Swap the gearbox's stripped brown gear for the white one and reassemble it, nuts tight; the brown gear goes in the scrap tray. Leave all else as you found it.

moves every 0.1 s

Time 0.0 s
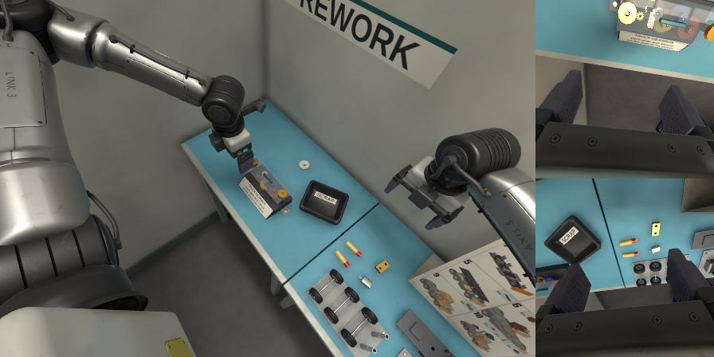C559 R578620301500600500561500420094e590574220 L478629340500600500561500420094e404548345

hold
R500498500 L500498500
R500493500e500493500 L500493500e500493500
R500487500e500486500 L500487500e501486500
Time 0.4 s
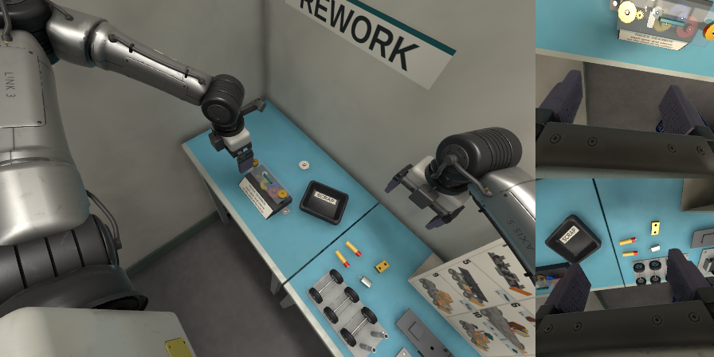C559 R578618301500600500561500420094e590573221 L478628340500600500561500420094e404548345

R500480500e500481500 L500481500e500481500
R500476500e500478500 L500476500e498479499
R500475500e500477500 L500475500e498479499
R500478500e500479500 L500478500e499480500
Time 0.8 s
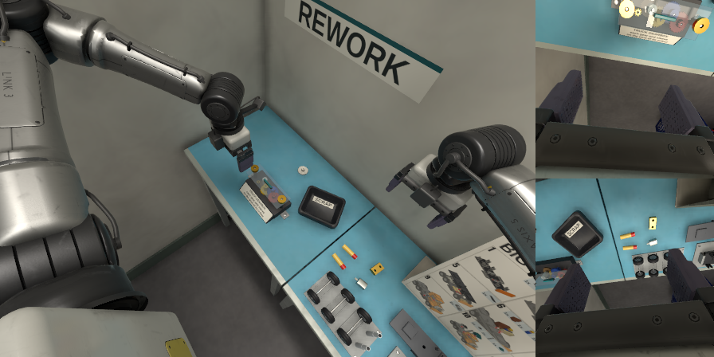C560 R580617302500600500561500421094e592573221 L480626341500600500561500421094e406548345

R500479500e500479500 L500478500e500479500
R500479500e500479500 L500478500e500478500
R500479500e500478500 L500479500e500478500
R500479500e500479500 L500480500e500479500
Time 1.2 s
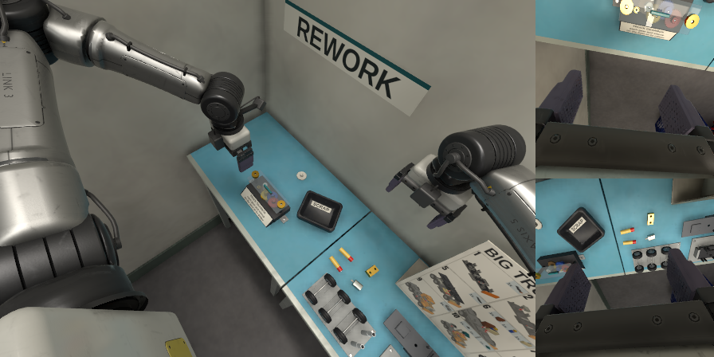C560 R577616302500600500561500421094e589572222 L477625341500600500561500421094e402547344

R500481500e500481500 L500481500e501480500
R500481500e500481500 L500481500e500481500
R500482500e500481500 L500481500e500481500
R500481500e500481500 L500481500e500481500
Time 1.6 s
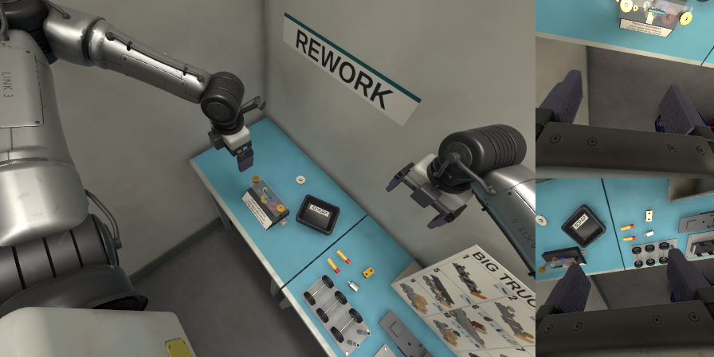C560 R576615304500600500560500420094e587570223 L477624343500600500560500420094e402546347

R500481500e500481500 L500481500e500481500
R500481500e500481500 L500482500e500481500
R500483500e500483500 L500483500e501482501
R500488500e500485500 L500487500e503481502
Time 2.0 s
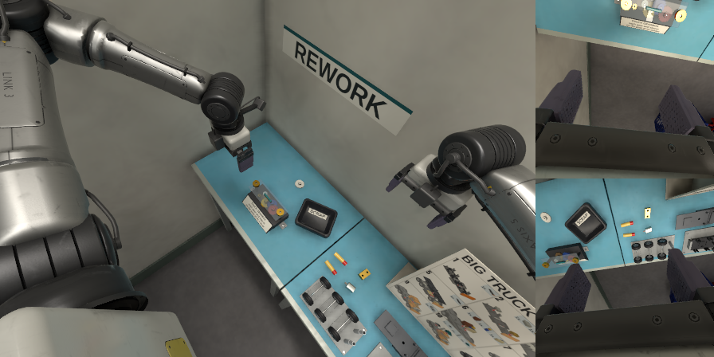C560 R580616299500600500560500420094e591571218 L481625339500600500560500420094e406547344

R500494500
hold
hold
hold
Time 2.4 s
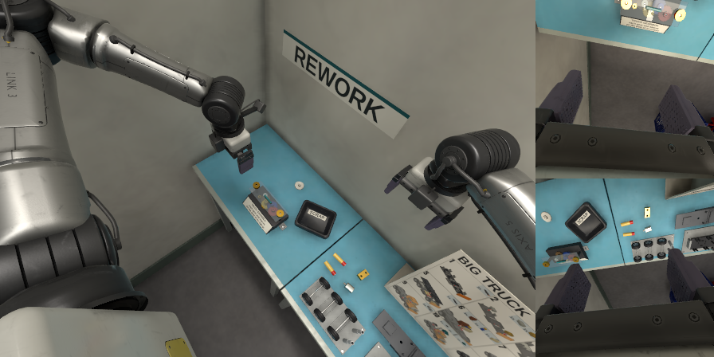C560 R577619300500600500561500421094e589573219 L477628339500600500561500421094e404547343

hold
hold
B500500495
B500500485
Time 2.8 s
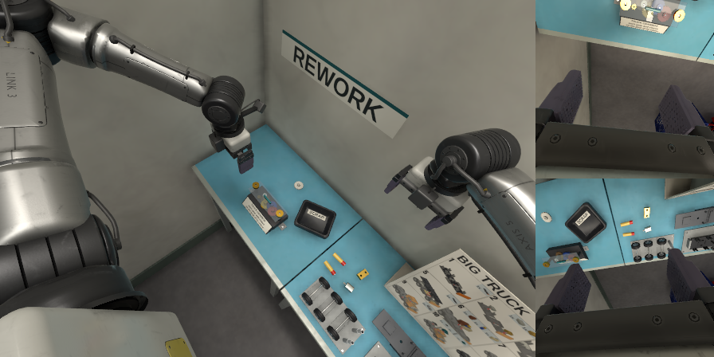C560 R577618300500600500560500420094e589573219 L478628339500600500560500420094e404547343

B500500473
B500500461
B500500450
B500500440
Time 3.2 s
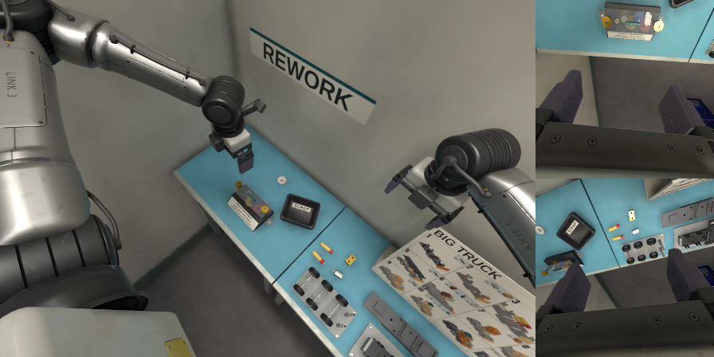C560 R580618299500600500558500418094e589572220 L482628341500600500558500418094e405547347

B500500432
B500500427
B500500423
B500500421
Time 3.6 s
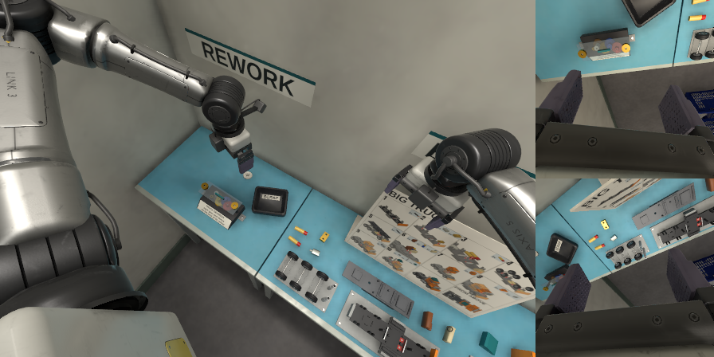C560 R581619298500600500557500418094e589573220 L484628342500600500557500418094e406548347

B500500422
B500500425
B500500429
B500500436
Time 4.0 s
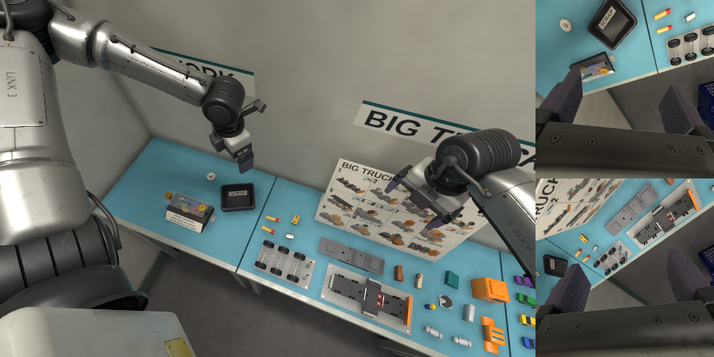C560 R577618303500600500558500419094e586572225 L479628345500600500558500419094e402547350

B500500445
B500500455
B500500466
B500500478
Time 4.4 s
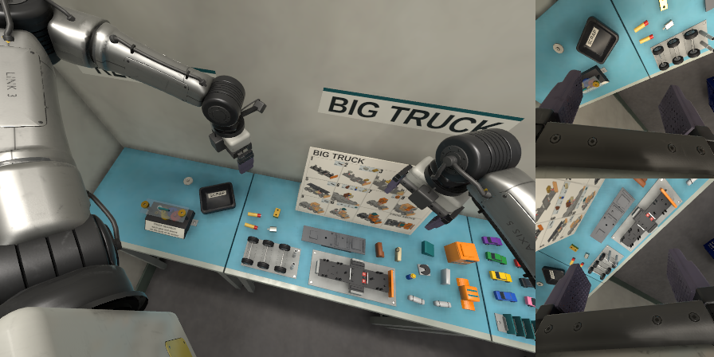C560 R579619300500600500560500420094e589573220 L480628340500600500560500420094e405547345

B500500490
hold
hold
hold
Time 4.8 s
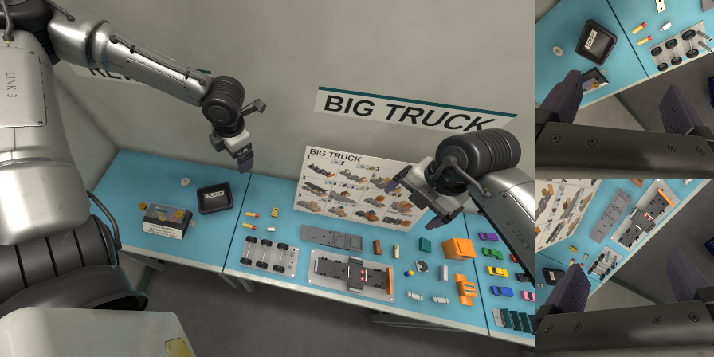C560 R578619301500600500560500420094e589573220 L479628340500600500560500420094e405547345

hold
hold
Le495510500
Le491522501
Le490526501
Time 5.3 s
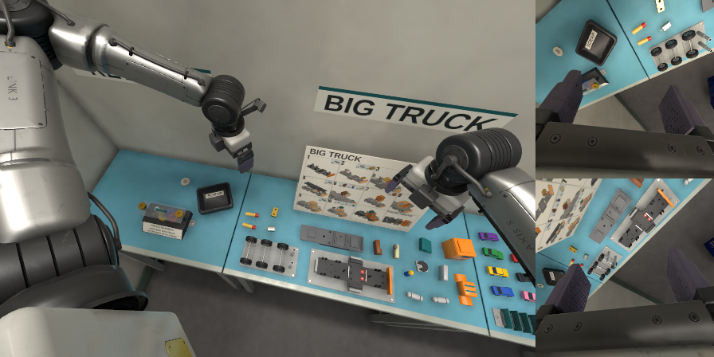C560 R578618301500600500560500420094e589573220 L479628340500600500560500420094e403552345

Le491522500
Le495519500
Le496516500
Le496514499
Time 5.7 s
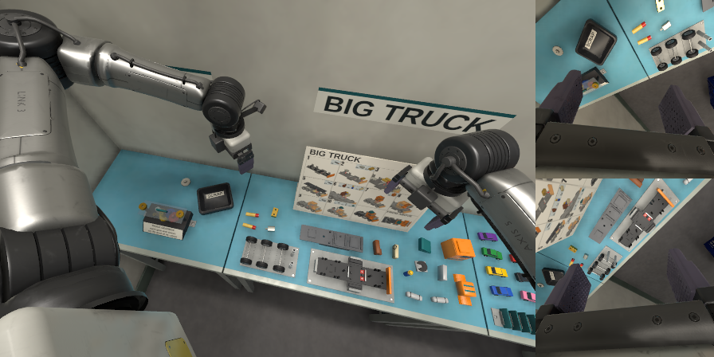C560 R578619301500600500560500420094e589573220 L479629340500600500560500420094e400561345

hold
Le497510500
hold
hold
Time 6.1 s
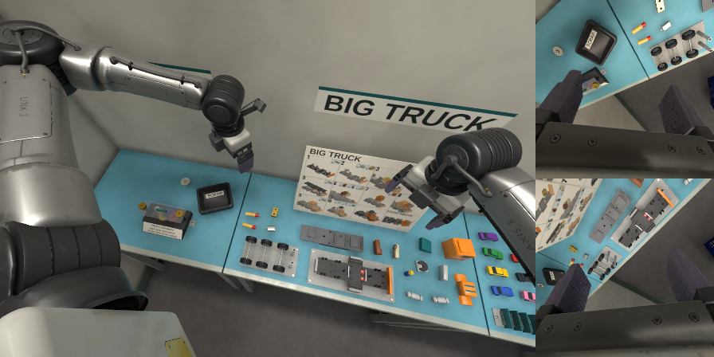C560 R578618301500600500560500420094e589573220 L479628340500600500560500420094e399564345

hold
hold
L498500499500504500500
L494500499500509500500
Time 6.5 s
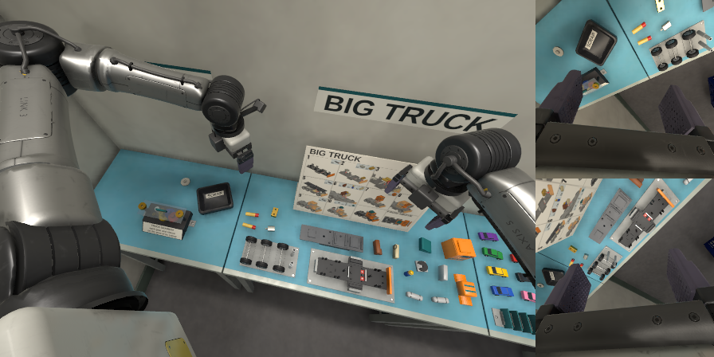C560 R578619301500600500560500420094e589573220 L479628340500600500559500419094e399564345

L488500498500513500500
L483500496500516500460
L477500495500518500460
L471501494500518500460e467535476
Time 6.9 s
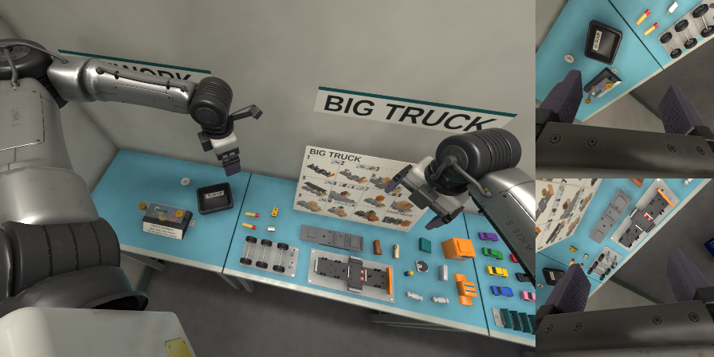C560 R578618301500600500560500420094e589573220 L472628339500600500539500408094e391570340

L466501493500518500500e463544469
L463503491500518500465e465546463
L461509491500517501500
L461516492500517501500
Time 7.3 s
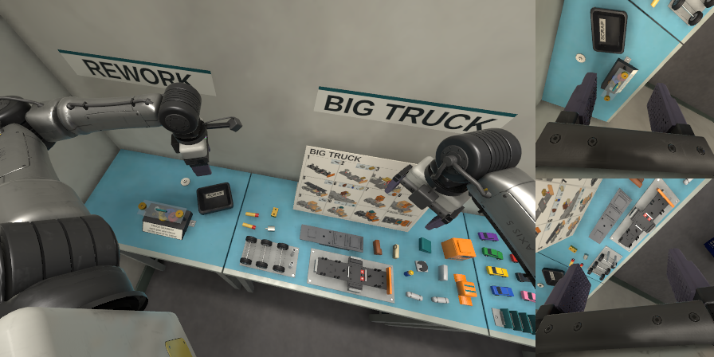C560 R578619301500600500560500420094e589573220 L456630336501600500514500401058e375589325

L461525492500518501500
L460533492500518500500e473532445
L460538492500518500500e476529442
L461540492500518501500e481530440
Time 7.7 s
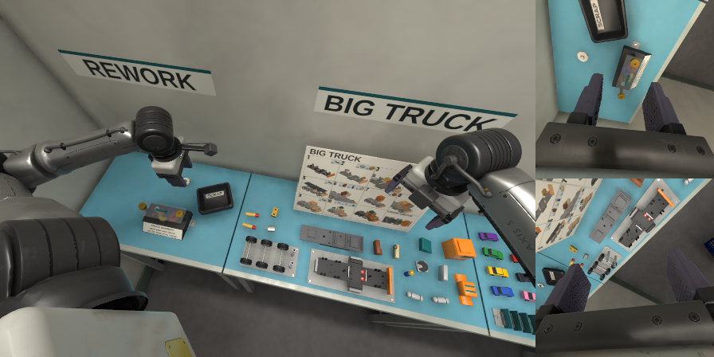C560 R578618301500600500560500420094e589573220 L440643332501600499488500401050e364602302

L461540492501518501500e488529439
L462541492501518500500e492526440
L465540492500519500500e499525444
L468539493500519500500e506526450
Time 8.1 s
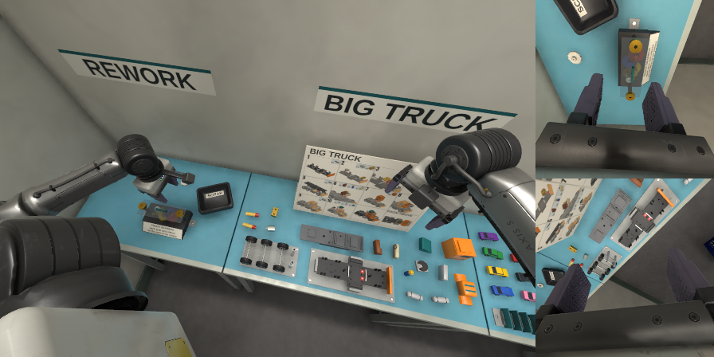C560 R578618301500600500560500420094e589573220 L423660329500600500462500408050e360614277

L475536495500518500500e506520461
L480531496500517501500e505513473
L486521498501515501500e505509482
L492513499501511500500e502504489
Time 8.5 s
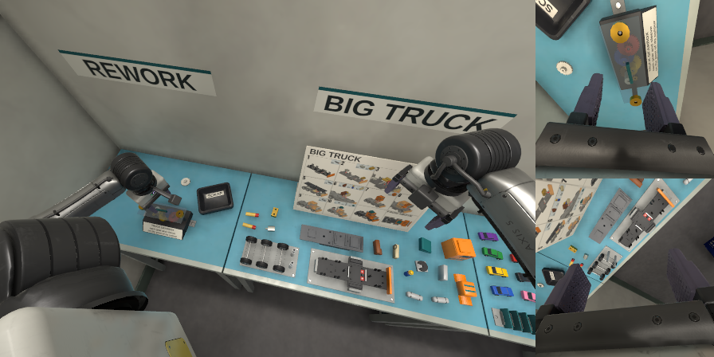C560 R578619301500600500560500420094e589573220 L414673327500600500440500420050e363621264

L497506499500506500500e500501496
hold
L500500501
L500500500
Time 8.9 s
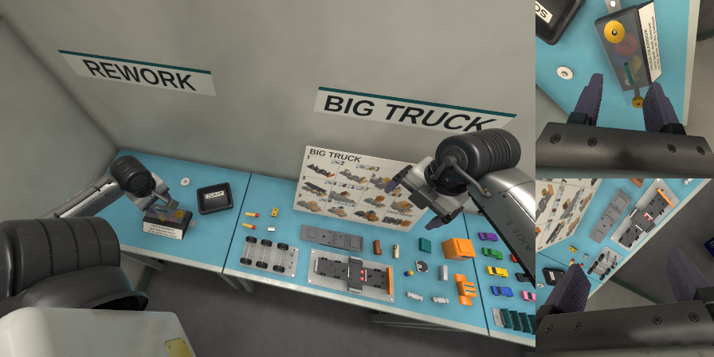C560 R578619301500600500560500420094e589573220 L414675327500600500436500423050e363621263

L500499500
L500496500500501500500
L501493500500502500500
L502493499500506500500e501503498
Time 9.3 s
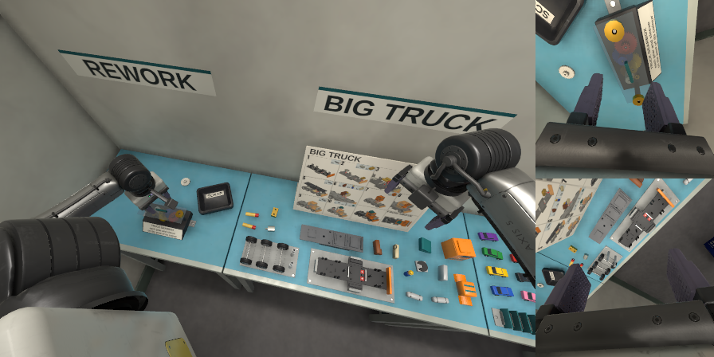C560 R578619301500600500560500420094e589573220 L414673327500600500434500425050e362620264

L504495499500511500500e505508497
L507498498500515500500e502504501
L510499498500518500482e498496508
L513501497500518500500
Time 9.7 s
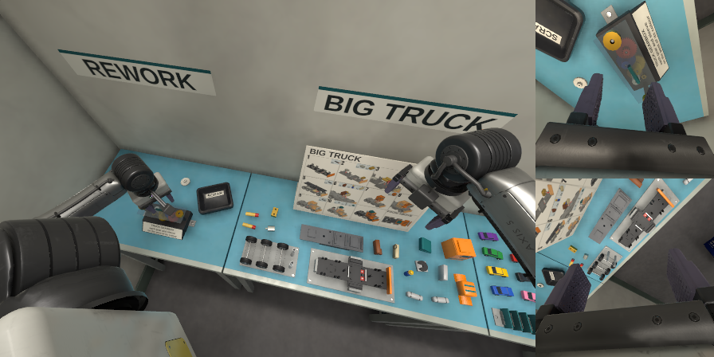C560 R578618301500600500560500420094e589573220 L417672326500600500419500442049e363621264

L515504496500518500500
L516511496500518500500
L514518496500518500500
L512527497500518499500
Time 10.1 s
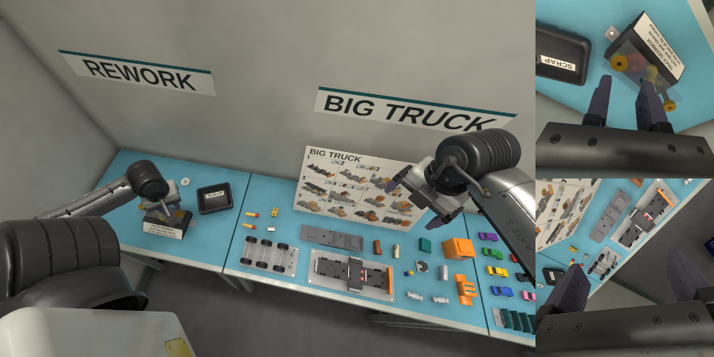C560 R578619301500600500560500420094e589573220 L423678324500600500406500465032e363620270

L509532498500517499500e505505509
L506528499500513500500e505507506
L503521499500509500500e504505504
L501515499
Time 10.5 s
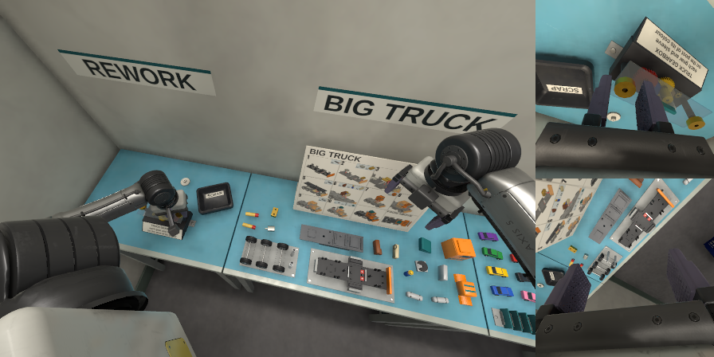C560 R578618301500600500560500420094e589573220 L425689324500600500402500482032e364622273

L500510500500505500500
L500505500500521500500
L500501501500541500500e489474529
L499499501500550500500
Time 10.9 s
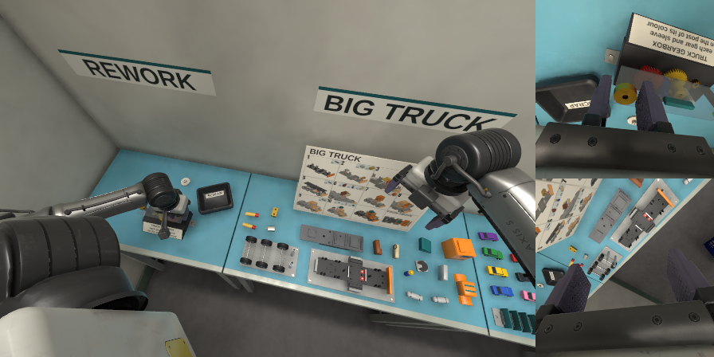C560 R578619301500600500560500420094e589573220 L426691324500600500402500522032e363617280

L500500500500548500482e493469535
L500500499500531500500
L500500500499513500500
hold
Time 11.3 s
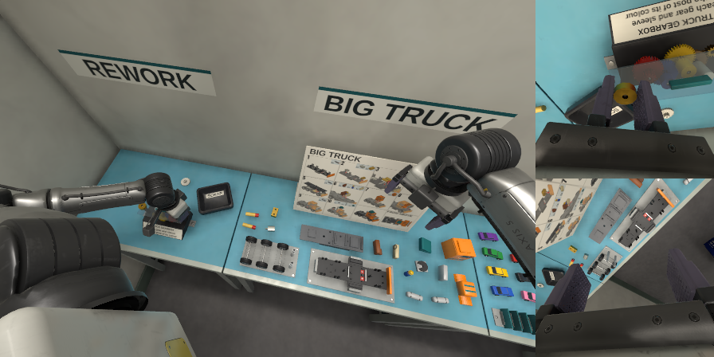C560 R578619301500600500560500420094e589573220 L426691324500600500418500557024e361608290

L500500500500500500500
hold
hold
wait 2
L500500500500481500500e501514483
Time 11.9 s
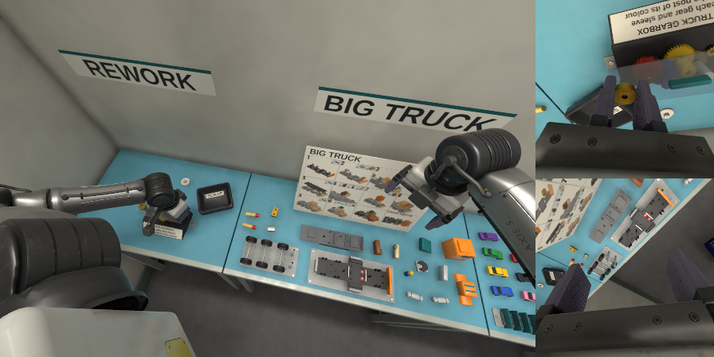C560 R578619301500600500560500420094e589573220 L426691324500600500417500555023e361608290

L500500500500461500500
L500500500500449500500e508533461
L500500500500445500500
L500500500501443500500e518537459
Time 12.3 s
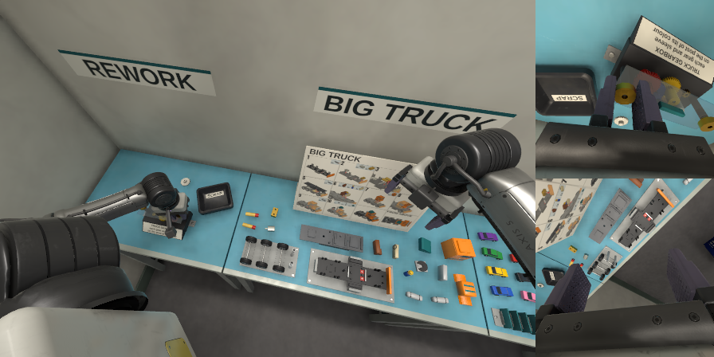C560 R578619301500600500560500420094e589573220 L425691324500600500401500483023e364620276

L500500500501444500500
L500500500500443500500e527537463
L500500500500443500500
L500500500500443500500e536534468
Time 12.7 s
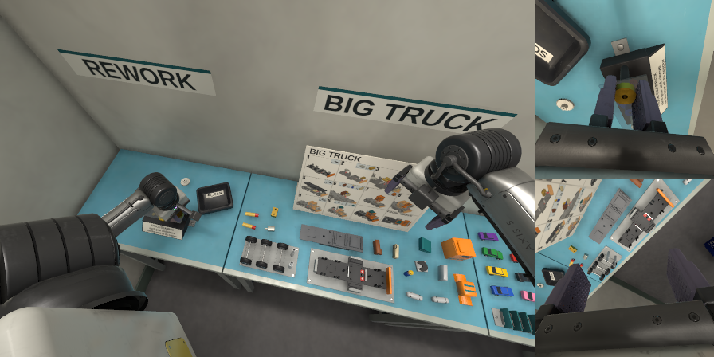C560 R578618301500600500560500420094e589573220 L425690324500600500446500416023e375635261

L500500500500443500500
L500500500500443500500e543530474
L500500500500443500500
L500500500500443500500
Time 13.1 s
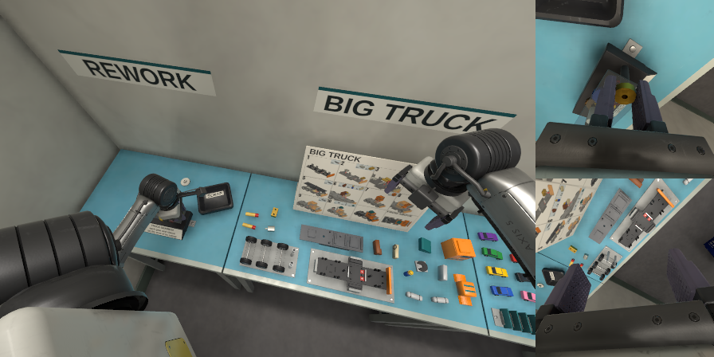C560 R578619301500600500560500420094e589573220 L425691324500600500527500404023e392648249

L500500500500444500500e551524484
L500500500500443500500
L500500500500443500500
L500500500500443500500
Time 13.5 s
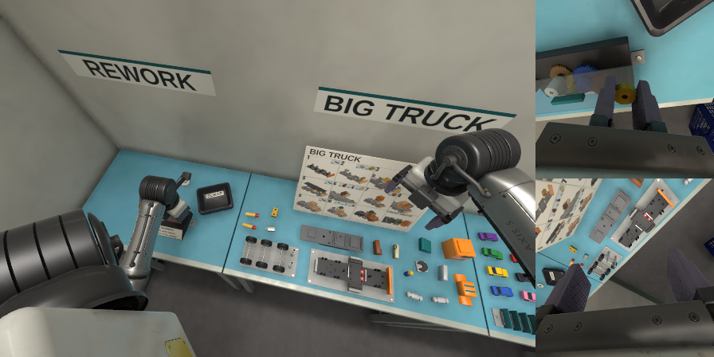C560 R578619301500600500560500420094e589573220 L425691324500600500589500455023e414657244

L500500500500443500500
L500500500500443500500e556510502
L500500500500443500500
L500500500500443500500
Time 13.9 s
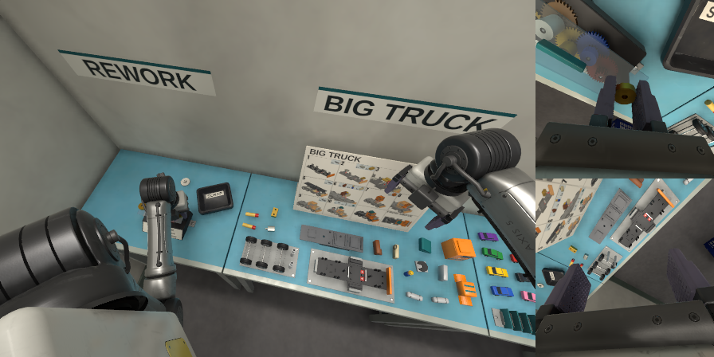C560 R578619301500600500560500420094e589573220 L425690324500600500593500536023e437661245

L500500500500443500500e535501507
L500500500500443500500e511500502
L500500499500443500500e501500500
L500500499500444500500e500500500
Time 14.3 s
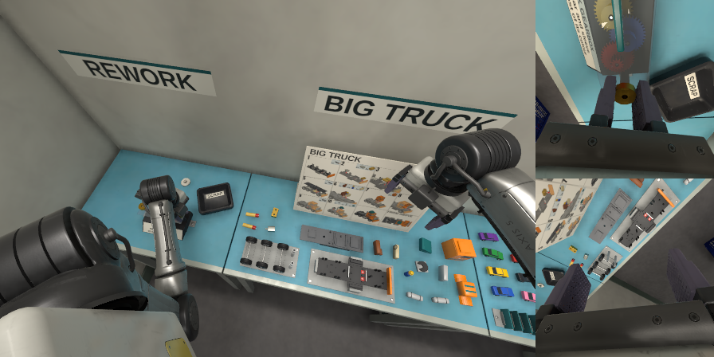C560 R578619301500600500560500420094e589573220 L426690324500600500545500589023e445661246

L500500499500443500500e500500500
L500500499500443500500e501500501
L500500499500444500500e499500500
L500500499500443500500e497500500
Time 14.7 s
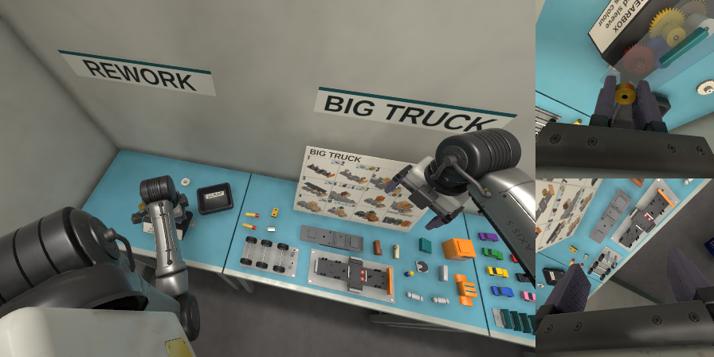C560 R578619301500600500560500420094e589573220 L426690324500600500455500589023e446661246

L500500499499444500500e497500500
L500500499499451500500e498500501
L500500499500461500510e501500501
L500500499500476500509
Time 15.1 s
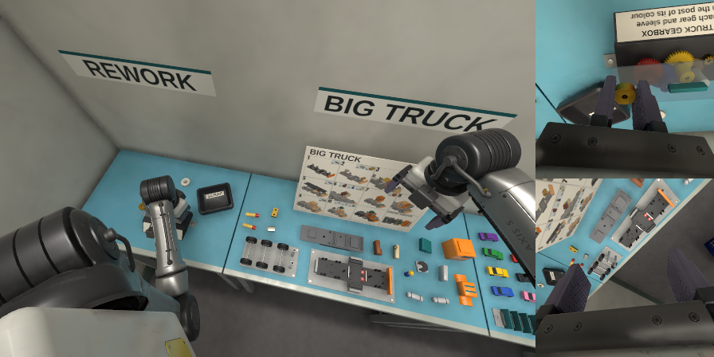C560 R578619301500600500560500420094e589573220 L426690324500600501410500543023e446661246

L500500499499490500500
L500500499499497500500
hold
hold
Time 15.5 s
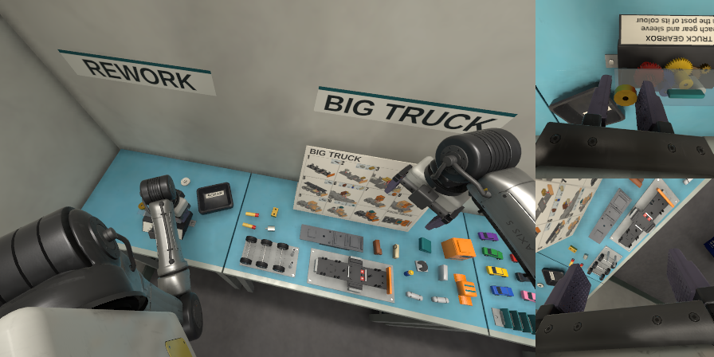C560 R578619301500600500560500420094e589573220 L426690323500600499407500538032e447661247

hold
hold
hold
L500500501501523500500e476500494
L500500501501546500500
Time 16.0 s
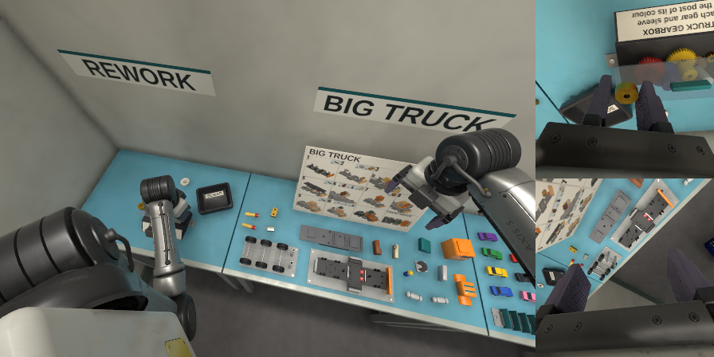C560 R578618301500600500560500420094e589573220 L426690324500600500418500557032e444661246

L497500499500557500500
L499500500500558500500e445493494
L501500500500557500500
L500500500500557500500
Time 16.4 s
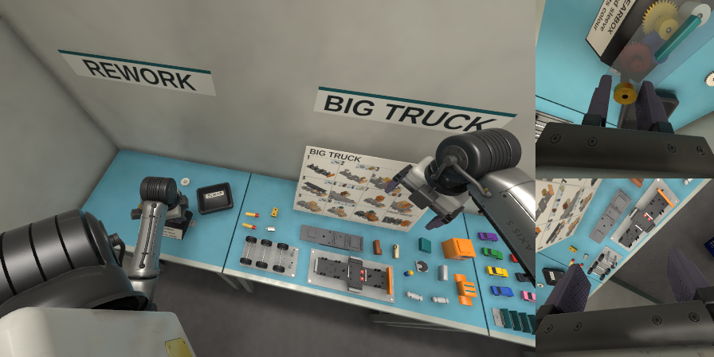C560 R578619301500600500560500420094e589573220 L426690324499600500488500599032e422659243

L499500500500557500500e445484505
L499500500500557499500
L499499500499556499500
L500499500499556500500
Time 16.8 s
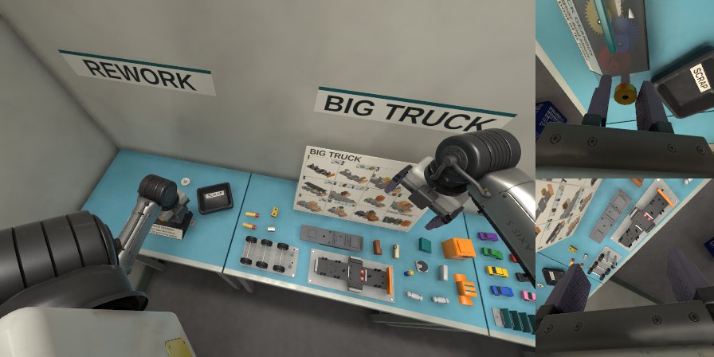C560 R578619301500600500560500420094e589573220 L425690324500600500557500582032e399652247

L501500500500557500500
L500500500500557499500
L499500500500556499500
L500500501500556500500
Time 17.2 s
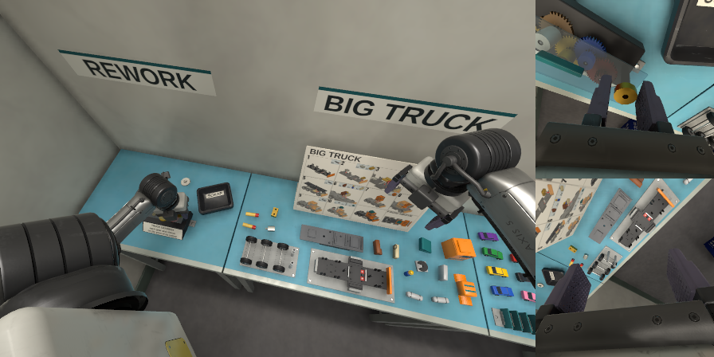C560 R578619301500600500560500420094e589573220 L425690324500600500599500512032e380640256

L500500501500557500500
L500499500500557500500
L500499500500556500500
L500500500500556500500
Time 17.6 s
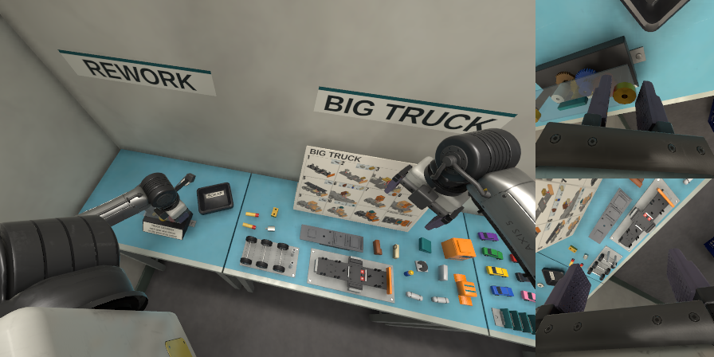C560 R578619301500600500560500420094e589573220 L425690324499600501568501427032e367625270

L500500501500556500500
L500500500499557500500
L500499500499557500500
L500499500500557500500e496465540
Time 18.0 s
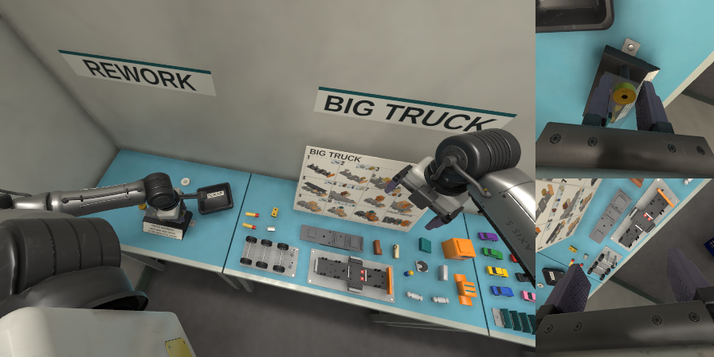C560 R578619301500600500560500420094e589573220 L425690324499600500492500400032e361609288

L500500500500556499500e499478525
L500500500500557500500e500491511
L500500500500557500500e500500500
L500500500500557500500e500501498
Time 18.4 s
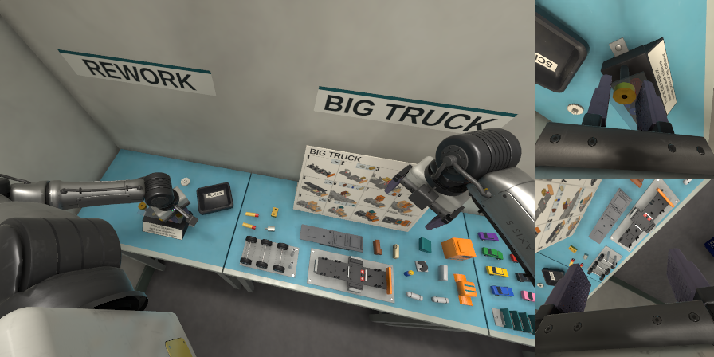C560 R578618301500600500560500420094e589573220 L425690324500600500421500439032e361603295

L500500500500556500500e500499501
L500500500500557500500e501498504
L500500500500557500500e500500500
L500500500500553500482e500502498
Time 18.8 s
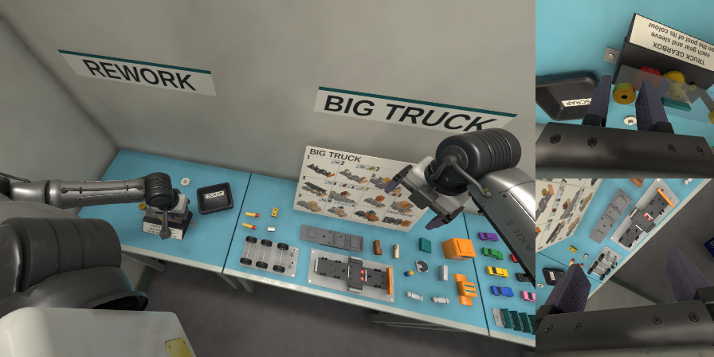C560 R578618301500600500560500420094e589573220 L425690324500600500402500517032e361603295

L500500500500535500500e500501499
L500500500500515500500
hold
hold
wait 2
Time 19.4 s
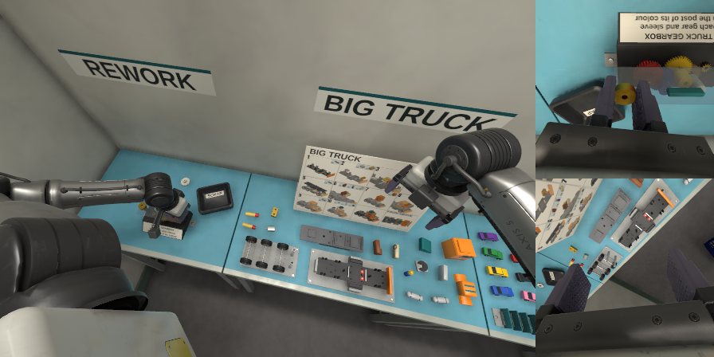C560 R578618301500600500560500420094e589573220 L425690324500600500408500539023e361603295

L500500500500477500500
L500500500500454500500e501531463
L500500501500444500500
L500500501500443500500e510538457
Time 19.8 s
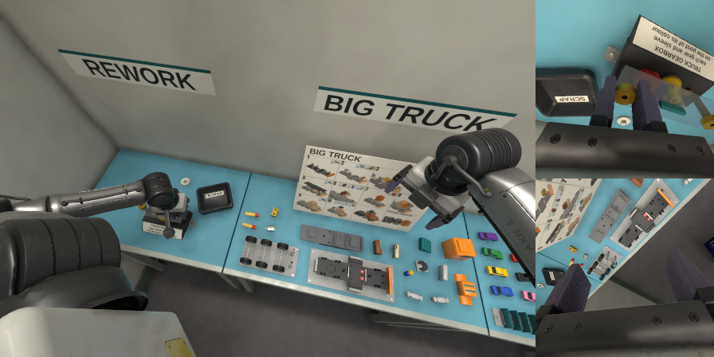C560 R578618301500600500560500420094e589573220 L425690324500600500401500487023e361613284

L500500501500443500500
L500500501500443500500e519538459
L500500500500443500500
L500500500500443500500
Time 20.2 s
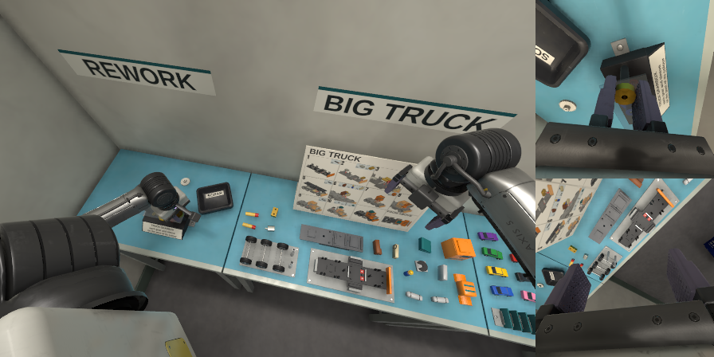C560 R578619301500600500560500420094e589573220 L426690324500600500444500417023e369629267

L499500500500443500500e532534466
L499500500500443500500
L499500500500443500500
L499500500500443500500e543530475
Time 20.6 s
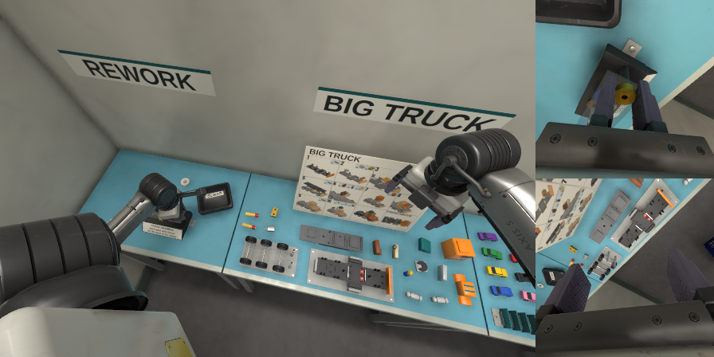C560 R578619301500600500560500420094e589573220 L425690324500600500524500403023e383643254

L499500500500443500500
L499500500500444500500
L499500500500444500500e551523485
L499500500500444500500
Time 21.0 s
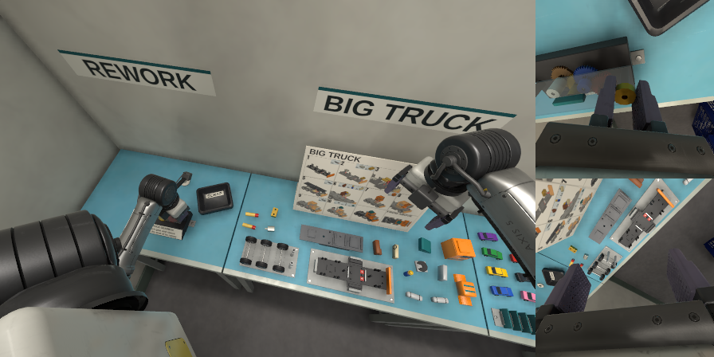C560 R578619301500600500560500420094e589573220 L425690324500600500588500453023e404654246

L500500500500444500500
L500500500500443500500
L500500500500443500500
L500500500500443500500
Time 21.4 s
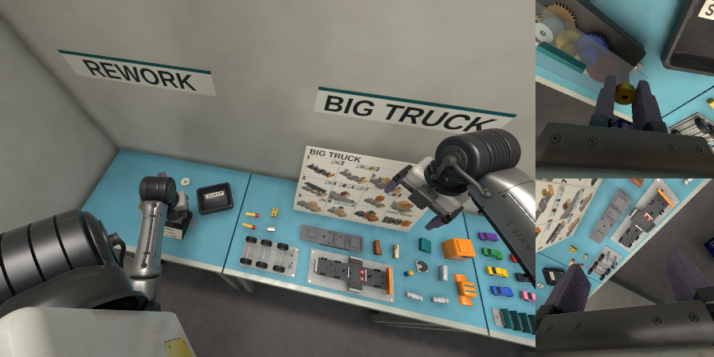C560 R578619301500600500560500420094e589573220 L425690324500600500594500534023e426660244

L500500500500444500500
L500500500500444500500
L500500499500443500500e533501507
L500500499500443500500e510500502
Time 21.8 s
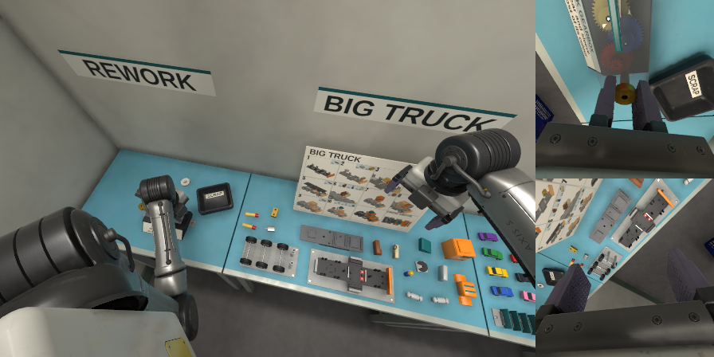C560 R578619301500600500560500420094e589573220 L425690324500600500538500592023e446661246

L500500500500444500500e498500500
L500500500500444500500e497500500
L500500500500443500500e500500501
L500500500500443500500e499501500
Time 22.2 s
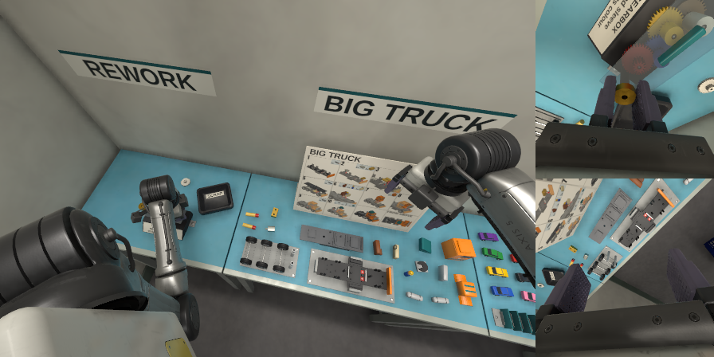C560 R578619301500600500560500420094e589573220 L425690324500600500457500590023e446661246

L500500500500444500500e500501501
L500500500500448500510e497500500
L500500500500465500509e497500500
L500500500500485500500
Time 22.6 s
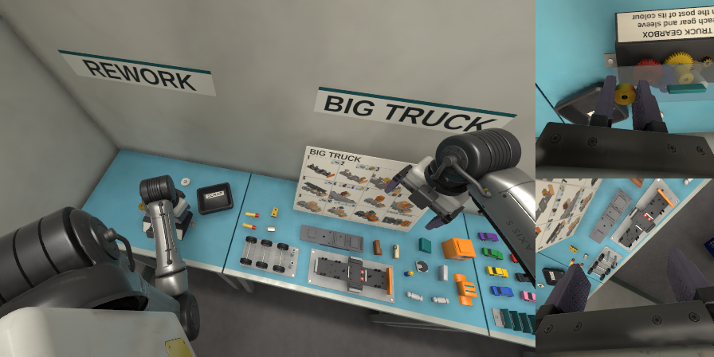C560 R578619301500600500560500420094e589573220 L425690324500600500409500541023e446661246

hold
hold
hold
hold
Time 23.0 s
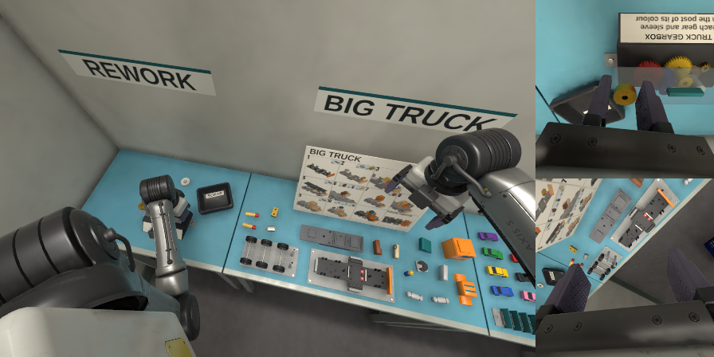C560 R578618301500600500560500420094e589573220 L425690324500600500408500538032e446661247

hold
L500500501500523500500
L500500501500546500500e457498492
L499500500500556500500
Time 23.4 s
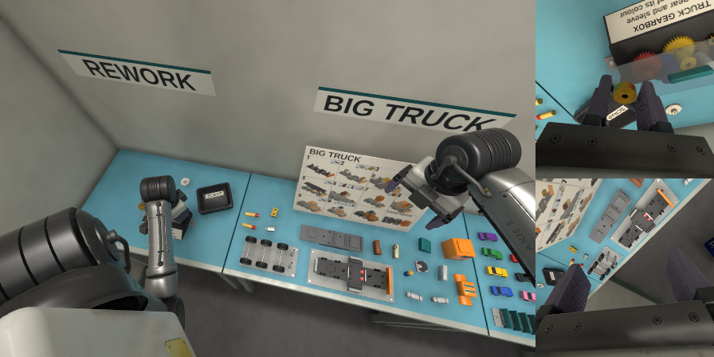C560 R578618301500600500560500420094e589573220 L425690324499600500431500573032e437661245

L499500499500557500500
L501500500500558499500e445490498
L500500500500557499500
L499500500500557500500
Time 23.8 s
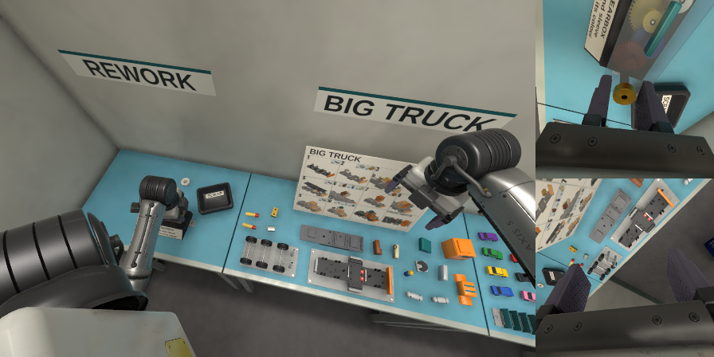C560 R578619301500600500560500420094e589573220 L425690324500600500509500600032e415657244

L500500500500557500500
L501499500500556499500e446478513
L500499500500556499500
L499500500500557500500
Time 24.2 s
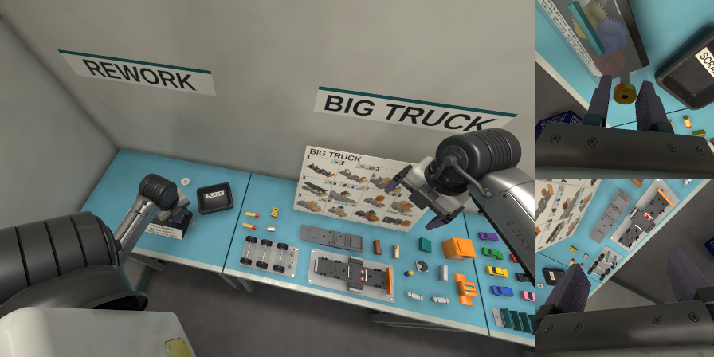C560 R578619301500600500560500420094e589573220 L425690324500600500580500560032e393648249

L500500500500557500500
L500500500499557500500
L500499501500556500500
L500499501500556500500
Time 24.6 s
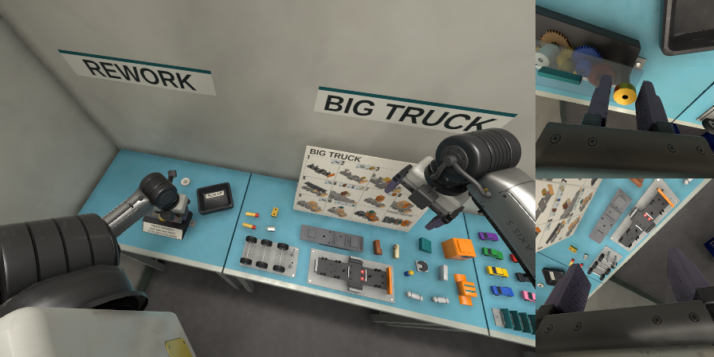C560 R578619301500600500560500420094e589573220 L426690324499600501598501481032e375636260

L500500500500557500500
L500500500499556499500
L500500500499556500500
L500500500500556500500
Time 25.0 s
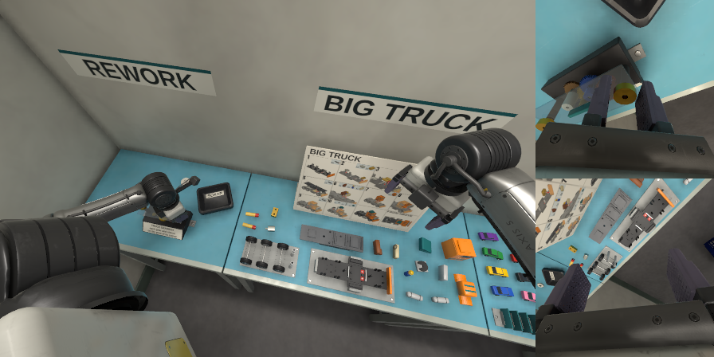C560 R578619301500600500560500420094e589573220 L425690324499600500552500414032e364620275

L500500500500557500500
L500499500500557500500
L500499501500557500500e497471533
L501500500499556500500e500485519
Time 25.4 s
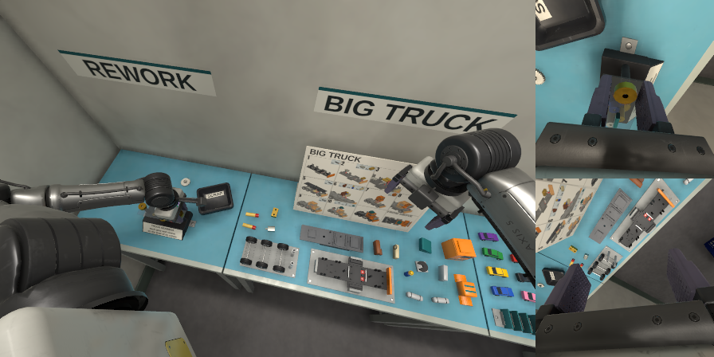C560 R578619301500600500560500420094e589573220 L425690324500600500471500404032e361606292

L501500499499556500500e500494507
L500500500500557500500e500497503
L499500501500557500500e499499500
L500500500500557500500e500500500
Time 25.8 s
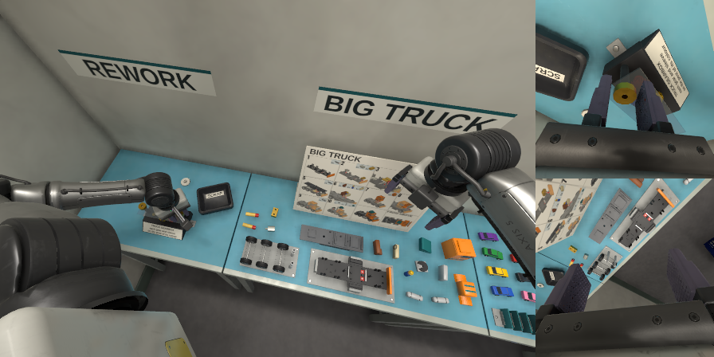C560 R578619301500600500560500420094e589573220 L425690324500600500410500457032e361604294

L500500500500557500500e500498502
L500500500500557500500e500499501
L500500500500553500482e500500500
L500500500500534500500
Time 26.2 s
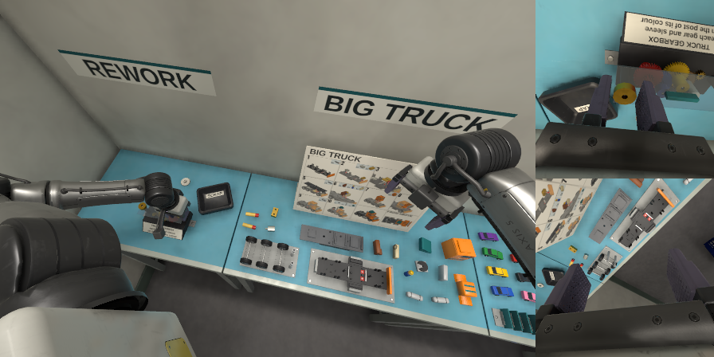C560 R578619301500600500560500420094e589573220 L426690324500600500405500532032e361603295

L500500500500515500500e500497503
hold
hold
hold
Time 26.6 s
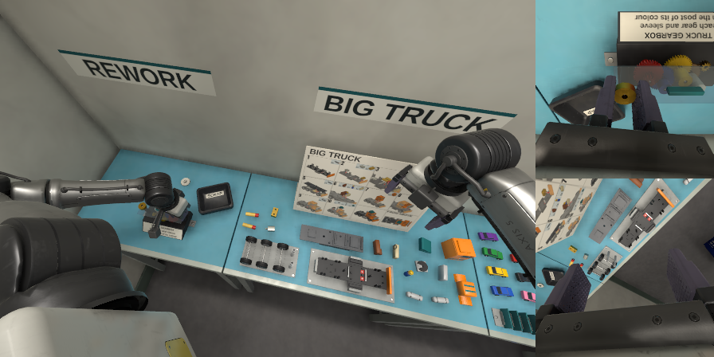C560 R578619301500600500560500420094e589573220 L425690324500600500408500539023e361603296

hold
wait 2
L500500500500477500500
L500500500500454500500e501530464
L500500500500444500500
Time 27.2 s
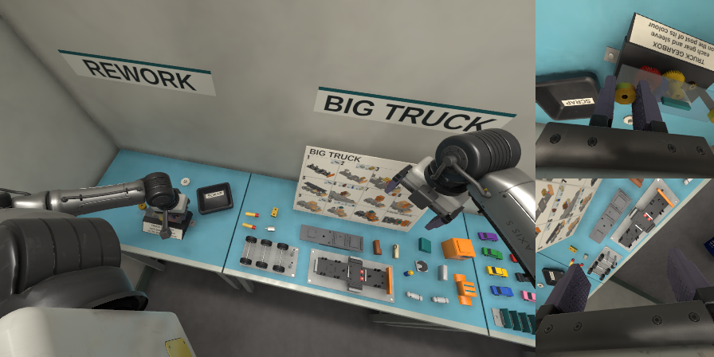C560 R578619301500600500560500420094e589573220 L425690324500600500400500497023e361609289

L500500500500443500500e509538457
L500500500500442500500
L500500500500443500500e518538459
L500500500500443500500
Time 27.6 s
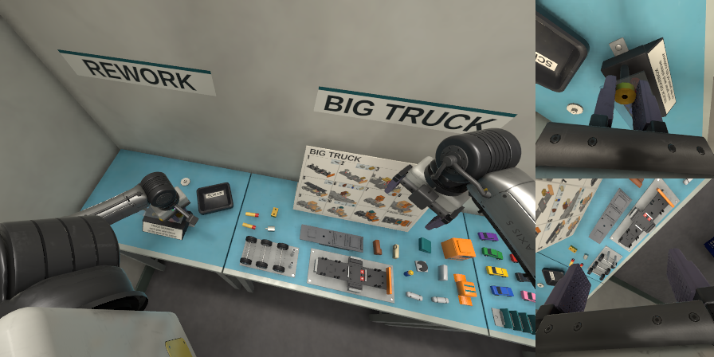C560 R578619301500600500560500420094e589573220 L425690324500600500435500424023e366624271

L500500500500443500500
L500500500500443500500e532535465
L500500500501443500500
L500500500501443500500
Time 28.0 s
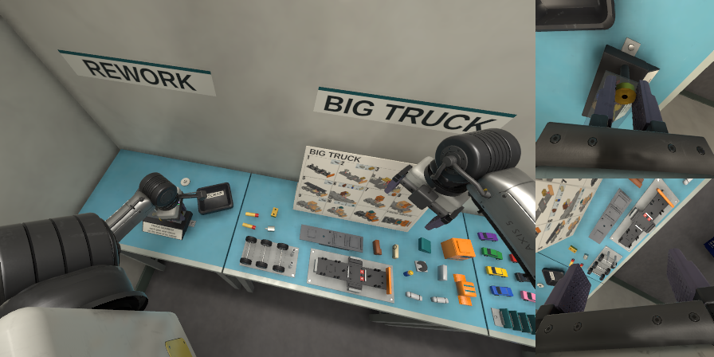C560 R578619301500600500560500420094e589573220 L425690324500600500514500401023e379639257

L500500500500443500500e542531474
L500500500500443500500
L500500500501443500500
L500500500501444500500
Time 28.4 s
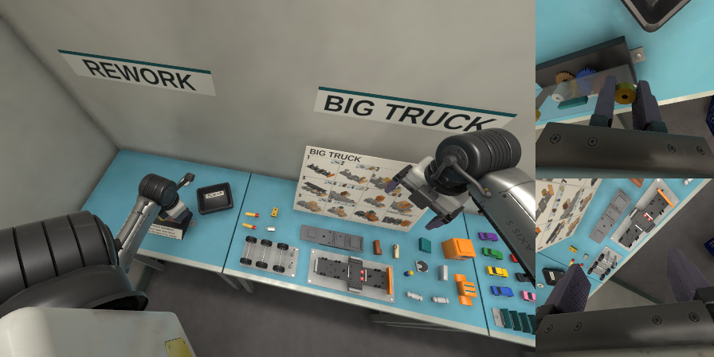C560 R578619301500600500560500420094e589573220 L425690324500600500576500435023e397651247

L500500500500443500500e554521488
L500500500500443500500
L500500500500443500500
L500500500500443500500
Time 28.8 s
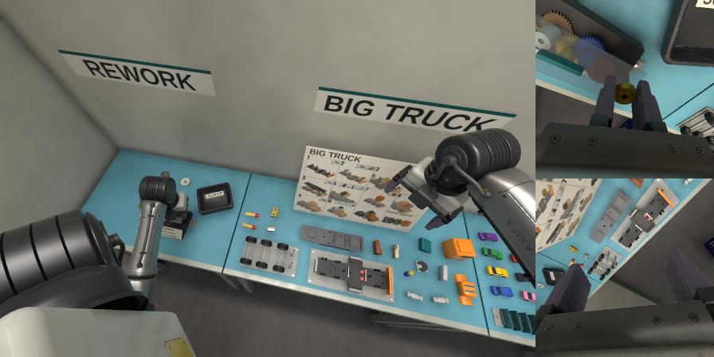C560 R578619301500600500560500420094e589573220 L425690324500600500599500513023e420659244

L500500500500444500500
L500500500500443500500
L500500500500444500500
L500500500500443500500e535501507
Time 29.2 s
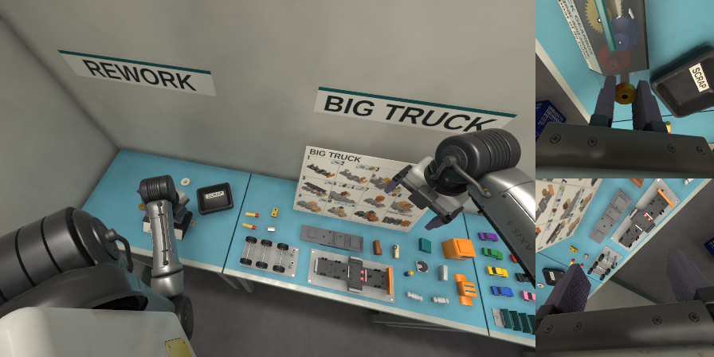C560 R578619301500600500560500420094e589573220 L426690324500600500548500588023e442661246

L500500500500443500500e511500503
L500500500500443500500e502500501
L500500500500444500500e500501501
L500500500500443500500e500501500
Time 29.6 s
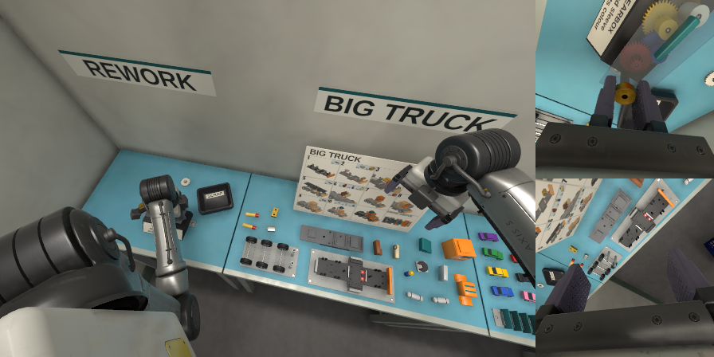C560 R578619301500600500560500420094e589573220 L426690324500600500467500595023e446661247

L500500500500443500500e501500501
L500500500500443500500e498500500
L500500500500447500510e494500499
L500500500500466500509e494500499
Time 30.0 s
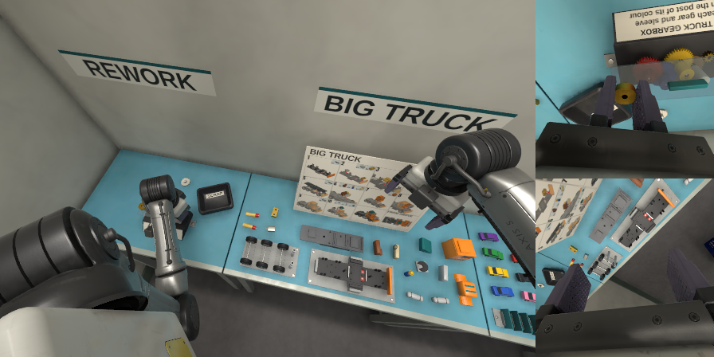C560 R578619301500600500560500420094e589573220 L426690324500600500410500544023e446661246

L500500500500486500500
hold
hold
hold
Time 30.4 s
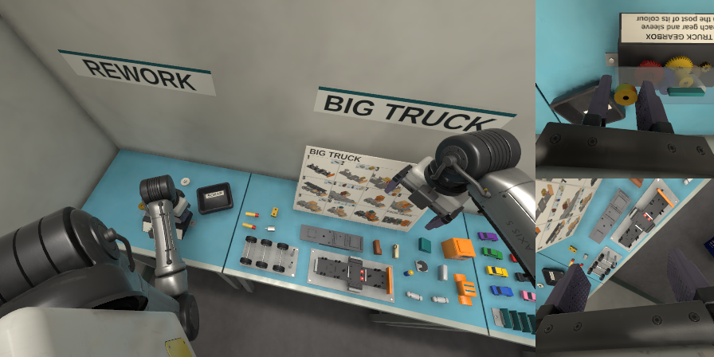C560 R578619301500600500560500420094e589573220 L426690324500600500408500538032e445661246

hold
hold
hold
L500500500500523500500
L500500500500546500500e457498492
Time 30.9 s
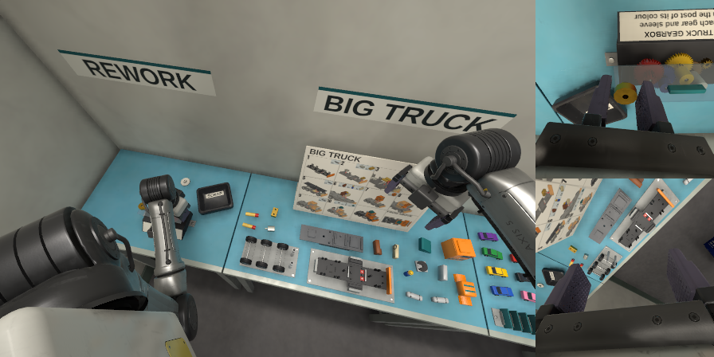C560 R578619301500600500560500420094e589573220 L426690324500600500413500549032e443661246

L498500500500556500500
L498500500500557500500
L501500500500557500500e445490498
L501500500500557500500
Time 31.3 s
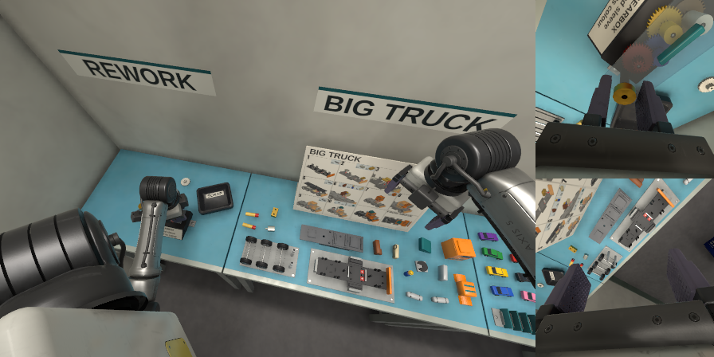C560 R578619301500600500560500420094e589573220 L426690324499600500478500598032e420659244

L499500500500557499500
L499499500500557499500
L500499500500557500500
L500500500500557500500e449475517
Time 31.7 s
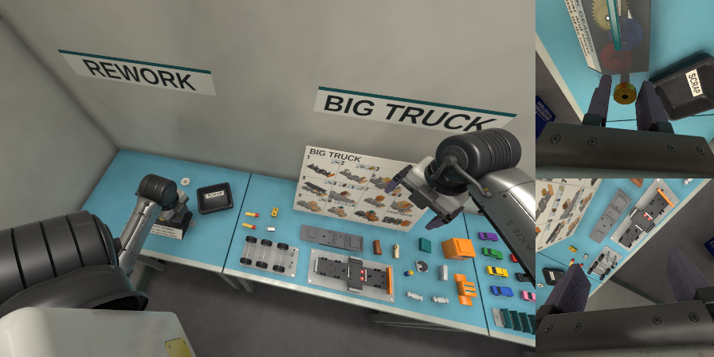C560 R578619301500600500560500420094e589573220 L425690324499600500558500582032e398651247

L500500500500556500500
L500500500500556500500
L500500500499556499500
L500500501499557499500
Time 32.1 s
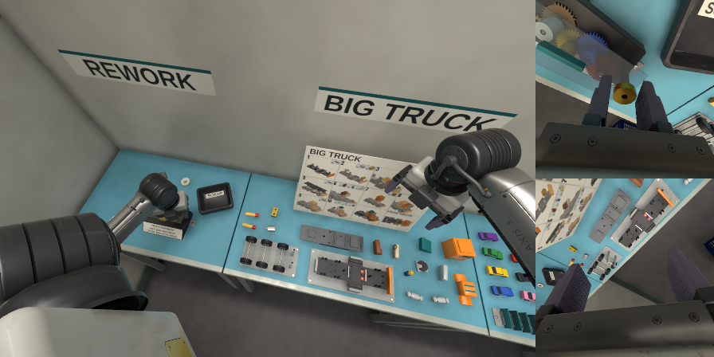C560 R578619301500600500560500420094e589573220 L426690324500600500599500512032e379639257

L500499501500557500500
L500499500500557500500
L500500500500556500500
L500500500500556500500
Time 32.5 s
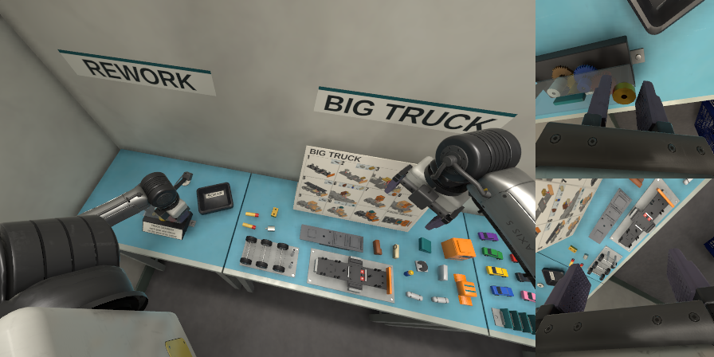C560 R578619301500600500560500420094e589573220 L426690324500600500575501434032e366624272

L500500500500556500500
L500499500500557500500
L500499501499557500500
L500500501499557500500e497471534
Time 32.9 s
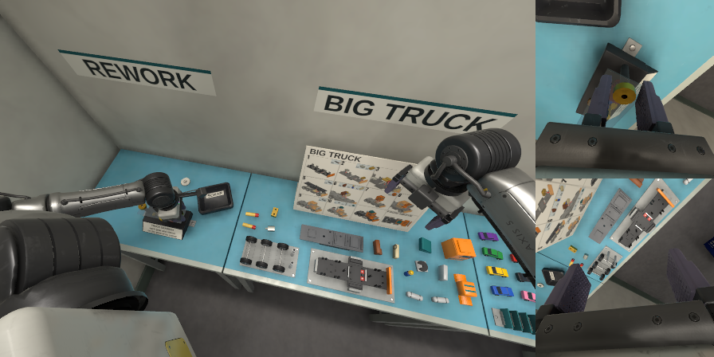C560 R578619301500600500560500420094e589573220 L425690324500600500502500400032e361608289

L500500500500557500500e499487514
L500500499500556499500e500497502
L500500499500556500500e500498502
L500500501500557500500e500500501
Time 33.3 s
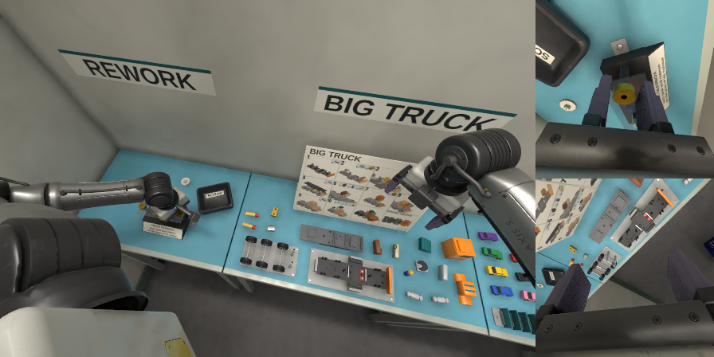C560 R578619301500600500560500420094e589573220 L425690324500600500428500431032e360604294

L500500501500557500500e500501499
L500500500500557500500e500499500
L500500499500557500500e500497503
L500500500500553500482e500496505
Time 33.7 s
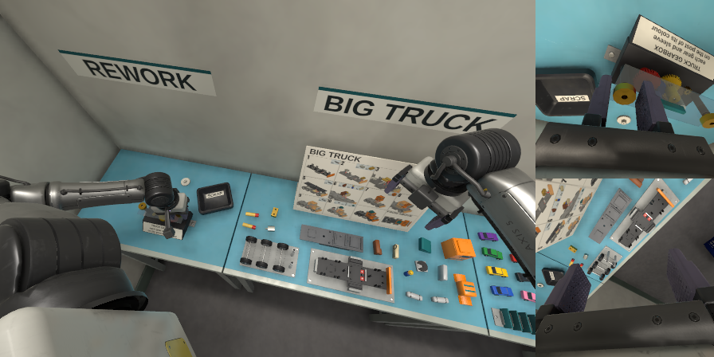C560 R578619301500600500560500420094e589573220 L425690324500600500400500508032e361604294

L500500500500534500500
L500500500500515500500
hold
hold
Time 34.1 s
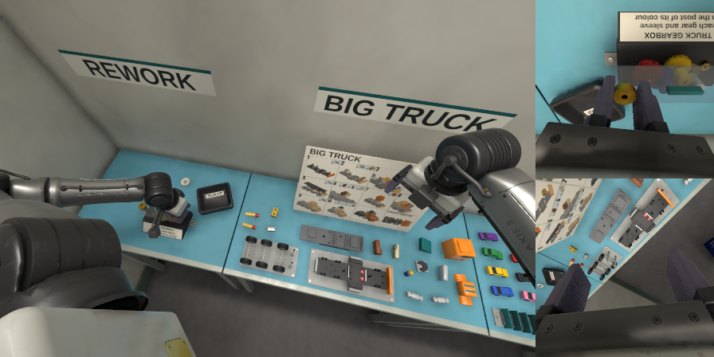C560 R578619301500600500560500420094e589573220 L425690324500600500408500539024e361602297

hold
hold
L500500500
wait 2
L500500500500484500500e499513484
L500500500500467500500
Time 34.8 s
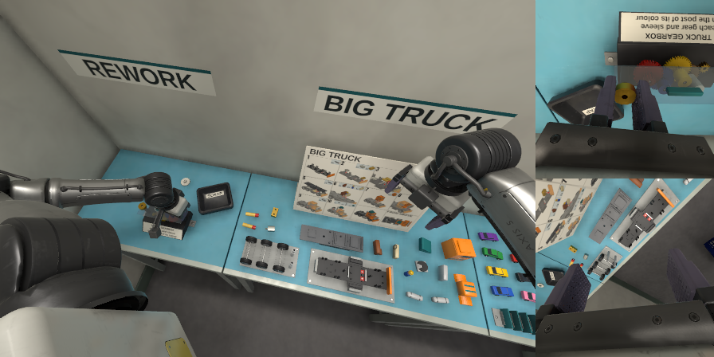C560 R578618301500600500560500420094e589573220 L425690324500600500405500531023e361604294

L500500500500454500500
L500500500500447500500e506535460
L500500500500444500500
L500500500500444500500e515538459
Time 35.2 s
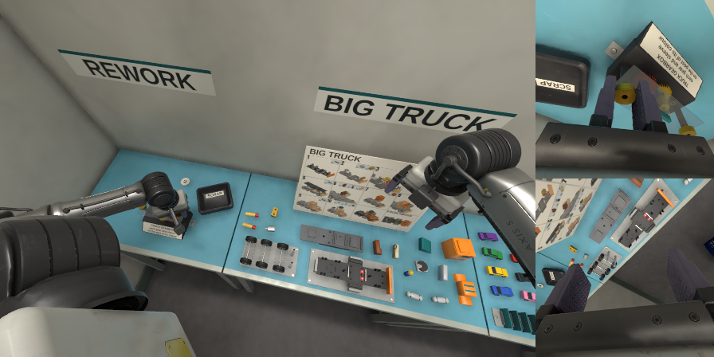C560 R578619301500600500560500420094e589573220 L425690324500600500409500459023e363617279

L500499500500443500500
L500499500500443500500e524536462
L500500500500444500500
L500500500500444500500e532534467
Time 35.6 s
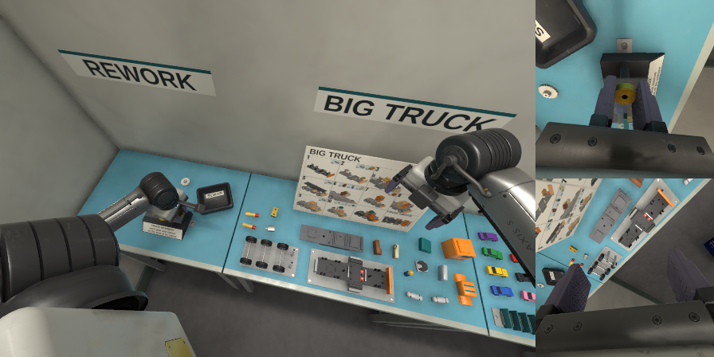C560 R578618301500600500560500420094e589573220 L425690324500600500459500409023e372633263

L500500500500444500500
L500499500500444500500
L500499500500444500500e543530475
L500499500500444500500
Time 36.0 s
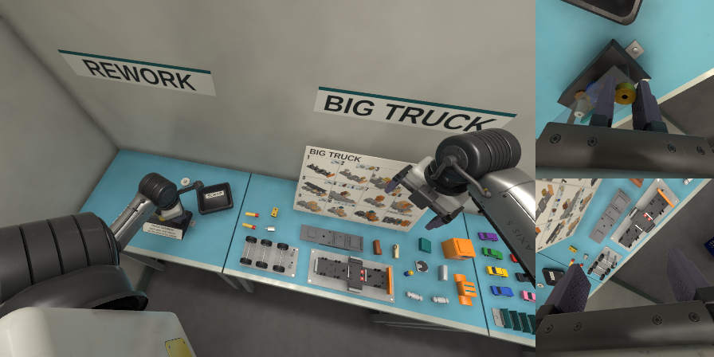C560 R578619301500600500560500420094e589573220 L425690324500600500549500413023e389646251

L500499500500444500500
L500499500500444500500
L500499500500444500500e553520489
L500499500500444500500
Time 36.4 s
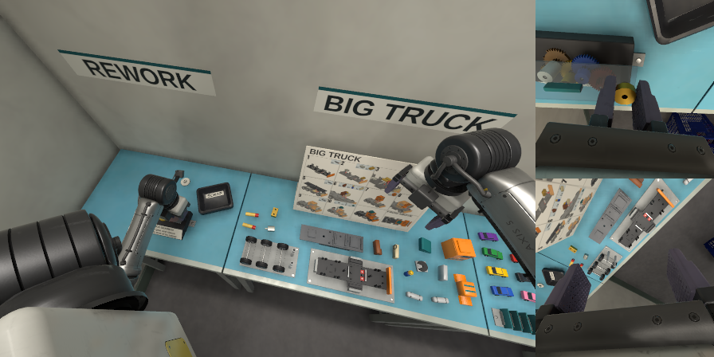C560 R578618301500600500560500420094e589573220 L425690324500600500597500477023e409656245

L500499500500444500500
L500499500500444500500
L500499500500444500500
L500499500500444500500
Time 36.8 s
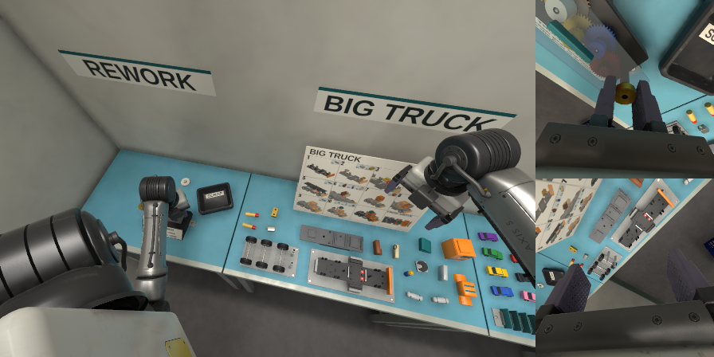C560 R578619301500600500560500420094e589573220 L426690324500600500588500547023e432661244

L500499500500444500500
L500499500500444500500e533501507
L500499500500444500500e510500503
L500499500500443500500e501500501
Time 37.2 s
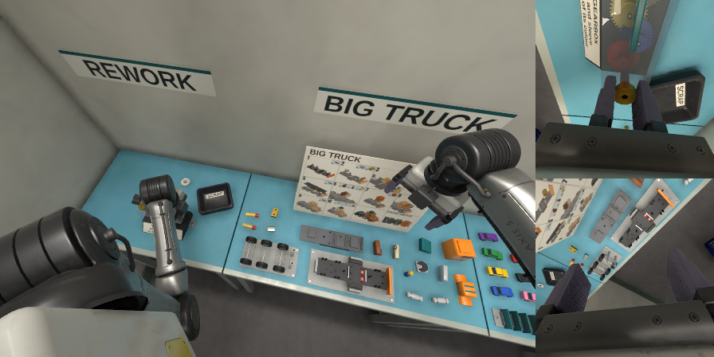C560 R578619301500600500560500420094e589573220 L426690324500600500516500599023e446661246

L500499500500443500500e500501501
L500499500500444500500e500501501
L500499500500444500500e501500501
L500499500500446500500e498500500
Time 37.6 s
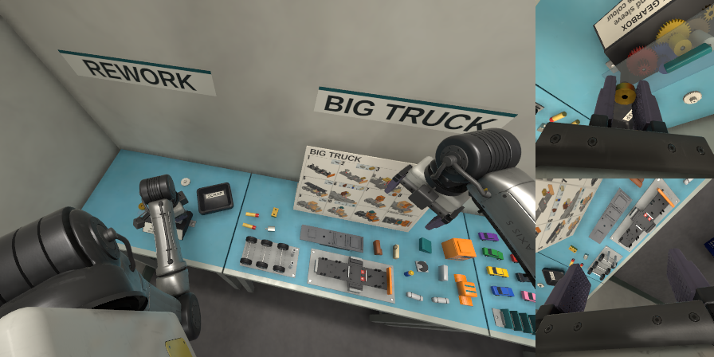C560 R578618301500600500560500420094e589573220 L426690324500600500438500578023e447661247

L500499500500455500500e495500499
L500499500500467500500e493500499
L500498500500482500500
L500497500
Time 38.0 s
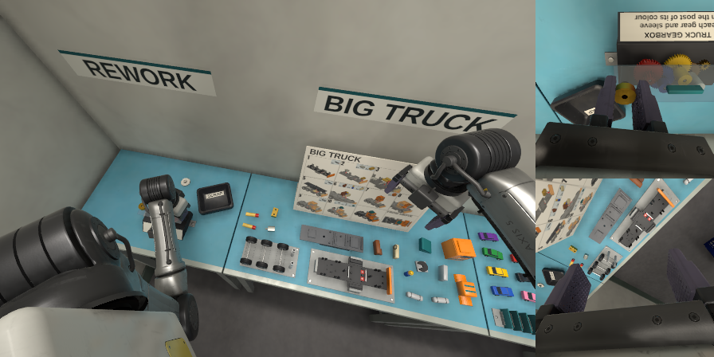C560 R578619301500600500560500420094e589573220 L426689324500600500408500538023e445661246

L500497500
hold
hold
L499494500
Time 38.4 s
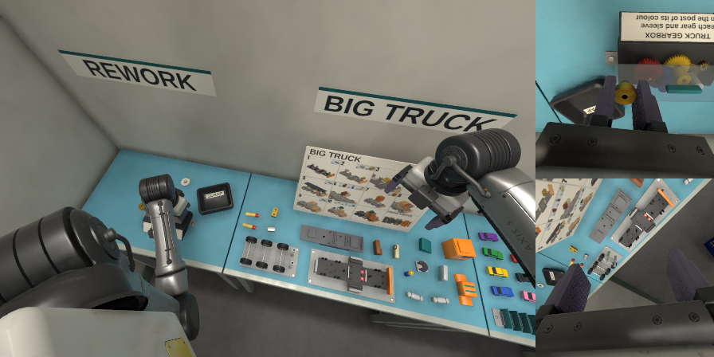C560 R578619301500600500560500420094e589573220 L426689324500600500407500537023e446661247

L498491500500503500500
L495492500500509500500
L491495500500514500500
L485497498500518500500e472499495
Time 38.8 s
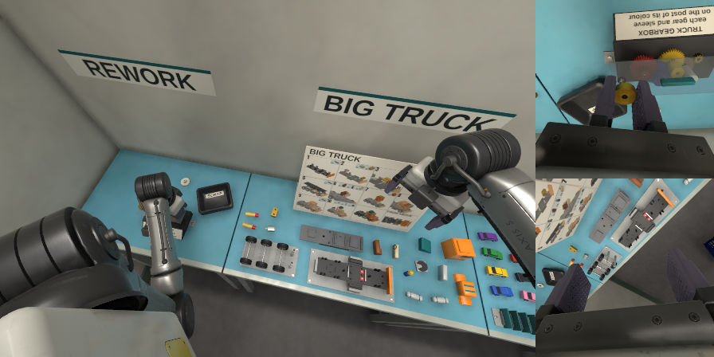C560 R578619301500600500560500420094e589573220 L424686323500600500412500547023e442662247

L479499497501520500500e467498493
L472500496501520500500e465497493
L468500496500520500500e464495493
L465500495500520500500e462492493
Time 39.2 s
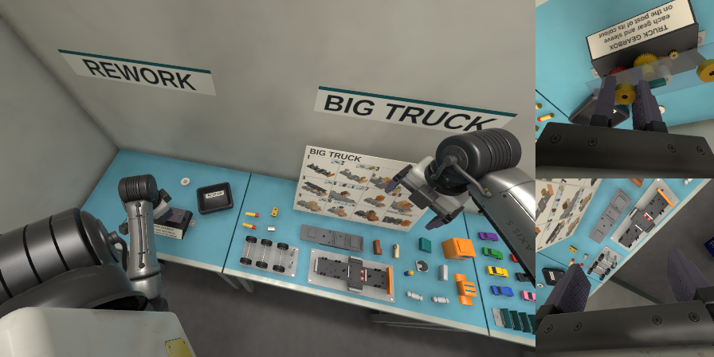C560 R578618301500600500560500420094e589573220 L413686322500600500430500571023e427660244

L462500495500519500500
L461500494500519500500
L461499494500520500500
L462499494500520500500
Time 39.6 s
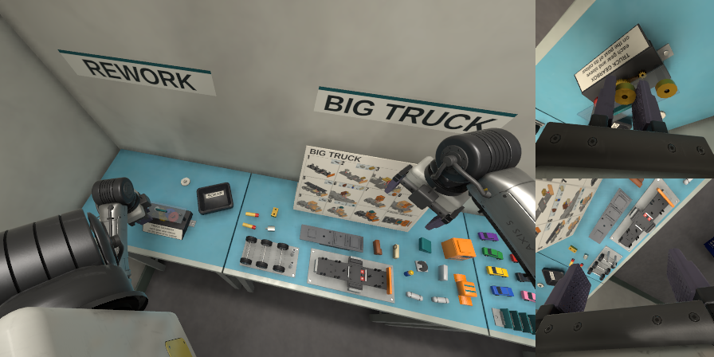C560 R578619301500600500560500420094e589573220 L397686319500600500453500588023e411656241

L461500494500519500500
L462502494500519500500
L463505494501520500500
L467514495501520500500
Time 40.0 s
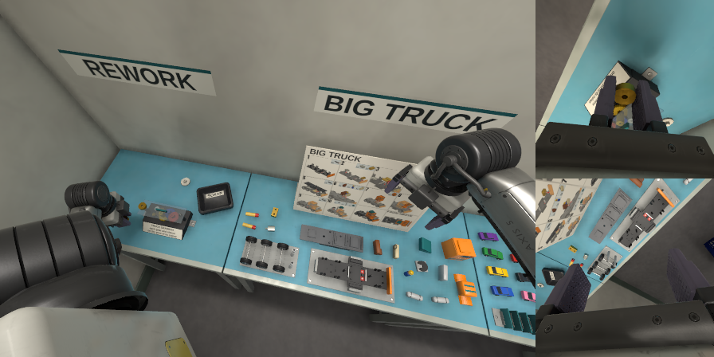C560 R578619301500600500560500420094e589573220 L381687317500600500480500598023e398649238

L471524495500520501500
L478534496500519501500
L483539497500519500500
L490535498500515500500
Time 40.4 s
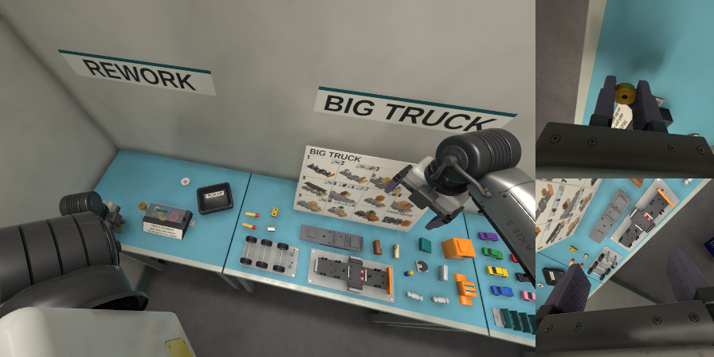C560 R578619301500600500560500420094e589573220 L370700315500600500509500600023e392645237

L494527499500510500500
L498518500
L499511501500501500510
L500505501500500500509
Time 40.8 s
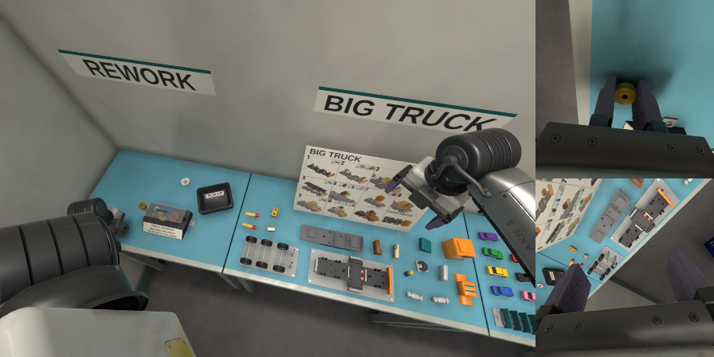C560 R578619301500600500560500420094e589573220 L369709315500600500518500598023e391645239

hold
L501500500
hold
hold
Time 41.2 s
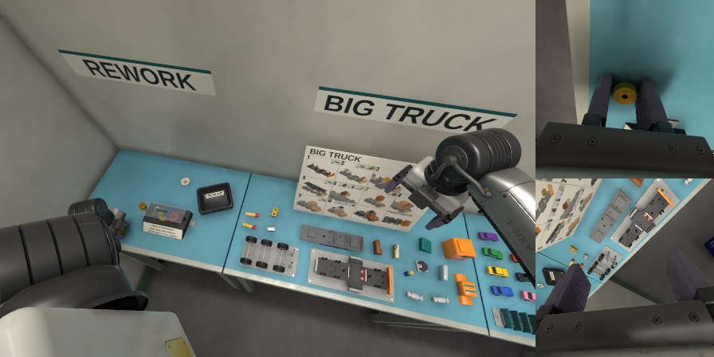C560 R578619301500600500560500420094e589573220 L369709315500600500518500598032e392645239

L500500500
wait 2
L500496500
L500490500
L501481500500503500500
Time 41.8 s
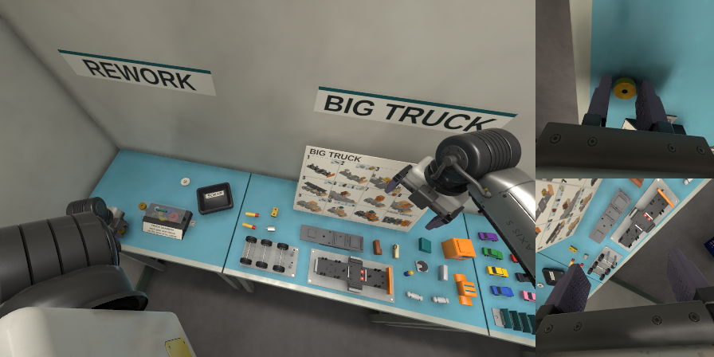C560 R578619301500600500560500420094e589573220 L369707315500600500518500598032e391645238

L502473501500507500500
L505465504500512501500e483486495
L508463507500516500500
L512468509500518500500
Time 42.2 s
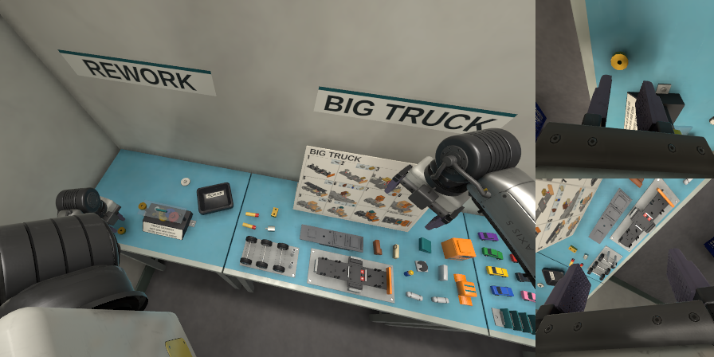C560 R578619301500600500560500420094e589573220 L371694317500600500534500594032e385640237

L517476511500518500500
L521485514500519500500
L523493516500519499500
L524497518500518499500
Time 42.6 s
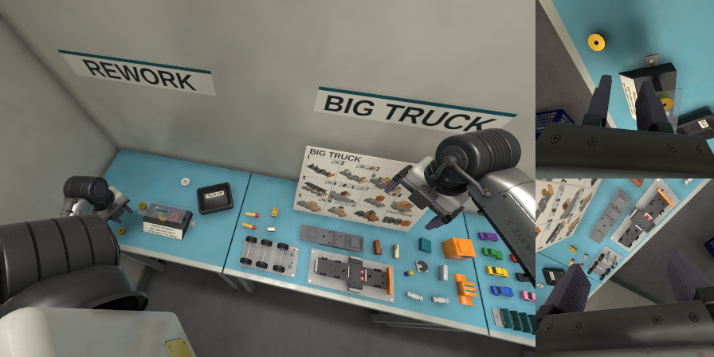C560 R578619301500600500560500420094e589573220 L380687323500600500561500580032e381638240

L524499517500518500500
L522500515500518500500
L518500512500518500500
L514500510500518500500
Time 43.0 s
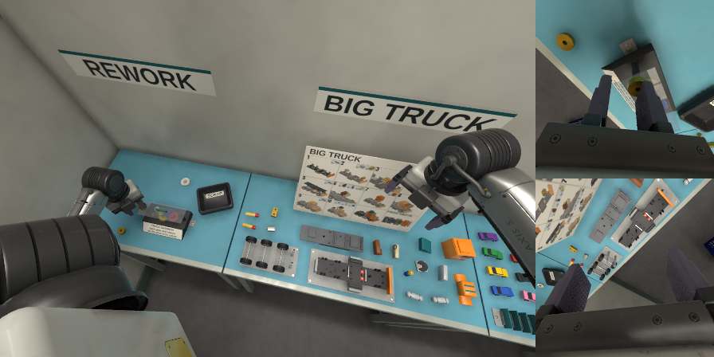C560 R578619301500600500560500420094e589573220 L389687329500600500580500560032e378637248

L510501508500518500500
L506504505500513500500
L503508502500508500500
L502509500500504499500
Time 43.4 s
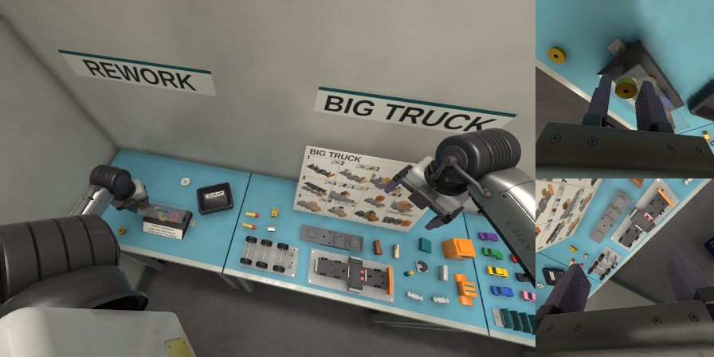C560 R578619301500600500560500420094e589573220 L392689331500600500589500546032e376636251

L501508500500504499500
L500505500500516500500
L500502500500532500500
L499500500500545500500
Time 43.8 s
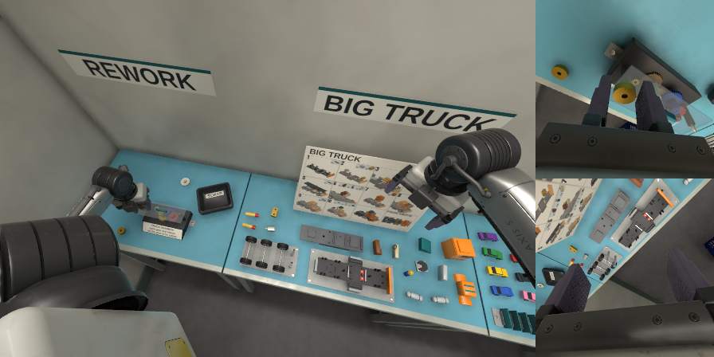C560 R578619301500600500560500420094e589573220 L392691331500600500597500523032e373633252

L499500500500553500500
L500500500500556500500e480476512
L500500500500556500500e492490505
L501500500500556500500e499499500
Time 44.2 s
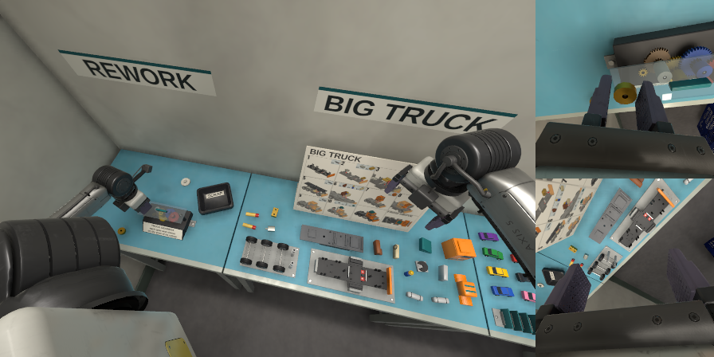C560 R578619301500600500560500420094e589573220 L392691331500600500579500438032e365623257

L500500500500556500500e502502499
L500500500500557500500e499498501
L500500500500557500500e498497501
L500500500500557500500e499500500
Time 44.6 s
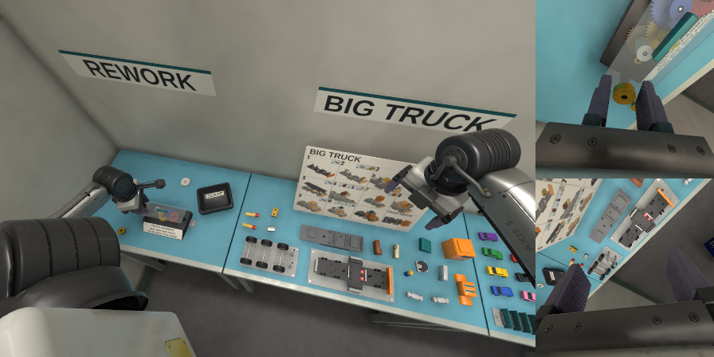C560 R578619301500600500560500420094e589573220 L392691331500600500507500400032e365623257

L500500500500556500500e501502499
L500500500500557500500e500500500
L500499500500557500500e499498501
L500500500500556500500e500499500
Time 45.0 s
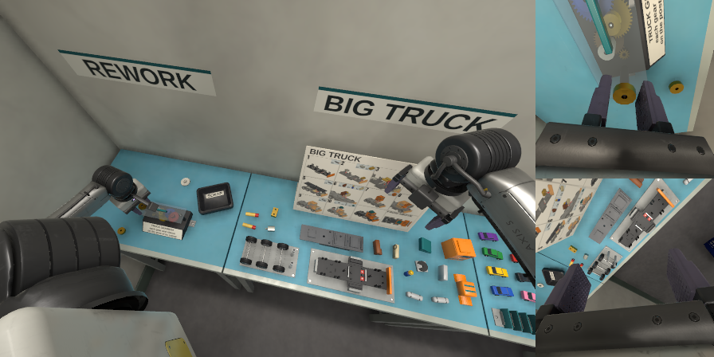C560 R578619301500600500560500420094e589573220 L392690331500600500431500427032e364623257

L500500500500554500500e502502499
L500500500500545500500e498498501
L500500500500533500482
L499500500500519500500
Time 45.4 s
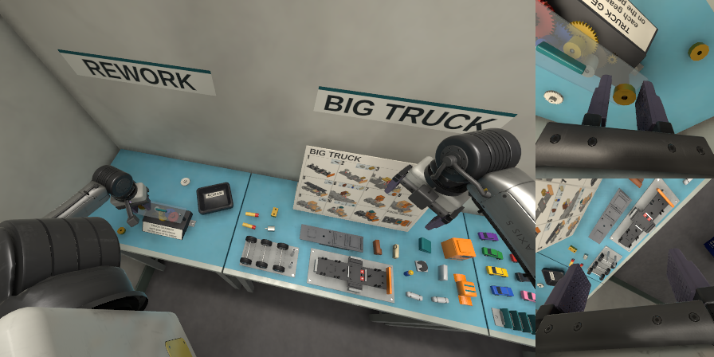C560 R578619301500600500560500420094e589573220 L392690331500600500402500478032e363621258

L500500500500508500500
hold
L500500499500501500500
hold
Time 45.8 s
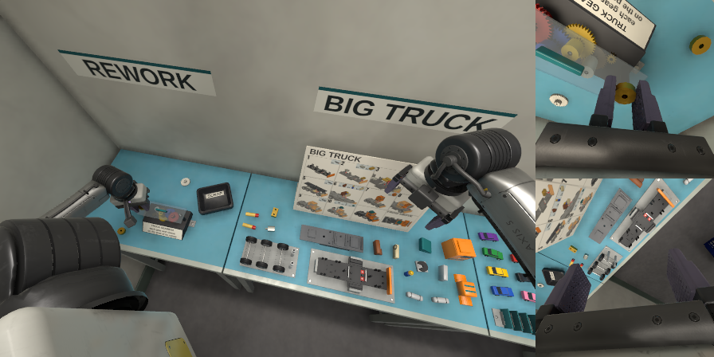C560 R578619301500600500560500420094e589573220 L392690331500600500402500482023e362620259

L500500499500500500500
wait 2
L500500499500481500500e509512492
L500500499500461500500
L500500499500449500500e524530484
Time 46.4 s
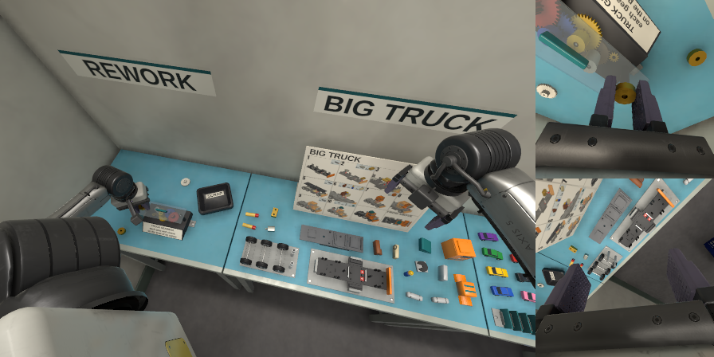C560 R578619301500600500560500420094e589573220 L392691331500600500410500457023e366624256

L500500499500445500500
L500500499500443500500e531532487
L500500499500442500500
L500500499500442500500e536531491
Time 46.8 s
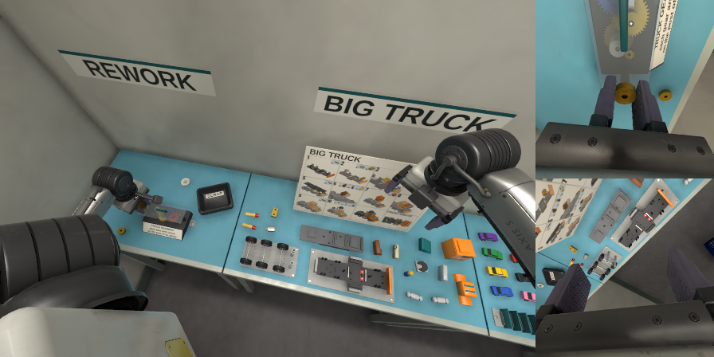C560 R578619301500600500560500420094e589573220 L392691331500600500470500405023e378638251

L500500500500443500500
L500500500500443500500e540529497
L500500500501443500500
L500500500501443500500
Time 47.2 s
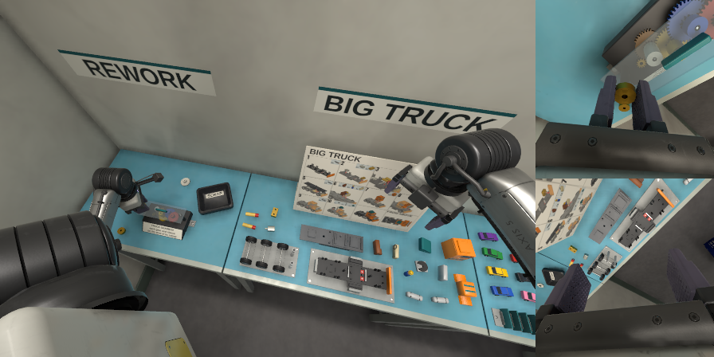C560 R578619301500600500560500420094e589573220 L392690331500600500551500414023e394649250

L500500500500443500500e543522506
L500500500500443500500
L500500500500443500500
L500500500501443500500
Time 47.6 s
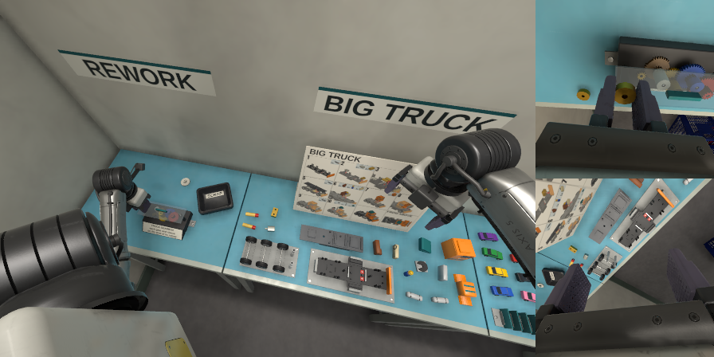C560 R578619301500600500560500420094e589573220 L392691331500600500598500480023e412658253

L500500500501443500500e546513518
L500500500500443500500
L500500500500443500500
L500500500500443500500
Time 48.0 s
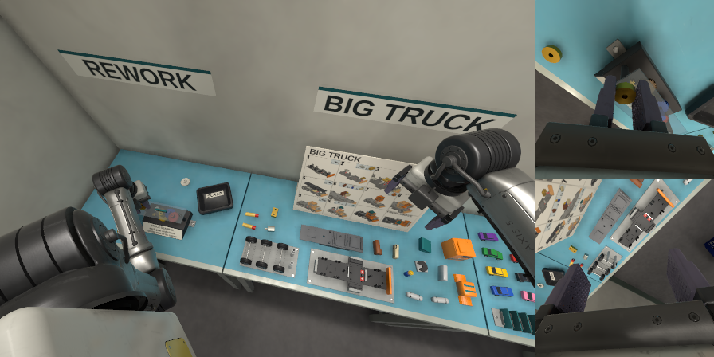C560 R578619301500600500560500420094e589573220 L392690331500600500581500559023e431662261

L500500500500443500500
L500500500500443500500
L500500500500443500500
L500500500500444500500
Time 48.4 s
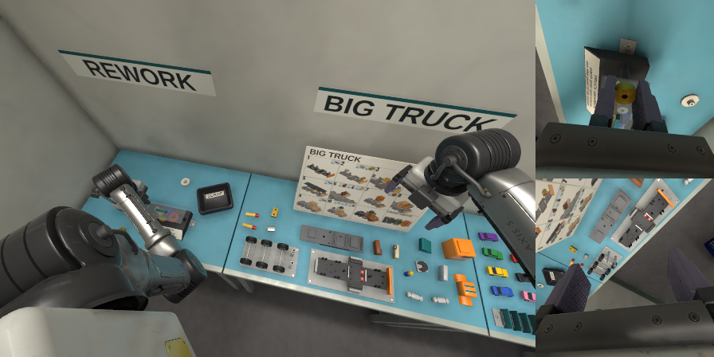C560 R578619301500600500560500420094e589573220 L392690331500600500510500600023e447662273

L500500500500443500500
L500500500500443500500
L500500500500443500500
L500500500500443500500
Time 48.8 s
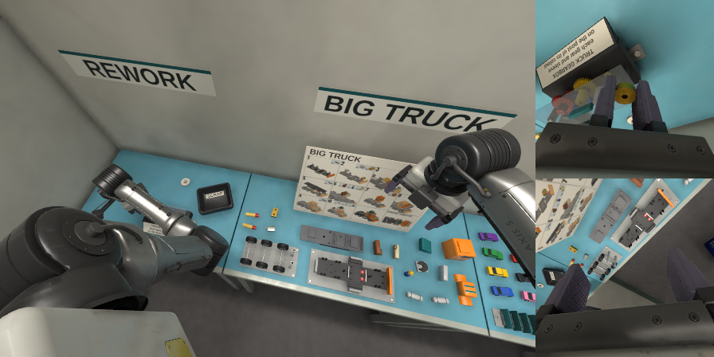C560 R578619301500600500560500420094e589573220 L392690331500600500433500574023e460657288

L500500500500443500500
L500500500500443500500
L500500500500444500500e516477536
L500500500500451500500
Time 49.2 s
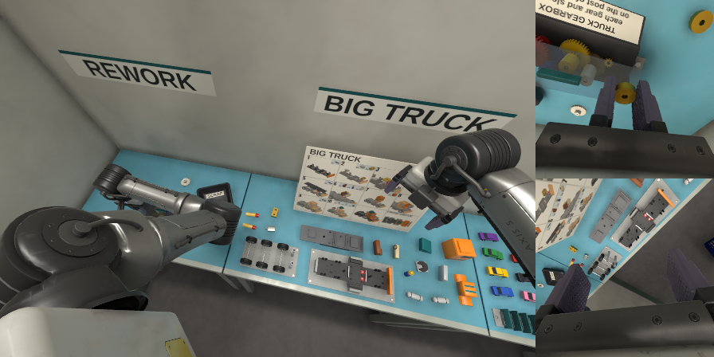C560 R578619301500600500560500420094e589573220 L392690331500600500400500500023e469647304

L500500499500461500510
L500500499500476500509
L500500500500489500500
hold
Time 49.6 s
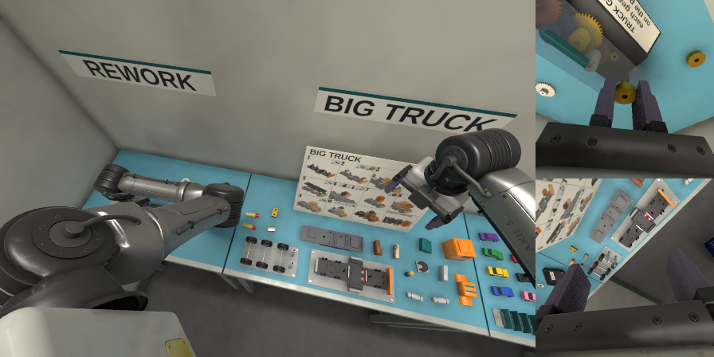C560 R578619301500600500560500420094e589573220 L392690331500600500407500463023e471642312

hold
hold
hold
L499500500
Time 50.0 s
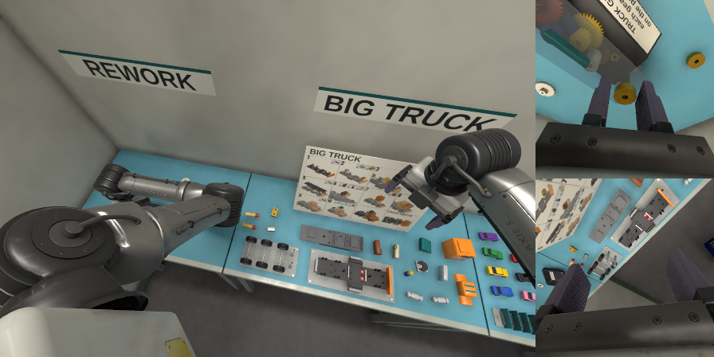C560 R578619301500600500560500420094e589573220 L392690331500600500408500462032e471642312

hold
hold
hold
L500500500500523500500
L500500500500546500500e491523468
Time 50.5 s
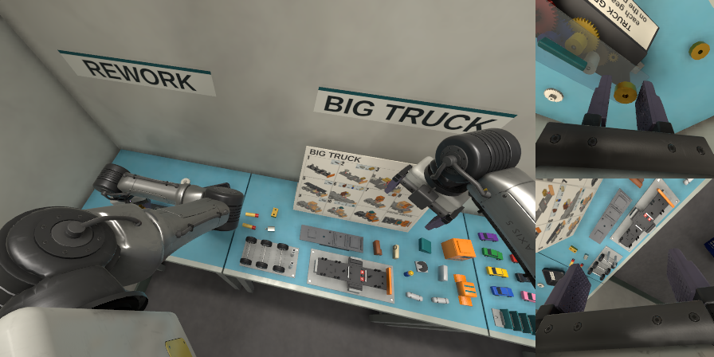C560 R578619301500600500560500420094e589573220 L392690331500600500401500483032e471643310

L500500499500556500500
L500500499500557500500
L500500501501557500500
L500500500501557500500e477521461
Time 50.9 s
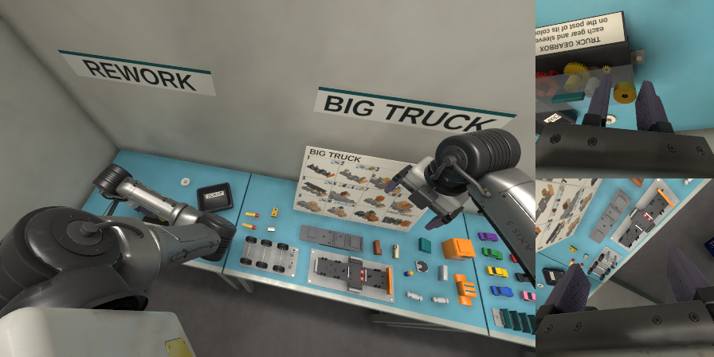C560 R578619301500600500560500420094e589573220 L392690331500600500421500562032e464654294

L500501499500557500500
L499501499500557500500
L499500501500557500500
L500500501500556500500
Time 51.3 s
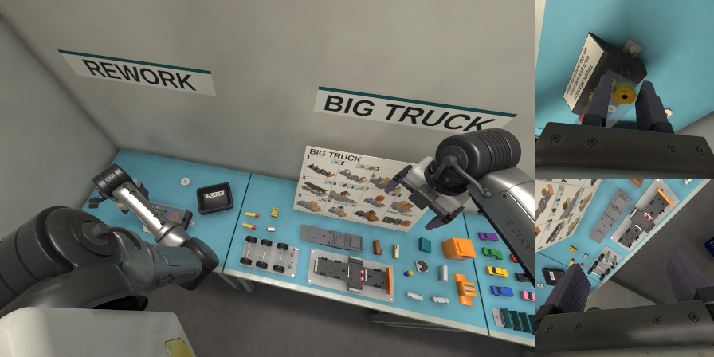C560 R578619301500600500560500420094e589573220 L392690331499600500494500600032e452660279

L500500500500556499500
L500500499500556499500
L499500500500557500500
L499500500501557500500
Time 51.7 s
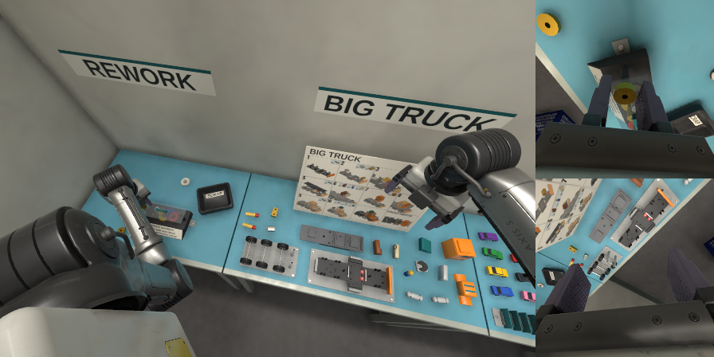C560 R578619301500600500560500420094e589573220 L392690331499600500562501579032e437662266

L499499500500556499500
L499499501500556500500
L500500501501556500500
L500500500500556499500
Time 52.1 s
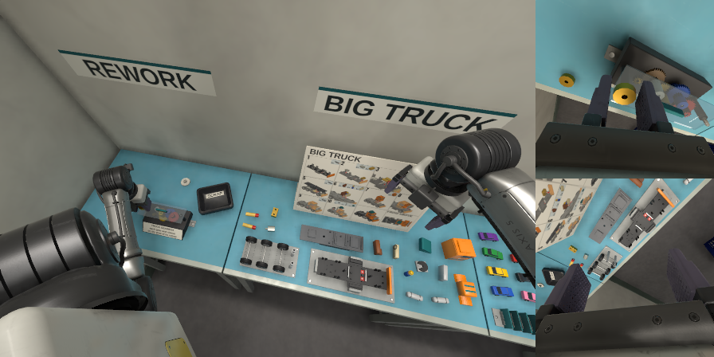C560 R578619301500600500560500420094e589573220 L392691331500600500600500497032e419660256

L500500500500557499500
L499499501500557500500
L500499501501556500500e458481491
L500500500500556500500
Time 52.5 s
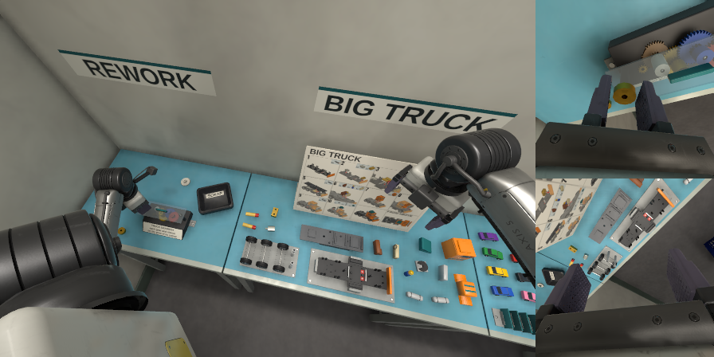C560 R578619301500600500560500420094e589573220 L392690331500600500565500424032e400652250

L500500500500556500500
L499499501500557499500e461474499
L499499501500557499500
L500500500500556500500
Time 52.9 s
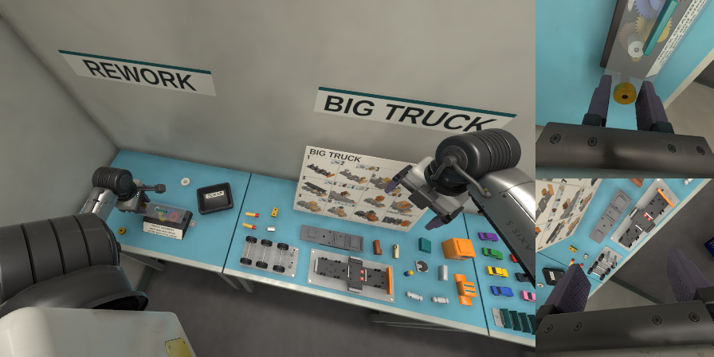C560 R578619301500600500560500420094e589573220 L392691331500600500486500401032e383642250

L500500500500557500500e466471507
L500499500500556499500
L500499501500556499500
L500500500500552500482e475471513
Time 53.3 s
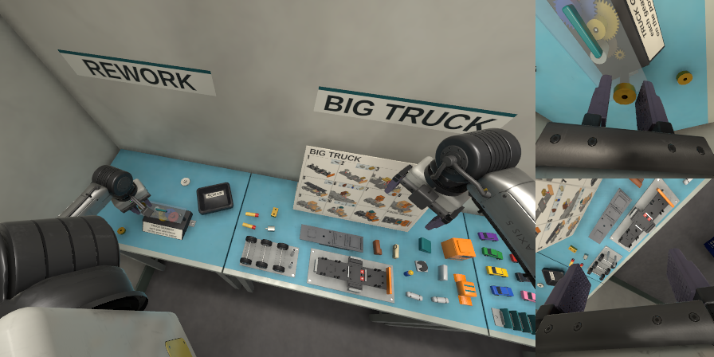C560 R578619301500600500560500420094e589573220 L392690331500600500418500443032e369628255

L500500500500535500500
L501500500500514499500
L500500500500503499500
hold
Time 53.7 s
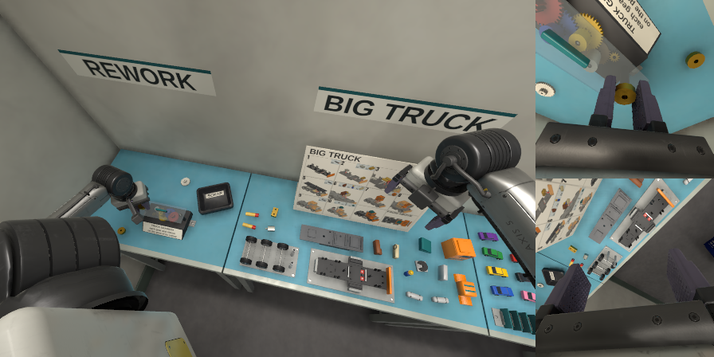C560 R578619301500600500560500420094e589573220 L392690331500600500408500462023e365623257

hold
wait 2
L500500500501477500500
L500500500501454500500e522527486
L500500500500444500500
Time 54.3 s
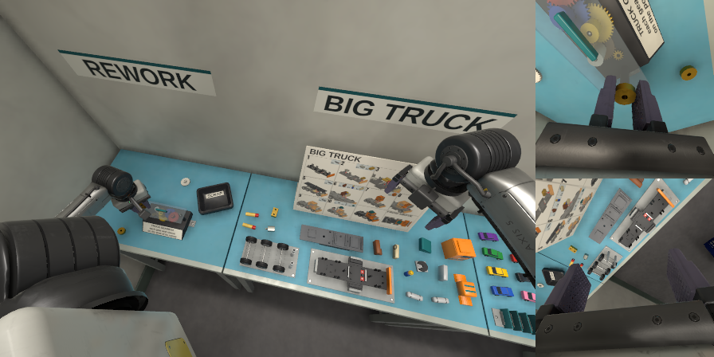C560 R578619301500600500560500420094e589573220 L392690331500600500424500435023e369628254

L500500500500443500500e533533488
L500500500500443500500
L500500500500443500500e537531493
L499500500500443500500
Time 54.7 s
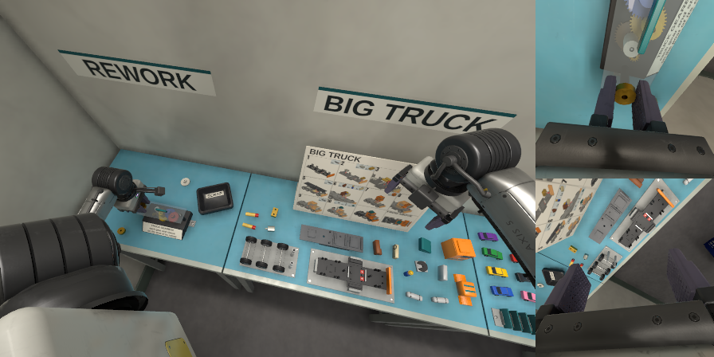C560 R578619301500600500560500420094e589573220 L392690331500600500498500400023e383642250

L499500500500443500500
L499500500500443500500e542526501
L500500500500444500500
L500500500500443500500
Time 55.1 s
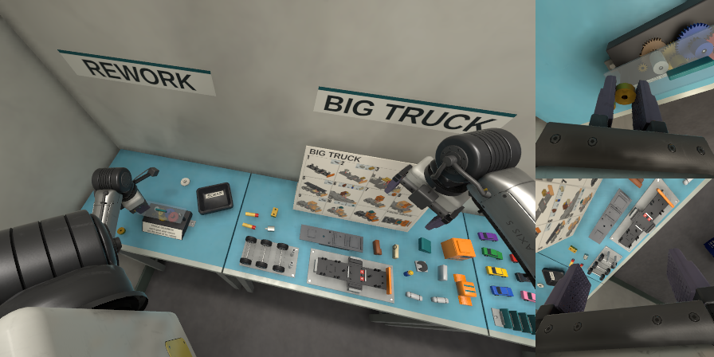C560 R578618301500600500560500420094e589573220 L392690331500600500573500431023e400653250

L500500500500443500500e544519510
L500500500500443500500
L500500500500443500500
L500500500500443500500
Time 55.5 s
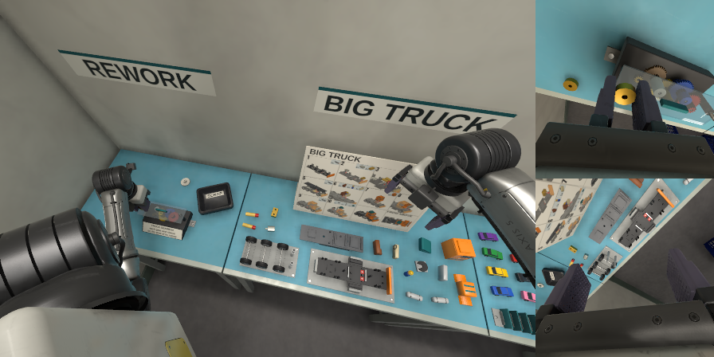C560 R578619301500600500560500420094e589573220 L392690331500600500600500508023e418660255

L500500500500444500500
L500500500500443500500e544506524
L500500500500443500500
L500500500500443500500
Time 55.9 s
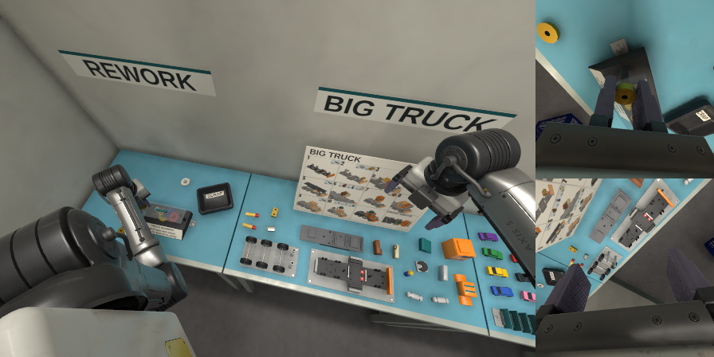C560 R578619301500600500560500420094e589573220 L392690331500600500560500580023e436662265

L500500500500444500500
L500500500500443500500
L500500500500443500500
L500500500500444500500
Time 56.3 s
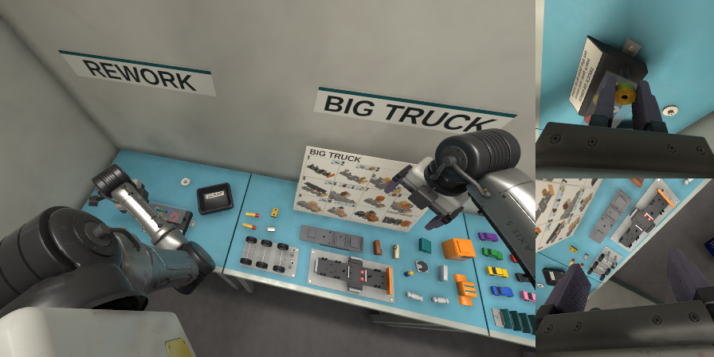C560 R578619301500600500560500420094e589573220 L392690331500600500492500600023e452660278

L500500500500443500500
L500500500500443500500
L500500500500444500500
L500500500500443500500
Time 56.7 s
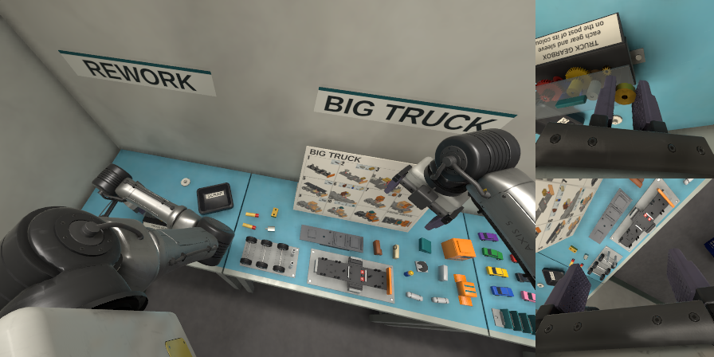C560 R578619301500600500560500420094e589573220 L392690331500600500415500553023e464654294

L500500500500443500500e518478537
L500500500500443500500
L500500500500447500510
L500500500500465500509
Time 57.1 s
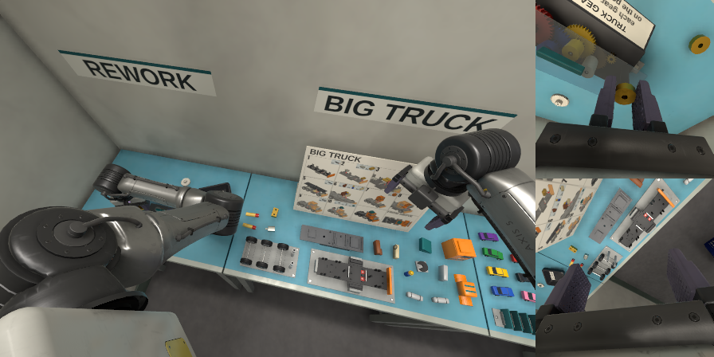C560 R578619301500600500560500420094e589573220 L392690331500600500403500474023e471644309

L500500500500486500500
L500500500500497500500
hold
hold
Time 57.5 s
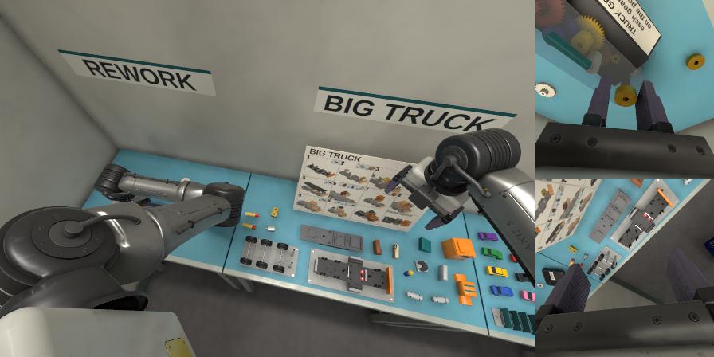C560 R578619301500600500560500420094e589573220 L392690331500600500408500462032e472641312

hold
hold
hold
L499500500500523500500e495513483
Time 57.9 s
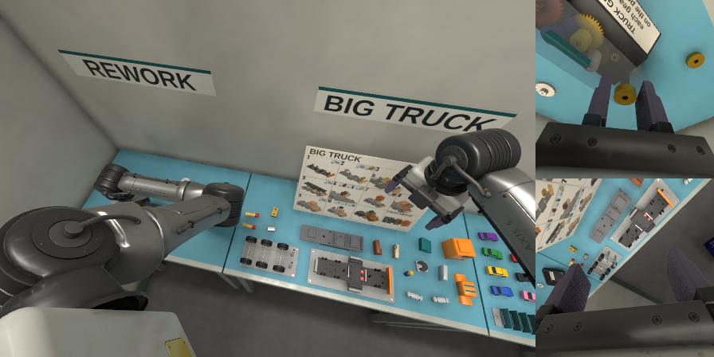C560 R578619301500600500560500420094e589573220 L392690331500600500408500462032e471642312

L499500501501546500500
L500501499500556500500
L500500499500557500500e483525461
L500500500500557500500
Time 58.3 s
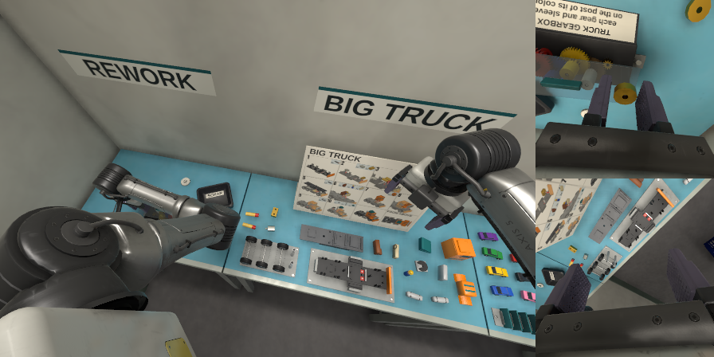C560 R578619301500600500560500420094e589573220 L392690331500600500406500535032e466651298

L499500499500557500500
L500500500501557500500
L500500501501557500500
L500500500500556500500e467513464
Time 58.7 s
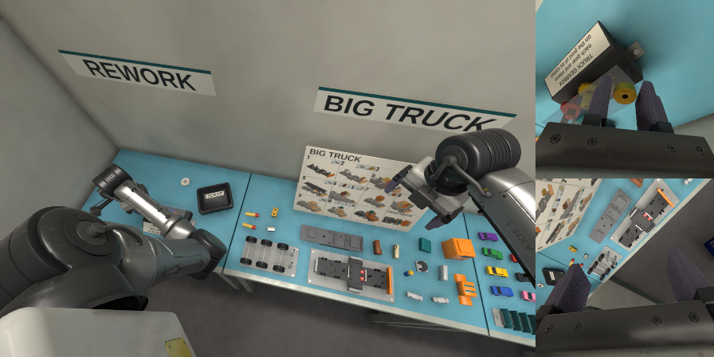C560 R578619301500600500560500420094e589573220 L392690331499600500463499593032e456659282

L500500500500556499500
L499500499500557499500
L499500500500556500500
L500500501500557500500
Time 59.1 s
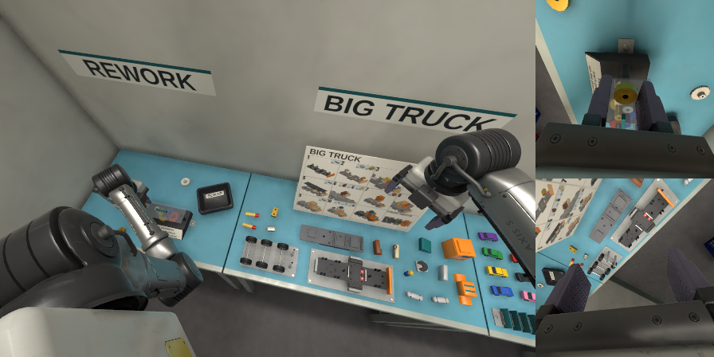C560 R578619301500600500560500420094e589573220 L392690331500600500544500590032e441662268

L500500500500557500500
L499500500501556500500
L499499501501556499500
L500499501500556499500
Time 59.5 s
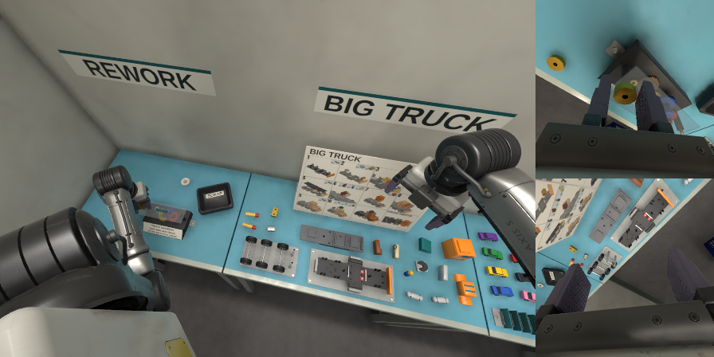C560 R578619301500600500560500420094e589573220 L392690331500600500596500528032e423661257

L500500500500557500500
L499500500500557500500e458486486
L499500500500556500500
L500499501500556499500
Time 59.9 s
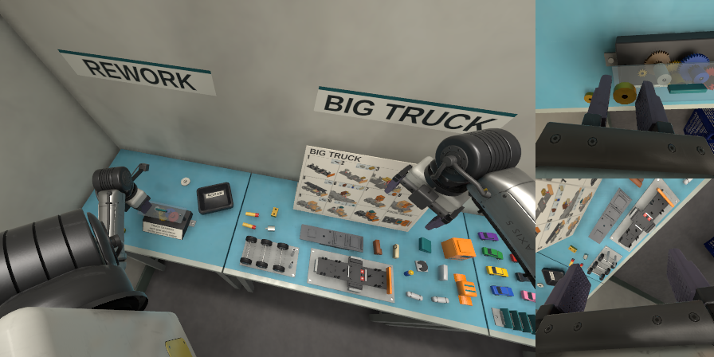C560 R578619301500600500560500420094e589573220 L392690331499600500585500448032e405655251

L500499500500557499500
L499500500501557500500e459476496
L500500501501556500500
L501500501500556500500e463473503
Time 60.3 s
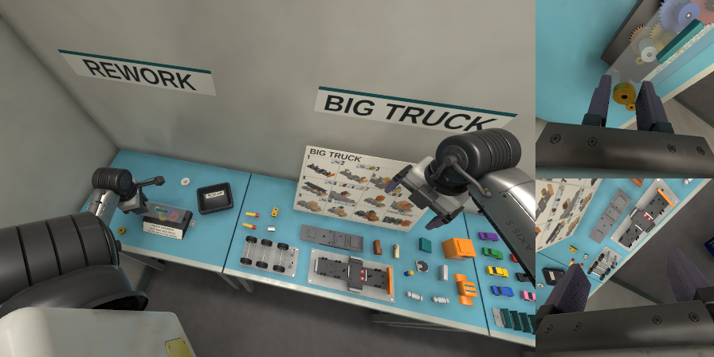C560 R578619301500600500560500420094e589573220 L392690331500600500528500404032e387644249

L500499501500557500500
L499499500500557499500e466470508
L499499500500556499500
L500500500500556500500e472470512
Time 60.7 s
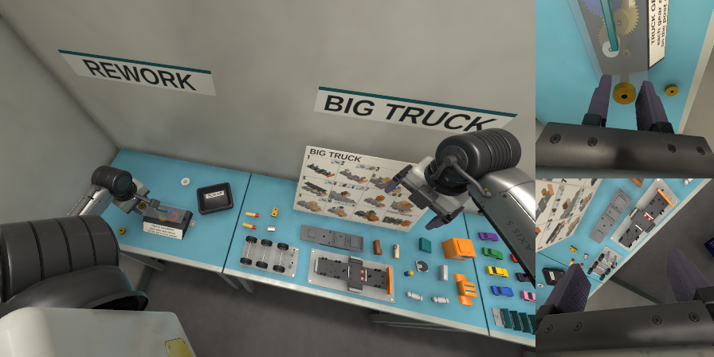C560 R578619301500600500560500420094e589573220 L392690331500600500439500421032e372631253

L500500500500552500482
L500500500500534500500
L500500500500514500500
L501500500
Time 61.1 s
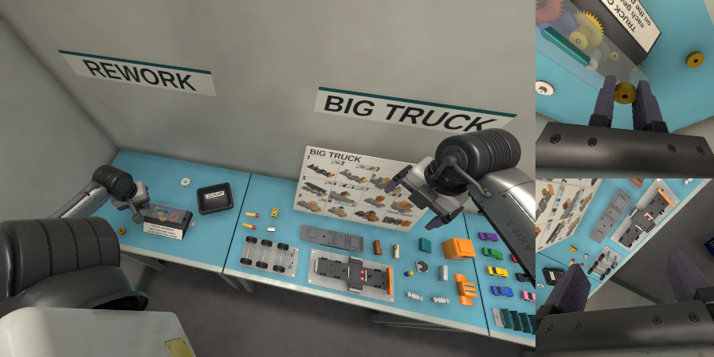C560 R578619301500600500560500420094e589573220 L392690331500600500408500462024e365623257

hold
hold
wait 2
L500500499500477500500e511515492
L500500499500454500500
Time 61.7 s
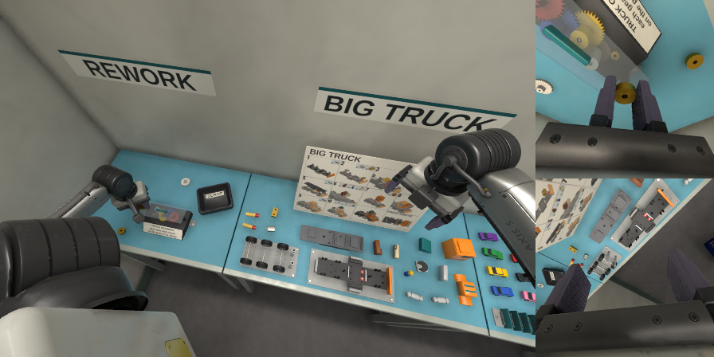C560 R578619301500600500560500420094e589573220 L392690331500600500413500451023e366625256

L500500499500444500500e529533485
L500500499500443499500
L500500499500443500500e535531489
L500500499500443500500
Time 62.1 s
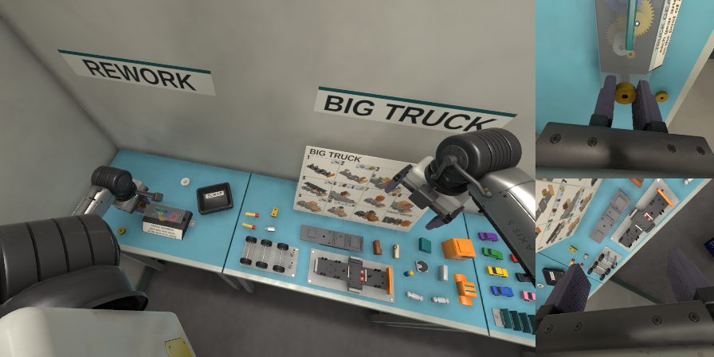C560 R578618301500600500560500420094e589573220 L392690331500600500467500406023e379638251

L500500499501443500500
L500500499500442500500e540529498
L500500499500442500500
L500500500500443500500
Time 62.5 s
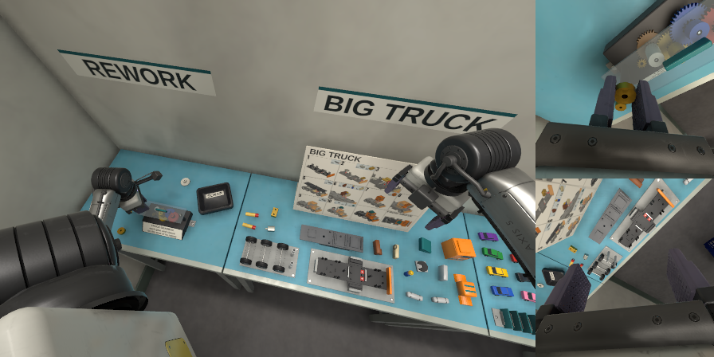C560 R578619301500600500560500420094e589573220 L392690331500600500557500418023e395650250

L500500500500443500500e545522507
L500500500501443500500
L500500500500443500500
L500500500500443500500
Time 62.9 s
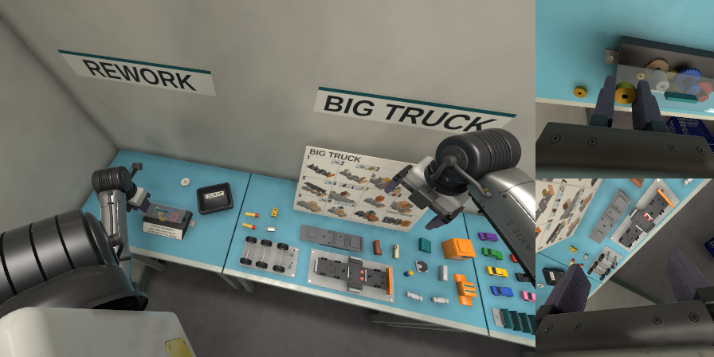C560 R578619301500600500560500420094e589573220 L392690331500600500599500487023e413658254

L500500500500443500500
L500500500500443500500
L500500500500443500500e546507524
L500500500500443500500
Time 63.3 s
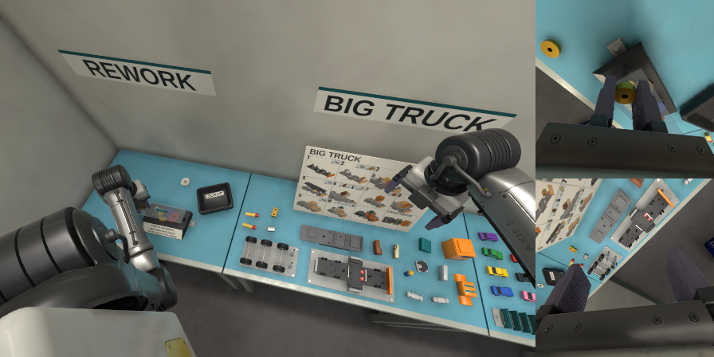C560 R578619301500600500560500420094e589573220 L392690331500600500576500565023e432662262

L500500500500443500500
L500500500500443500500
L500500500500443500500
L500500500500443500500
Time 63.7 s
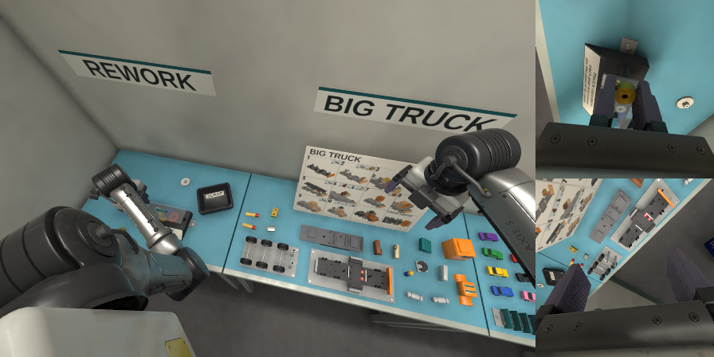C560 R578619301500600500560500420094e589573220 L392690331500600500503500600023e448661274

L500500500500443500500
L500500500500443500500
L500500500500443500500
L500500500500443500500
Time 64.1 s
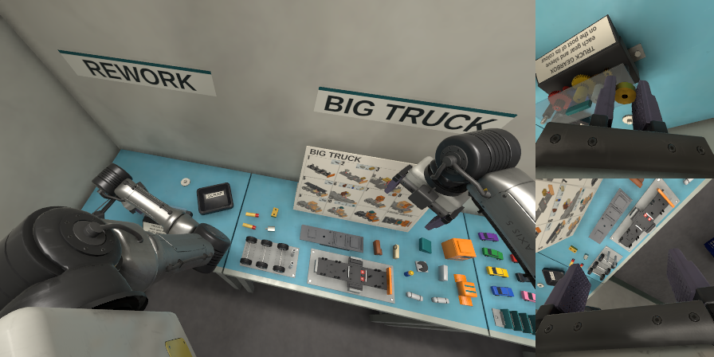C560 R578619301500600500560500420094e589573220 L392690331500600500428500569023e461656290

L500500500500442500500e521480537
L500500500500443500500
L500500500500443500500
L500500500500447500510
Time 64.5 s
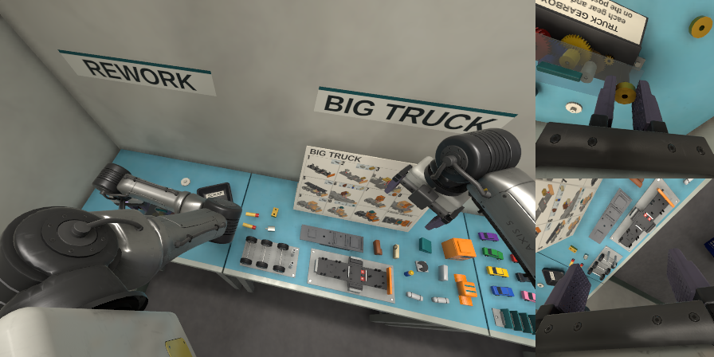C560 R578619301500600500560500420094e589573220 L392690331500600500400500503023e470646306

L500500500500466500509
L500500500500486500500
L500500500500496500500
hold
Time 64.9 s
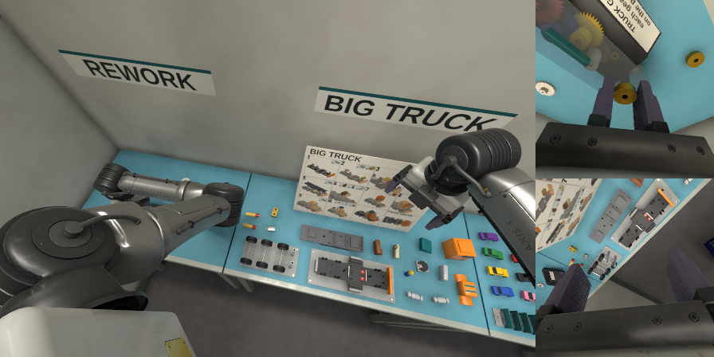C560 R578619301500600500560500420094e589573220 L392690331500600500408500461030e471641312

hold
hold
hold
hold
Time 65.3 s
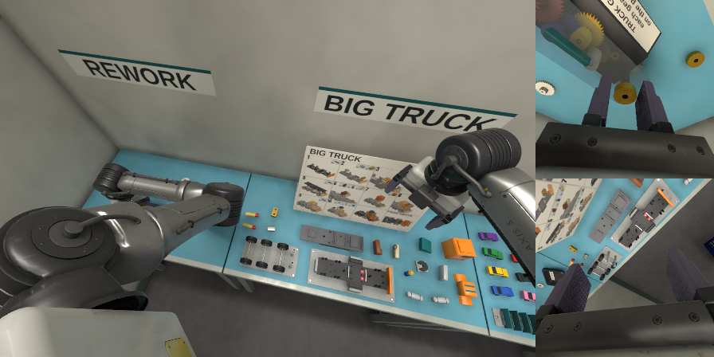C560 R578618301500600500560500420094e589573220 L392690331500600500408500462032e471641312

L500500500500523500500e495514482
L499500500500546500500
L499501498500557500500
L500500499501558500500e483524461
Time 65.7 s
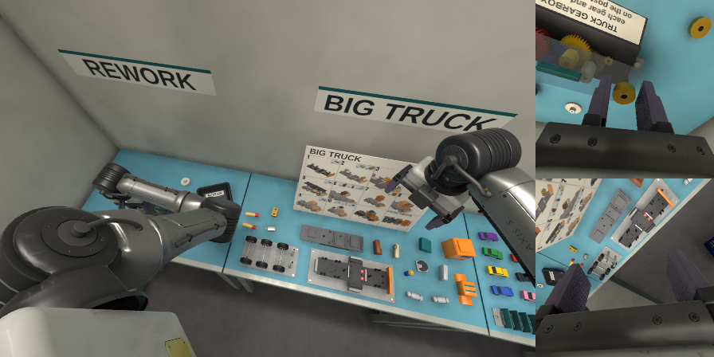C560 R578618301500600500560500420094e589573220 L392690331500600500401500514032e468649302

L500500500501557500500
L500500500500556500500
L500500500500557500500
L500500500500557500500e470516462
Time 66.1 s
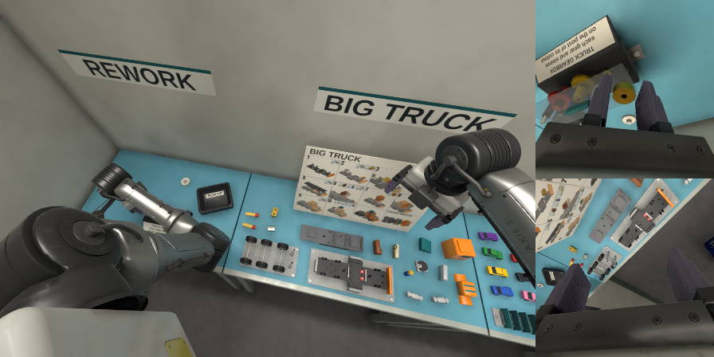C560 R578619301500600500560500420094e589573220 L392690331500600500444500583032e459658286

L500501499500557500500
L500501499500557500500
L500500500500556499500
L499499501500556499500
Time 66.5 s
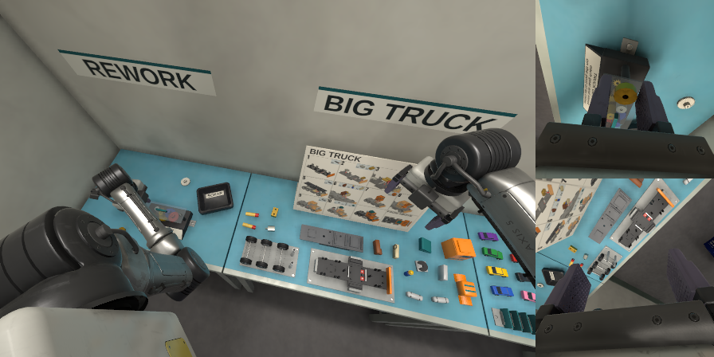C560 R578619301500600500560500420094e589573220 L392690331500600500524500597032e444662271

L499499501500557500500
L500500500501557500500
L500500500501556499500
L499500500500556500500
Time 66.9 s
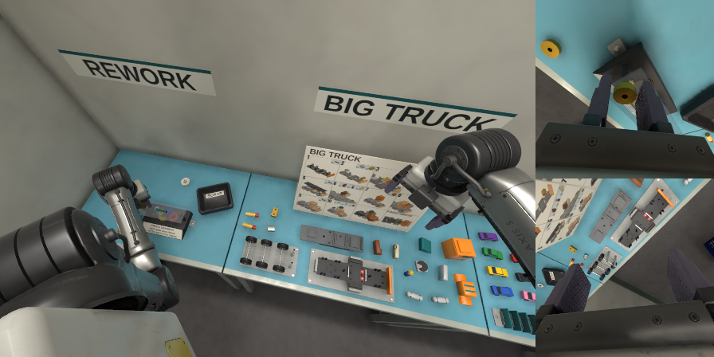C560 R578619301500600500560500420094e589573220 L392690331500600500588500547032e428662260

L499499501500557500500
L500500501500557500500
L500500501500557499500
L500500500500556499500e459483489
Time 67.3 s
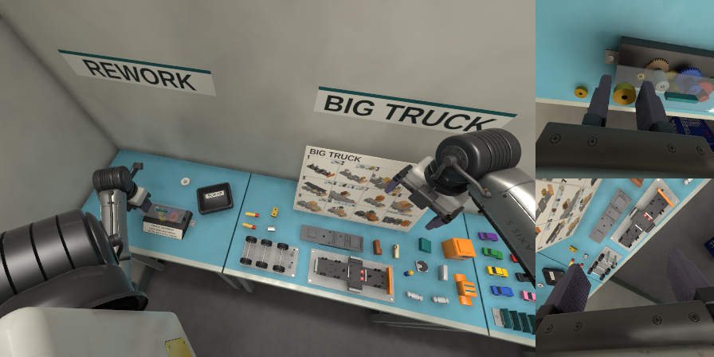C560 R578619301500600500560500420094e589573220 L392690331500600500594500466032e408656252

L499499500501556500500
L500499500501556500500
L500500500500556500500e460477497
L500500501500557500500
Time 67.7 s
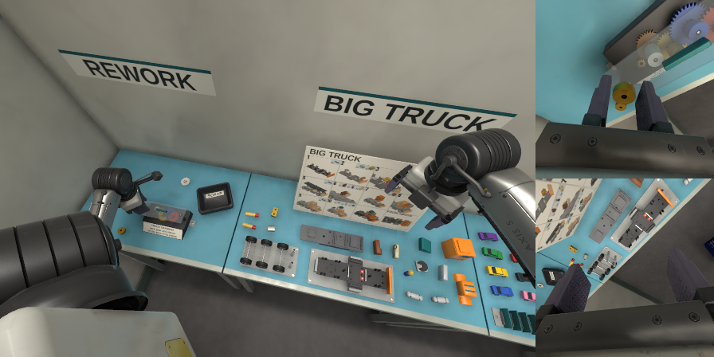C560 R578619301500600500560500420094e589573220 L392690331499600500538500408032e391647249

L500499501500557499500e462473503
L499499500500557500500
L500500500500556500500e467470508
L500500500500557500500
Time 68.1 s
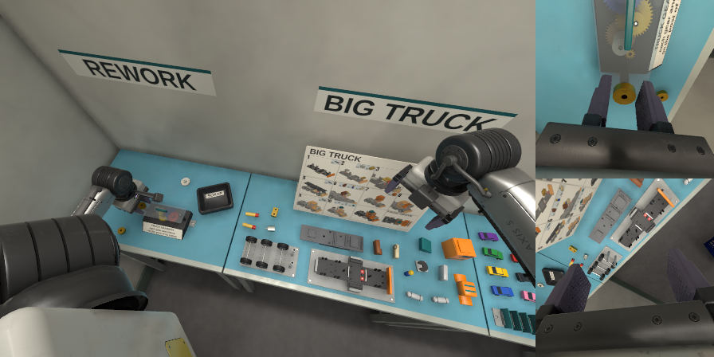C560 R578619301500600500560500420094e589573220 L392690331499600500466500406032e375635252

L500500501500556499500e471469512
L499499500500552500482
L500499500500534500500
L501500500500514500500
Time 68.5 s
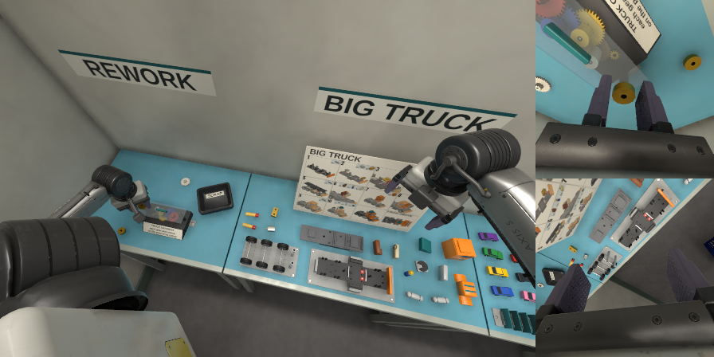C560 R578619301500600500560500420094e589573220 L392690331499600500409499459032e365623257

hold
L500500499500501500500
hold
hold
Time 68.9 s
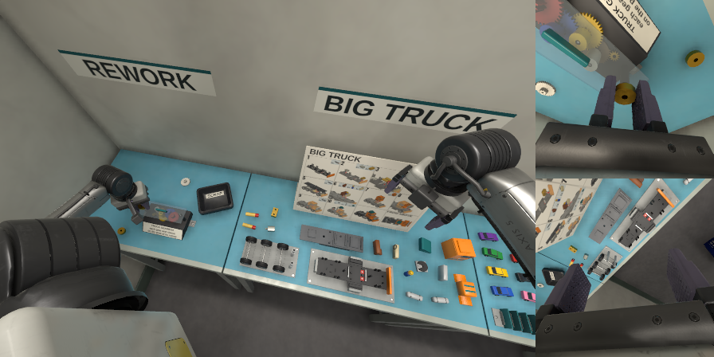C560 R578619301500600500560500420094e589573220 L392690331500600500407500462023e364622257

hold
hold
L500500500500483500500e509512494
L500500500500466500500
L500499500500454500500e523528487
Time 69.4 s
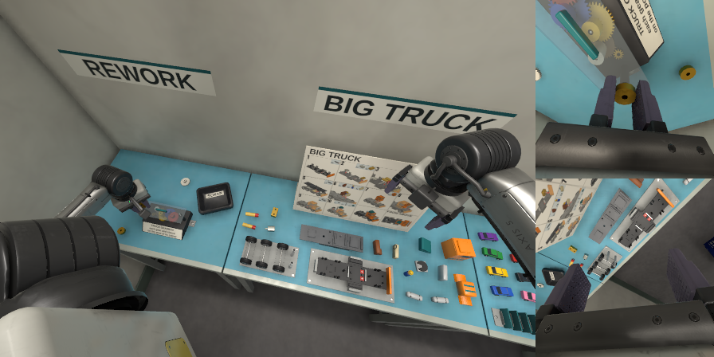C560 R578619301500600500560500420094e589573220 L392690331500600500424500435023e367627255

L500499500500447499500
L500499500500444500500
L500499500500444500500e535530491
L500499500501443500500
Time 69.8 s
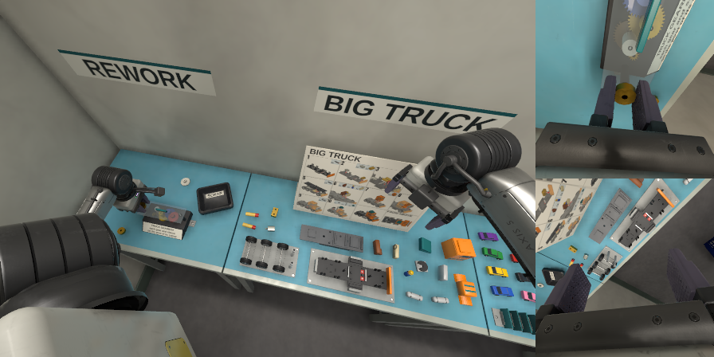C560 R578618301500600500560500420094e589573220 L392690331500600500495500400023e380639250

L500499500500443500500
L500499500500444500500e540527499
L500499500501444500500
L500499500501444500500
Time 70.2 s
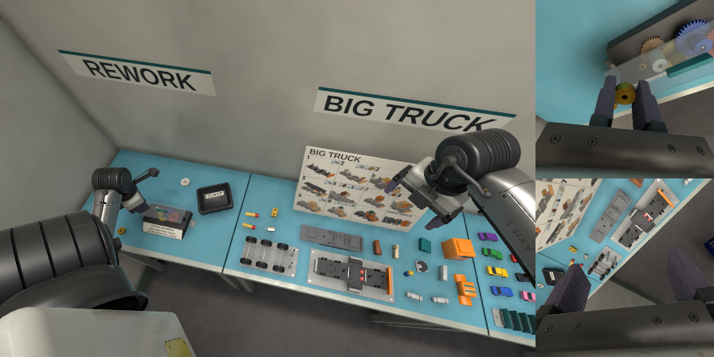C560 R578619301500600500560500420094e589573220 L392690331500600500571500429023e397651250

L500499500500444500500
L500499500500443500500e545519511
L500499500500443500500
L500499500500444500500
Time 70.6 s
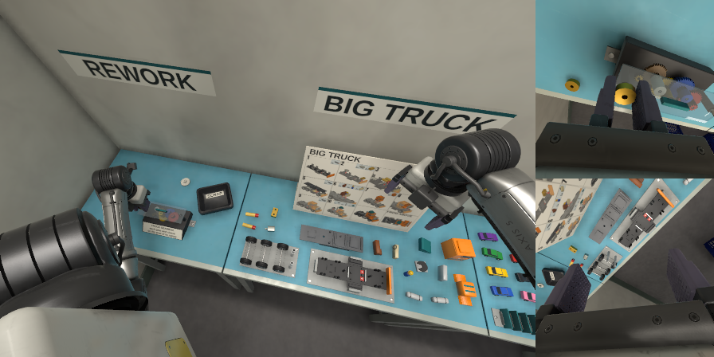C560 R578619301500600500560500420094e589573220 L392690331500600500600500505023e415659254

L500499500500444500500
L500499500500444500500
L500499500500444500500
L500499500500444500500
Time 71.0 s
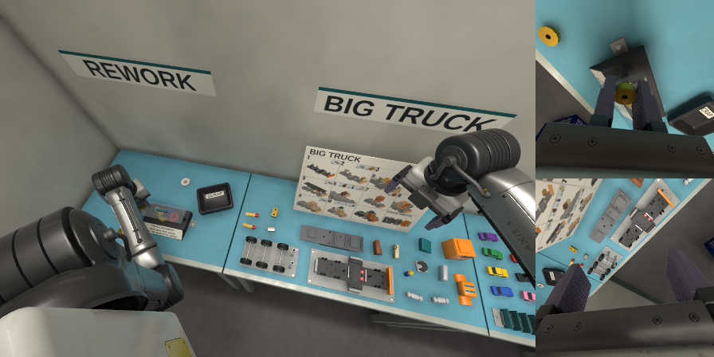C560 R578619301500600500560500420094e589573220 L392690331500600500572500570023e432662263

L500499500500443500500e542501530
L500499500500443500500
L500499500500443500500
L500499500500444500500
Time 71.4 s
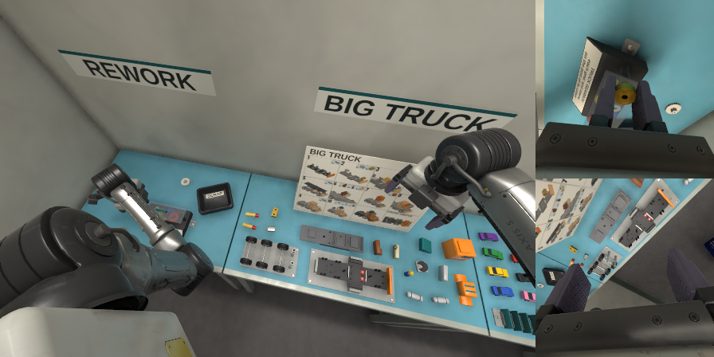C560 R578618301500600500560500420094e589573220 L392690331500600500486500599023e449661275

L500499500500444500500
L500499500500443500500
L500499500500443500500
L500499500500444500500
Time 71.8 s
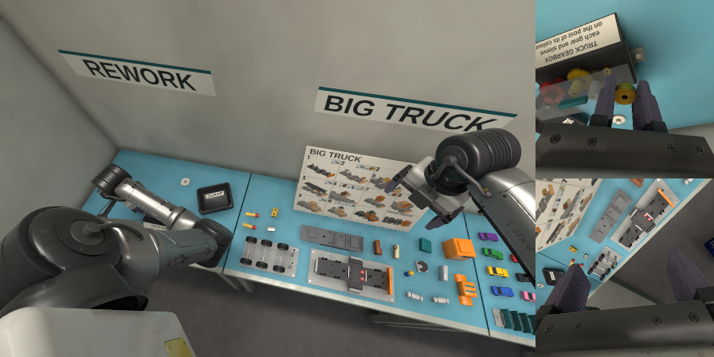C560 R578619301500600500560500420094e589573220 L392690331500600500418500557023e462655291

L500499500500444500500e520479536
L500499500500443500500
L500499500500445500500
L500499500500455500500
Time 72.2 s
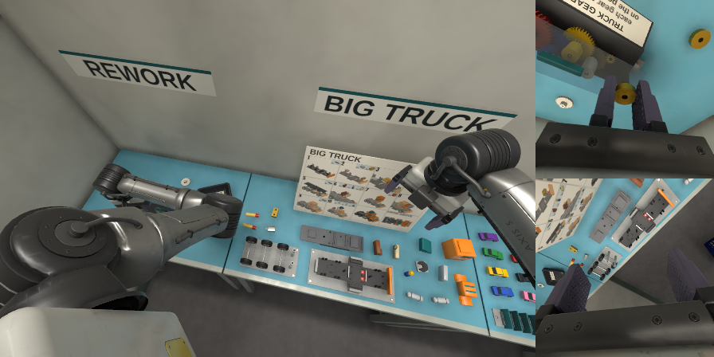C560 R578619301500600500560500420094e589573220 L392690331500600500402500481023e470646306

L500499500500467500500e505485521
L500498500500482500500
L500496500
hold
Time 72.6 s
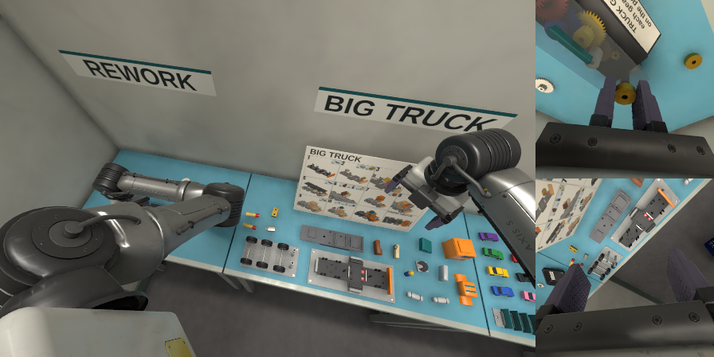C560 R578619301500600500560500420094e590573220 L392689331500600500409500459023e472642312

hold
hold
L499495500
L499491500500502500500
L496492502500507500500
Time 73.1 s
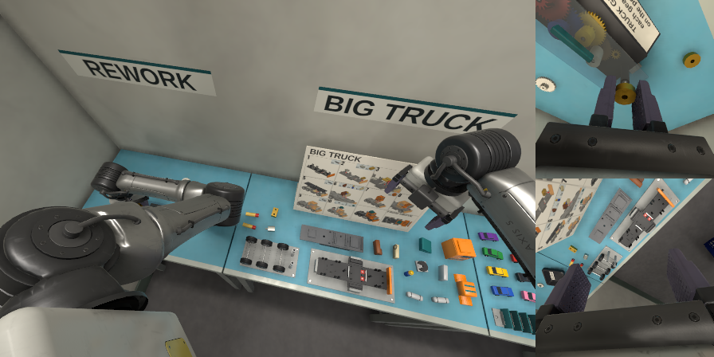C560 R578619301500600500560500420094e589573220 L392687331500600500409500459023e472641312

L492495504500513501500
L487497505501517501500
L484498506501518500500
L480499509500518500500
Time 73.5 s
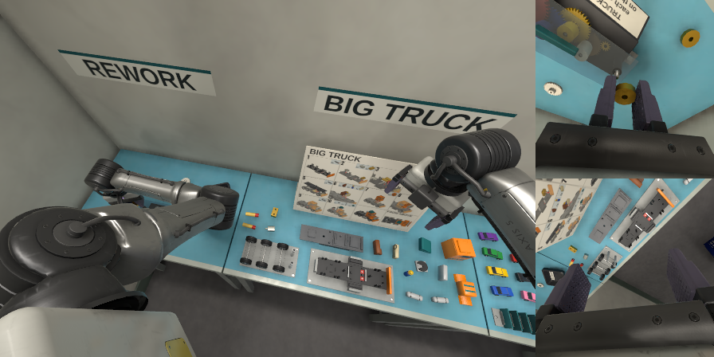C560 R578619301500600500560500420094e589573220 L388686333500600500402500480023e466644311

L475499511500519500500
L472500512500519500500
L469500513501518500500e464508497
L469504513501518500500e463507497
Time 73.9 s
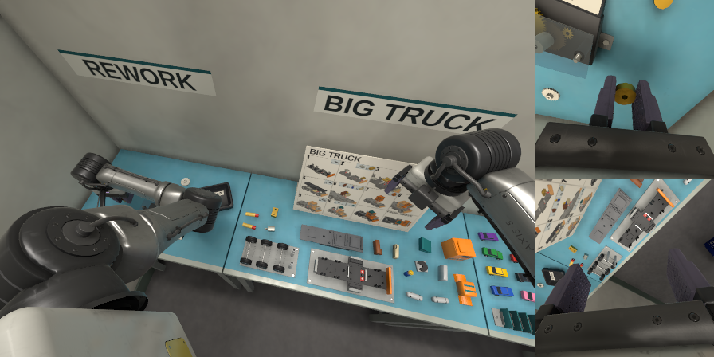C560 R578619301500600500560500420094e589573220 L376686338500600500400500508023e453648310

L470509512500519500500
L475518511500519500500
L479526510501518500500
L484534507501518501500
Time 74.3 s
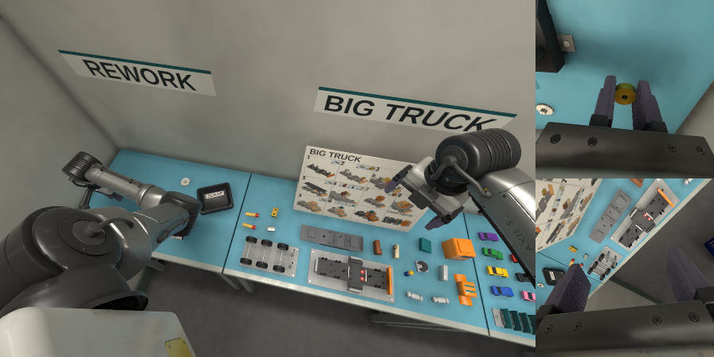C560 R578619301500600500560500420094e589573220 L365693343501600500406501535023e439650308

L488537505500518501500
L493533503500513500500
L496525502501507500500
L498517501501504500500
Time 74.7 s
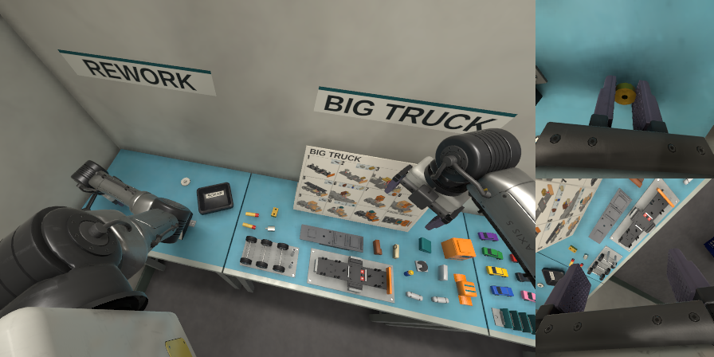C560 R578619301500600500560500420094e589573220 L361707344500600500415500552023e432651305

L500510499500501500510
L500504499500500500509
hold
hold
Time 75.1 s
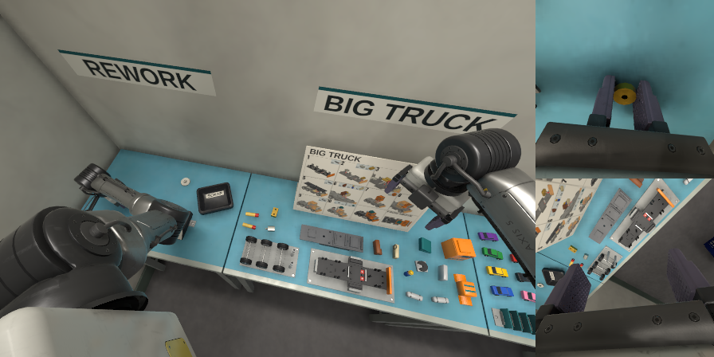C560 R578619301500600500560500420094e589573220 L361709344500600500415500553030e431652304

L500500500
hold
hold
hold
Le497503493
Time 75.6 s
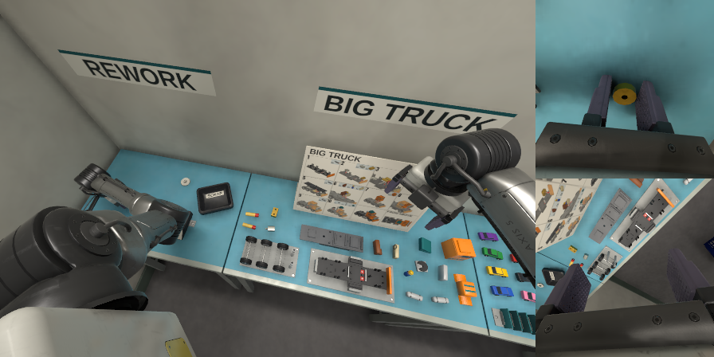C560 R578619301500600500560500420094e589573220 L361709344500600500415500553032e431652304

Le491507483
Le487509477
Le485508476
Le483506476
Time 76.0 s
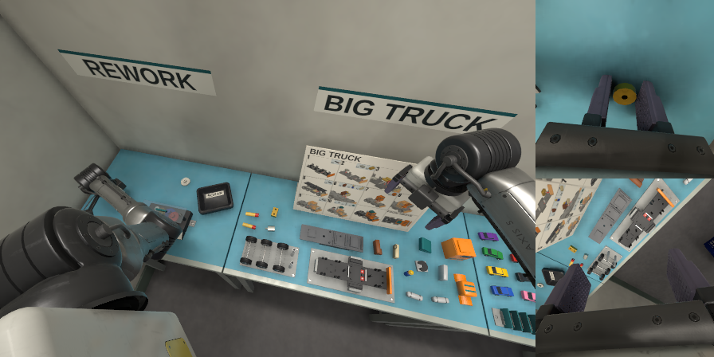C560 R578619301500600500560500420094e589573220 L361709344500600500415500553032e426655296

Le486504482
L500501500500500500500
hold
hold
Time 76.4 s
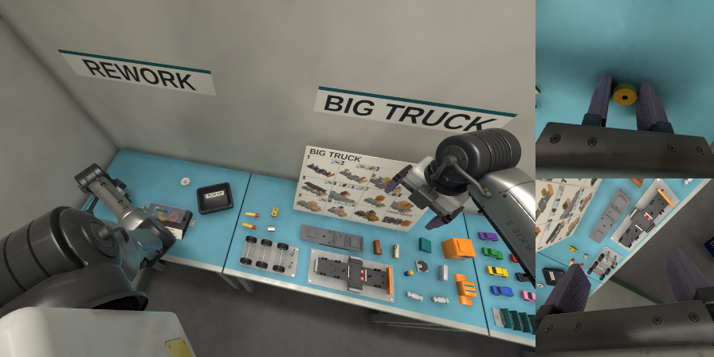C560 R578619301500600500560500420094e589573220 L361709344500600500415500553032e423656291

hold
L500499500
L500495500
L500490500500501500488
L502480499500503500500
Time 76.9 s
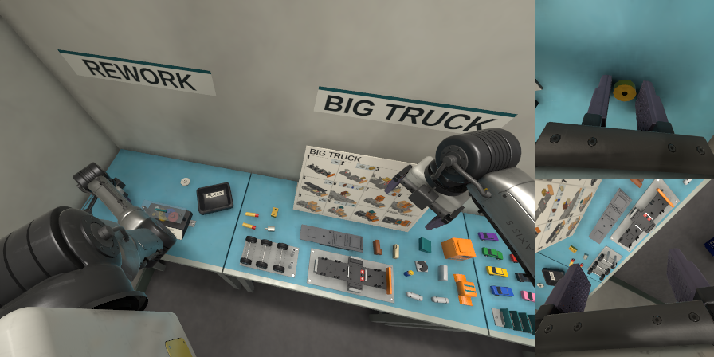C560 R578619301500600500560500420094e589573220 L361707344500600500416500554032e423656291

L504471498500507500500
L509465497500512500500
L513464495500517500500
L519469493500519500500
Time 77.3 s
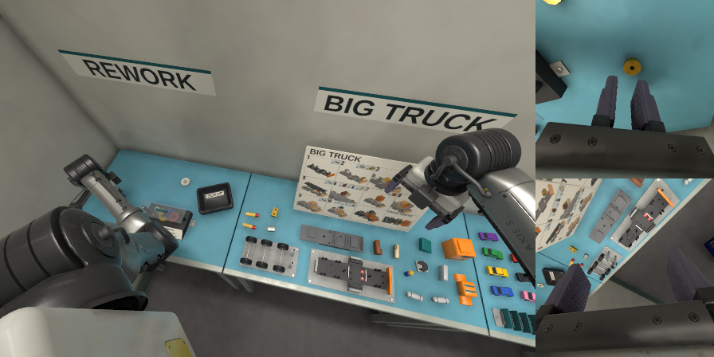C560 R578619301500600500560500420094e589573220 L365693343500600501426499567020e425657288

L524477492499519500500
L529488490499519500500
L532495488500519500500e512507474
L534499487500518499500
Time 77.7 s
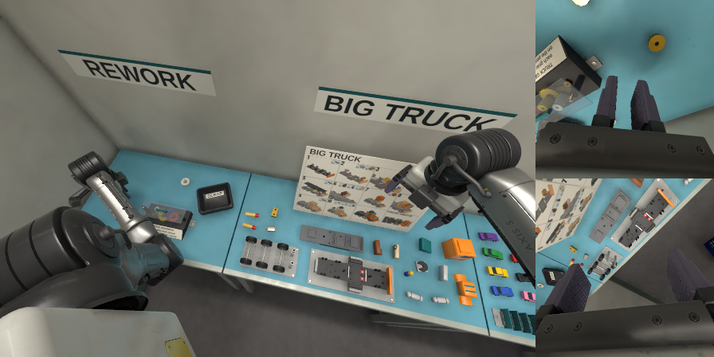C560 R578618301500600500560500420094e589573220 L376687339499600501447499585020e429660279

L535501487500518499500
L536501488500519500500
L536500487500519500500
L535500487499519500500
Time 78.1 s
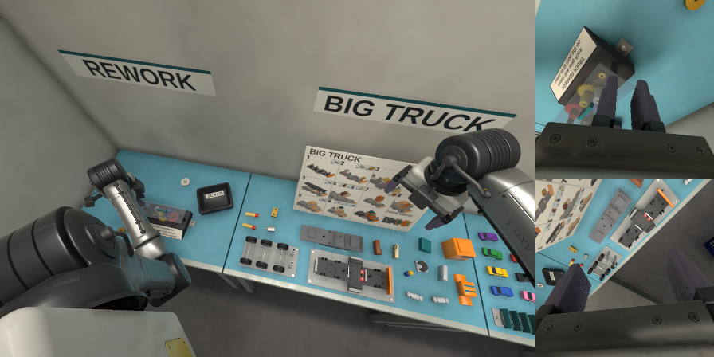C560 R578619301500600500560500420094e589573220 L391687333499600501472499596020e436662268

L533501488499519499500
L529501490500518499500
L525500491500518500500
L520500493500519500500
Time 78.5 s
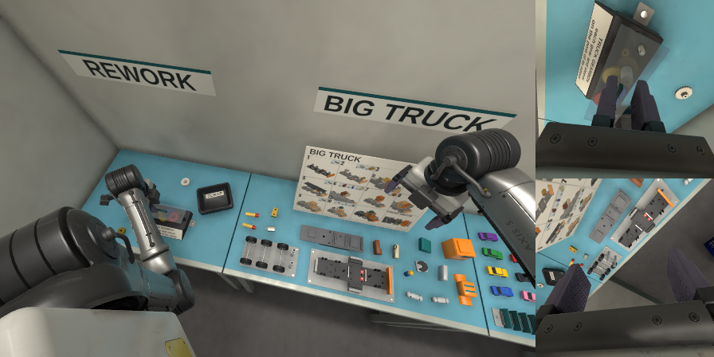C560 R578619301500600500560500420094e589573220 L404687329499600500499500600020e440663258

L515501495500518500500
L509504497500514500500
L505508498500508499500
L501510499500504499500
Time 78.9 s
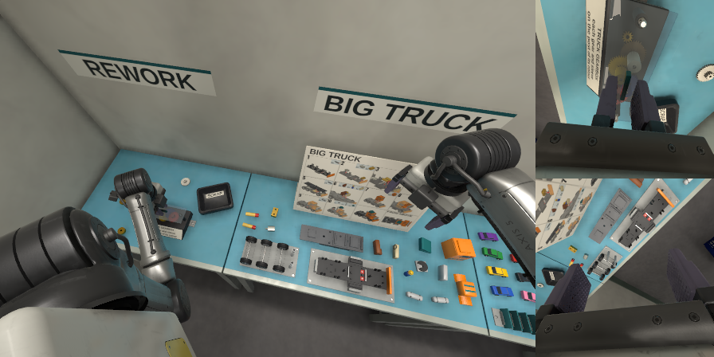C560 R578619301500600500560500420094e589573220 L409689327500600500520500598020e439662254

L500509500
hold
hold
L500500501
L500500500500500500480
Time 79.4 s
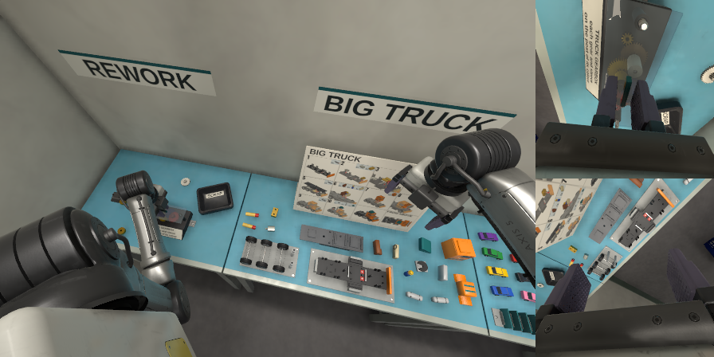C560 R578619301500600500560500420094e589573220 L409691327500600500521500598020e439662253

L500500500
hold
hold
hold
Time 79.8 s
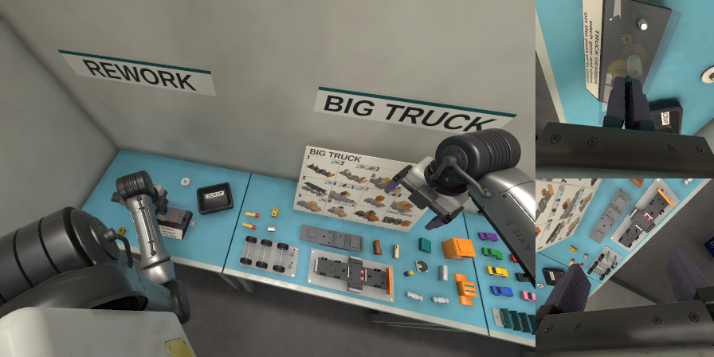C560 R578619301500600500560500420094e589573220 L409691327500600500521500598005e439662253

hold
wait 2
L500497500
L500492500
L499486501
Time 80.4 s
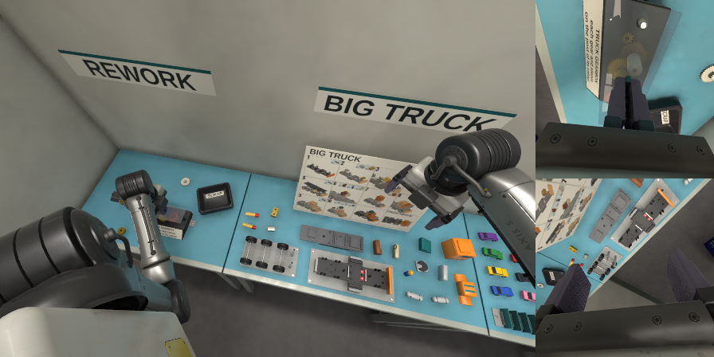C560 R578619301500600500560500420094e589573220 L409689327500600500521500598005e438662253

L499483503
L498487509
L497494516
L494504525
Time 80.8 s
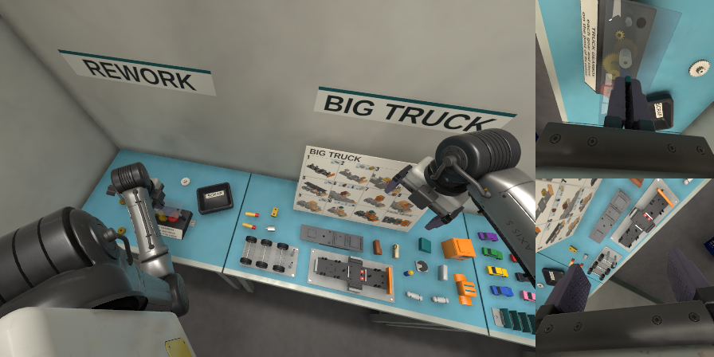C560 R578619301500600500560500420094e589573220 L408684331500600500521500598005e437663258

L492513533e489499527
L492523536e489499527
L492531534
L494536526
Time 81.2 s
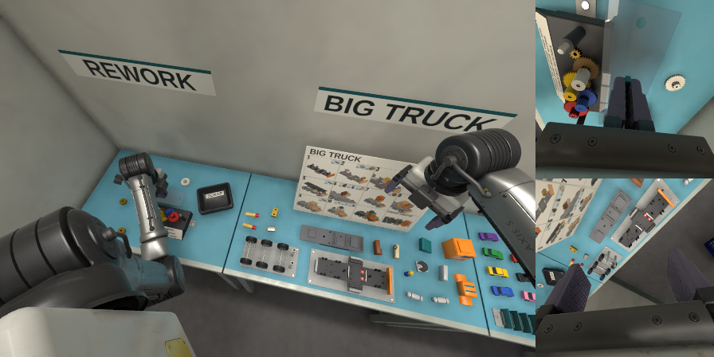C560 R578619301500600500560500420094e589573220 L404693345500600500521500598005e433662270

L496536517
L498531508
L499523503
L499515501
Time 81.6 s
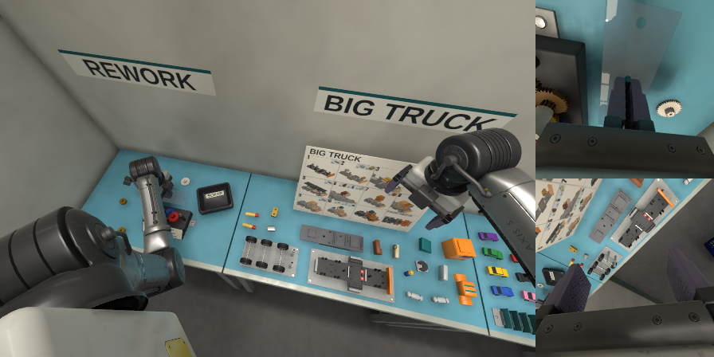C560 R578618301500600500560500420094e589573220 L403706350500600500521500598005e432661274

L500509500500500500515
L500505500
hold
hold
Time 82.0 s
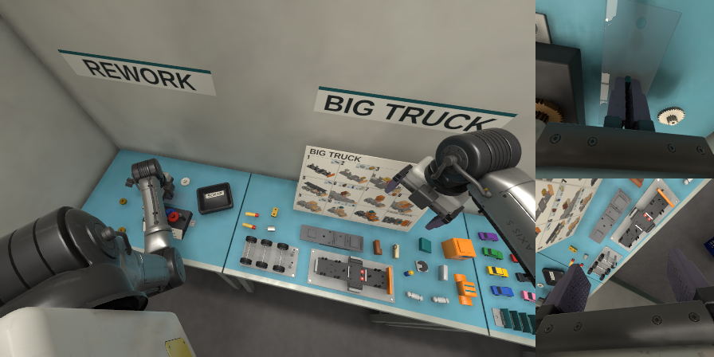C560 R578618301500600500560500420094e589573220 L403709350500600500521500598005e432661274

hold
hold
hold
hold
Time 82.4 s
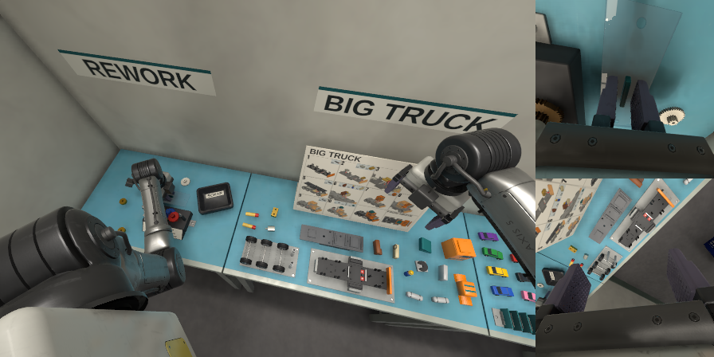C560 R578619301500600500560500420094e589573220 L403709350500600500521500598020e432661274

L500495499
L500489499500501501503
L500480499500506501500
L500472498500512500500
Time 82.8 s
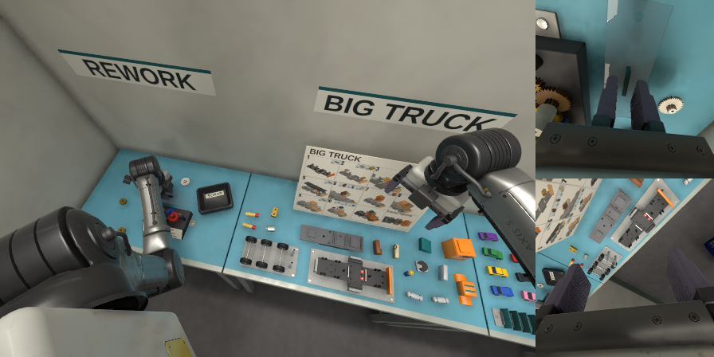C560 R578618301500600500560500420094e589573220 L403703350499600500527500596020e432661273

L499465496500516500500
L499463493500518500500
L500468491500519500500
L500477489499519499500
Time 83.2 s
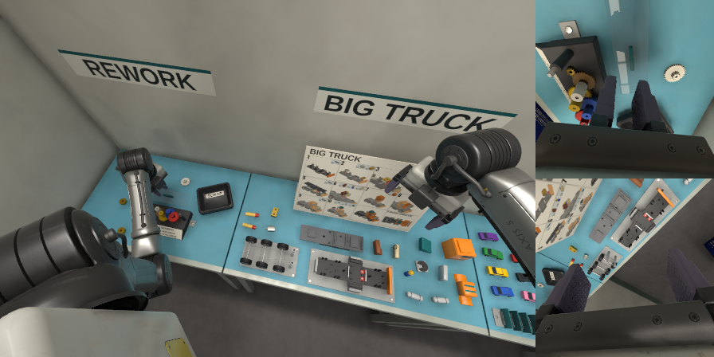C560 R578619301500600500560500420094e589573220 L403688346499600501551500586023e425661270

L500487487499519499500
L499494486500519500500
L499499485500519500500
L499501484500519500500
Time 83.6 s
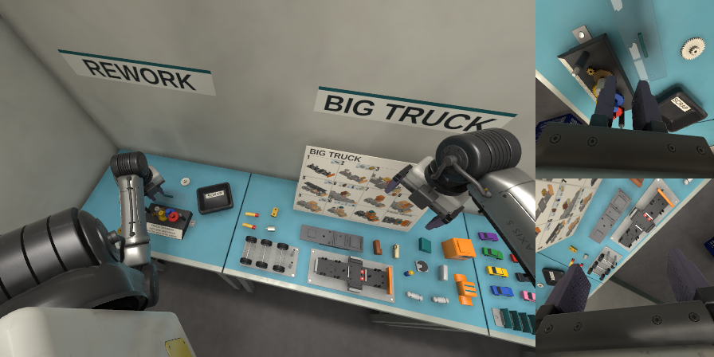C560 R578619301500600500560500420094e589573220 L403686340500600500573500568023e419660263

L500501485500518500500
L500500486500518500500
L500500489500518500500
L499501491499519500500
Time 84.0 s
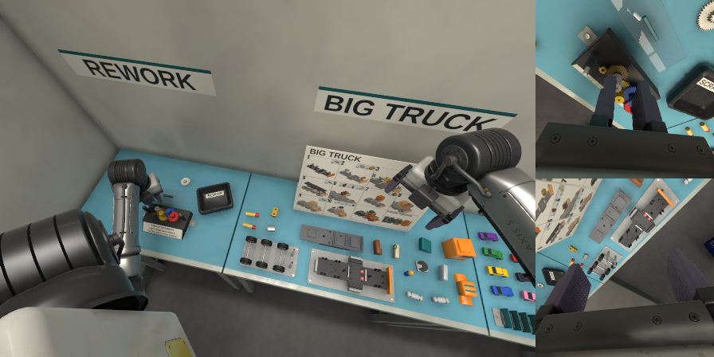C560 R578619301500600500560500420094e589573220 L403686335499600500589500546023e413658256

L499505493499519500500
L499510495500518500500
L500515496500513499500
L500517498500508500500
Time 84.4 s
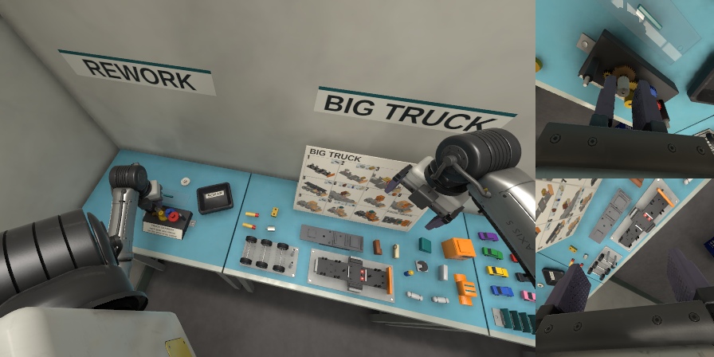C560 R578619301500600500560500420094e589573220 L403691333500600500597500525023e408656252

L501514500500504500500
L500510500
L500505500
L500502500
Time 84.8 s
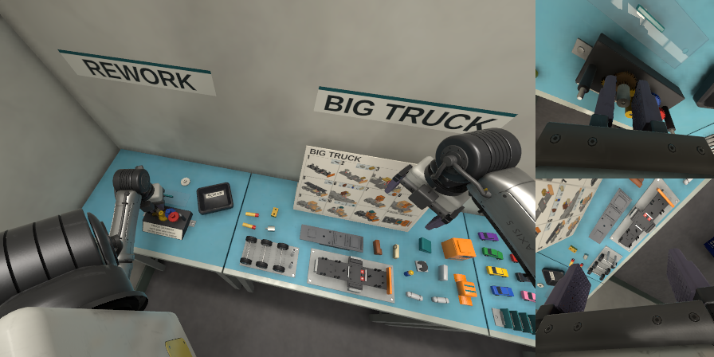C560 R578619301500600500560500420094e589573220 L403695333500600500598500522023e407656252

hold
L500500500500500500485
hold
hold
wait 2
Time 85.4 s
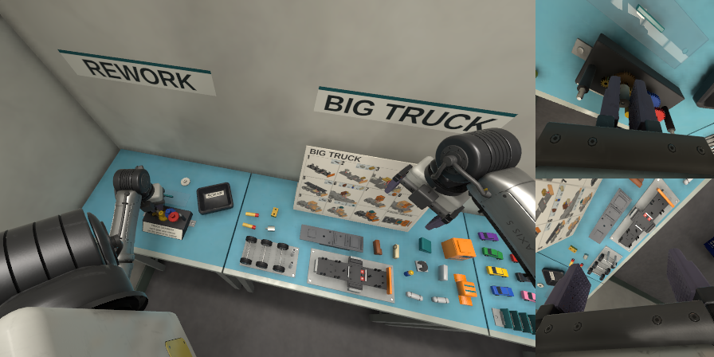C560 R578618301500600500560500420094e589573220 L403695333500600500598500522014e407656252

hold
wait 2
L500496500
L500491500
L500482500
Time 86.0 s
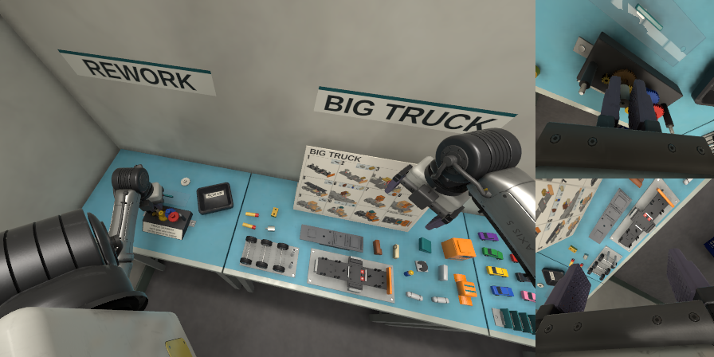C560 R578618301500600500560500420094e589573220 L403693333500600500598500522014e407656252

L499476500
L497475503500501500500
L493478507500502500500
L487486514500505500500
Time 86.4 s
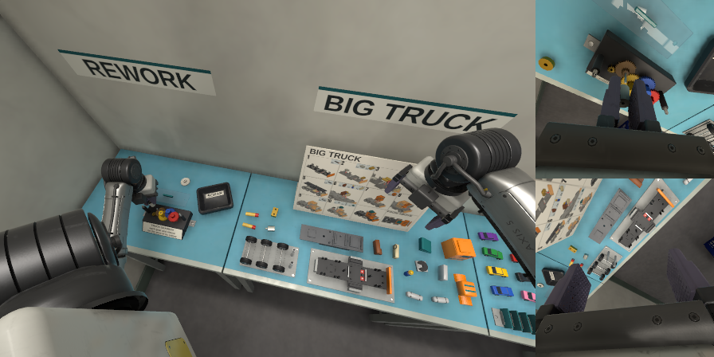C560 R578618301500600500560500420094e589573220 L401682335500600500598500520014e404655254

L480495520500507500500
L472504526500509500500
L467511531500509500500
L466521533500510500500
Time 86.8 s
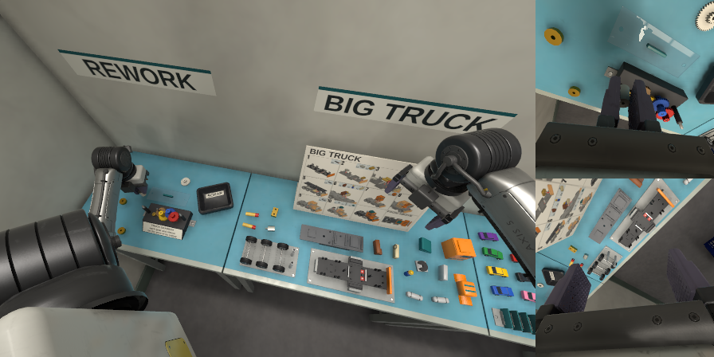C560 R578619301500600500560500420094e589573220 L389685346500600500600500507014e396651264

L468530531501510500500
L473536525501508500500
L480537519501507501500
L488532512501505501500
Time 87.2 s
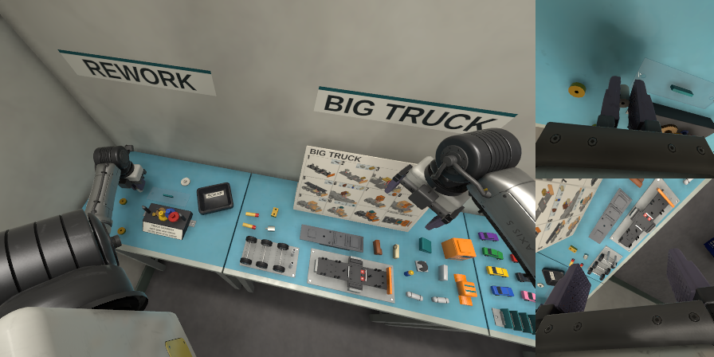C560 R578619301500600500560500420094e589573220 L378700356500600500600500495014e392647275

L495525506
L499517502500501500500
L500510500500501500510
L500504500500500500509
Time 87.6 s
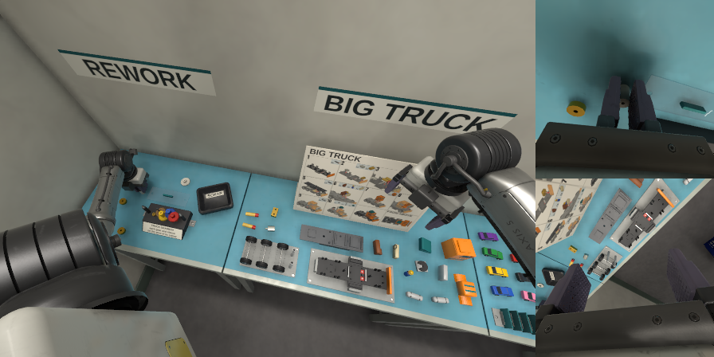C560 R578618301500600500560500420094e589573220 L377706357500600500600500494014e393647278

L500502500
hold
hold
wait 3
L500496500
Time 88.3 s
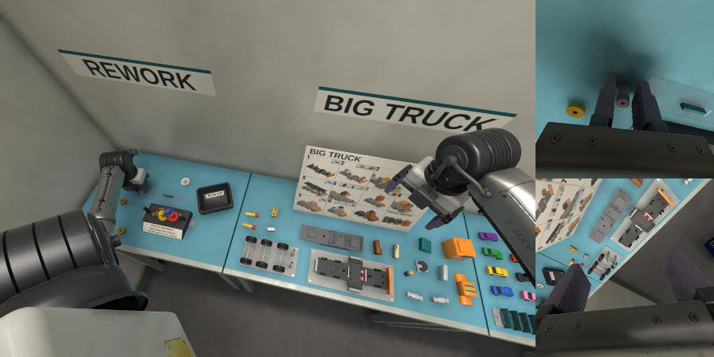C560 R578619301500600500560500420094e589573220 L377706357500600500600500494023e393648278

L500491499
L501483498500501500500
L504475495
L509467490500503500500
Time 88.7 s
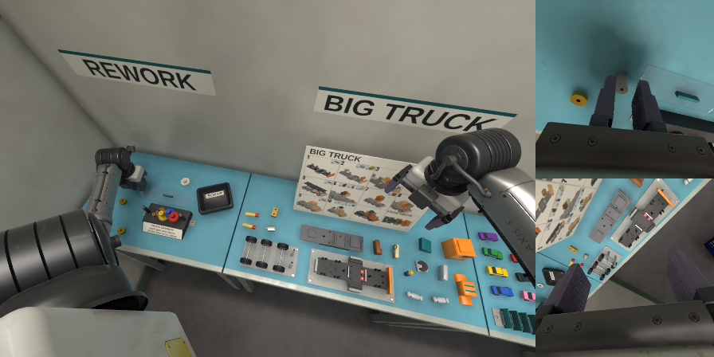C560 R578618301500600500560500420094e589573220 L378699356500600500600500493023e391647276

L514464484500505500500
L520465475500506500500
L525469469499507500500
L529477465499508500500e504504469
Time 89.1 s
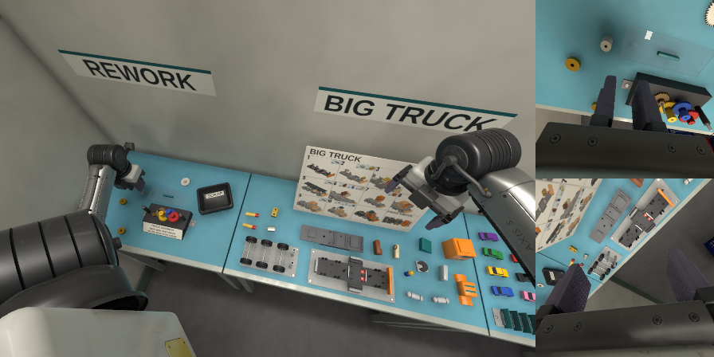C560 R578619301500600500560500420094e589573220 L386684347499600500599501485023e389647265

L531485464500508500500e499499467
L532493463500508499500e493494466
L530499463499508499500e496494467
L527507468499507499500
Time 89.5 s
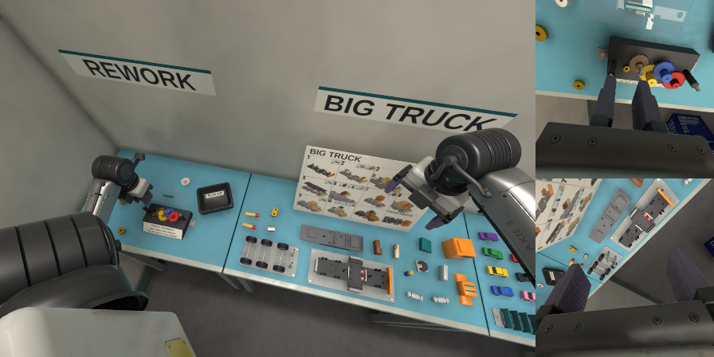C560 R578619301500600500560500420094e589573220 L399680332499600500596501473023e388646251

L523514474500506500500
L516521481500505500500
L509525488500504500500
L505523494
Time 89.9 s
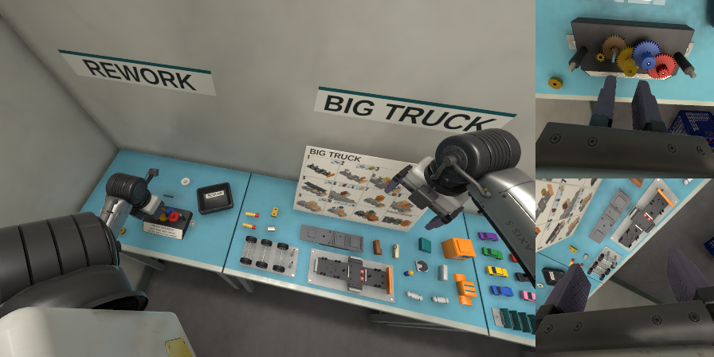C560 R578619301500600500560500420094e589573220 L406688323499600500594501466023e391646243

L502518498
L500513500
L500509500
L500505500
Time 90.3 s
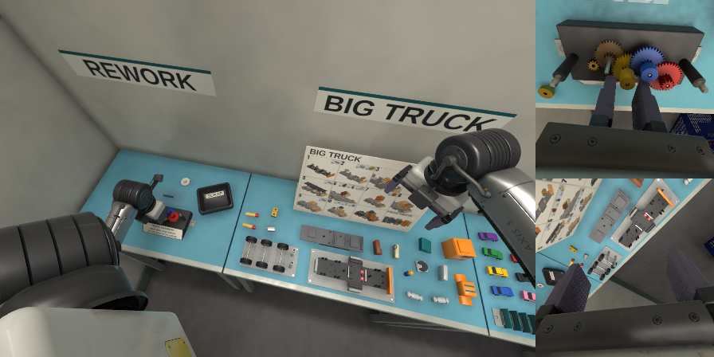C560 R578619301500600500560500420094e589573220 L407694323499600500594501466023e392647242

hold
hold
L500499500500500500485
hold
L500500500
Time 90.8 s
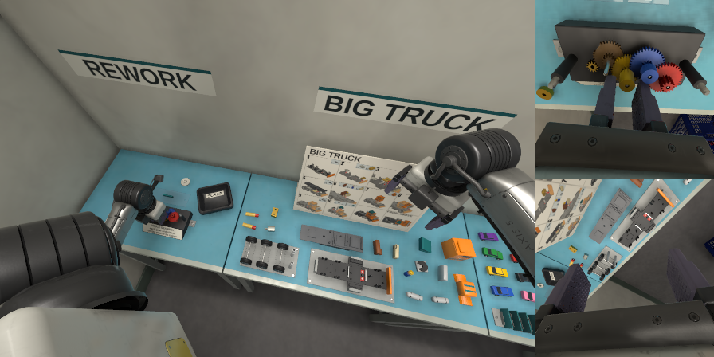C560 R578619301500600500560500420094e589573220 L407695323499600500594501466023e392647242

hold
hold
hold
hold
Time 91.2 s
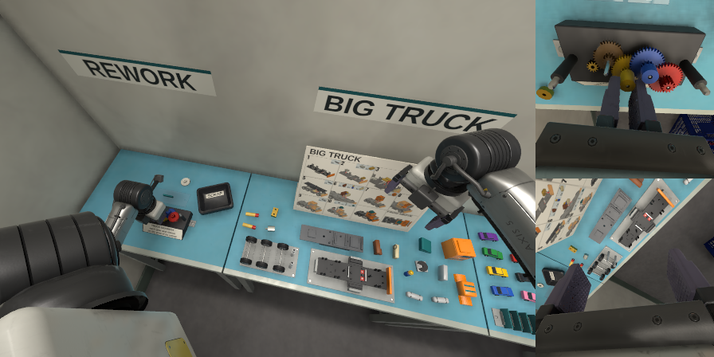C560 R578619301500600500560500420094e589573220 L407695323499600500594501466015e393647242

hold
L500496500
L500492500
L499484500
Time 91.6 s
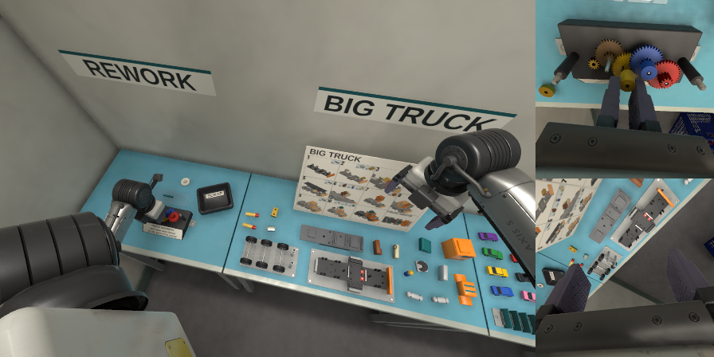C560 R578619301500600500560500420094e589573220 L406692323499600500594501466015e392647242

L498478500
L492478501500499500500
L485481501
L475489501499498500500
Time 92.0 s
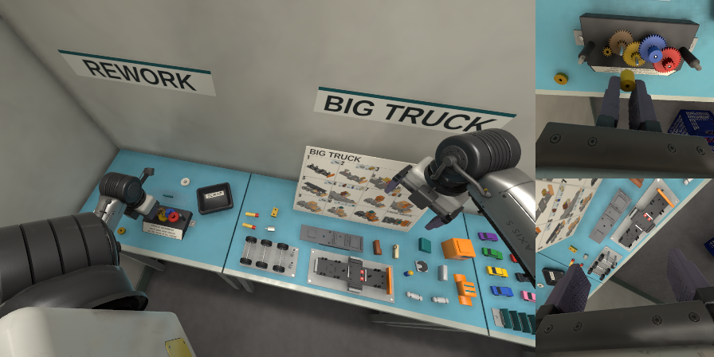C560 R578619301500600500560500420094e589573220 L402684323500600500594501467015e389644242

L467497502500497500500
L459507503500496500500e492494498
L455516502500495500500
L456525502500495500500
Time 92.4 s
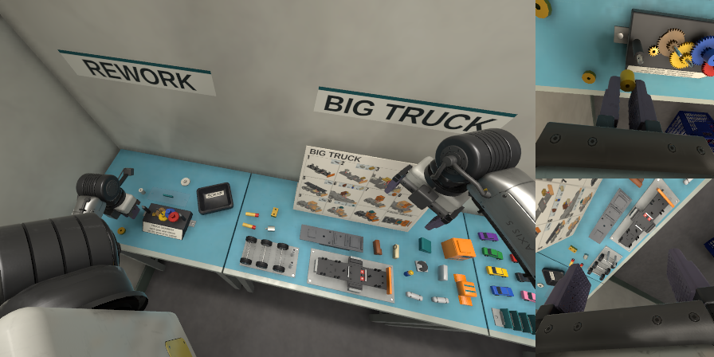C560 R578619301500600500560500420094e589573220 L384688324500600500596500473015e385642242

L459532502500496500500
L467535502500497500500
L476534501501497501500
L486529501
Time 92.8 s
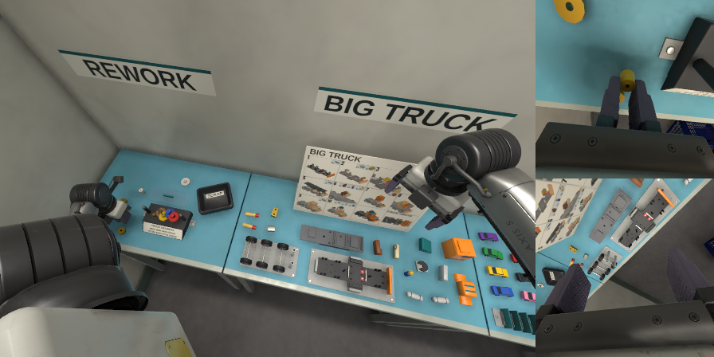C560 R578619301500600500560500420094e589573220 L372702324500600500597500477015e384641245

L494522500
L498514500
L500509500500500500510
L501505500500500500508
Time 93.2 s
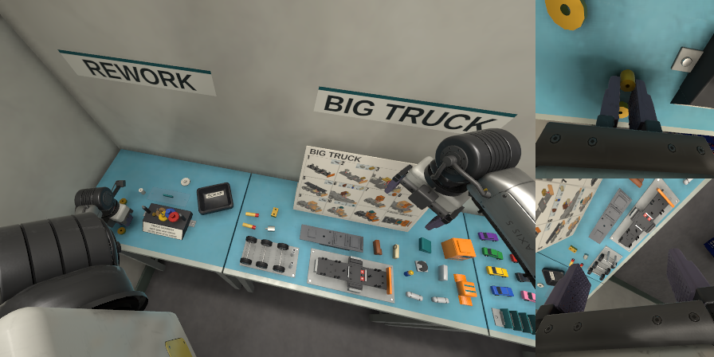C560 R578619301500600500560500420094e589573220 L371708324500600500597500478015e385643246

hold
hold
L500500500
hold
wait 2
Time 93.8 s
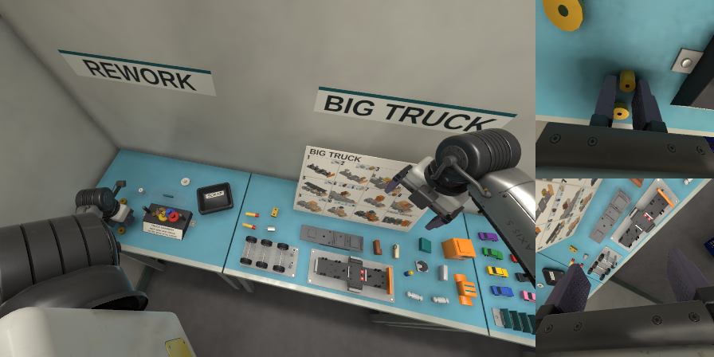C560 R578619301500600500560500420094e589573220 L371708325500600500597500477023e385643246

L500495500
L501489500
L503479501
L508471501
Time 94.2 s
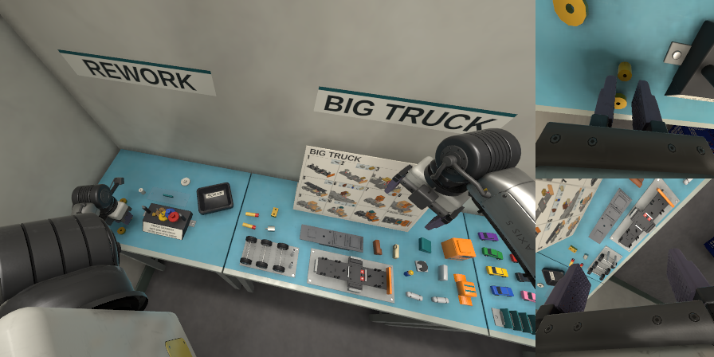C560 R578619301500600500560500420094e589573220 L372702325499600500597501477023e384642245

L517464503500499500500e499499496
L528461504500497500500
L539465506499496499500
L547473508499496499500
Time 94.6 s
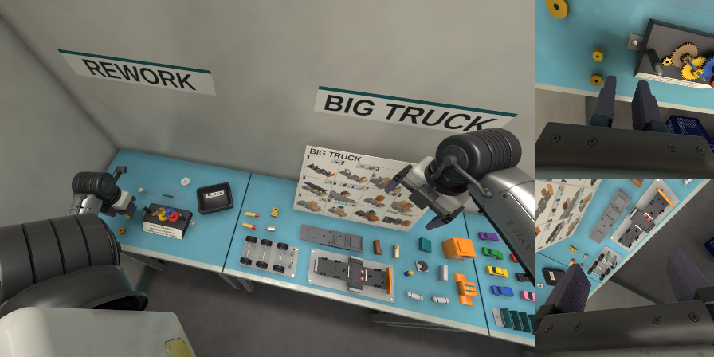C560 R578618301500600500560500420094e589573220 L385686327500600500598500482023e385642244

L551484509500496500500
L552492509500496500500
L549499508500496500500
L542503507500497500500
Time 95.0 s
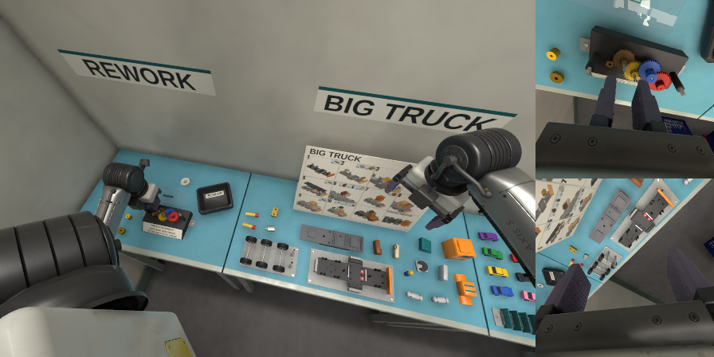C560 R578618301500600500560500420094e589573220 L406683330499600500599501487023e392648250

L531511505500498499500
L521518503500498499500
L511521501
L505520501
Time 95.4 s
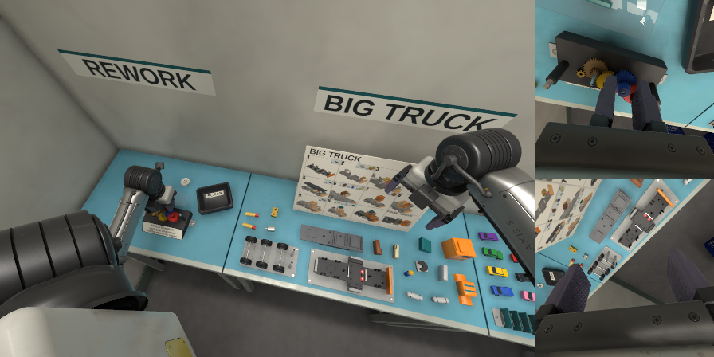C560 R578618301500600500560500420094e589573220 L414691331500600500599500490023e398652251

L501515500
L500510500
L499505500
L499502500
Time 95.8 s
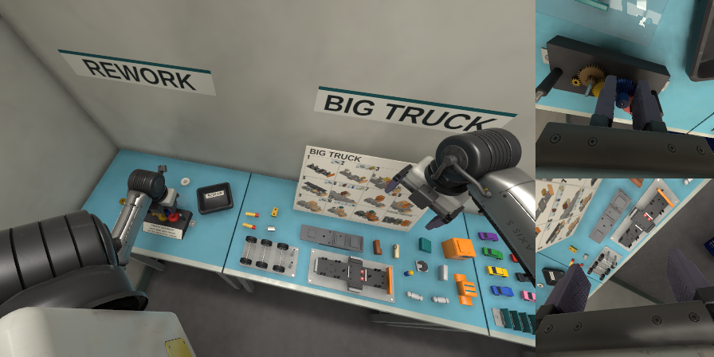C560 R578618301500600500560500420094e589573220 L414694331500600500599500489023e399652251

hold
L500500500500500500485
hold
hold
L500500500
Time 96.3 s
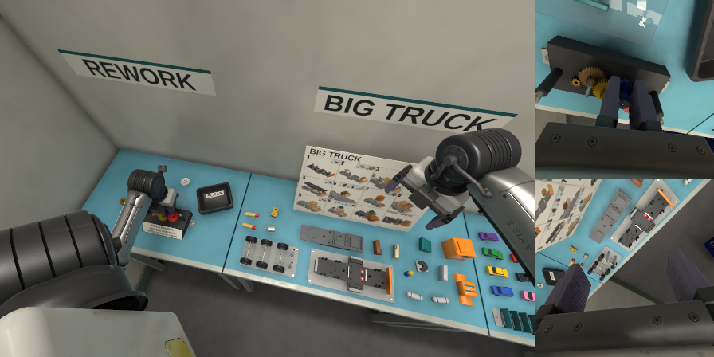C560 R578618301500600500560500420094e589573220 L414694331500600500599500489015e399652251

hold
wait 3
L500496500
L500491500
L499484500
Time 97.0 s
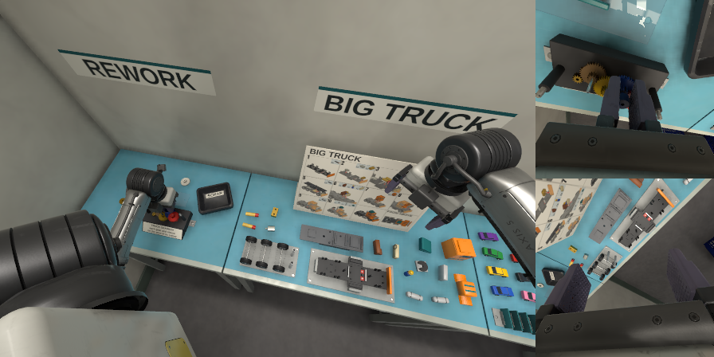C560 R578618301500600500560500420094e589573220 L414692331500600500599500489015e399652251

L496480501500499500500e499499503
L489483504500496500500
L482490507500493500500
L471496509500491500500
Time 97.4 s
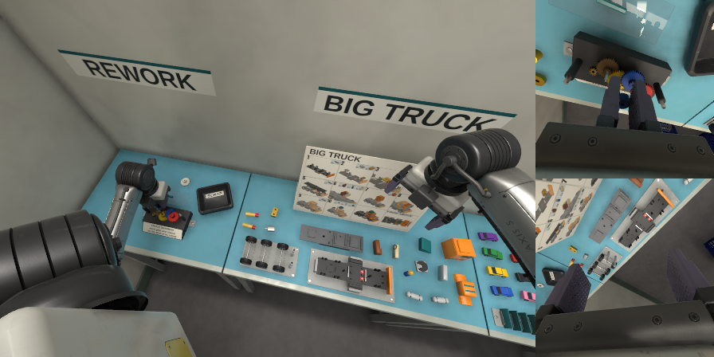C560 R578619301500600500560500420094e589573220 L408686333500600500600500496015e398652253

L462499512500490500500
L455503515500490500500
L452509516500489501500
L453519516500489501500
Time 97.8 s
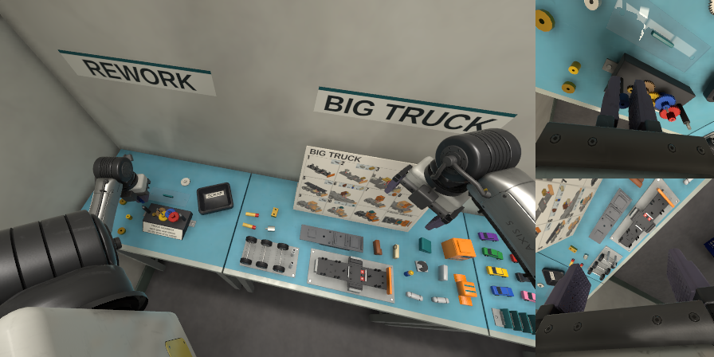C560 R578619301500600500560500420094e589573220 L389689339500600500599500512015e393650257

L456528515500489500500
L464534512500490500500
L472537509500491501500
L483533505501494501500
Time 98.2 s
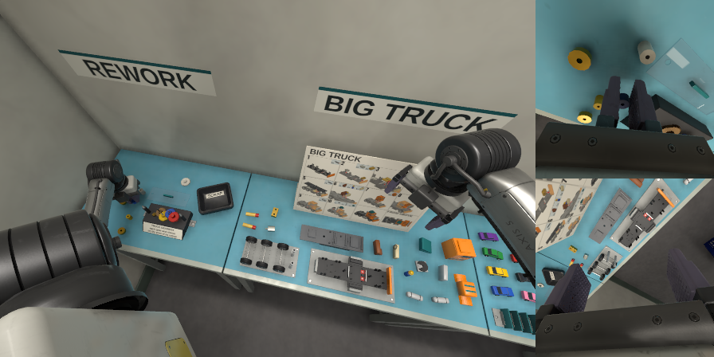C560 R578619301500600500560500420094e589573220 L375703344500600499597500526015e392649264

L491526503501497501500
L497517501
L500510500500500500510
L501505500500500500508
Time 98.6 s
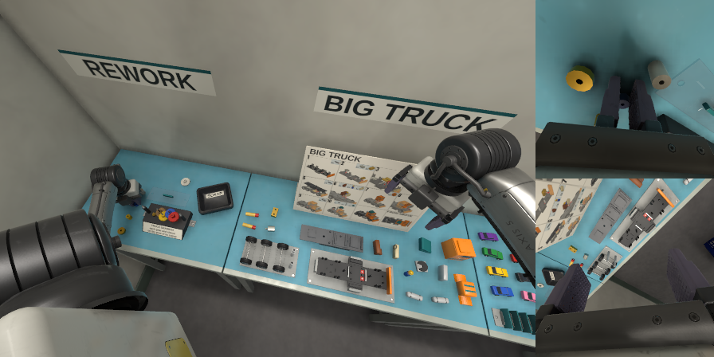C560 R578619301500600500560500420094e589573220 L373709345500600500596500527015e393650267

hold
hold
L500500500
hold
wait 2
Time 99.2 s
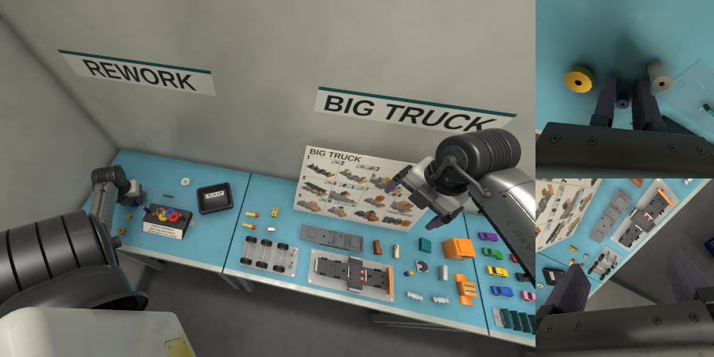C560 R578619301500600500560500420094e589573220 L373710345500600500596500527023e394650267

L500496500
L500490500500500500497
L503480499500498500500
L507472497500496500500
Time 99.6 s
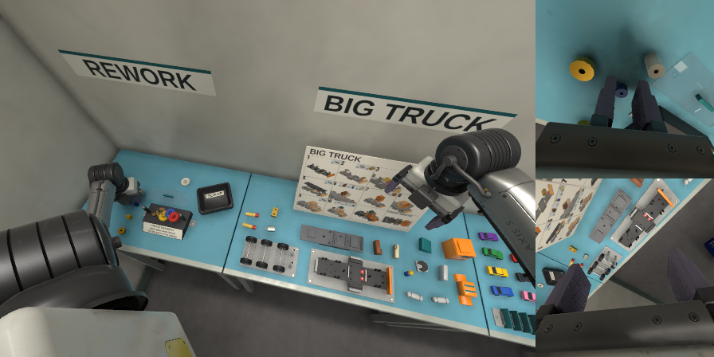C560 R578619301500600500560500420094e589573220 L374704344500600500596500529023e393649266

L515466493500492500500
L523463489499489500500
L533467485499487499500
L540475482500487499500e526513484
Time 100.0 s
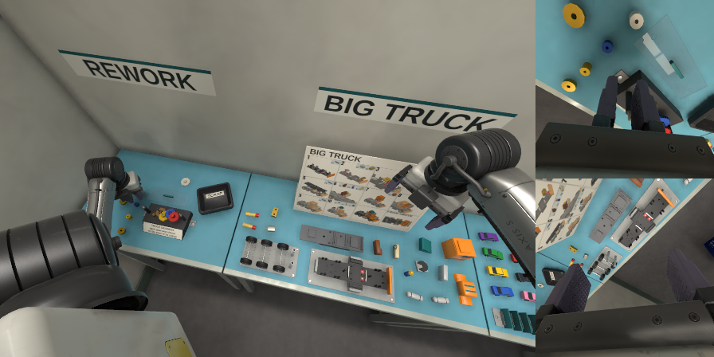C560 R578619301500600500560500420094e589573220 L385689339500600500590500544020e396651260

L545485479500486500500
L547493478500486500500
L547498479500486500500
L545500480499487499500
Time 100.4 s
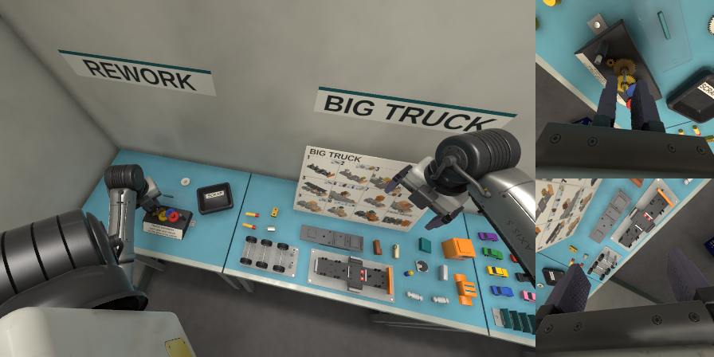C560 R578619301500600500560500420094e589573220 L404686330499600501579500561020e411657252

L538501484499487499500
L530501487500487500500
L519506491500490500500
L511511495500494500500
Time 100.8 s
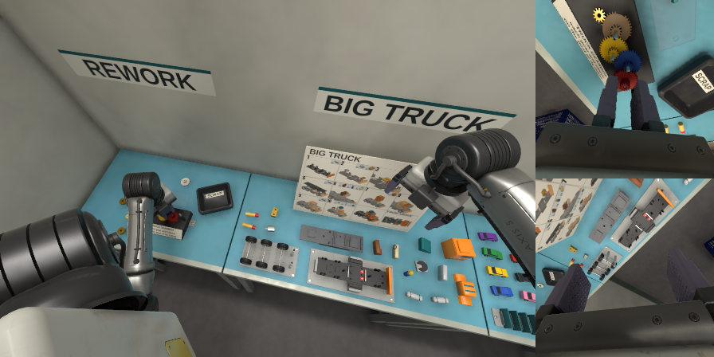C560 R578619301500600500560500420094e589573220 L416688325500600500568500573020e422660246

L504515498
L502516500
L500514500
L500510500
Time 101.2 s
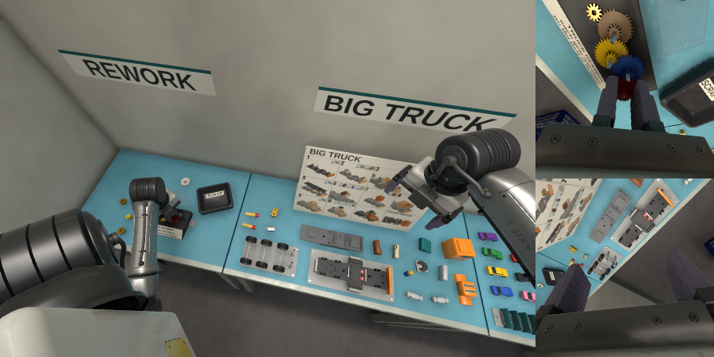C560 R578619301500600500560500420094e589573220 L416694325500600500567500574020e425660245

L500505500
hold
L500500500
L500500500500500500480
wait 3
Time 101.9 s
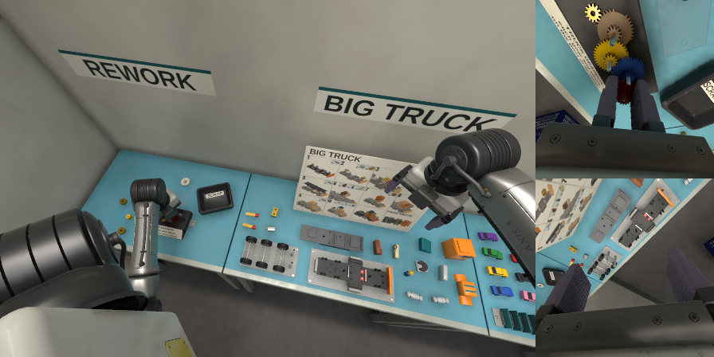C560 R578619301500600500560500420094e589573220 L417695325500600500567500574017e425660244

hold
hold
hold
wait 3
L500497500
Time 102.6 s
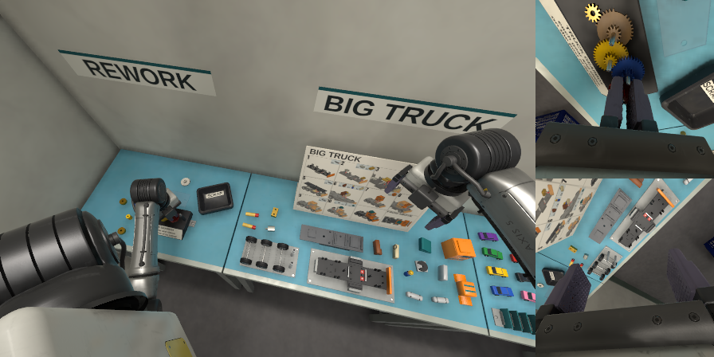C560 R578619301500600500560500420094e589573220 L417695325500600500567500574009e425660244

L500492500
L499483501
L498476503500501500500
L496473508500504500500
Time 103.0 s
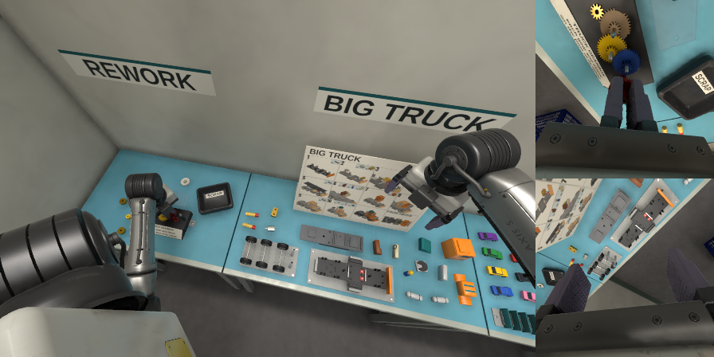C560 R578619301500600500560500420094e589573220 L416687326500600500568500573009e424660246

L493475514499507500500
L489482523499510500500
L485490531500512500500
L481497538500512500500
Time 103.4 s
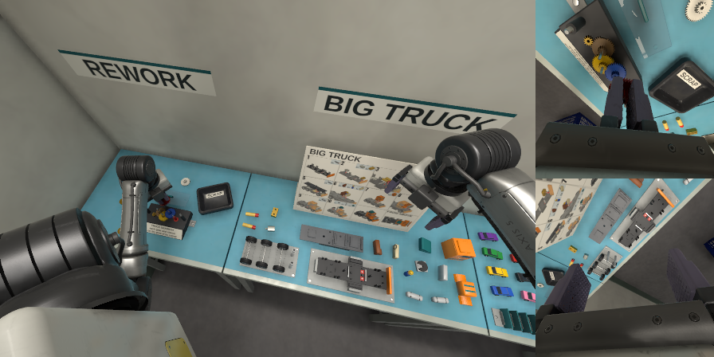C560 R578619301500600500560500420094e589573220 L411680336500600500579500562009e416659257

L479504542500512500500
L478513544500512500500
L478521544501512500500
L480529541501512500500
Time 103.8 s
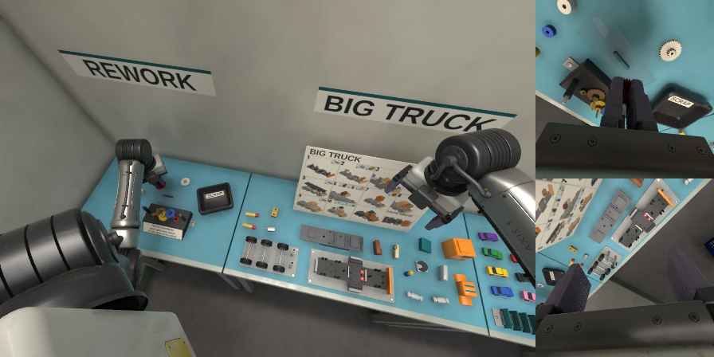C560 R578619301500600500560500420094e589573220 L402687355500600499588500547009e407656273

L482535537501512500500
L486538530501512500500
L489536522501510500500
L494531512501507500500
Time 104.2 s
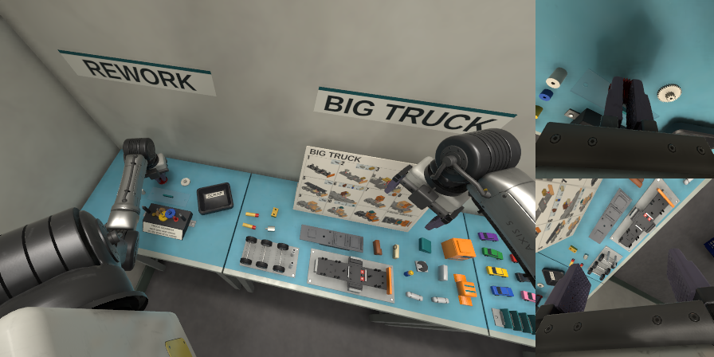C560 R578619301500600500560500420094e589573220 L396702367500600500594500533009e404652285

L497523506500504500500
L500516502
L500509501500500500511
L500505499
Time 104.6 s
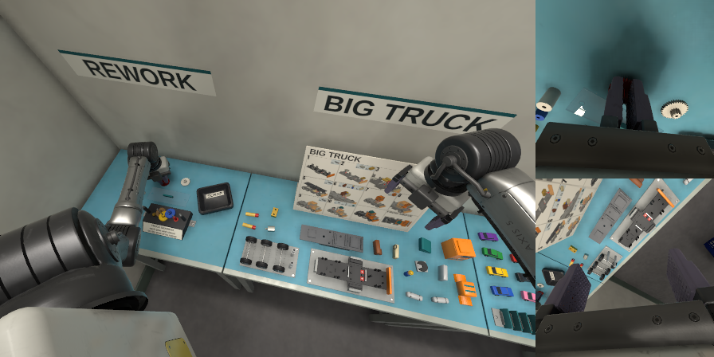C560 R578619301500600500560500420094e589573220 L396708368500600500595500531009e405651287

hold
hold
hold
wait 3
L500496500
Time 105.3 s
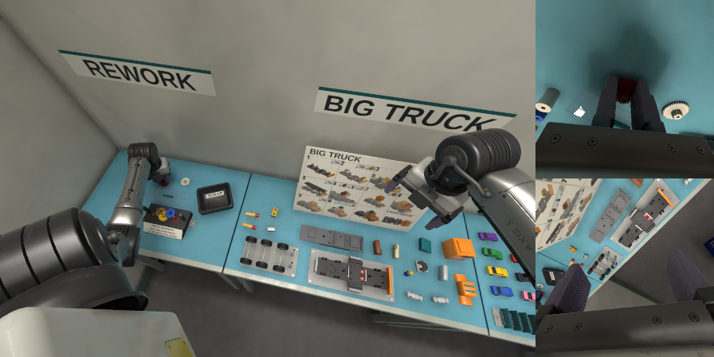C560 R578619301500600500560500420094e589573220 L396708368500600500595500531020e405651287

L500491500
L501482498500502500500
L503474494500504500500
L507467487500507500500
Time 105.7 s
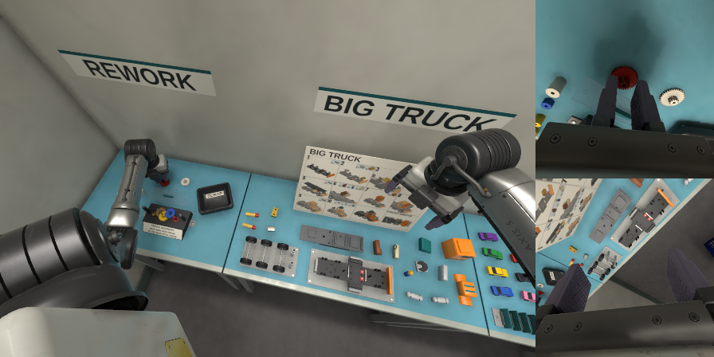C560 R578619301500600500560500420094e589573220 L396701366500600500596500528020e403651285

L511464480500511500500
L515466470500513500500
L518472462500514500500
L521481457499514500500
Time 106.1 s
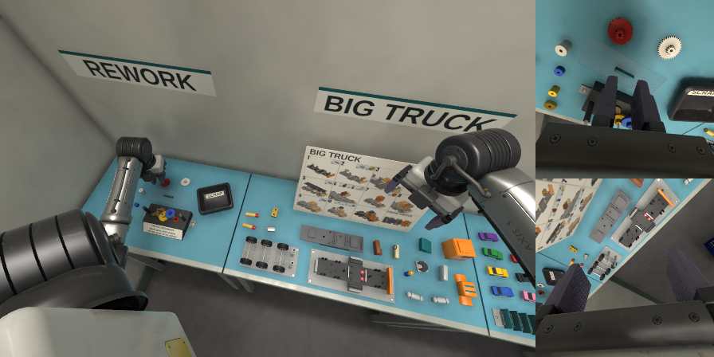C560 R578619301500600500560500420094e589573220 L402687355500600501599500511020e399652274

L523490456499514500500
L522496459500513500500
L519500462500513499500
L515504470499513499500
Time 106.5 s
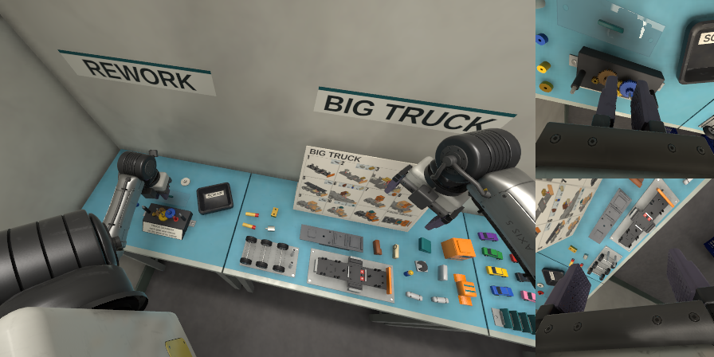C560 R578619301500600500560500420094e589573220 L411684338500600501600500492020e397652258

L511509478499512500500
L507517487500508500500
L503523493500504500500
L501523498
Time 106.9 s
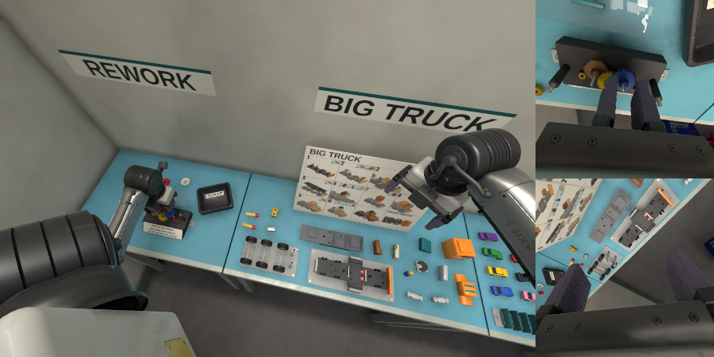C560 R578619301500600500560500420094e589573220 L414690331500600500598500479020e397651251

L500518500
L500513500
L500509500
hold
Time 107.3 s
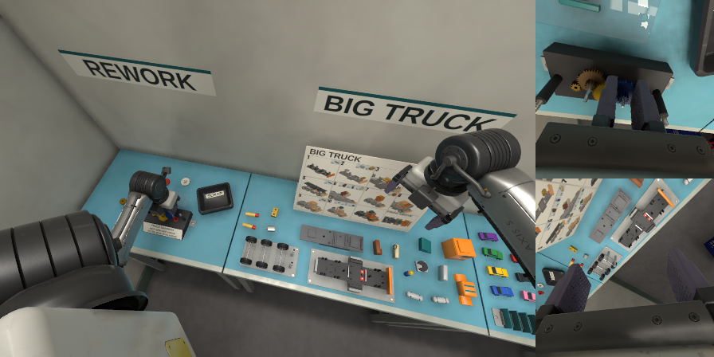C560 R578619301500600500560500420094e589573220 L414696331500600500598500479020e398651251

hold
L500500500
L500501500500500500480
hold
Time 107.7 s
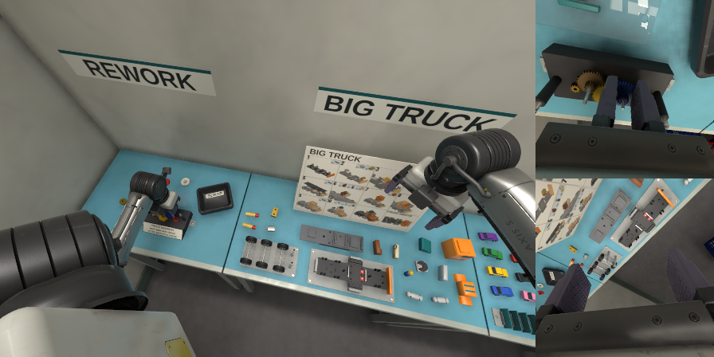C560 R578619301500600500560500420094e589573220 L414697331500600500598500479020e398651251

hold
hold
hold
hold
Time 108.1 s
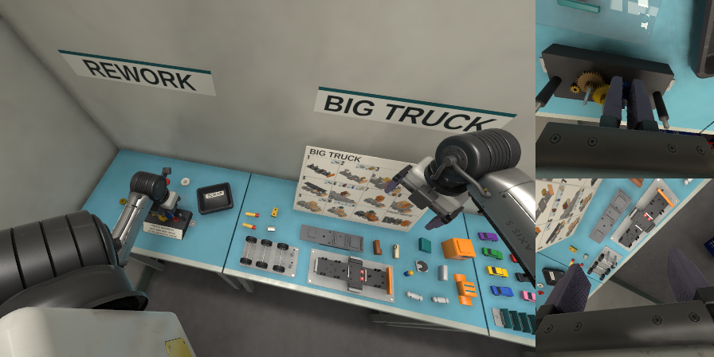C560 R578619301500600500560500420094e589573220 L414697331500600500598500479010e398651251

hold
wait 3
L500495500
L500490500
L500482500
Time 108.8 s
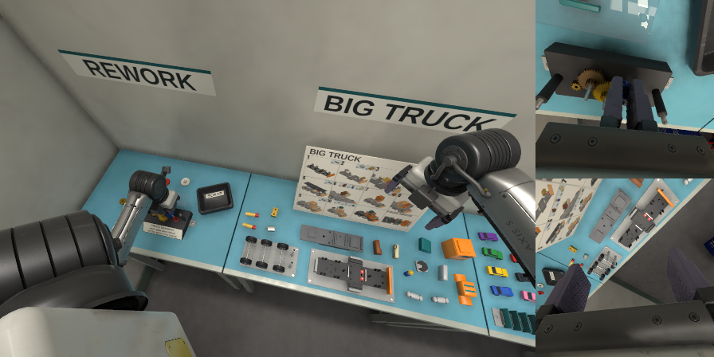C560 R578619301500600500560500420094e589573220 L414695331500600500598500479010e397651251

L499478501500499500500
L495480506500497500500
L489487512500494500500
L482493521500491500500
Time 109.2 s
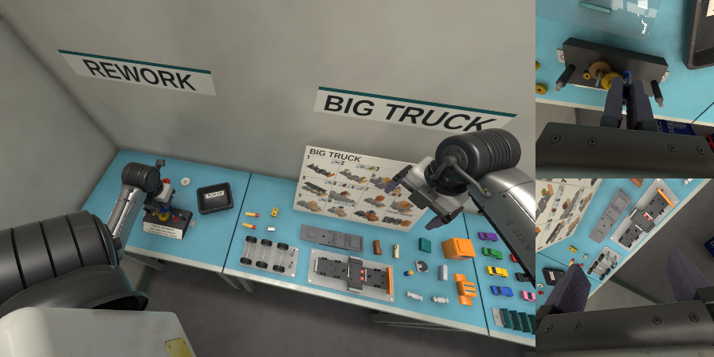C560 R578619301500600500560500420094e589573220 L412687333500600500599500483010e396651254

L476498528500488500500
L470500534500488500500
L466500538500488500500
L465501540500487500500
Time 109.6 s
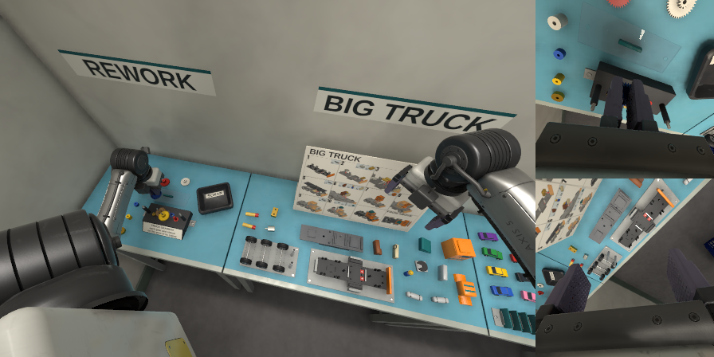C560 R578619301500600500560500420094e589573220 L400687347500600500600500501010e394650266

L465505540500487500500
L466513539501488501500
L468522536501488501500
L473532530500488500500
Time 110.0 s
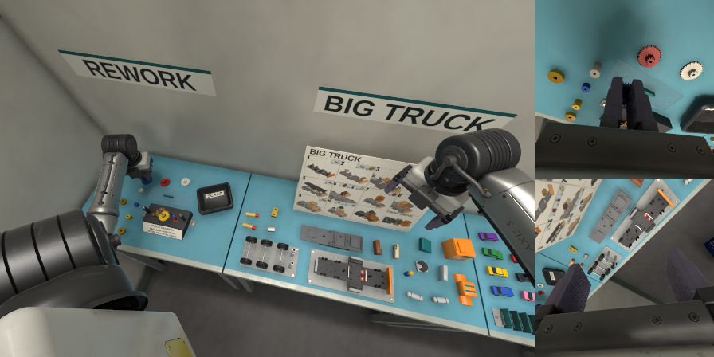C560 R578619301500600500560500420094e589573220 L386692363500600500598500519010e394647282

L479537523500490500500
L487534515501493501500
L494526507501496501500
L498518502
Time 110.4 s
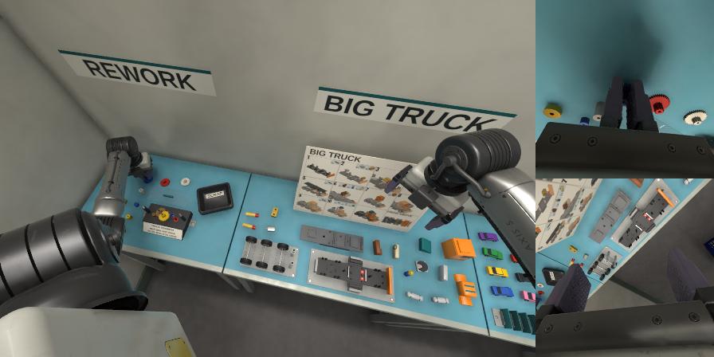C560 R578619301500600500560500420094e589573220 L379705371500600500595500530010e397646292

L499511500500500501510
L500505500
L501502500500500500500
hold
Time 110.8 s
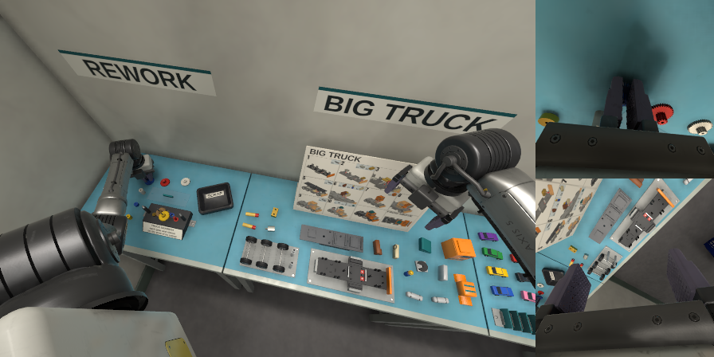C560 R578619301500600500560500420094e589573220 L379708371500600500595500530010e398646293

hold
hold
hold
hold
L500495500
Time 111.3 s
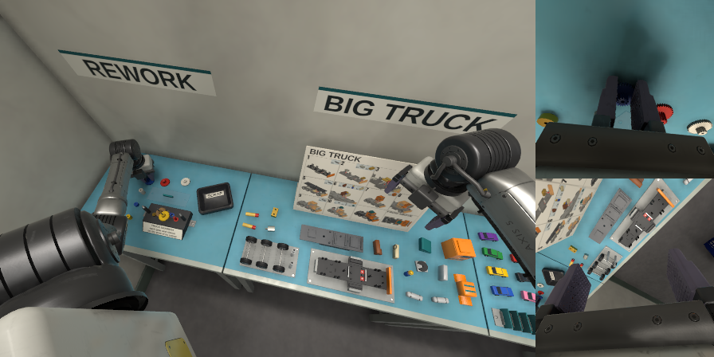C560 R578619301500600500560500420094e589573220 L379708371500600500595500530020e398646293

L501489498500499500500
L504478493500496500500
L509470485500492500500e501508480
L515466475500489500500e505512471
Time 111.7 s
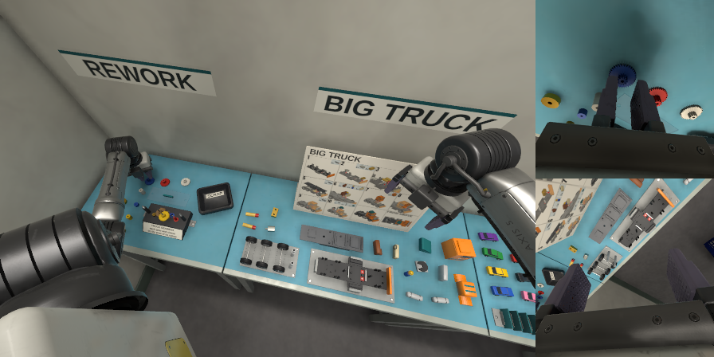C560 R578619301500600500560500420094e589573220 L381700368500600500593500536020e397647287

L521467466500488500500e509515465
L525475459500487500500
L528485455499487500500
L529494453499487499500
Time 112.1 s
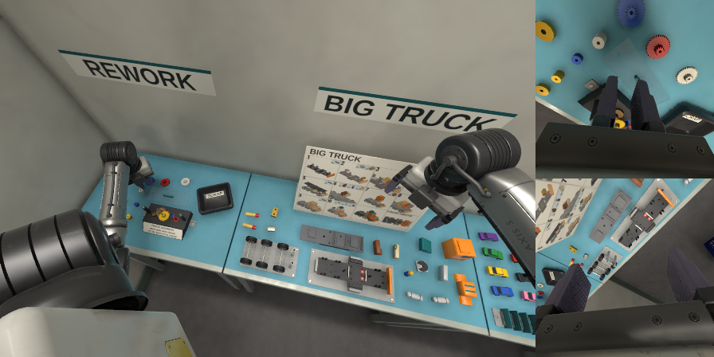C560 R578619301500600500560500420094e589573220 L391689351499600500585500552020e402654271

L529499453500486499500
L526501457500486500500
L524501462499487500500
L518500473499489500500
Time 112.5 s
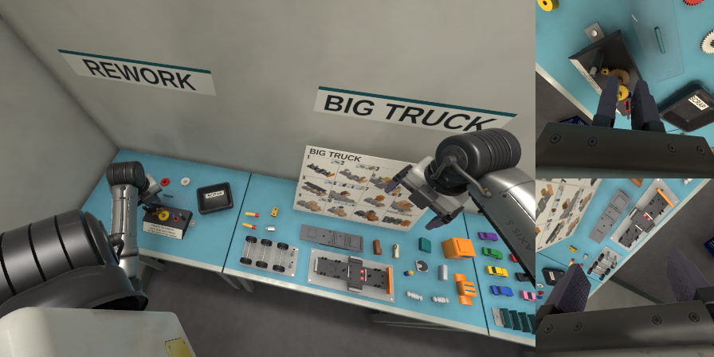C560 R578619301500600500560500420094e589573220 L402688333500600500573500568020e413658254

L512502482500491500500
L506507491500495500500
L502513496
L500518499
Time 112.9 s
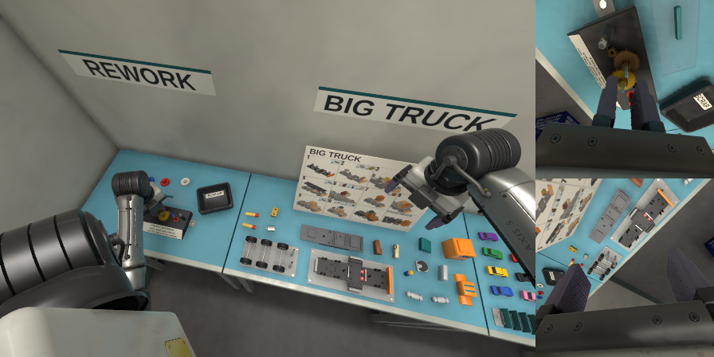C560 R578619301500600500560500420094e589573220 L406691328500600500567500574020e418659249

L500519500
L500516500
L500511500
L500506500
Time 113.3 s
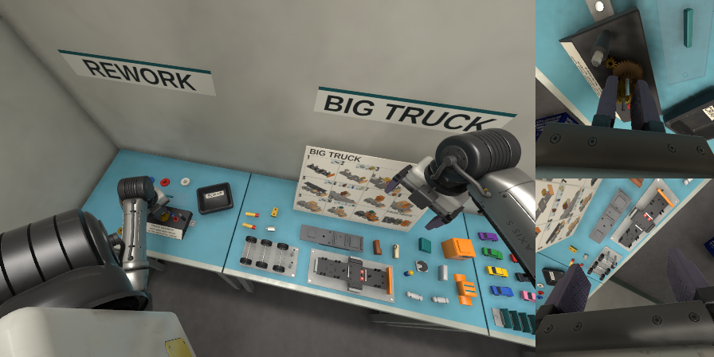C560 R578619301500600500560500420094e589573220 L406697328500600500567500574020e419659248

hold
hold
L500500500500500500480
hold
hold
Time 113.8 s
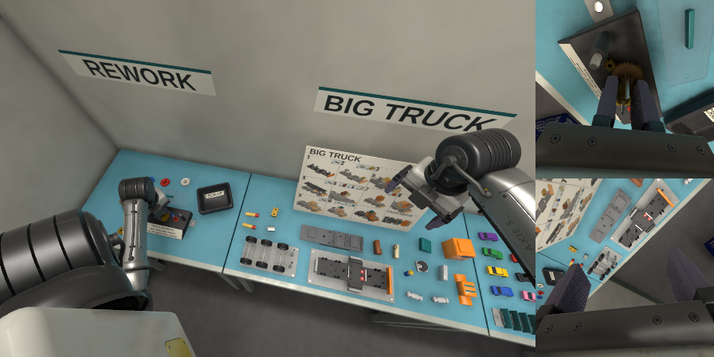C560 R578619301500600500560500420094e589573220 L406699328500600500567500574017e419659248

hold
hold
hold
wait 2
L500495500
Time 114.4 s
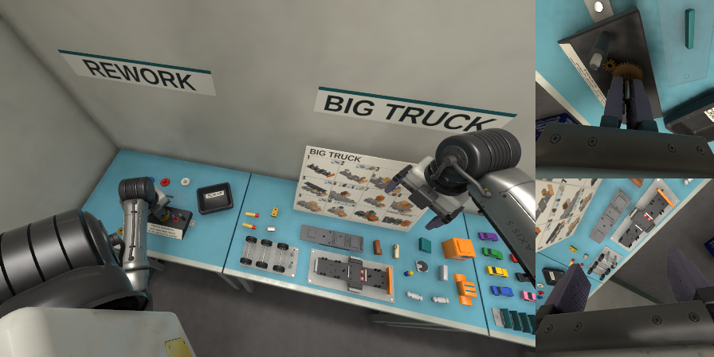C560 R578619301500600500560500420094e589573220 L406698328500600500567500574009e419659248

L500489500
L499480500
L499474500
L496475501
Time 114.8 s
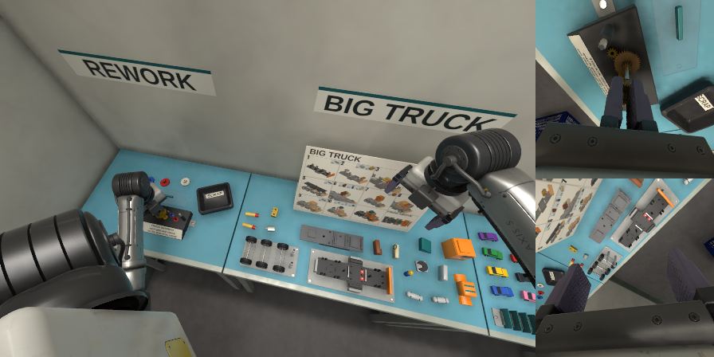C560 R578619301500600500560500420094e589573220 L406691328500600500567500574009e418659248

L492480501
L483488502500501499500
L473495503500503500500
L460499504500504500500
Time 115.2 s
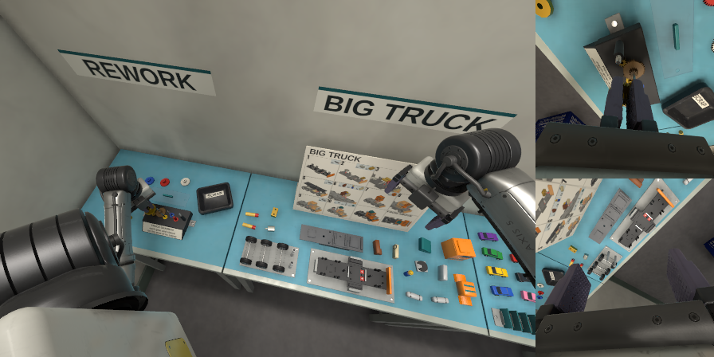C560 R578619301500600500560500420094e589573220 L397685329500600500569500572009e413658251

L452501505500505500500
L448502506500506500500
L447505506500506500500
L447514506500505500500
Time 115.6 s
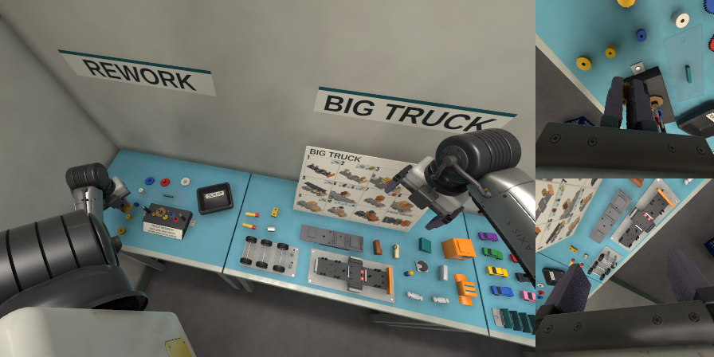C560 R578619301500600500560500420094e589573220 L374687332501600500575500566009e400653254

L451524505500505501500
L459533504500504501500
L468538503501503501500
L480535502
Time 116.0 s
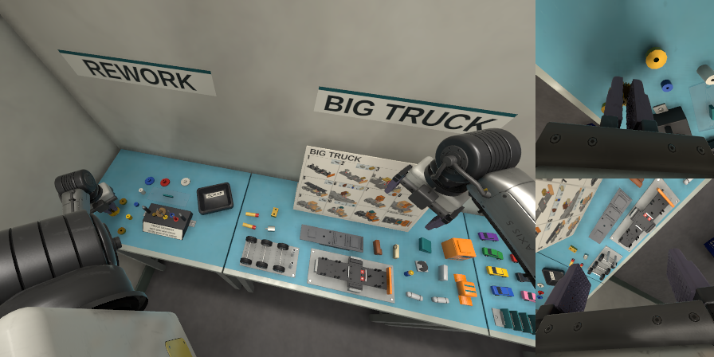C560 R578619301500600500560500420094e589573220 L358701333500600500578500562009e392649259

L490528501500501500500
L497519500
L500511500500501500511
L500505500
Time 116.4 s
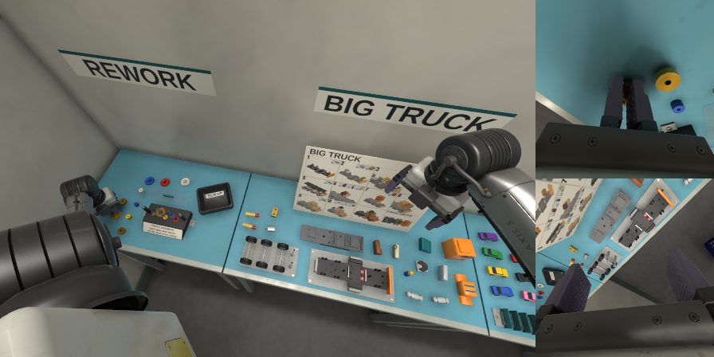C560 R578619301500600500560500420094e589573220 L356708333500600500579500561009e392649261

hold
hold
hold
hold
L501496500
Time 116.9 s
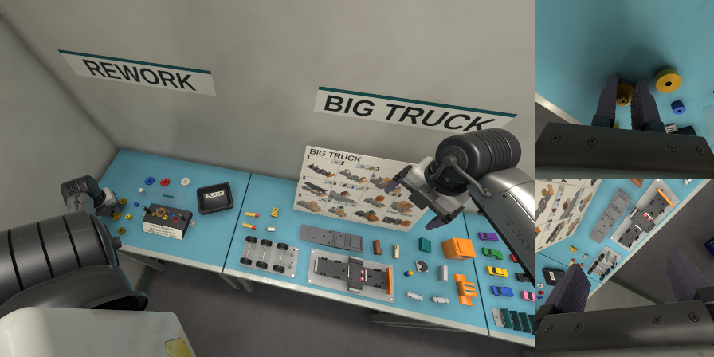C560 R578619301500600500560500420094e589573220 L356708333500600500579500561020e392649261

L502490500
L508480500500503500500
L515471500500507500500
L526465500500511500500
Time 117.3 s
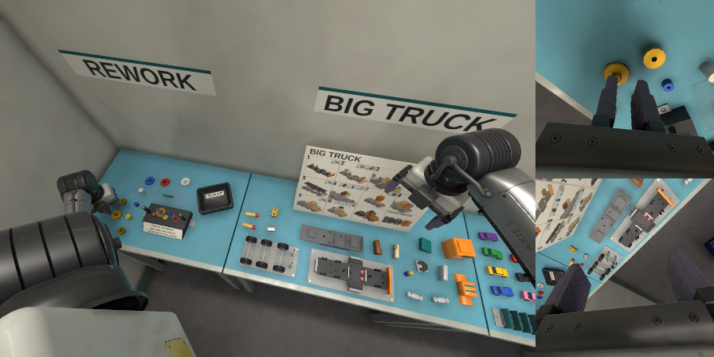C560 R578619301500600500560500420094e589573220 L361698333500600500583500556020e392649258

L536463499500513500500
L546469499500513500500
L551477499500513500500
L553487500500514499500
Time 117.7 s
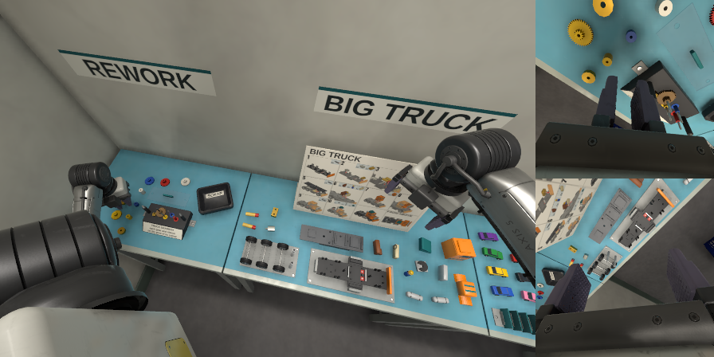C560 R578619301500600500560500420094e589573220 L380686333499600501592501539020e394649253

L553495500499514499500
L548499500499513500500
L541501500500513500500
L530505499500511499500
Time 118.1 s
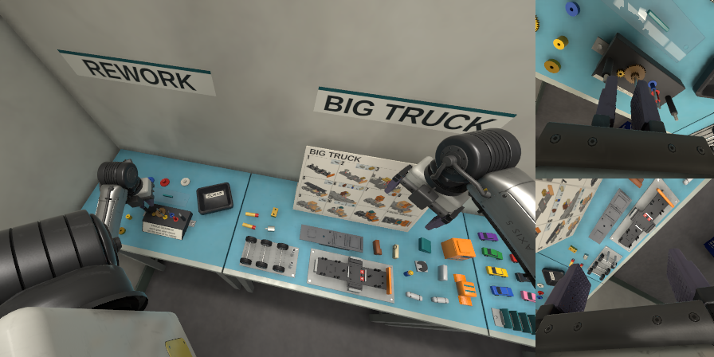C560 R578619301500600500560500420094e589573220 L399686333499600500598501520020e398652252

L519510499500509499500
L510518500
L504525501500502500500
L501525500
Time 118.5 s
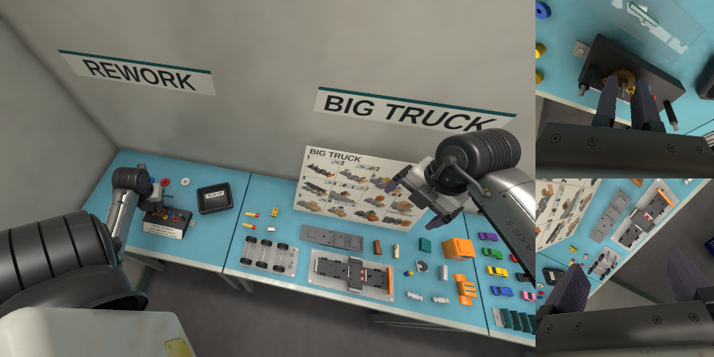C560 R578619301500600500560500420094e589573220 L403694333500600500599500514020e400653251

L500521500
L499515500
L500510500
L500505500
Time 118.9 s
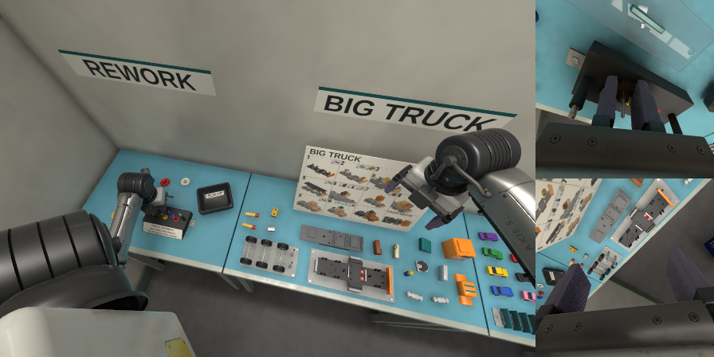C560 R578619301500600500560500420094e589573220 L403700333500600500599500514020e401653251

hold
hold
L500500500500500500480
hold
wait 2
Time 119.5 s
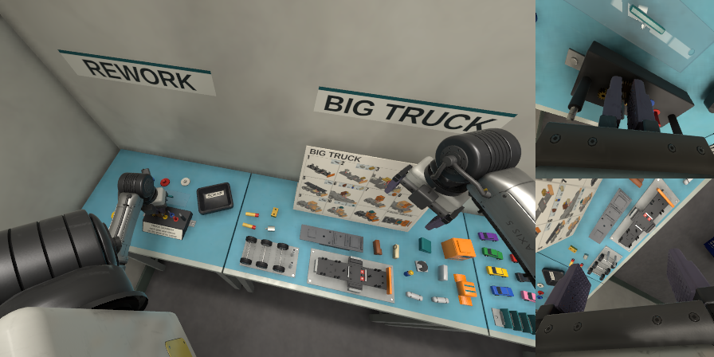C560 R578619301500600500560500420094e589573220 L403700333500600500599500514010e401653251

hold
hold
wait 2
L500496500
L500492500e502501500
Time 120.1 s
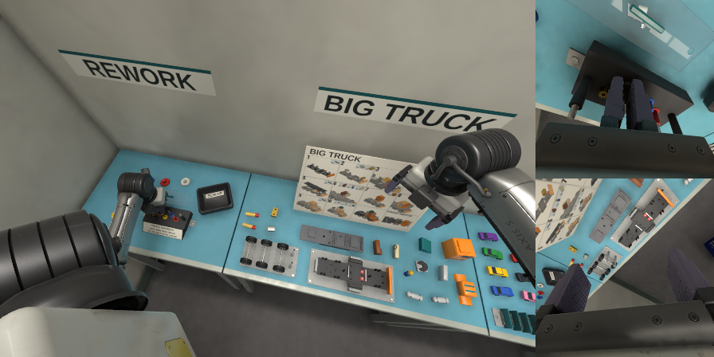C560 R578619301500600500560500420094e589573220 L403699333500600500599500514009e401653251

L500484500
L500478500
L500471500
L502469501
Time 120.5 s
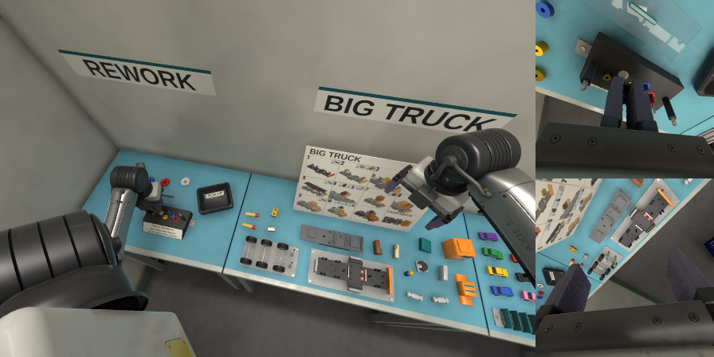C560 R578619301500600500560500420094e589573220 L403689333500600500599500514009e400653251

L508472503
L514479505e494498510
L523488507e488495512
L530495509e485493517
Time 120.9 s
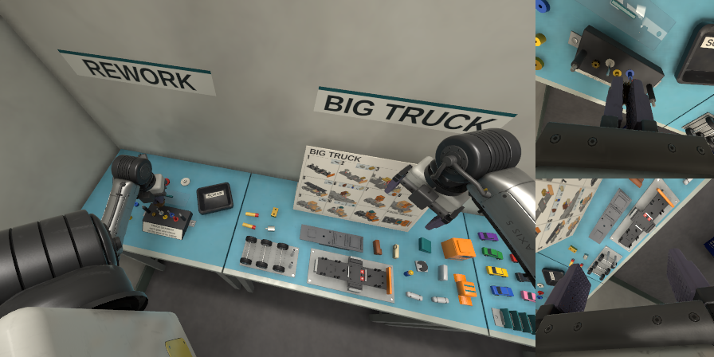C560 R578619301500600500560500420094e589573220 L410681335499600500599501514009e397652255

L538499512e484492523
L543501513e487492529
L545505513e501499529
L546511514
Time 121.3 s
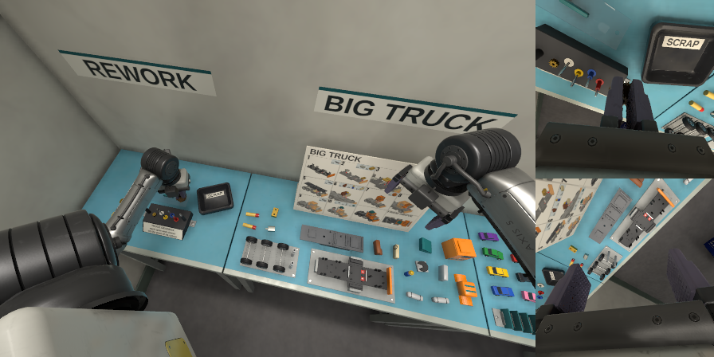C560 R578619301500600500560500420094e590573220 L428683340499600500599501514009e393649266

L546519514
L542525513
L535528510
L528526508
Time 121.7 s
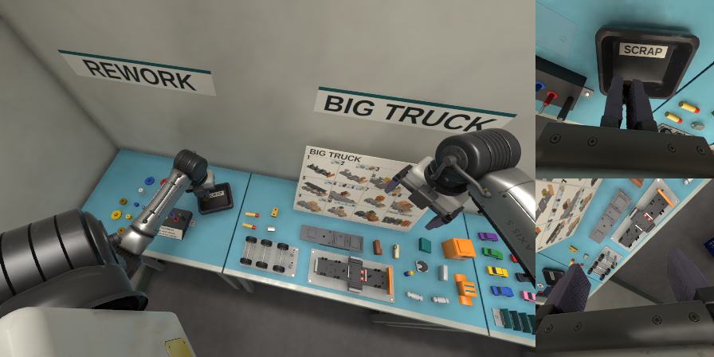C560 R578619301500600500560500420094e589573220 L445693345500600500599500514009e405654274

L519519505
L511512503
L504506502
hold
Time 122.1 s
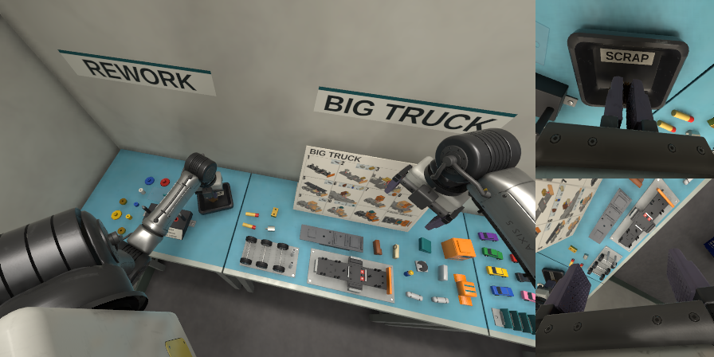C560 R578619301500600500560500420094e589573220 L449698347500600500599500514009e409656276

L500499500
L500499500
L500500500
L500504500
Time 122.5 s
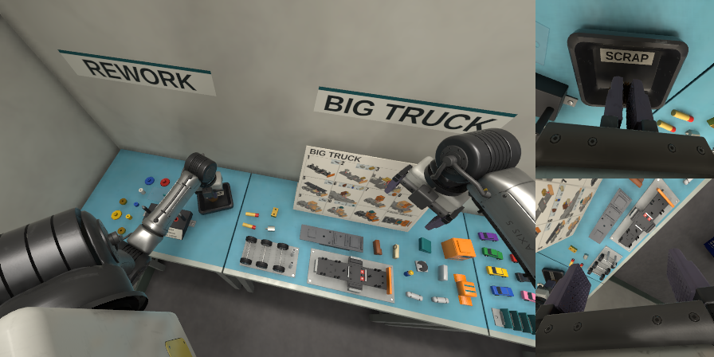C560 R578619301500600500560500420094e589573220 L449698347500600500599500514009e409656276

L500509500
L500516500
L500520500
L500518500
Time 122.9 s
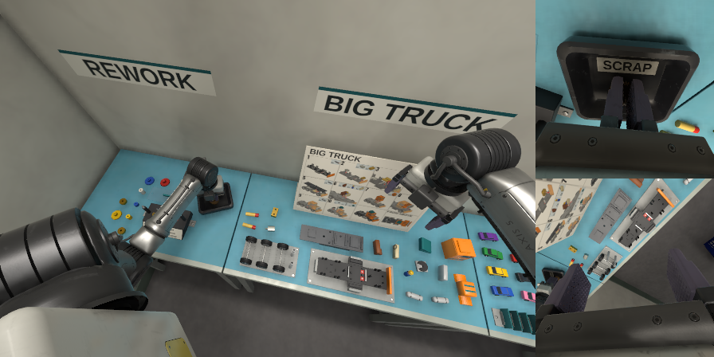C560 R578619301500600500560500420094e589573220 L449705347500600500599500514009e410656275

L500511500500500500511
L500505500
hold
hold
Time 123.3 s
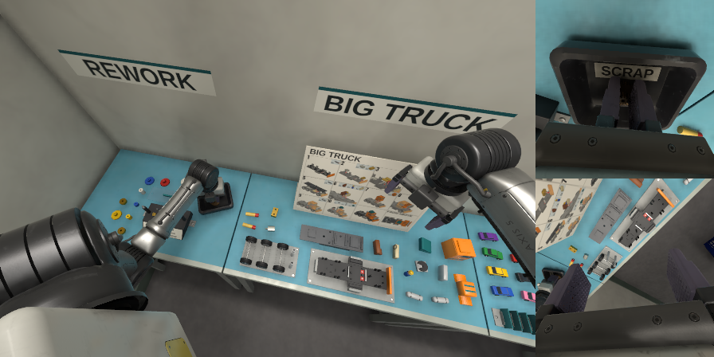C560 R578619301500600500560500420094e589573220 L449707347500600500599500514019e411657275

hold
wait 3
L500496500
L500491500
L497486502
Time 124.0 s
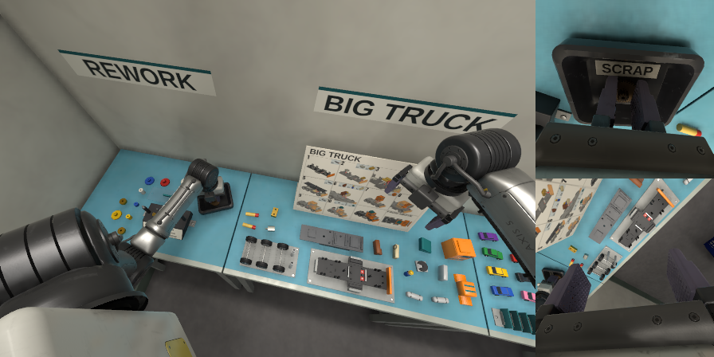C560 R578619301500600500560500420094e589573220 L449705347500600500599500514020e410656275

L493484505
L485488511
L477494517
L468499523
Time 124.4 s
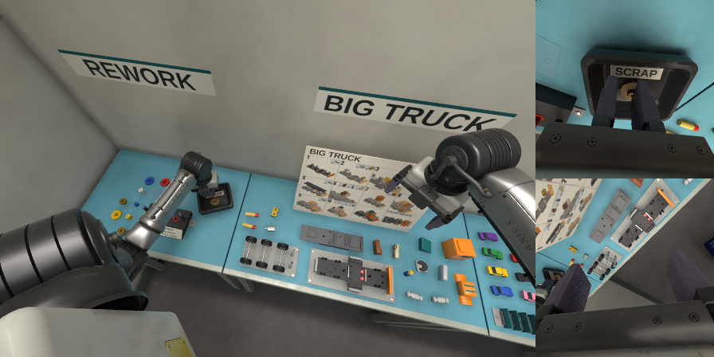C560 R578619301500600500560500420094e589573220 L443700351500600500599500514020e407655278

L462500527
L458500529
L458500529
L463501525
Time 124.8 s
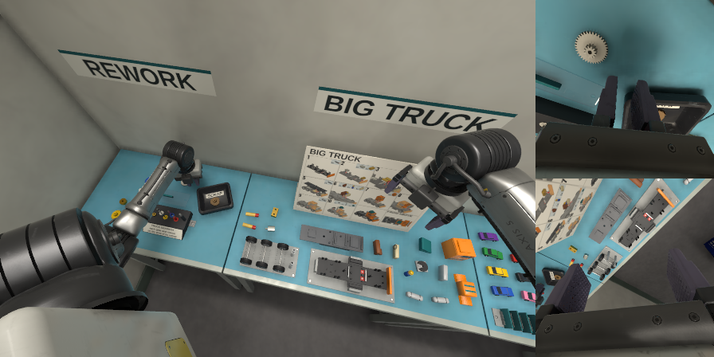C560 R578619301500600500560500420094e589573220 L427701363500600500599500514020e401650286

L470503521
L480506514
L489508508
L495506503
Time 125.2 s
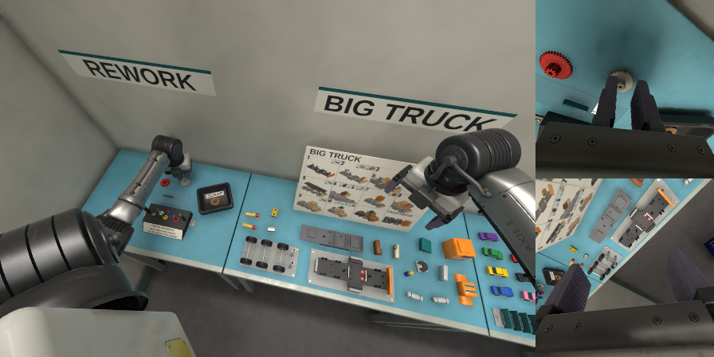C560 R578619301500600500560500420094e589573220 L417703369500600500599500514020e399647290

hold
hold
L500500500
L500501500
L500505499
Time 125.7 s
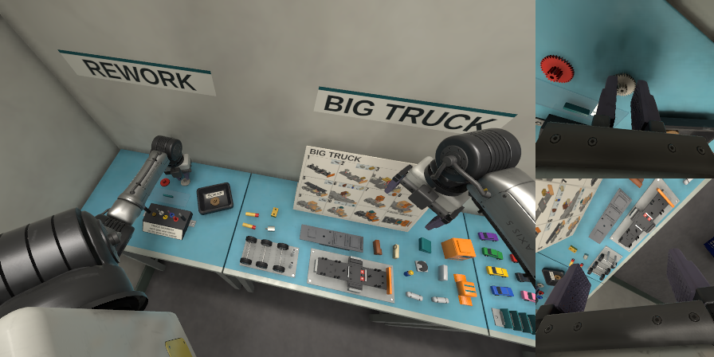C560 R578619301500600500560500420094e589573220 L417703370500600500599500514020e399647291

L499509499
L499511499
L500510500
L501506500
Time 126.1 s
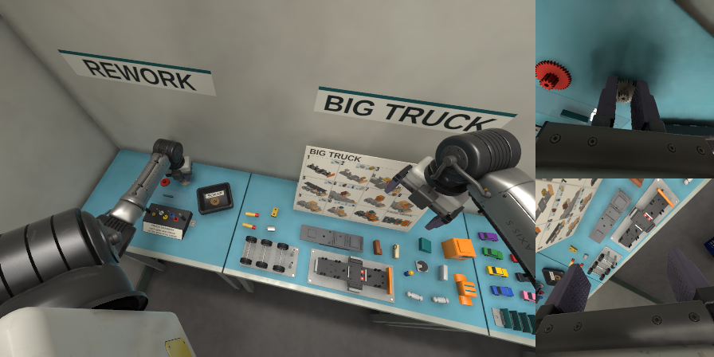C560 R578619301500600500560500420094e589573220 L416708369500600500599500514020e400648291

hold
L500500500
L500500500500500500480
hold
L500500500
hold
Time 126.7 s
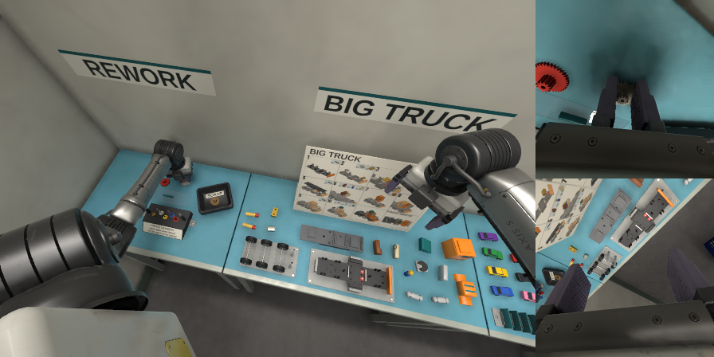C560 R578619301500600500560500420094e589573220 L417708369500600500599500514020e400648291

hold
hold
hold
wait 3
L500496500
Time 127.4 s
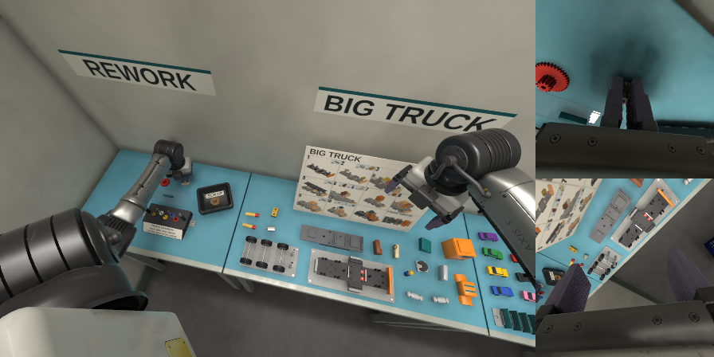C560 R578619301500600500560500420094e589573220 L417708369500600500599500514009e400648291

L499491499
L497482494
L495474488
L492469479
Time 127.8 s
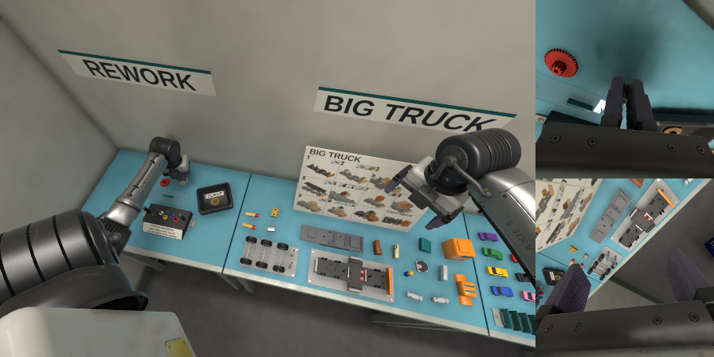C560 R578619301500600500560500420094e589573220 L416701367500600500599500514009e397647288

L489469471
L486475462
L484482456
L484491454
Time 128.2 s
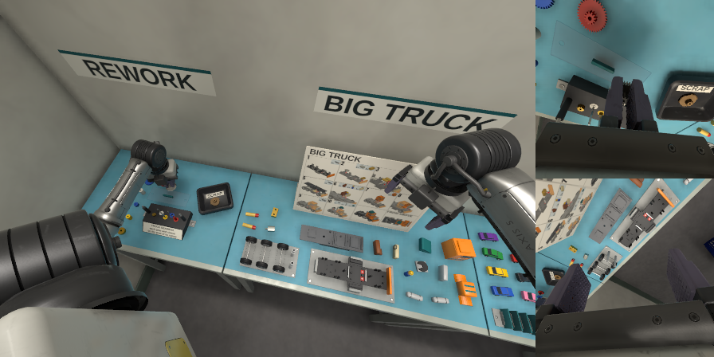C560 R578619301500600500560500420094e589573220 L410690352500600500599500514009e389646273

L484498456
L486500462
L488500470
L492500480
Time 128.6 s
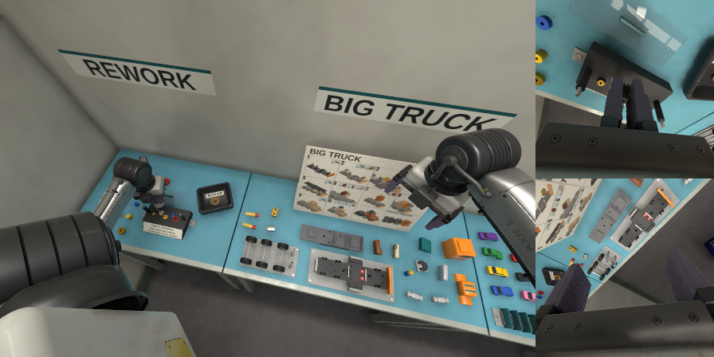C560 R578619301500600500560500420094e589573220 L404689336500600500599500514009e384643257

L495501488
L499500495
L500500498
hold
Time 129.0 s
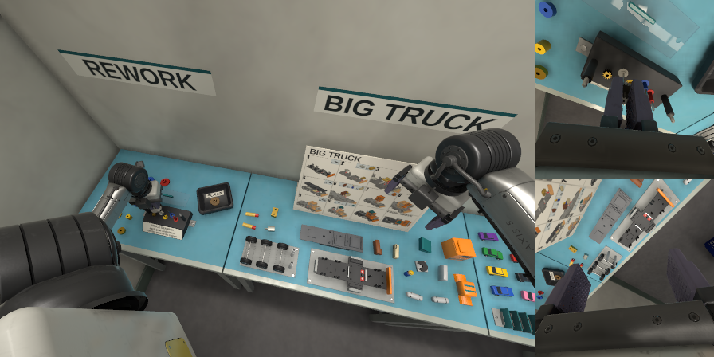C560 R578619301500600500560500420094e589573220 L403689333500600500599500514009e384643254

hold
L500503500
L500505500
L500507500
L500506500
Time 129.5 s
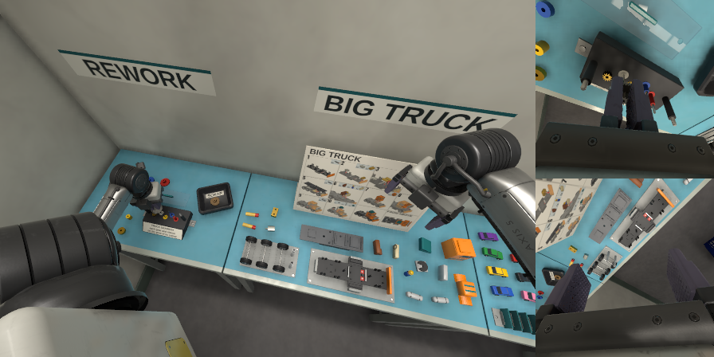C560 R578619301500600500560500420094e589573220 L403691333500600500599500514009e384643254

L500504500
hold
hold
hold
L500503500
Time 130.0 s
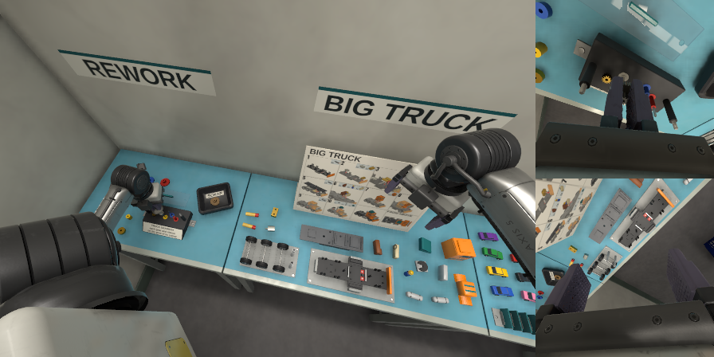C560 R578619301500600500560500420094e589573220 L403692333500600500599500514009e384643253

L500507500
L500514500
L500518500
L500516500
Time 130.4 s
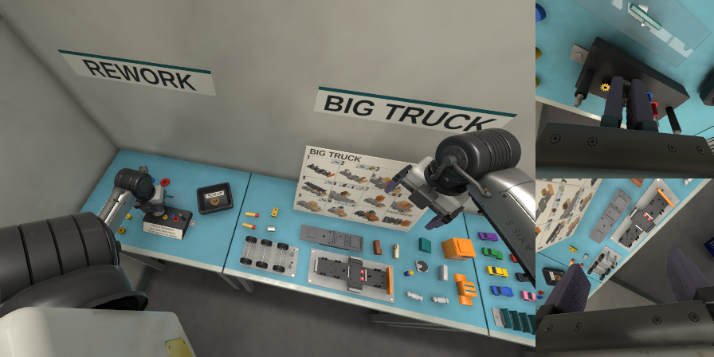C560 R578619301500600500560500420094e589573220 L403696333500600500599500514009e386644253

L500511500500500500511
L500506500
hold
hold
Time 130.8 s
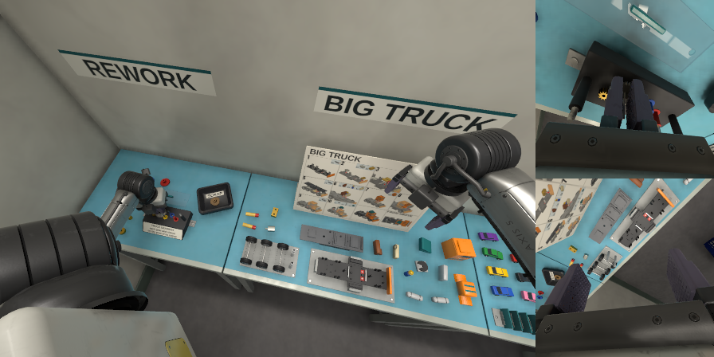C560 R578619301500600500560500420094e589573220 L403700333500600500599500514009e386645254

hold
hold
hold
hold
L500496500
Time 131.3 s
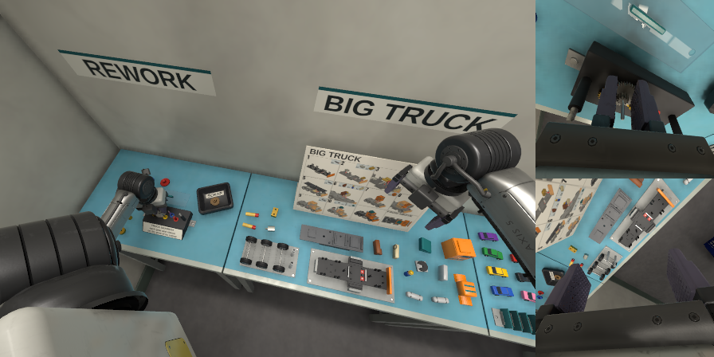C560 R578619301500600500560500420094e589573220 L403700333500600500599500514020e386645254

L500491500
L500483500
L499476500
L494471501501497500500
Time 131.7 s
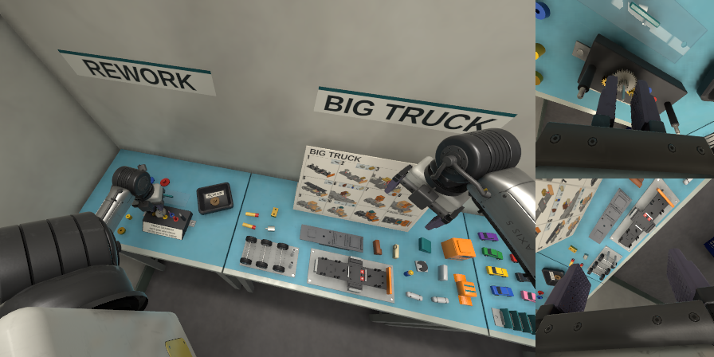C560 R578619301500600500560500420094e589573220 L403692333500600500599500514020e384643253

L488470501500494500500
L480475500500492500500
L472483500500490500500
L463493500500488500500
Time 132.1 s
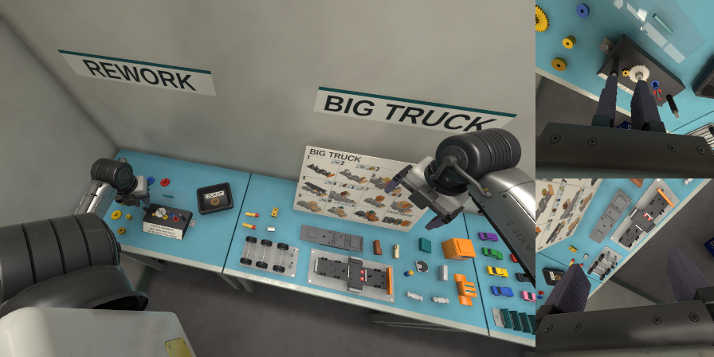C560 R578619301500600500560500420094e589573220 L393683333500600500596500527020e381641252

L457502500500488500500
L453511500500488500500
L452518500500488500500
L454527500500488500500
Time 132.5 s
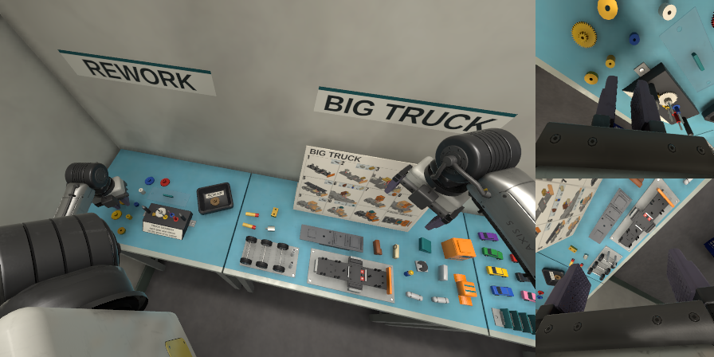C560 R578619301500600500560500420094e589573220 L373688333500600500590500544020e379639252

L456533501500488500500
L463533501500488500500
L470529500500488501500
L480520500500491501500
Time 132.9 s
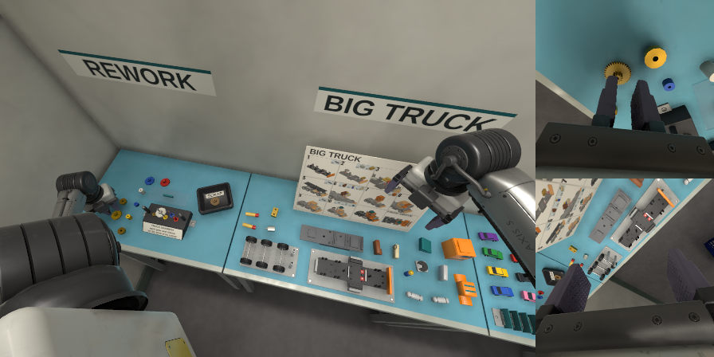C560 R578619301500600500560500420094e589573220 L358701333500600500581500559020e380640255

L488512501500495501500
L495506501
L499502500501499500500
hold
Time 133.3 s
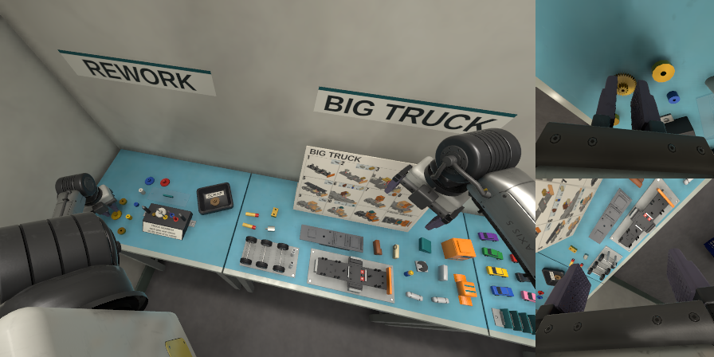C560 R578619301500600500560500420094e589573220 L356703333500600500579500562020e380640257

hold
L500502500
L500504501
L500507500
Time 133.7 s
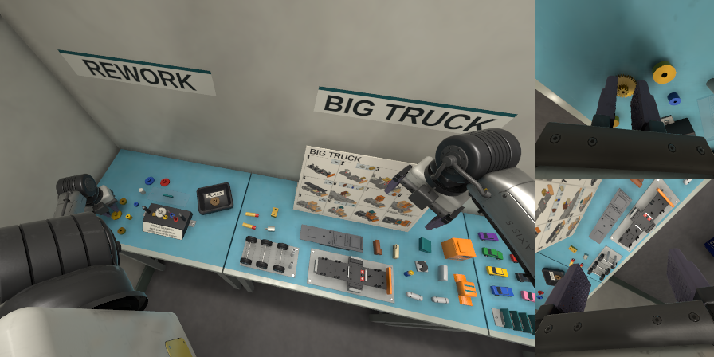C560 R578619301500600500560500420094e589573220 L356704333500600500579500562020e381640257

L500510500
L500510500
L500507500
L500503501
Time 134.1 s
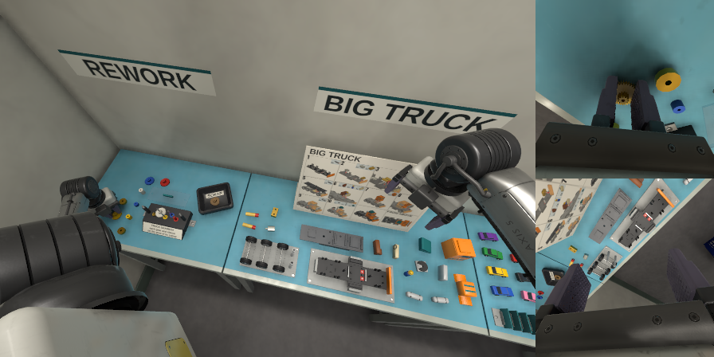C560 R578619301500600500560500420094e589573220 L356708333500600500579500561020e382641258

hold
hold
L500500500500500500480
hold
hold
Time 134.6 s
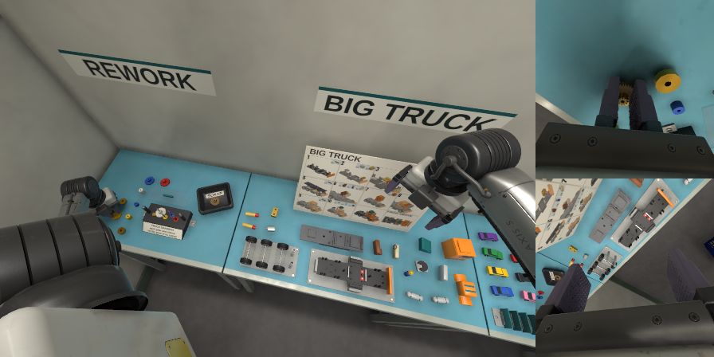C560 R578619301500600500560500420094e589573220 L356708333500600500579500561011e382641258

hold
hold
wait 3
L500496500
L501491499
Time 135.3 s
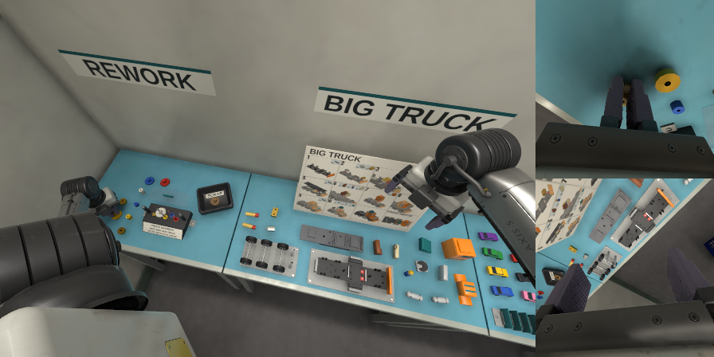C560 R578619301500600500560500420094e589573220 L356708334500600500579500561009e381641258

L506482499
L513474498500499500500
L522467498499498500500
L530464497499497500500
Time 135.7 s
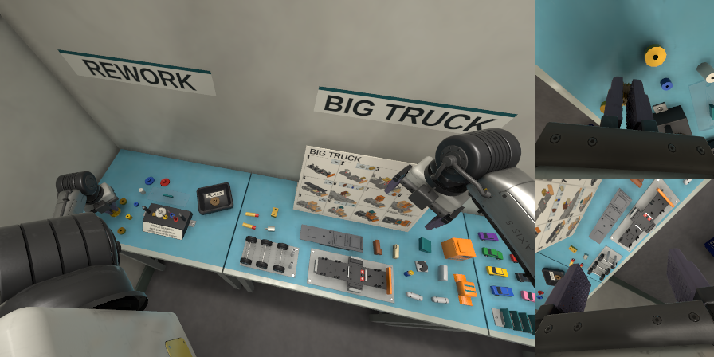C560 R578619301500600500560500420094e589573220 L362697333500600500578500563009e381640254

L540467496500496500500
L546473495500495500500
L550483495500495499500
L550491495500495499500
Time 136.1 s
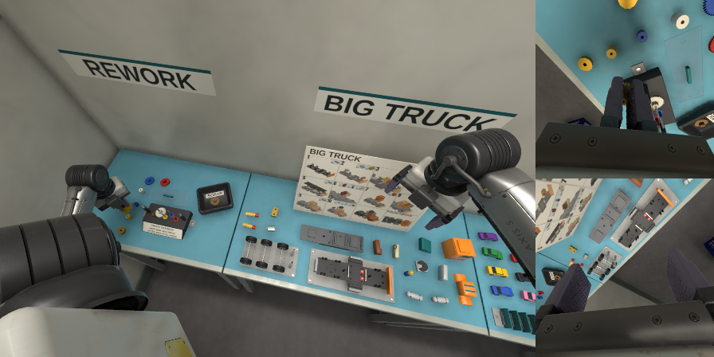C560 R578619301500600500560500420094e589573220 L380685331499600500574500568009e385643249

L549497495499495499500
L547500495499495500500
L540505496500496500500
L532509497500497500500
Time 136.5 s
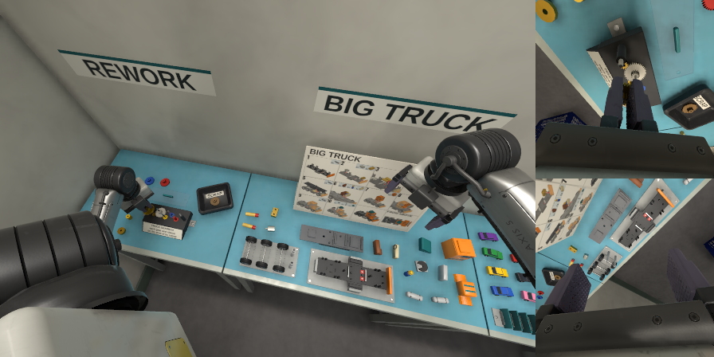C560 R578619301500600500560500420094e589573220 L399685329499600500569500573009e394649248

L522511497500498499500
L513509499
L505506499
L501502500
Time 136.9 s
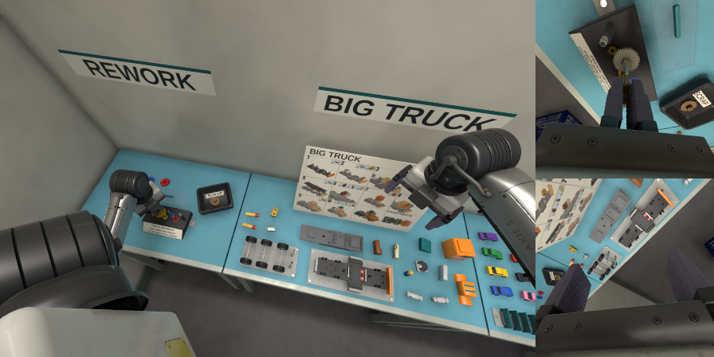C560 R578619301500600500560500420094e589573220 L406689328500600500567500574009e398651247

hold
hold
L500502500
L500504500
L500505500
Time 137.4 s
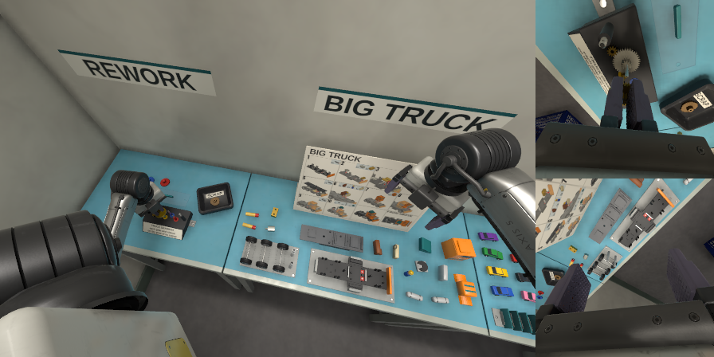C560 R578619301500600500560500420094e589573220 L406690328500600500567500574009e398651247

L500506500
L500509500
L500513500
L500514500
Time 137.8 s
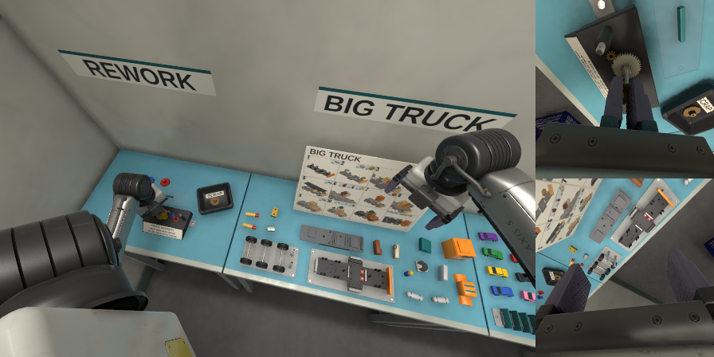C560 R578619301500600500560500420094e589573220 L406694328500600500567500574009e399652247

L500512500
L500509500
L500507500500499500511
hold
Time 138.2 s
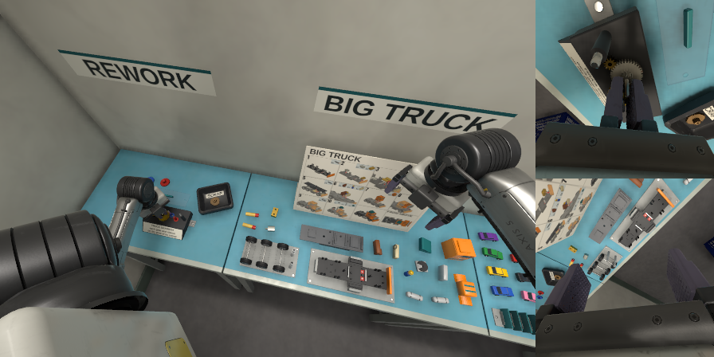C560 R578619301500600500560500420094e589573220 L405698328500600500567500574009e400652247

hold
L500500500
hold
hold
L500496500
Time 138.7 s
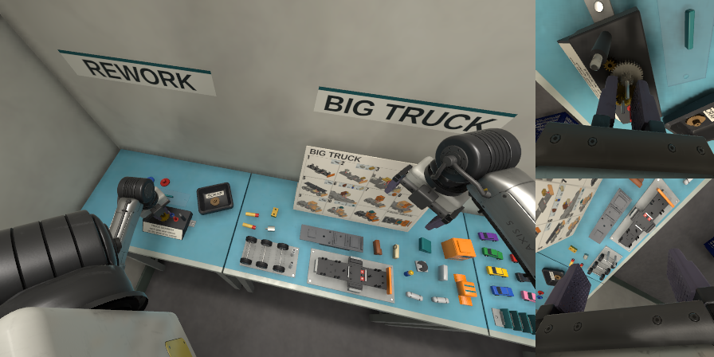C560 R578619301500600500560500420094e589573220 L406698328500600500567500574020e400652247

L500491500
L500483500
L499477501500501500500
L496477506500503500500
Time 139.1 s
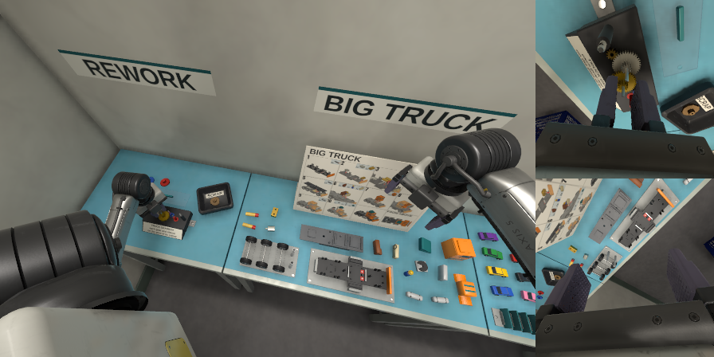C560 R578619301500600500560500420094e589573220 L405691328500600500568500574020e399652247

L493482512500506500500
L488489520500509501500
L483495527500511500500
L478499534500512500500
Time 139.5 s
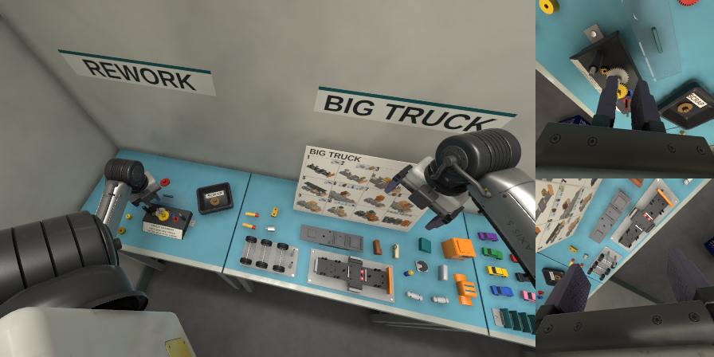C560 R578619301500600500560500420094e589573220 L400687338500600500577500564020e393649255

L475500539500512500500
L475504542500512500500
L475508542500512500500
L475517541500512500500
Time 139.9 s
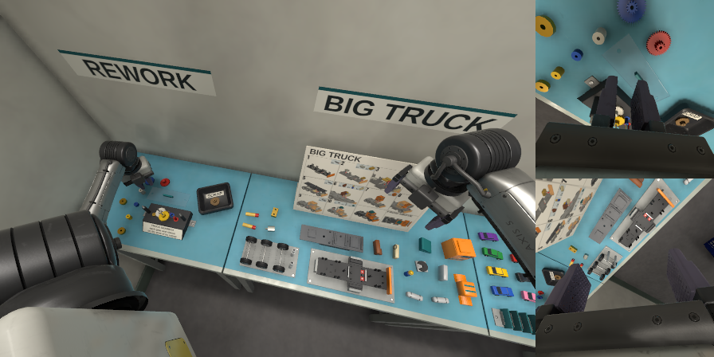C560 R578619301500600500560500420094e589573220 L389689355500600499587500549020e386644272

L476525539501511500500
L479529534501511500500
L483528527500511501500
L489522518500509501500
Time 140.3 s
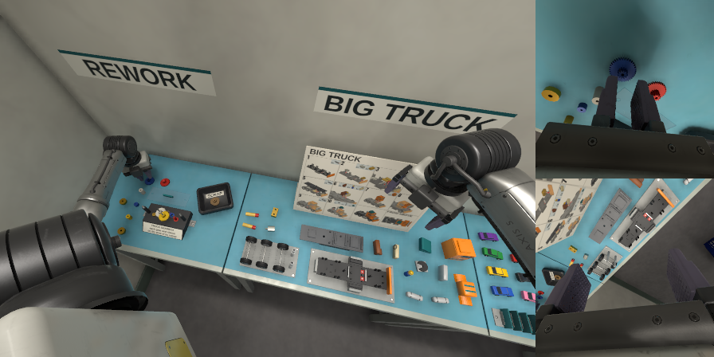C560 R578619301500600500560500420094e589573220 L380701369500600499594500534020e386640287

L494515511501506500500
L497508504501503500500
hold
L500500500
hold
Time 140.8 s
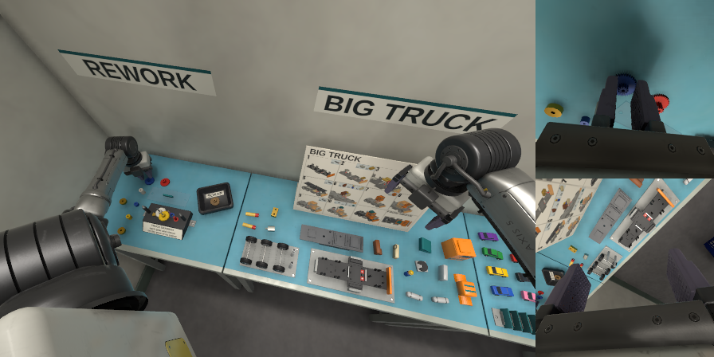C560 R578619301500600500560500420094e589573220 L379703371500600500595500531020e387639291

hold
L500502500
L500503500
L500507500
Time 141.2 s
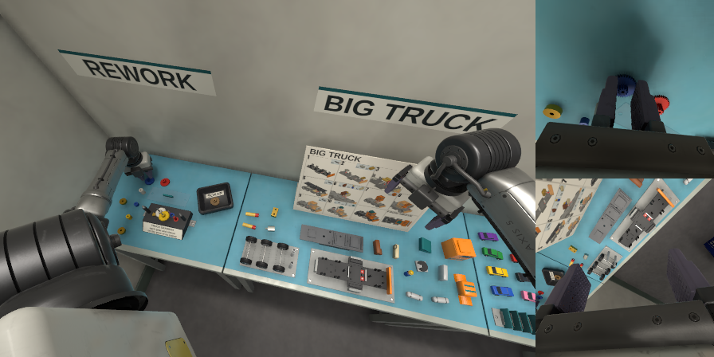C560 R578619301500600500560500420094e589573220 L379704371500600500595500531020e387639291

L500510500
L500510500
L500507500
hold
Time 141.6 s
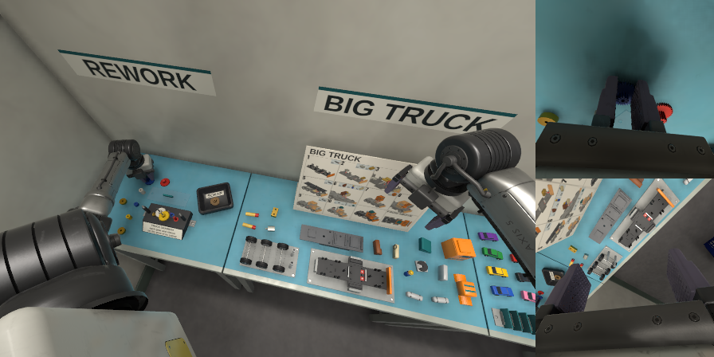C560 R578619301500600500560500420094e589573220 L379708371500600500595500531020e389640292

L500501500
L500501500500500500480
hold
hold
hold
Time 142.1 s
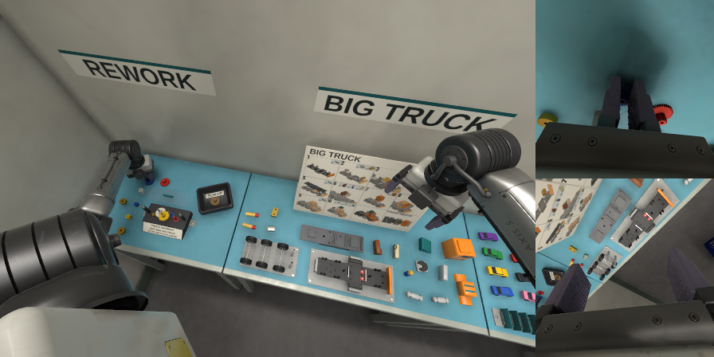C560 R578619301500600500560500420094e589573220 L379708371500600500595500531011e389640292

hold
hold
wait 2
L500495500
L501490499500501500500
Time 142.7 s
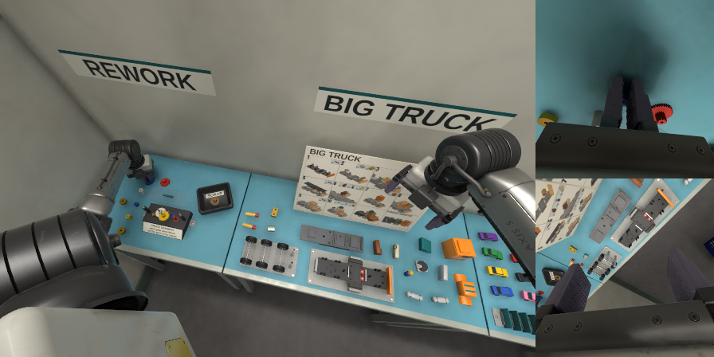C560 R578619301500600500560500420094e589573220 L379708371500600500595500531010e389640292

L505481495500503500500
L510473489500506500500
L516468481500509500500
L522468474499510500500
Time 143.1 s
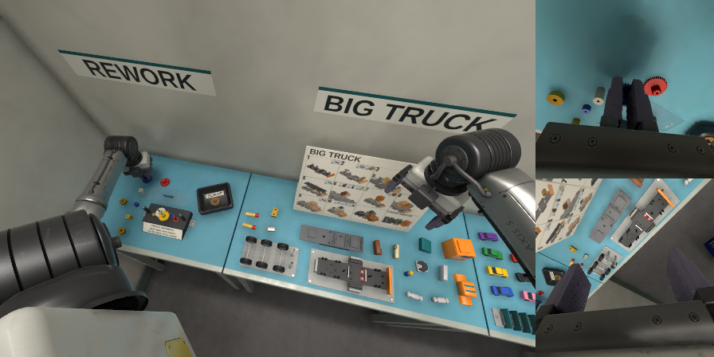C560 R578619301500600500560500420094e589573220 L383697366499600501597500523010e384639285

L528475467499511499500
L532484463499512499500
L534494461499512500500
L535499460500512500500
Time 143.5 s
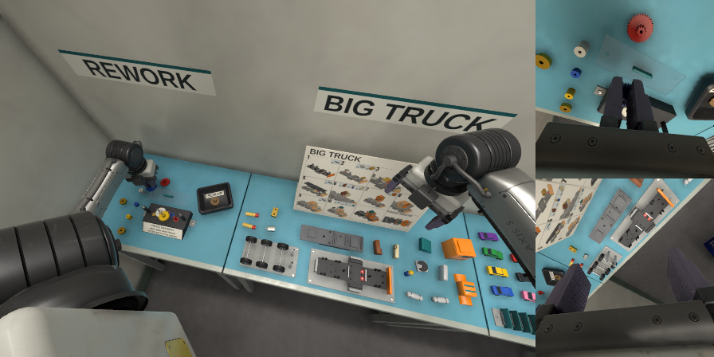C560 R578619301500600500560500420094e589573220 L396689352499600500600501506010e381640271

L535501461500512499500
L533501462499512499500
L528501468499512500500
L523500475500512500500
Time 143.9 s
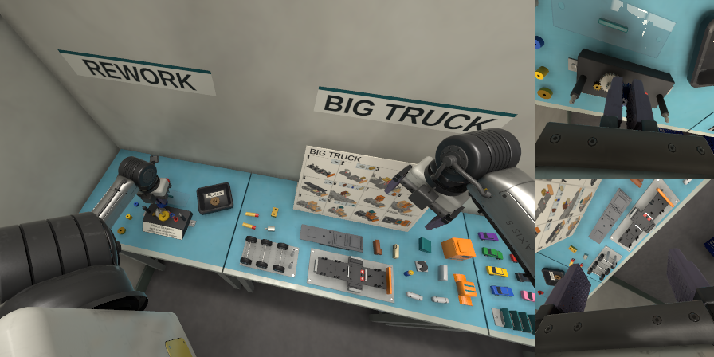C560 R578619301500600500560500420094e589573220 L409689336500600500599500489010e381641260

L516500483500509500500
L509500489500506499500
L504500495
hold
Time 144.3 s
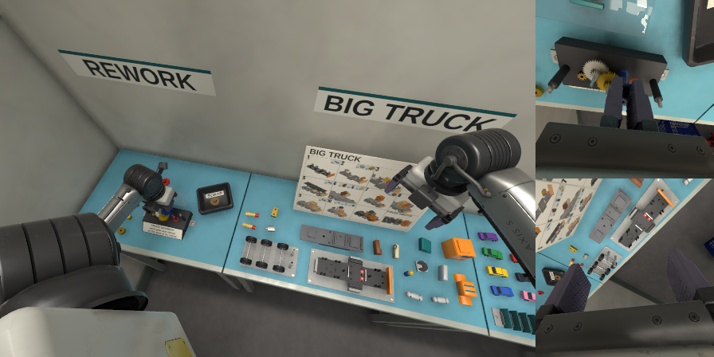C560 R578619301500600500560500420094e589573220 L414689331500600500598500479010e380640256

hold
L500503500
L500505500
L500507500
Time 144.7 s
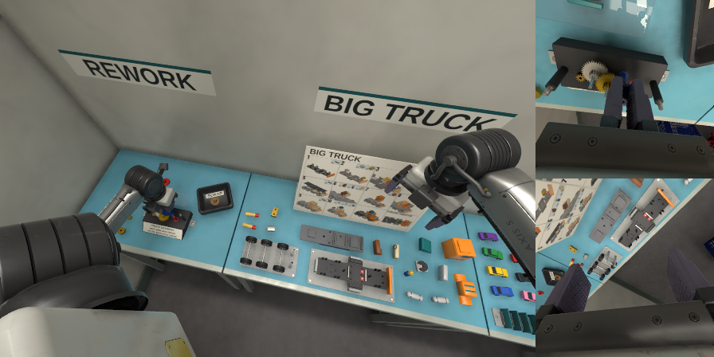C560 R578619301500600500560500420094e589573220 L414691331500600500598500479010e381640256

L500506500
L500504500
hold
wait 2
L500501500
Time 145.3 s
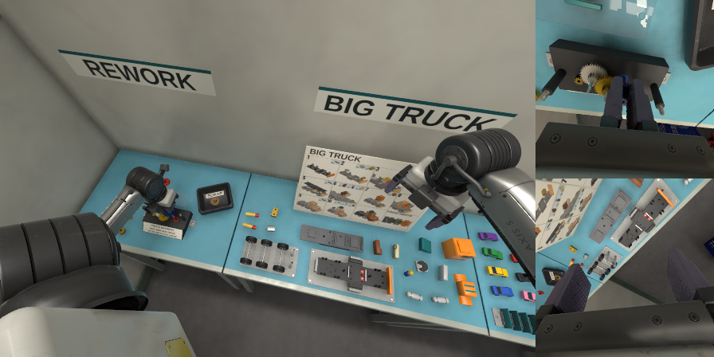C560 R578619301500600500560500420094e589573220 L414692331500600500598500479010e381641256

L500504500
L500508500
L500510500
L500509500
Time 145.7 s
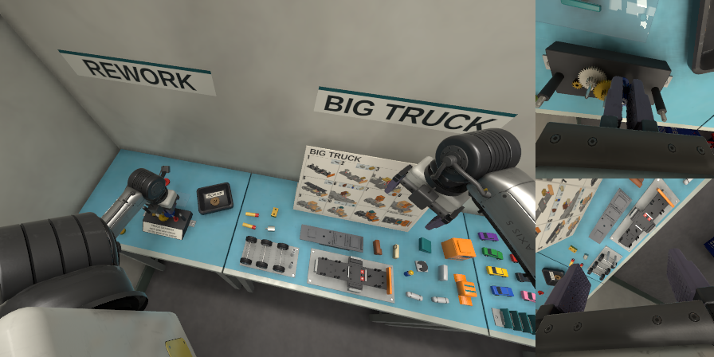C560 R578619301500600500560500420094e589573220 L414695331500600500598500479010e382641256

L500507500500500501510
hold
L500501500500500500500
hold
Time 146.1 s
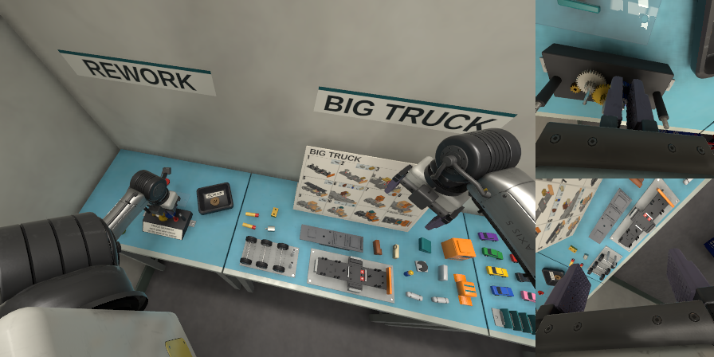C560 R578619301500600500560500420094e589573220 L414697331500600500598500479010e382642256

hold
hold
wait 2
L501496500
L501491500
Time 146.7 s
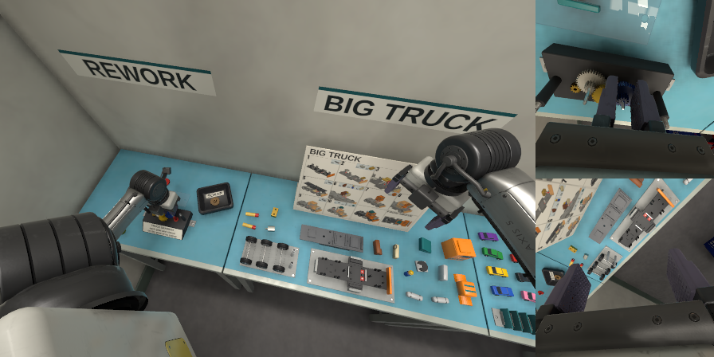C560 R578619301500600500560500420094e589573220 L414696331500600500598500479020e382642256

L500484501
L499480501500499500500
L496483506500496500500
L493490512499493500500
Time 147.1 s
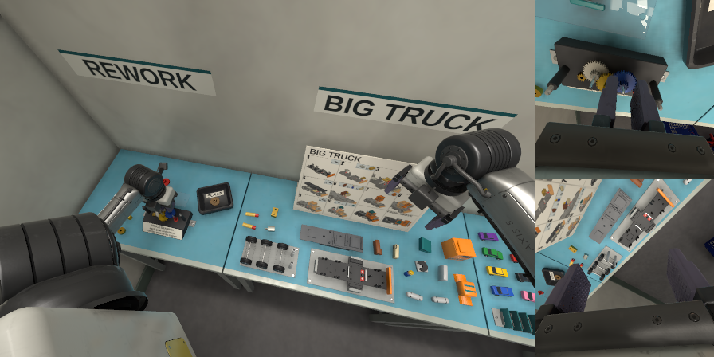C560 R578619301500600500560500420094e589573220 L414689332500600500598500482020e381640257

L490496521499490500500
L486498529500487500500
L482501537501486500500
L479504543500486500500
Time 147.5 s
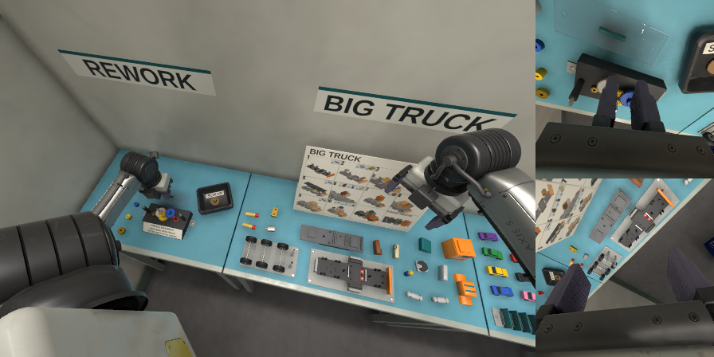C560 R578619301500600500560500420094e589573220 L408688343500600500600500499020e383642266

L477511545500486500500
L478518544500486500500
L481525537501486501500
L485527530501487501500
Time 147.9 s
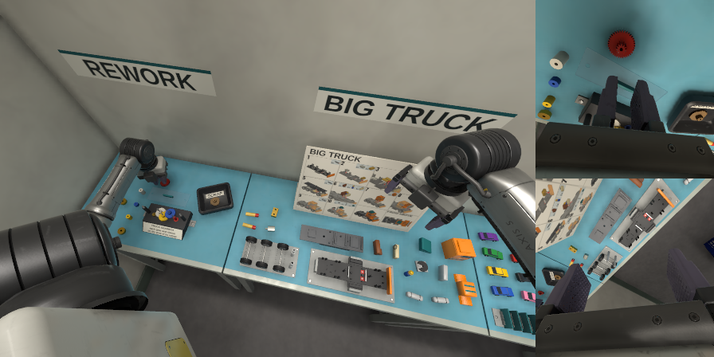C560 R578619301500600500560500420094e589573220 L400694360500600499599500517020e387643281

L490523520500490500500
L494514512500493500500
L497507505501496501500
hold
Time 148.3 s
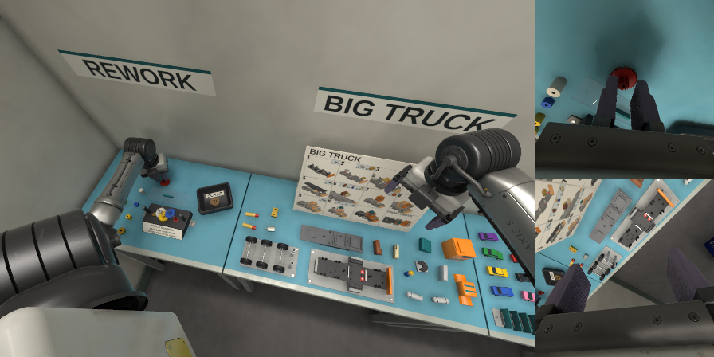C560 R578619301500600500560500420094e589573220 L396702368500600500595500531020e391644287

L500501500500500500500
hold
hold
L499503500
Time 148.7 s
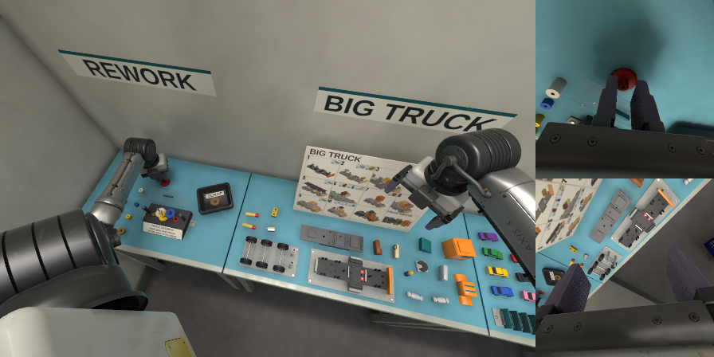C560 R578619301500600500560500420094e589573220 L396702368500600500595500531020e391644287

L499507501
L500510501
L500511501
L500510500
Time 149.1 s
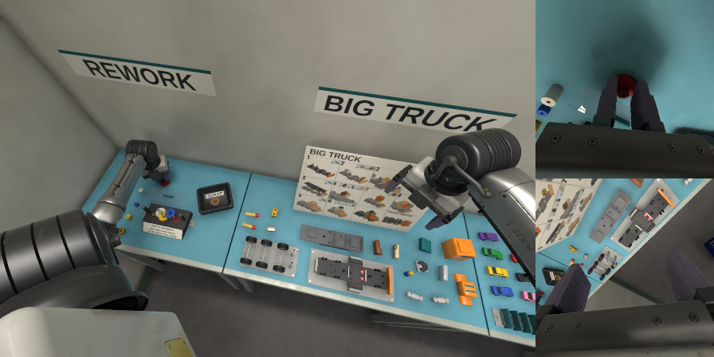C560 R578619301500600500560500420094e589573220 L395706368500600500595500531020e393644288

L500507500
L500504500
hold
hold
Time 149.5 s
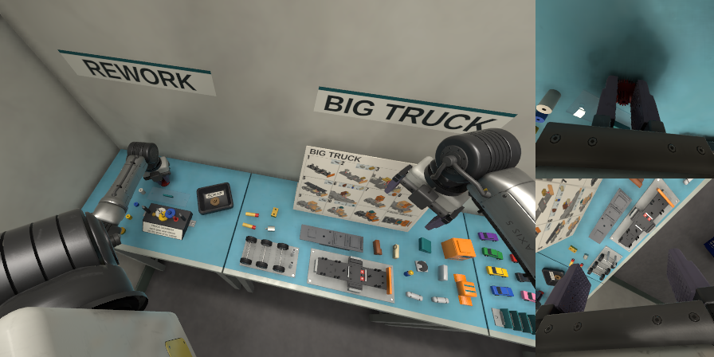C560 R578619301500600500560500420094e589573220 L395708368500600500595500531020e393645288

L501500500500500500480
hold
hold
hold
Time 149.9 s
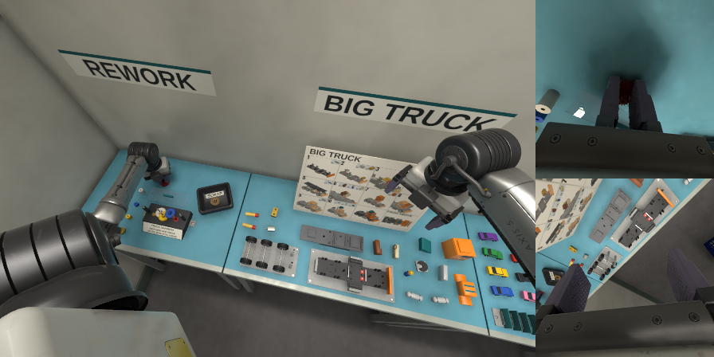C560 R578619301500600500560500420094e589573220 L396708368500600500595500531011e393645288

hold
hold
hold
hold
L500495500
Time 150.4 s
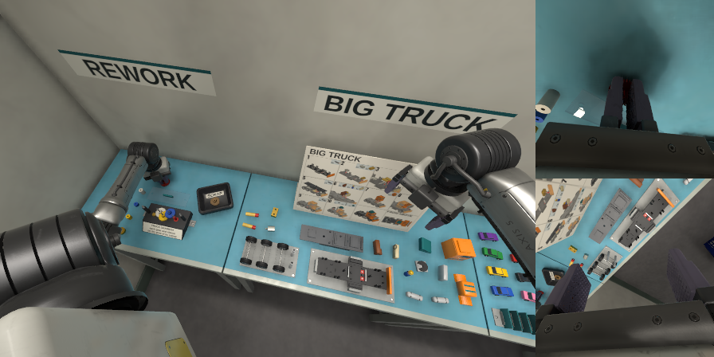C560 R578619301500600500560500420094e589573220 L396708368500600500595500531009e393645288

L500488498500499500500
L503478492500495500500
L508470484500492500500
L513466473500489500500
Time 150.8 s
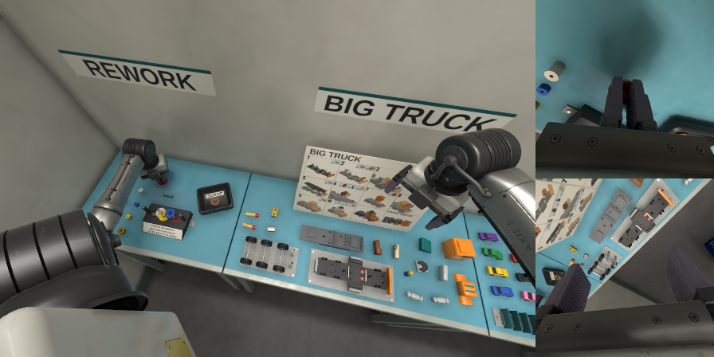C560 R578619301500600500560500420094e589573220 L398697363500600501592500538009e391645283

L518469464500487500500
L521478455499486500500e509513459
L523488451499486500500
L525495450499486500500
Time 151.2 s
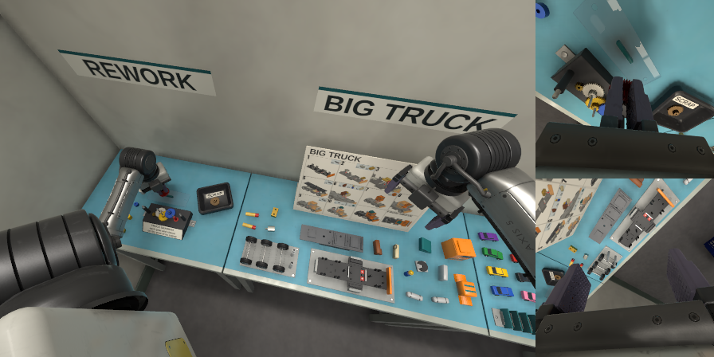C560 R578619301500600500560500420094e589573220 L407689345500600500583500556009e394650267

L524499451500486500500
L521501457500486500500
L518501464500487499500
L513500476499490499500
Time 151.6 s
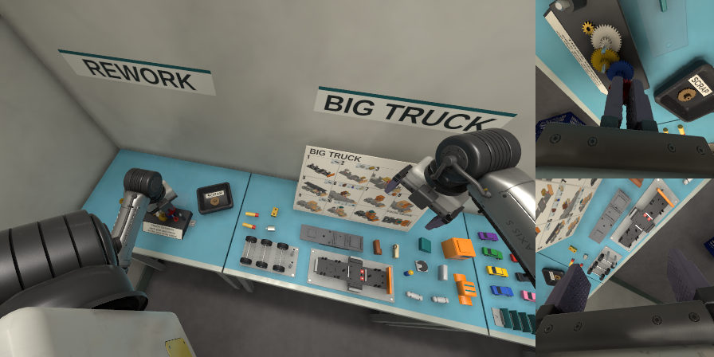C560 R578619301500600500560500420094e589573220 L415689328500600501570499571009e402653249

L507500486499493500500
L503500494
L501500498500499500500
hold
hold
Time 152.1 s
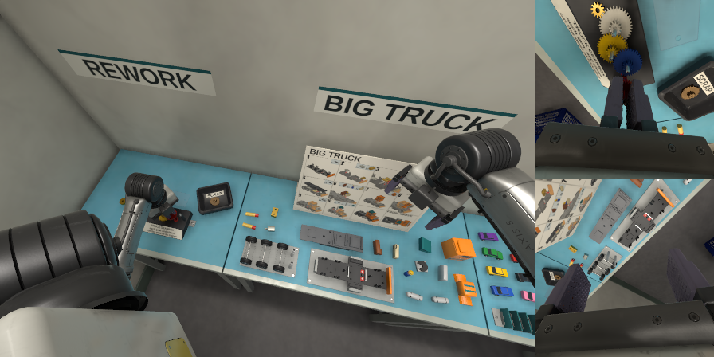C560 R578619301500600500560500420094e589573220 L416689325500600500567500574009e404654245

L500502500
L500504500
L500505500
L500506500
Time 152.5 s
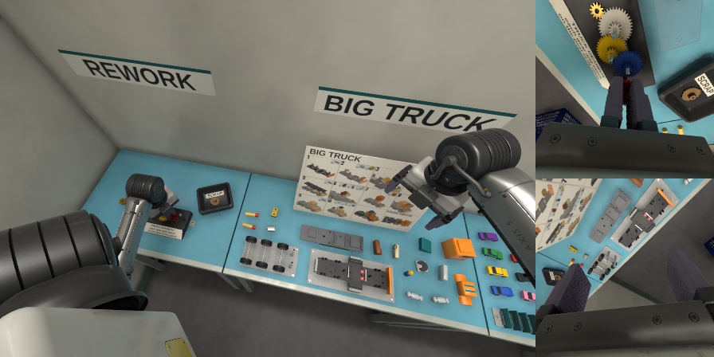C560 R578619301500600500560500420094e589573220 L416690325500600500567500574009e405654245

L500508500
L500510500
L500509500
L500506500500500500511
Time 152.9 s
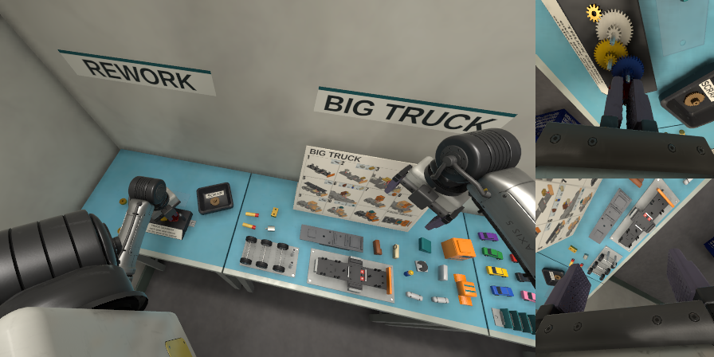C560 R578619301500600500560500420094e589573220 L416694325500600500567500574009e405654245

L500503500
hold
hold
hold
hold
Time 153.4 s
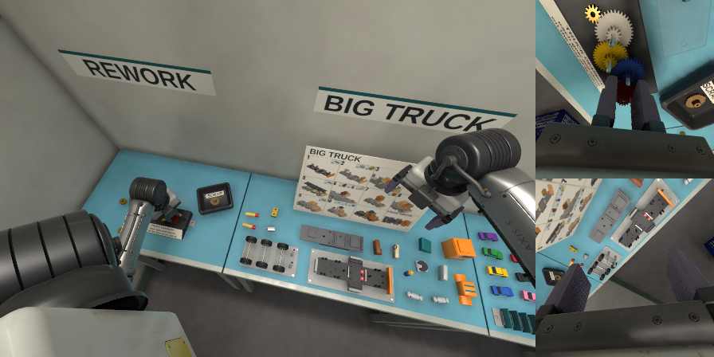C560 R578619301500600500560500420094e589573220 L416695325500600500567500574020e406654244

L500497500
L500492500
L500485500
L498479501500501500503
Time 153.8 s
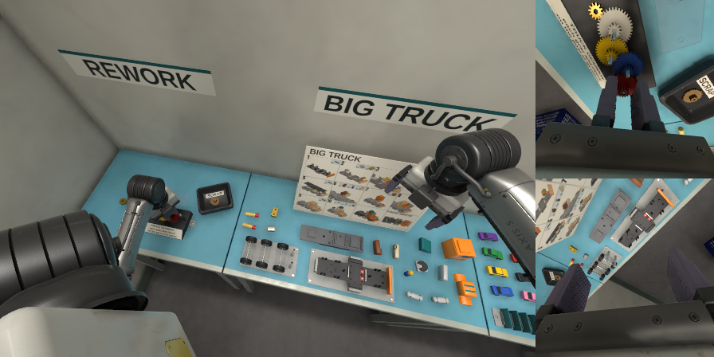C560 R578619301500600500560500420094e589573220 L417690325500600500567500574020e405654245

L493480504500504500500
L487485506500507500500
L479491509500510500500
L471496512500512500500
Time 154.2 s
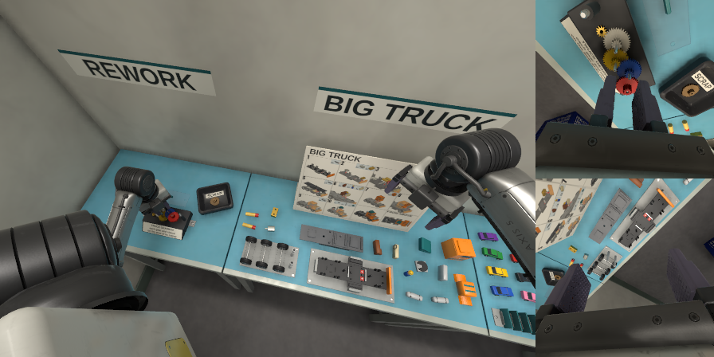C560 R578619301500600500560500420094e589573220 L410685328500600500575500566023e399652248

L464500516500512500500
L460503518500512500500
L458509520500512500500
L458516519500512500500
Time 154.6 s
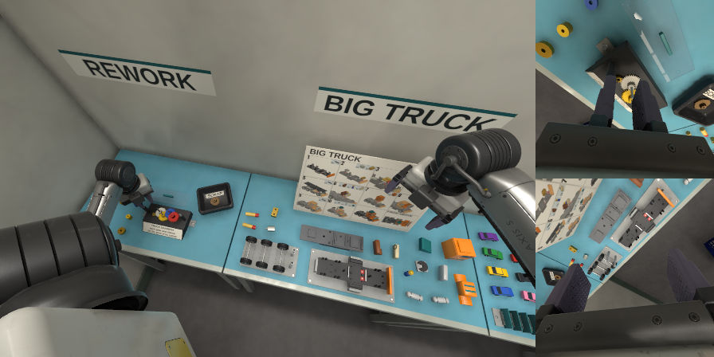C560 R578619301500600500560500420094e589573220 L393687336500600500586500551023e388646254

L459525518500513500500
L461530517501513500500
L467531515501512501500
L474527512500511501500
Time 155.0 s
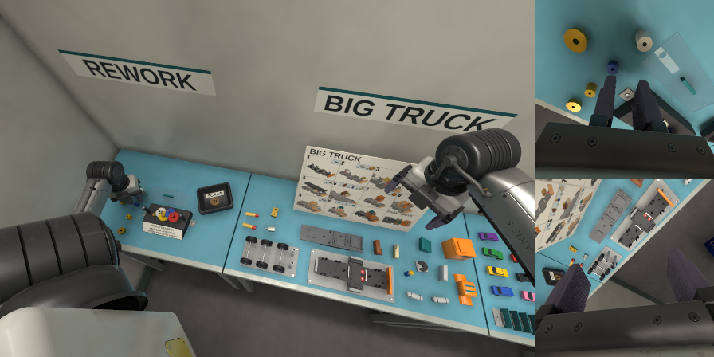C560 R578619301500600500560500420094e589573220 L377700343500600500594500535023e382642261

L483519508500509500500
L490512504500506500500
L495506501
hold
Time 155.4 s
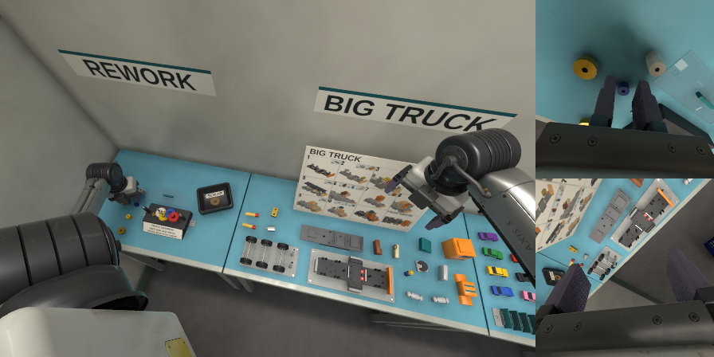C560 R578619301500600500560500420094e589573220 L373704345500600500596500528023e381641265

hold
hold
L501501500500504500500
L501503501500507500500
L501508501500507500500
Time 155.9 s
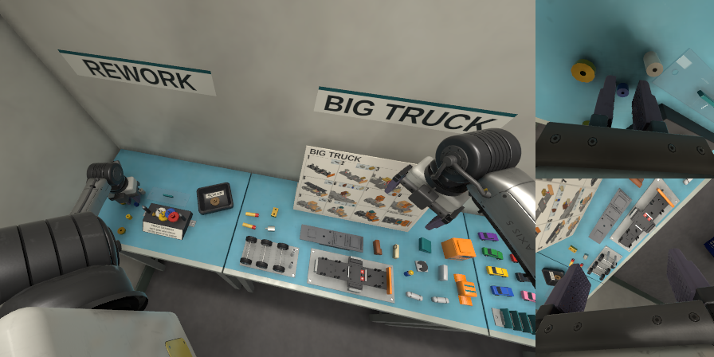C560 R578619301500600500560500420094e589573220 L373705345500600500598500522023e380640266

L501512500500504500500
L501512499
L500509500
L500505500
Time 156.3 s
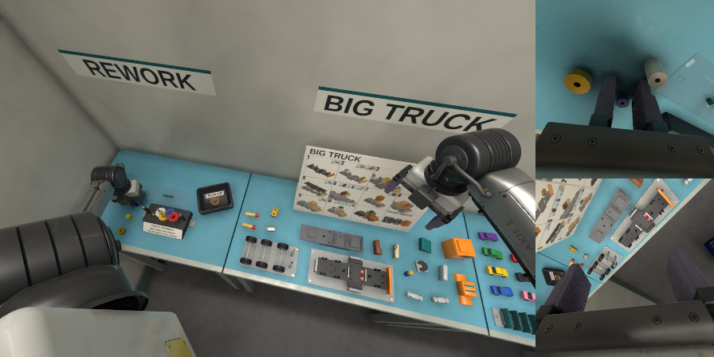C560 R578619301500600500560500420094e589573220 L374709345500600500598500519023e381641267

hold
hold
L500500500500500500484
hold
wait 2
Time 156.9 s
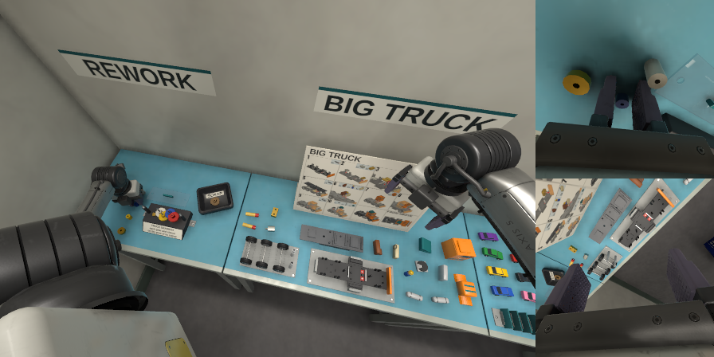C560 R578619301500600500560500420094e589573220 L374710345500600500598500519023e382641267

L500501500
hold
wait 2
L500497500
L501493500
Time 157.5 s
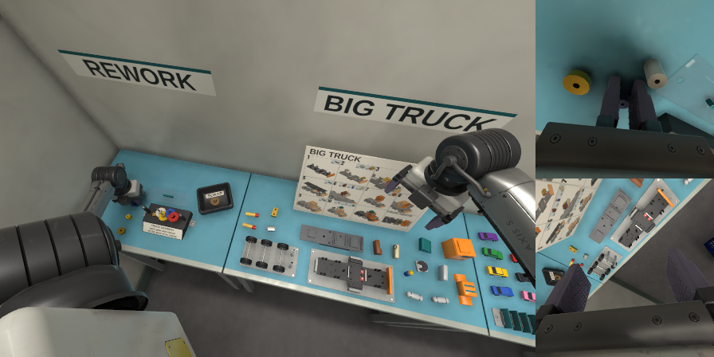C560 R578619301500600500560500420094e589573220 L374709345500600500598500519015e381641267

L504485498500501500500
L509477497500503500500
L516470494500504500500
L523466492500506500500
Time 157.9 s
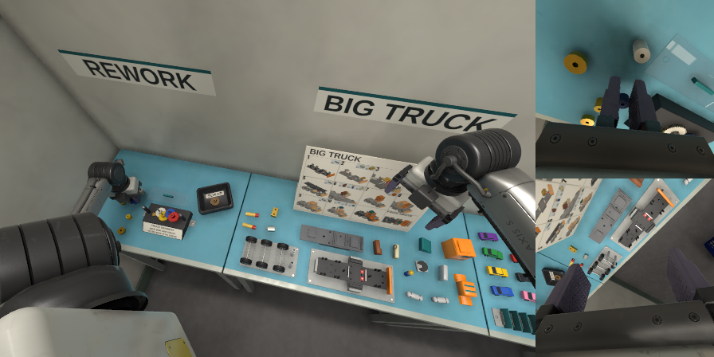C560 R578619301500600500560500420094e589573220 L378700344500600500599500516015e379639263

L532467489500507500500
L538469487500508499500
L542476486499508499500
L542483486499508500500
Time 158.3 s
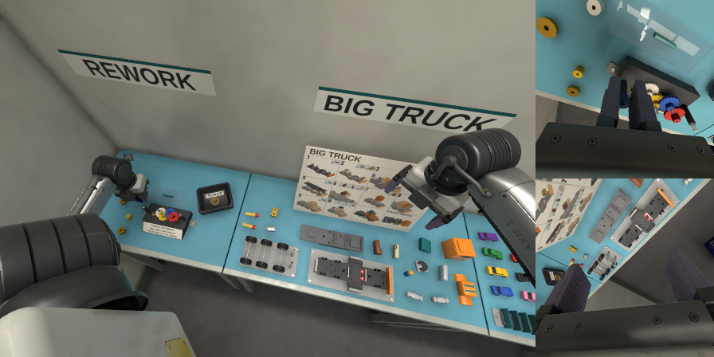C560 R578619301500600500560500420094e589573220 L392687338500600500600500505015e378638258

L542492487500508500500
L539500487500507499500
L533508489500507499500
L525513492500506500500
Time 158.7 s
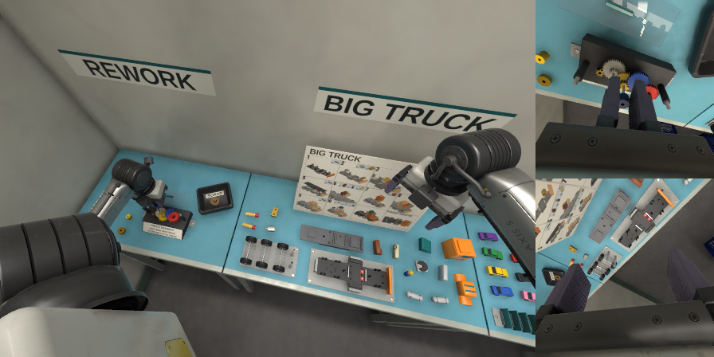C560 R578619301500600500560500420094e589573220 L409686333500600500600500494015e381641256

L517513494500504500500
L511510496500502500500
L505505498500501500500
L501502500
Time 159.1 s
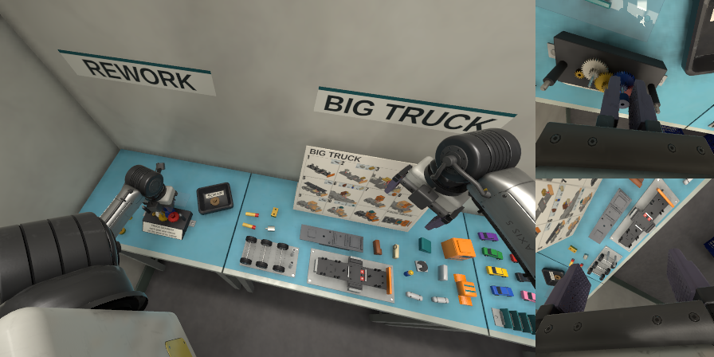C560 R578619301500600500560500420094e589573220 L414690331500600500599500490015e383642256

hold
hold
L500501500
L500503500
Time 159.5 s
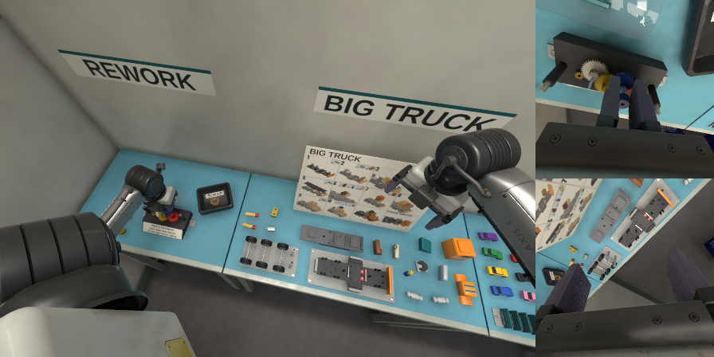C560 R578619301500600500560500420094e589573220 L414691331500600500599500490015e383642256

L500505500
L500506500
L500507500
L500508500500500500510
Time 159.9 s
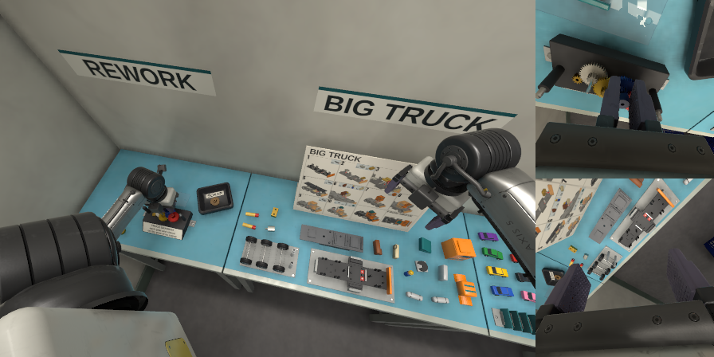C560 R578619301500600500560500420094e589573220 L414694331500600500599500490015e384643255

L500505500500500500508
L500502500
hold
hold
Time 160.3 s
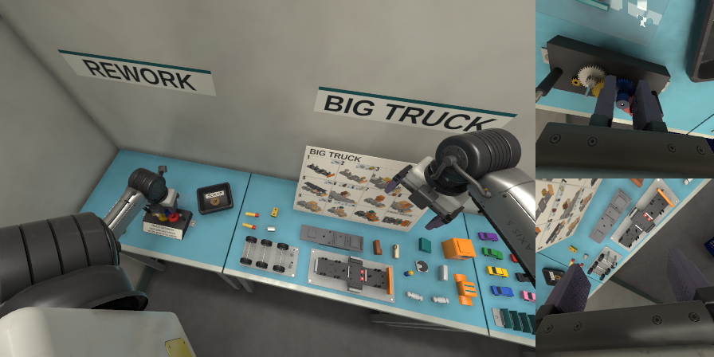C560 R578619301500600500560500420094e589573220 L414695331500600500599500490023e384643255

hold
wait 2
L500495500
L500489500
L497482500500501500500
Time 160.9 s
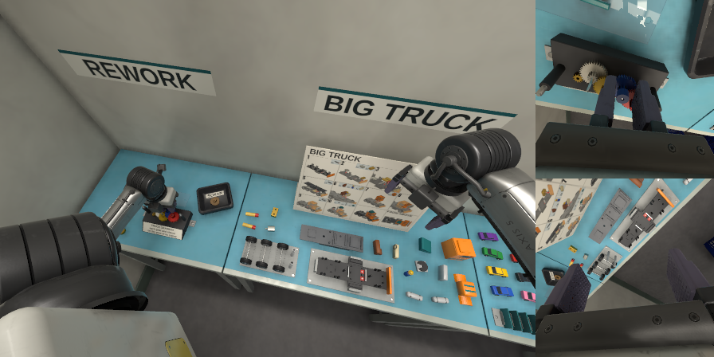C560 R578619301500600500560500420094e589573220 L414692331500600500599500490023e383643256

L494479499
L484484497500501500500
L474492496500502500500
L462498494499503500500
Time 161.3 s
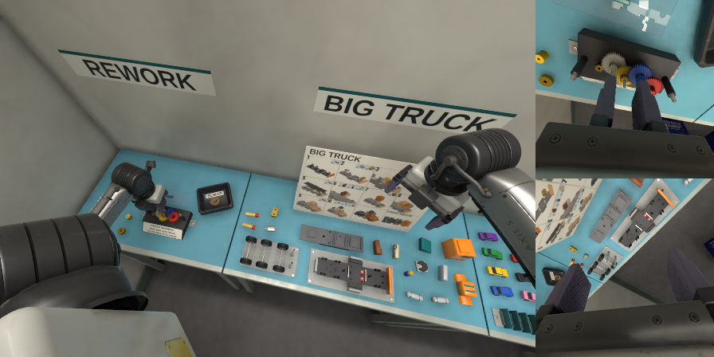C560 R578619301500600500560500420094e589573220 L406686330500600500599500487023e379639254

L453500492500504500500
L447501491500504500500
L445504491500504500500
L450512493500504500500
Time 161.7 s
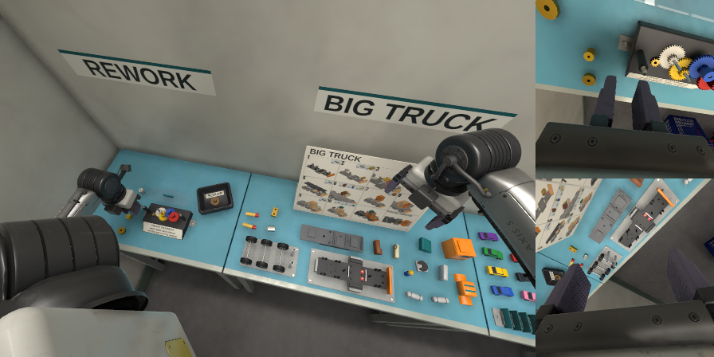C560 R578619301500600500560500420094e589573220 L383687327500600500598500481023e371630247

L457521493500504500500
L469529494500503500500
L479532496
L490526499
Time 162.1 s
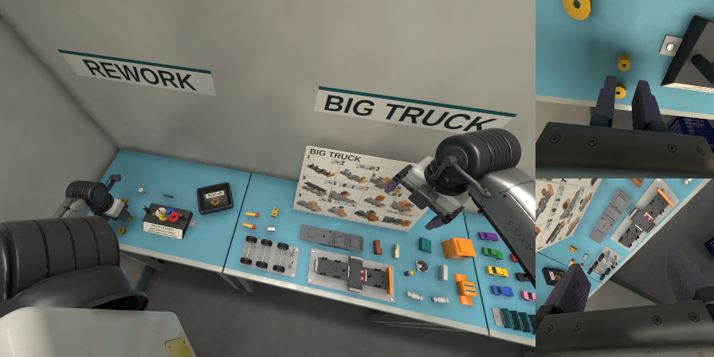C560 R578619301500600500560500420094e589573220 L371699324500600500597500478023e370628246

L497517500
hold
L500502500
hold
hold
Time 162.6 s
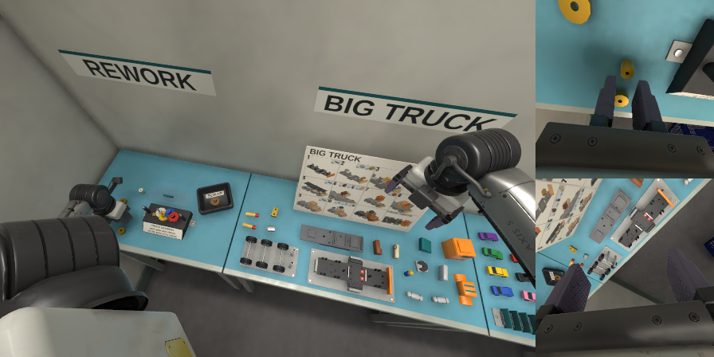C560 R578619301500600500560500420094e589573220 L371702324500600500598500478023e371630247

L501503501
L501506501
L500509501
L500511500e506507502
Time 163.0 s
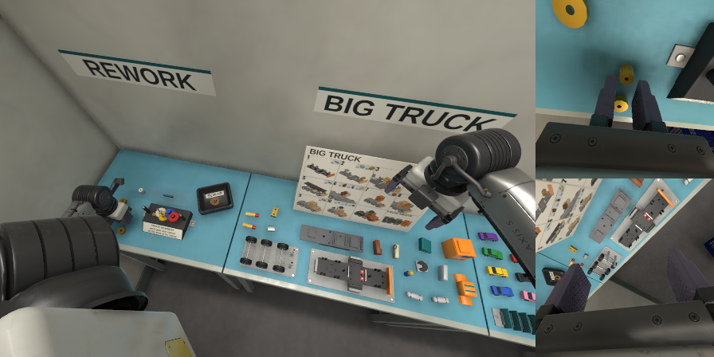C560 R578619301500600500560500420094e589573220 L371705325500600500597500478023e372631248

L500510500
L500508500
hold
hold
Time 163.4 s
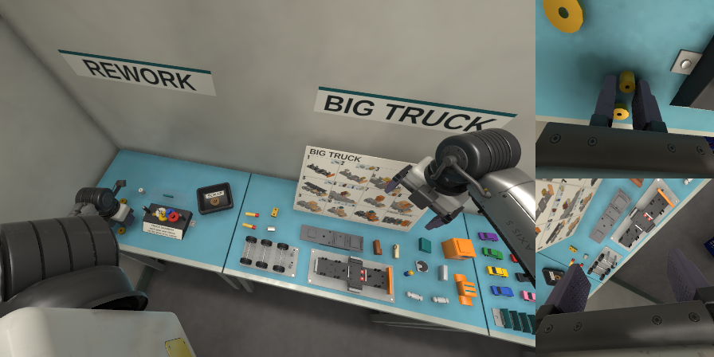C560 R578619301500600500560500420094e589573220 L371708325500600500597500478023e374633249

hold
L500500500500500500485
hold
hold
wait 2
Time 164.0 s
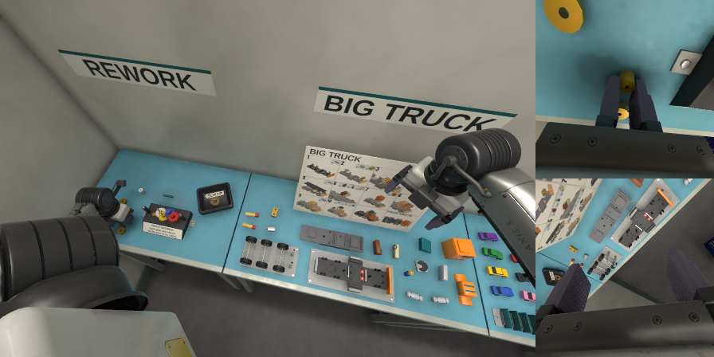C560 R578619301500600500560500420094e589573220 L371708325500600500597500478015e373633249

hold
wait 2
L500496500
L501490500
L502480500
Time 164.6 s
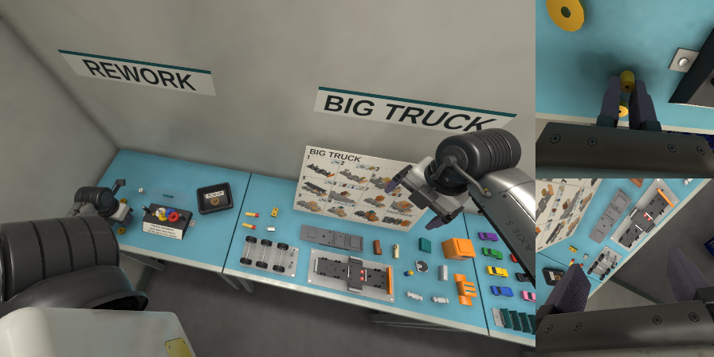C560 R578619301500600500560500420094e589573220 L371706325500600500597500478015e373632248

L504471499500501500500
L511464499500502500500
L520462499500502500500
L533468498500503500500
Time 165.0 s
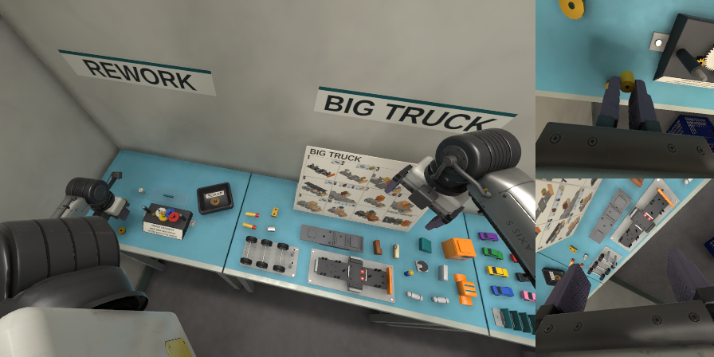C560 R578619301500600500560500420094e589573220 L376692325500600500597501476015e369627245

L542476497499504499500
L548486497499505499500
L549494498500505500500
L544502498500504500500
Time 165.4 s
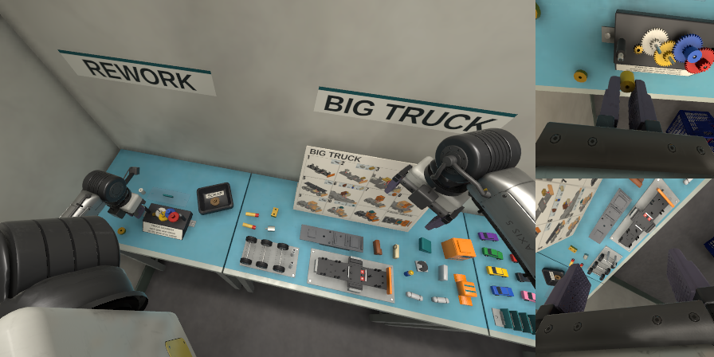C560 R578619301500600500560500420094e589573220 L395685323500600500595500469015e371629246

L536508498500503500500
L524510499500502499500
L514510499500502499500
L506507499
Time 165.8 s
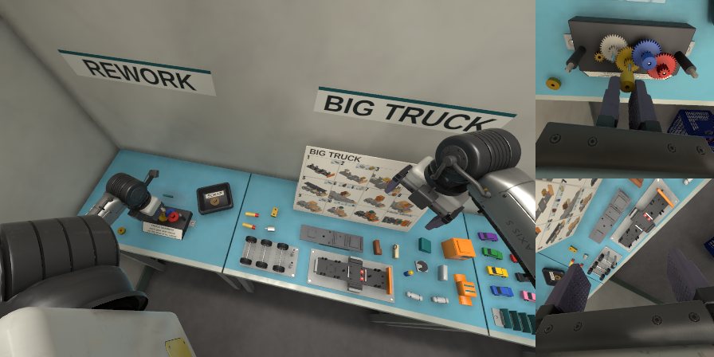C560 R578619301500600500560500420094e589573220 L406688323500600500594500466015e374634248

L502503500
hold
hold
L500501500
L500503500
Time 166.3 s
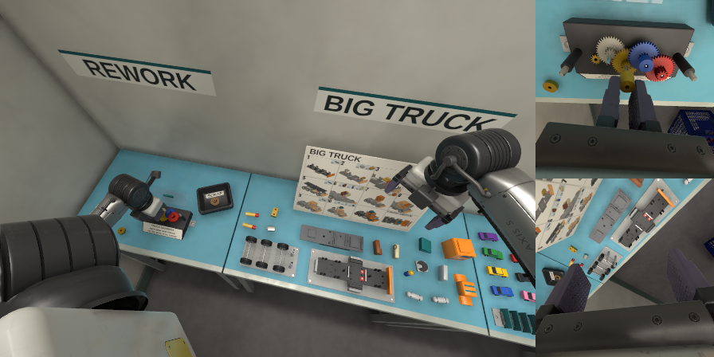C560 R578619301500600500560500420094e589573220 L407689323500600500594500466015e375634248

L500505500
L499506500
L499508500
L500510500
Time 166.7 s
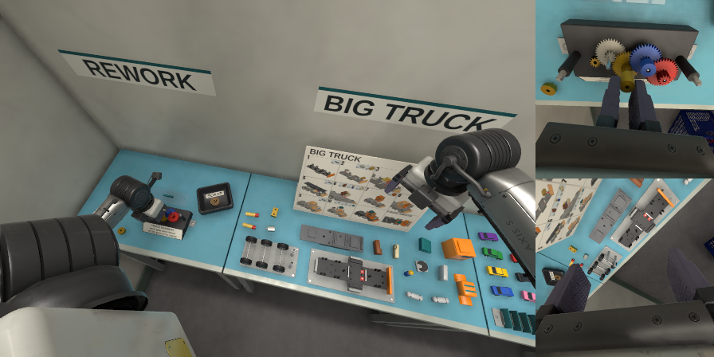C560 R578619301500600500560500420094e589573220 L406692323500600500594500466015e375635248

L501509500
L500506500500500500510
L500504500500500500508
hold
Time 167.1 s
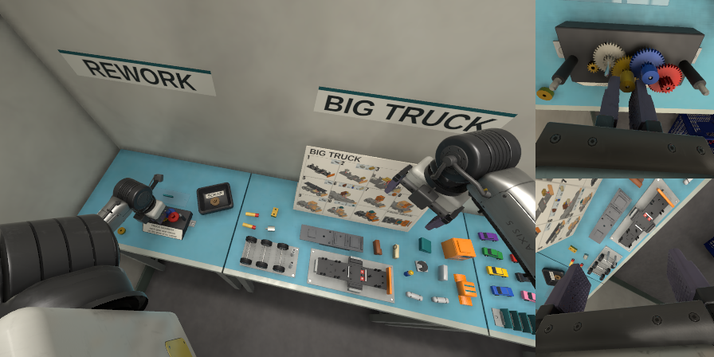C560 R578619301500600500560500420094e589573220 L406695323500600500594500466020e376635248

hold
hold
hold
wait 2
L500497500e502502498
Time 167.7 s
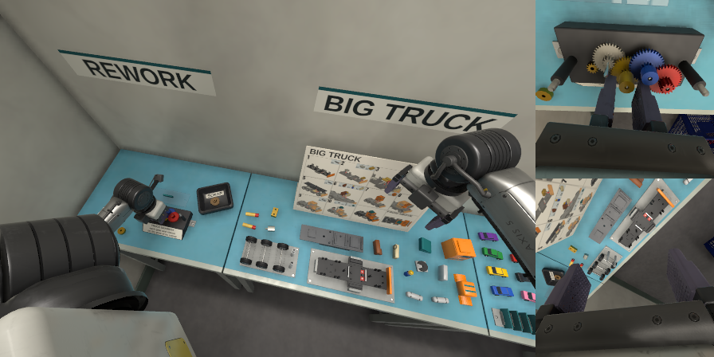C560 R578619301500600500560500420094e589573220 L407695323500600500594500466023e376636248

L500492500
L499485501
L497480503500499501500
L493477507500498500500
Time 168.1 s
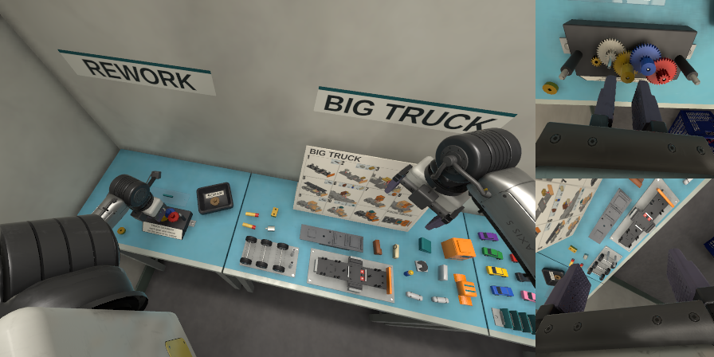C560 R578619301500600500560500420094e589573220 L406689323500600500594500466023e375635248

L490478512500497500500
L484483519500495500500
L480490525500494500500
L476497529500493500500
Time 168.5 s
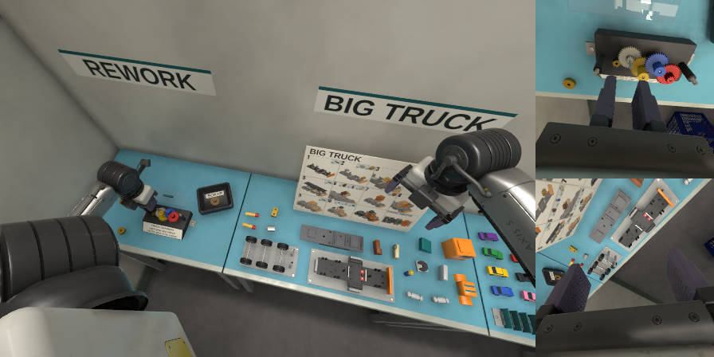C560 R578619301500600500560500420094e589573220 L400682331500600500596500472023e373633254

L473503532500493500500
L472511533500493500500
L472517533500493500500
L473525532500493501500
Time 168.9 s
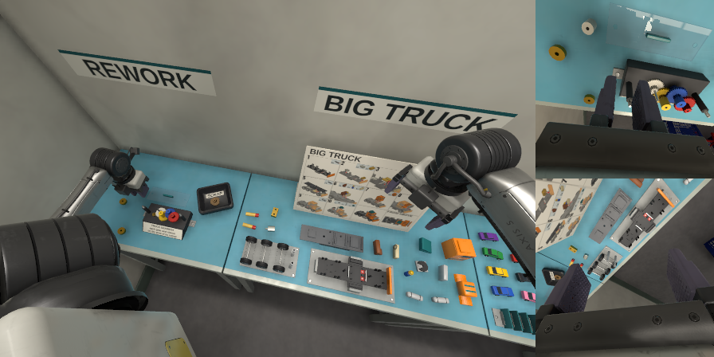C560 R578619301500600500560500420094e589573220 L388686345501600500598499483023e373633265

L475530530500493501500
L479529525501494500500
L483525519501495500500
L489518512500496501500
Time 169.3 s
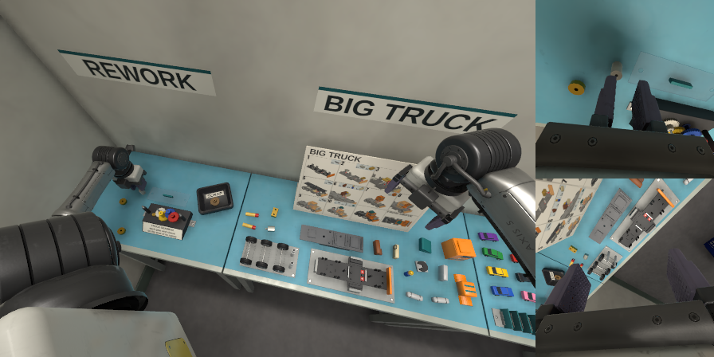C560 R578619301500600500560500420094e589573220 L379697355501600500600499492023e376635275

L494511508
L497505503
hold
hold
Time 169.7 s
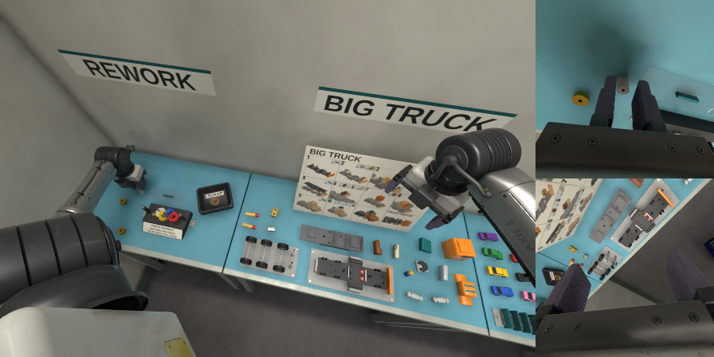C560 R578619301500600500560500420094e589573220 L377700357500600500600500493023e378636278

hold
L500502501
L500504500
L501508500
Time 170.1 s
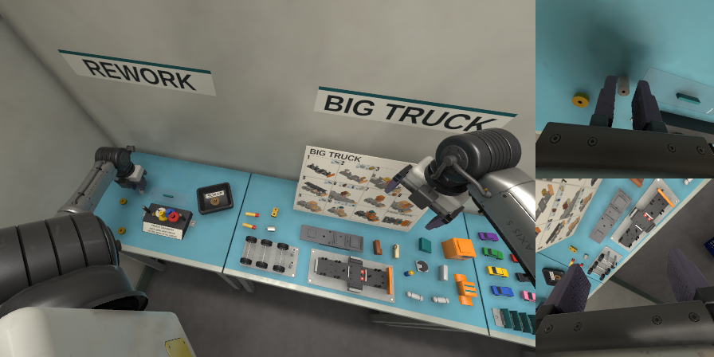C560 R578619301500600500560500420094e589573220 L377701357500600500600500493023e378636278

L501512500
L500512500
L500508500
L500504500
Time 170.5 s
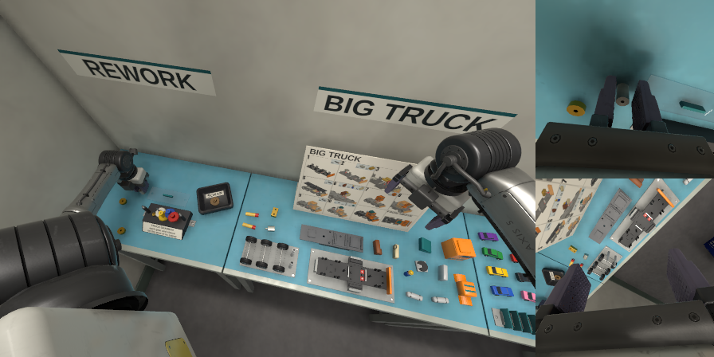C560 R578619301500600500560500420094e589573220 L377706357500600500600500493023e379637279

hold
hold
L500500500500500500485
hold
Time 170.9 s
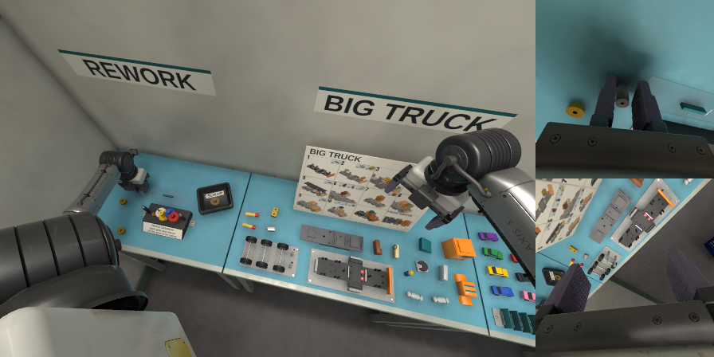C560 R578619301500600500560500420094e589573220 L377706357500600500600500493022e380637279

hold
hold
hold
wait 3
L500495500
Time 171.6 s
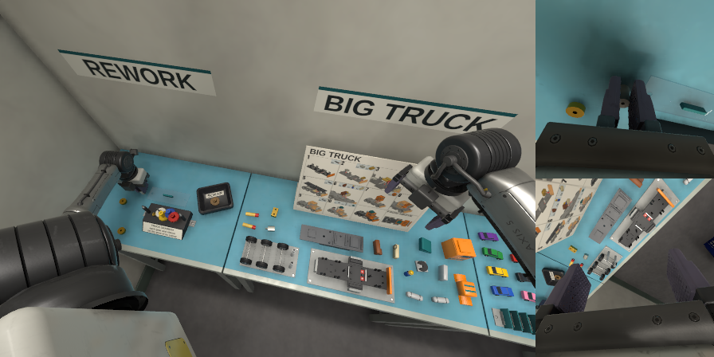C560 R578619301500600500560500420094e589573220 L377706357500600500600500493014e380637279

L501489498500499500500
L505478494500497500500
L512470488500495500500
L521467480500493500500
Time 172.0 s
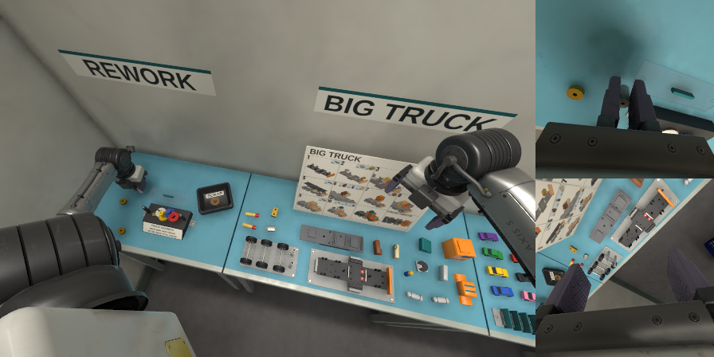C560 R578619301500600500560500420094e589573220 L380697355500600500600500497014e377636275

L528469473500491500500
L534478466500490499500
L537487464500489499500
L535495467499490500500e516514471
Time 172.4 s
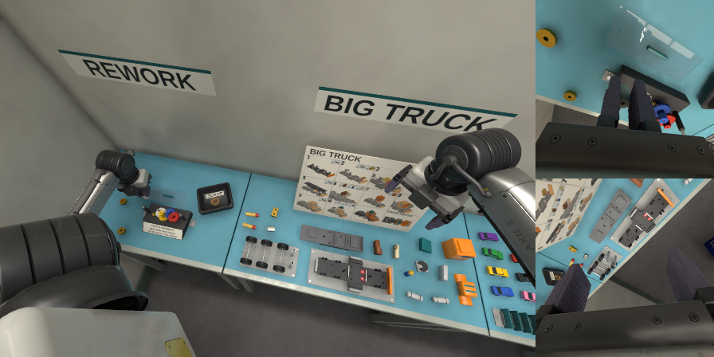C560 R578619301500600500560500420094e589573220 L393687342500600501599500512014e378639261

L529499473499491500500
L520500482500493499500
L512500489500495499500
L505500495
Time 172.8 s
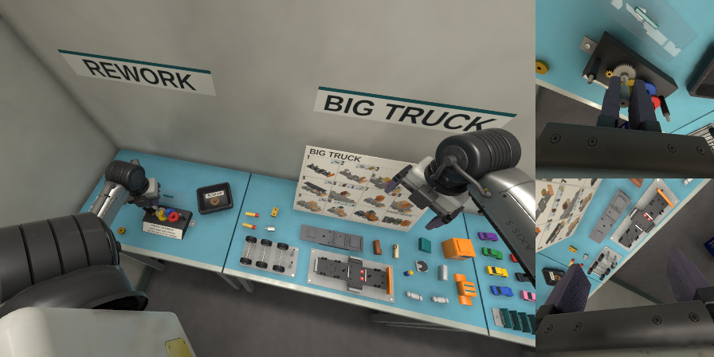C560 R578619301500600500560500420094e589573220 L402687334500600500598500521014e384643254

hold
hold
hold
L500502500
L500504500
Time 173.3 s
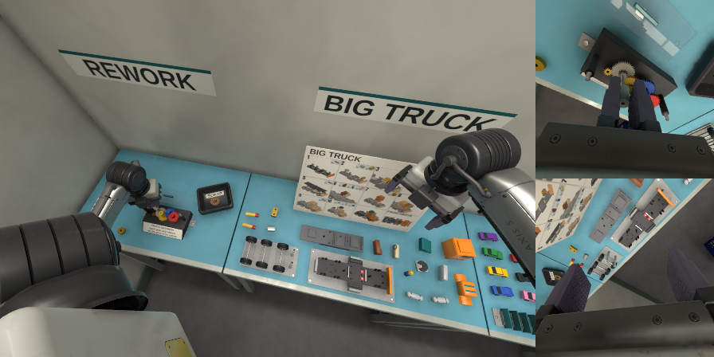C560 R578619301500600500560500420094e589573220 L403687333500600500597500522014e384643253

L500505500
L500506500
L500510500
L500514500
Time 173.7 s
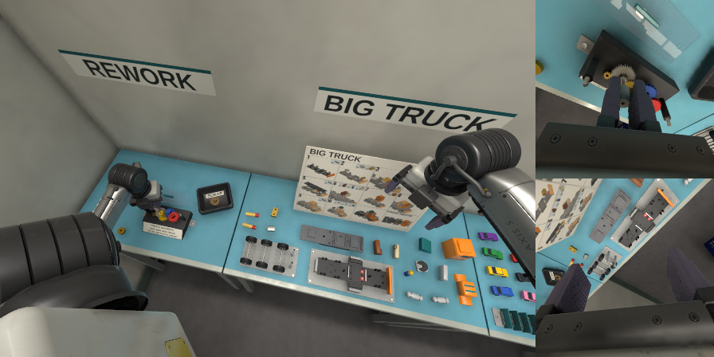C560 R578619301500600500560500420094e589573220 L403690333500600500597500522014e385643253

L500513500
L500510500500500500510
L500505500500500500509
hold
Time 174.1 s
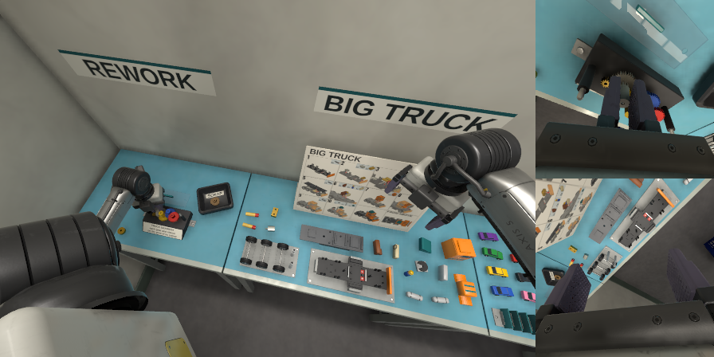C560 R578619301500600500560500420094e589573220 L403695333500600500597500522014e386644253

hold
hold
hold
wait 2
L500496500
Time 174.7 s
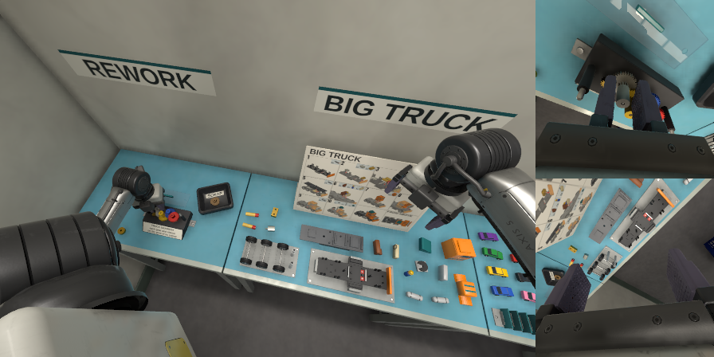C560 R578619301500600500560500420094e589573220 L403695333500600500597500522023e386644253

L500490500500499500497
L500483502500494500500
L500478503500488500500
L501480505500484500500
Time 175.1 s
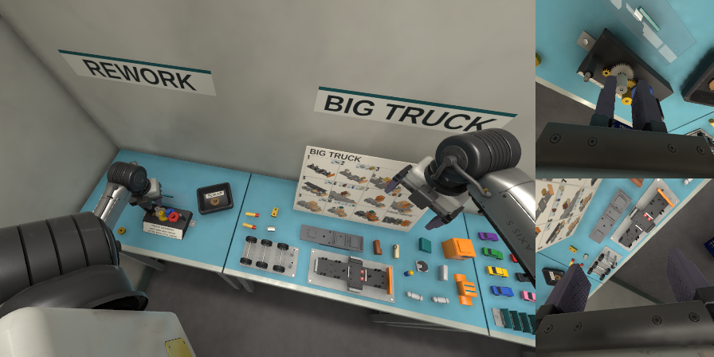C560 R578619301500600500560500420094e589573220 L403687334500600500594500534020e386644254

L500486506500482501500
L500494508500482500500
L501498510500482500500
L501500511500482500500
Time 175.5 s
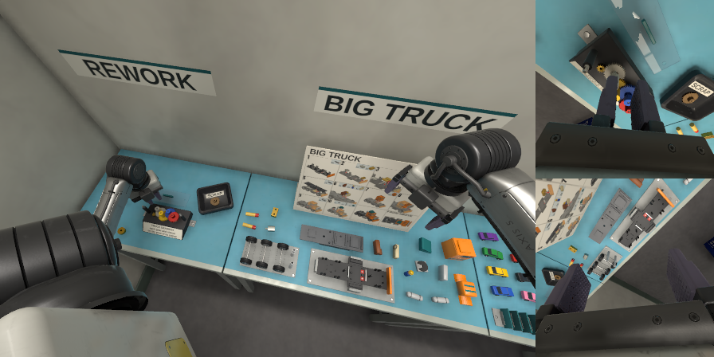C560 R578619301500600500560500420094e589573220 L403684337500600500582500558020e391648257

L500500513500482500500
L500500515500482500500
L500501517500482500500
L501506515500482500500
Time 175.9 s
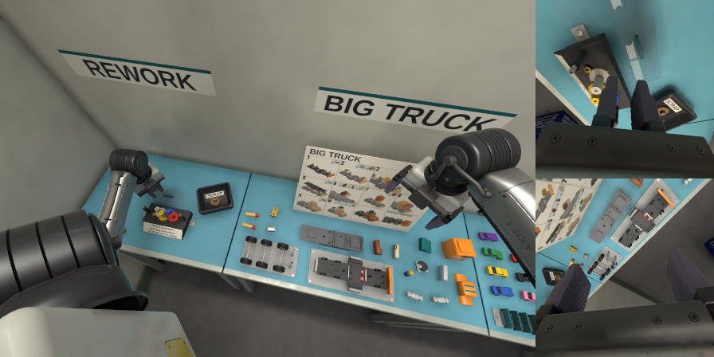C560 R578619301500600500560500420094e589573220 L403685344500600500564500577020e397651262

L501512513500482500500
L501521511500482501500
L500529510500482501500
L501532508500482500500
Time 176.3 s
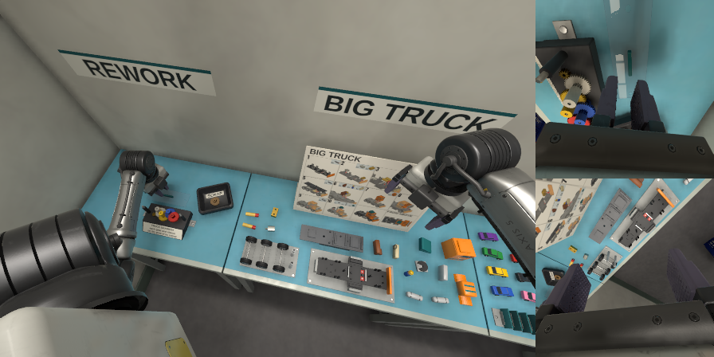C560 R578619301500600500560500420094e589573220 L403695349500600500541500591020e404655267

L501530506500482500500
L500522504500485500500
L500514503501489500500
L499506501501494500500
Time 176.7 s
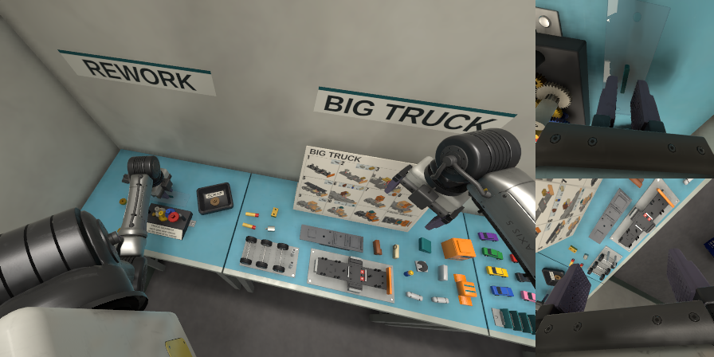C560 R578619301500600500560500420094e589573220 L403703350500600500523500597020e411657269

L500502500500498500500
hold
hold
L500501500
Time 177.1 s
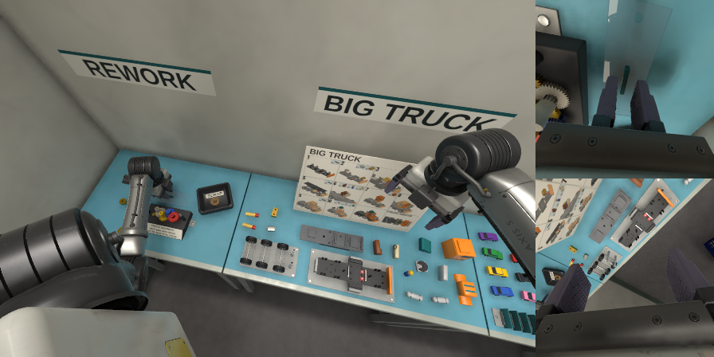C560 R578619301500600500560500420094e589573220 L403703350500600500521500598020e412658269

L500503500
L500508500
L500512500
L500512499
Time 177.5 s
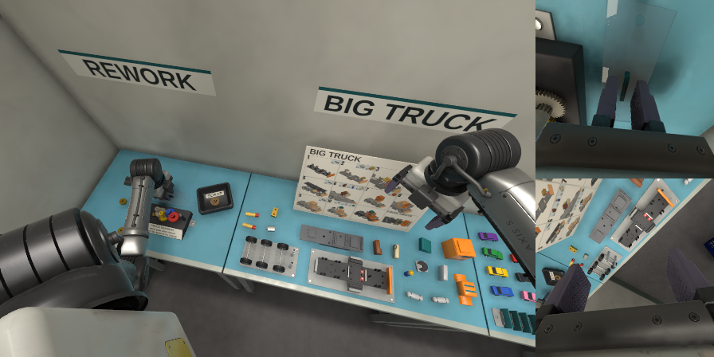C560 R578619301500600500560500420094e589573220 L403707350500600500521500598020e412658269

L500508500
L500504500
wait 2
L500500500500500500480
hold
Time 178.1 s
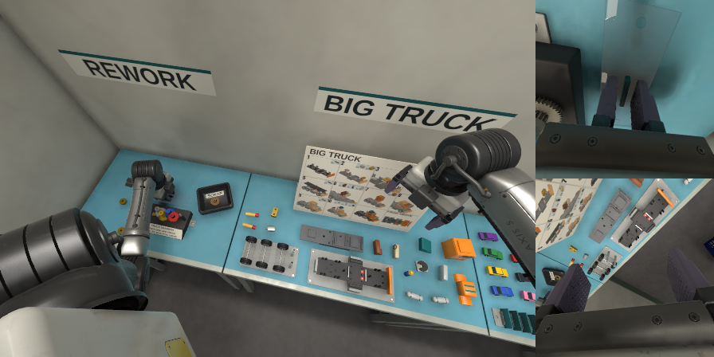C560 R578619301500600500560500420094e589573220 L403709350500600500521500598020e412658269

hold
hold
hold
hold
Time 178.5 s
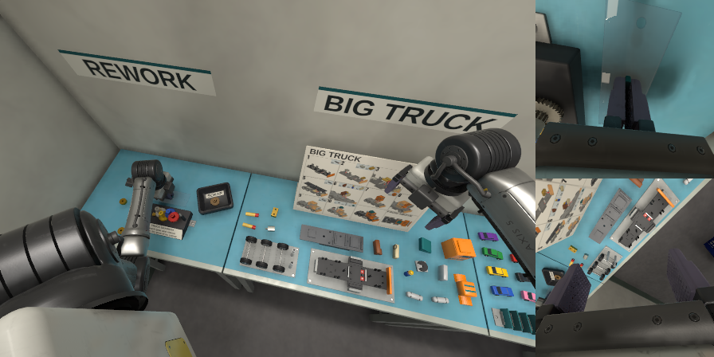C560 R578619301500600500560500420094e589573220 L403709350500600500521500598005e412658269

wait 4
L500496500
L500490500
L500481498
L500472496
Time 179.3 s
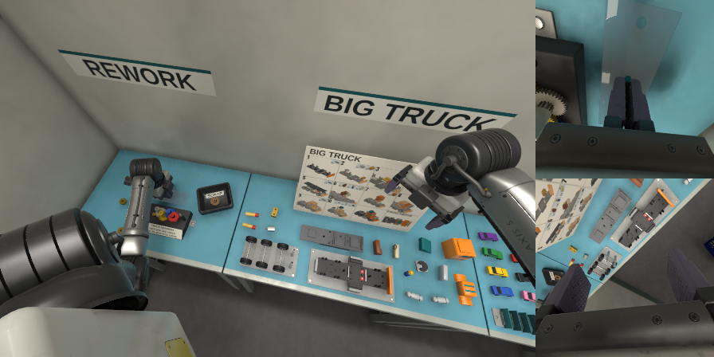C560 R578619301500600500560500420094e589573220 L403705350500600500521500598005e412658269

L502465489
L505462481
L508466471
L509474463e499500468
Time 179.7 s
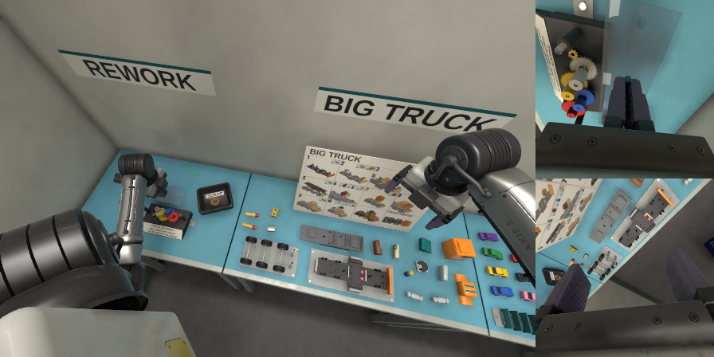C560 R578619301500600500560500420094e589573220 L405689342500600500521500598005e411658262

L509484463e500499466
L508492467
L506500477
L504504486
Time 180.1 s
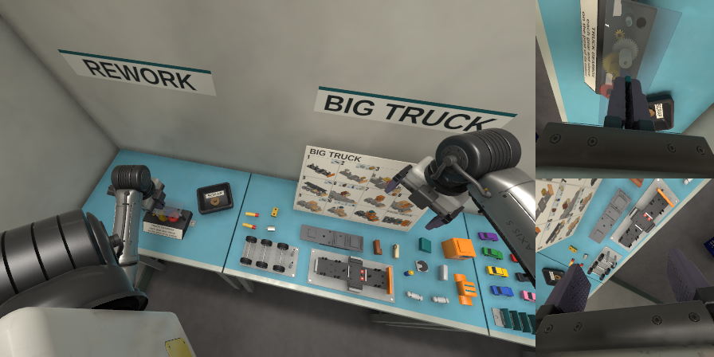C560 R578619301500600500560500420094e589573220 L409685329500600500521500598005e412657250

L501504494
hold
hold
hold
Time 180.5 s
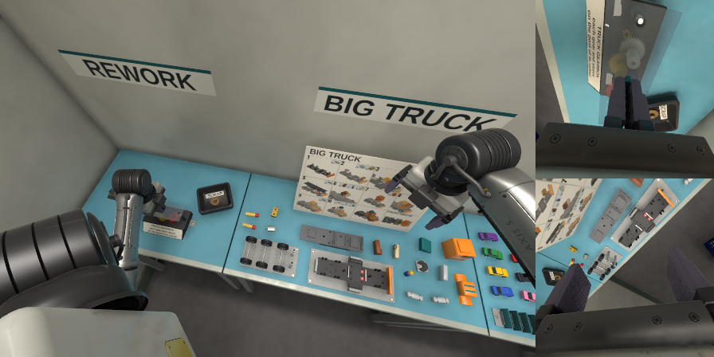C560 R578619301500600500560500420094e589573220 L409686327500600500521500598005e412657248

L500503500
L500505500
L500507500
L500508500
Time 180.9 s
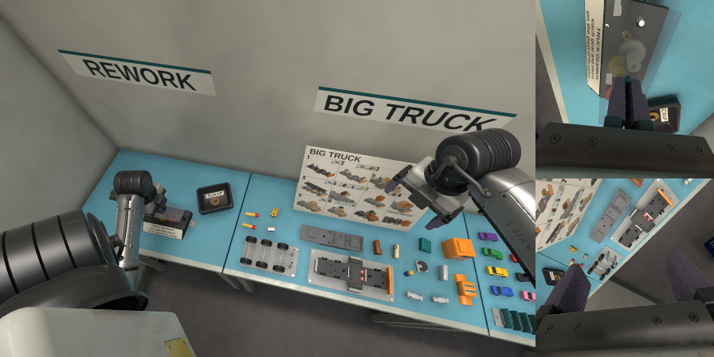C560 R578619301500600500560500420094e589573220 L409689327500600500521500598005e413657247

L500508500
L500507500
hold
L500501500
hold
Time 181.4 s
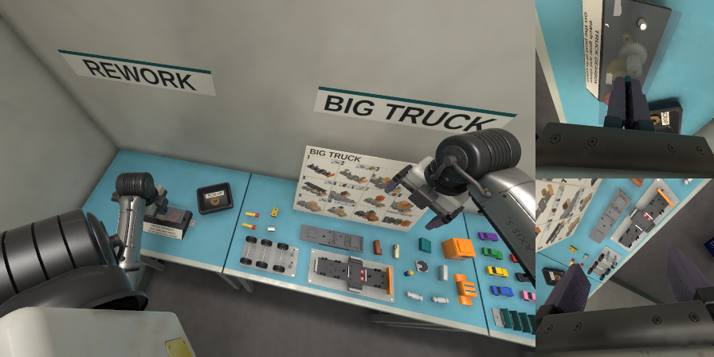C560 R578619301500600500560500420094e589573220 L409691327500600500521500598005e413657247

hold
L500500500500500500515
hold
hold
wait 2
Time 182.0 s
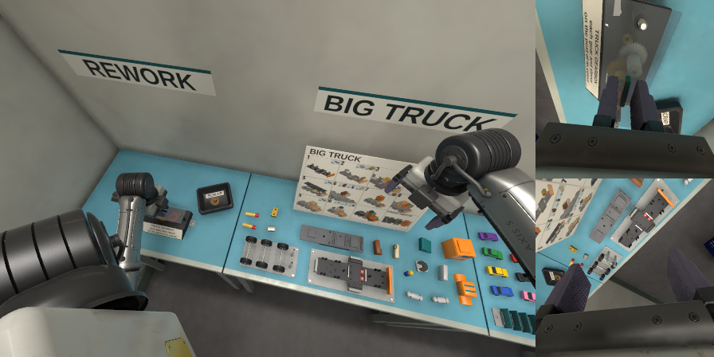C560 R578619301500600500560500420094e589573220 L409691327500600500521500598020e413657247

hold
L500498500
L500493500500499500500
L498490501500495500500
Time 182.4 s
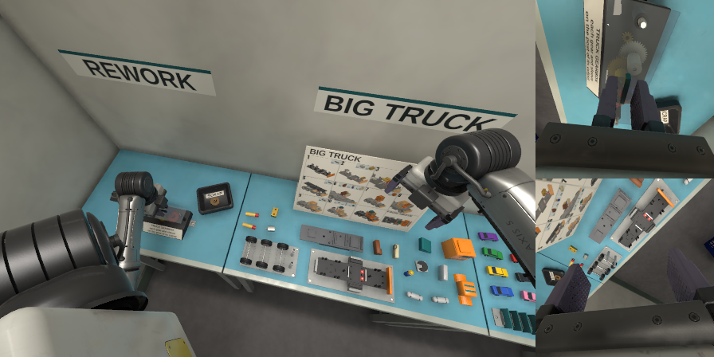C560 R578619301500600500560500420094e589573220 L409689327500600500520500598020e413657247

L494490502500490500500
L489493504500485500512
L484497506500482500500
L478499508500480500500
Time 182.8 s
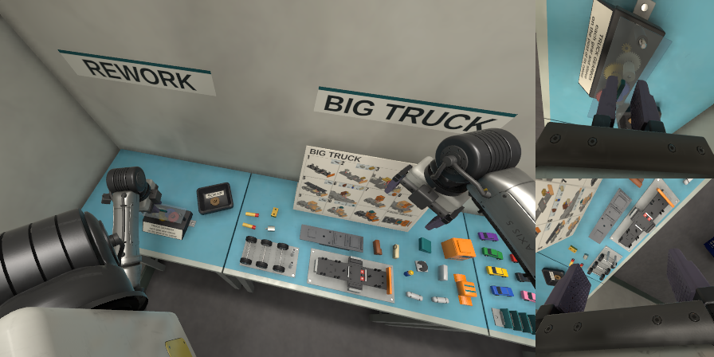C560 R578619301500600500560500420094e589573220 L403687329500600500497500600022e415658250

L472500510500480501500
L468500511500481501500
L465500512500481500500
L464500513500481500500
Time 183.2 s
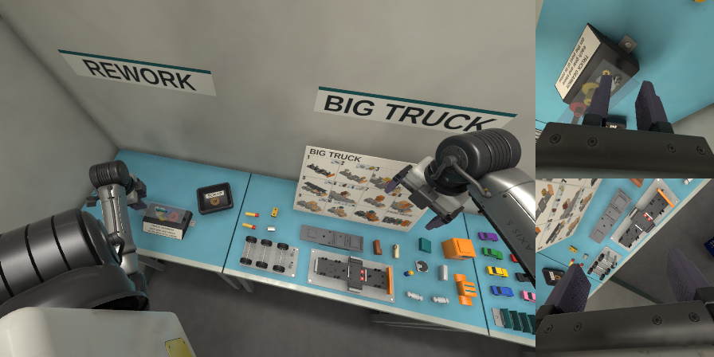C560 R578619301500600500560500420094e589573220 L389687334500600500469500595032e415659258

L463500513500481500500
L463501513500481501500
L463503513500480501500e488495521
L465509512500480500500
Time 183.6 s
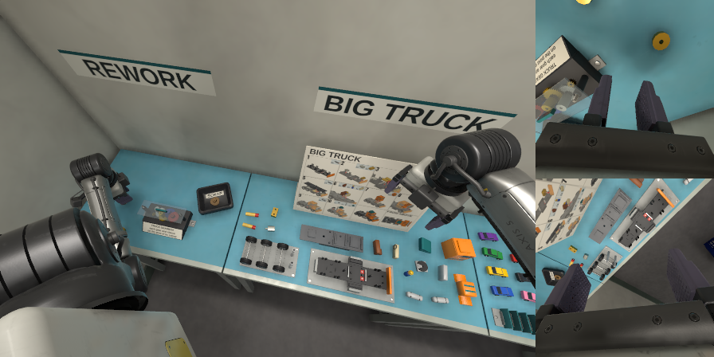C560 R578619301500600500560500420094e589573220 L376687339500600500446500584032e411657267

L468519510500481500500
L474527509500481501500
L480532508501481501500
L485529506501482501500
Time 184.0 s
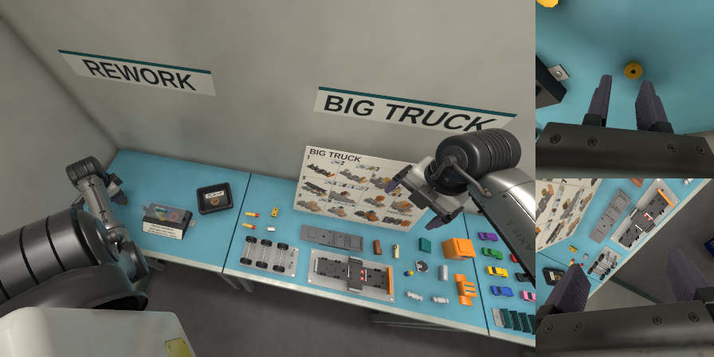C560 R578619301500600500560500420094e589573220 L363699343500600500422500563032e409656276

L490521503500486500500
L495512501500491500500
L498504501500496501500
hold
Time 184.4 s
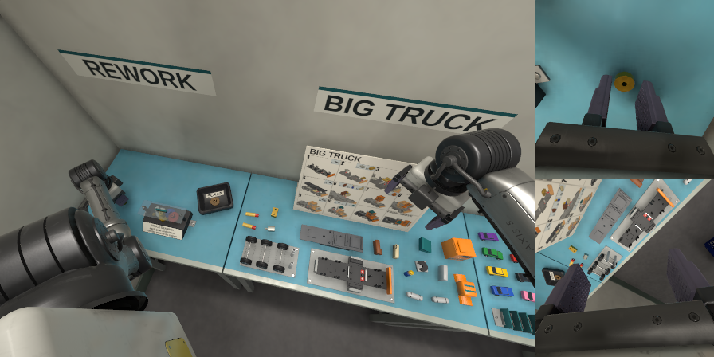C560 R578619301500600500560500420094e589573220 L361704344500600500415500553032e410656279

hold
L500502500
L500505499
L500509500
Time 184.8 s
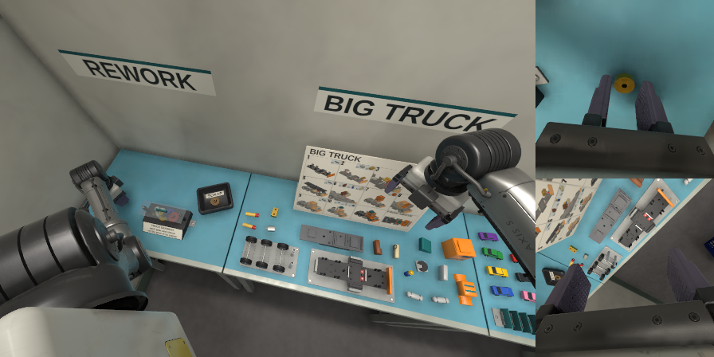C560 R578619301500600500560500420094e589573220 L361704344500600500415500553032e410656279

L501512500
L500511500
L500509500
hold
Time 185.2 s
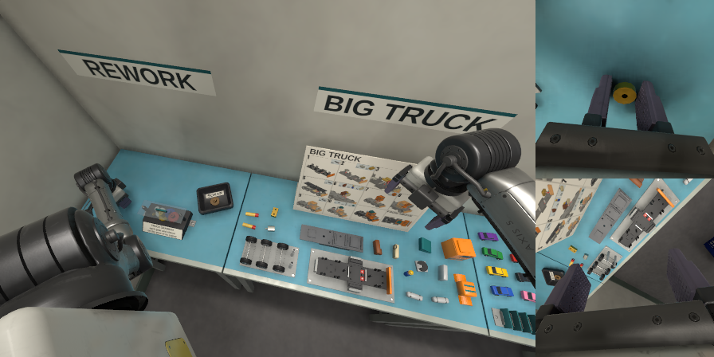C560 R578619301500600500560500420094e589573220 L361709344500600500415500553032e410656279

L500501500
hold
L500500500500500500482
hold
L500500500
hold
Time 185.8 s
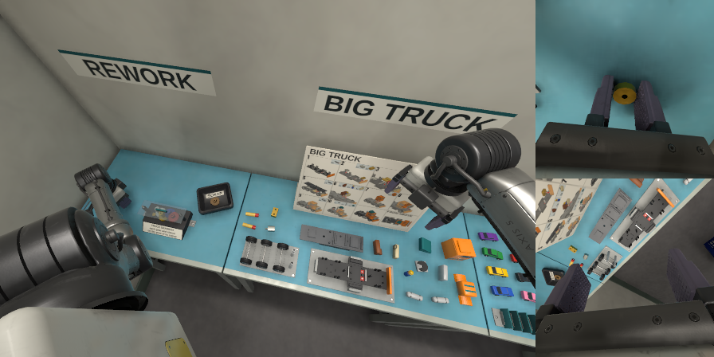C560 R578619301500600500560500420094e589573220 L361709344500600500416500554028e410656279

hold
hold
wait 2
L500496500500499500500
L501489499500498500500
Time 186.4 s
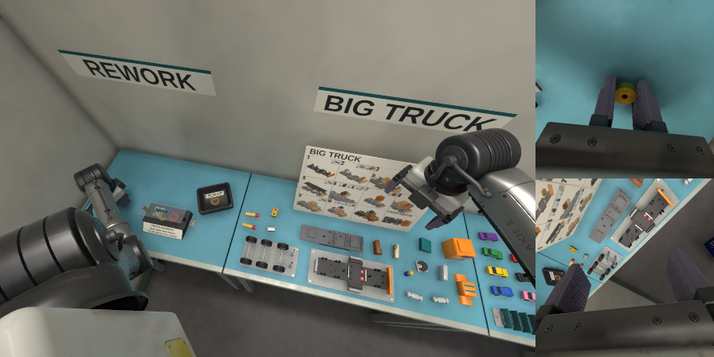C560 R578619301500600500560500420094e589573220 L361708344500600500415500553023e411656279

L504478498500493500500
L508469497500487500500
L513463495500483500500
L519463493500481499500e518506498
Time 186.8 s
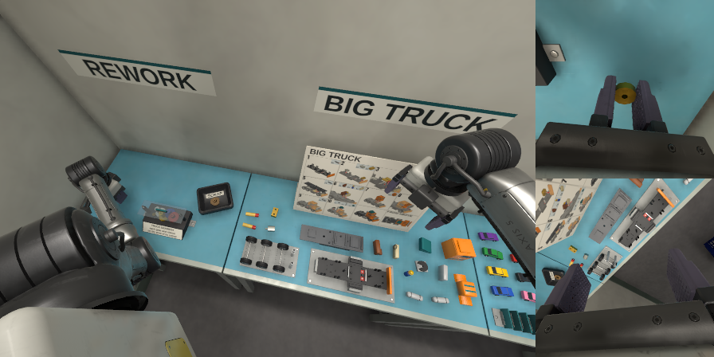C560 R578619301500600500560500420094e589573220 L365694342500600500406499535023e415657279

L524470490500480499500
L529479488499480500500
L533489486499480500500
L535496486499481500500
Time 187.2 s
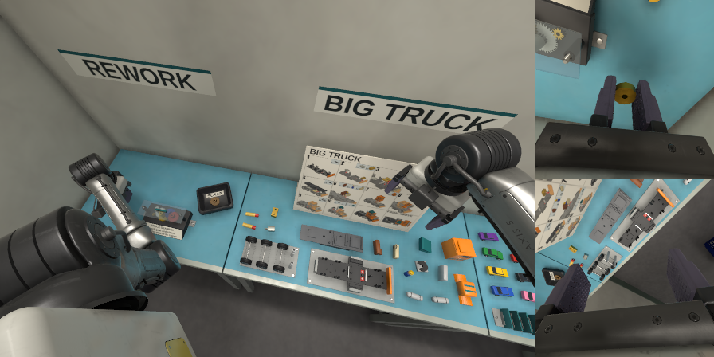C560 R578618301500600500560500420094e589573220 L378686337500600500400500506023e427660277

L533500486500481499500
L529501488500481500500
L523501490500480500500
L517500493500481500500e535497510
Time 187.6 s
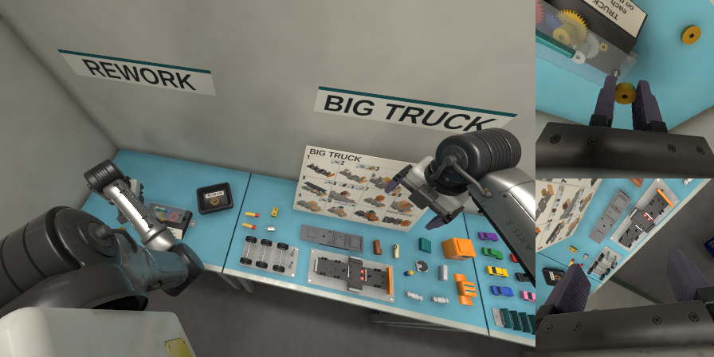C560 R578618301500600500560500420094e589573220 L389687332500600500403500478023e443662275

L511500495500484500500e534494518
L508500498499488500500e528493519
L504500499499493500500e515496512
Le505498505
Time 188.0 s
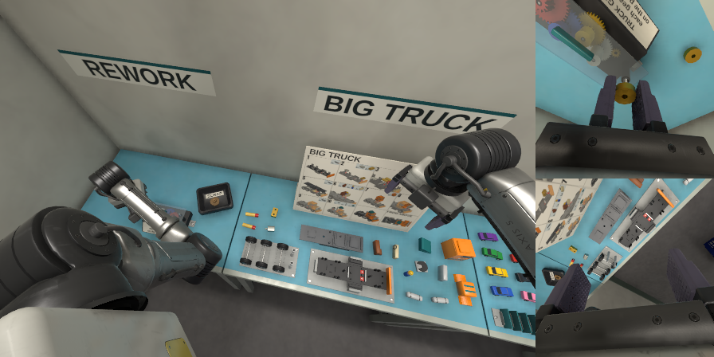C560 R578619301500600500560500420094e589573220 L392687331500600500407500463023e454659282

hold
hold
L500503500
L500506500e505498504
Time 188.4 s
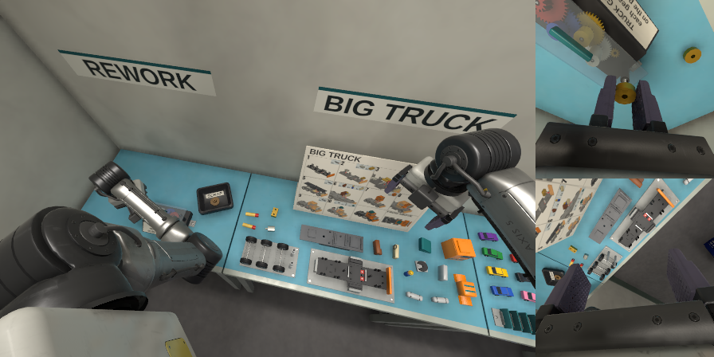C560 R578619301500600500560500420094e589573220 L392688331500600500407500463023e454659282

L500507500e508497507
L501507501500503500500e506498506
L500504500500516500500
L500501500500531500500
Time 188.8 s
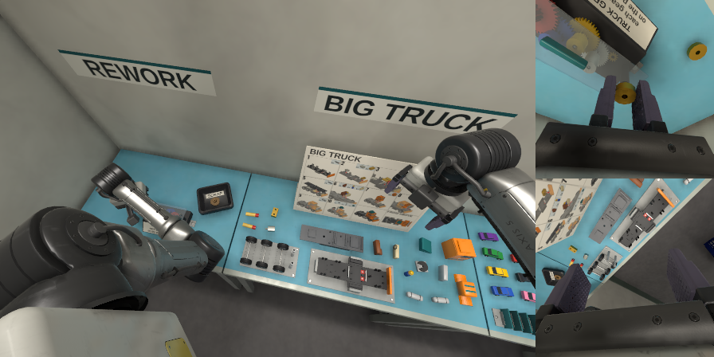C560 R578619301500600500560500420094e589573220 L392689331500600500402500478023e456659283

L500501500500544500500
L500501500500552500500e468508468
L500501500500556500500
L500501500500556500500e457504465
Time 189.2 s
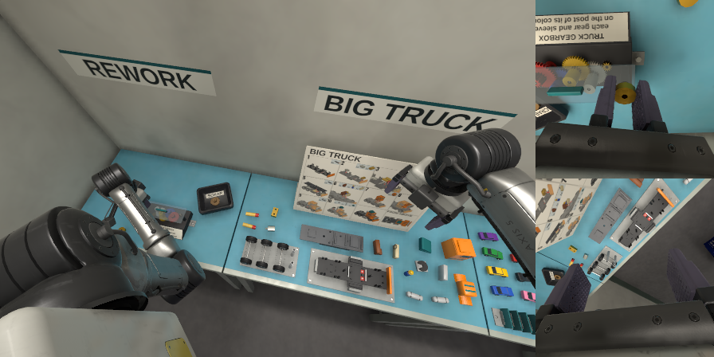C560 R578619301500600500560500420094e589573220 L392690331500600500409500542023e444662271

L500501500500556500500
L500501500500557500500e455498470
L500501500500557500500
L500501500500557500500
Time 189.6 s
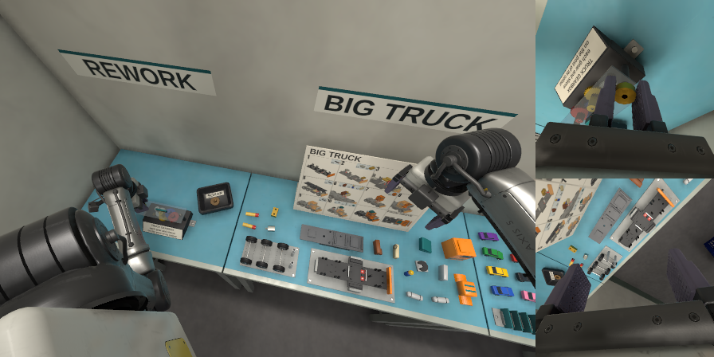C560 R578619301500600500560500420094e589573220 L392689331500600500478500598023e426661259

L500501500500556500500
L500501500500556500500
L500501500500557500500
L500501500500557500500
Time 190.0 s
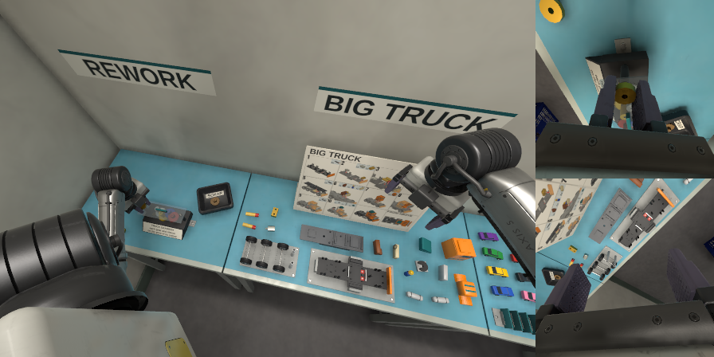C560 R578619301500600500560500420094e589573220 L392689331500600500557500582023e408656252

L500501500500556500500
L500501500500556500500
L500501500500557500500
L500501500500557500500
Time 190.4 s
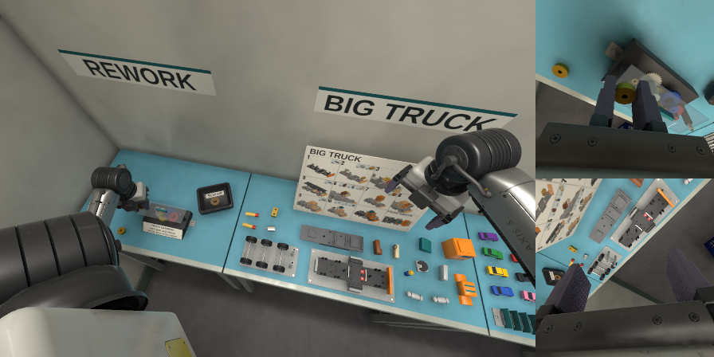C560 R578619301500600500560500420094e589573220 L392690331500600500597500525023e390647249

L500501500500557500500
L500501500500556500500e468474505
L500501500500556500500
L500501500500556501500e471472509
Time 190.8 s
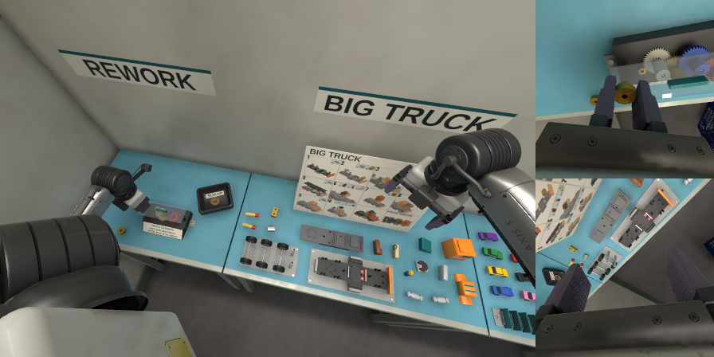C560 R578619301500600500560500420094e589573220 L392690331500600500578500438023e376635251

L500501500500556501500
L500501500500556500500
L500501500500556500500e483479510
L500501500500556501500e493492504
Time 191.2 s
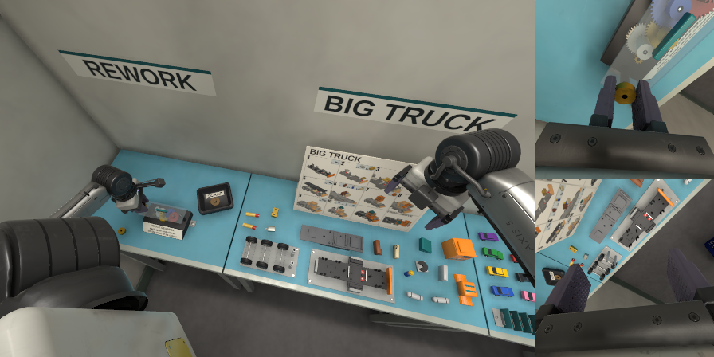C560 R578619301500600500560500420094e589573220 L392690331500600500509500400023e365624256

L500500500500556500500e499499501
L500500500500556500500e501501499
L500500500500556500500e499498501
L500500500500556500500e498498501
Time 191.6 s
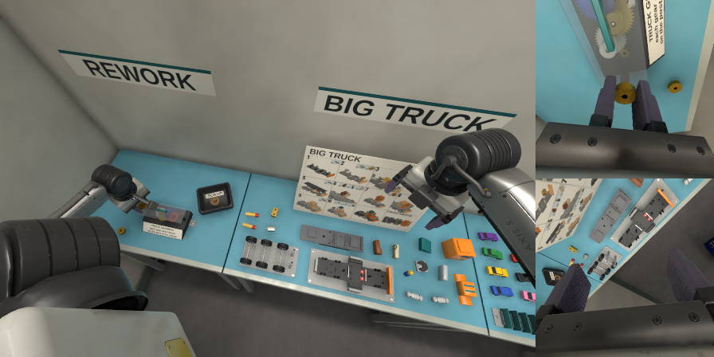C560 R578619301500600500560500420094e589573220 L392690331500600500433500426023e365623257

L500500500500556500500e498497501
L500500500500554500500
L500500500500545500500e487480511
L500500500500533500500
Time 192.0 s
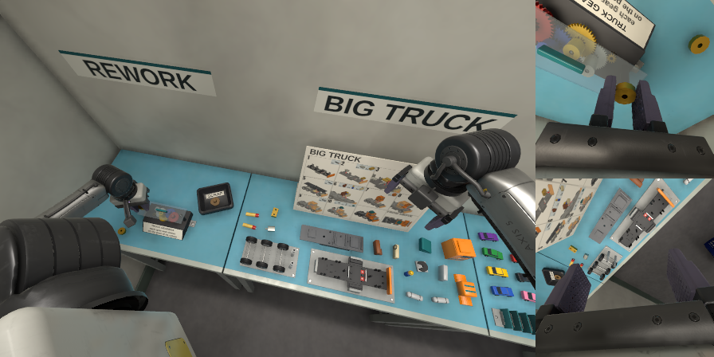C560 R578619301500600500560500420094e589573220 L392690331500600500402500482023e361618260

L500500500500517500500
L500500500500506500500
hold
hold
L500500500500500500510
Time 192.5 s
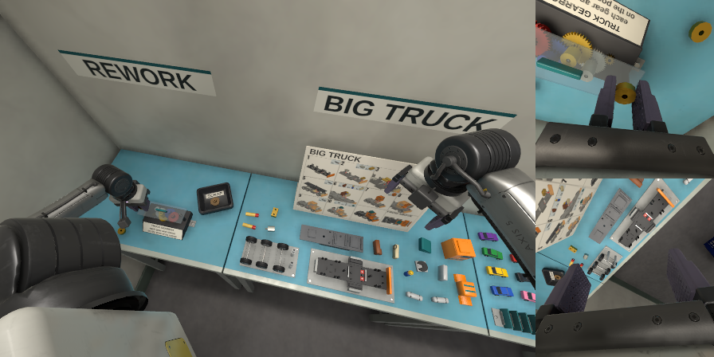C560 R578619301500600500560500420094e589573220 L392690331500600500400500498023e360616261

L500500500500500500509
hold
hold
L500500500500496500500
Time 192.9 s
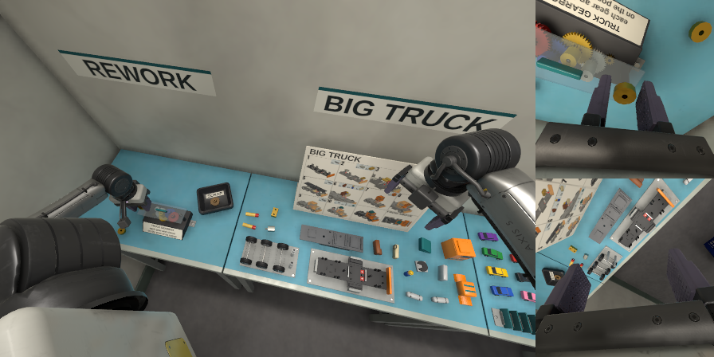C560 R578619301500600500560500420094e589573220 L392690331500600500400500497032e360616261

L500500500500477500500
L500500500500456500500e517527484
L501501499500445500500
L501501499500443500500e527534483
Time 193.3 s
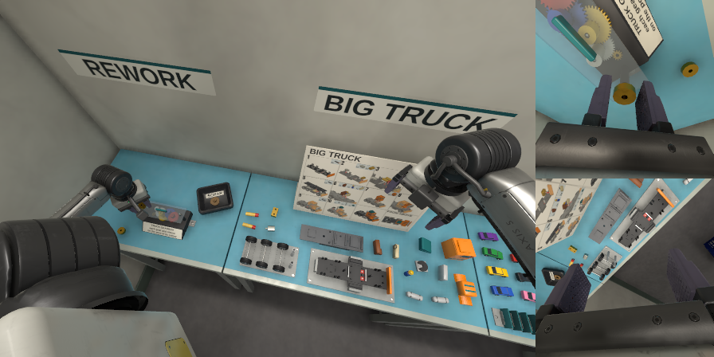C560 R578618301500600500560500420094e589573220 L392690331500600500421500439032e366625256

L500500500500443500500
L500500500500443500500e531532488
L500500500500443500500
L500500500500444500500e536530493
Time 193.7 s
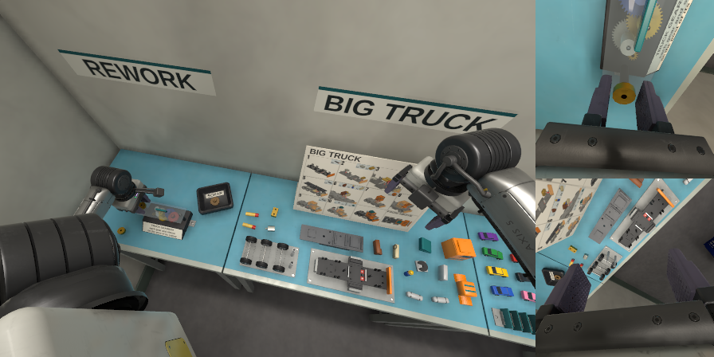C560 R578619301500600500560500420094e589573220 L392690331501600500493500400032e378638250

L500500501500443501500
L501501500500443501500
L500501500500444500500e540526502
L500500500500444500500
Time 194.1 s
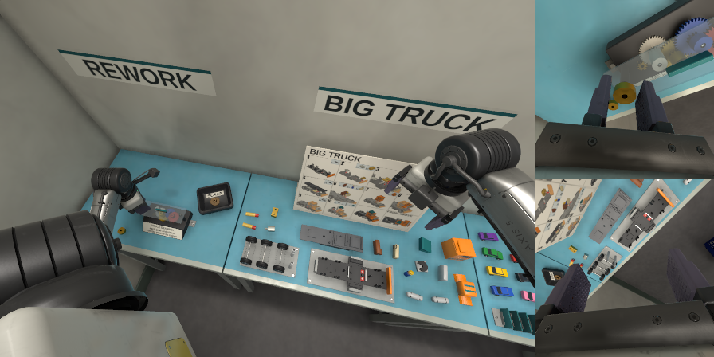C560 R578619301500600500560500420094e589573220 L392690331500600500569500428032e395650249

L500500500500444500500
L500500500500443500500e544519511
L500500500499443500500
L501500500499443500500
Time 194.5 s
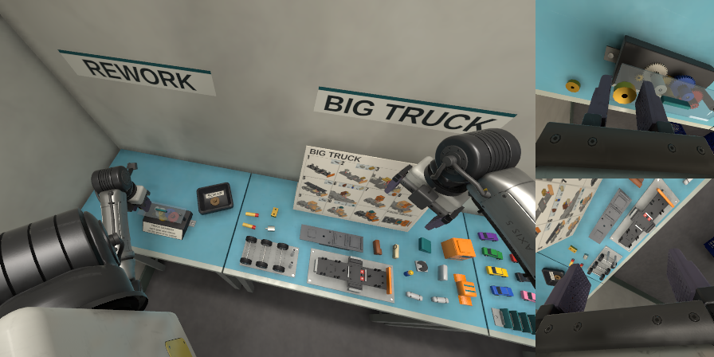C560 R578619301500600500560500420094e589573220 L392690331500600500600500503032e413658254

L500500501500443500500
L500501500500444501500
L500500500500444501500
L500500500500444500500
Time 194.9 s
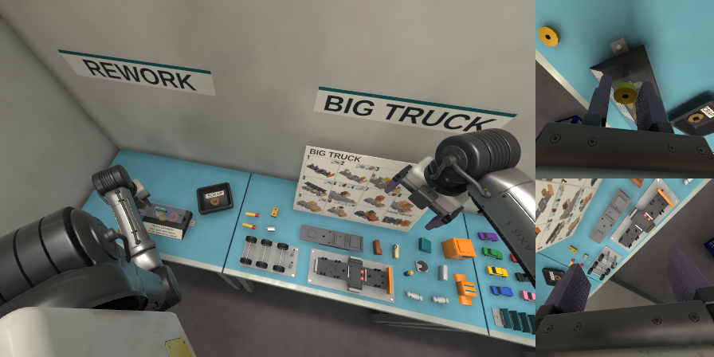C560 R578619301500600500560500420094e589573220 L392690331500600500565500576032e431662261

L500500501500443500500
L500500501499443500500
L500500500499443500500
L500500500500444501500
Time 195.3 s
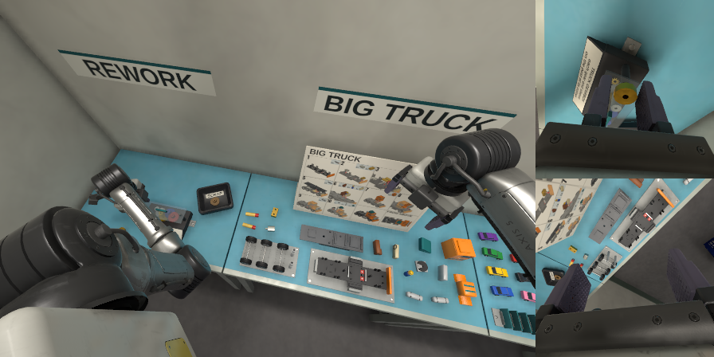C560 R578619301500600500560500420094e589573220 L392690331501600500487500599032e447662274

L500500501500444501500
L500499501500443500500
L499499501500443500500
L499499500500444501500
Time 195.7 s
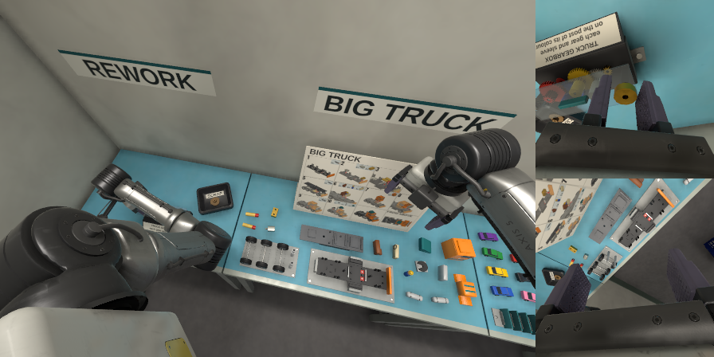C560 R578619301500600500560500420094e589573220 L392690331501600501418500557032e461656289

L500500500499444501500
L500500500499448500482
L499500501500466500500
L499499501500486501500
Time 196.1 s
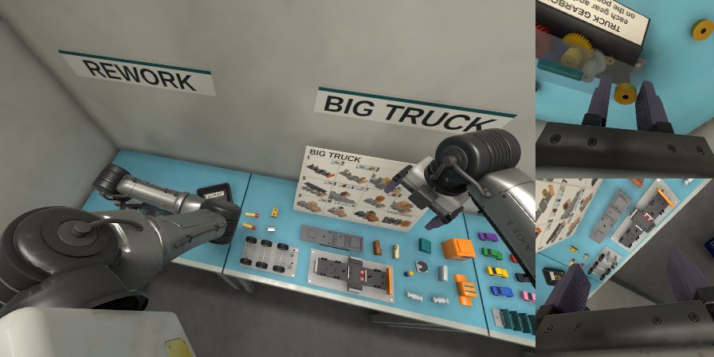C560 R578619301500600500560500420094e589573220 L392690331500600500400500498032e468648303

hold
L500500500500500500500
hold
hold
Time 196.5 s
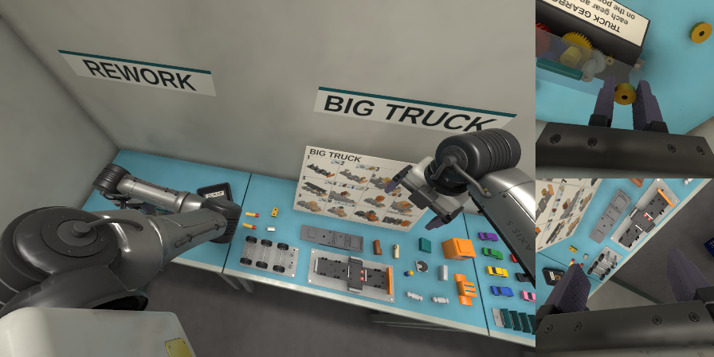C560 R578619301500600500560500420094e589573220 L392690331500600500400500498024e469648304

hold
hold
L500500500500523500500e493512482
L500500500500546500500
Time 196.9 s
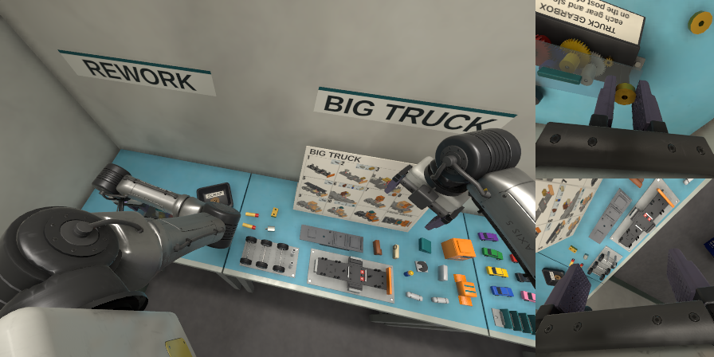C560 R578619301500600500560500420094e589573220 L392690331500600500402500519023e467650301

L500500500500556500500
L500500500500557500500
L500500500500558500500e473518460
L500500500500558500500
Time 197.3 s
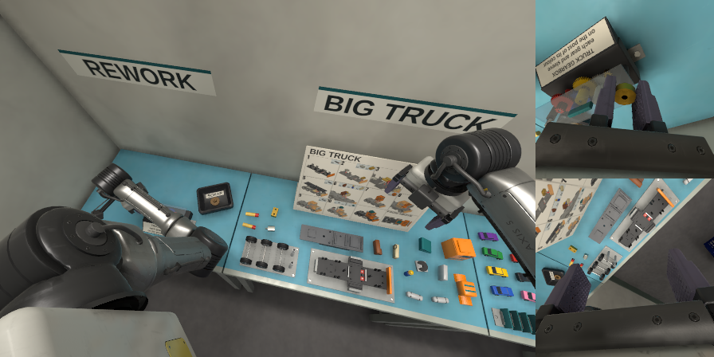C560 R578619301500600500560500420094e589573220 L392690331500600500448500585023e458658286

L500500500500558500500
L500500500500558500500
L500500500500558500500
L500500500500557500500
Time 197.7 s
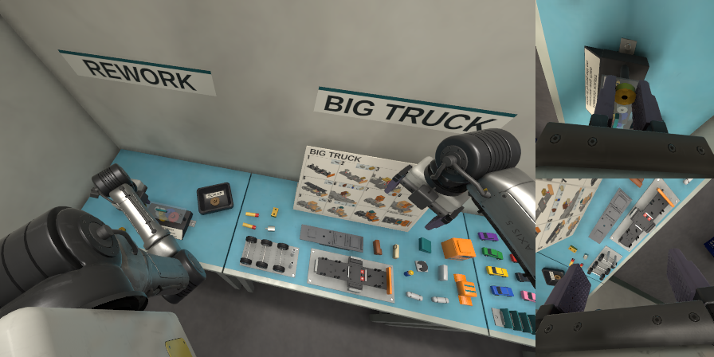C560 R578619301500600500560500420094e589573220 L392690331500600500529500596023e444662271

L500500500500557500500
L500500500500557500500
L500500500500558500500
L500500500500557500500
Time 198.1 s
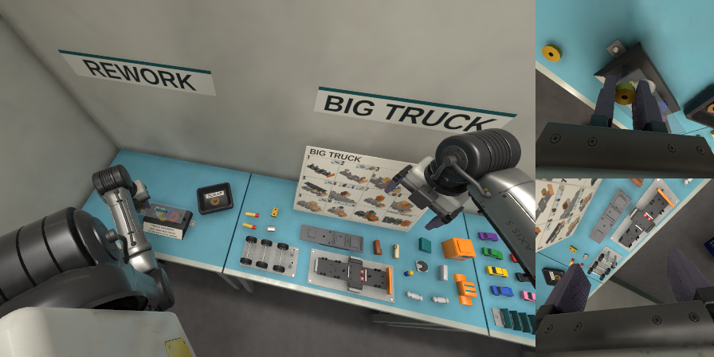C560 R578619301500600500560500420094e589573220 L392690331500600500590500543023e427662260

L500500500500557500500
L500500499500557500500
L500500499500558500500
L500500499500558500500
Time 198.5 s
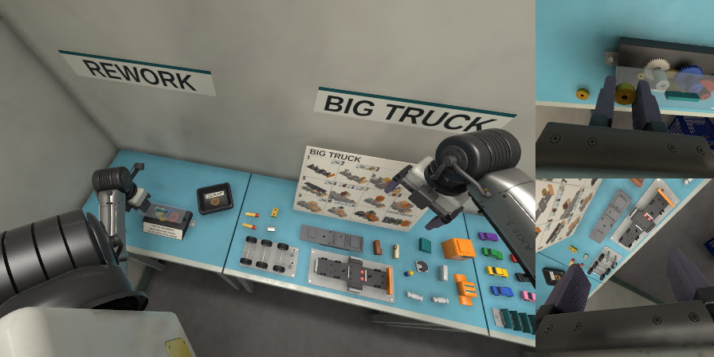C560 R578619301500600500560500420094e589573220 L392690331500600500592500462023e409656252

L500500500500557500500e457480491
L500500500500557500500
L500500500500558500500
L500500500500558500500e460474500
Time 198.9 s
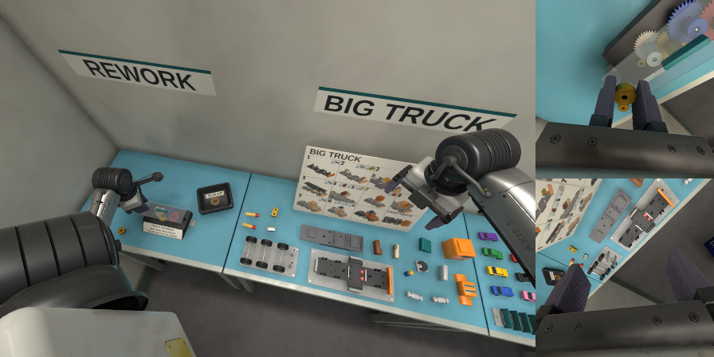C560 R578619301500600500560500420094e589573220 L392690331500600500533500406023e390647250

L500500500500557500500
L500500500500557500500
L500500500500557500500e466469508
L500500500500557500500
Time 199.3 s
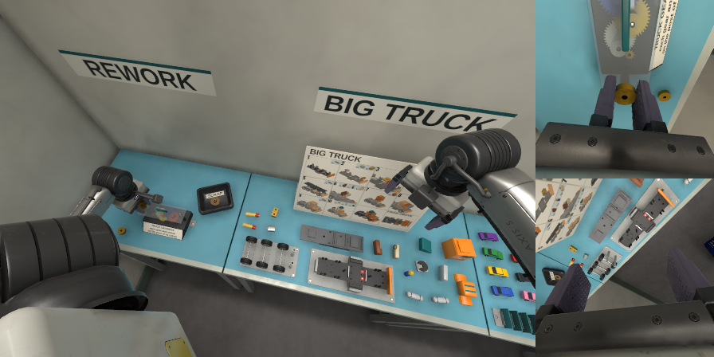C560 R578619301500600500560500420094e589573220 L392690331500600500452500412023e375635252

L500500500500557500500e470469513
L500500500500557500500
L500500500500556500500e476468517
L500500500500553500510
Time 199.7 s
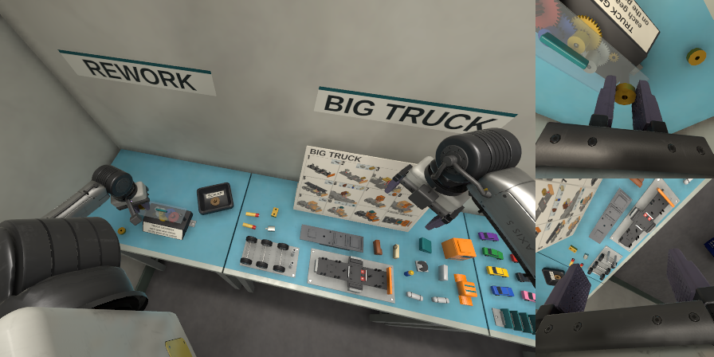C560 R578618301500600500560500420094e589573220 L392690331500600500403500476023e363621258

L500500500500535500509
L500500500500515500500
hold
hold
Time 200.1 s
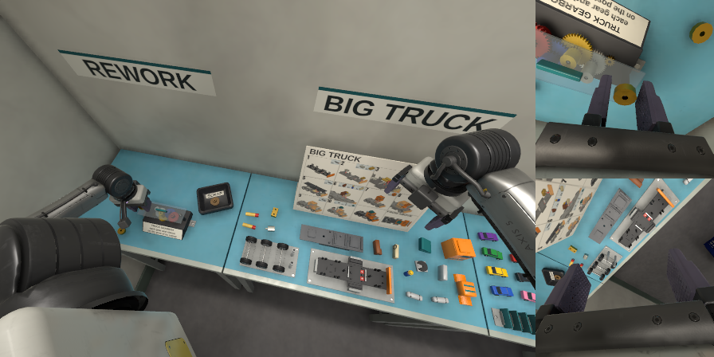C560 R578619301500600500560500420094e589573220 L392690331500600500400500498032e360615262

hold
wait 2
L500500500500477500500e509516490
L500500500500454500500
L501500500500444500500e524534481
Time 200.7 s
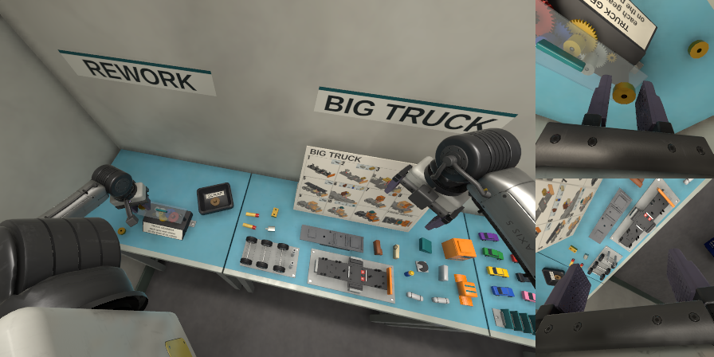C560 R578619301500600500560500420094e589573220 L392690331500600500406500466032e363621258

L500500500500443501500
L500500500500443500500
L500500500500443500500e531532488
L500500500500444500500
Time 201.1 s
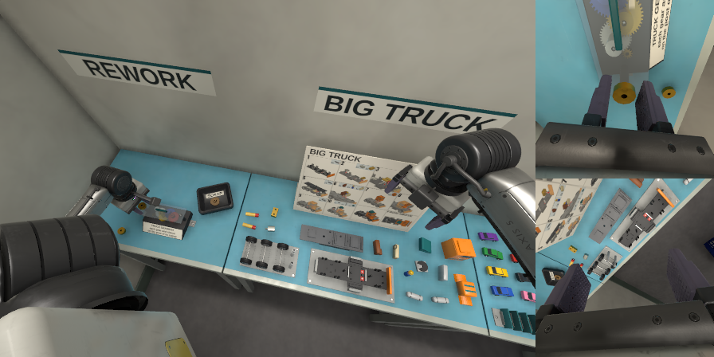C560 R578619301500600500560500420094e589573220 L392690331500600500453500412032e375635252

L501501500500443500500e536531493
L500501500500443501500
L500500500500443501500e540528499
L500500501500443500500
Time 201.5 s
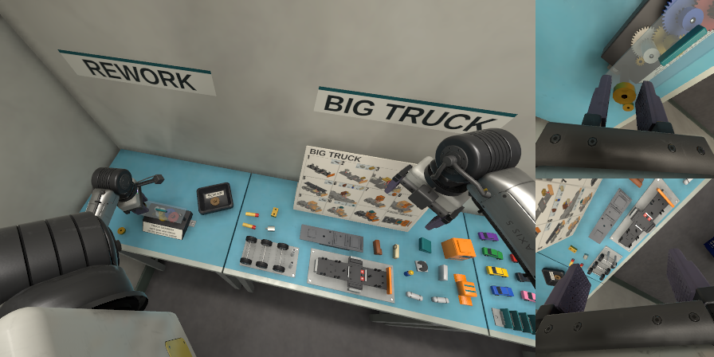C560 R578619301500600500560500420094e589573220 L392690331500600500544500410032e390647249

L501500501500444500500
L500500500500444500500e542522507
L500500500500443500500
L501501500500443500500
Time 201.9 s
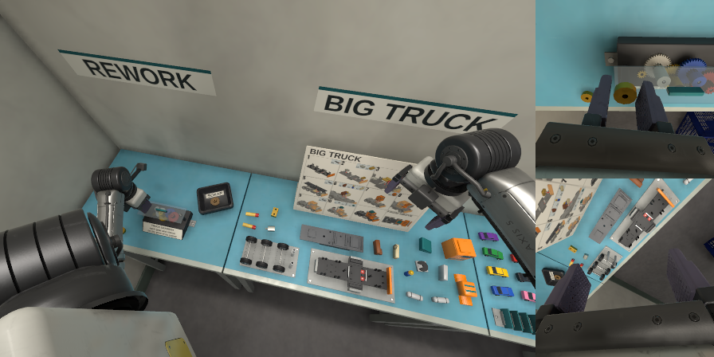C560 R578619301500600500560500420094e589573220 L392690331500600501596500472032e409656252

L500500500499444500500
L499500500499444500500e544512519
L500500500500444501500
L501500500500443501500
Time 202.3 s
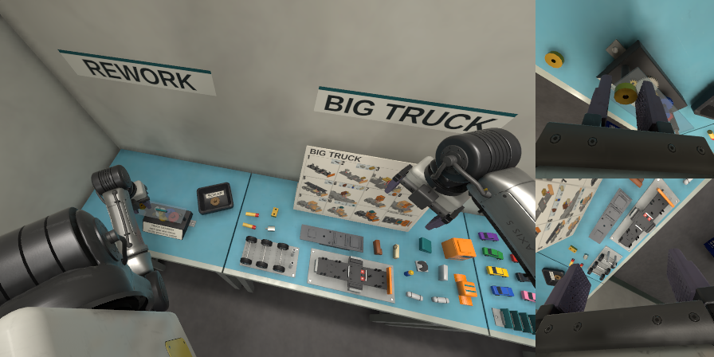C560 R578618301500600500560500420094e589573220 L392690331500600500585500552032e427662259

L500500500500443500500
L499500501500443500500
L500500501500444500500
L500500501500444500500
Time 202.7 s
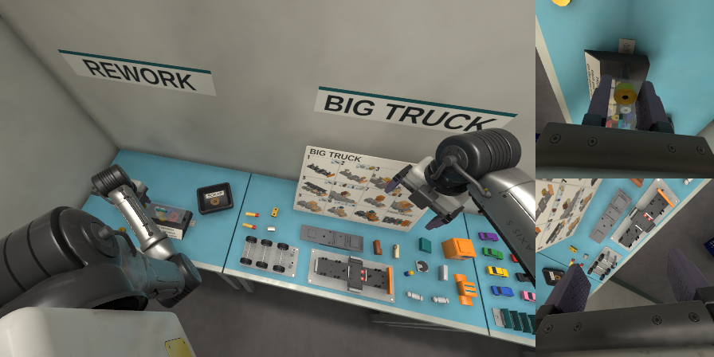C560 R578618301500600500560500420094e589573220 L392690331501600500518499598032e444662271

L500499500499443501500
L500499500499443501500
L500500501500444500500
L500500501500444500500
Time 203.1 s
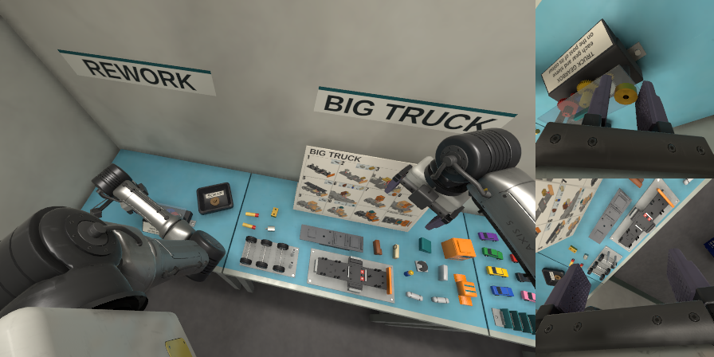C560 R578618301500600500560500420094e589573220 L392690331500600500439500579032e458658285

L499499501500443500500
L499499500499444501500e521480535
L500500500499448501482
L500500500500466501500
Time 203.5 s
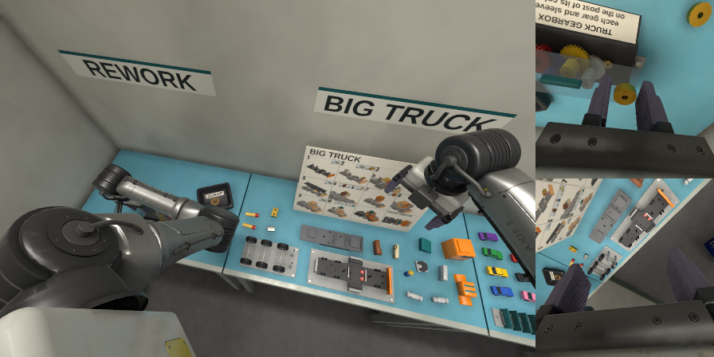C560 R578619301500600500560500420094e589573220 L392690331500600500402500519032e467650300

L500500501500485500500
hold
hold
hold
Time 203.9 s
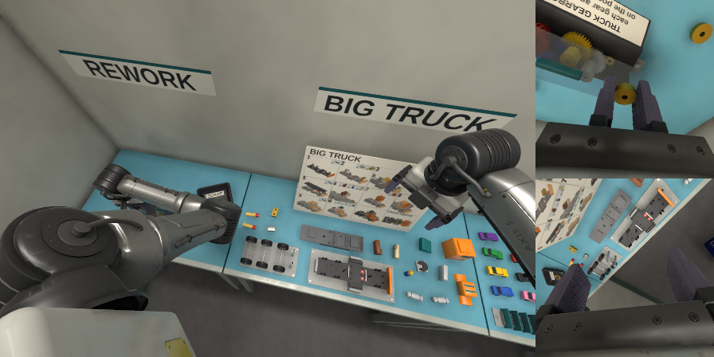C560 R578619301500600500560500420094e589573220 L392690331500600500400500497023e469648303

hold
hold
L500500500500523500500
L500500500500547500500e485520467
L500500500500557500500
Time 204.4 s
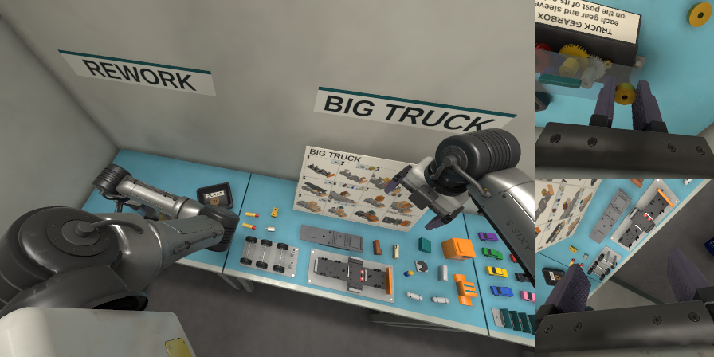C560 R578619301500600500560500420094e589573220 L392690331500600500404500529023e466652297

L500500500500557500500
L500500500500557500500
L500500500500558500500e470516462
L500500500500558500500
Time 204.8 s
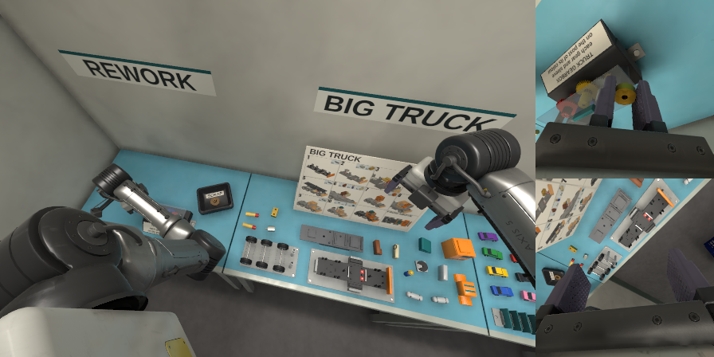C560 R578619301500600500560500420094e589573220 L392690331500600500457500590023e455659282

L500500500500558500500
L500500500500557500500
L500500500500557500500
L500500500500557500500
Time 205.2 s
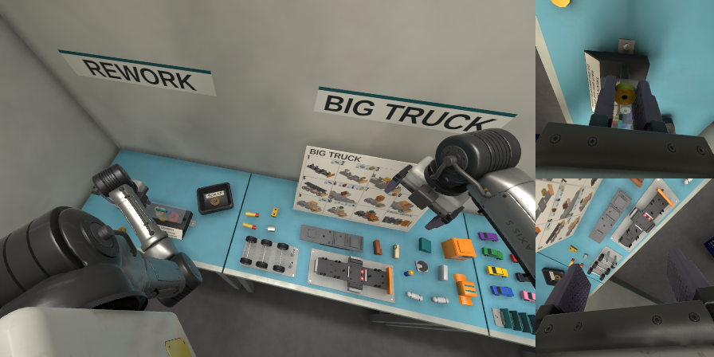C560 R578619301500600500560500420094e589573220 L392690331500600500539500592023e440662268

L500500500500557500500
L500500500500558500500
L500500500500557500500
L500500500500557500500
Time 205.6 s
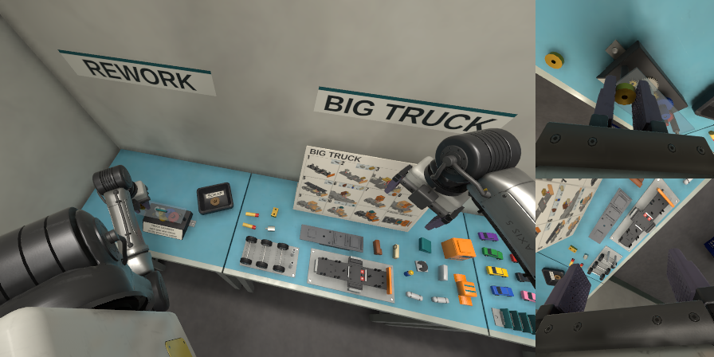C560 R578619301500600500560500420094e589573220 L392690331500600500594500533023e423661257

L500500500500557500500
L500500500500557500500
L500500500500557500500
L500500500500557500500e457480492
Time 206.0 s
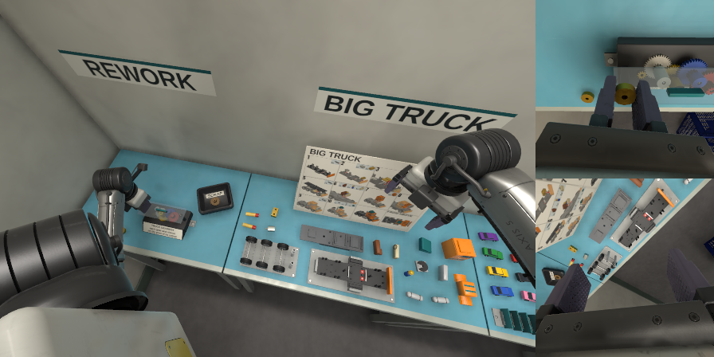C560 R578619301500600500560500420094e589573220 L392690331500600500588500452023e403654251

L500500500500558500500
L500500500500557500500
L500500500500557500500e461474501
L500500500500557500500
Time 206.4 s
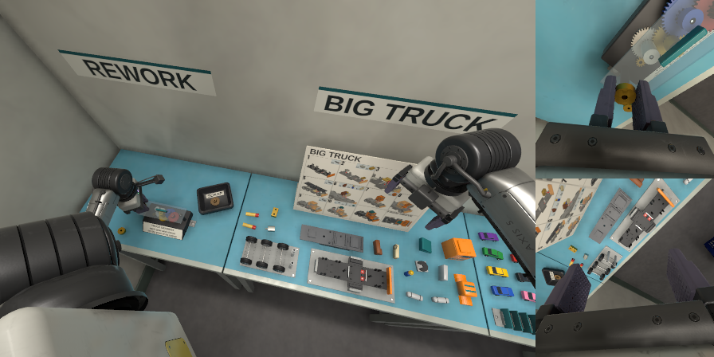C560 R578619301500600500560500420094e589573220 L392690331500600500523500403023e386644249

L500500500500557500500
L500500500500557500500e466470509
L500500500500557501500
L500500500500557501500e471468514
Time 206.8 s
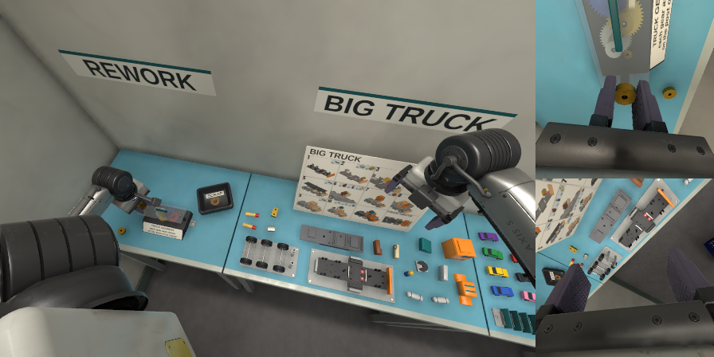C560 R578619301500600500560500420094e589573220 L392690331500600500452500412023e371631253

L500500500500557500500
L500500500500556500500e475468518
L500500500500553500510
L500500500500535500509
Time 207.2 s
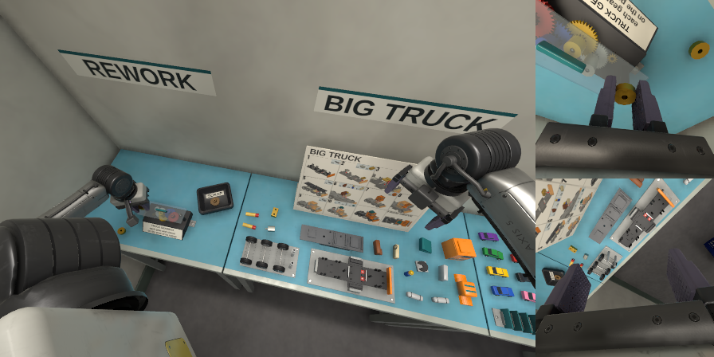C560 R578619301500600500560500420094e589573220 L392690331500600500401500485023e361617260

L500500500500515500500
hold
hold
hold
hold
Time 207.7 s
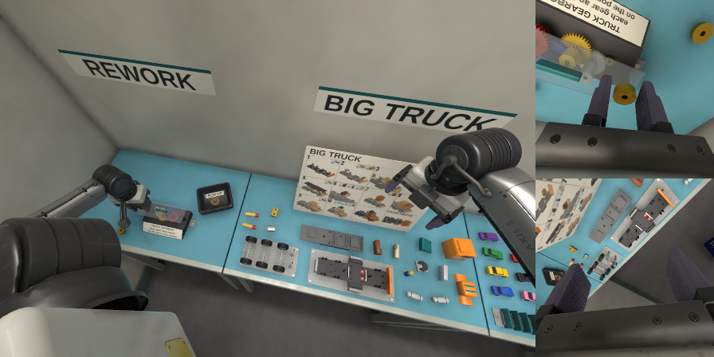C560 R578618301500600500560500420094e589573220 L392690331500600500400500498032e359615262

hold
L500500500500477500500e510516490
L500500500500454500500
L501501499500444500500e524534481
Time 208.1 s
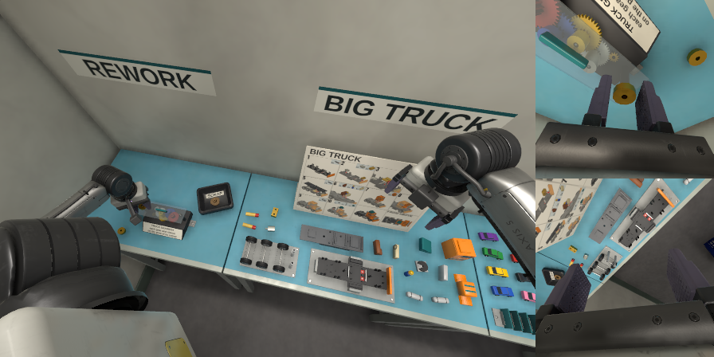C560 R578618301500600500560500420094e589573220 L392690331500600500410500456032e363621258

L500500500500443501500
L500500501500443500500e529533485
L500500500500443500500
L501500499500443500500e533531490
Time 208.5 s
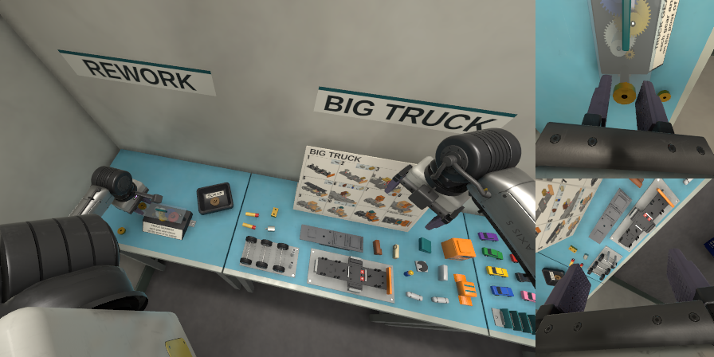C560 R578619301500600500560500420094e589573220 L392690331500600500472500404032e375635252

L501500500500443500500
L500500500500444500500e538529496
L500500500500443501500
L500501500500443500500
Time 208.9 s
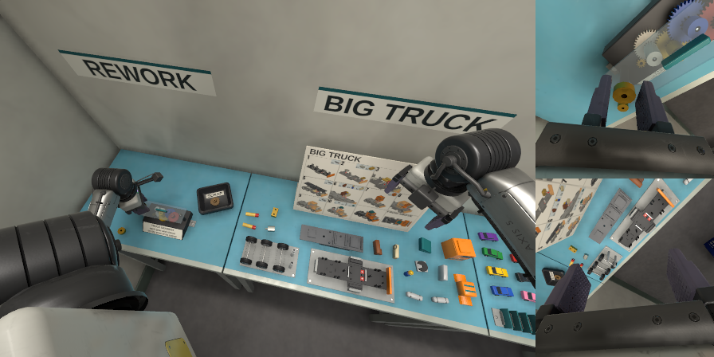C560 R578619301500600500560500420094e589573220 L392690331500600500553500415032e390647249

L500501501500444500500e541524505
L500500501499444500500
L501500500499443500500
L500500500500443501500
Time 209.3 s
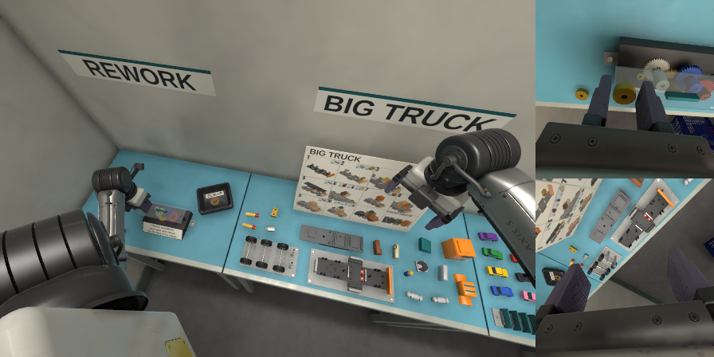C560 R578619301500600500560500420094e589573220 L392690331500600500598500482032e408656252

L500500500500443501500e545515515
L500500501500443500500
L500500500500444500500
L500500500500444500500
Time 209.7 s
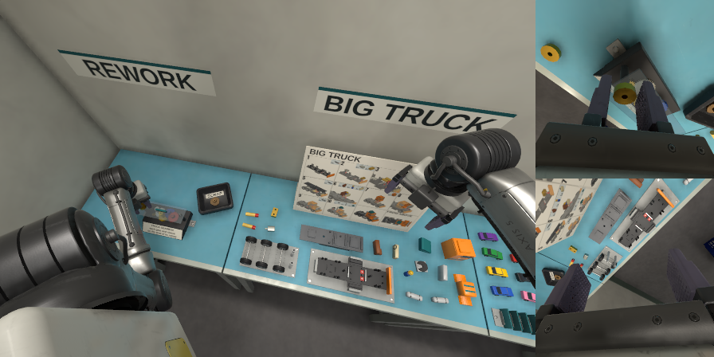C560 R578619301500600500560500420094e589573220 L392690331500600500579500561032e426661259

L500500500500443500500
L500500501500443500500
L500500501499443501500
L500500500499444501500
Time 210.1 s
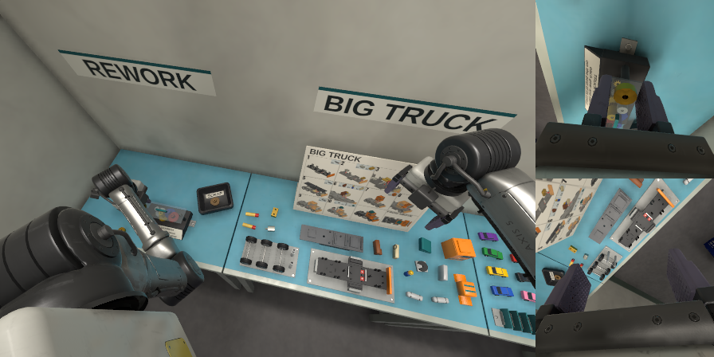C560 R578619301500600500560500420094e589573220 L392691331500600500508500600032e443662270

L500499500500444500500
L499499501500443500500
L499499501500443501500
L500500501500444501500
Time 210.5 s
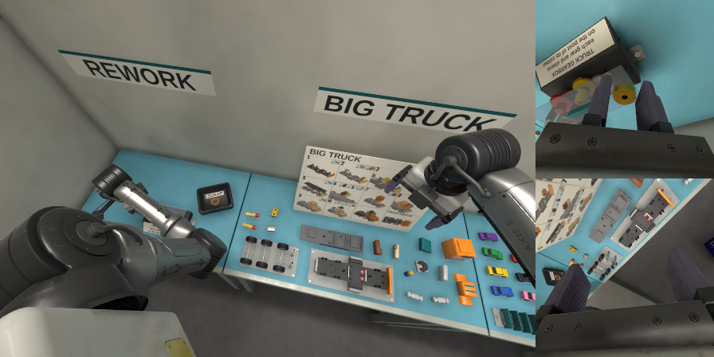C560 R578619301500600500560500420094e589573220 L392690331500600500431500573032e458658285

L500500500500444500500
L500500500500443500500
L500499501499447500482
L500499501499466500500
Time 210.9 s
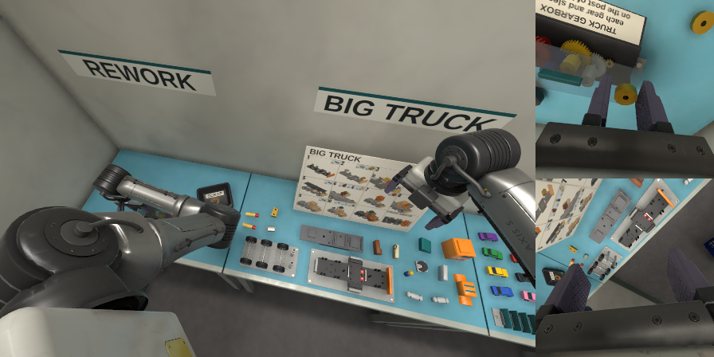C560 R578619301500600500560500420094e589573220 L392691331501600500401501510032e468650301

L499500500500486501500
L499500499500497501500
hold
hold
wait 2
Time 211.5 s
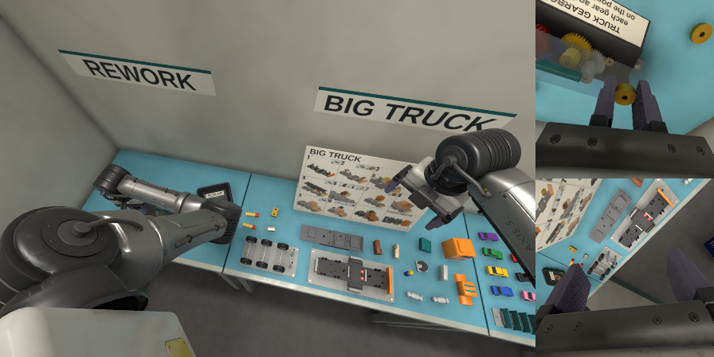C560 R578619301500600500560500420094e589573220 L392690331500600500400500497023e469648303

hold
L500500501500516500500e494509487
L500500501500533500500
L500500501500546500500
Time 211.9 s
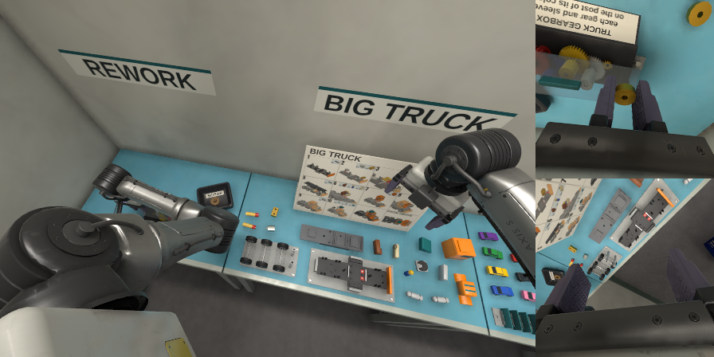C560 R578619301500600500560500420094e589573220 L392690331500600500404500528023e466651298

L500500501500553500500
L500500501500556500500e475519462
L500500501500556500500
L500500501500556500500
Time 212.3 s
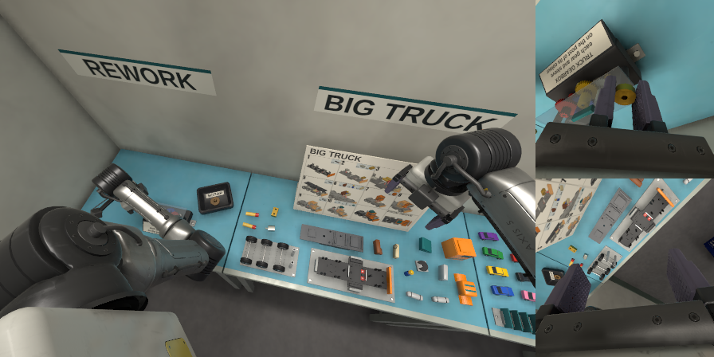C560 R578619301500600500560500420094e589573220 L392690331500600500455500589023e456659283

L500500501500555500500
L500500501500556500500
L500500501500556500500
L500500500500556500500
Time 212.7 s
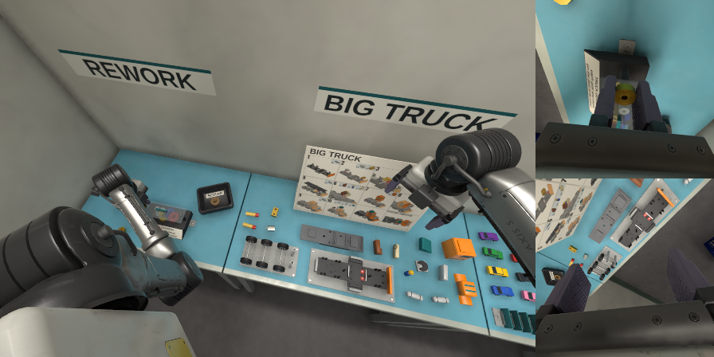C560 R578619301500600500560500420094e589573220 L392690331500600500535500594023e443662270

L500500500500556500500
L501500500500556500500
L501500500500556500500
L501500500500556500500
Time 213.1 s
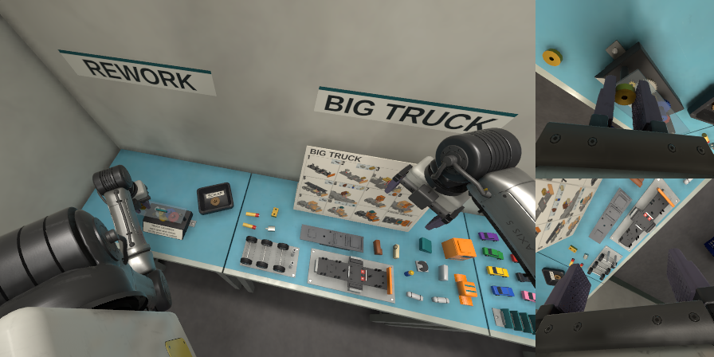C560 R578619301500600500560500420094e589573220 L392690331500600500593500538023e426661259

L500500500500556500500
L500500500500556500500
L500500500500556500500
L500500500500556500500
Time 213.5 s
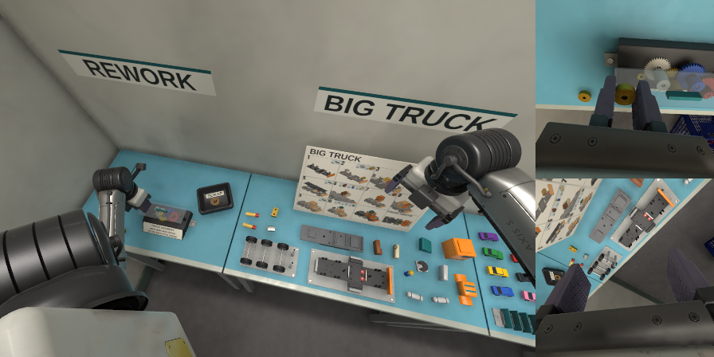C560 R578619301500600500560500420094e589573220 L392691331500600500591500458023e407656252

L500500500500556500500
L500500500500556500500e460478495
L500500500500556500500
L500500500500555500500
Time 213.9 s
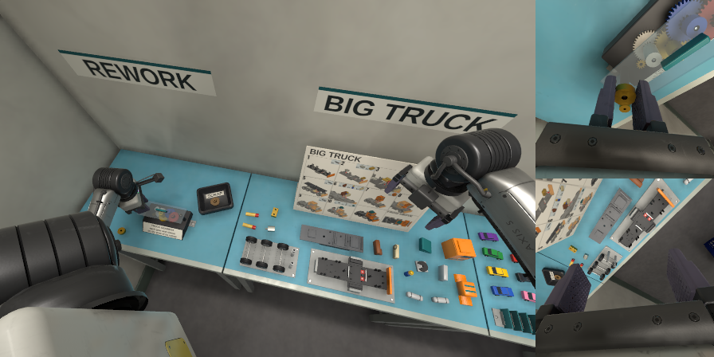C560 R578619301500600500560500420094e589573220 L392691331500600500531500405023e390646250

L500500500500556500500e463472503
L500500500500556500500
L500500500500556500500e467470508
L500500500500556500500
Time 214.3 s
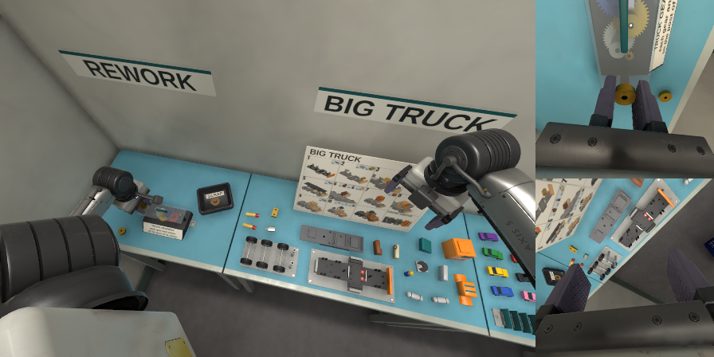C560 R578619301500600500560500420094e589573220 L392691331500600500451500413023e374634252

L500500500500556500500e471469513
L500500500501556500500
L500500500501554500500e477470516
L500500500500546500500
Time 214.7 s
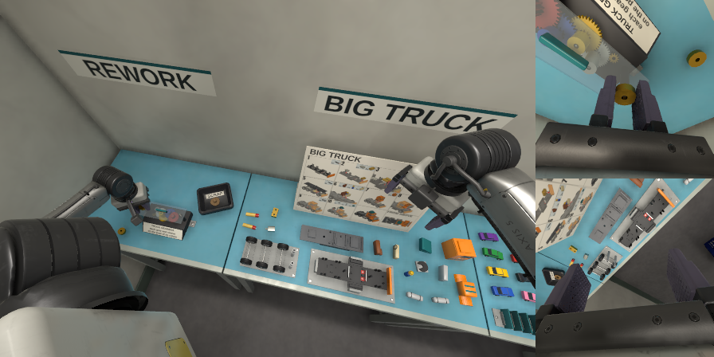C560 R578619301500600500560500420094e589573220 L392691331500600500404500473023e363621258

L500500500500534500500
L500500500500519500500
hold
hold
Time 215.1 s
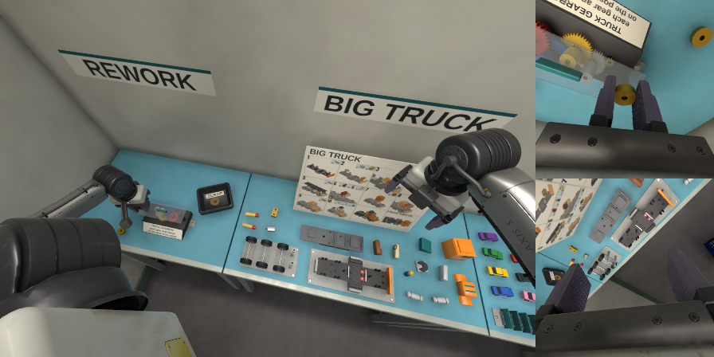C560 R578619301500600500560500420094e589573220 L392691331500600500400500494023e360615262

L500500500501502500510
L500500500501502500509
hold
hold
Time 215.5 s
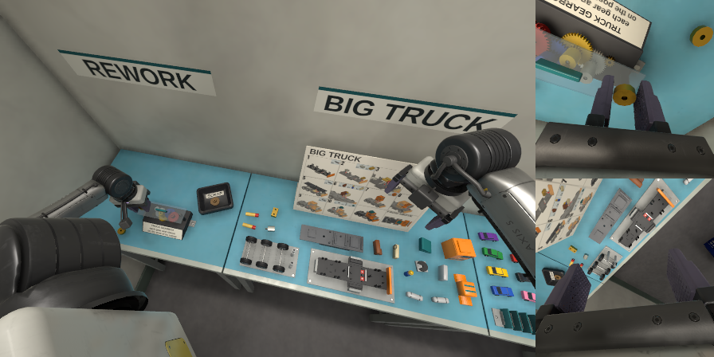C560 R578619301500600500560500420094e589573220 L392691331500600500400500495032e360615261

hold
hold
L500499501
L500496501
L500491500e499498498
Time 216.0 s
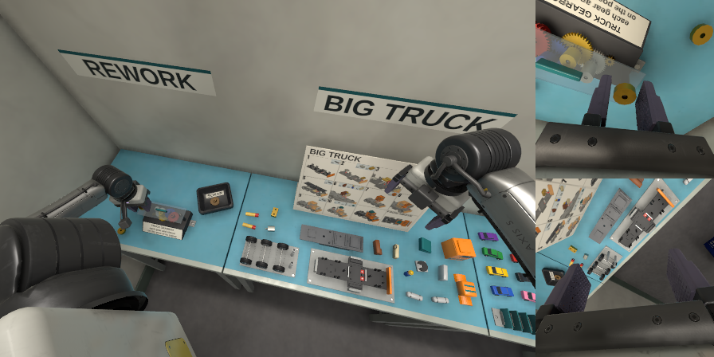C560 R578619301500600500560500420094e589573220 L392690331500600500400500496032e359615262

L499483499500497500500e502503492
L498477498499494500500e505508486
L495477496500489500500e509513481
L492482494500485500500e511516479
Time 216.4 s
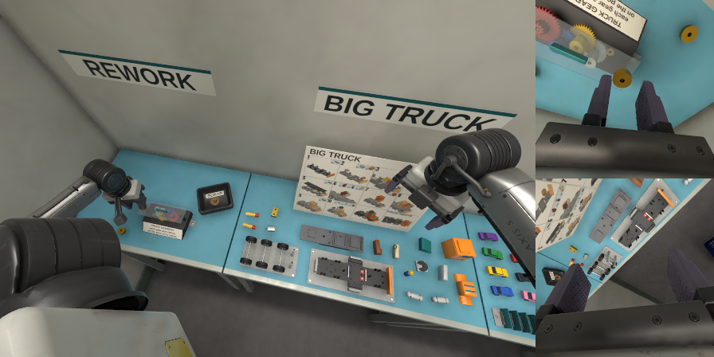C560 R578619301500600500560500420094e589573220 L391682330500600500401500487032e361618256

L488490491500482500500e511514480
L484497490500482500500e513515479
L481503487500482500500e517517477
L479509484500482500500e515514477
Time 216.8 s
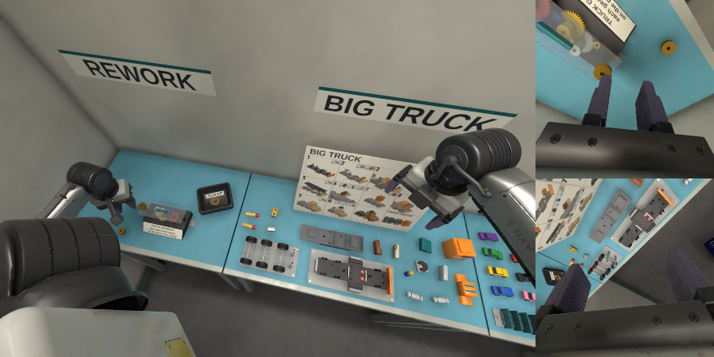C560 R578618301500600500560500420094e589573220 L384679326500600500408501462032e367624246

L476517483500482501500e512509479
L475524484500482501500e512509483
L478532486500483500500e514512487
L482537487500483500500e516515491
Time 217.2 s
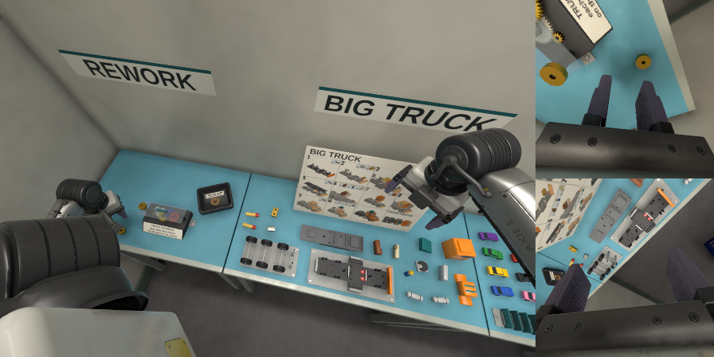C560 R578619301500600500560500420094e589573220 L374689319500600500421500439032e372629239

L486535489500482500500e516515495
L489530492500483500500e515514498
L492522495500486500500
L495513497500486501500
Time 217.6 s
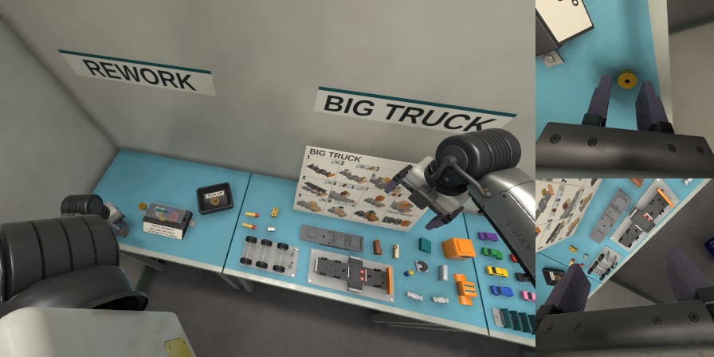C560 R578619301500600500560500420094e589573220 L369702315501600500438500422032e378635237

L498506499500474501500
L499502500500460500500e523519499
L501500501500450500500e524520500
L501500500500445500500
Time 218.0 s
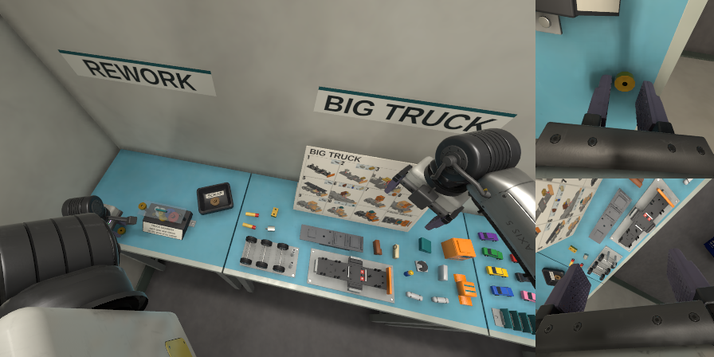C560 R578619301500600500560500420094e589573220 L369704315500600500476500403032e386641237

L499499500500443500500
L500500500500444500500e533522507
L501500500500443500500
L501501500500443500500e536521513
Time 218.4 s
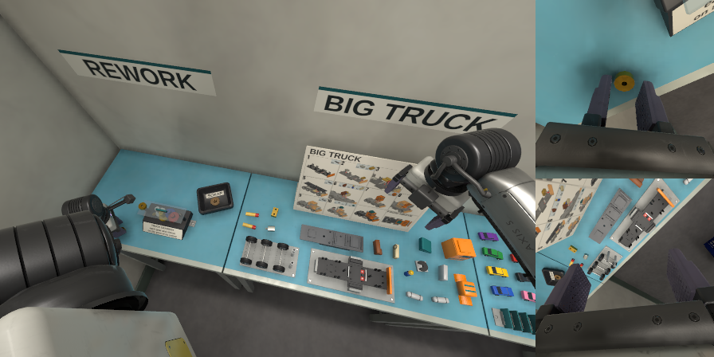C560 R578619301500600500560500420094e589573220 L369703315500600500555500417032e400650240

L499500500499443500500
L500500500499443500500
L500500501500443501500e535516521
L500500500500444501500
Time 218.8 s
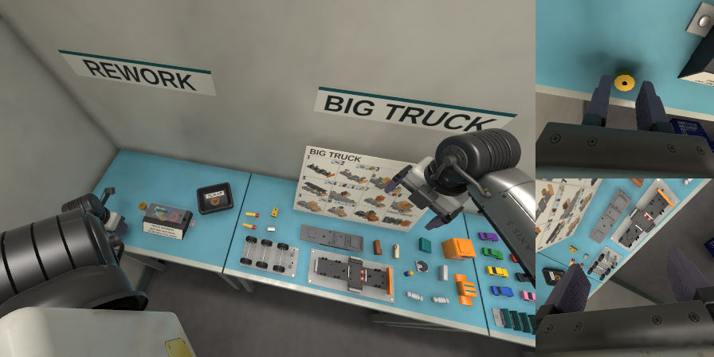C560 R578619301500600500560500420094e589573220 L369703315500600500600500496032e414658247

L501500500500443500500
L500500500500443500500
L500500501499443500500e532507532
L500500501499445500500
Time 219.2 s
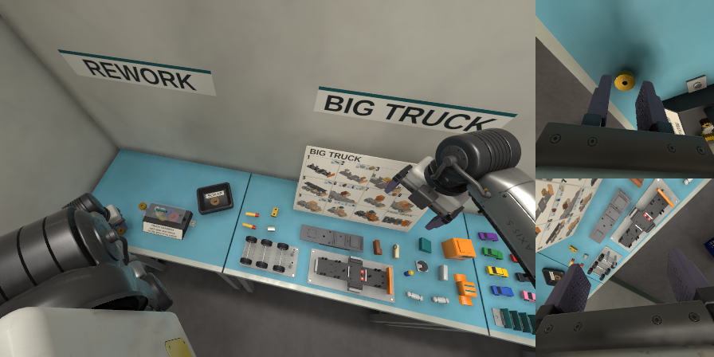C560 R578619301500600500560500420094e589573220 L369703315500600501577500564032e428662258

L500500501500450500500
L499500500500459500500
L500500499500476500500
L500500500
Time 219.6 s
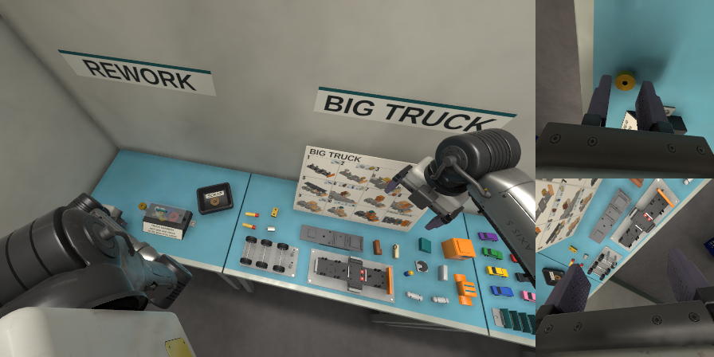C560 R578619301500600500560500420094e589573220 L369704315501600500519500598032e436662269

hold
hold
L499503501500500500500
L499506501
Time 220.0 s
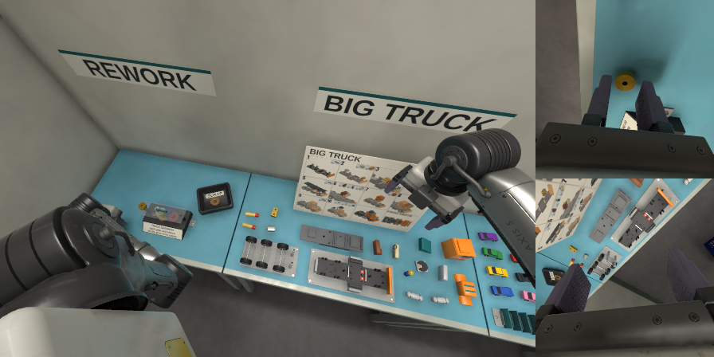C560 R578619301500600500560500420094e589573220 L369704315500600500518500598032e436662269

L499509500
L500511500
L500511500
L500508500
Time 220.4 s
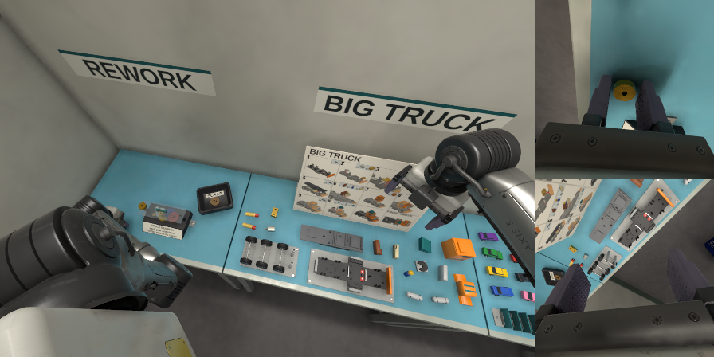C560 R578619301500600500560500420094e589573220 L369708315500600500518500598032e436662269

hold
hold
L500500500500500500482
hold
hold
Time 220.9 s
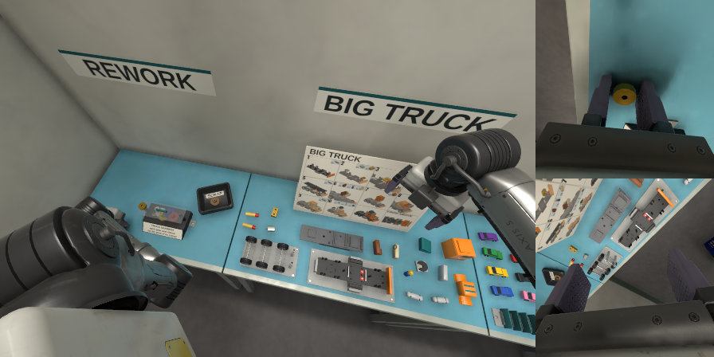C560 R578619301500600500560500420094e589573220 L368709315500600500518500598032e435662269

hold
hold
hold
hold
hold
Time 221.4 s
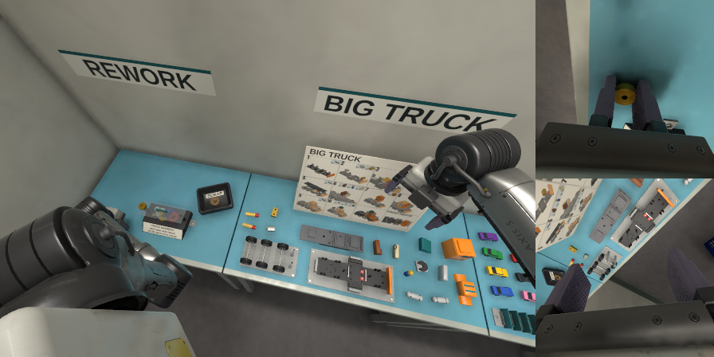C560 R578619301500600500560500420094e589573220 L368709315500600500518500598023e435662269

L500495500
L501490500500499500500
L504481501500494501500
L508472501500488500500
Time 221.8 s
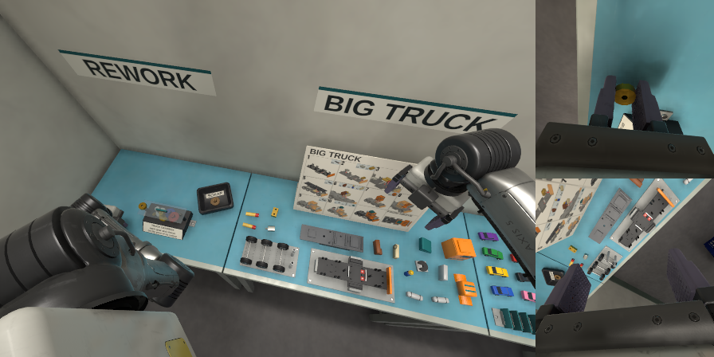C560 R578619301500600500560500420094e589573220 L370703315500600500512500599023e437662269

L514465502500484500500
L519463503500482500500
L526469504499481500500
L531477505499481499500
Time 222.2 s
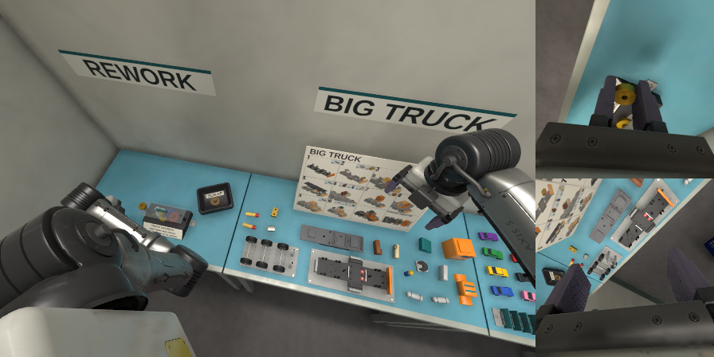C560 R578619301500600500560500420094e589573220 L379689317500600500486500599023e445662275

L535487506500482499500
L537494506500482500500
L539499505500482500500
L539500505500482500500
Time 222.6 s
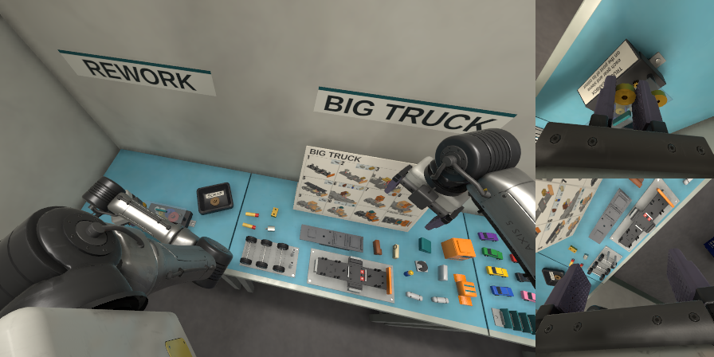C560 R578619301500600500560500420094e589573220 L394687319500600501460499592023e462659279

L538500506500482500500
L538500506499482500500
L538500506499482500500
L537500506500482500500
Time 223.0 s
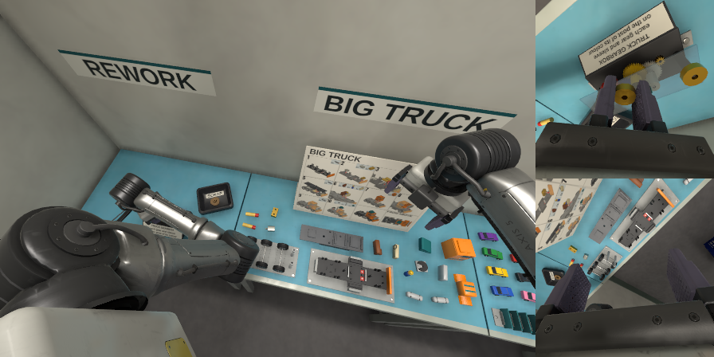C560 R578619301500600500560500420094e589573220 L411687321500600500437500577023e479652282

L534500506500482500500
L530500505500481500500
L525500503500481500500
L520500503500482500500
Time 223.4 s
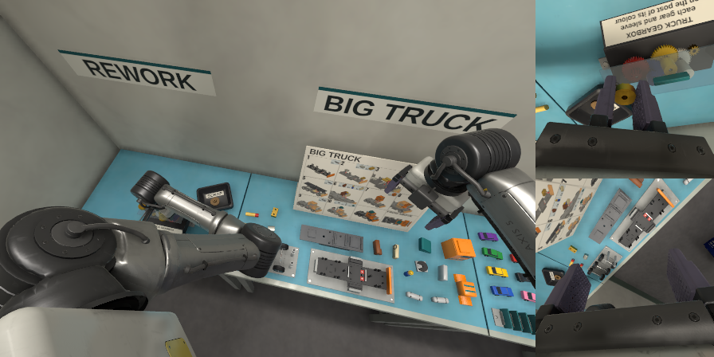C560 R578619301500600500560500420094e589573220 L423687323500600500418500557023e493644283

L513500502500486500500
L507500502500487500500
L503500500500478500500
L501500500500468500500
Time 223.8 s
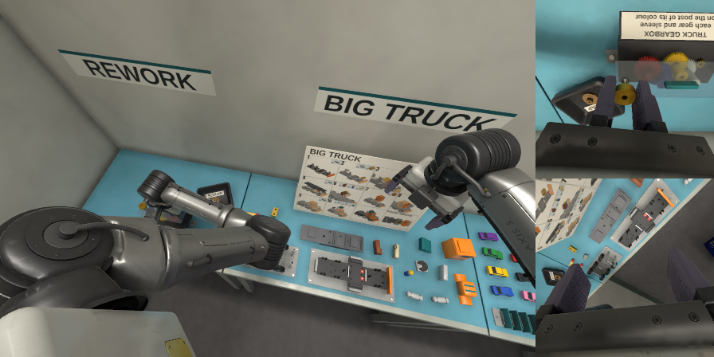C560 R578619301500600500560500420094e589573220 L426687324500600500405500531023e499638287

L500500501500457500500
L500500501500451500500
L500500500500447500500e508472534
L500499500500447500500
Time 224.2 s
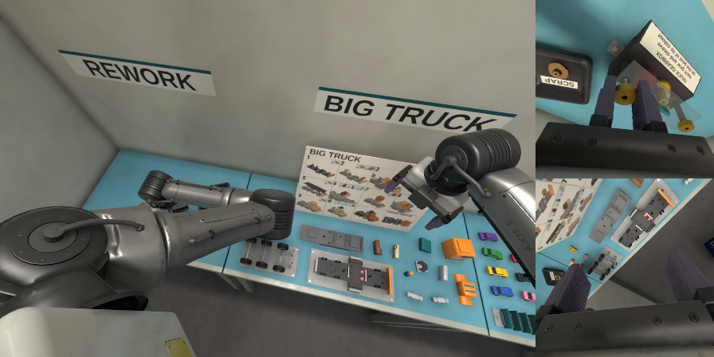C560 R578619301500600500560500420094e589573220 L426687324500600500405500469023e503628300

L500499500500447500500
L500499500499447500500e499469535
L500500500499447500500
L500500500500449500500e493470533
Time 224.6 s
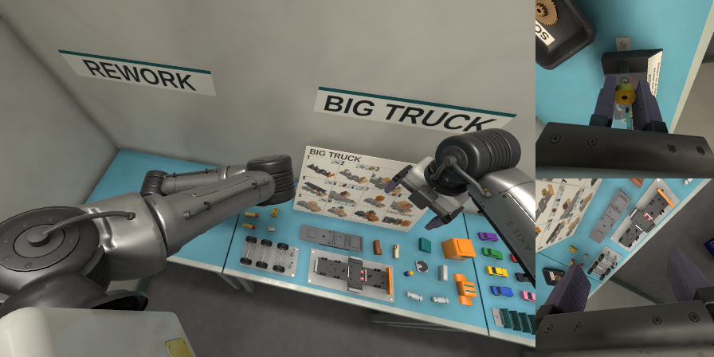C560 R578619301500600500560500420094e589573220 L426687324500600500463500407023e503614315

L500500500500457500500
L500499500500469500500e487470531
L500500500500484500500e489476524
L500500501499495500500
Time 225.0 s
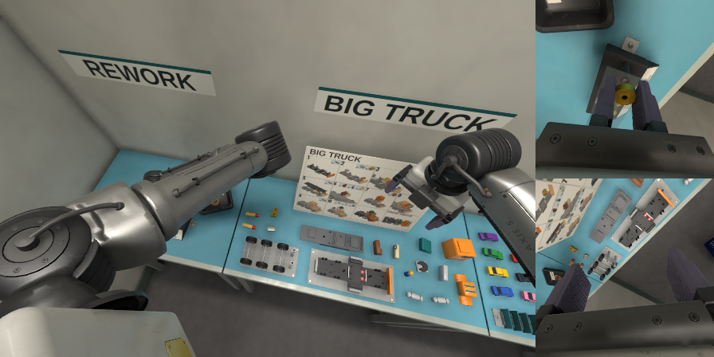C560 R578618301500600500560500420094e589573220 L426687324500600500500500400023e498603327

hold
L500500499500500500500
hold
hold
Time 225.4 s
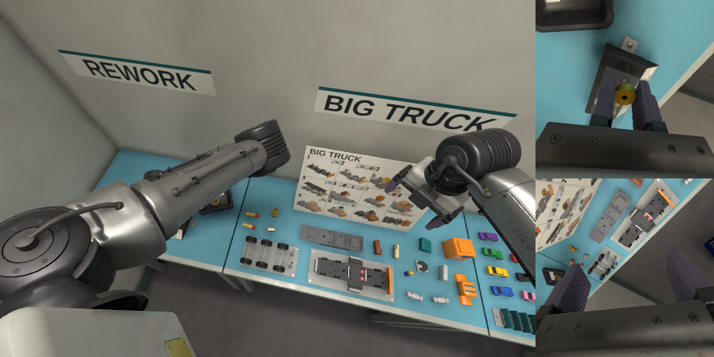C560 R578619301500600500560500420094e589573220 L426687324500600500500500400023e498602328

L500502500
L500505500
L500507500
L500507500500503500500
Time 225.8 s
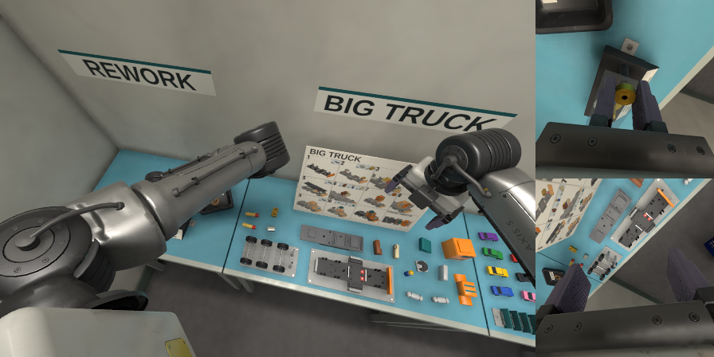C560 R578619301500600500560500420094e589573220 L426689324500600500500500400023e497603328

L500504500500516500500
L500502500500531500500
L500501500500544500500
L500501500500553500500e511534463
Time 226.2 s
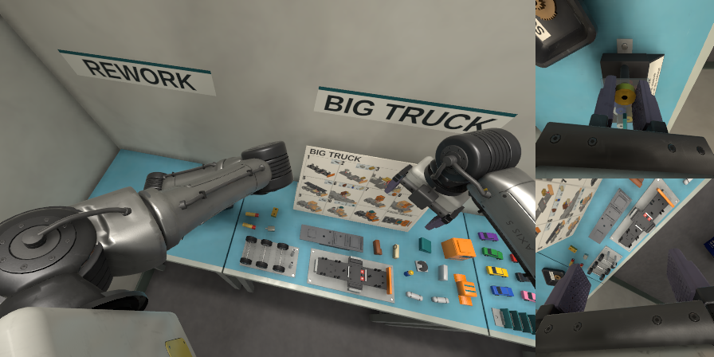C560 R578619301500600500560500420094e589573220 L426690324500600500453500412023e500610321

L500501500500556500500
L500501500500557500500
L500501500500556500500e501534461
L500501500500556500500
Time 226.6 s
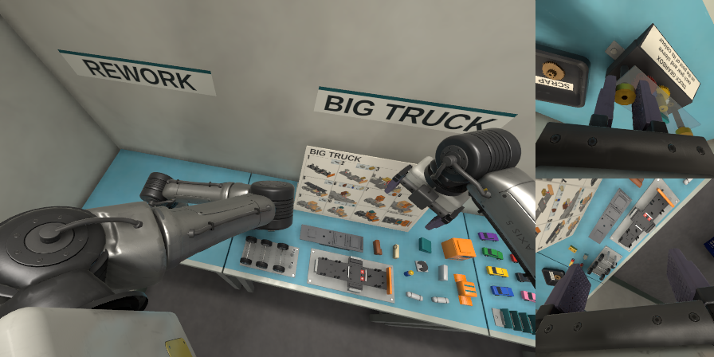C560 R578619301500600500560500420094e589573220 L426690324500600500403500475023e503625304

L500501500500556500500
L500501500500556500500
L500501500500557500500e486530461
L500501500500557500500
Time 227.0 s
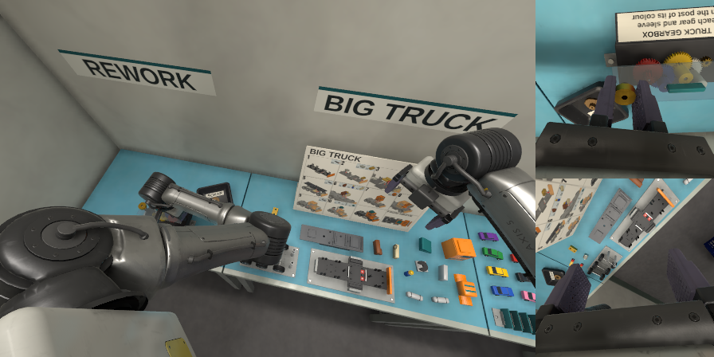C560 R578618301500600500560500420094e589573220 L425690324500600500415500553023e499637289

L500501500500556500500
L500501500500556500500
L500501500500557500500e481519472
L500501500500557500500e489510484
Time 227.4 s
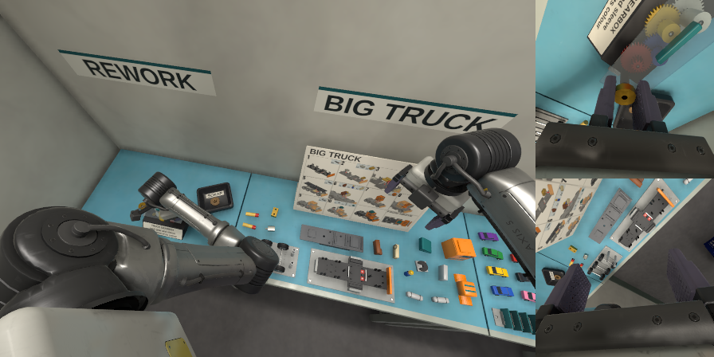C560 R578619301500600500560500420094e589573220 L425690324500600500482500598023e491647276

L500501500500556500500e496503494
L501501500500555500500e501500501
L501501500500556500500e502499501
L501501500500556500500e500500500
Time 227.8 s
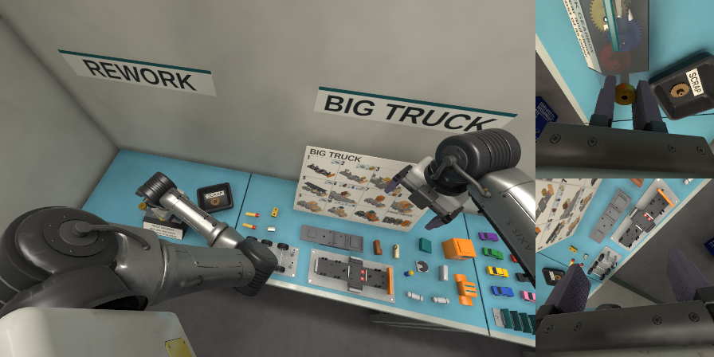C560 R578619301500600500560500420094e589573220 L425690324500600500559500581023e491648274

L501501500500556500500e499501499
L501501500500556500500e499501498
L501501500500556500500e501499501
L501501500500556500500e502498502
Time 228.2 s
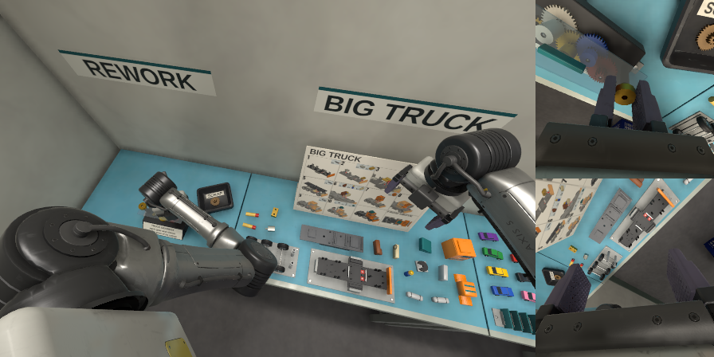C560 R578619301500600500560500420094e589573220 L425690324500600500599500512023e490648274

L501501500500555500500e501499501
L501501499500556500500e500500499
L501501499500556500500e502499502
L501501499500556500500e502498503
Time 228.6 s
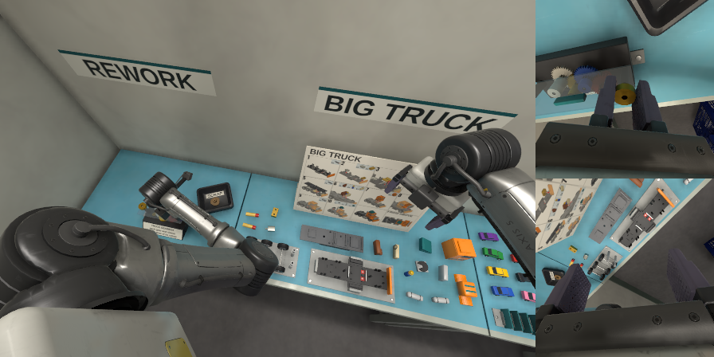C560 R578619301500600500560500420094e589573220 L426690324500600500576500435023e491647274

L500501499500555500500e500499501
L500501499500556500500e499500498
L500500499500556500500e499501498
L500500499500554500500e499501499
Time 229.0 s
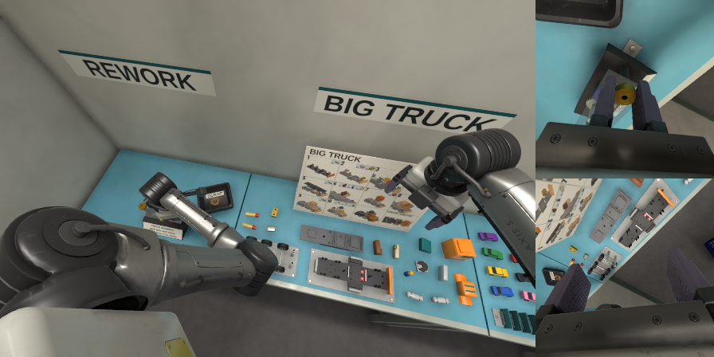C560 R578619301500600500560500420094e589573220 L426690324500600500515500401023e491647274

L500500499500545500500e501500501
L500500499500532500500e499501499
L500500500500517500500
L500500500500506500500
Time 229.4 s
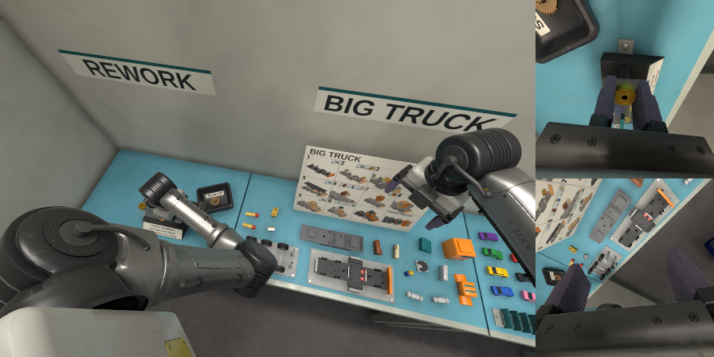C560 R578618301500600500560500420094e589573220 L426690324500600500467500406023e490648274

hold
hold
L500500500500500500510
L500500500500500500509
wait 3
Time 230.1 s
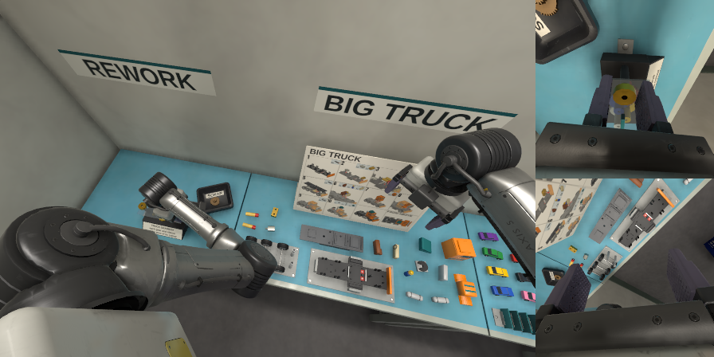C560 R578618301500600500560500420094e589573220 L426690324500600500466500406032e490648274

hold
L500500500500488500500
L500500500500466500500e515485521
L500500501500450500500
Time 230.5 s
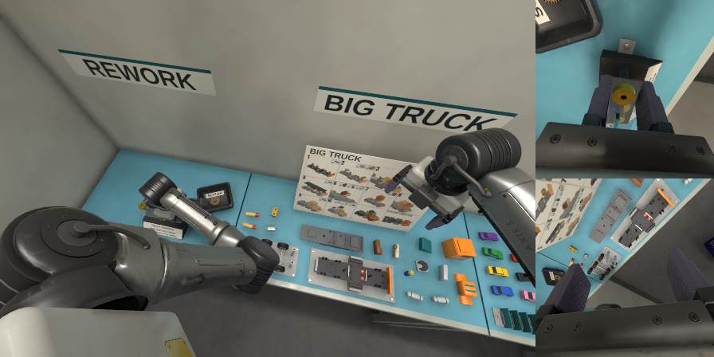C560 R578619301500600500560500420094e589573220 L425690324500600500488500401032e493645277

L501500501500444500500e521474535
L500500500500443500500
L500500500500443500500e516472538
L500500500499443500500
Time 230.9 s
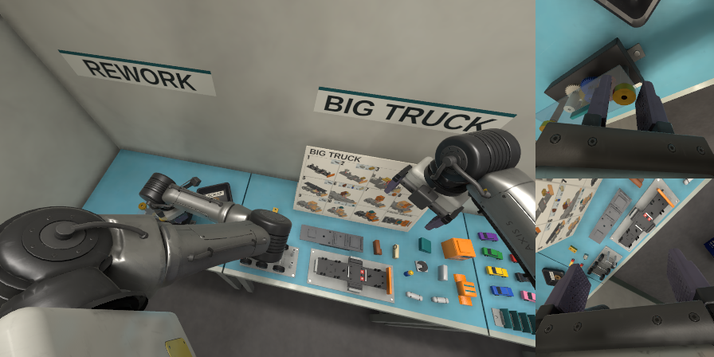C560 R578619301500600500560500420094e589573220 L426690324500600501565500424032e500635292

L500499500499443500500e508469539
L500499500500443500500
L500500500500443500500e501467539
L500500500499444500500
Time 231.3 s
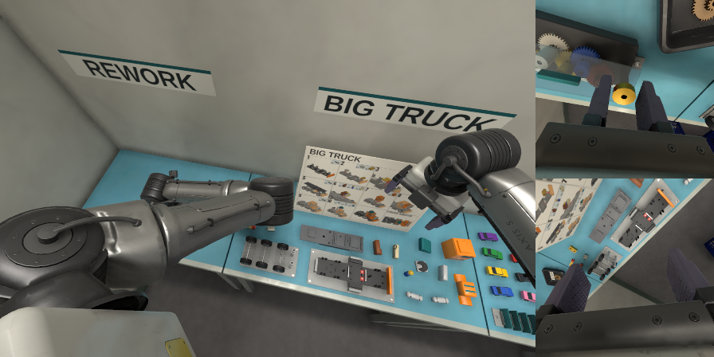C560 R578619301500600500560500420094e589573220 L426690324500600501600500498032e503621309

L500500500499444500500e497479525
L500500500500443500500e499491510
L500500499500444500500e500498502
L500500500500443500500e500498501
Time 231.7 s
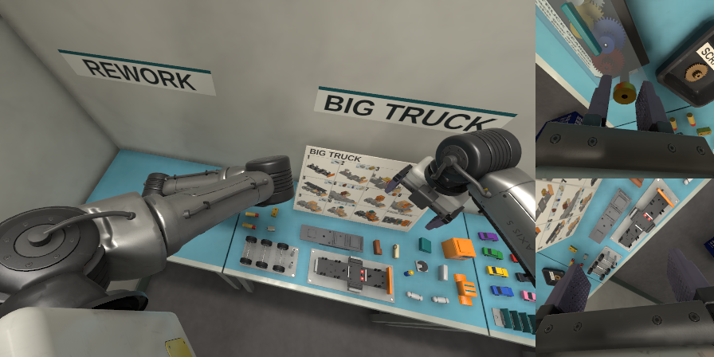C560 R578618301500600500560500420094e589573220 L426690324500600500569500572032e502615315

L500500501500443500500e500498502
L500500500500443500500e500502498
L500500499500443500500e501504496
L500500499500443500500e500502498
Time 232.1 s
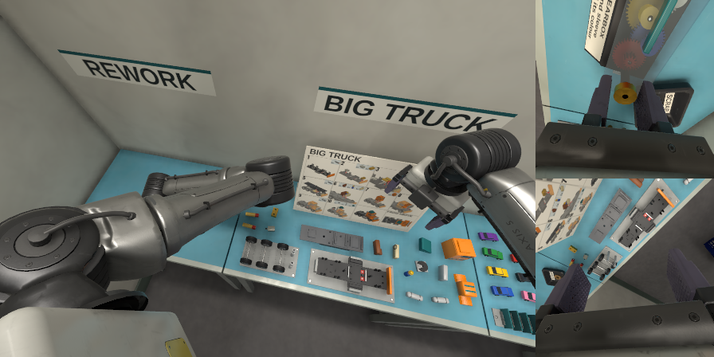C560 R578619301500600500560500420094e589573220 L426690324500600500493500600032e502616315

L500500501500443500500e499499501
L499499501500443500500e499498502
L500500500500443500500e499499502
L500500499500443500500e500499502
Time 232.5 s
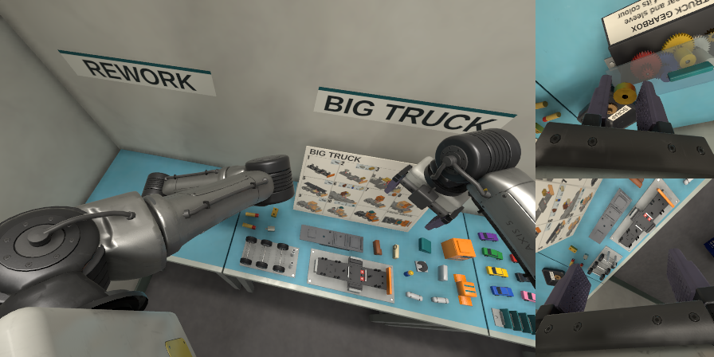C560 R578619301500600500560500420094e589573220 L426690324500600500421500562032e502615316

L500500500500443500500e499498502
L500500501500443500500e499498502
L500500501500443500500e499498502
L500500500500442500500e500498502
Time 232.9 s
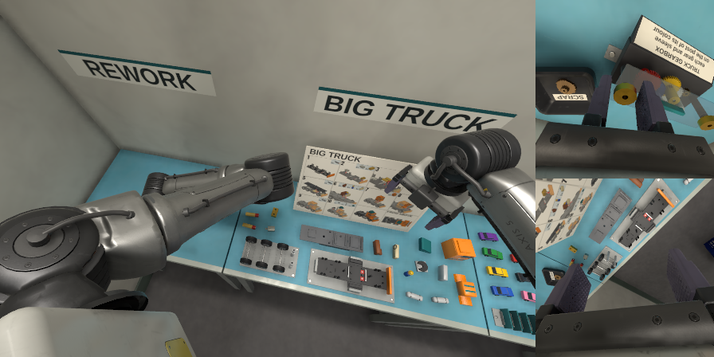C560 R578619301500600500560500420094e589573220 L426690324500600500400500494032e501614317

L500500500500442500500e500498502
L500500500500443500500e498493508
L500499500500444500500
L500499500500455500482e491477525
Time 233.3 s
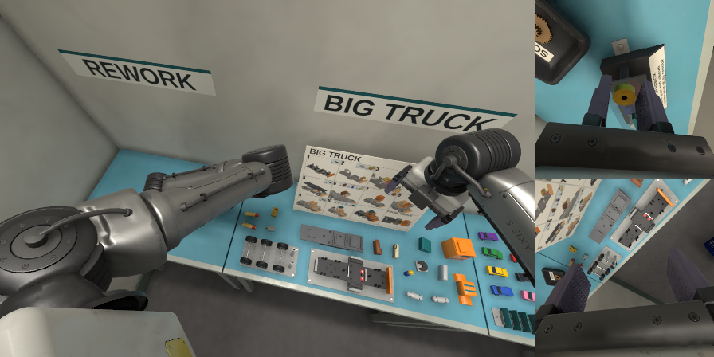C560 R578619301500600500560500420094e589573220 L425690324500600500447500415032e500610322

L500500501500476500500
hold
L500500499500499500500
hold
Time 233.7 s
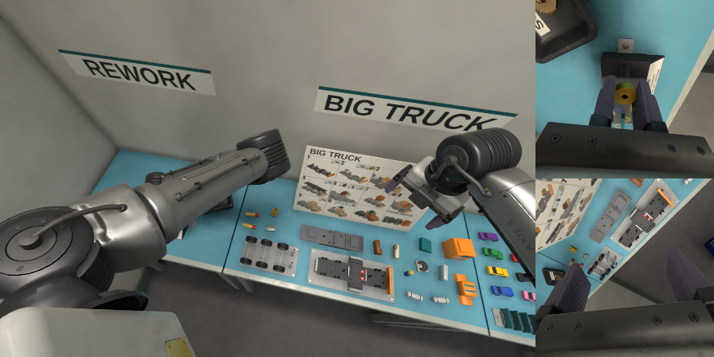C560 R578618301500600500560500420094e589573220 L425690324500600500466500406023e498606325

hold
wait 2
L501500500500523500500
L500500500500547500500e512528469
L500500500500557500500
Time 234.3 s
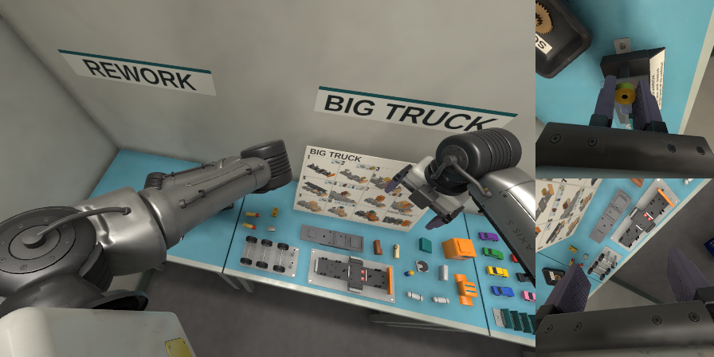C560 R578618301500600500560500420094e589573220 L425690324500600500438500422023e501612319

L500500500500557500500e508535460
L500500500500556500500
L500500500500557500500
L500500500500557500500
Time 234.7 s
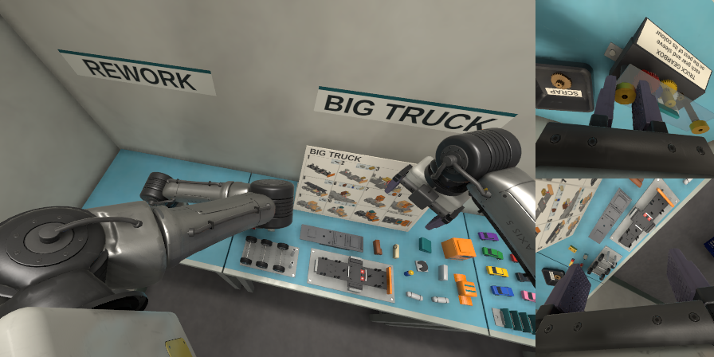C560 R578618301500600500560500420094e589573220 L425690324500600500400500493023e503626303

L500500500500557500500e493532459
L500500500500557500500
L500500500500557500500
L500500500500557500500
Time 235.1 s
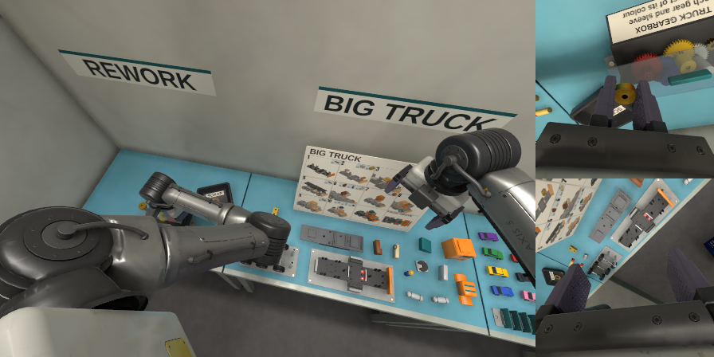C560 R578619301500600500560500420094e589573220 L426690324500600500428500570023e498639287

L500500500500557500500
L500500500500556500500
L500500500500557500500e485514479
L500500500500557500500e494505492
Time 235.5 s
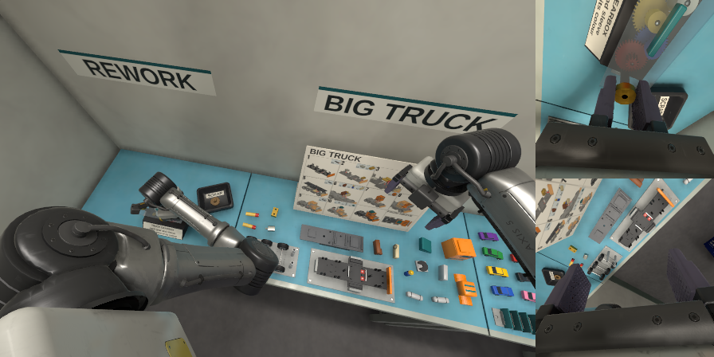C560 R578619301500600500560500420094e589573220 L426690324500600500504500600023e491647274

L500500500500557500500e501499501
L500500500500557500500e502499503
L500500500500556500500e501500501
L500500500500556500500e499501499
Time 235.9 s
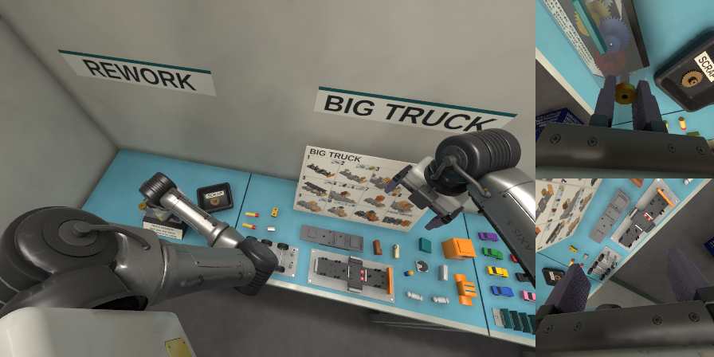C560 R578619301500600500560500420094e589573220 L426690324500600500576500564023e491647275

L500500500500557500500e501499501
L500500500500557500500e501499501
L500500500500558500500e499501499
L500500500500558500500e498502498
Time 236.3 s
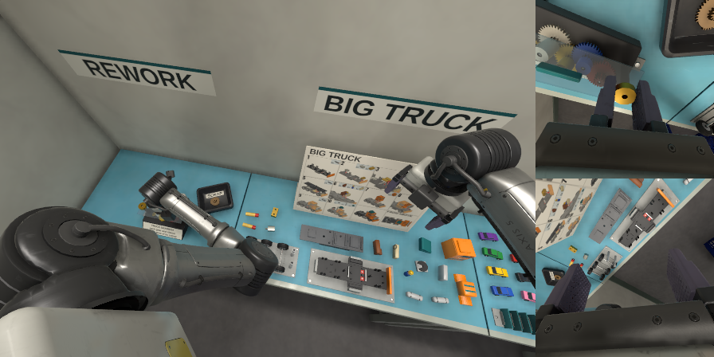C560 R578619301500600500560500420094e589573220 L425690324500600500599500487023e491648274

L500500500500557500500e500500500
L500500500500557500500e501499502
L501500500500557500500e500499500
L501500500500557500500e499501499
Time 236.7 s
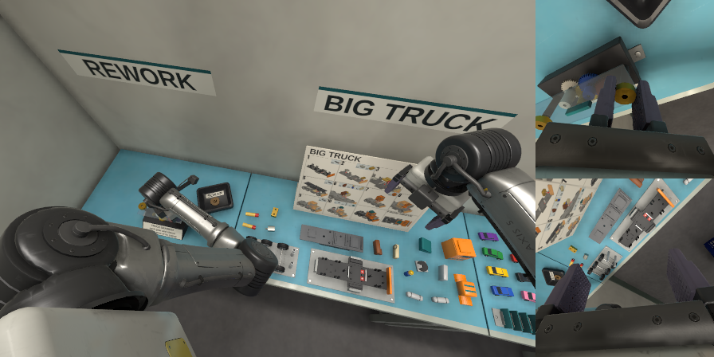C560 R578618301500600500560500420094e589573220 L425690324500600500557500418023e491647274

L501500500500558500500e501499502
L501500500500557500500e500500500
L501500500500552500510e499500499
L501500500500535500509e500500500
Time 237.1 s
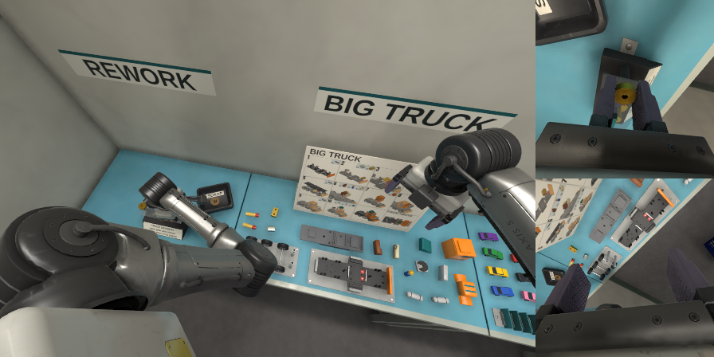C560 R578619301500600500560500420094e589573220 L425690324500600500479500402023e490648274

L501500500500515500500
hold
hold
L499500500500500500500
hold
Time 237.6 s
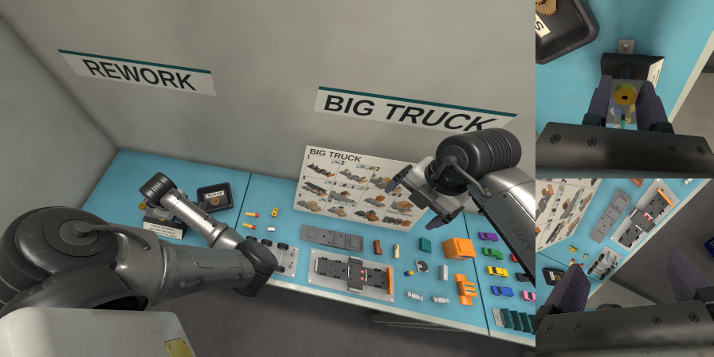C560 R578618301500600500560500420094e589573220 L426690324500600500466500406032e490648274

hold
hold
L500500500500483500500
L500500500500465500500e515485521
L500500501500453500500
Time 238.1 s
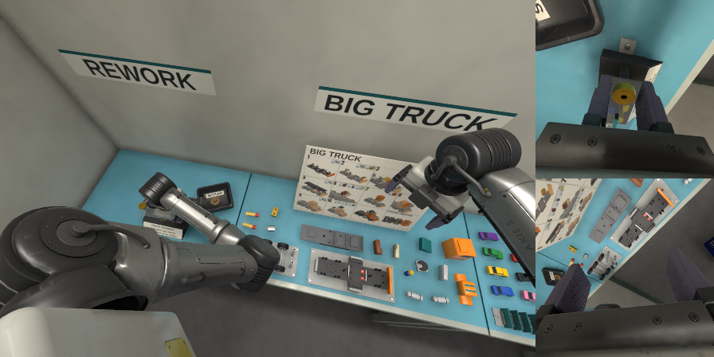C560 R578618301500600500560500420094e589573220 L425690324500600500490500401032e493645278

L500500501500447500500e519476534
L500500500500444500500
L501499500500443500500e515471537
L500499500499443500500
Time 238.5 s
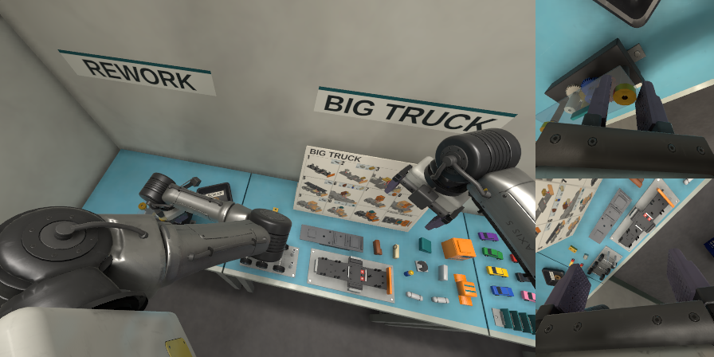C560 R578619301500600500560500420094e589573220 L426690324500600501564500424032e500634292

L500500500499443500500e508469539
L500500500499444500500
L500499500500444500500e501467539
L500499500500443500500
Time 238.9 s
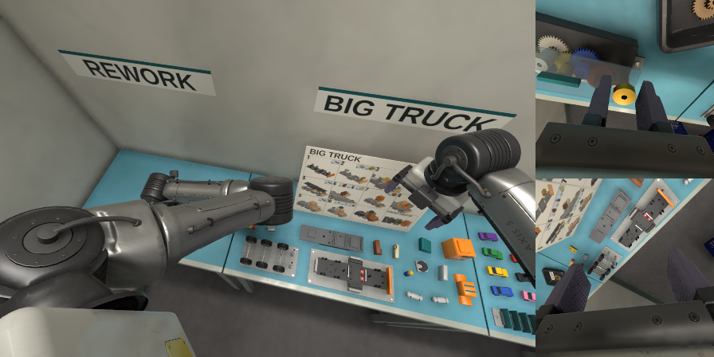C560 R578619301500600500560500420094e589573220 L426690324500600500600500496032e503621309

L500500500500443500500e498481522
L500500500499443500500e499494507
L500500498499443500500e500499501
L500500500500443500500e500499501
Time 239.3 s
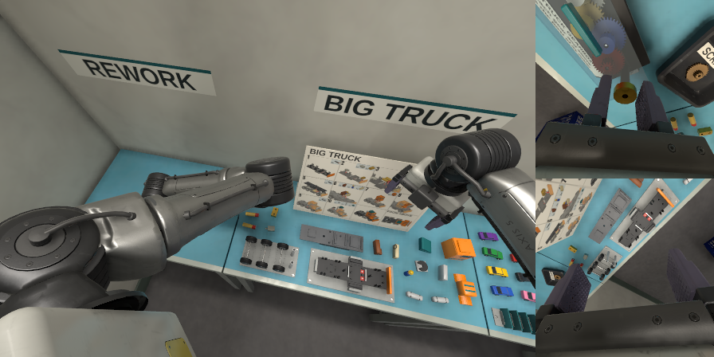C560 R578619301500600500560500420094e589573220 L426690324500600500570500572032e502616315

L500500501500443500500e500499502
L500500500500443500500e499498502
L500500500500443500500e499498502
L500500500500444500500e499499502
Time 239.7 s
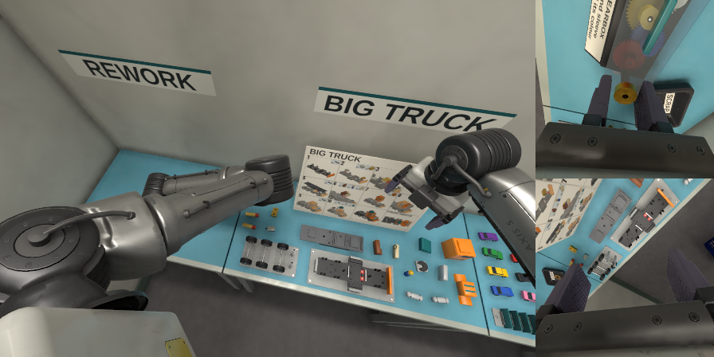C560 R578619301500600500560500420094e589573220 L426690324500600500493500600032e502615316

L500500500500443500500e501503497
L500500500500443500500e501503496
L500500500500445500500e500501499
L499500500500455500500e499499502
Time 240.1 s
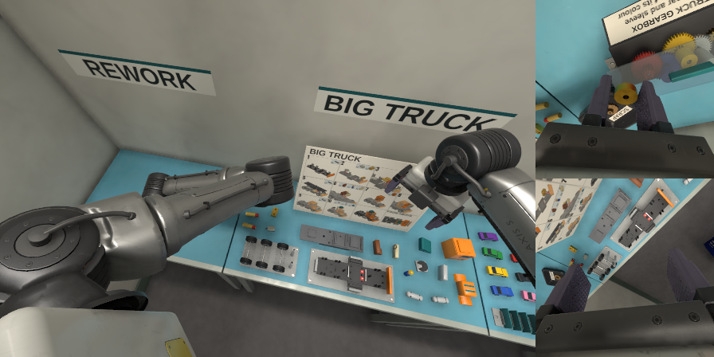C560 R578619301500600500560500420094e589573220 L426690324500600500422500563032e502616315

L499500500500466500482e499498503
L500500500500480500500
L501500500500492500500
Le501501498
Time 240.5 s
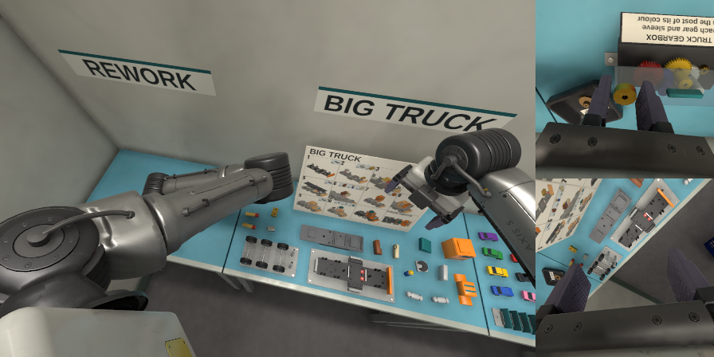C560 R578619301500600500560500420094e589573220 L426690324500600500406500534029e501614317

L500500500
L500500500500500500500
hold
hold
hold
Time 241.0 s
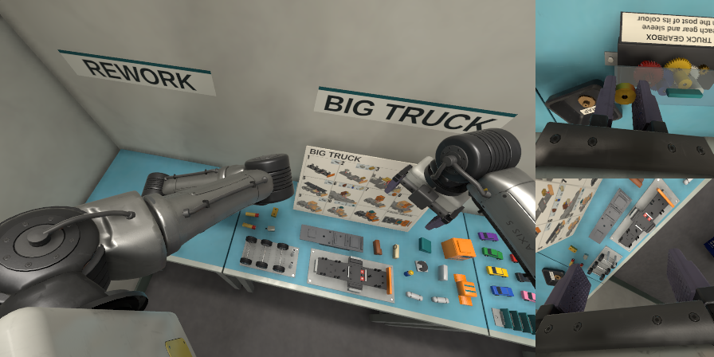C560 R578619301500600500560500420094e589573220 L425690324500600500406500534023e502615316

L500500500500516500500
L500500500500533500500
L500500500500546500500
L500500500500553500500
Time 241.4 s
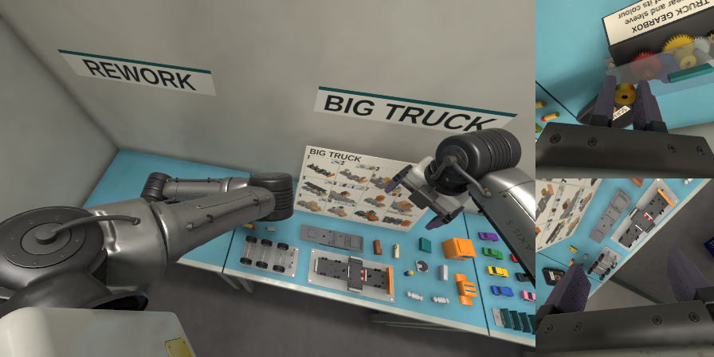C560 R578619301500600500560500420094e589573220 L425690324500600500434500575023e503622308

L500500500500556500500
L500500500500556500500
L500500500500556500500
L500500500500556500500
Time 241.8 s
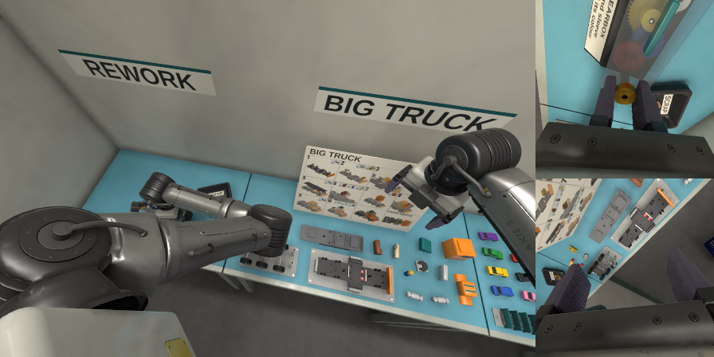C560 R578619301500600500560500420094e589573220 L425690324500600500511500599023e500634293

L500500500500556500500
L500500500500556500500
L500500500500557500500
L500500500500557500500e484516475
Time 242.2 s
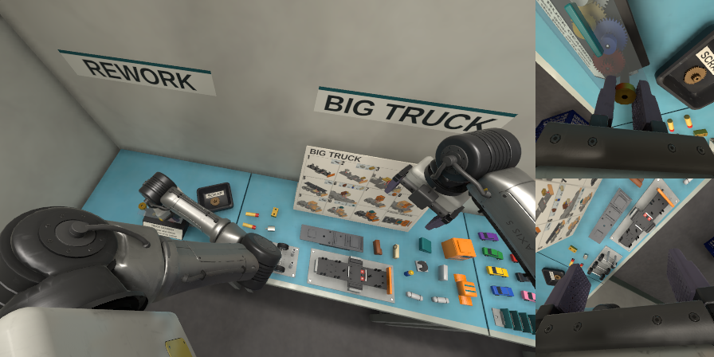C560 R578619301500600500560500420094e589573220 L426690324500600500581500559023e493645277

L500500500500556500500e493507489
L500500500500555500500e498502496
L500500500500556500500e499502498
L500500500500557500500e501500501
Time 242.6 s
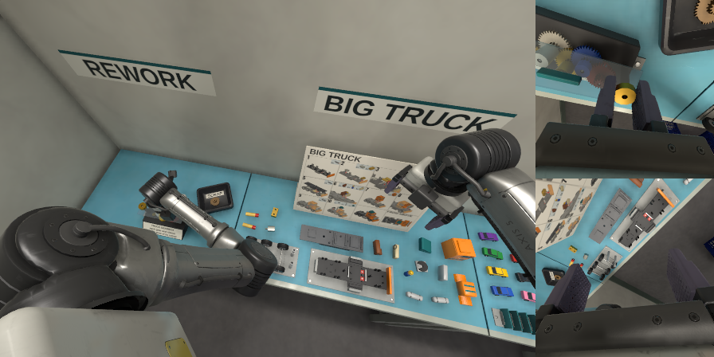C560 R578619301500600500560500420094e589573220 L425690324500600500598500480023e490648274

L500500500500556500500e502499502
L500500500500556500500e501499501
L500500500500557500500e499500499
L500500500500556500500e499501498
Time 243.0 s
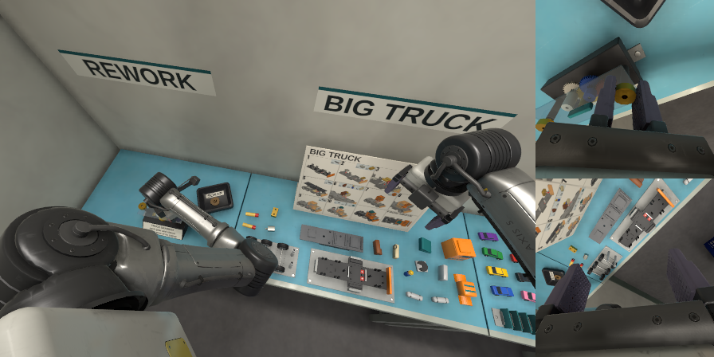C560 R578619301500600500560500420094e589573220 L425690324500600500552500415023e491647274

L500500500500556500500e501499502
L500500500500555500500e501500501
L500500500500545500500e498501498
L500500500500533500510e499500499
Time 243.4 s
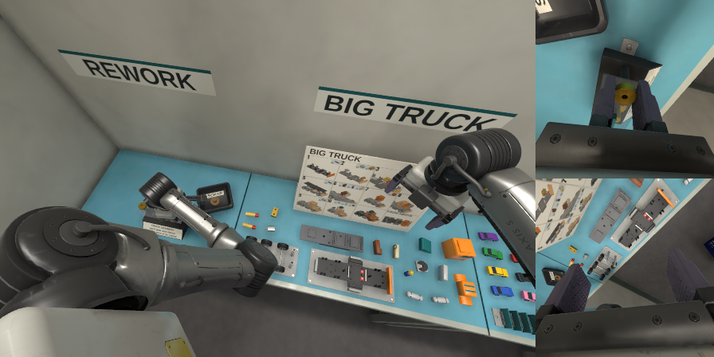C560 R578618301500600500560500420094e589573220 L425690324500600500484500401023e490648274

L500500500500519500509
L500500500500508500500
hold
hold
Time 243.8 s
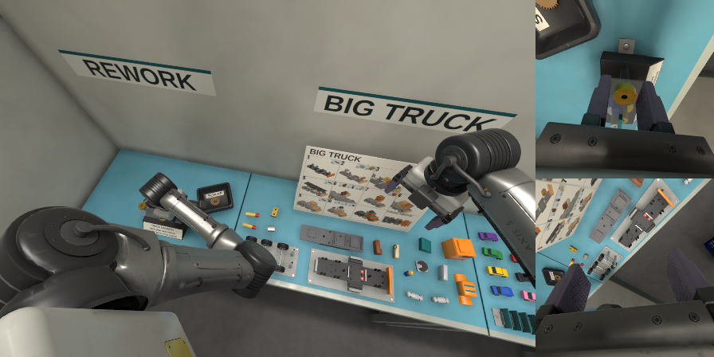C560 R578619301500600500560500420094e589573220 L425690324500600500472500404032e490648273

hold
hold
hold
L500500500500484500500e509492512
L500500500500466500500
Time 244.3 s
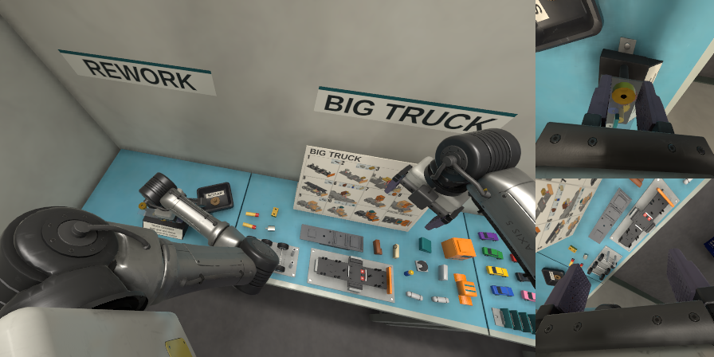C560 R578619301500600500560500420094e589573220 L425690324500600500487500401032e491647275

L501500501500453499500e520480530
L500500500500446500500
L500500500500443500500e518473537
L500500500500443500500
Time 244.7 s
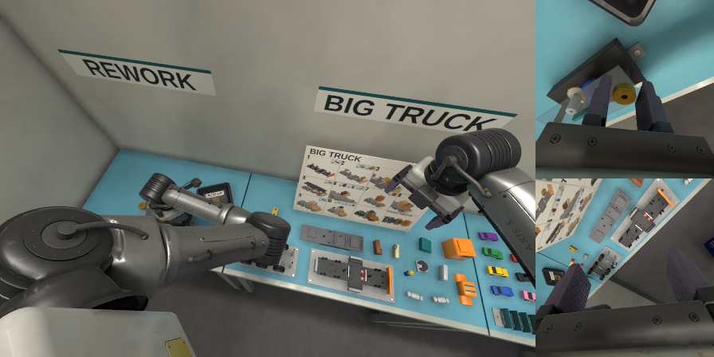C560 R578619301500600500560500420094e589573220 L425690324500600501561500421032e499637289

L500499501499444500500e511470538
L500499500499443500500
L501500500500443500500e505468539
L500500499500444500500
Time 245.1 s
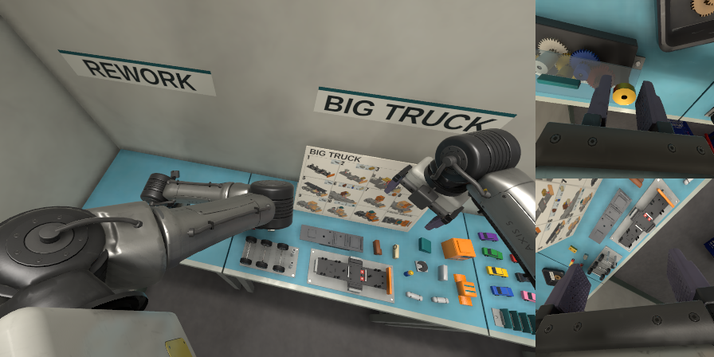C560 R578619301500600500560500420094e589573220 L426691324500600501600500492032e503625305

L500499500499444500500
L500499500499443500500e497480522
L500500501500443500500e499492508
L500501499500443500500e500499502
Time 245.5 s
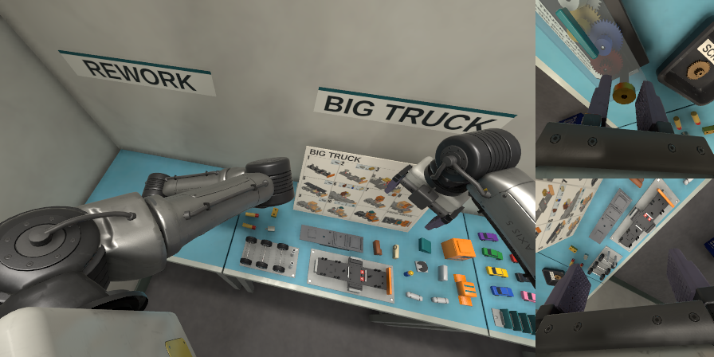C560 R578619301500600500560500420094e589573220 L426690324500600500580500561032e502616315

L500500500500443500500e500499502
L500499500500443500500e500498502
L500500500500443500500e500502497
L500501500500443500500e500504496
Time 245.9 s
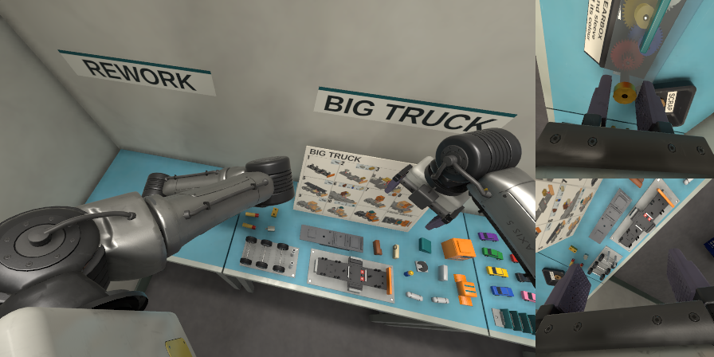C560 R578618301500600500560500420094e589573220 L426690324500600500498500600032e502616315

L499500500500443500500e500502498
L500499501500443500500e500499501
L500500500500443500500e499498502
L500501500500445500500e499499502
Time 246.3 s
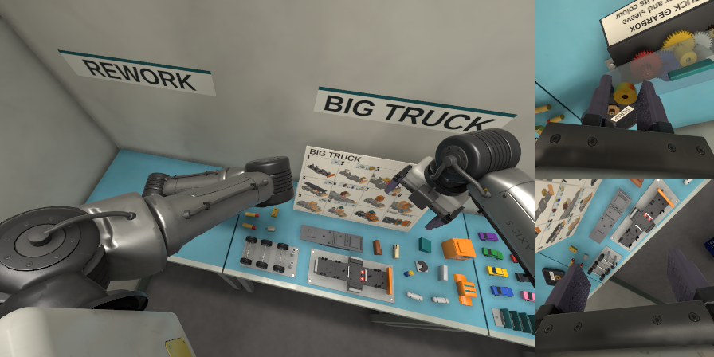C560 R578619301500600500560500420094e589573220 L426690324500600500425500566032e502616315

L500500500500455500500e499498503
L500500500500467500482e500498502
L500499500500481500500
L500500500500492500500
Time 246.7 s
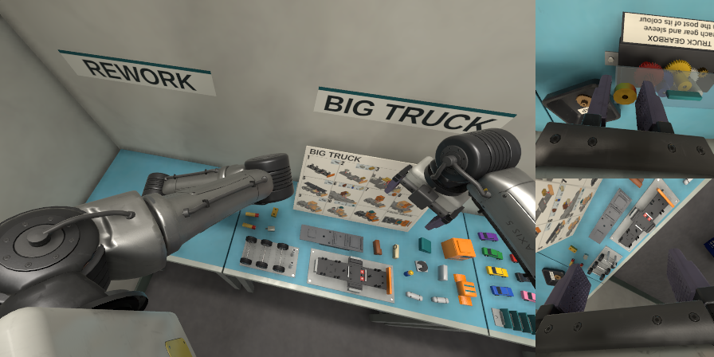C560 R578619301500600500560500420094e589573220 L426690324500600500404500529032e501615316

hold
hold
L500500500500500500500
hold
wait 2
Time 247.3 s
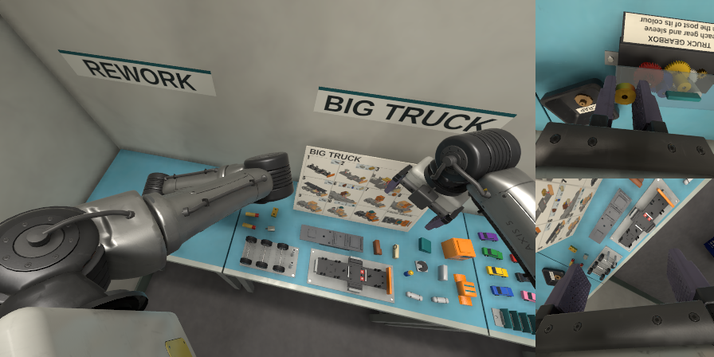C560 R578619301500600500560500420094e589573220 L425690324500600500404500529023e501614317

L500500500500518500500
L500500500500537500500e505524472
L500500500500549500500
L500500500500554500500
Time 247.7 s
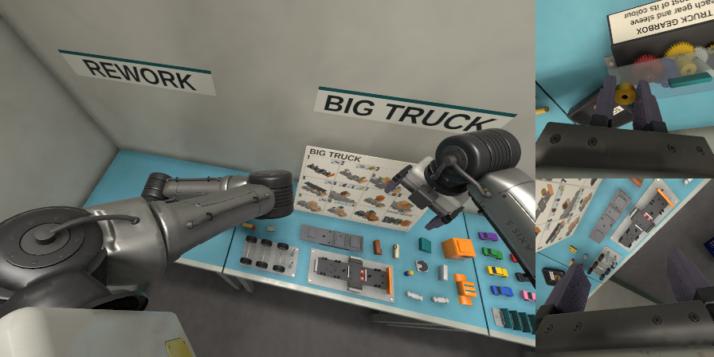C560 R578619301500600500560500420094e589573220 L425690324500600500426500567023e503622308

L500500500500556500500
L500500500500557500500
L500500500500557500500
L500500500500557500500
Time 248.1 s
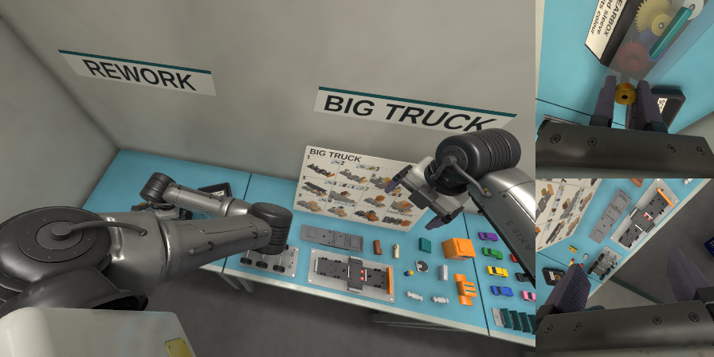C560 R578619301500600500560500420094e589573220 L426690324500600500499500600023e500635292

L500500500500557500500
L500500500500557500500
L500500500500557500500
L500500500500557500500e486515479
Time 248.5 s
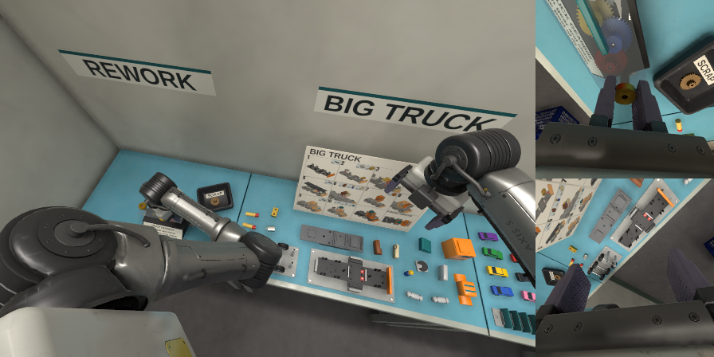C560 R578619301500600500560500420094e589573220 L426691324500600500574500568023e492646276

L500500500500557500500e496505493
L500500500500557500500e500500499
L500500500500557500500e499500498
L500500500500557500500e499501498
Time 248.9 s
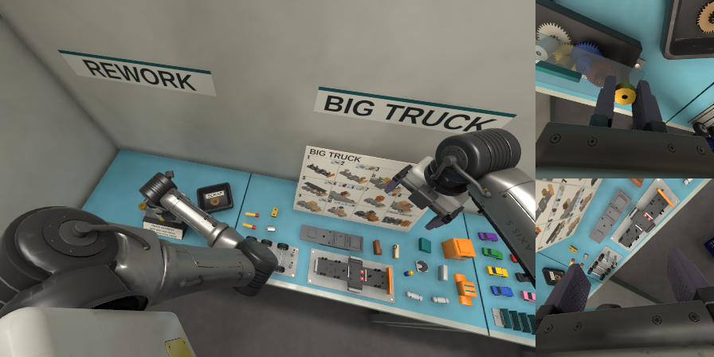C560 R578619301500600500560500420094e589573220 L425691324500600500600500500023e490648274

L500500500500557500500e502499502
L500500500500556500500e502499502
L500500500500557500500e500500500
L500500500500557500500e499501498
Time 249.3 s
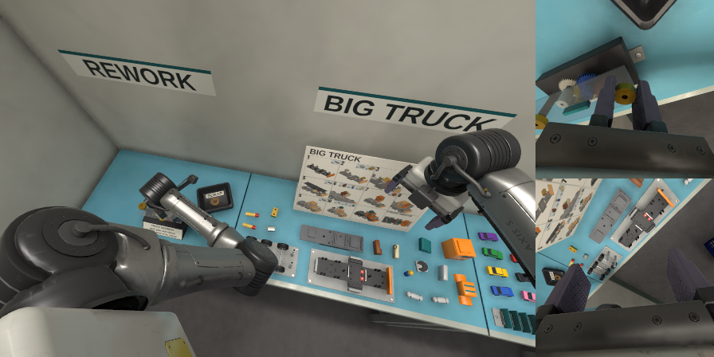C560 R578619301500600500560500420094e589573220 L425691324500600500560500420023e491647274

L500500500500557500500e501500501
L500500500500556500500e501499501
L500500500500548500500e499500499
L500500500500537500510e499501498
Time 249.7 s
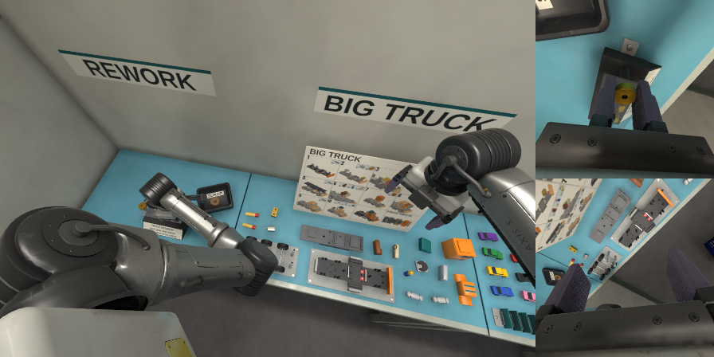C560 R578619301500600500560500420094e589573220 L425691324500600500493500400023e490648274

L500500500500522500509
L500500500500510500500
hold
hold
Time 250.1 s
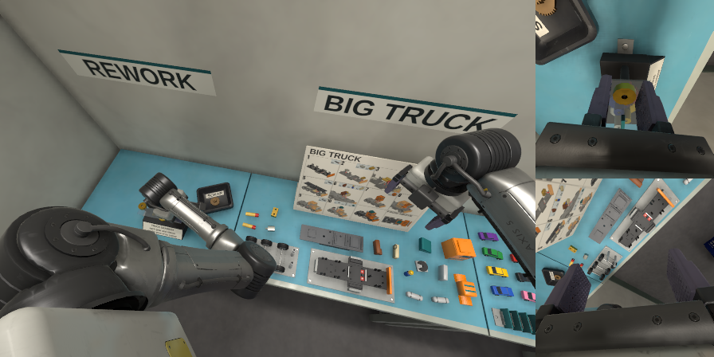C560 R578619301500600500560500420094e589573220 L425691324500600500465500406033e490648273

hold
hold
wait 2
L500500500500482500500e510491513
L500500500500463500500
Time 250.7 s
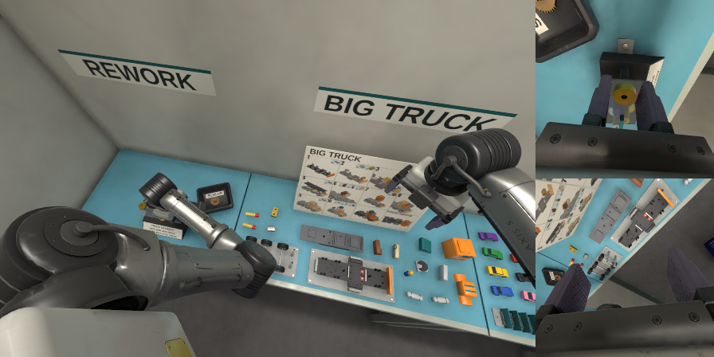C560 R578619301500600500560500420094e589573220 L425691324500600500475500403032e491647275

L502499501500451500500e521478531
L500500500500446500500
L500500500500444500500e517474537
L500500500500444500500
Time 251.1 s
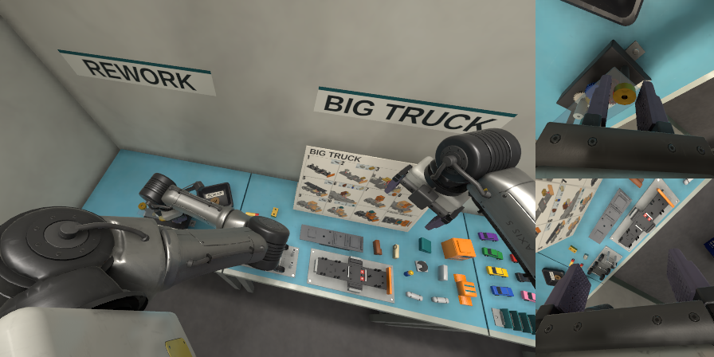C560 R578619301500600500560500420094e589573220 L425691324500600500549500413032e499637289

L501499501500444500500e511470538
L500499500499443500500
L500500500499443500500e504468540
L500500500500443500500
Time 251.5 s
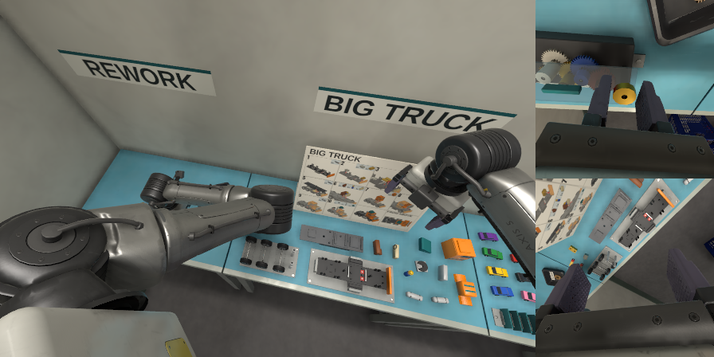C560 R578619301500600500560500420094e589573220 L425691324500600500597500478032e503625305

L500500500500443500500
L500500500500443500500e497480523
L500500500500443500500e499496504
L500500499499444500500e501503496
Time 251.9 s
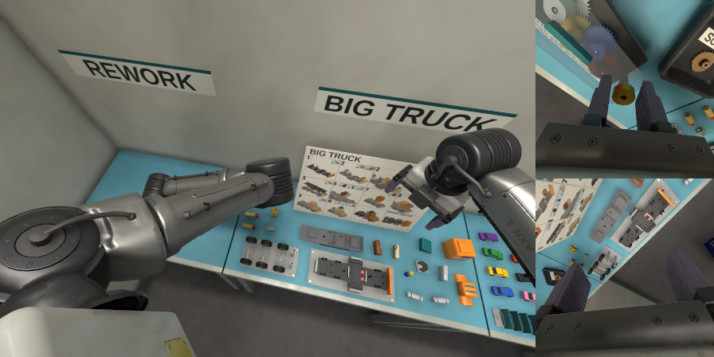C560 R578618301500600500560500420094e589573220 L426690324500600501582500558032e502616314

L500500499499444500500e500502498
L500499501500443500500e500499501
L500499501501443500500e499498502
L500500500500444500500e499499502
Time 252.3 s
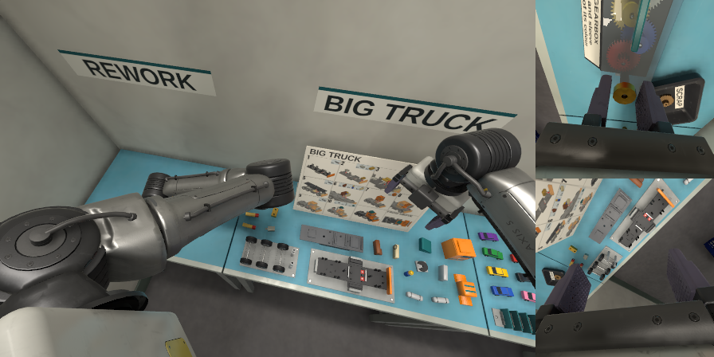C560 R578619301500600500560500420094e589573220 L426690324500600500513500599032e502616314

L500500500500453500500e499497504
L500500500500464500482e499496504
L500500500500478500500
L500500500500491500500
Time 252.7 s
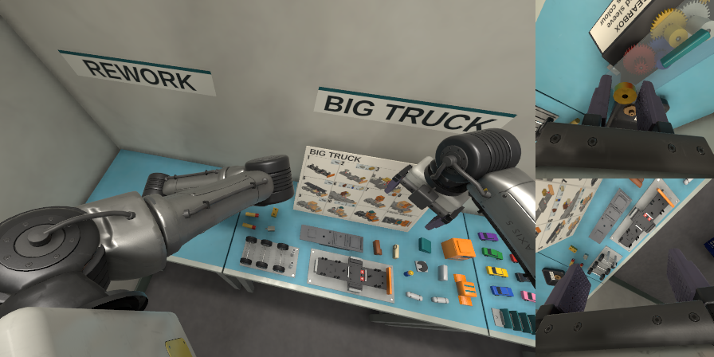C560 R578619301500600500560500420094e589573220 L426691324500600500460500591032e502615316

L500500500500498500500
hold
hold
hold
hold
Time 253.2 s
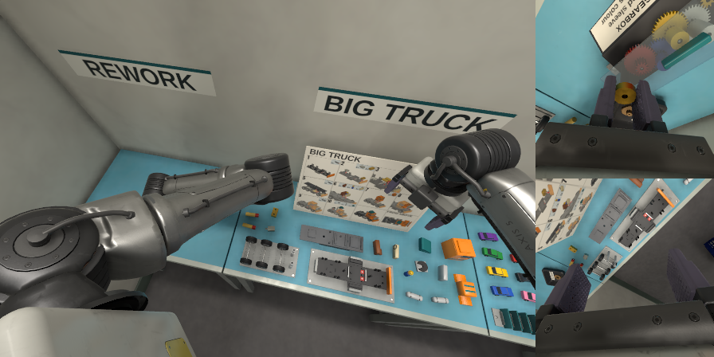C560 R578619301500600500560500420094e589573220 L426691324500600500458500591023e501615316

L500500500500519500500
L500500500500540500500
L500500499500552500500
L500500499500555500500
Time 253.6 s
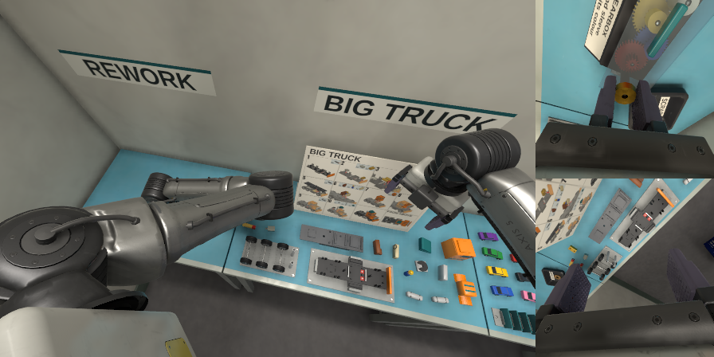C560 R578619301500600500560500420094e589573220 L426691324500600500494500600023e503623307

L500500499500556500500
L500500500500557500500
L500500500500557500500
L500500500500557500500
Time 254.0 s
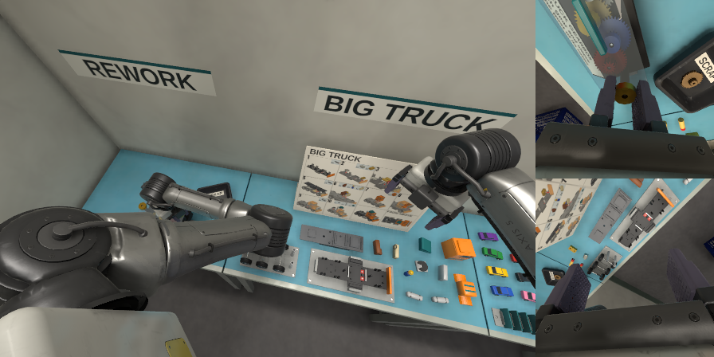C560 R578619301500600500560500420094e589573220 L426691324500600500576500565023e500636291

L500500500500558500500
L500500500500557500500
L500500500500557500500e480521470
L500501500500557500500e488512483
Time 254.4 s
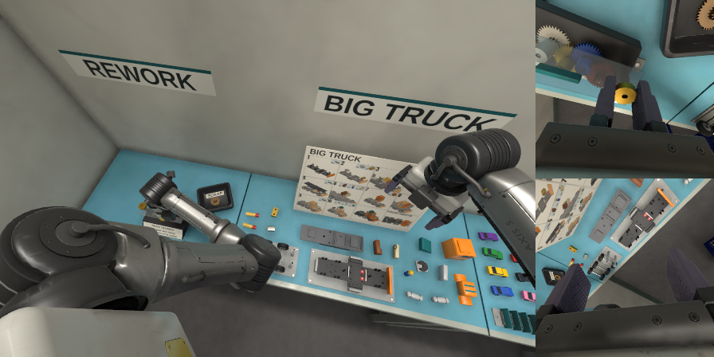C560 R578619301500600500560500420094e589573220 L426691324500600500599500487023e492647276

L500500500500557500500e495505493
L500500500500556500500e501500501
L500500500500550500500e500500500
L500500500500542500500e500500500
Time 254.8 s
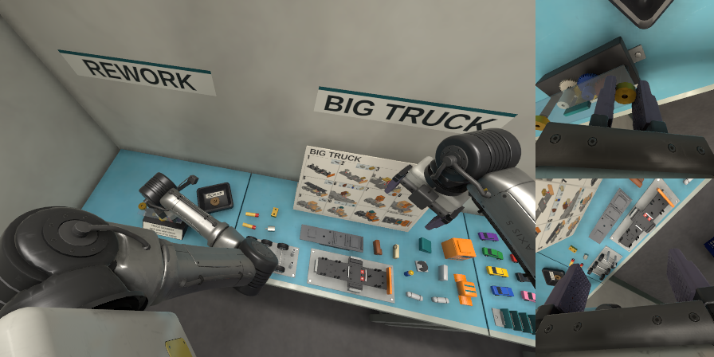C560 R578619301500600500560500420094e589573220 L425690324500600500560500420023e490647274

L500500500500526500500e501499501
hold
hold
hold
L500500500500501500510
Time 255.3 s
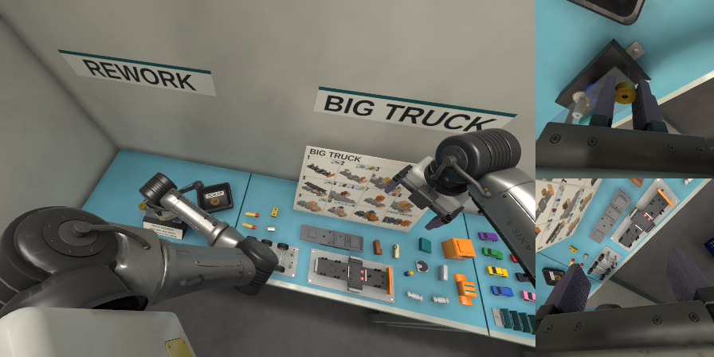C560 R578619301500600500560500420094e589573220 L425691324500600500542500409023e491647275

L500500500500501500509
hold
hold
hold
hold
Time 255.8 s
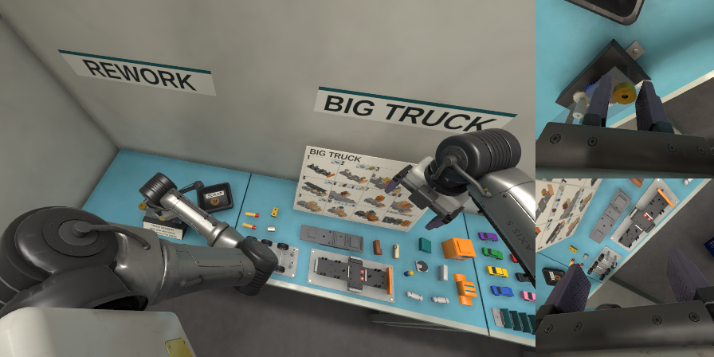C560 R578619301500600500560500420094e589573220 L425691324500600500541500409032e491647275

L500498500500501500528
L500494500
L500487500500500500500
L500479500e505495509
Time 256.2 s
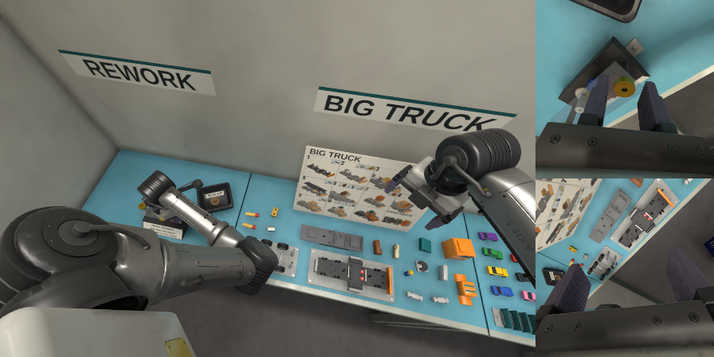C560 R578619301500600500560500420094e589573220 L425687324500600500541500409042e491647275

L501470498e512488518
L502464495e518481525
L503464490e521477526
L504467483e522475523
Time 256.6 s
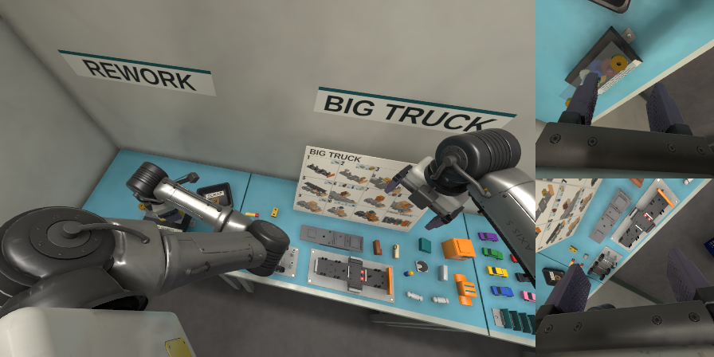C560 R578619301500600500560500420094e589573220 L426672321500600500541500409060e498640284

L504475481e519478516
L504484485e513484510
L502491492e507491505
L501496497
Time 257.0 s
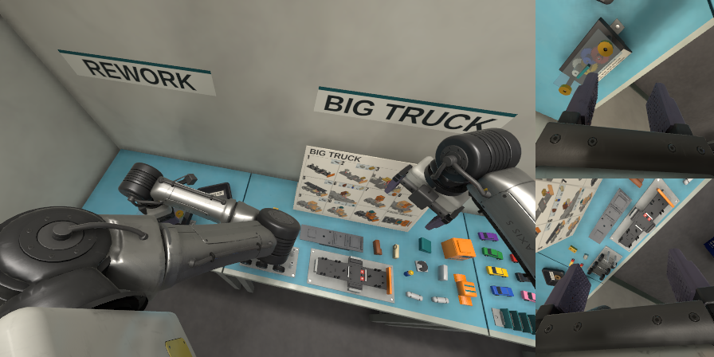C560 R578619301500600500560500420094e589573220 L428666315500600500541500409060e504633289

hold
hold
hold
hold
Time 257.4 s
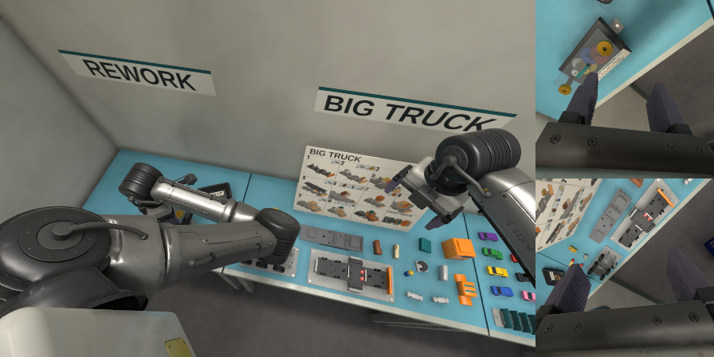C560 R578619301500600500560500420094e589573220 L428666315500600500541500409060e504633289

hold
hold
hold
hold
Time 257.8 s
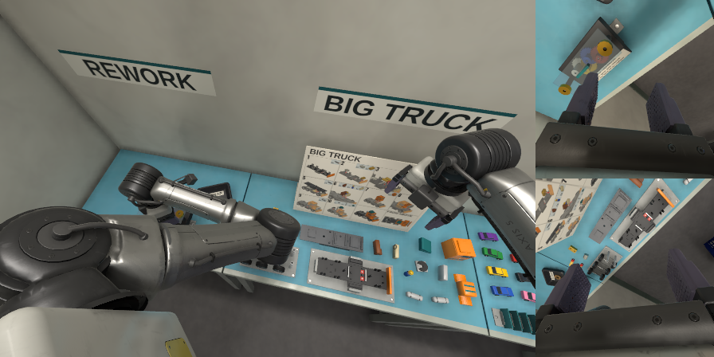C560 R578619301500600500560500420094e589573220 L428666315500600500541500409060e504633289

done
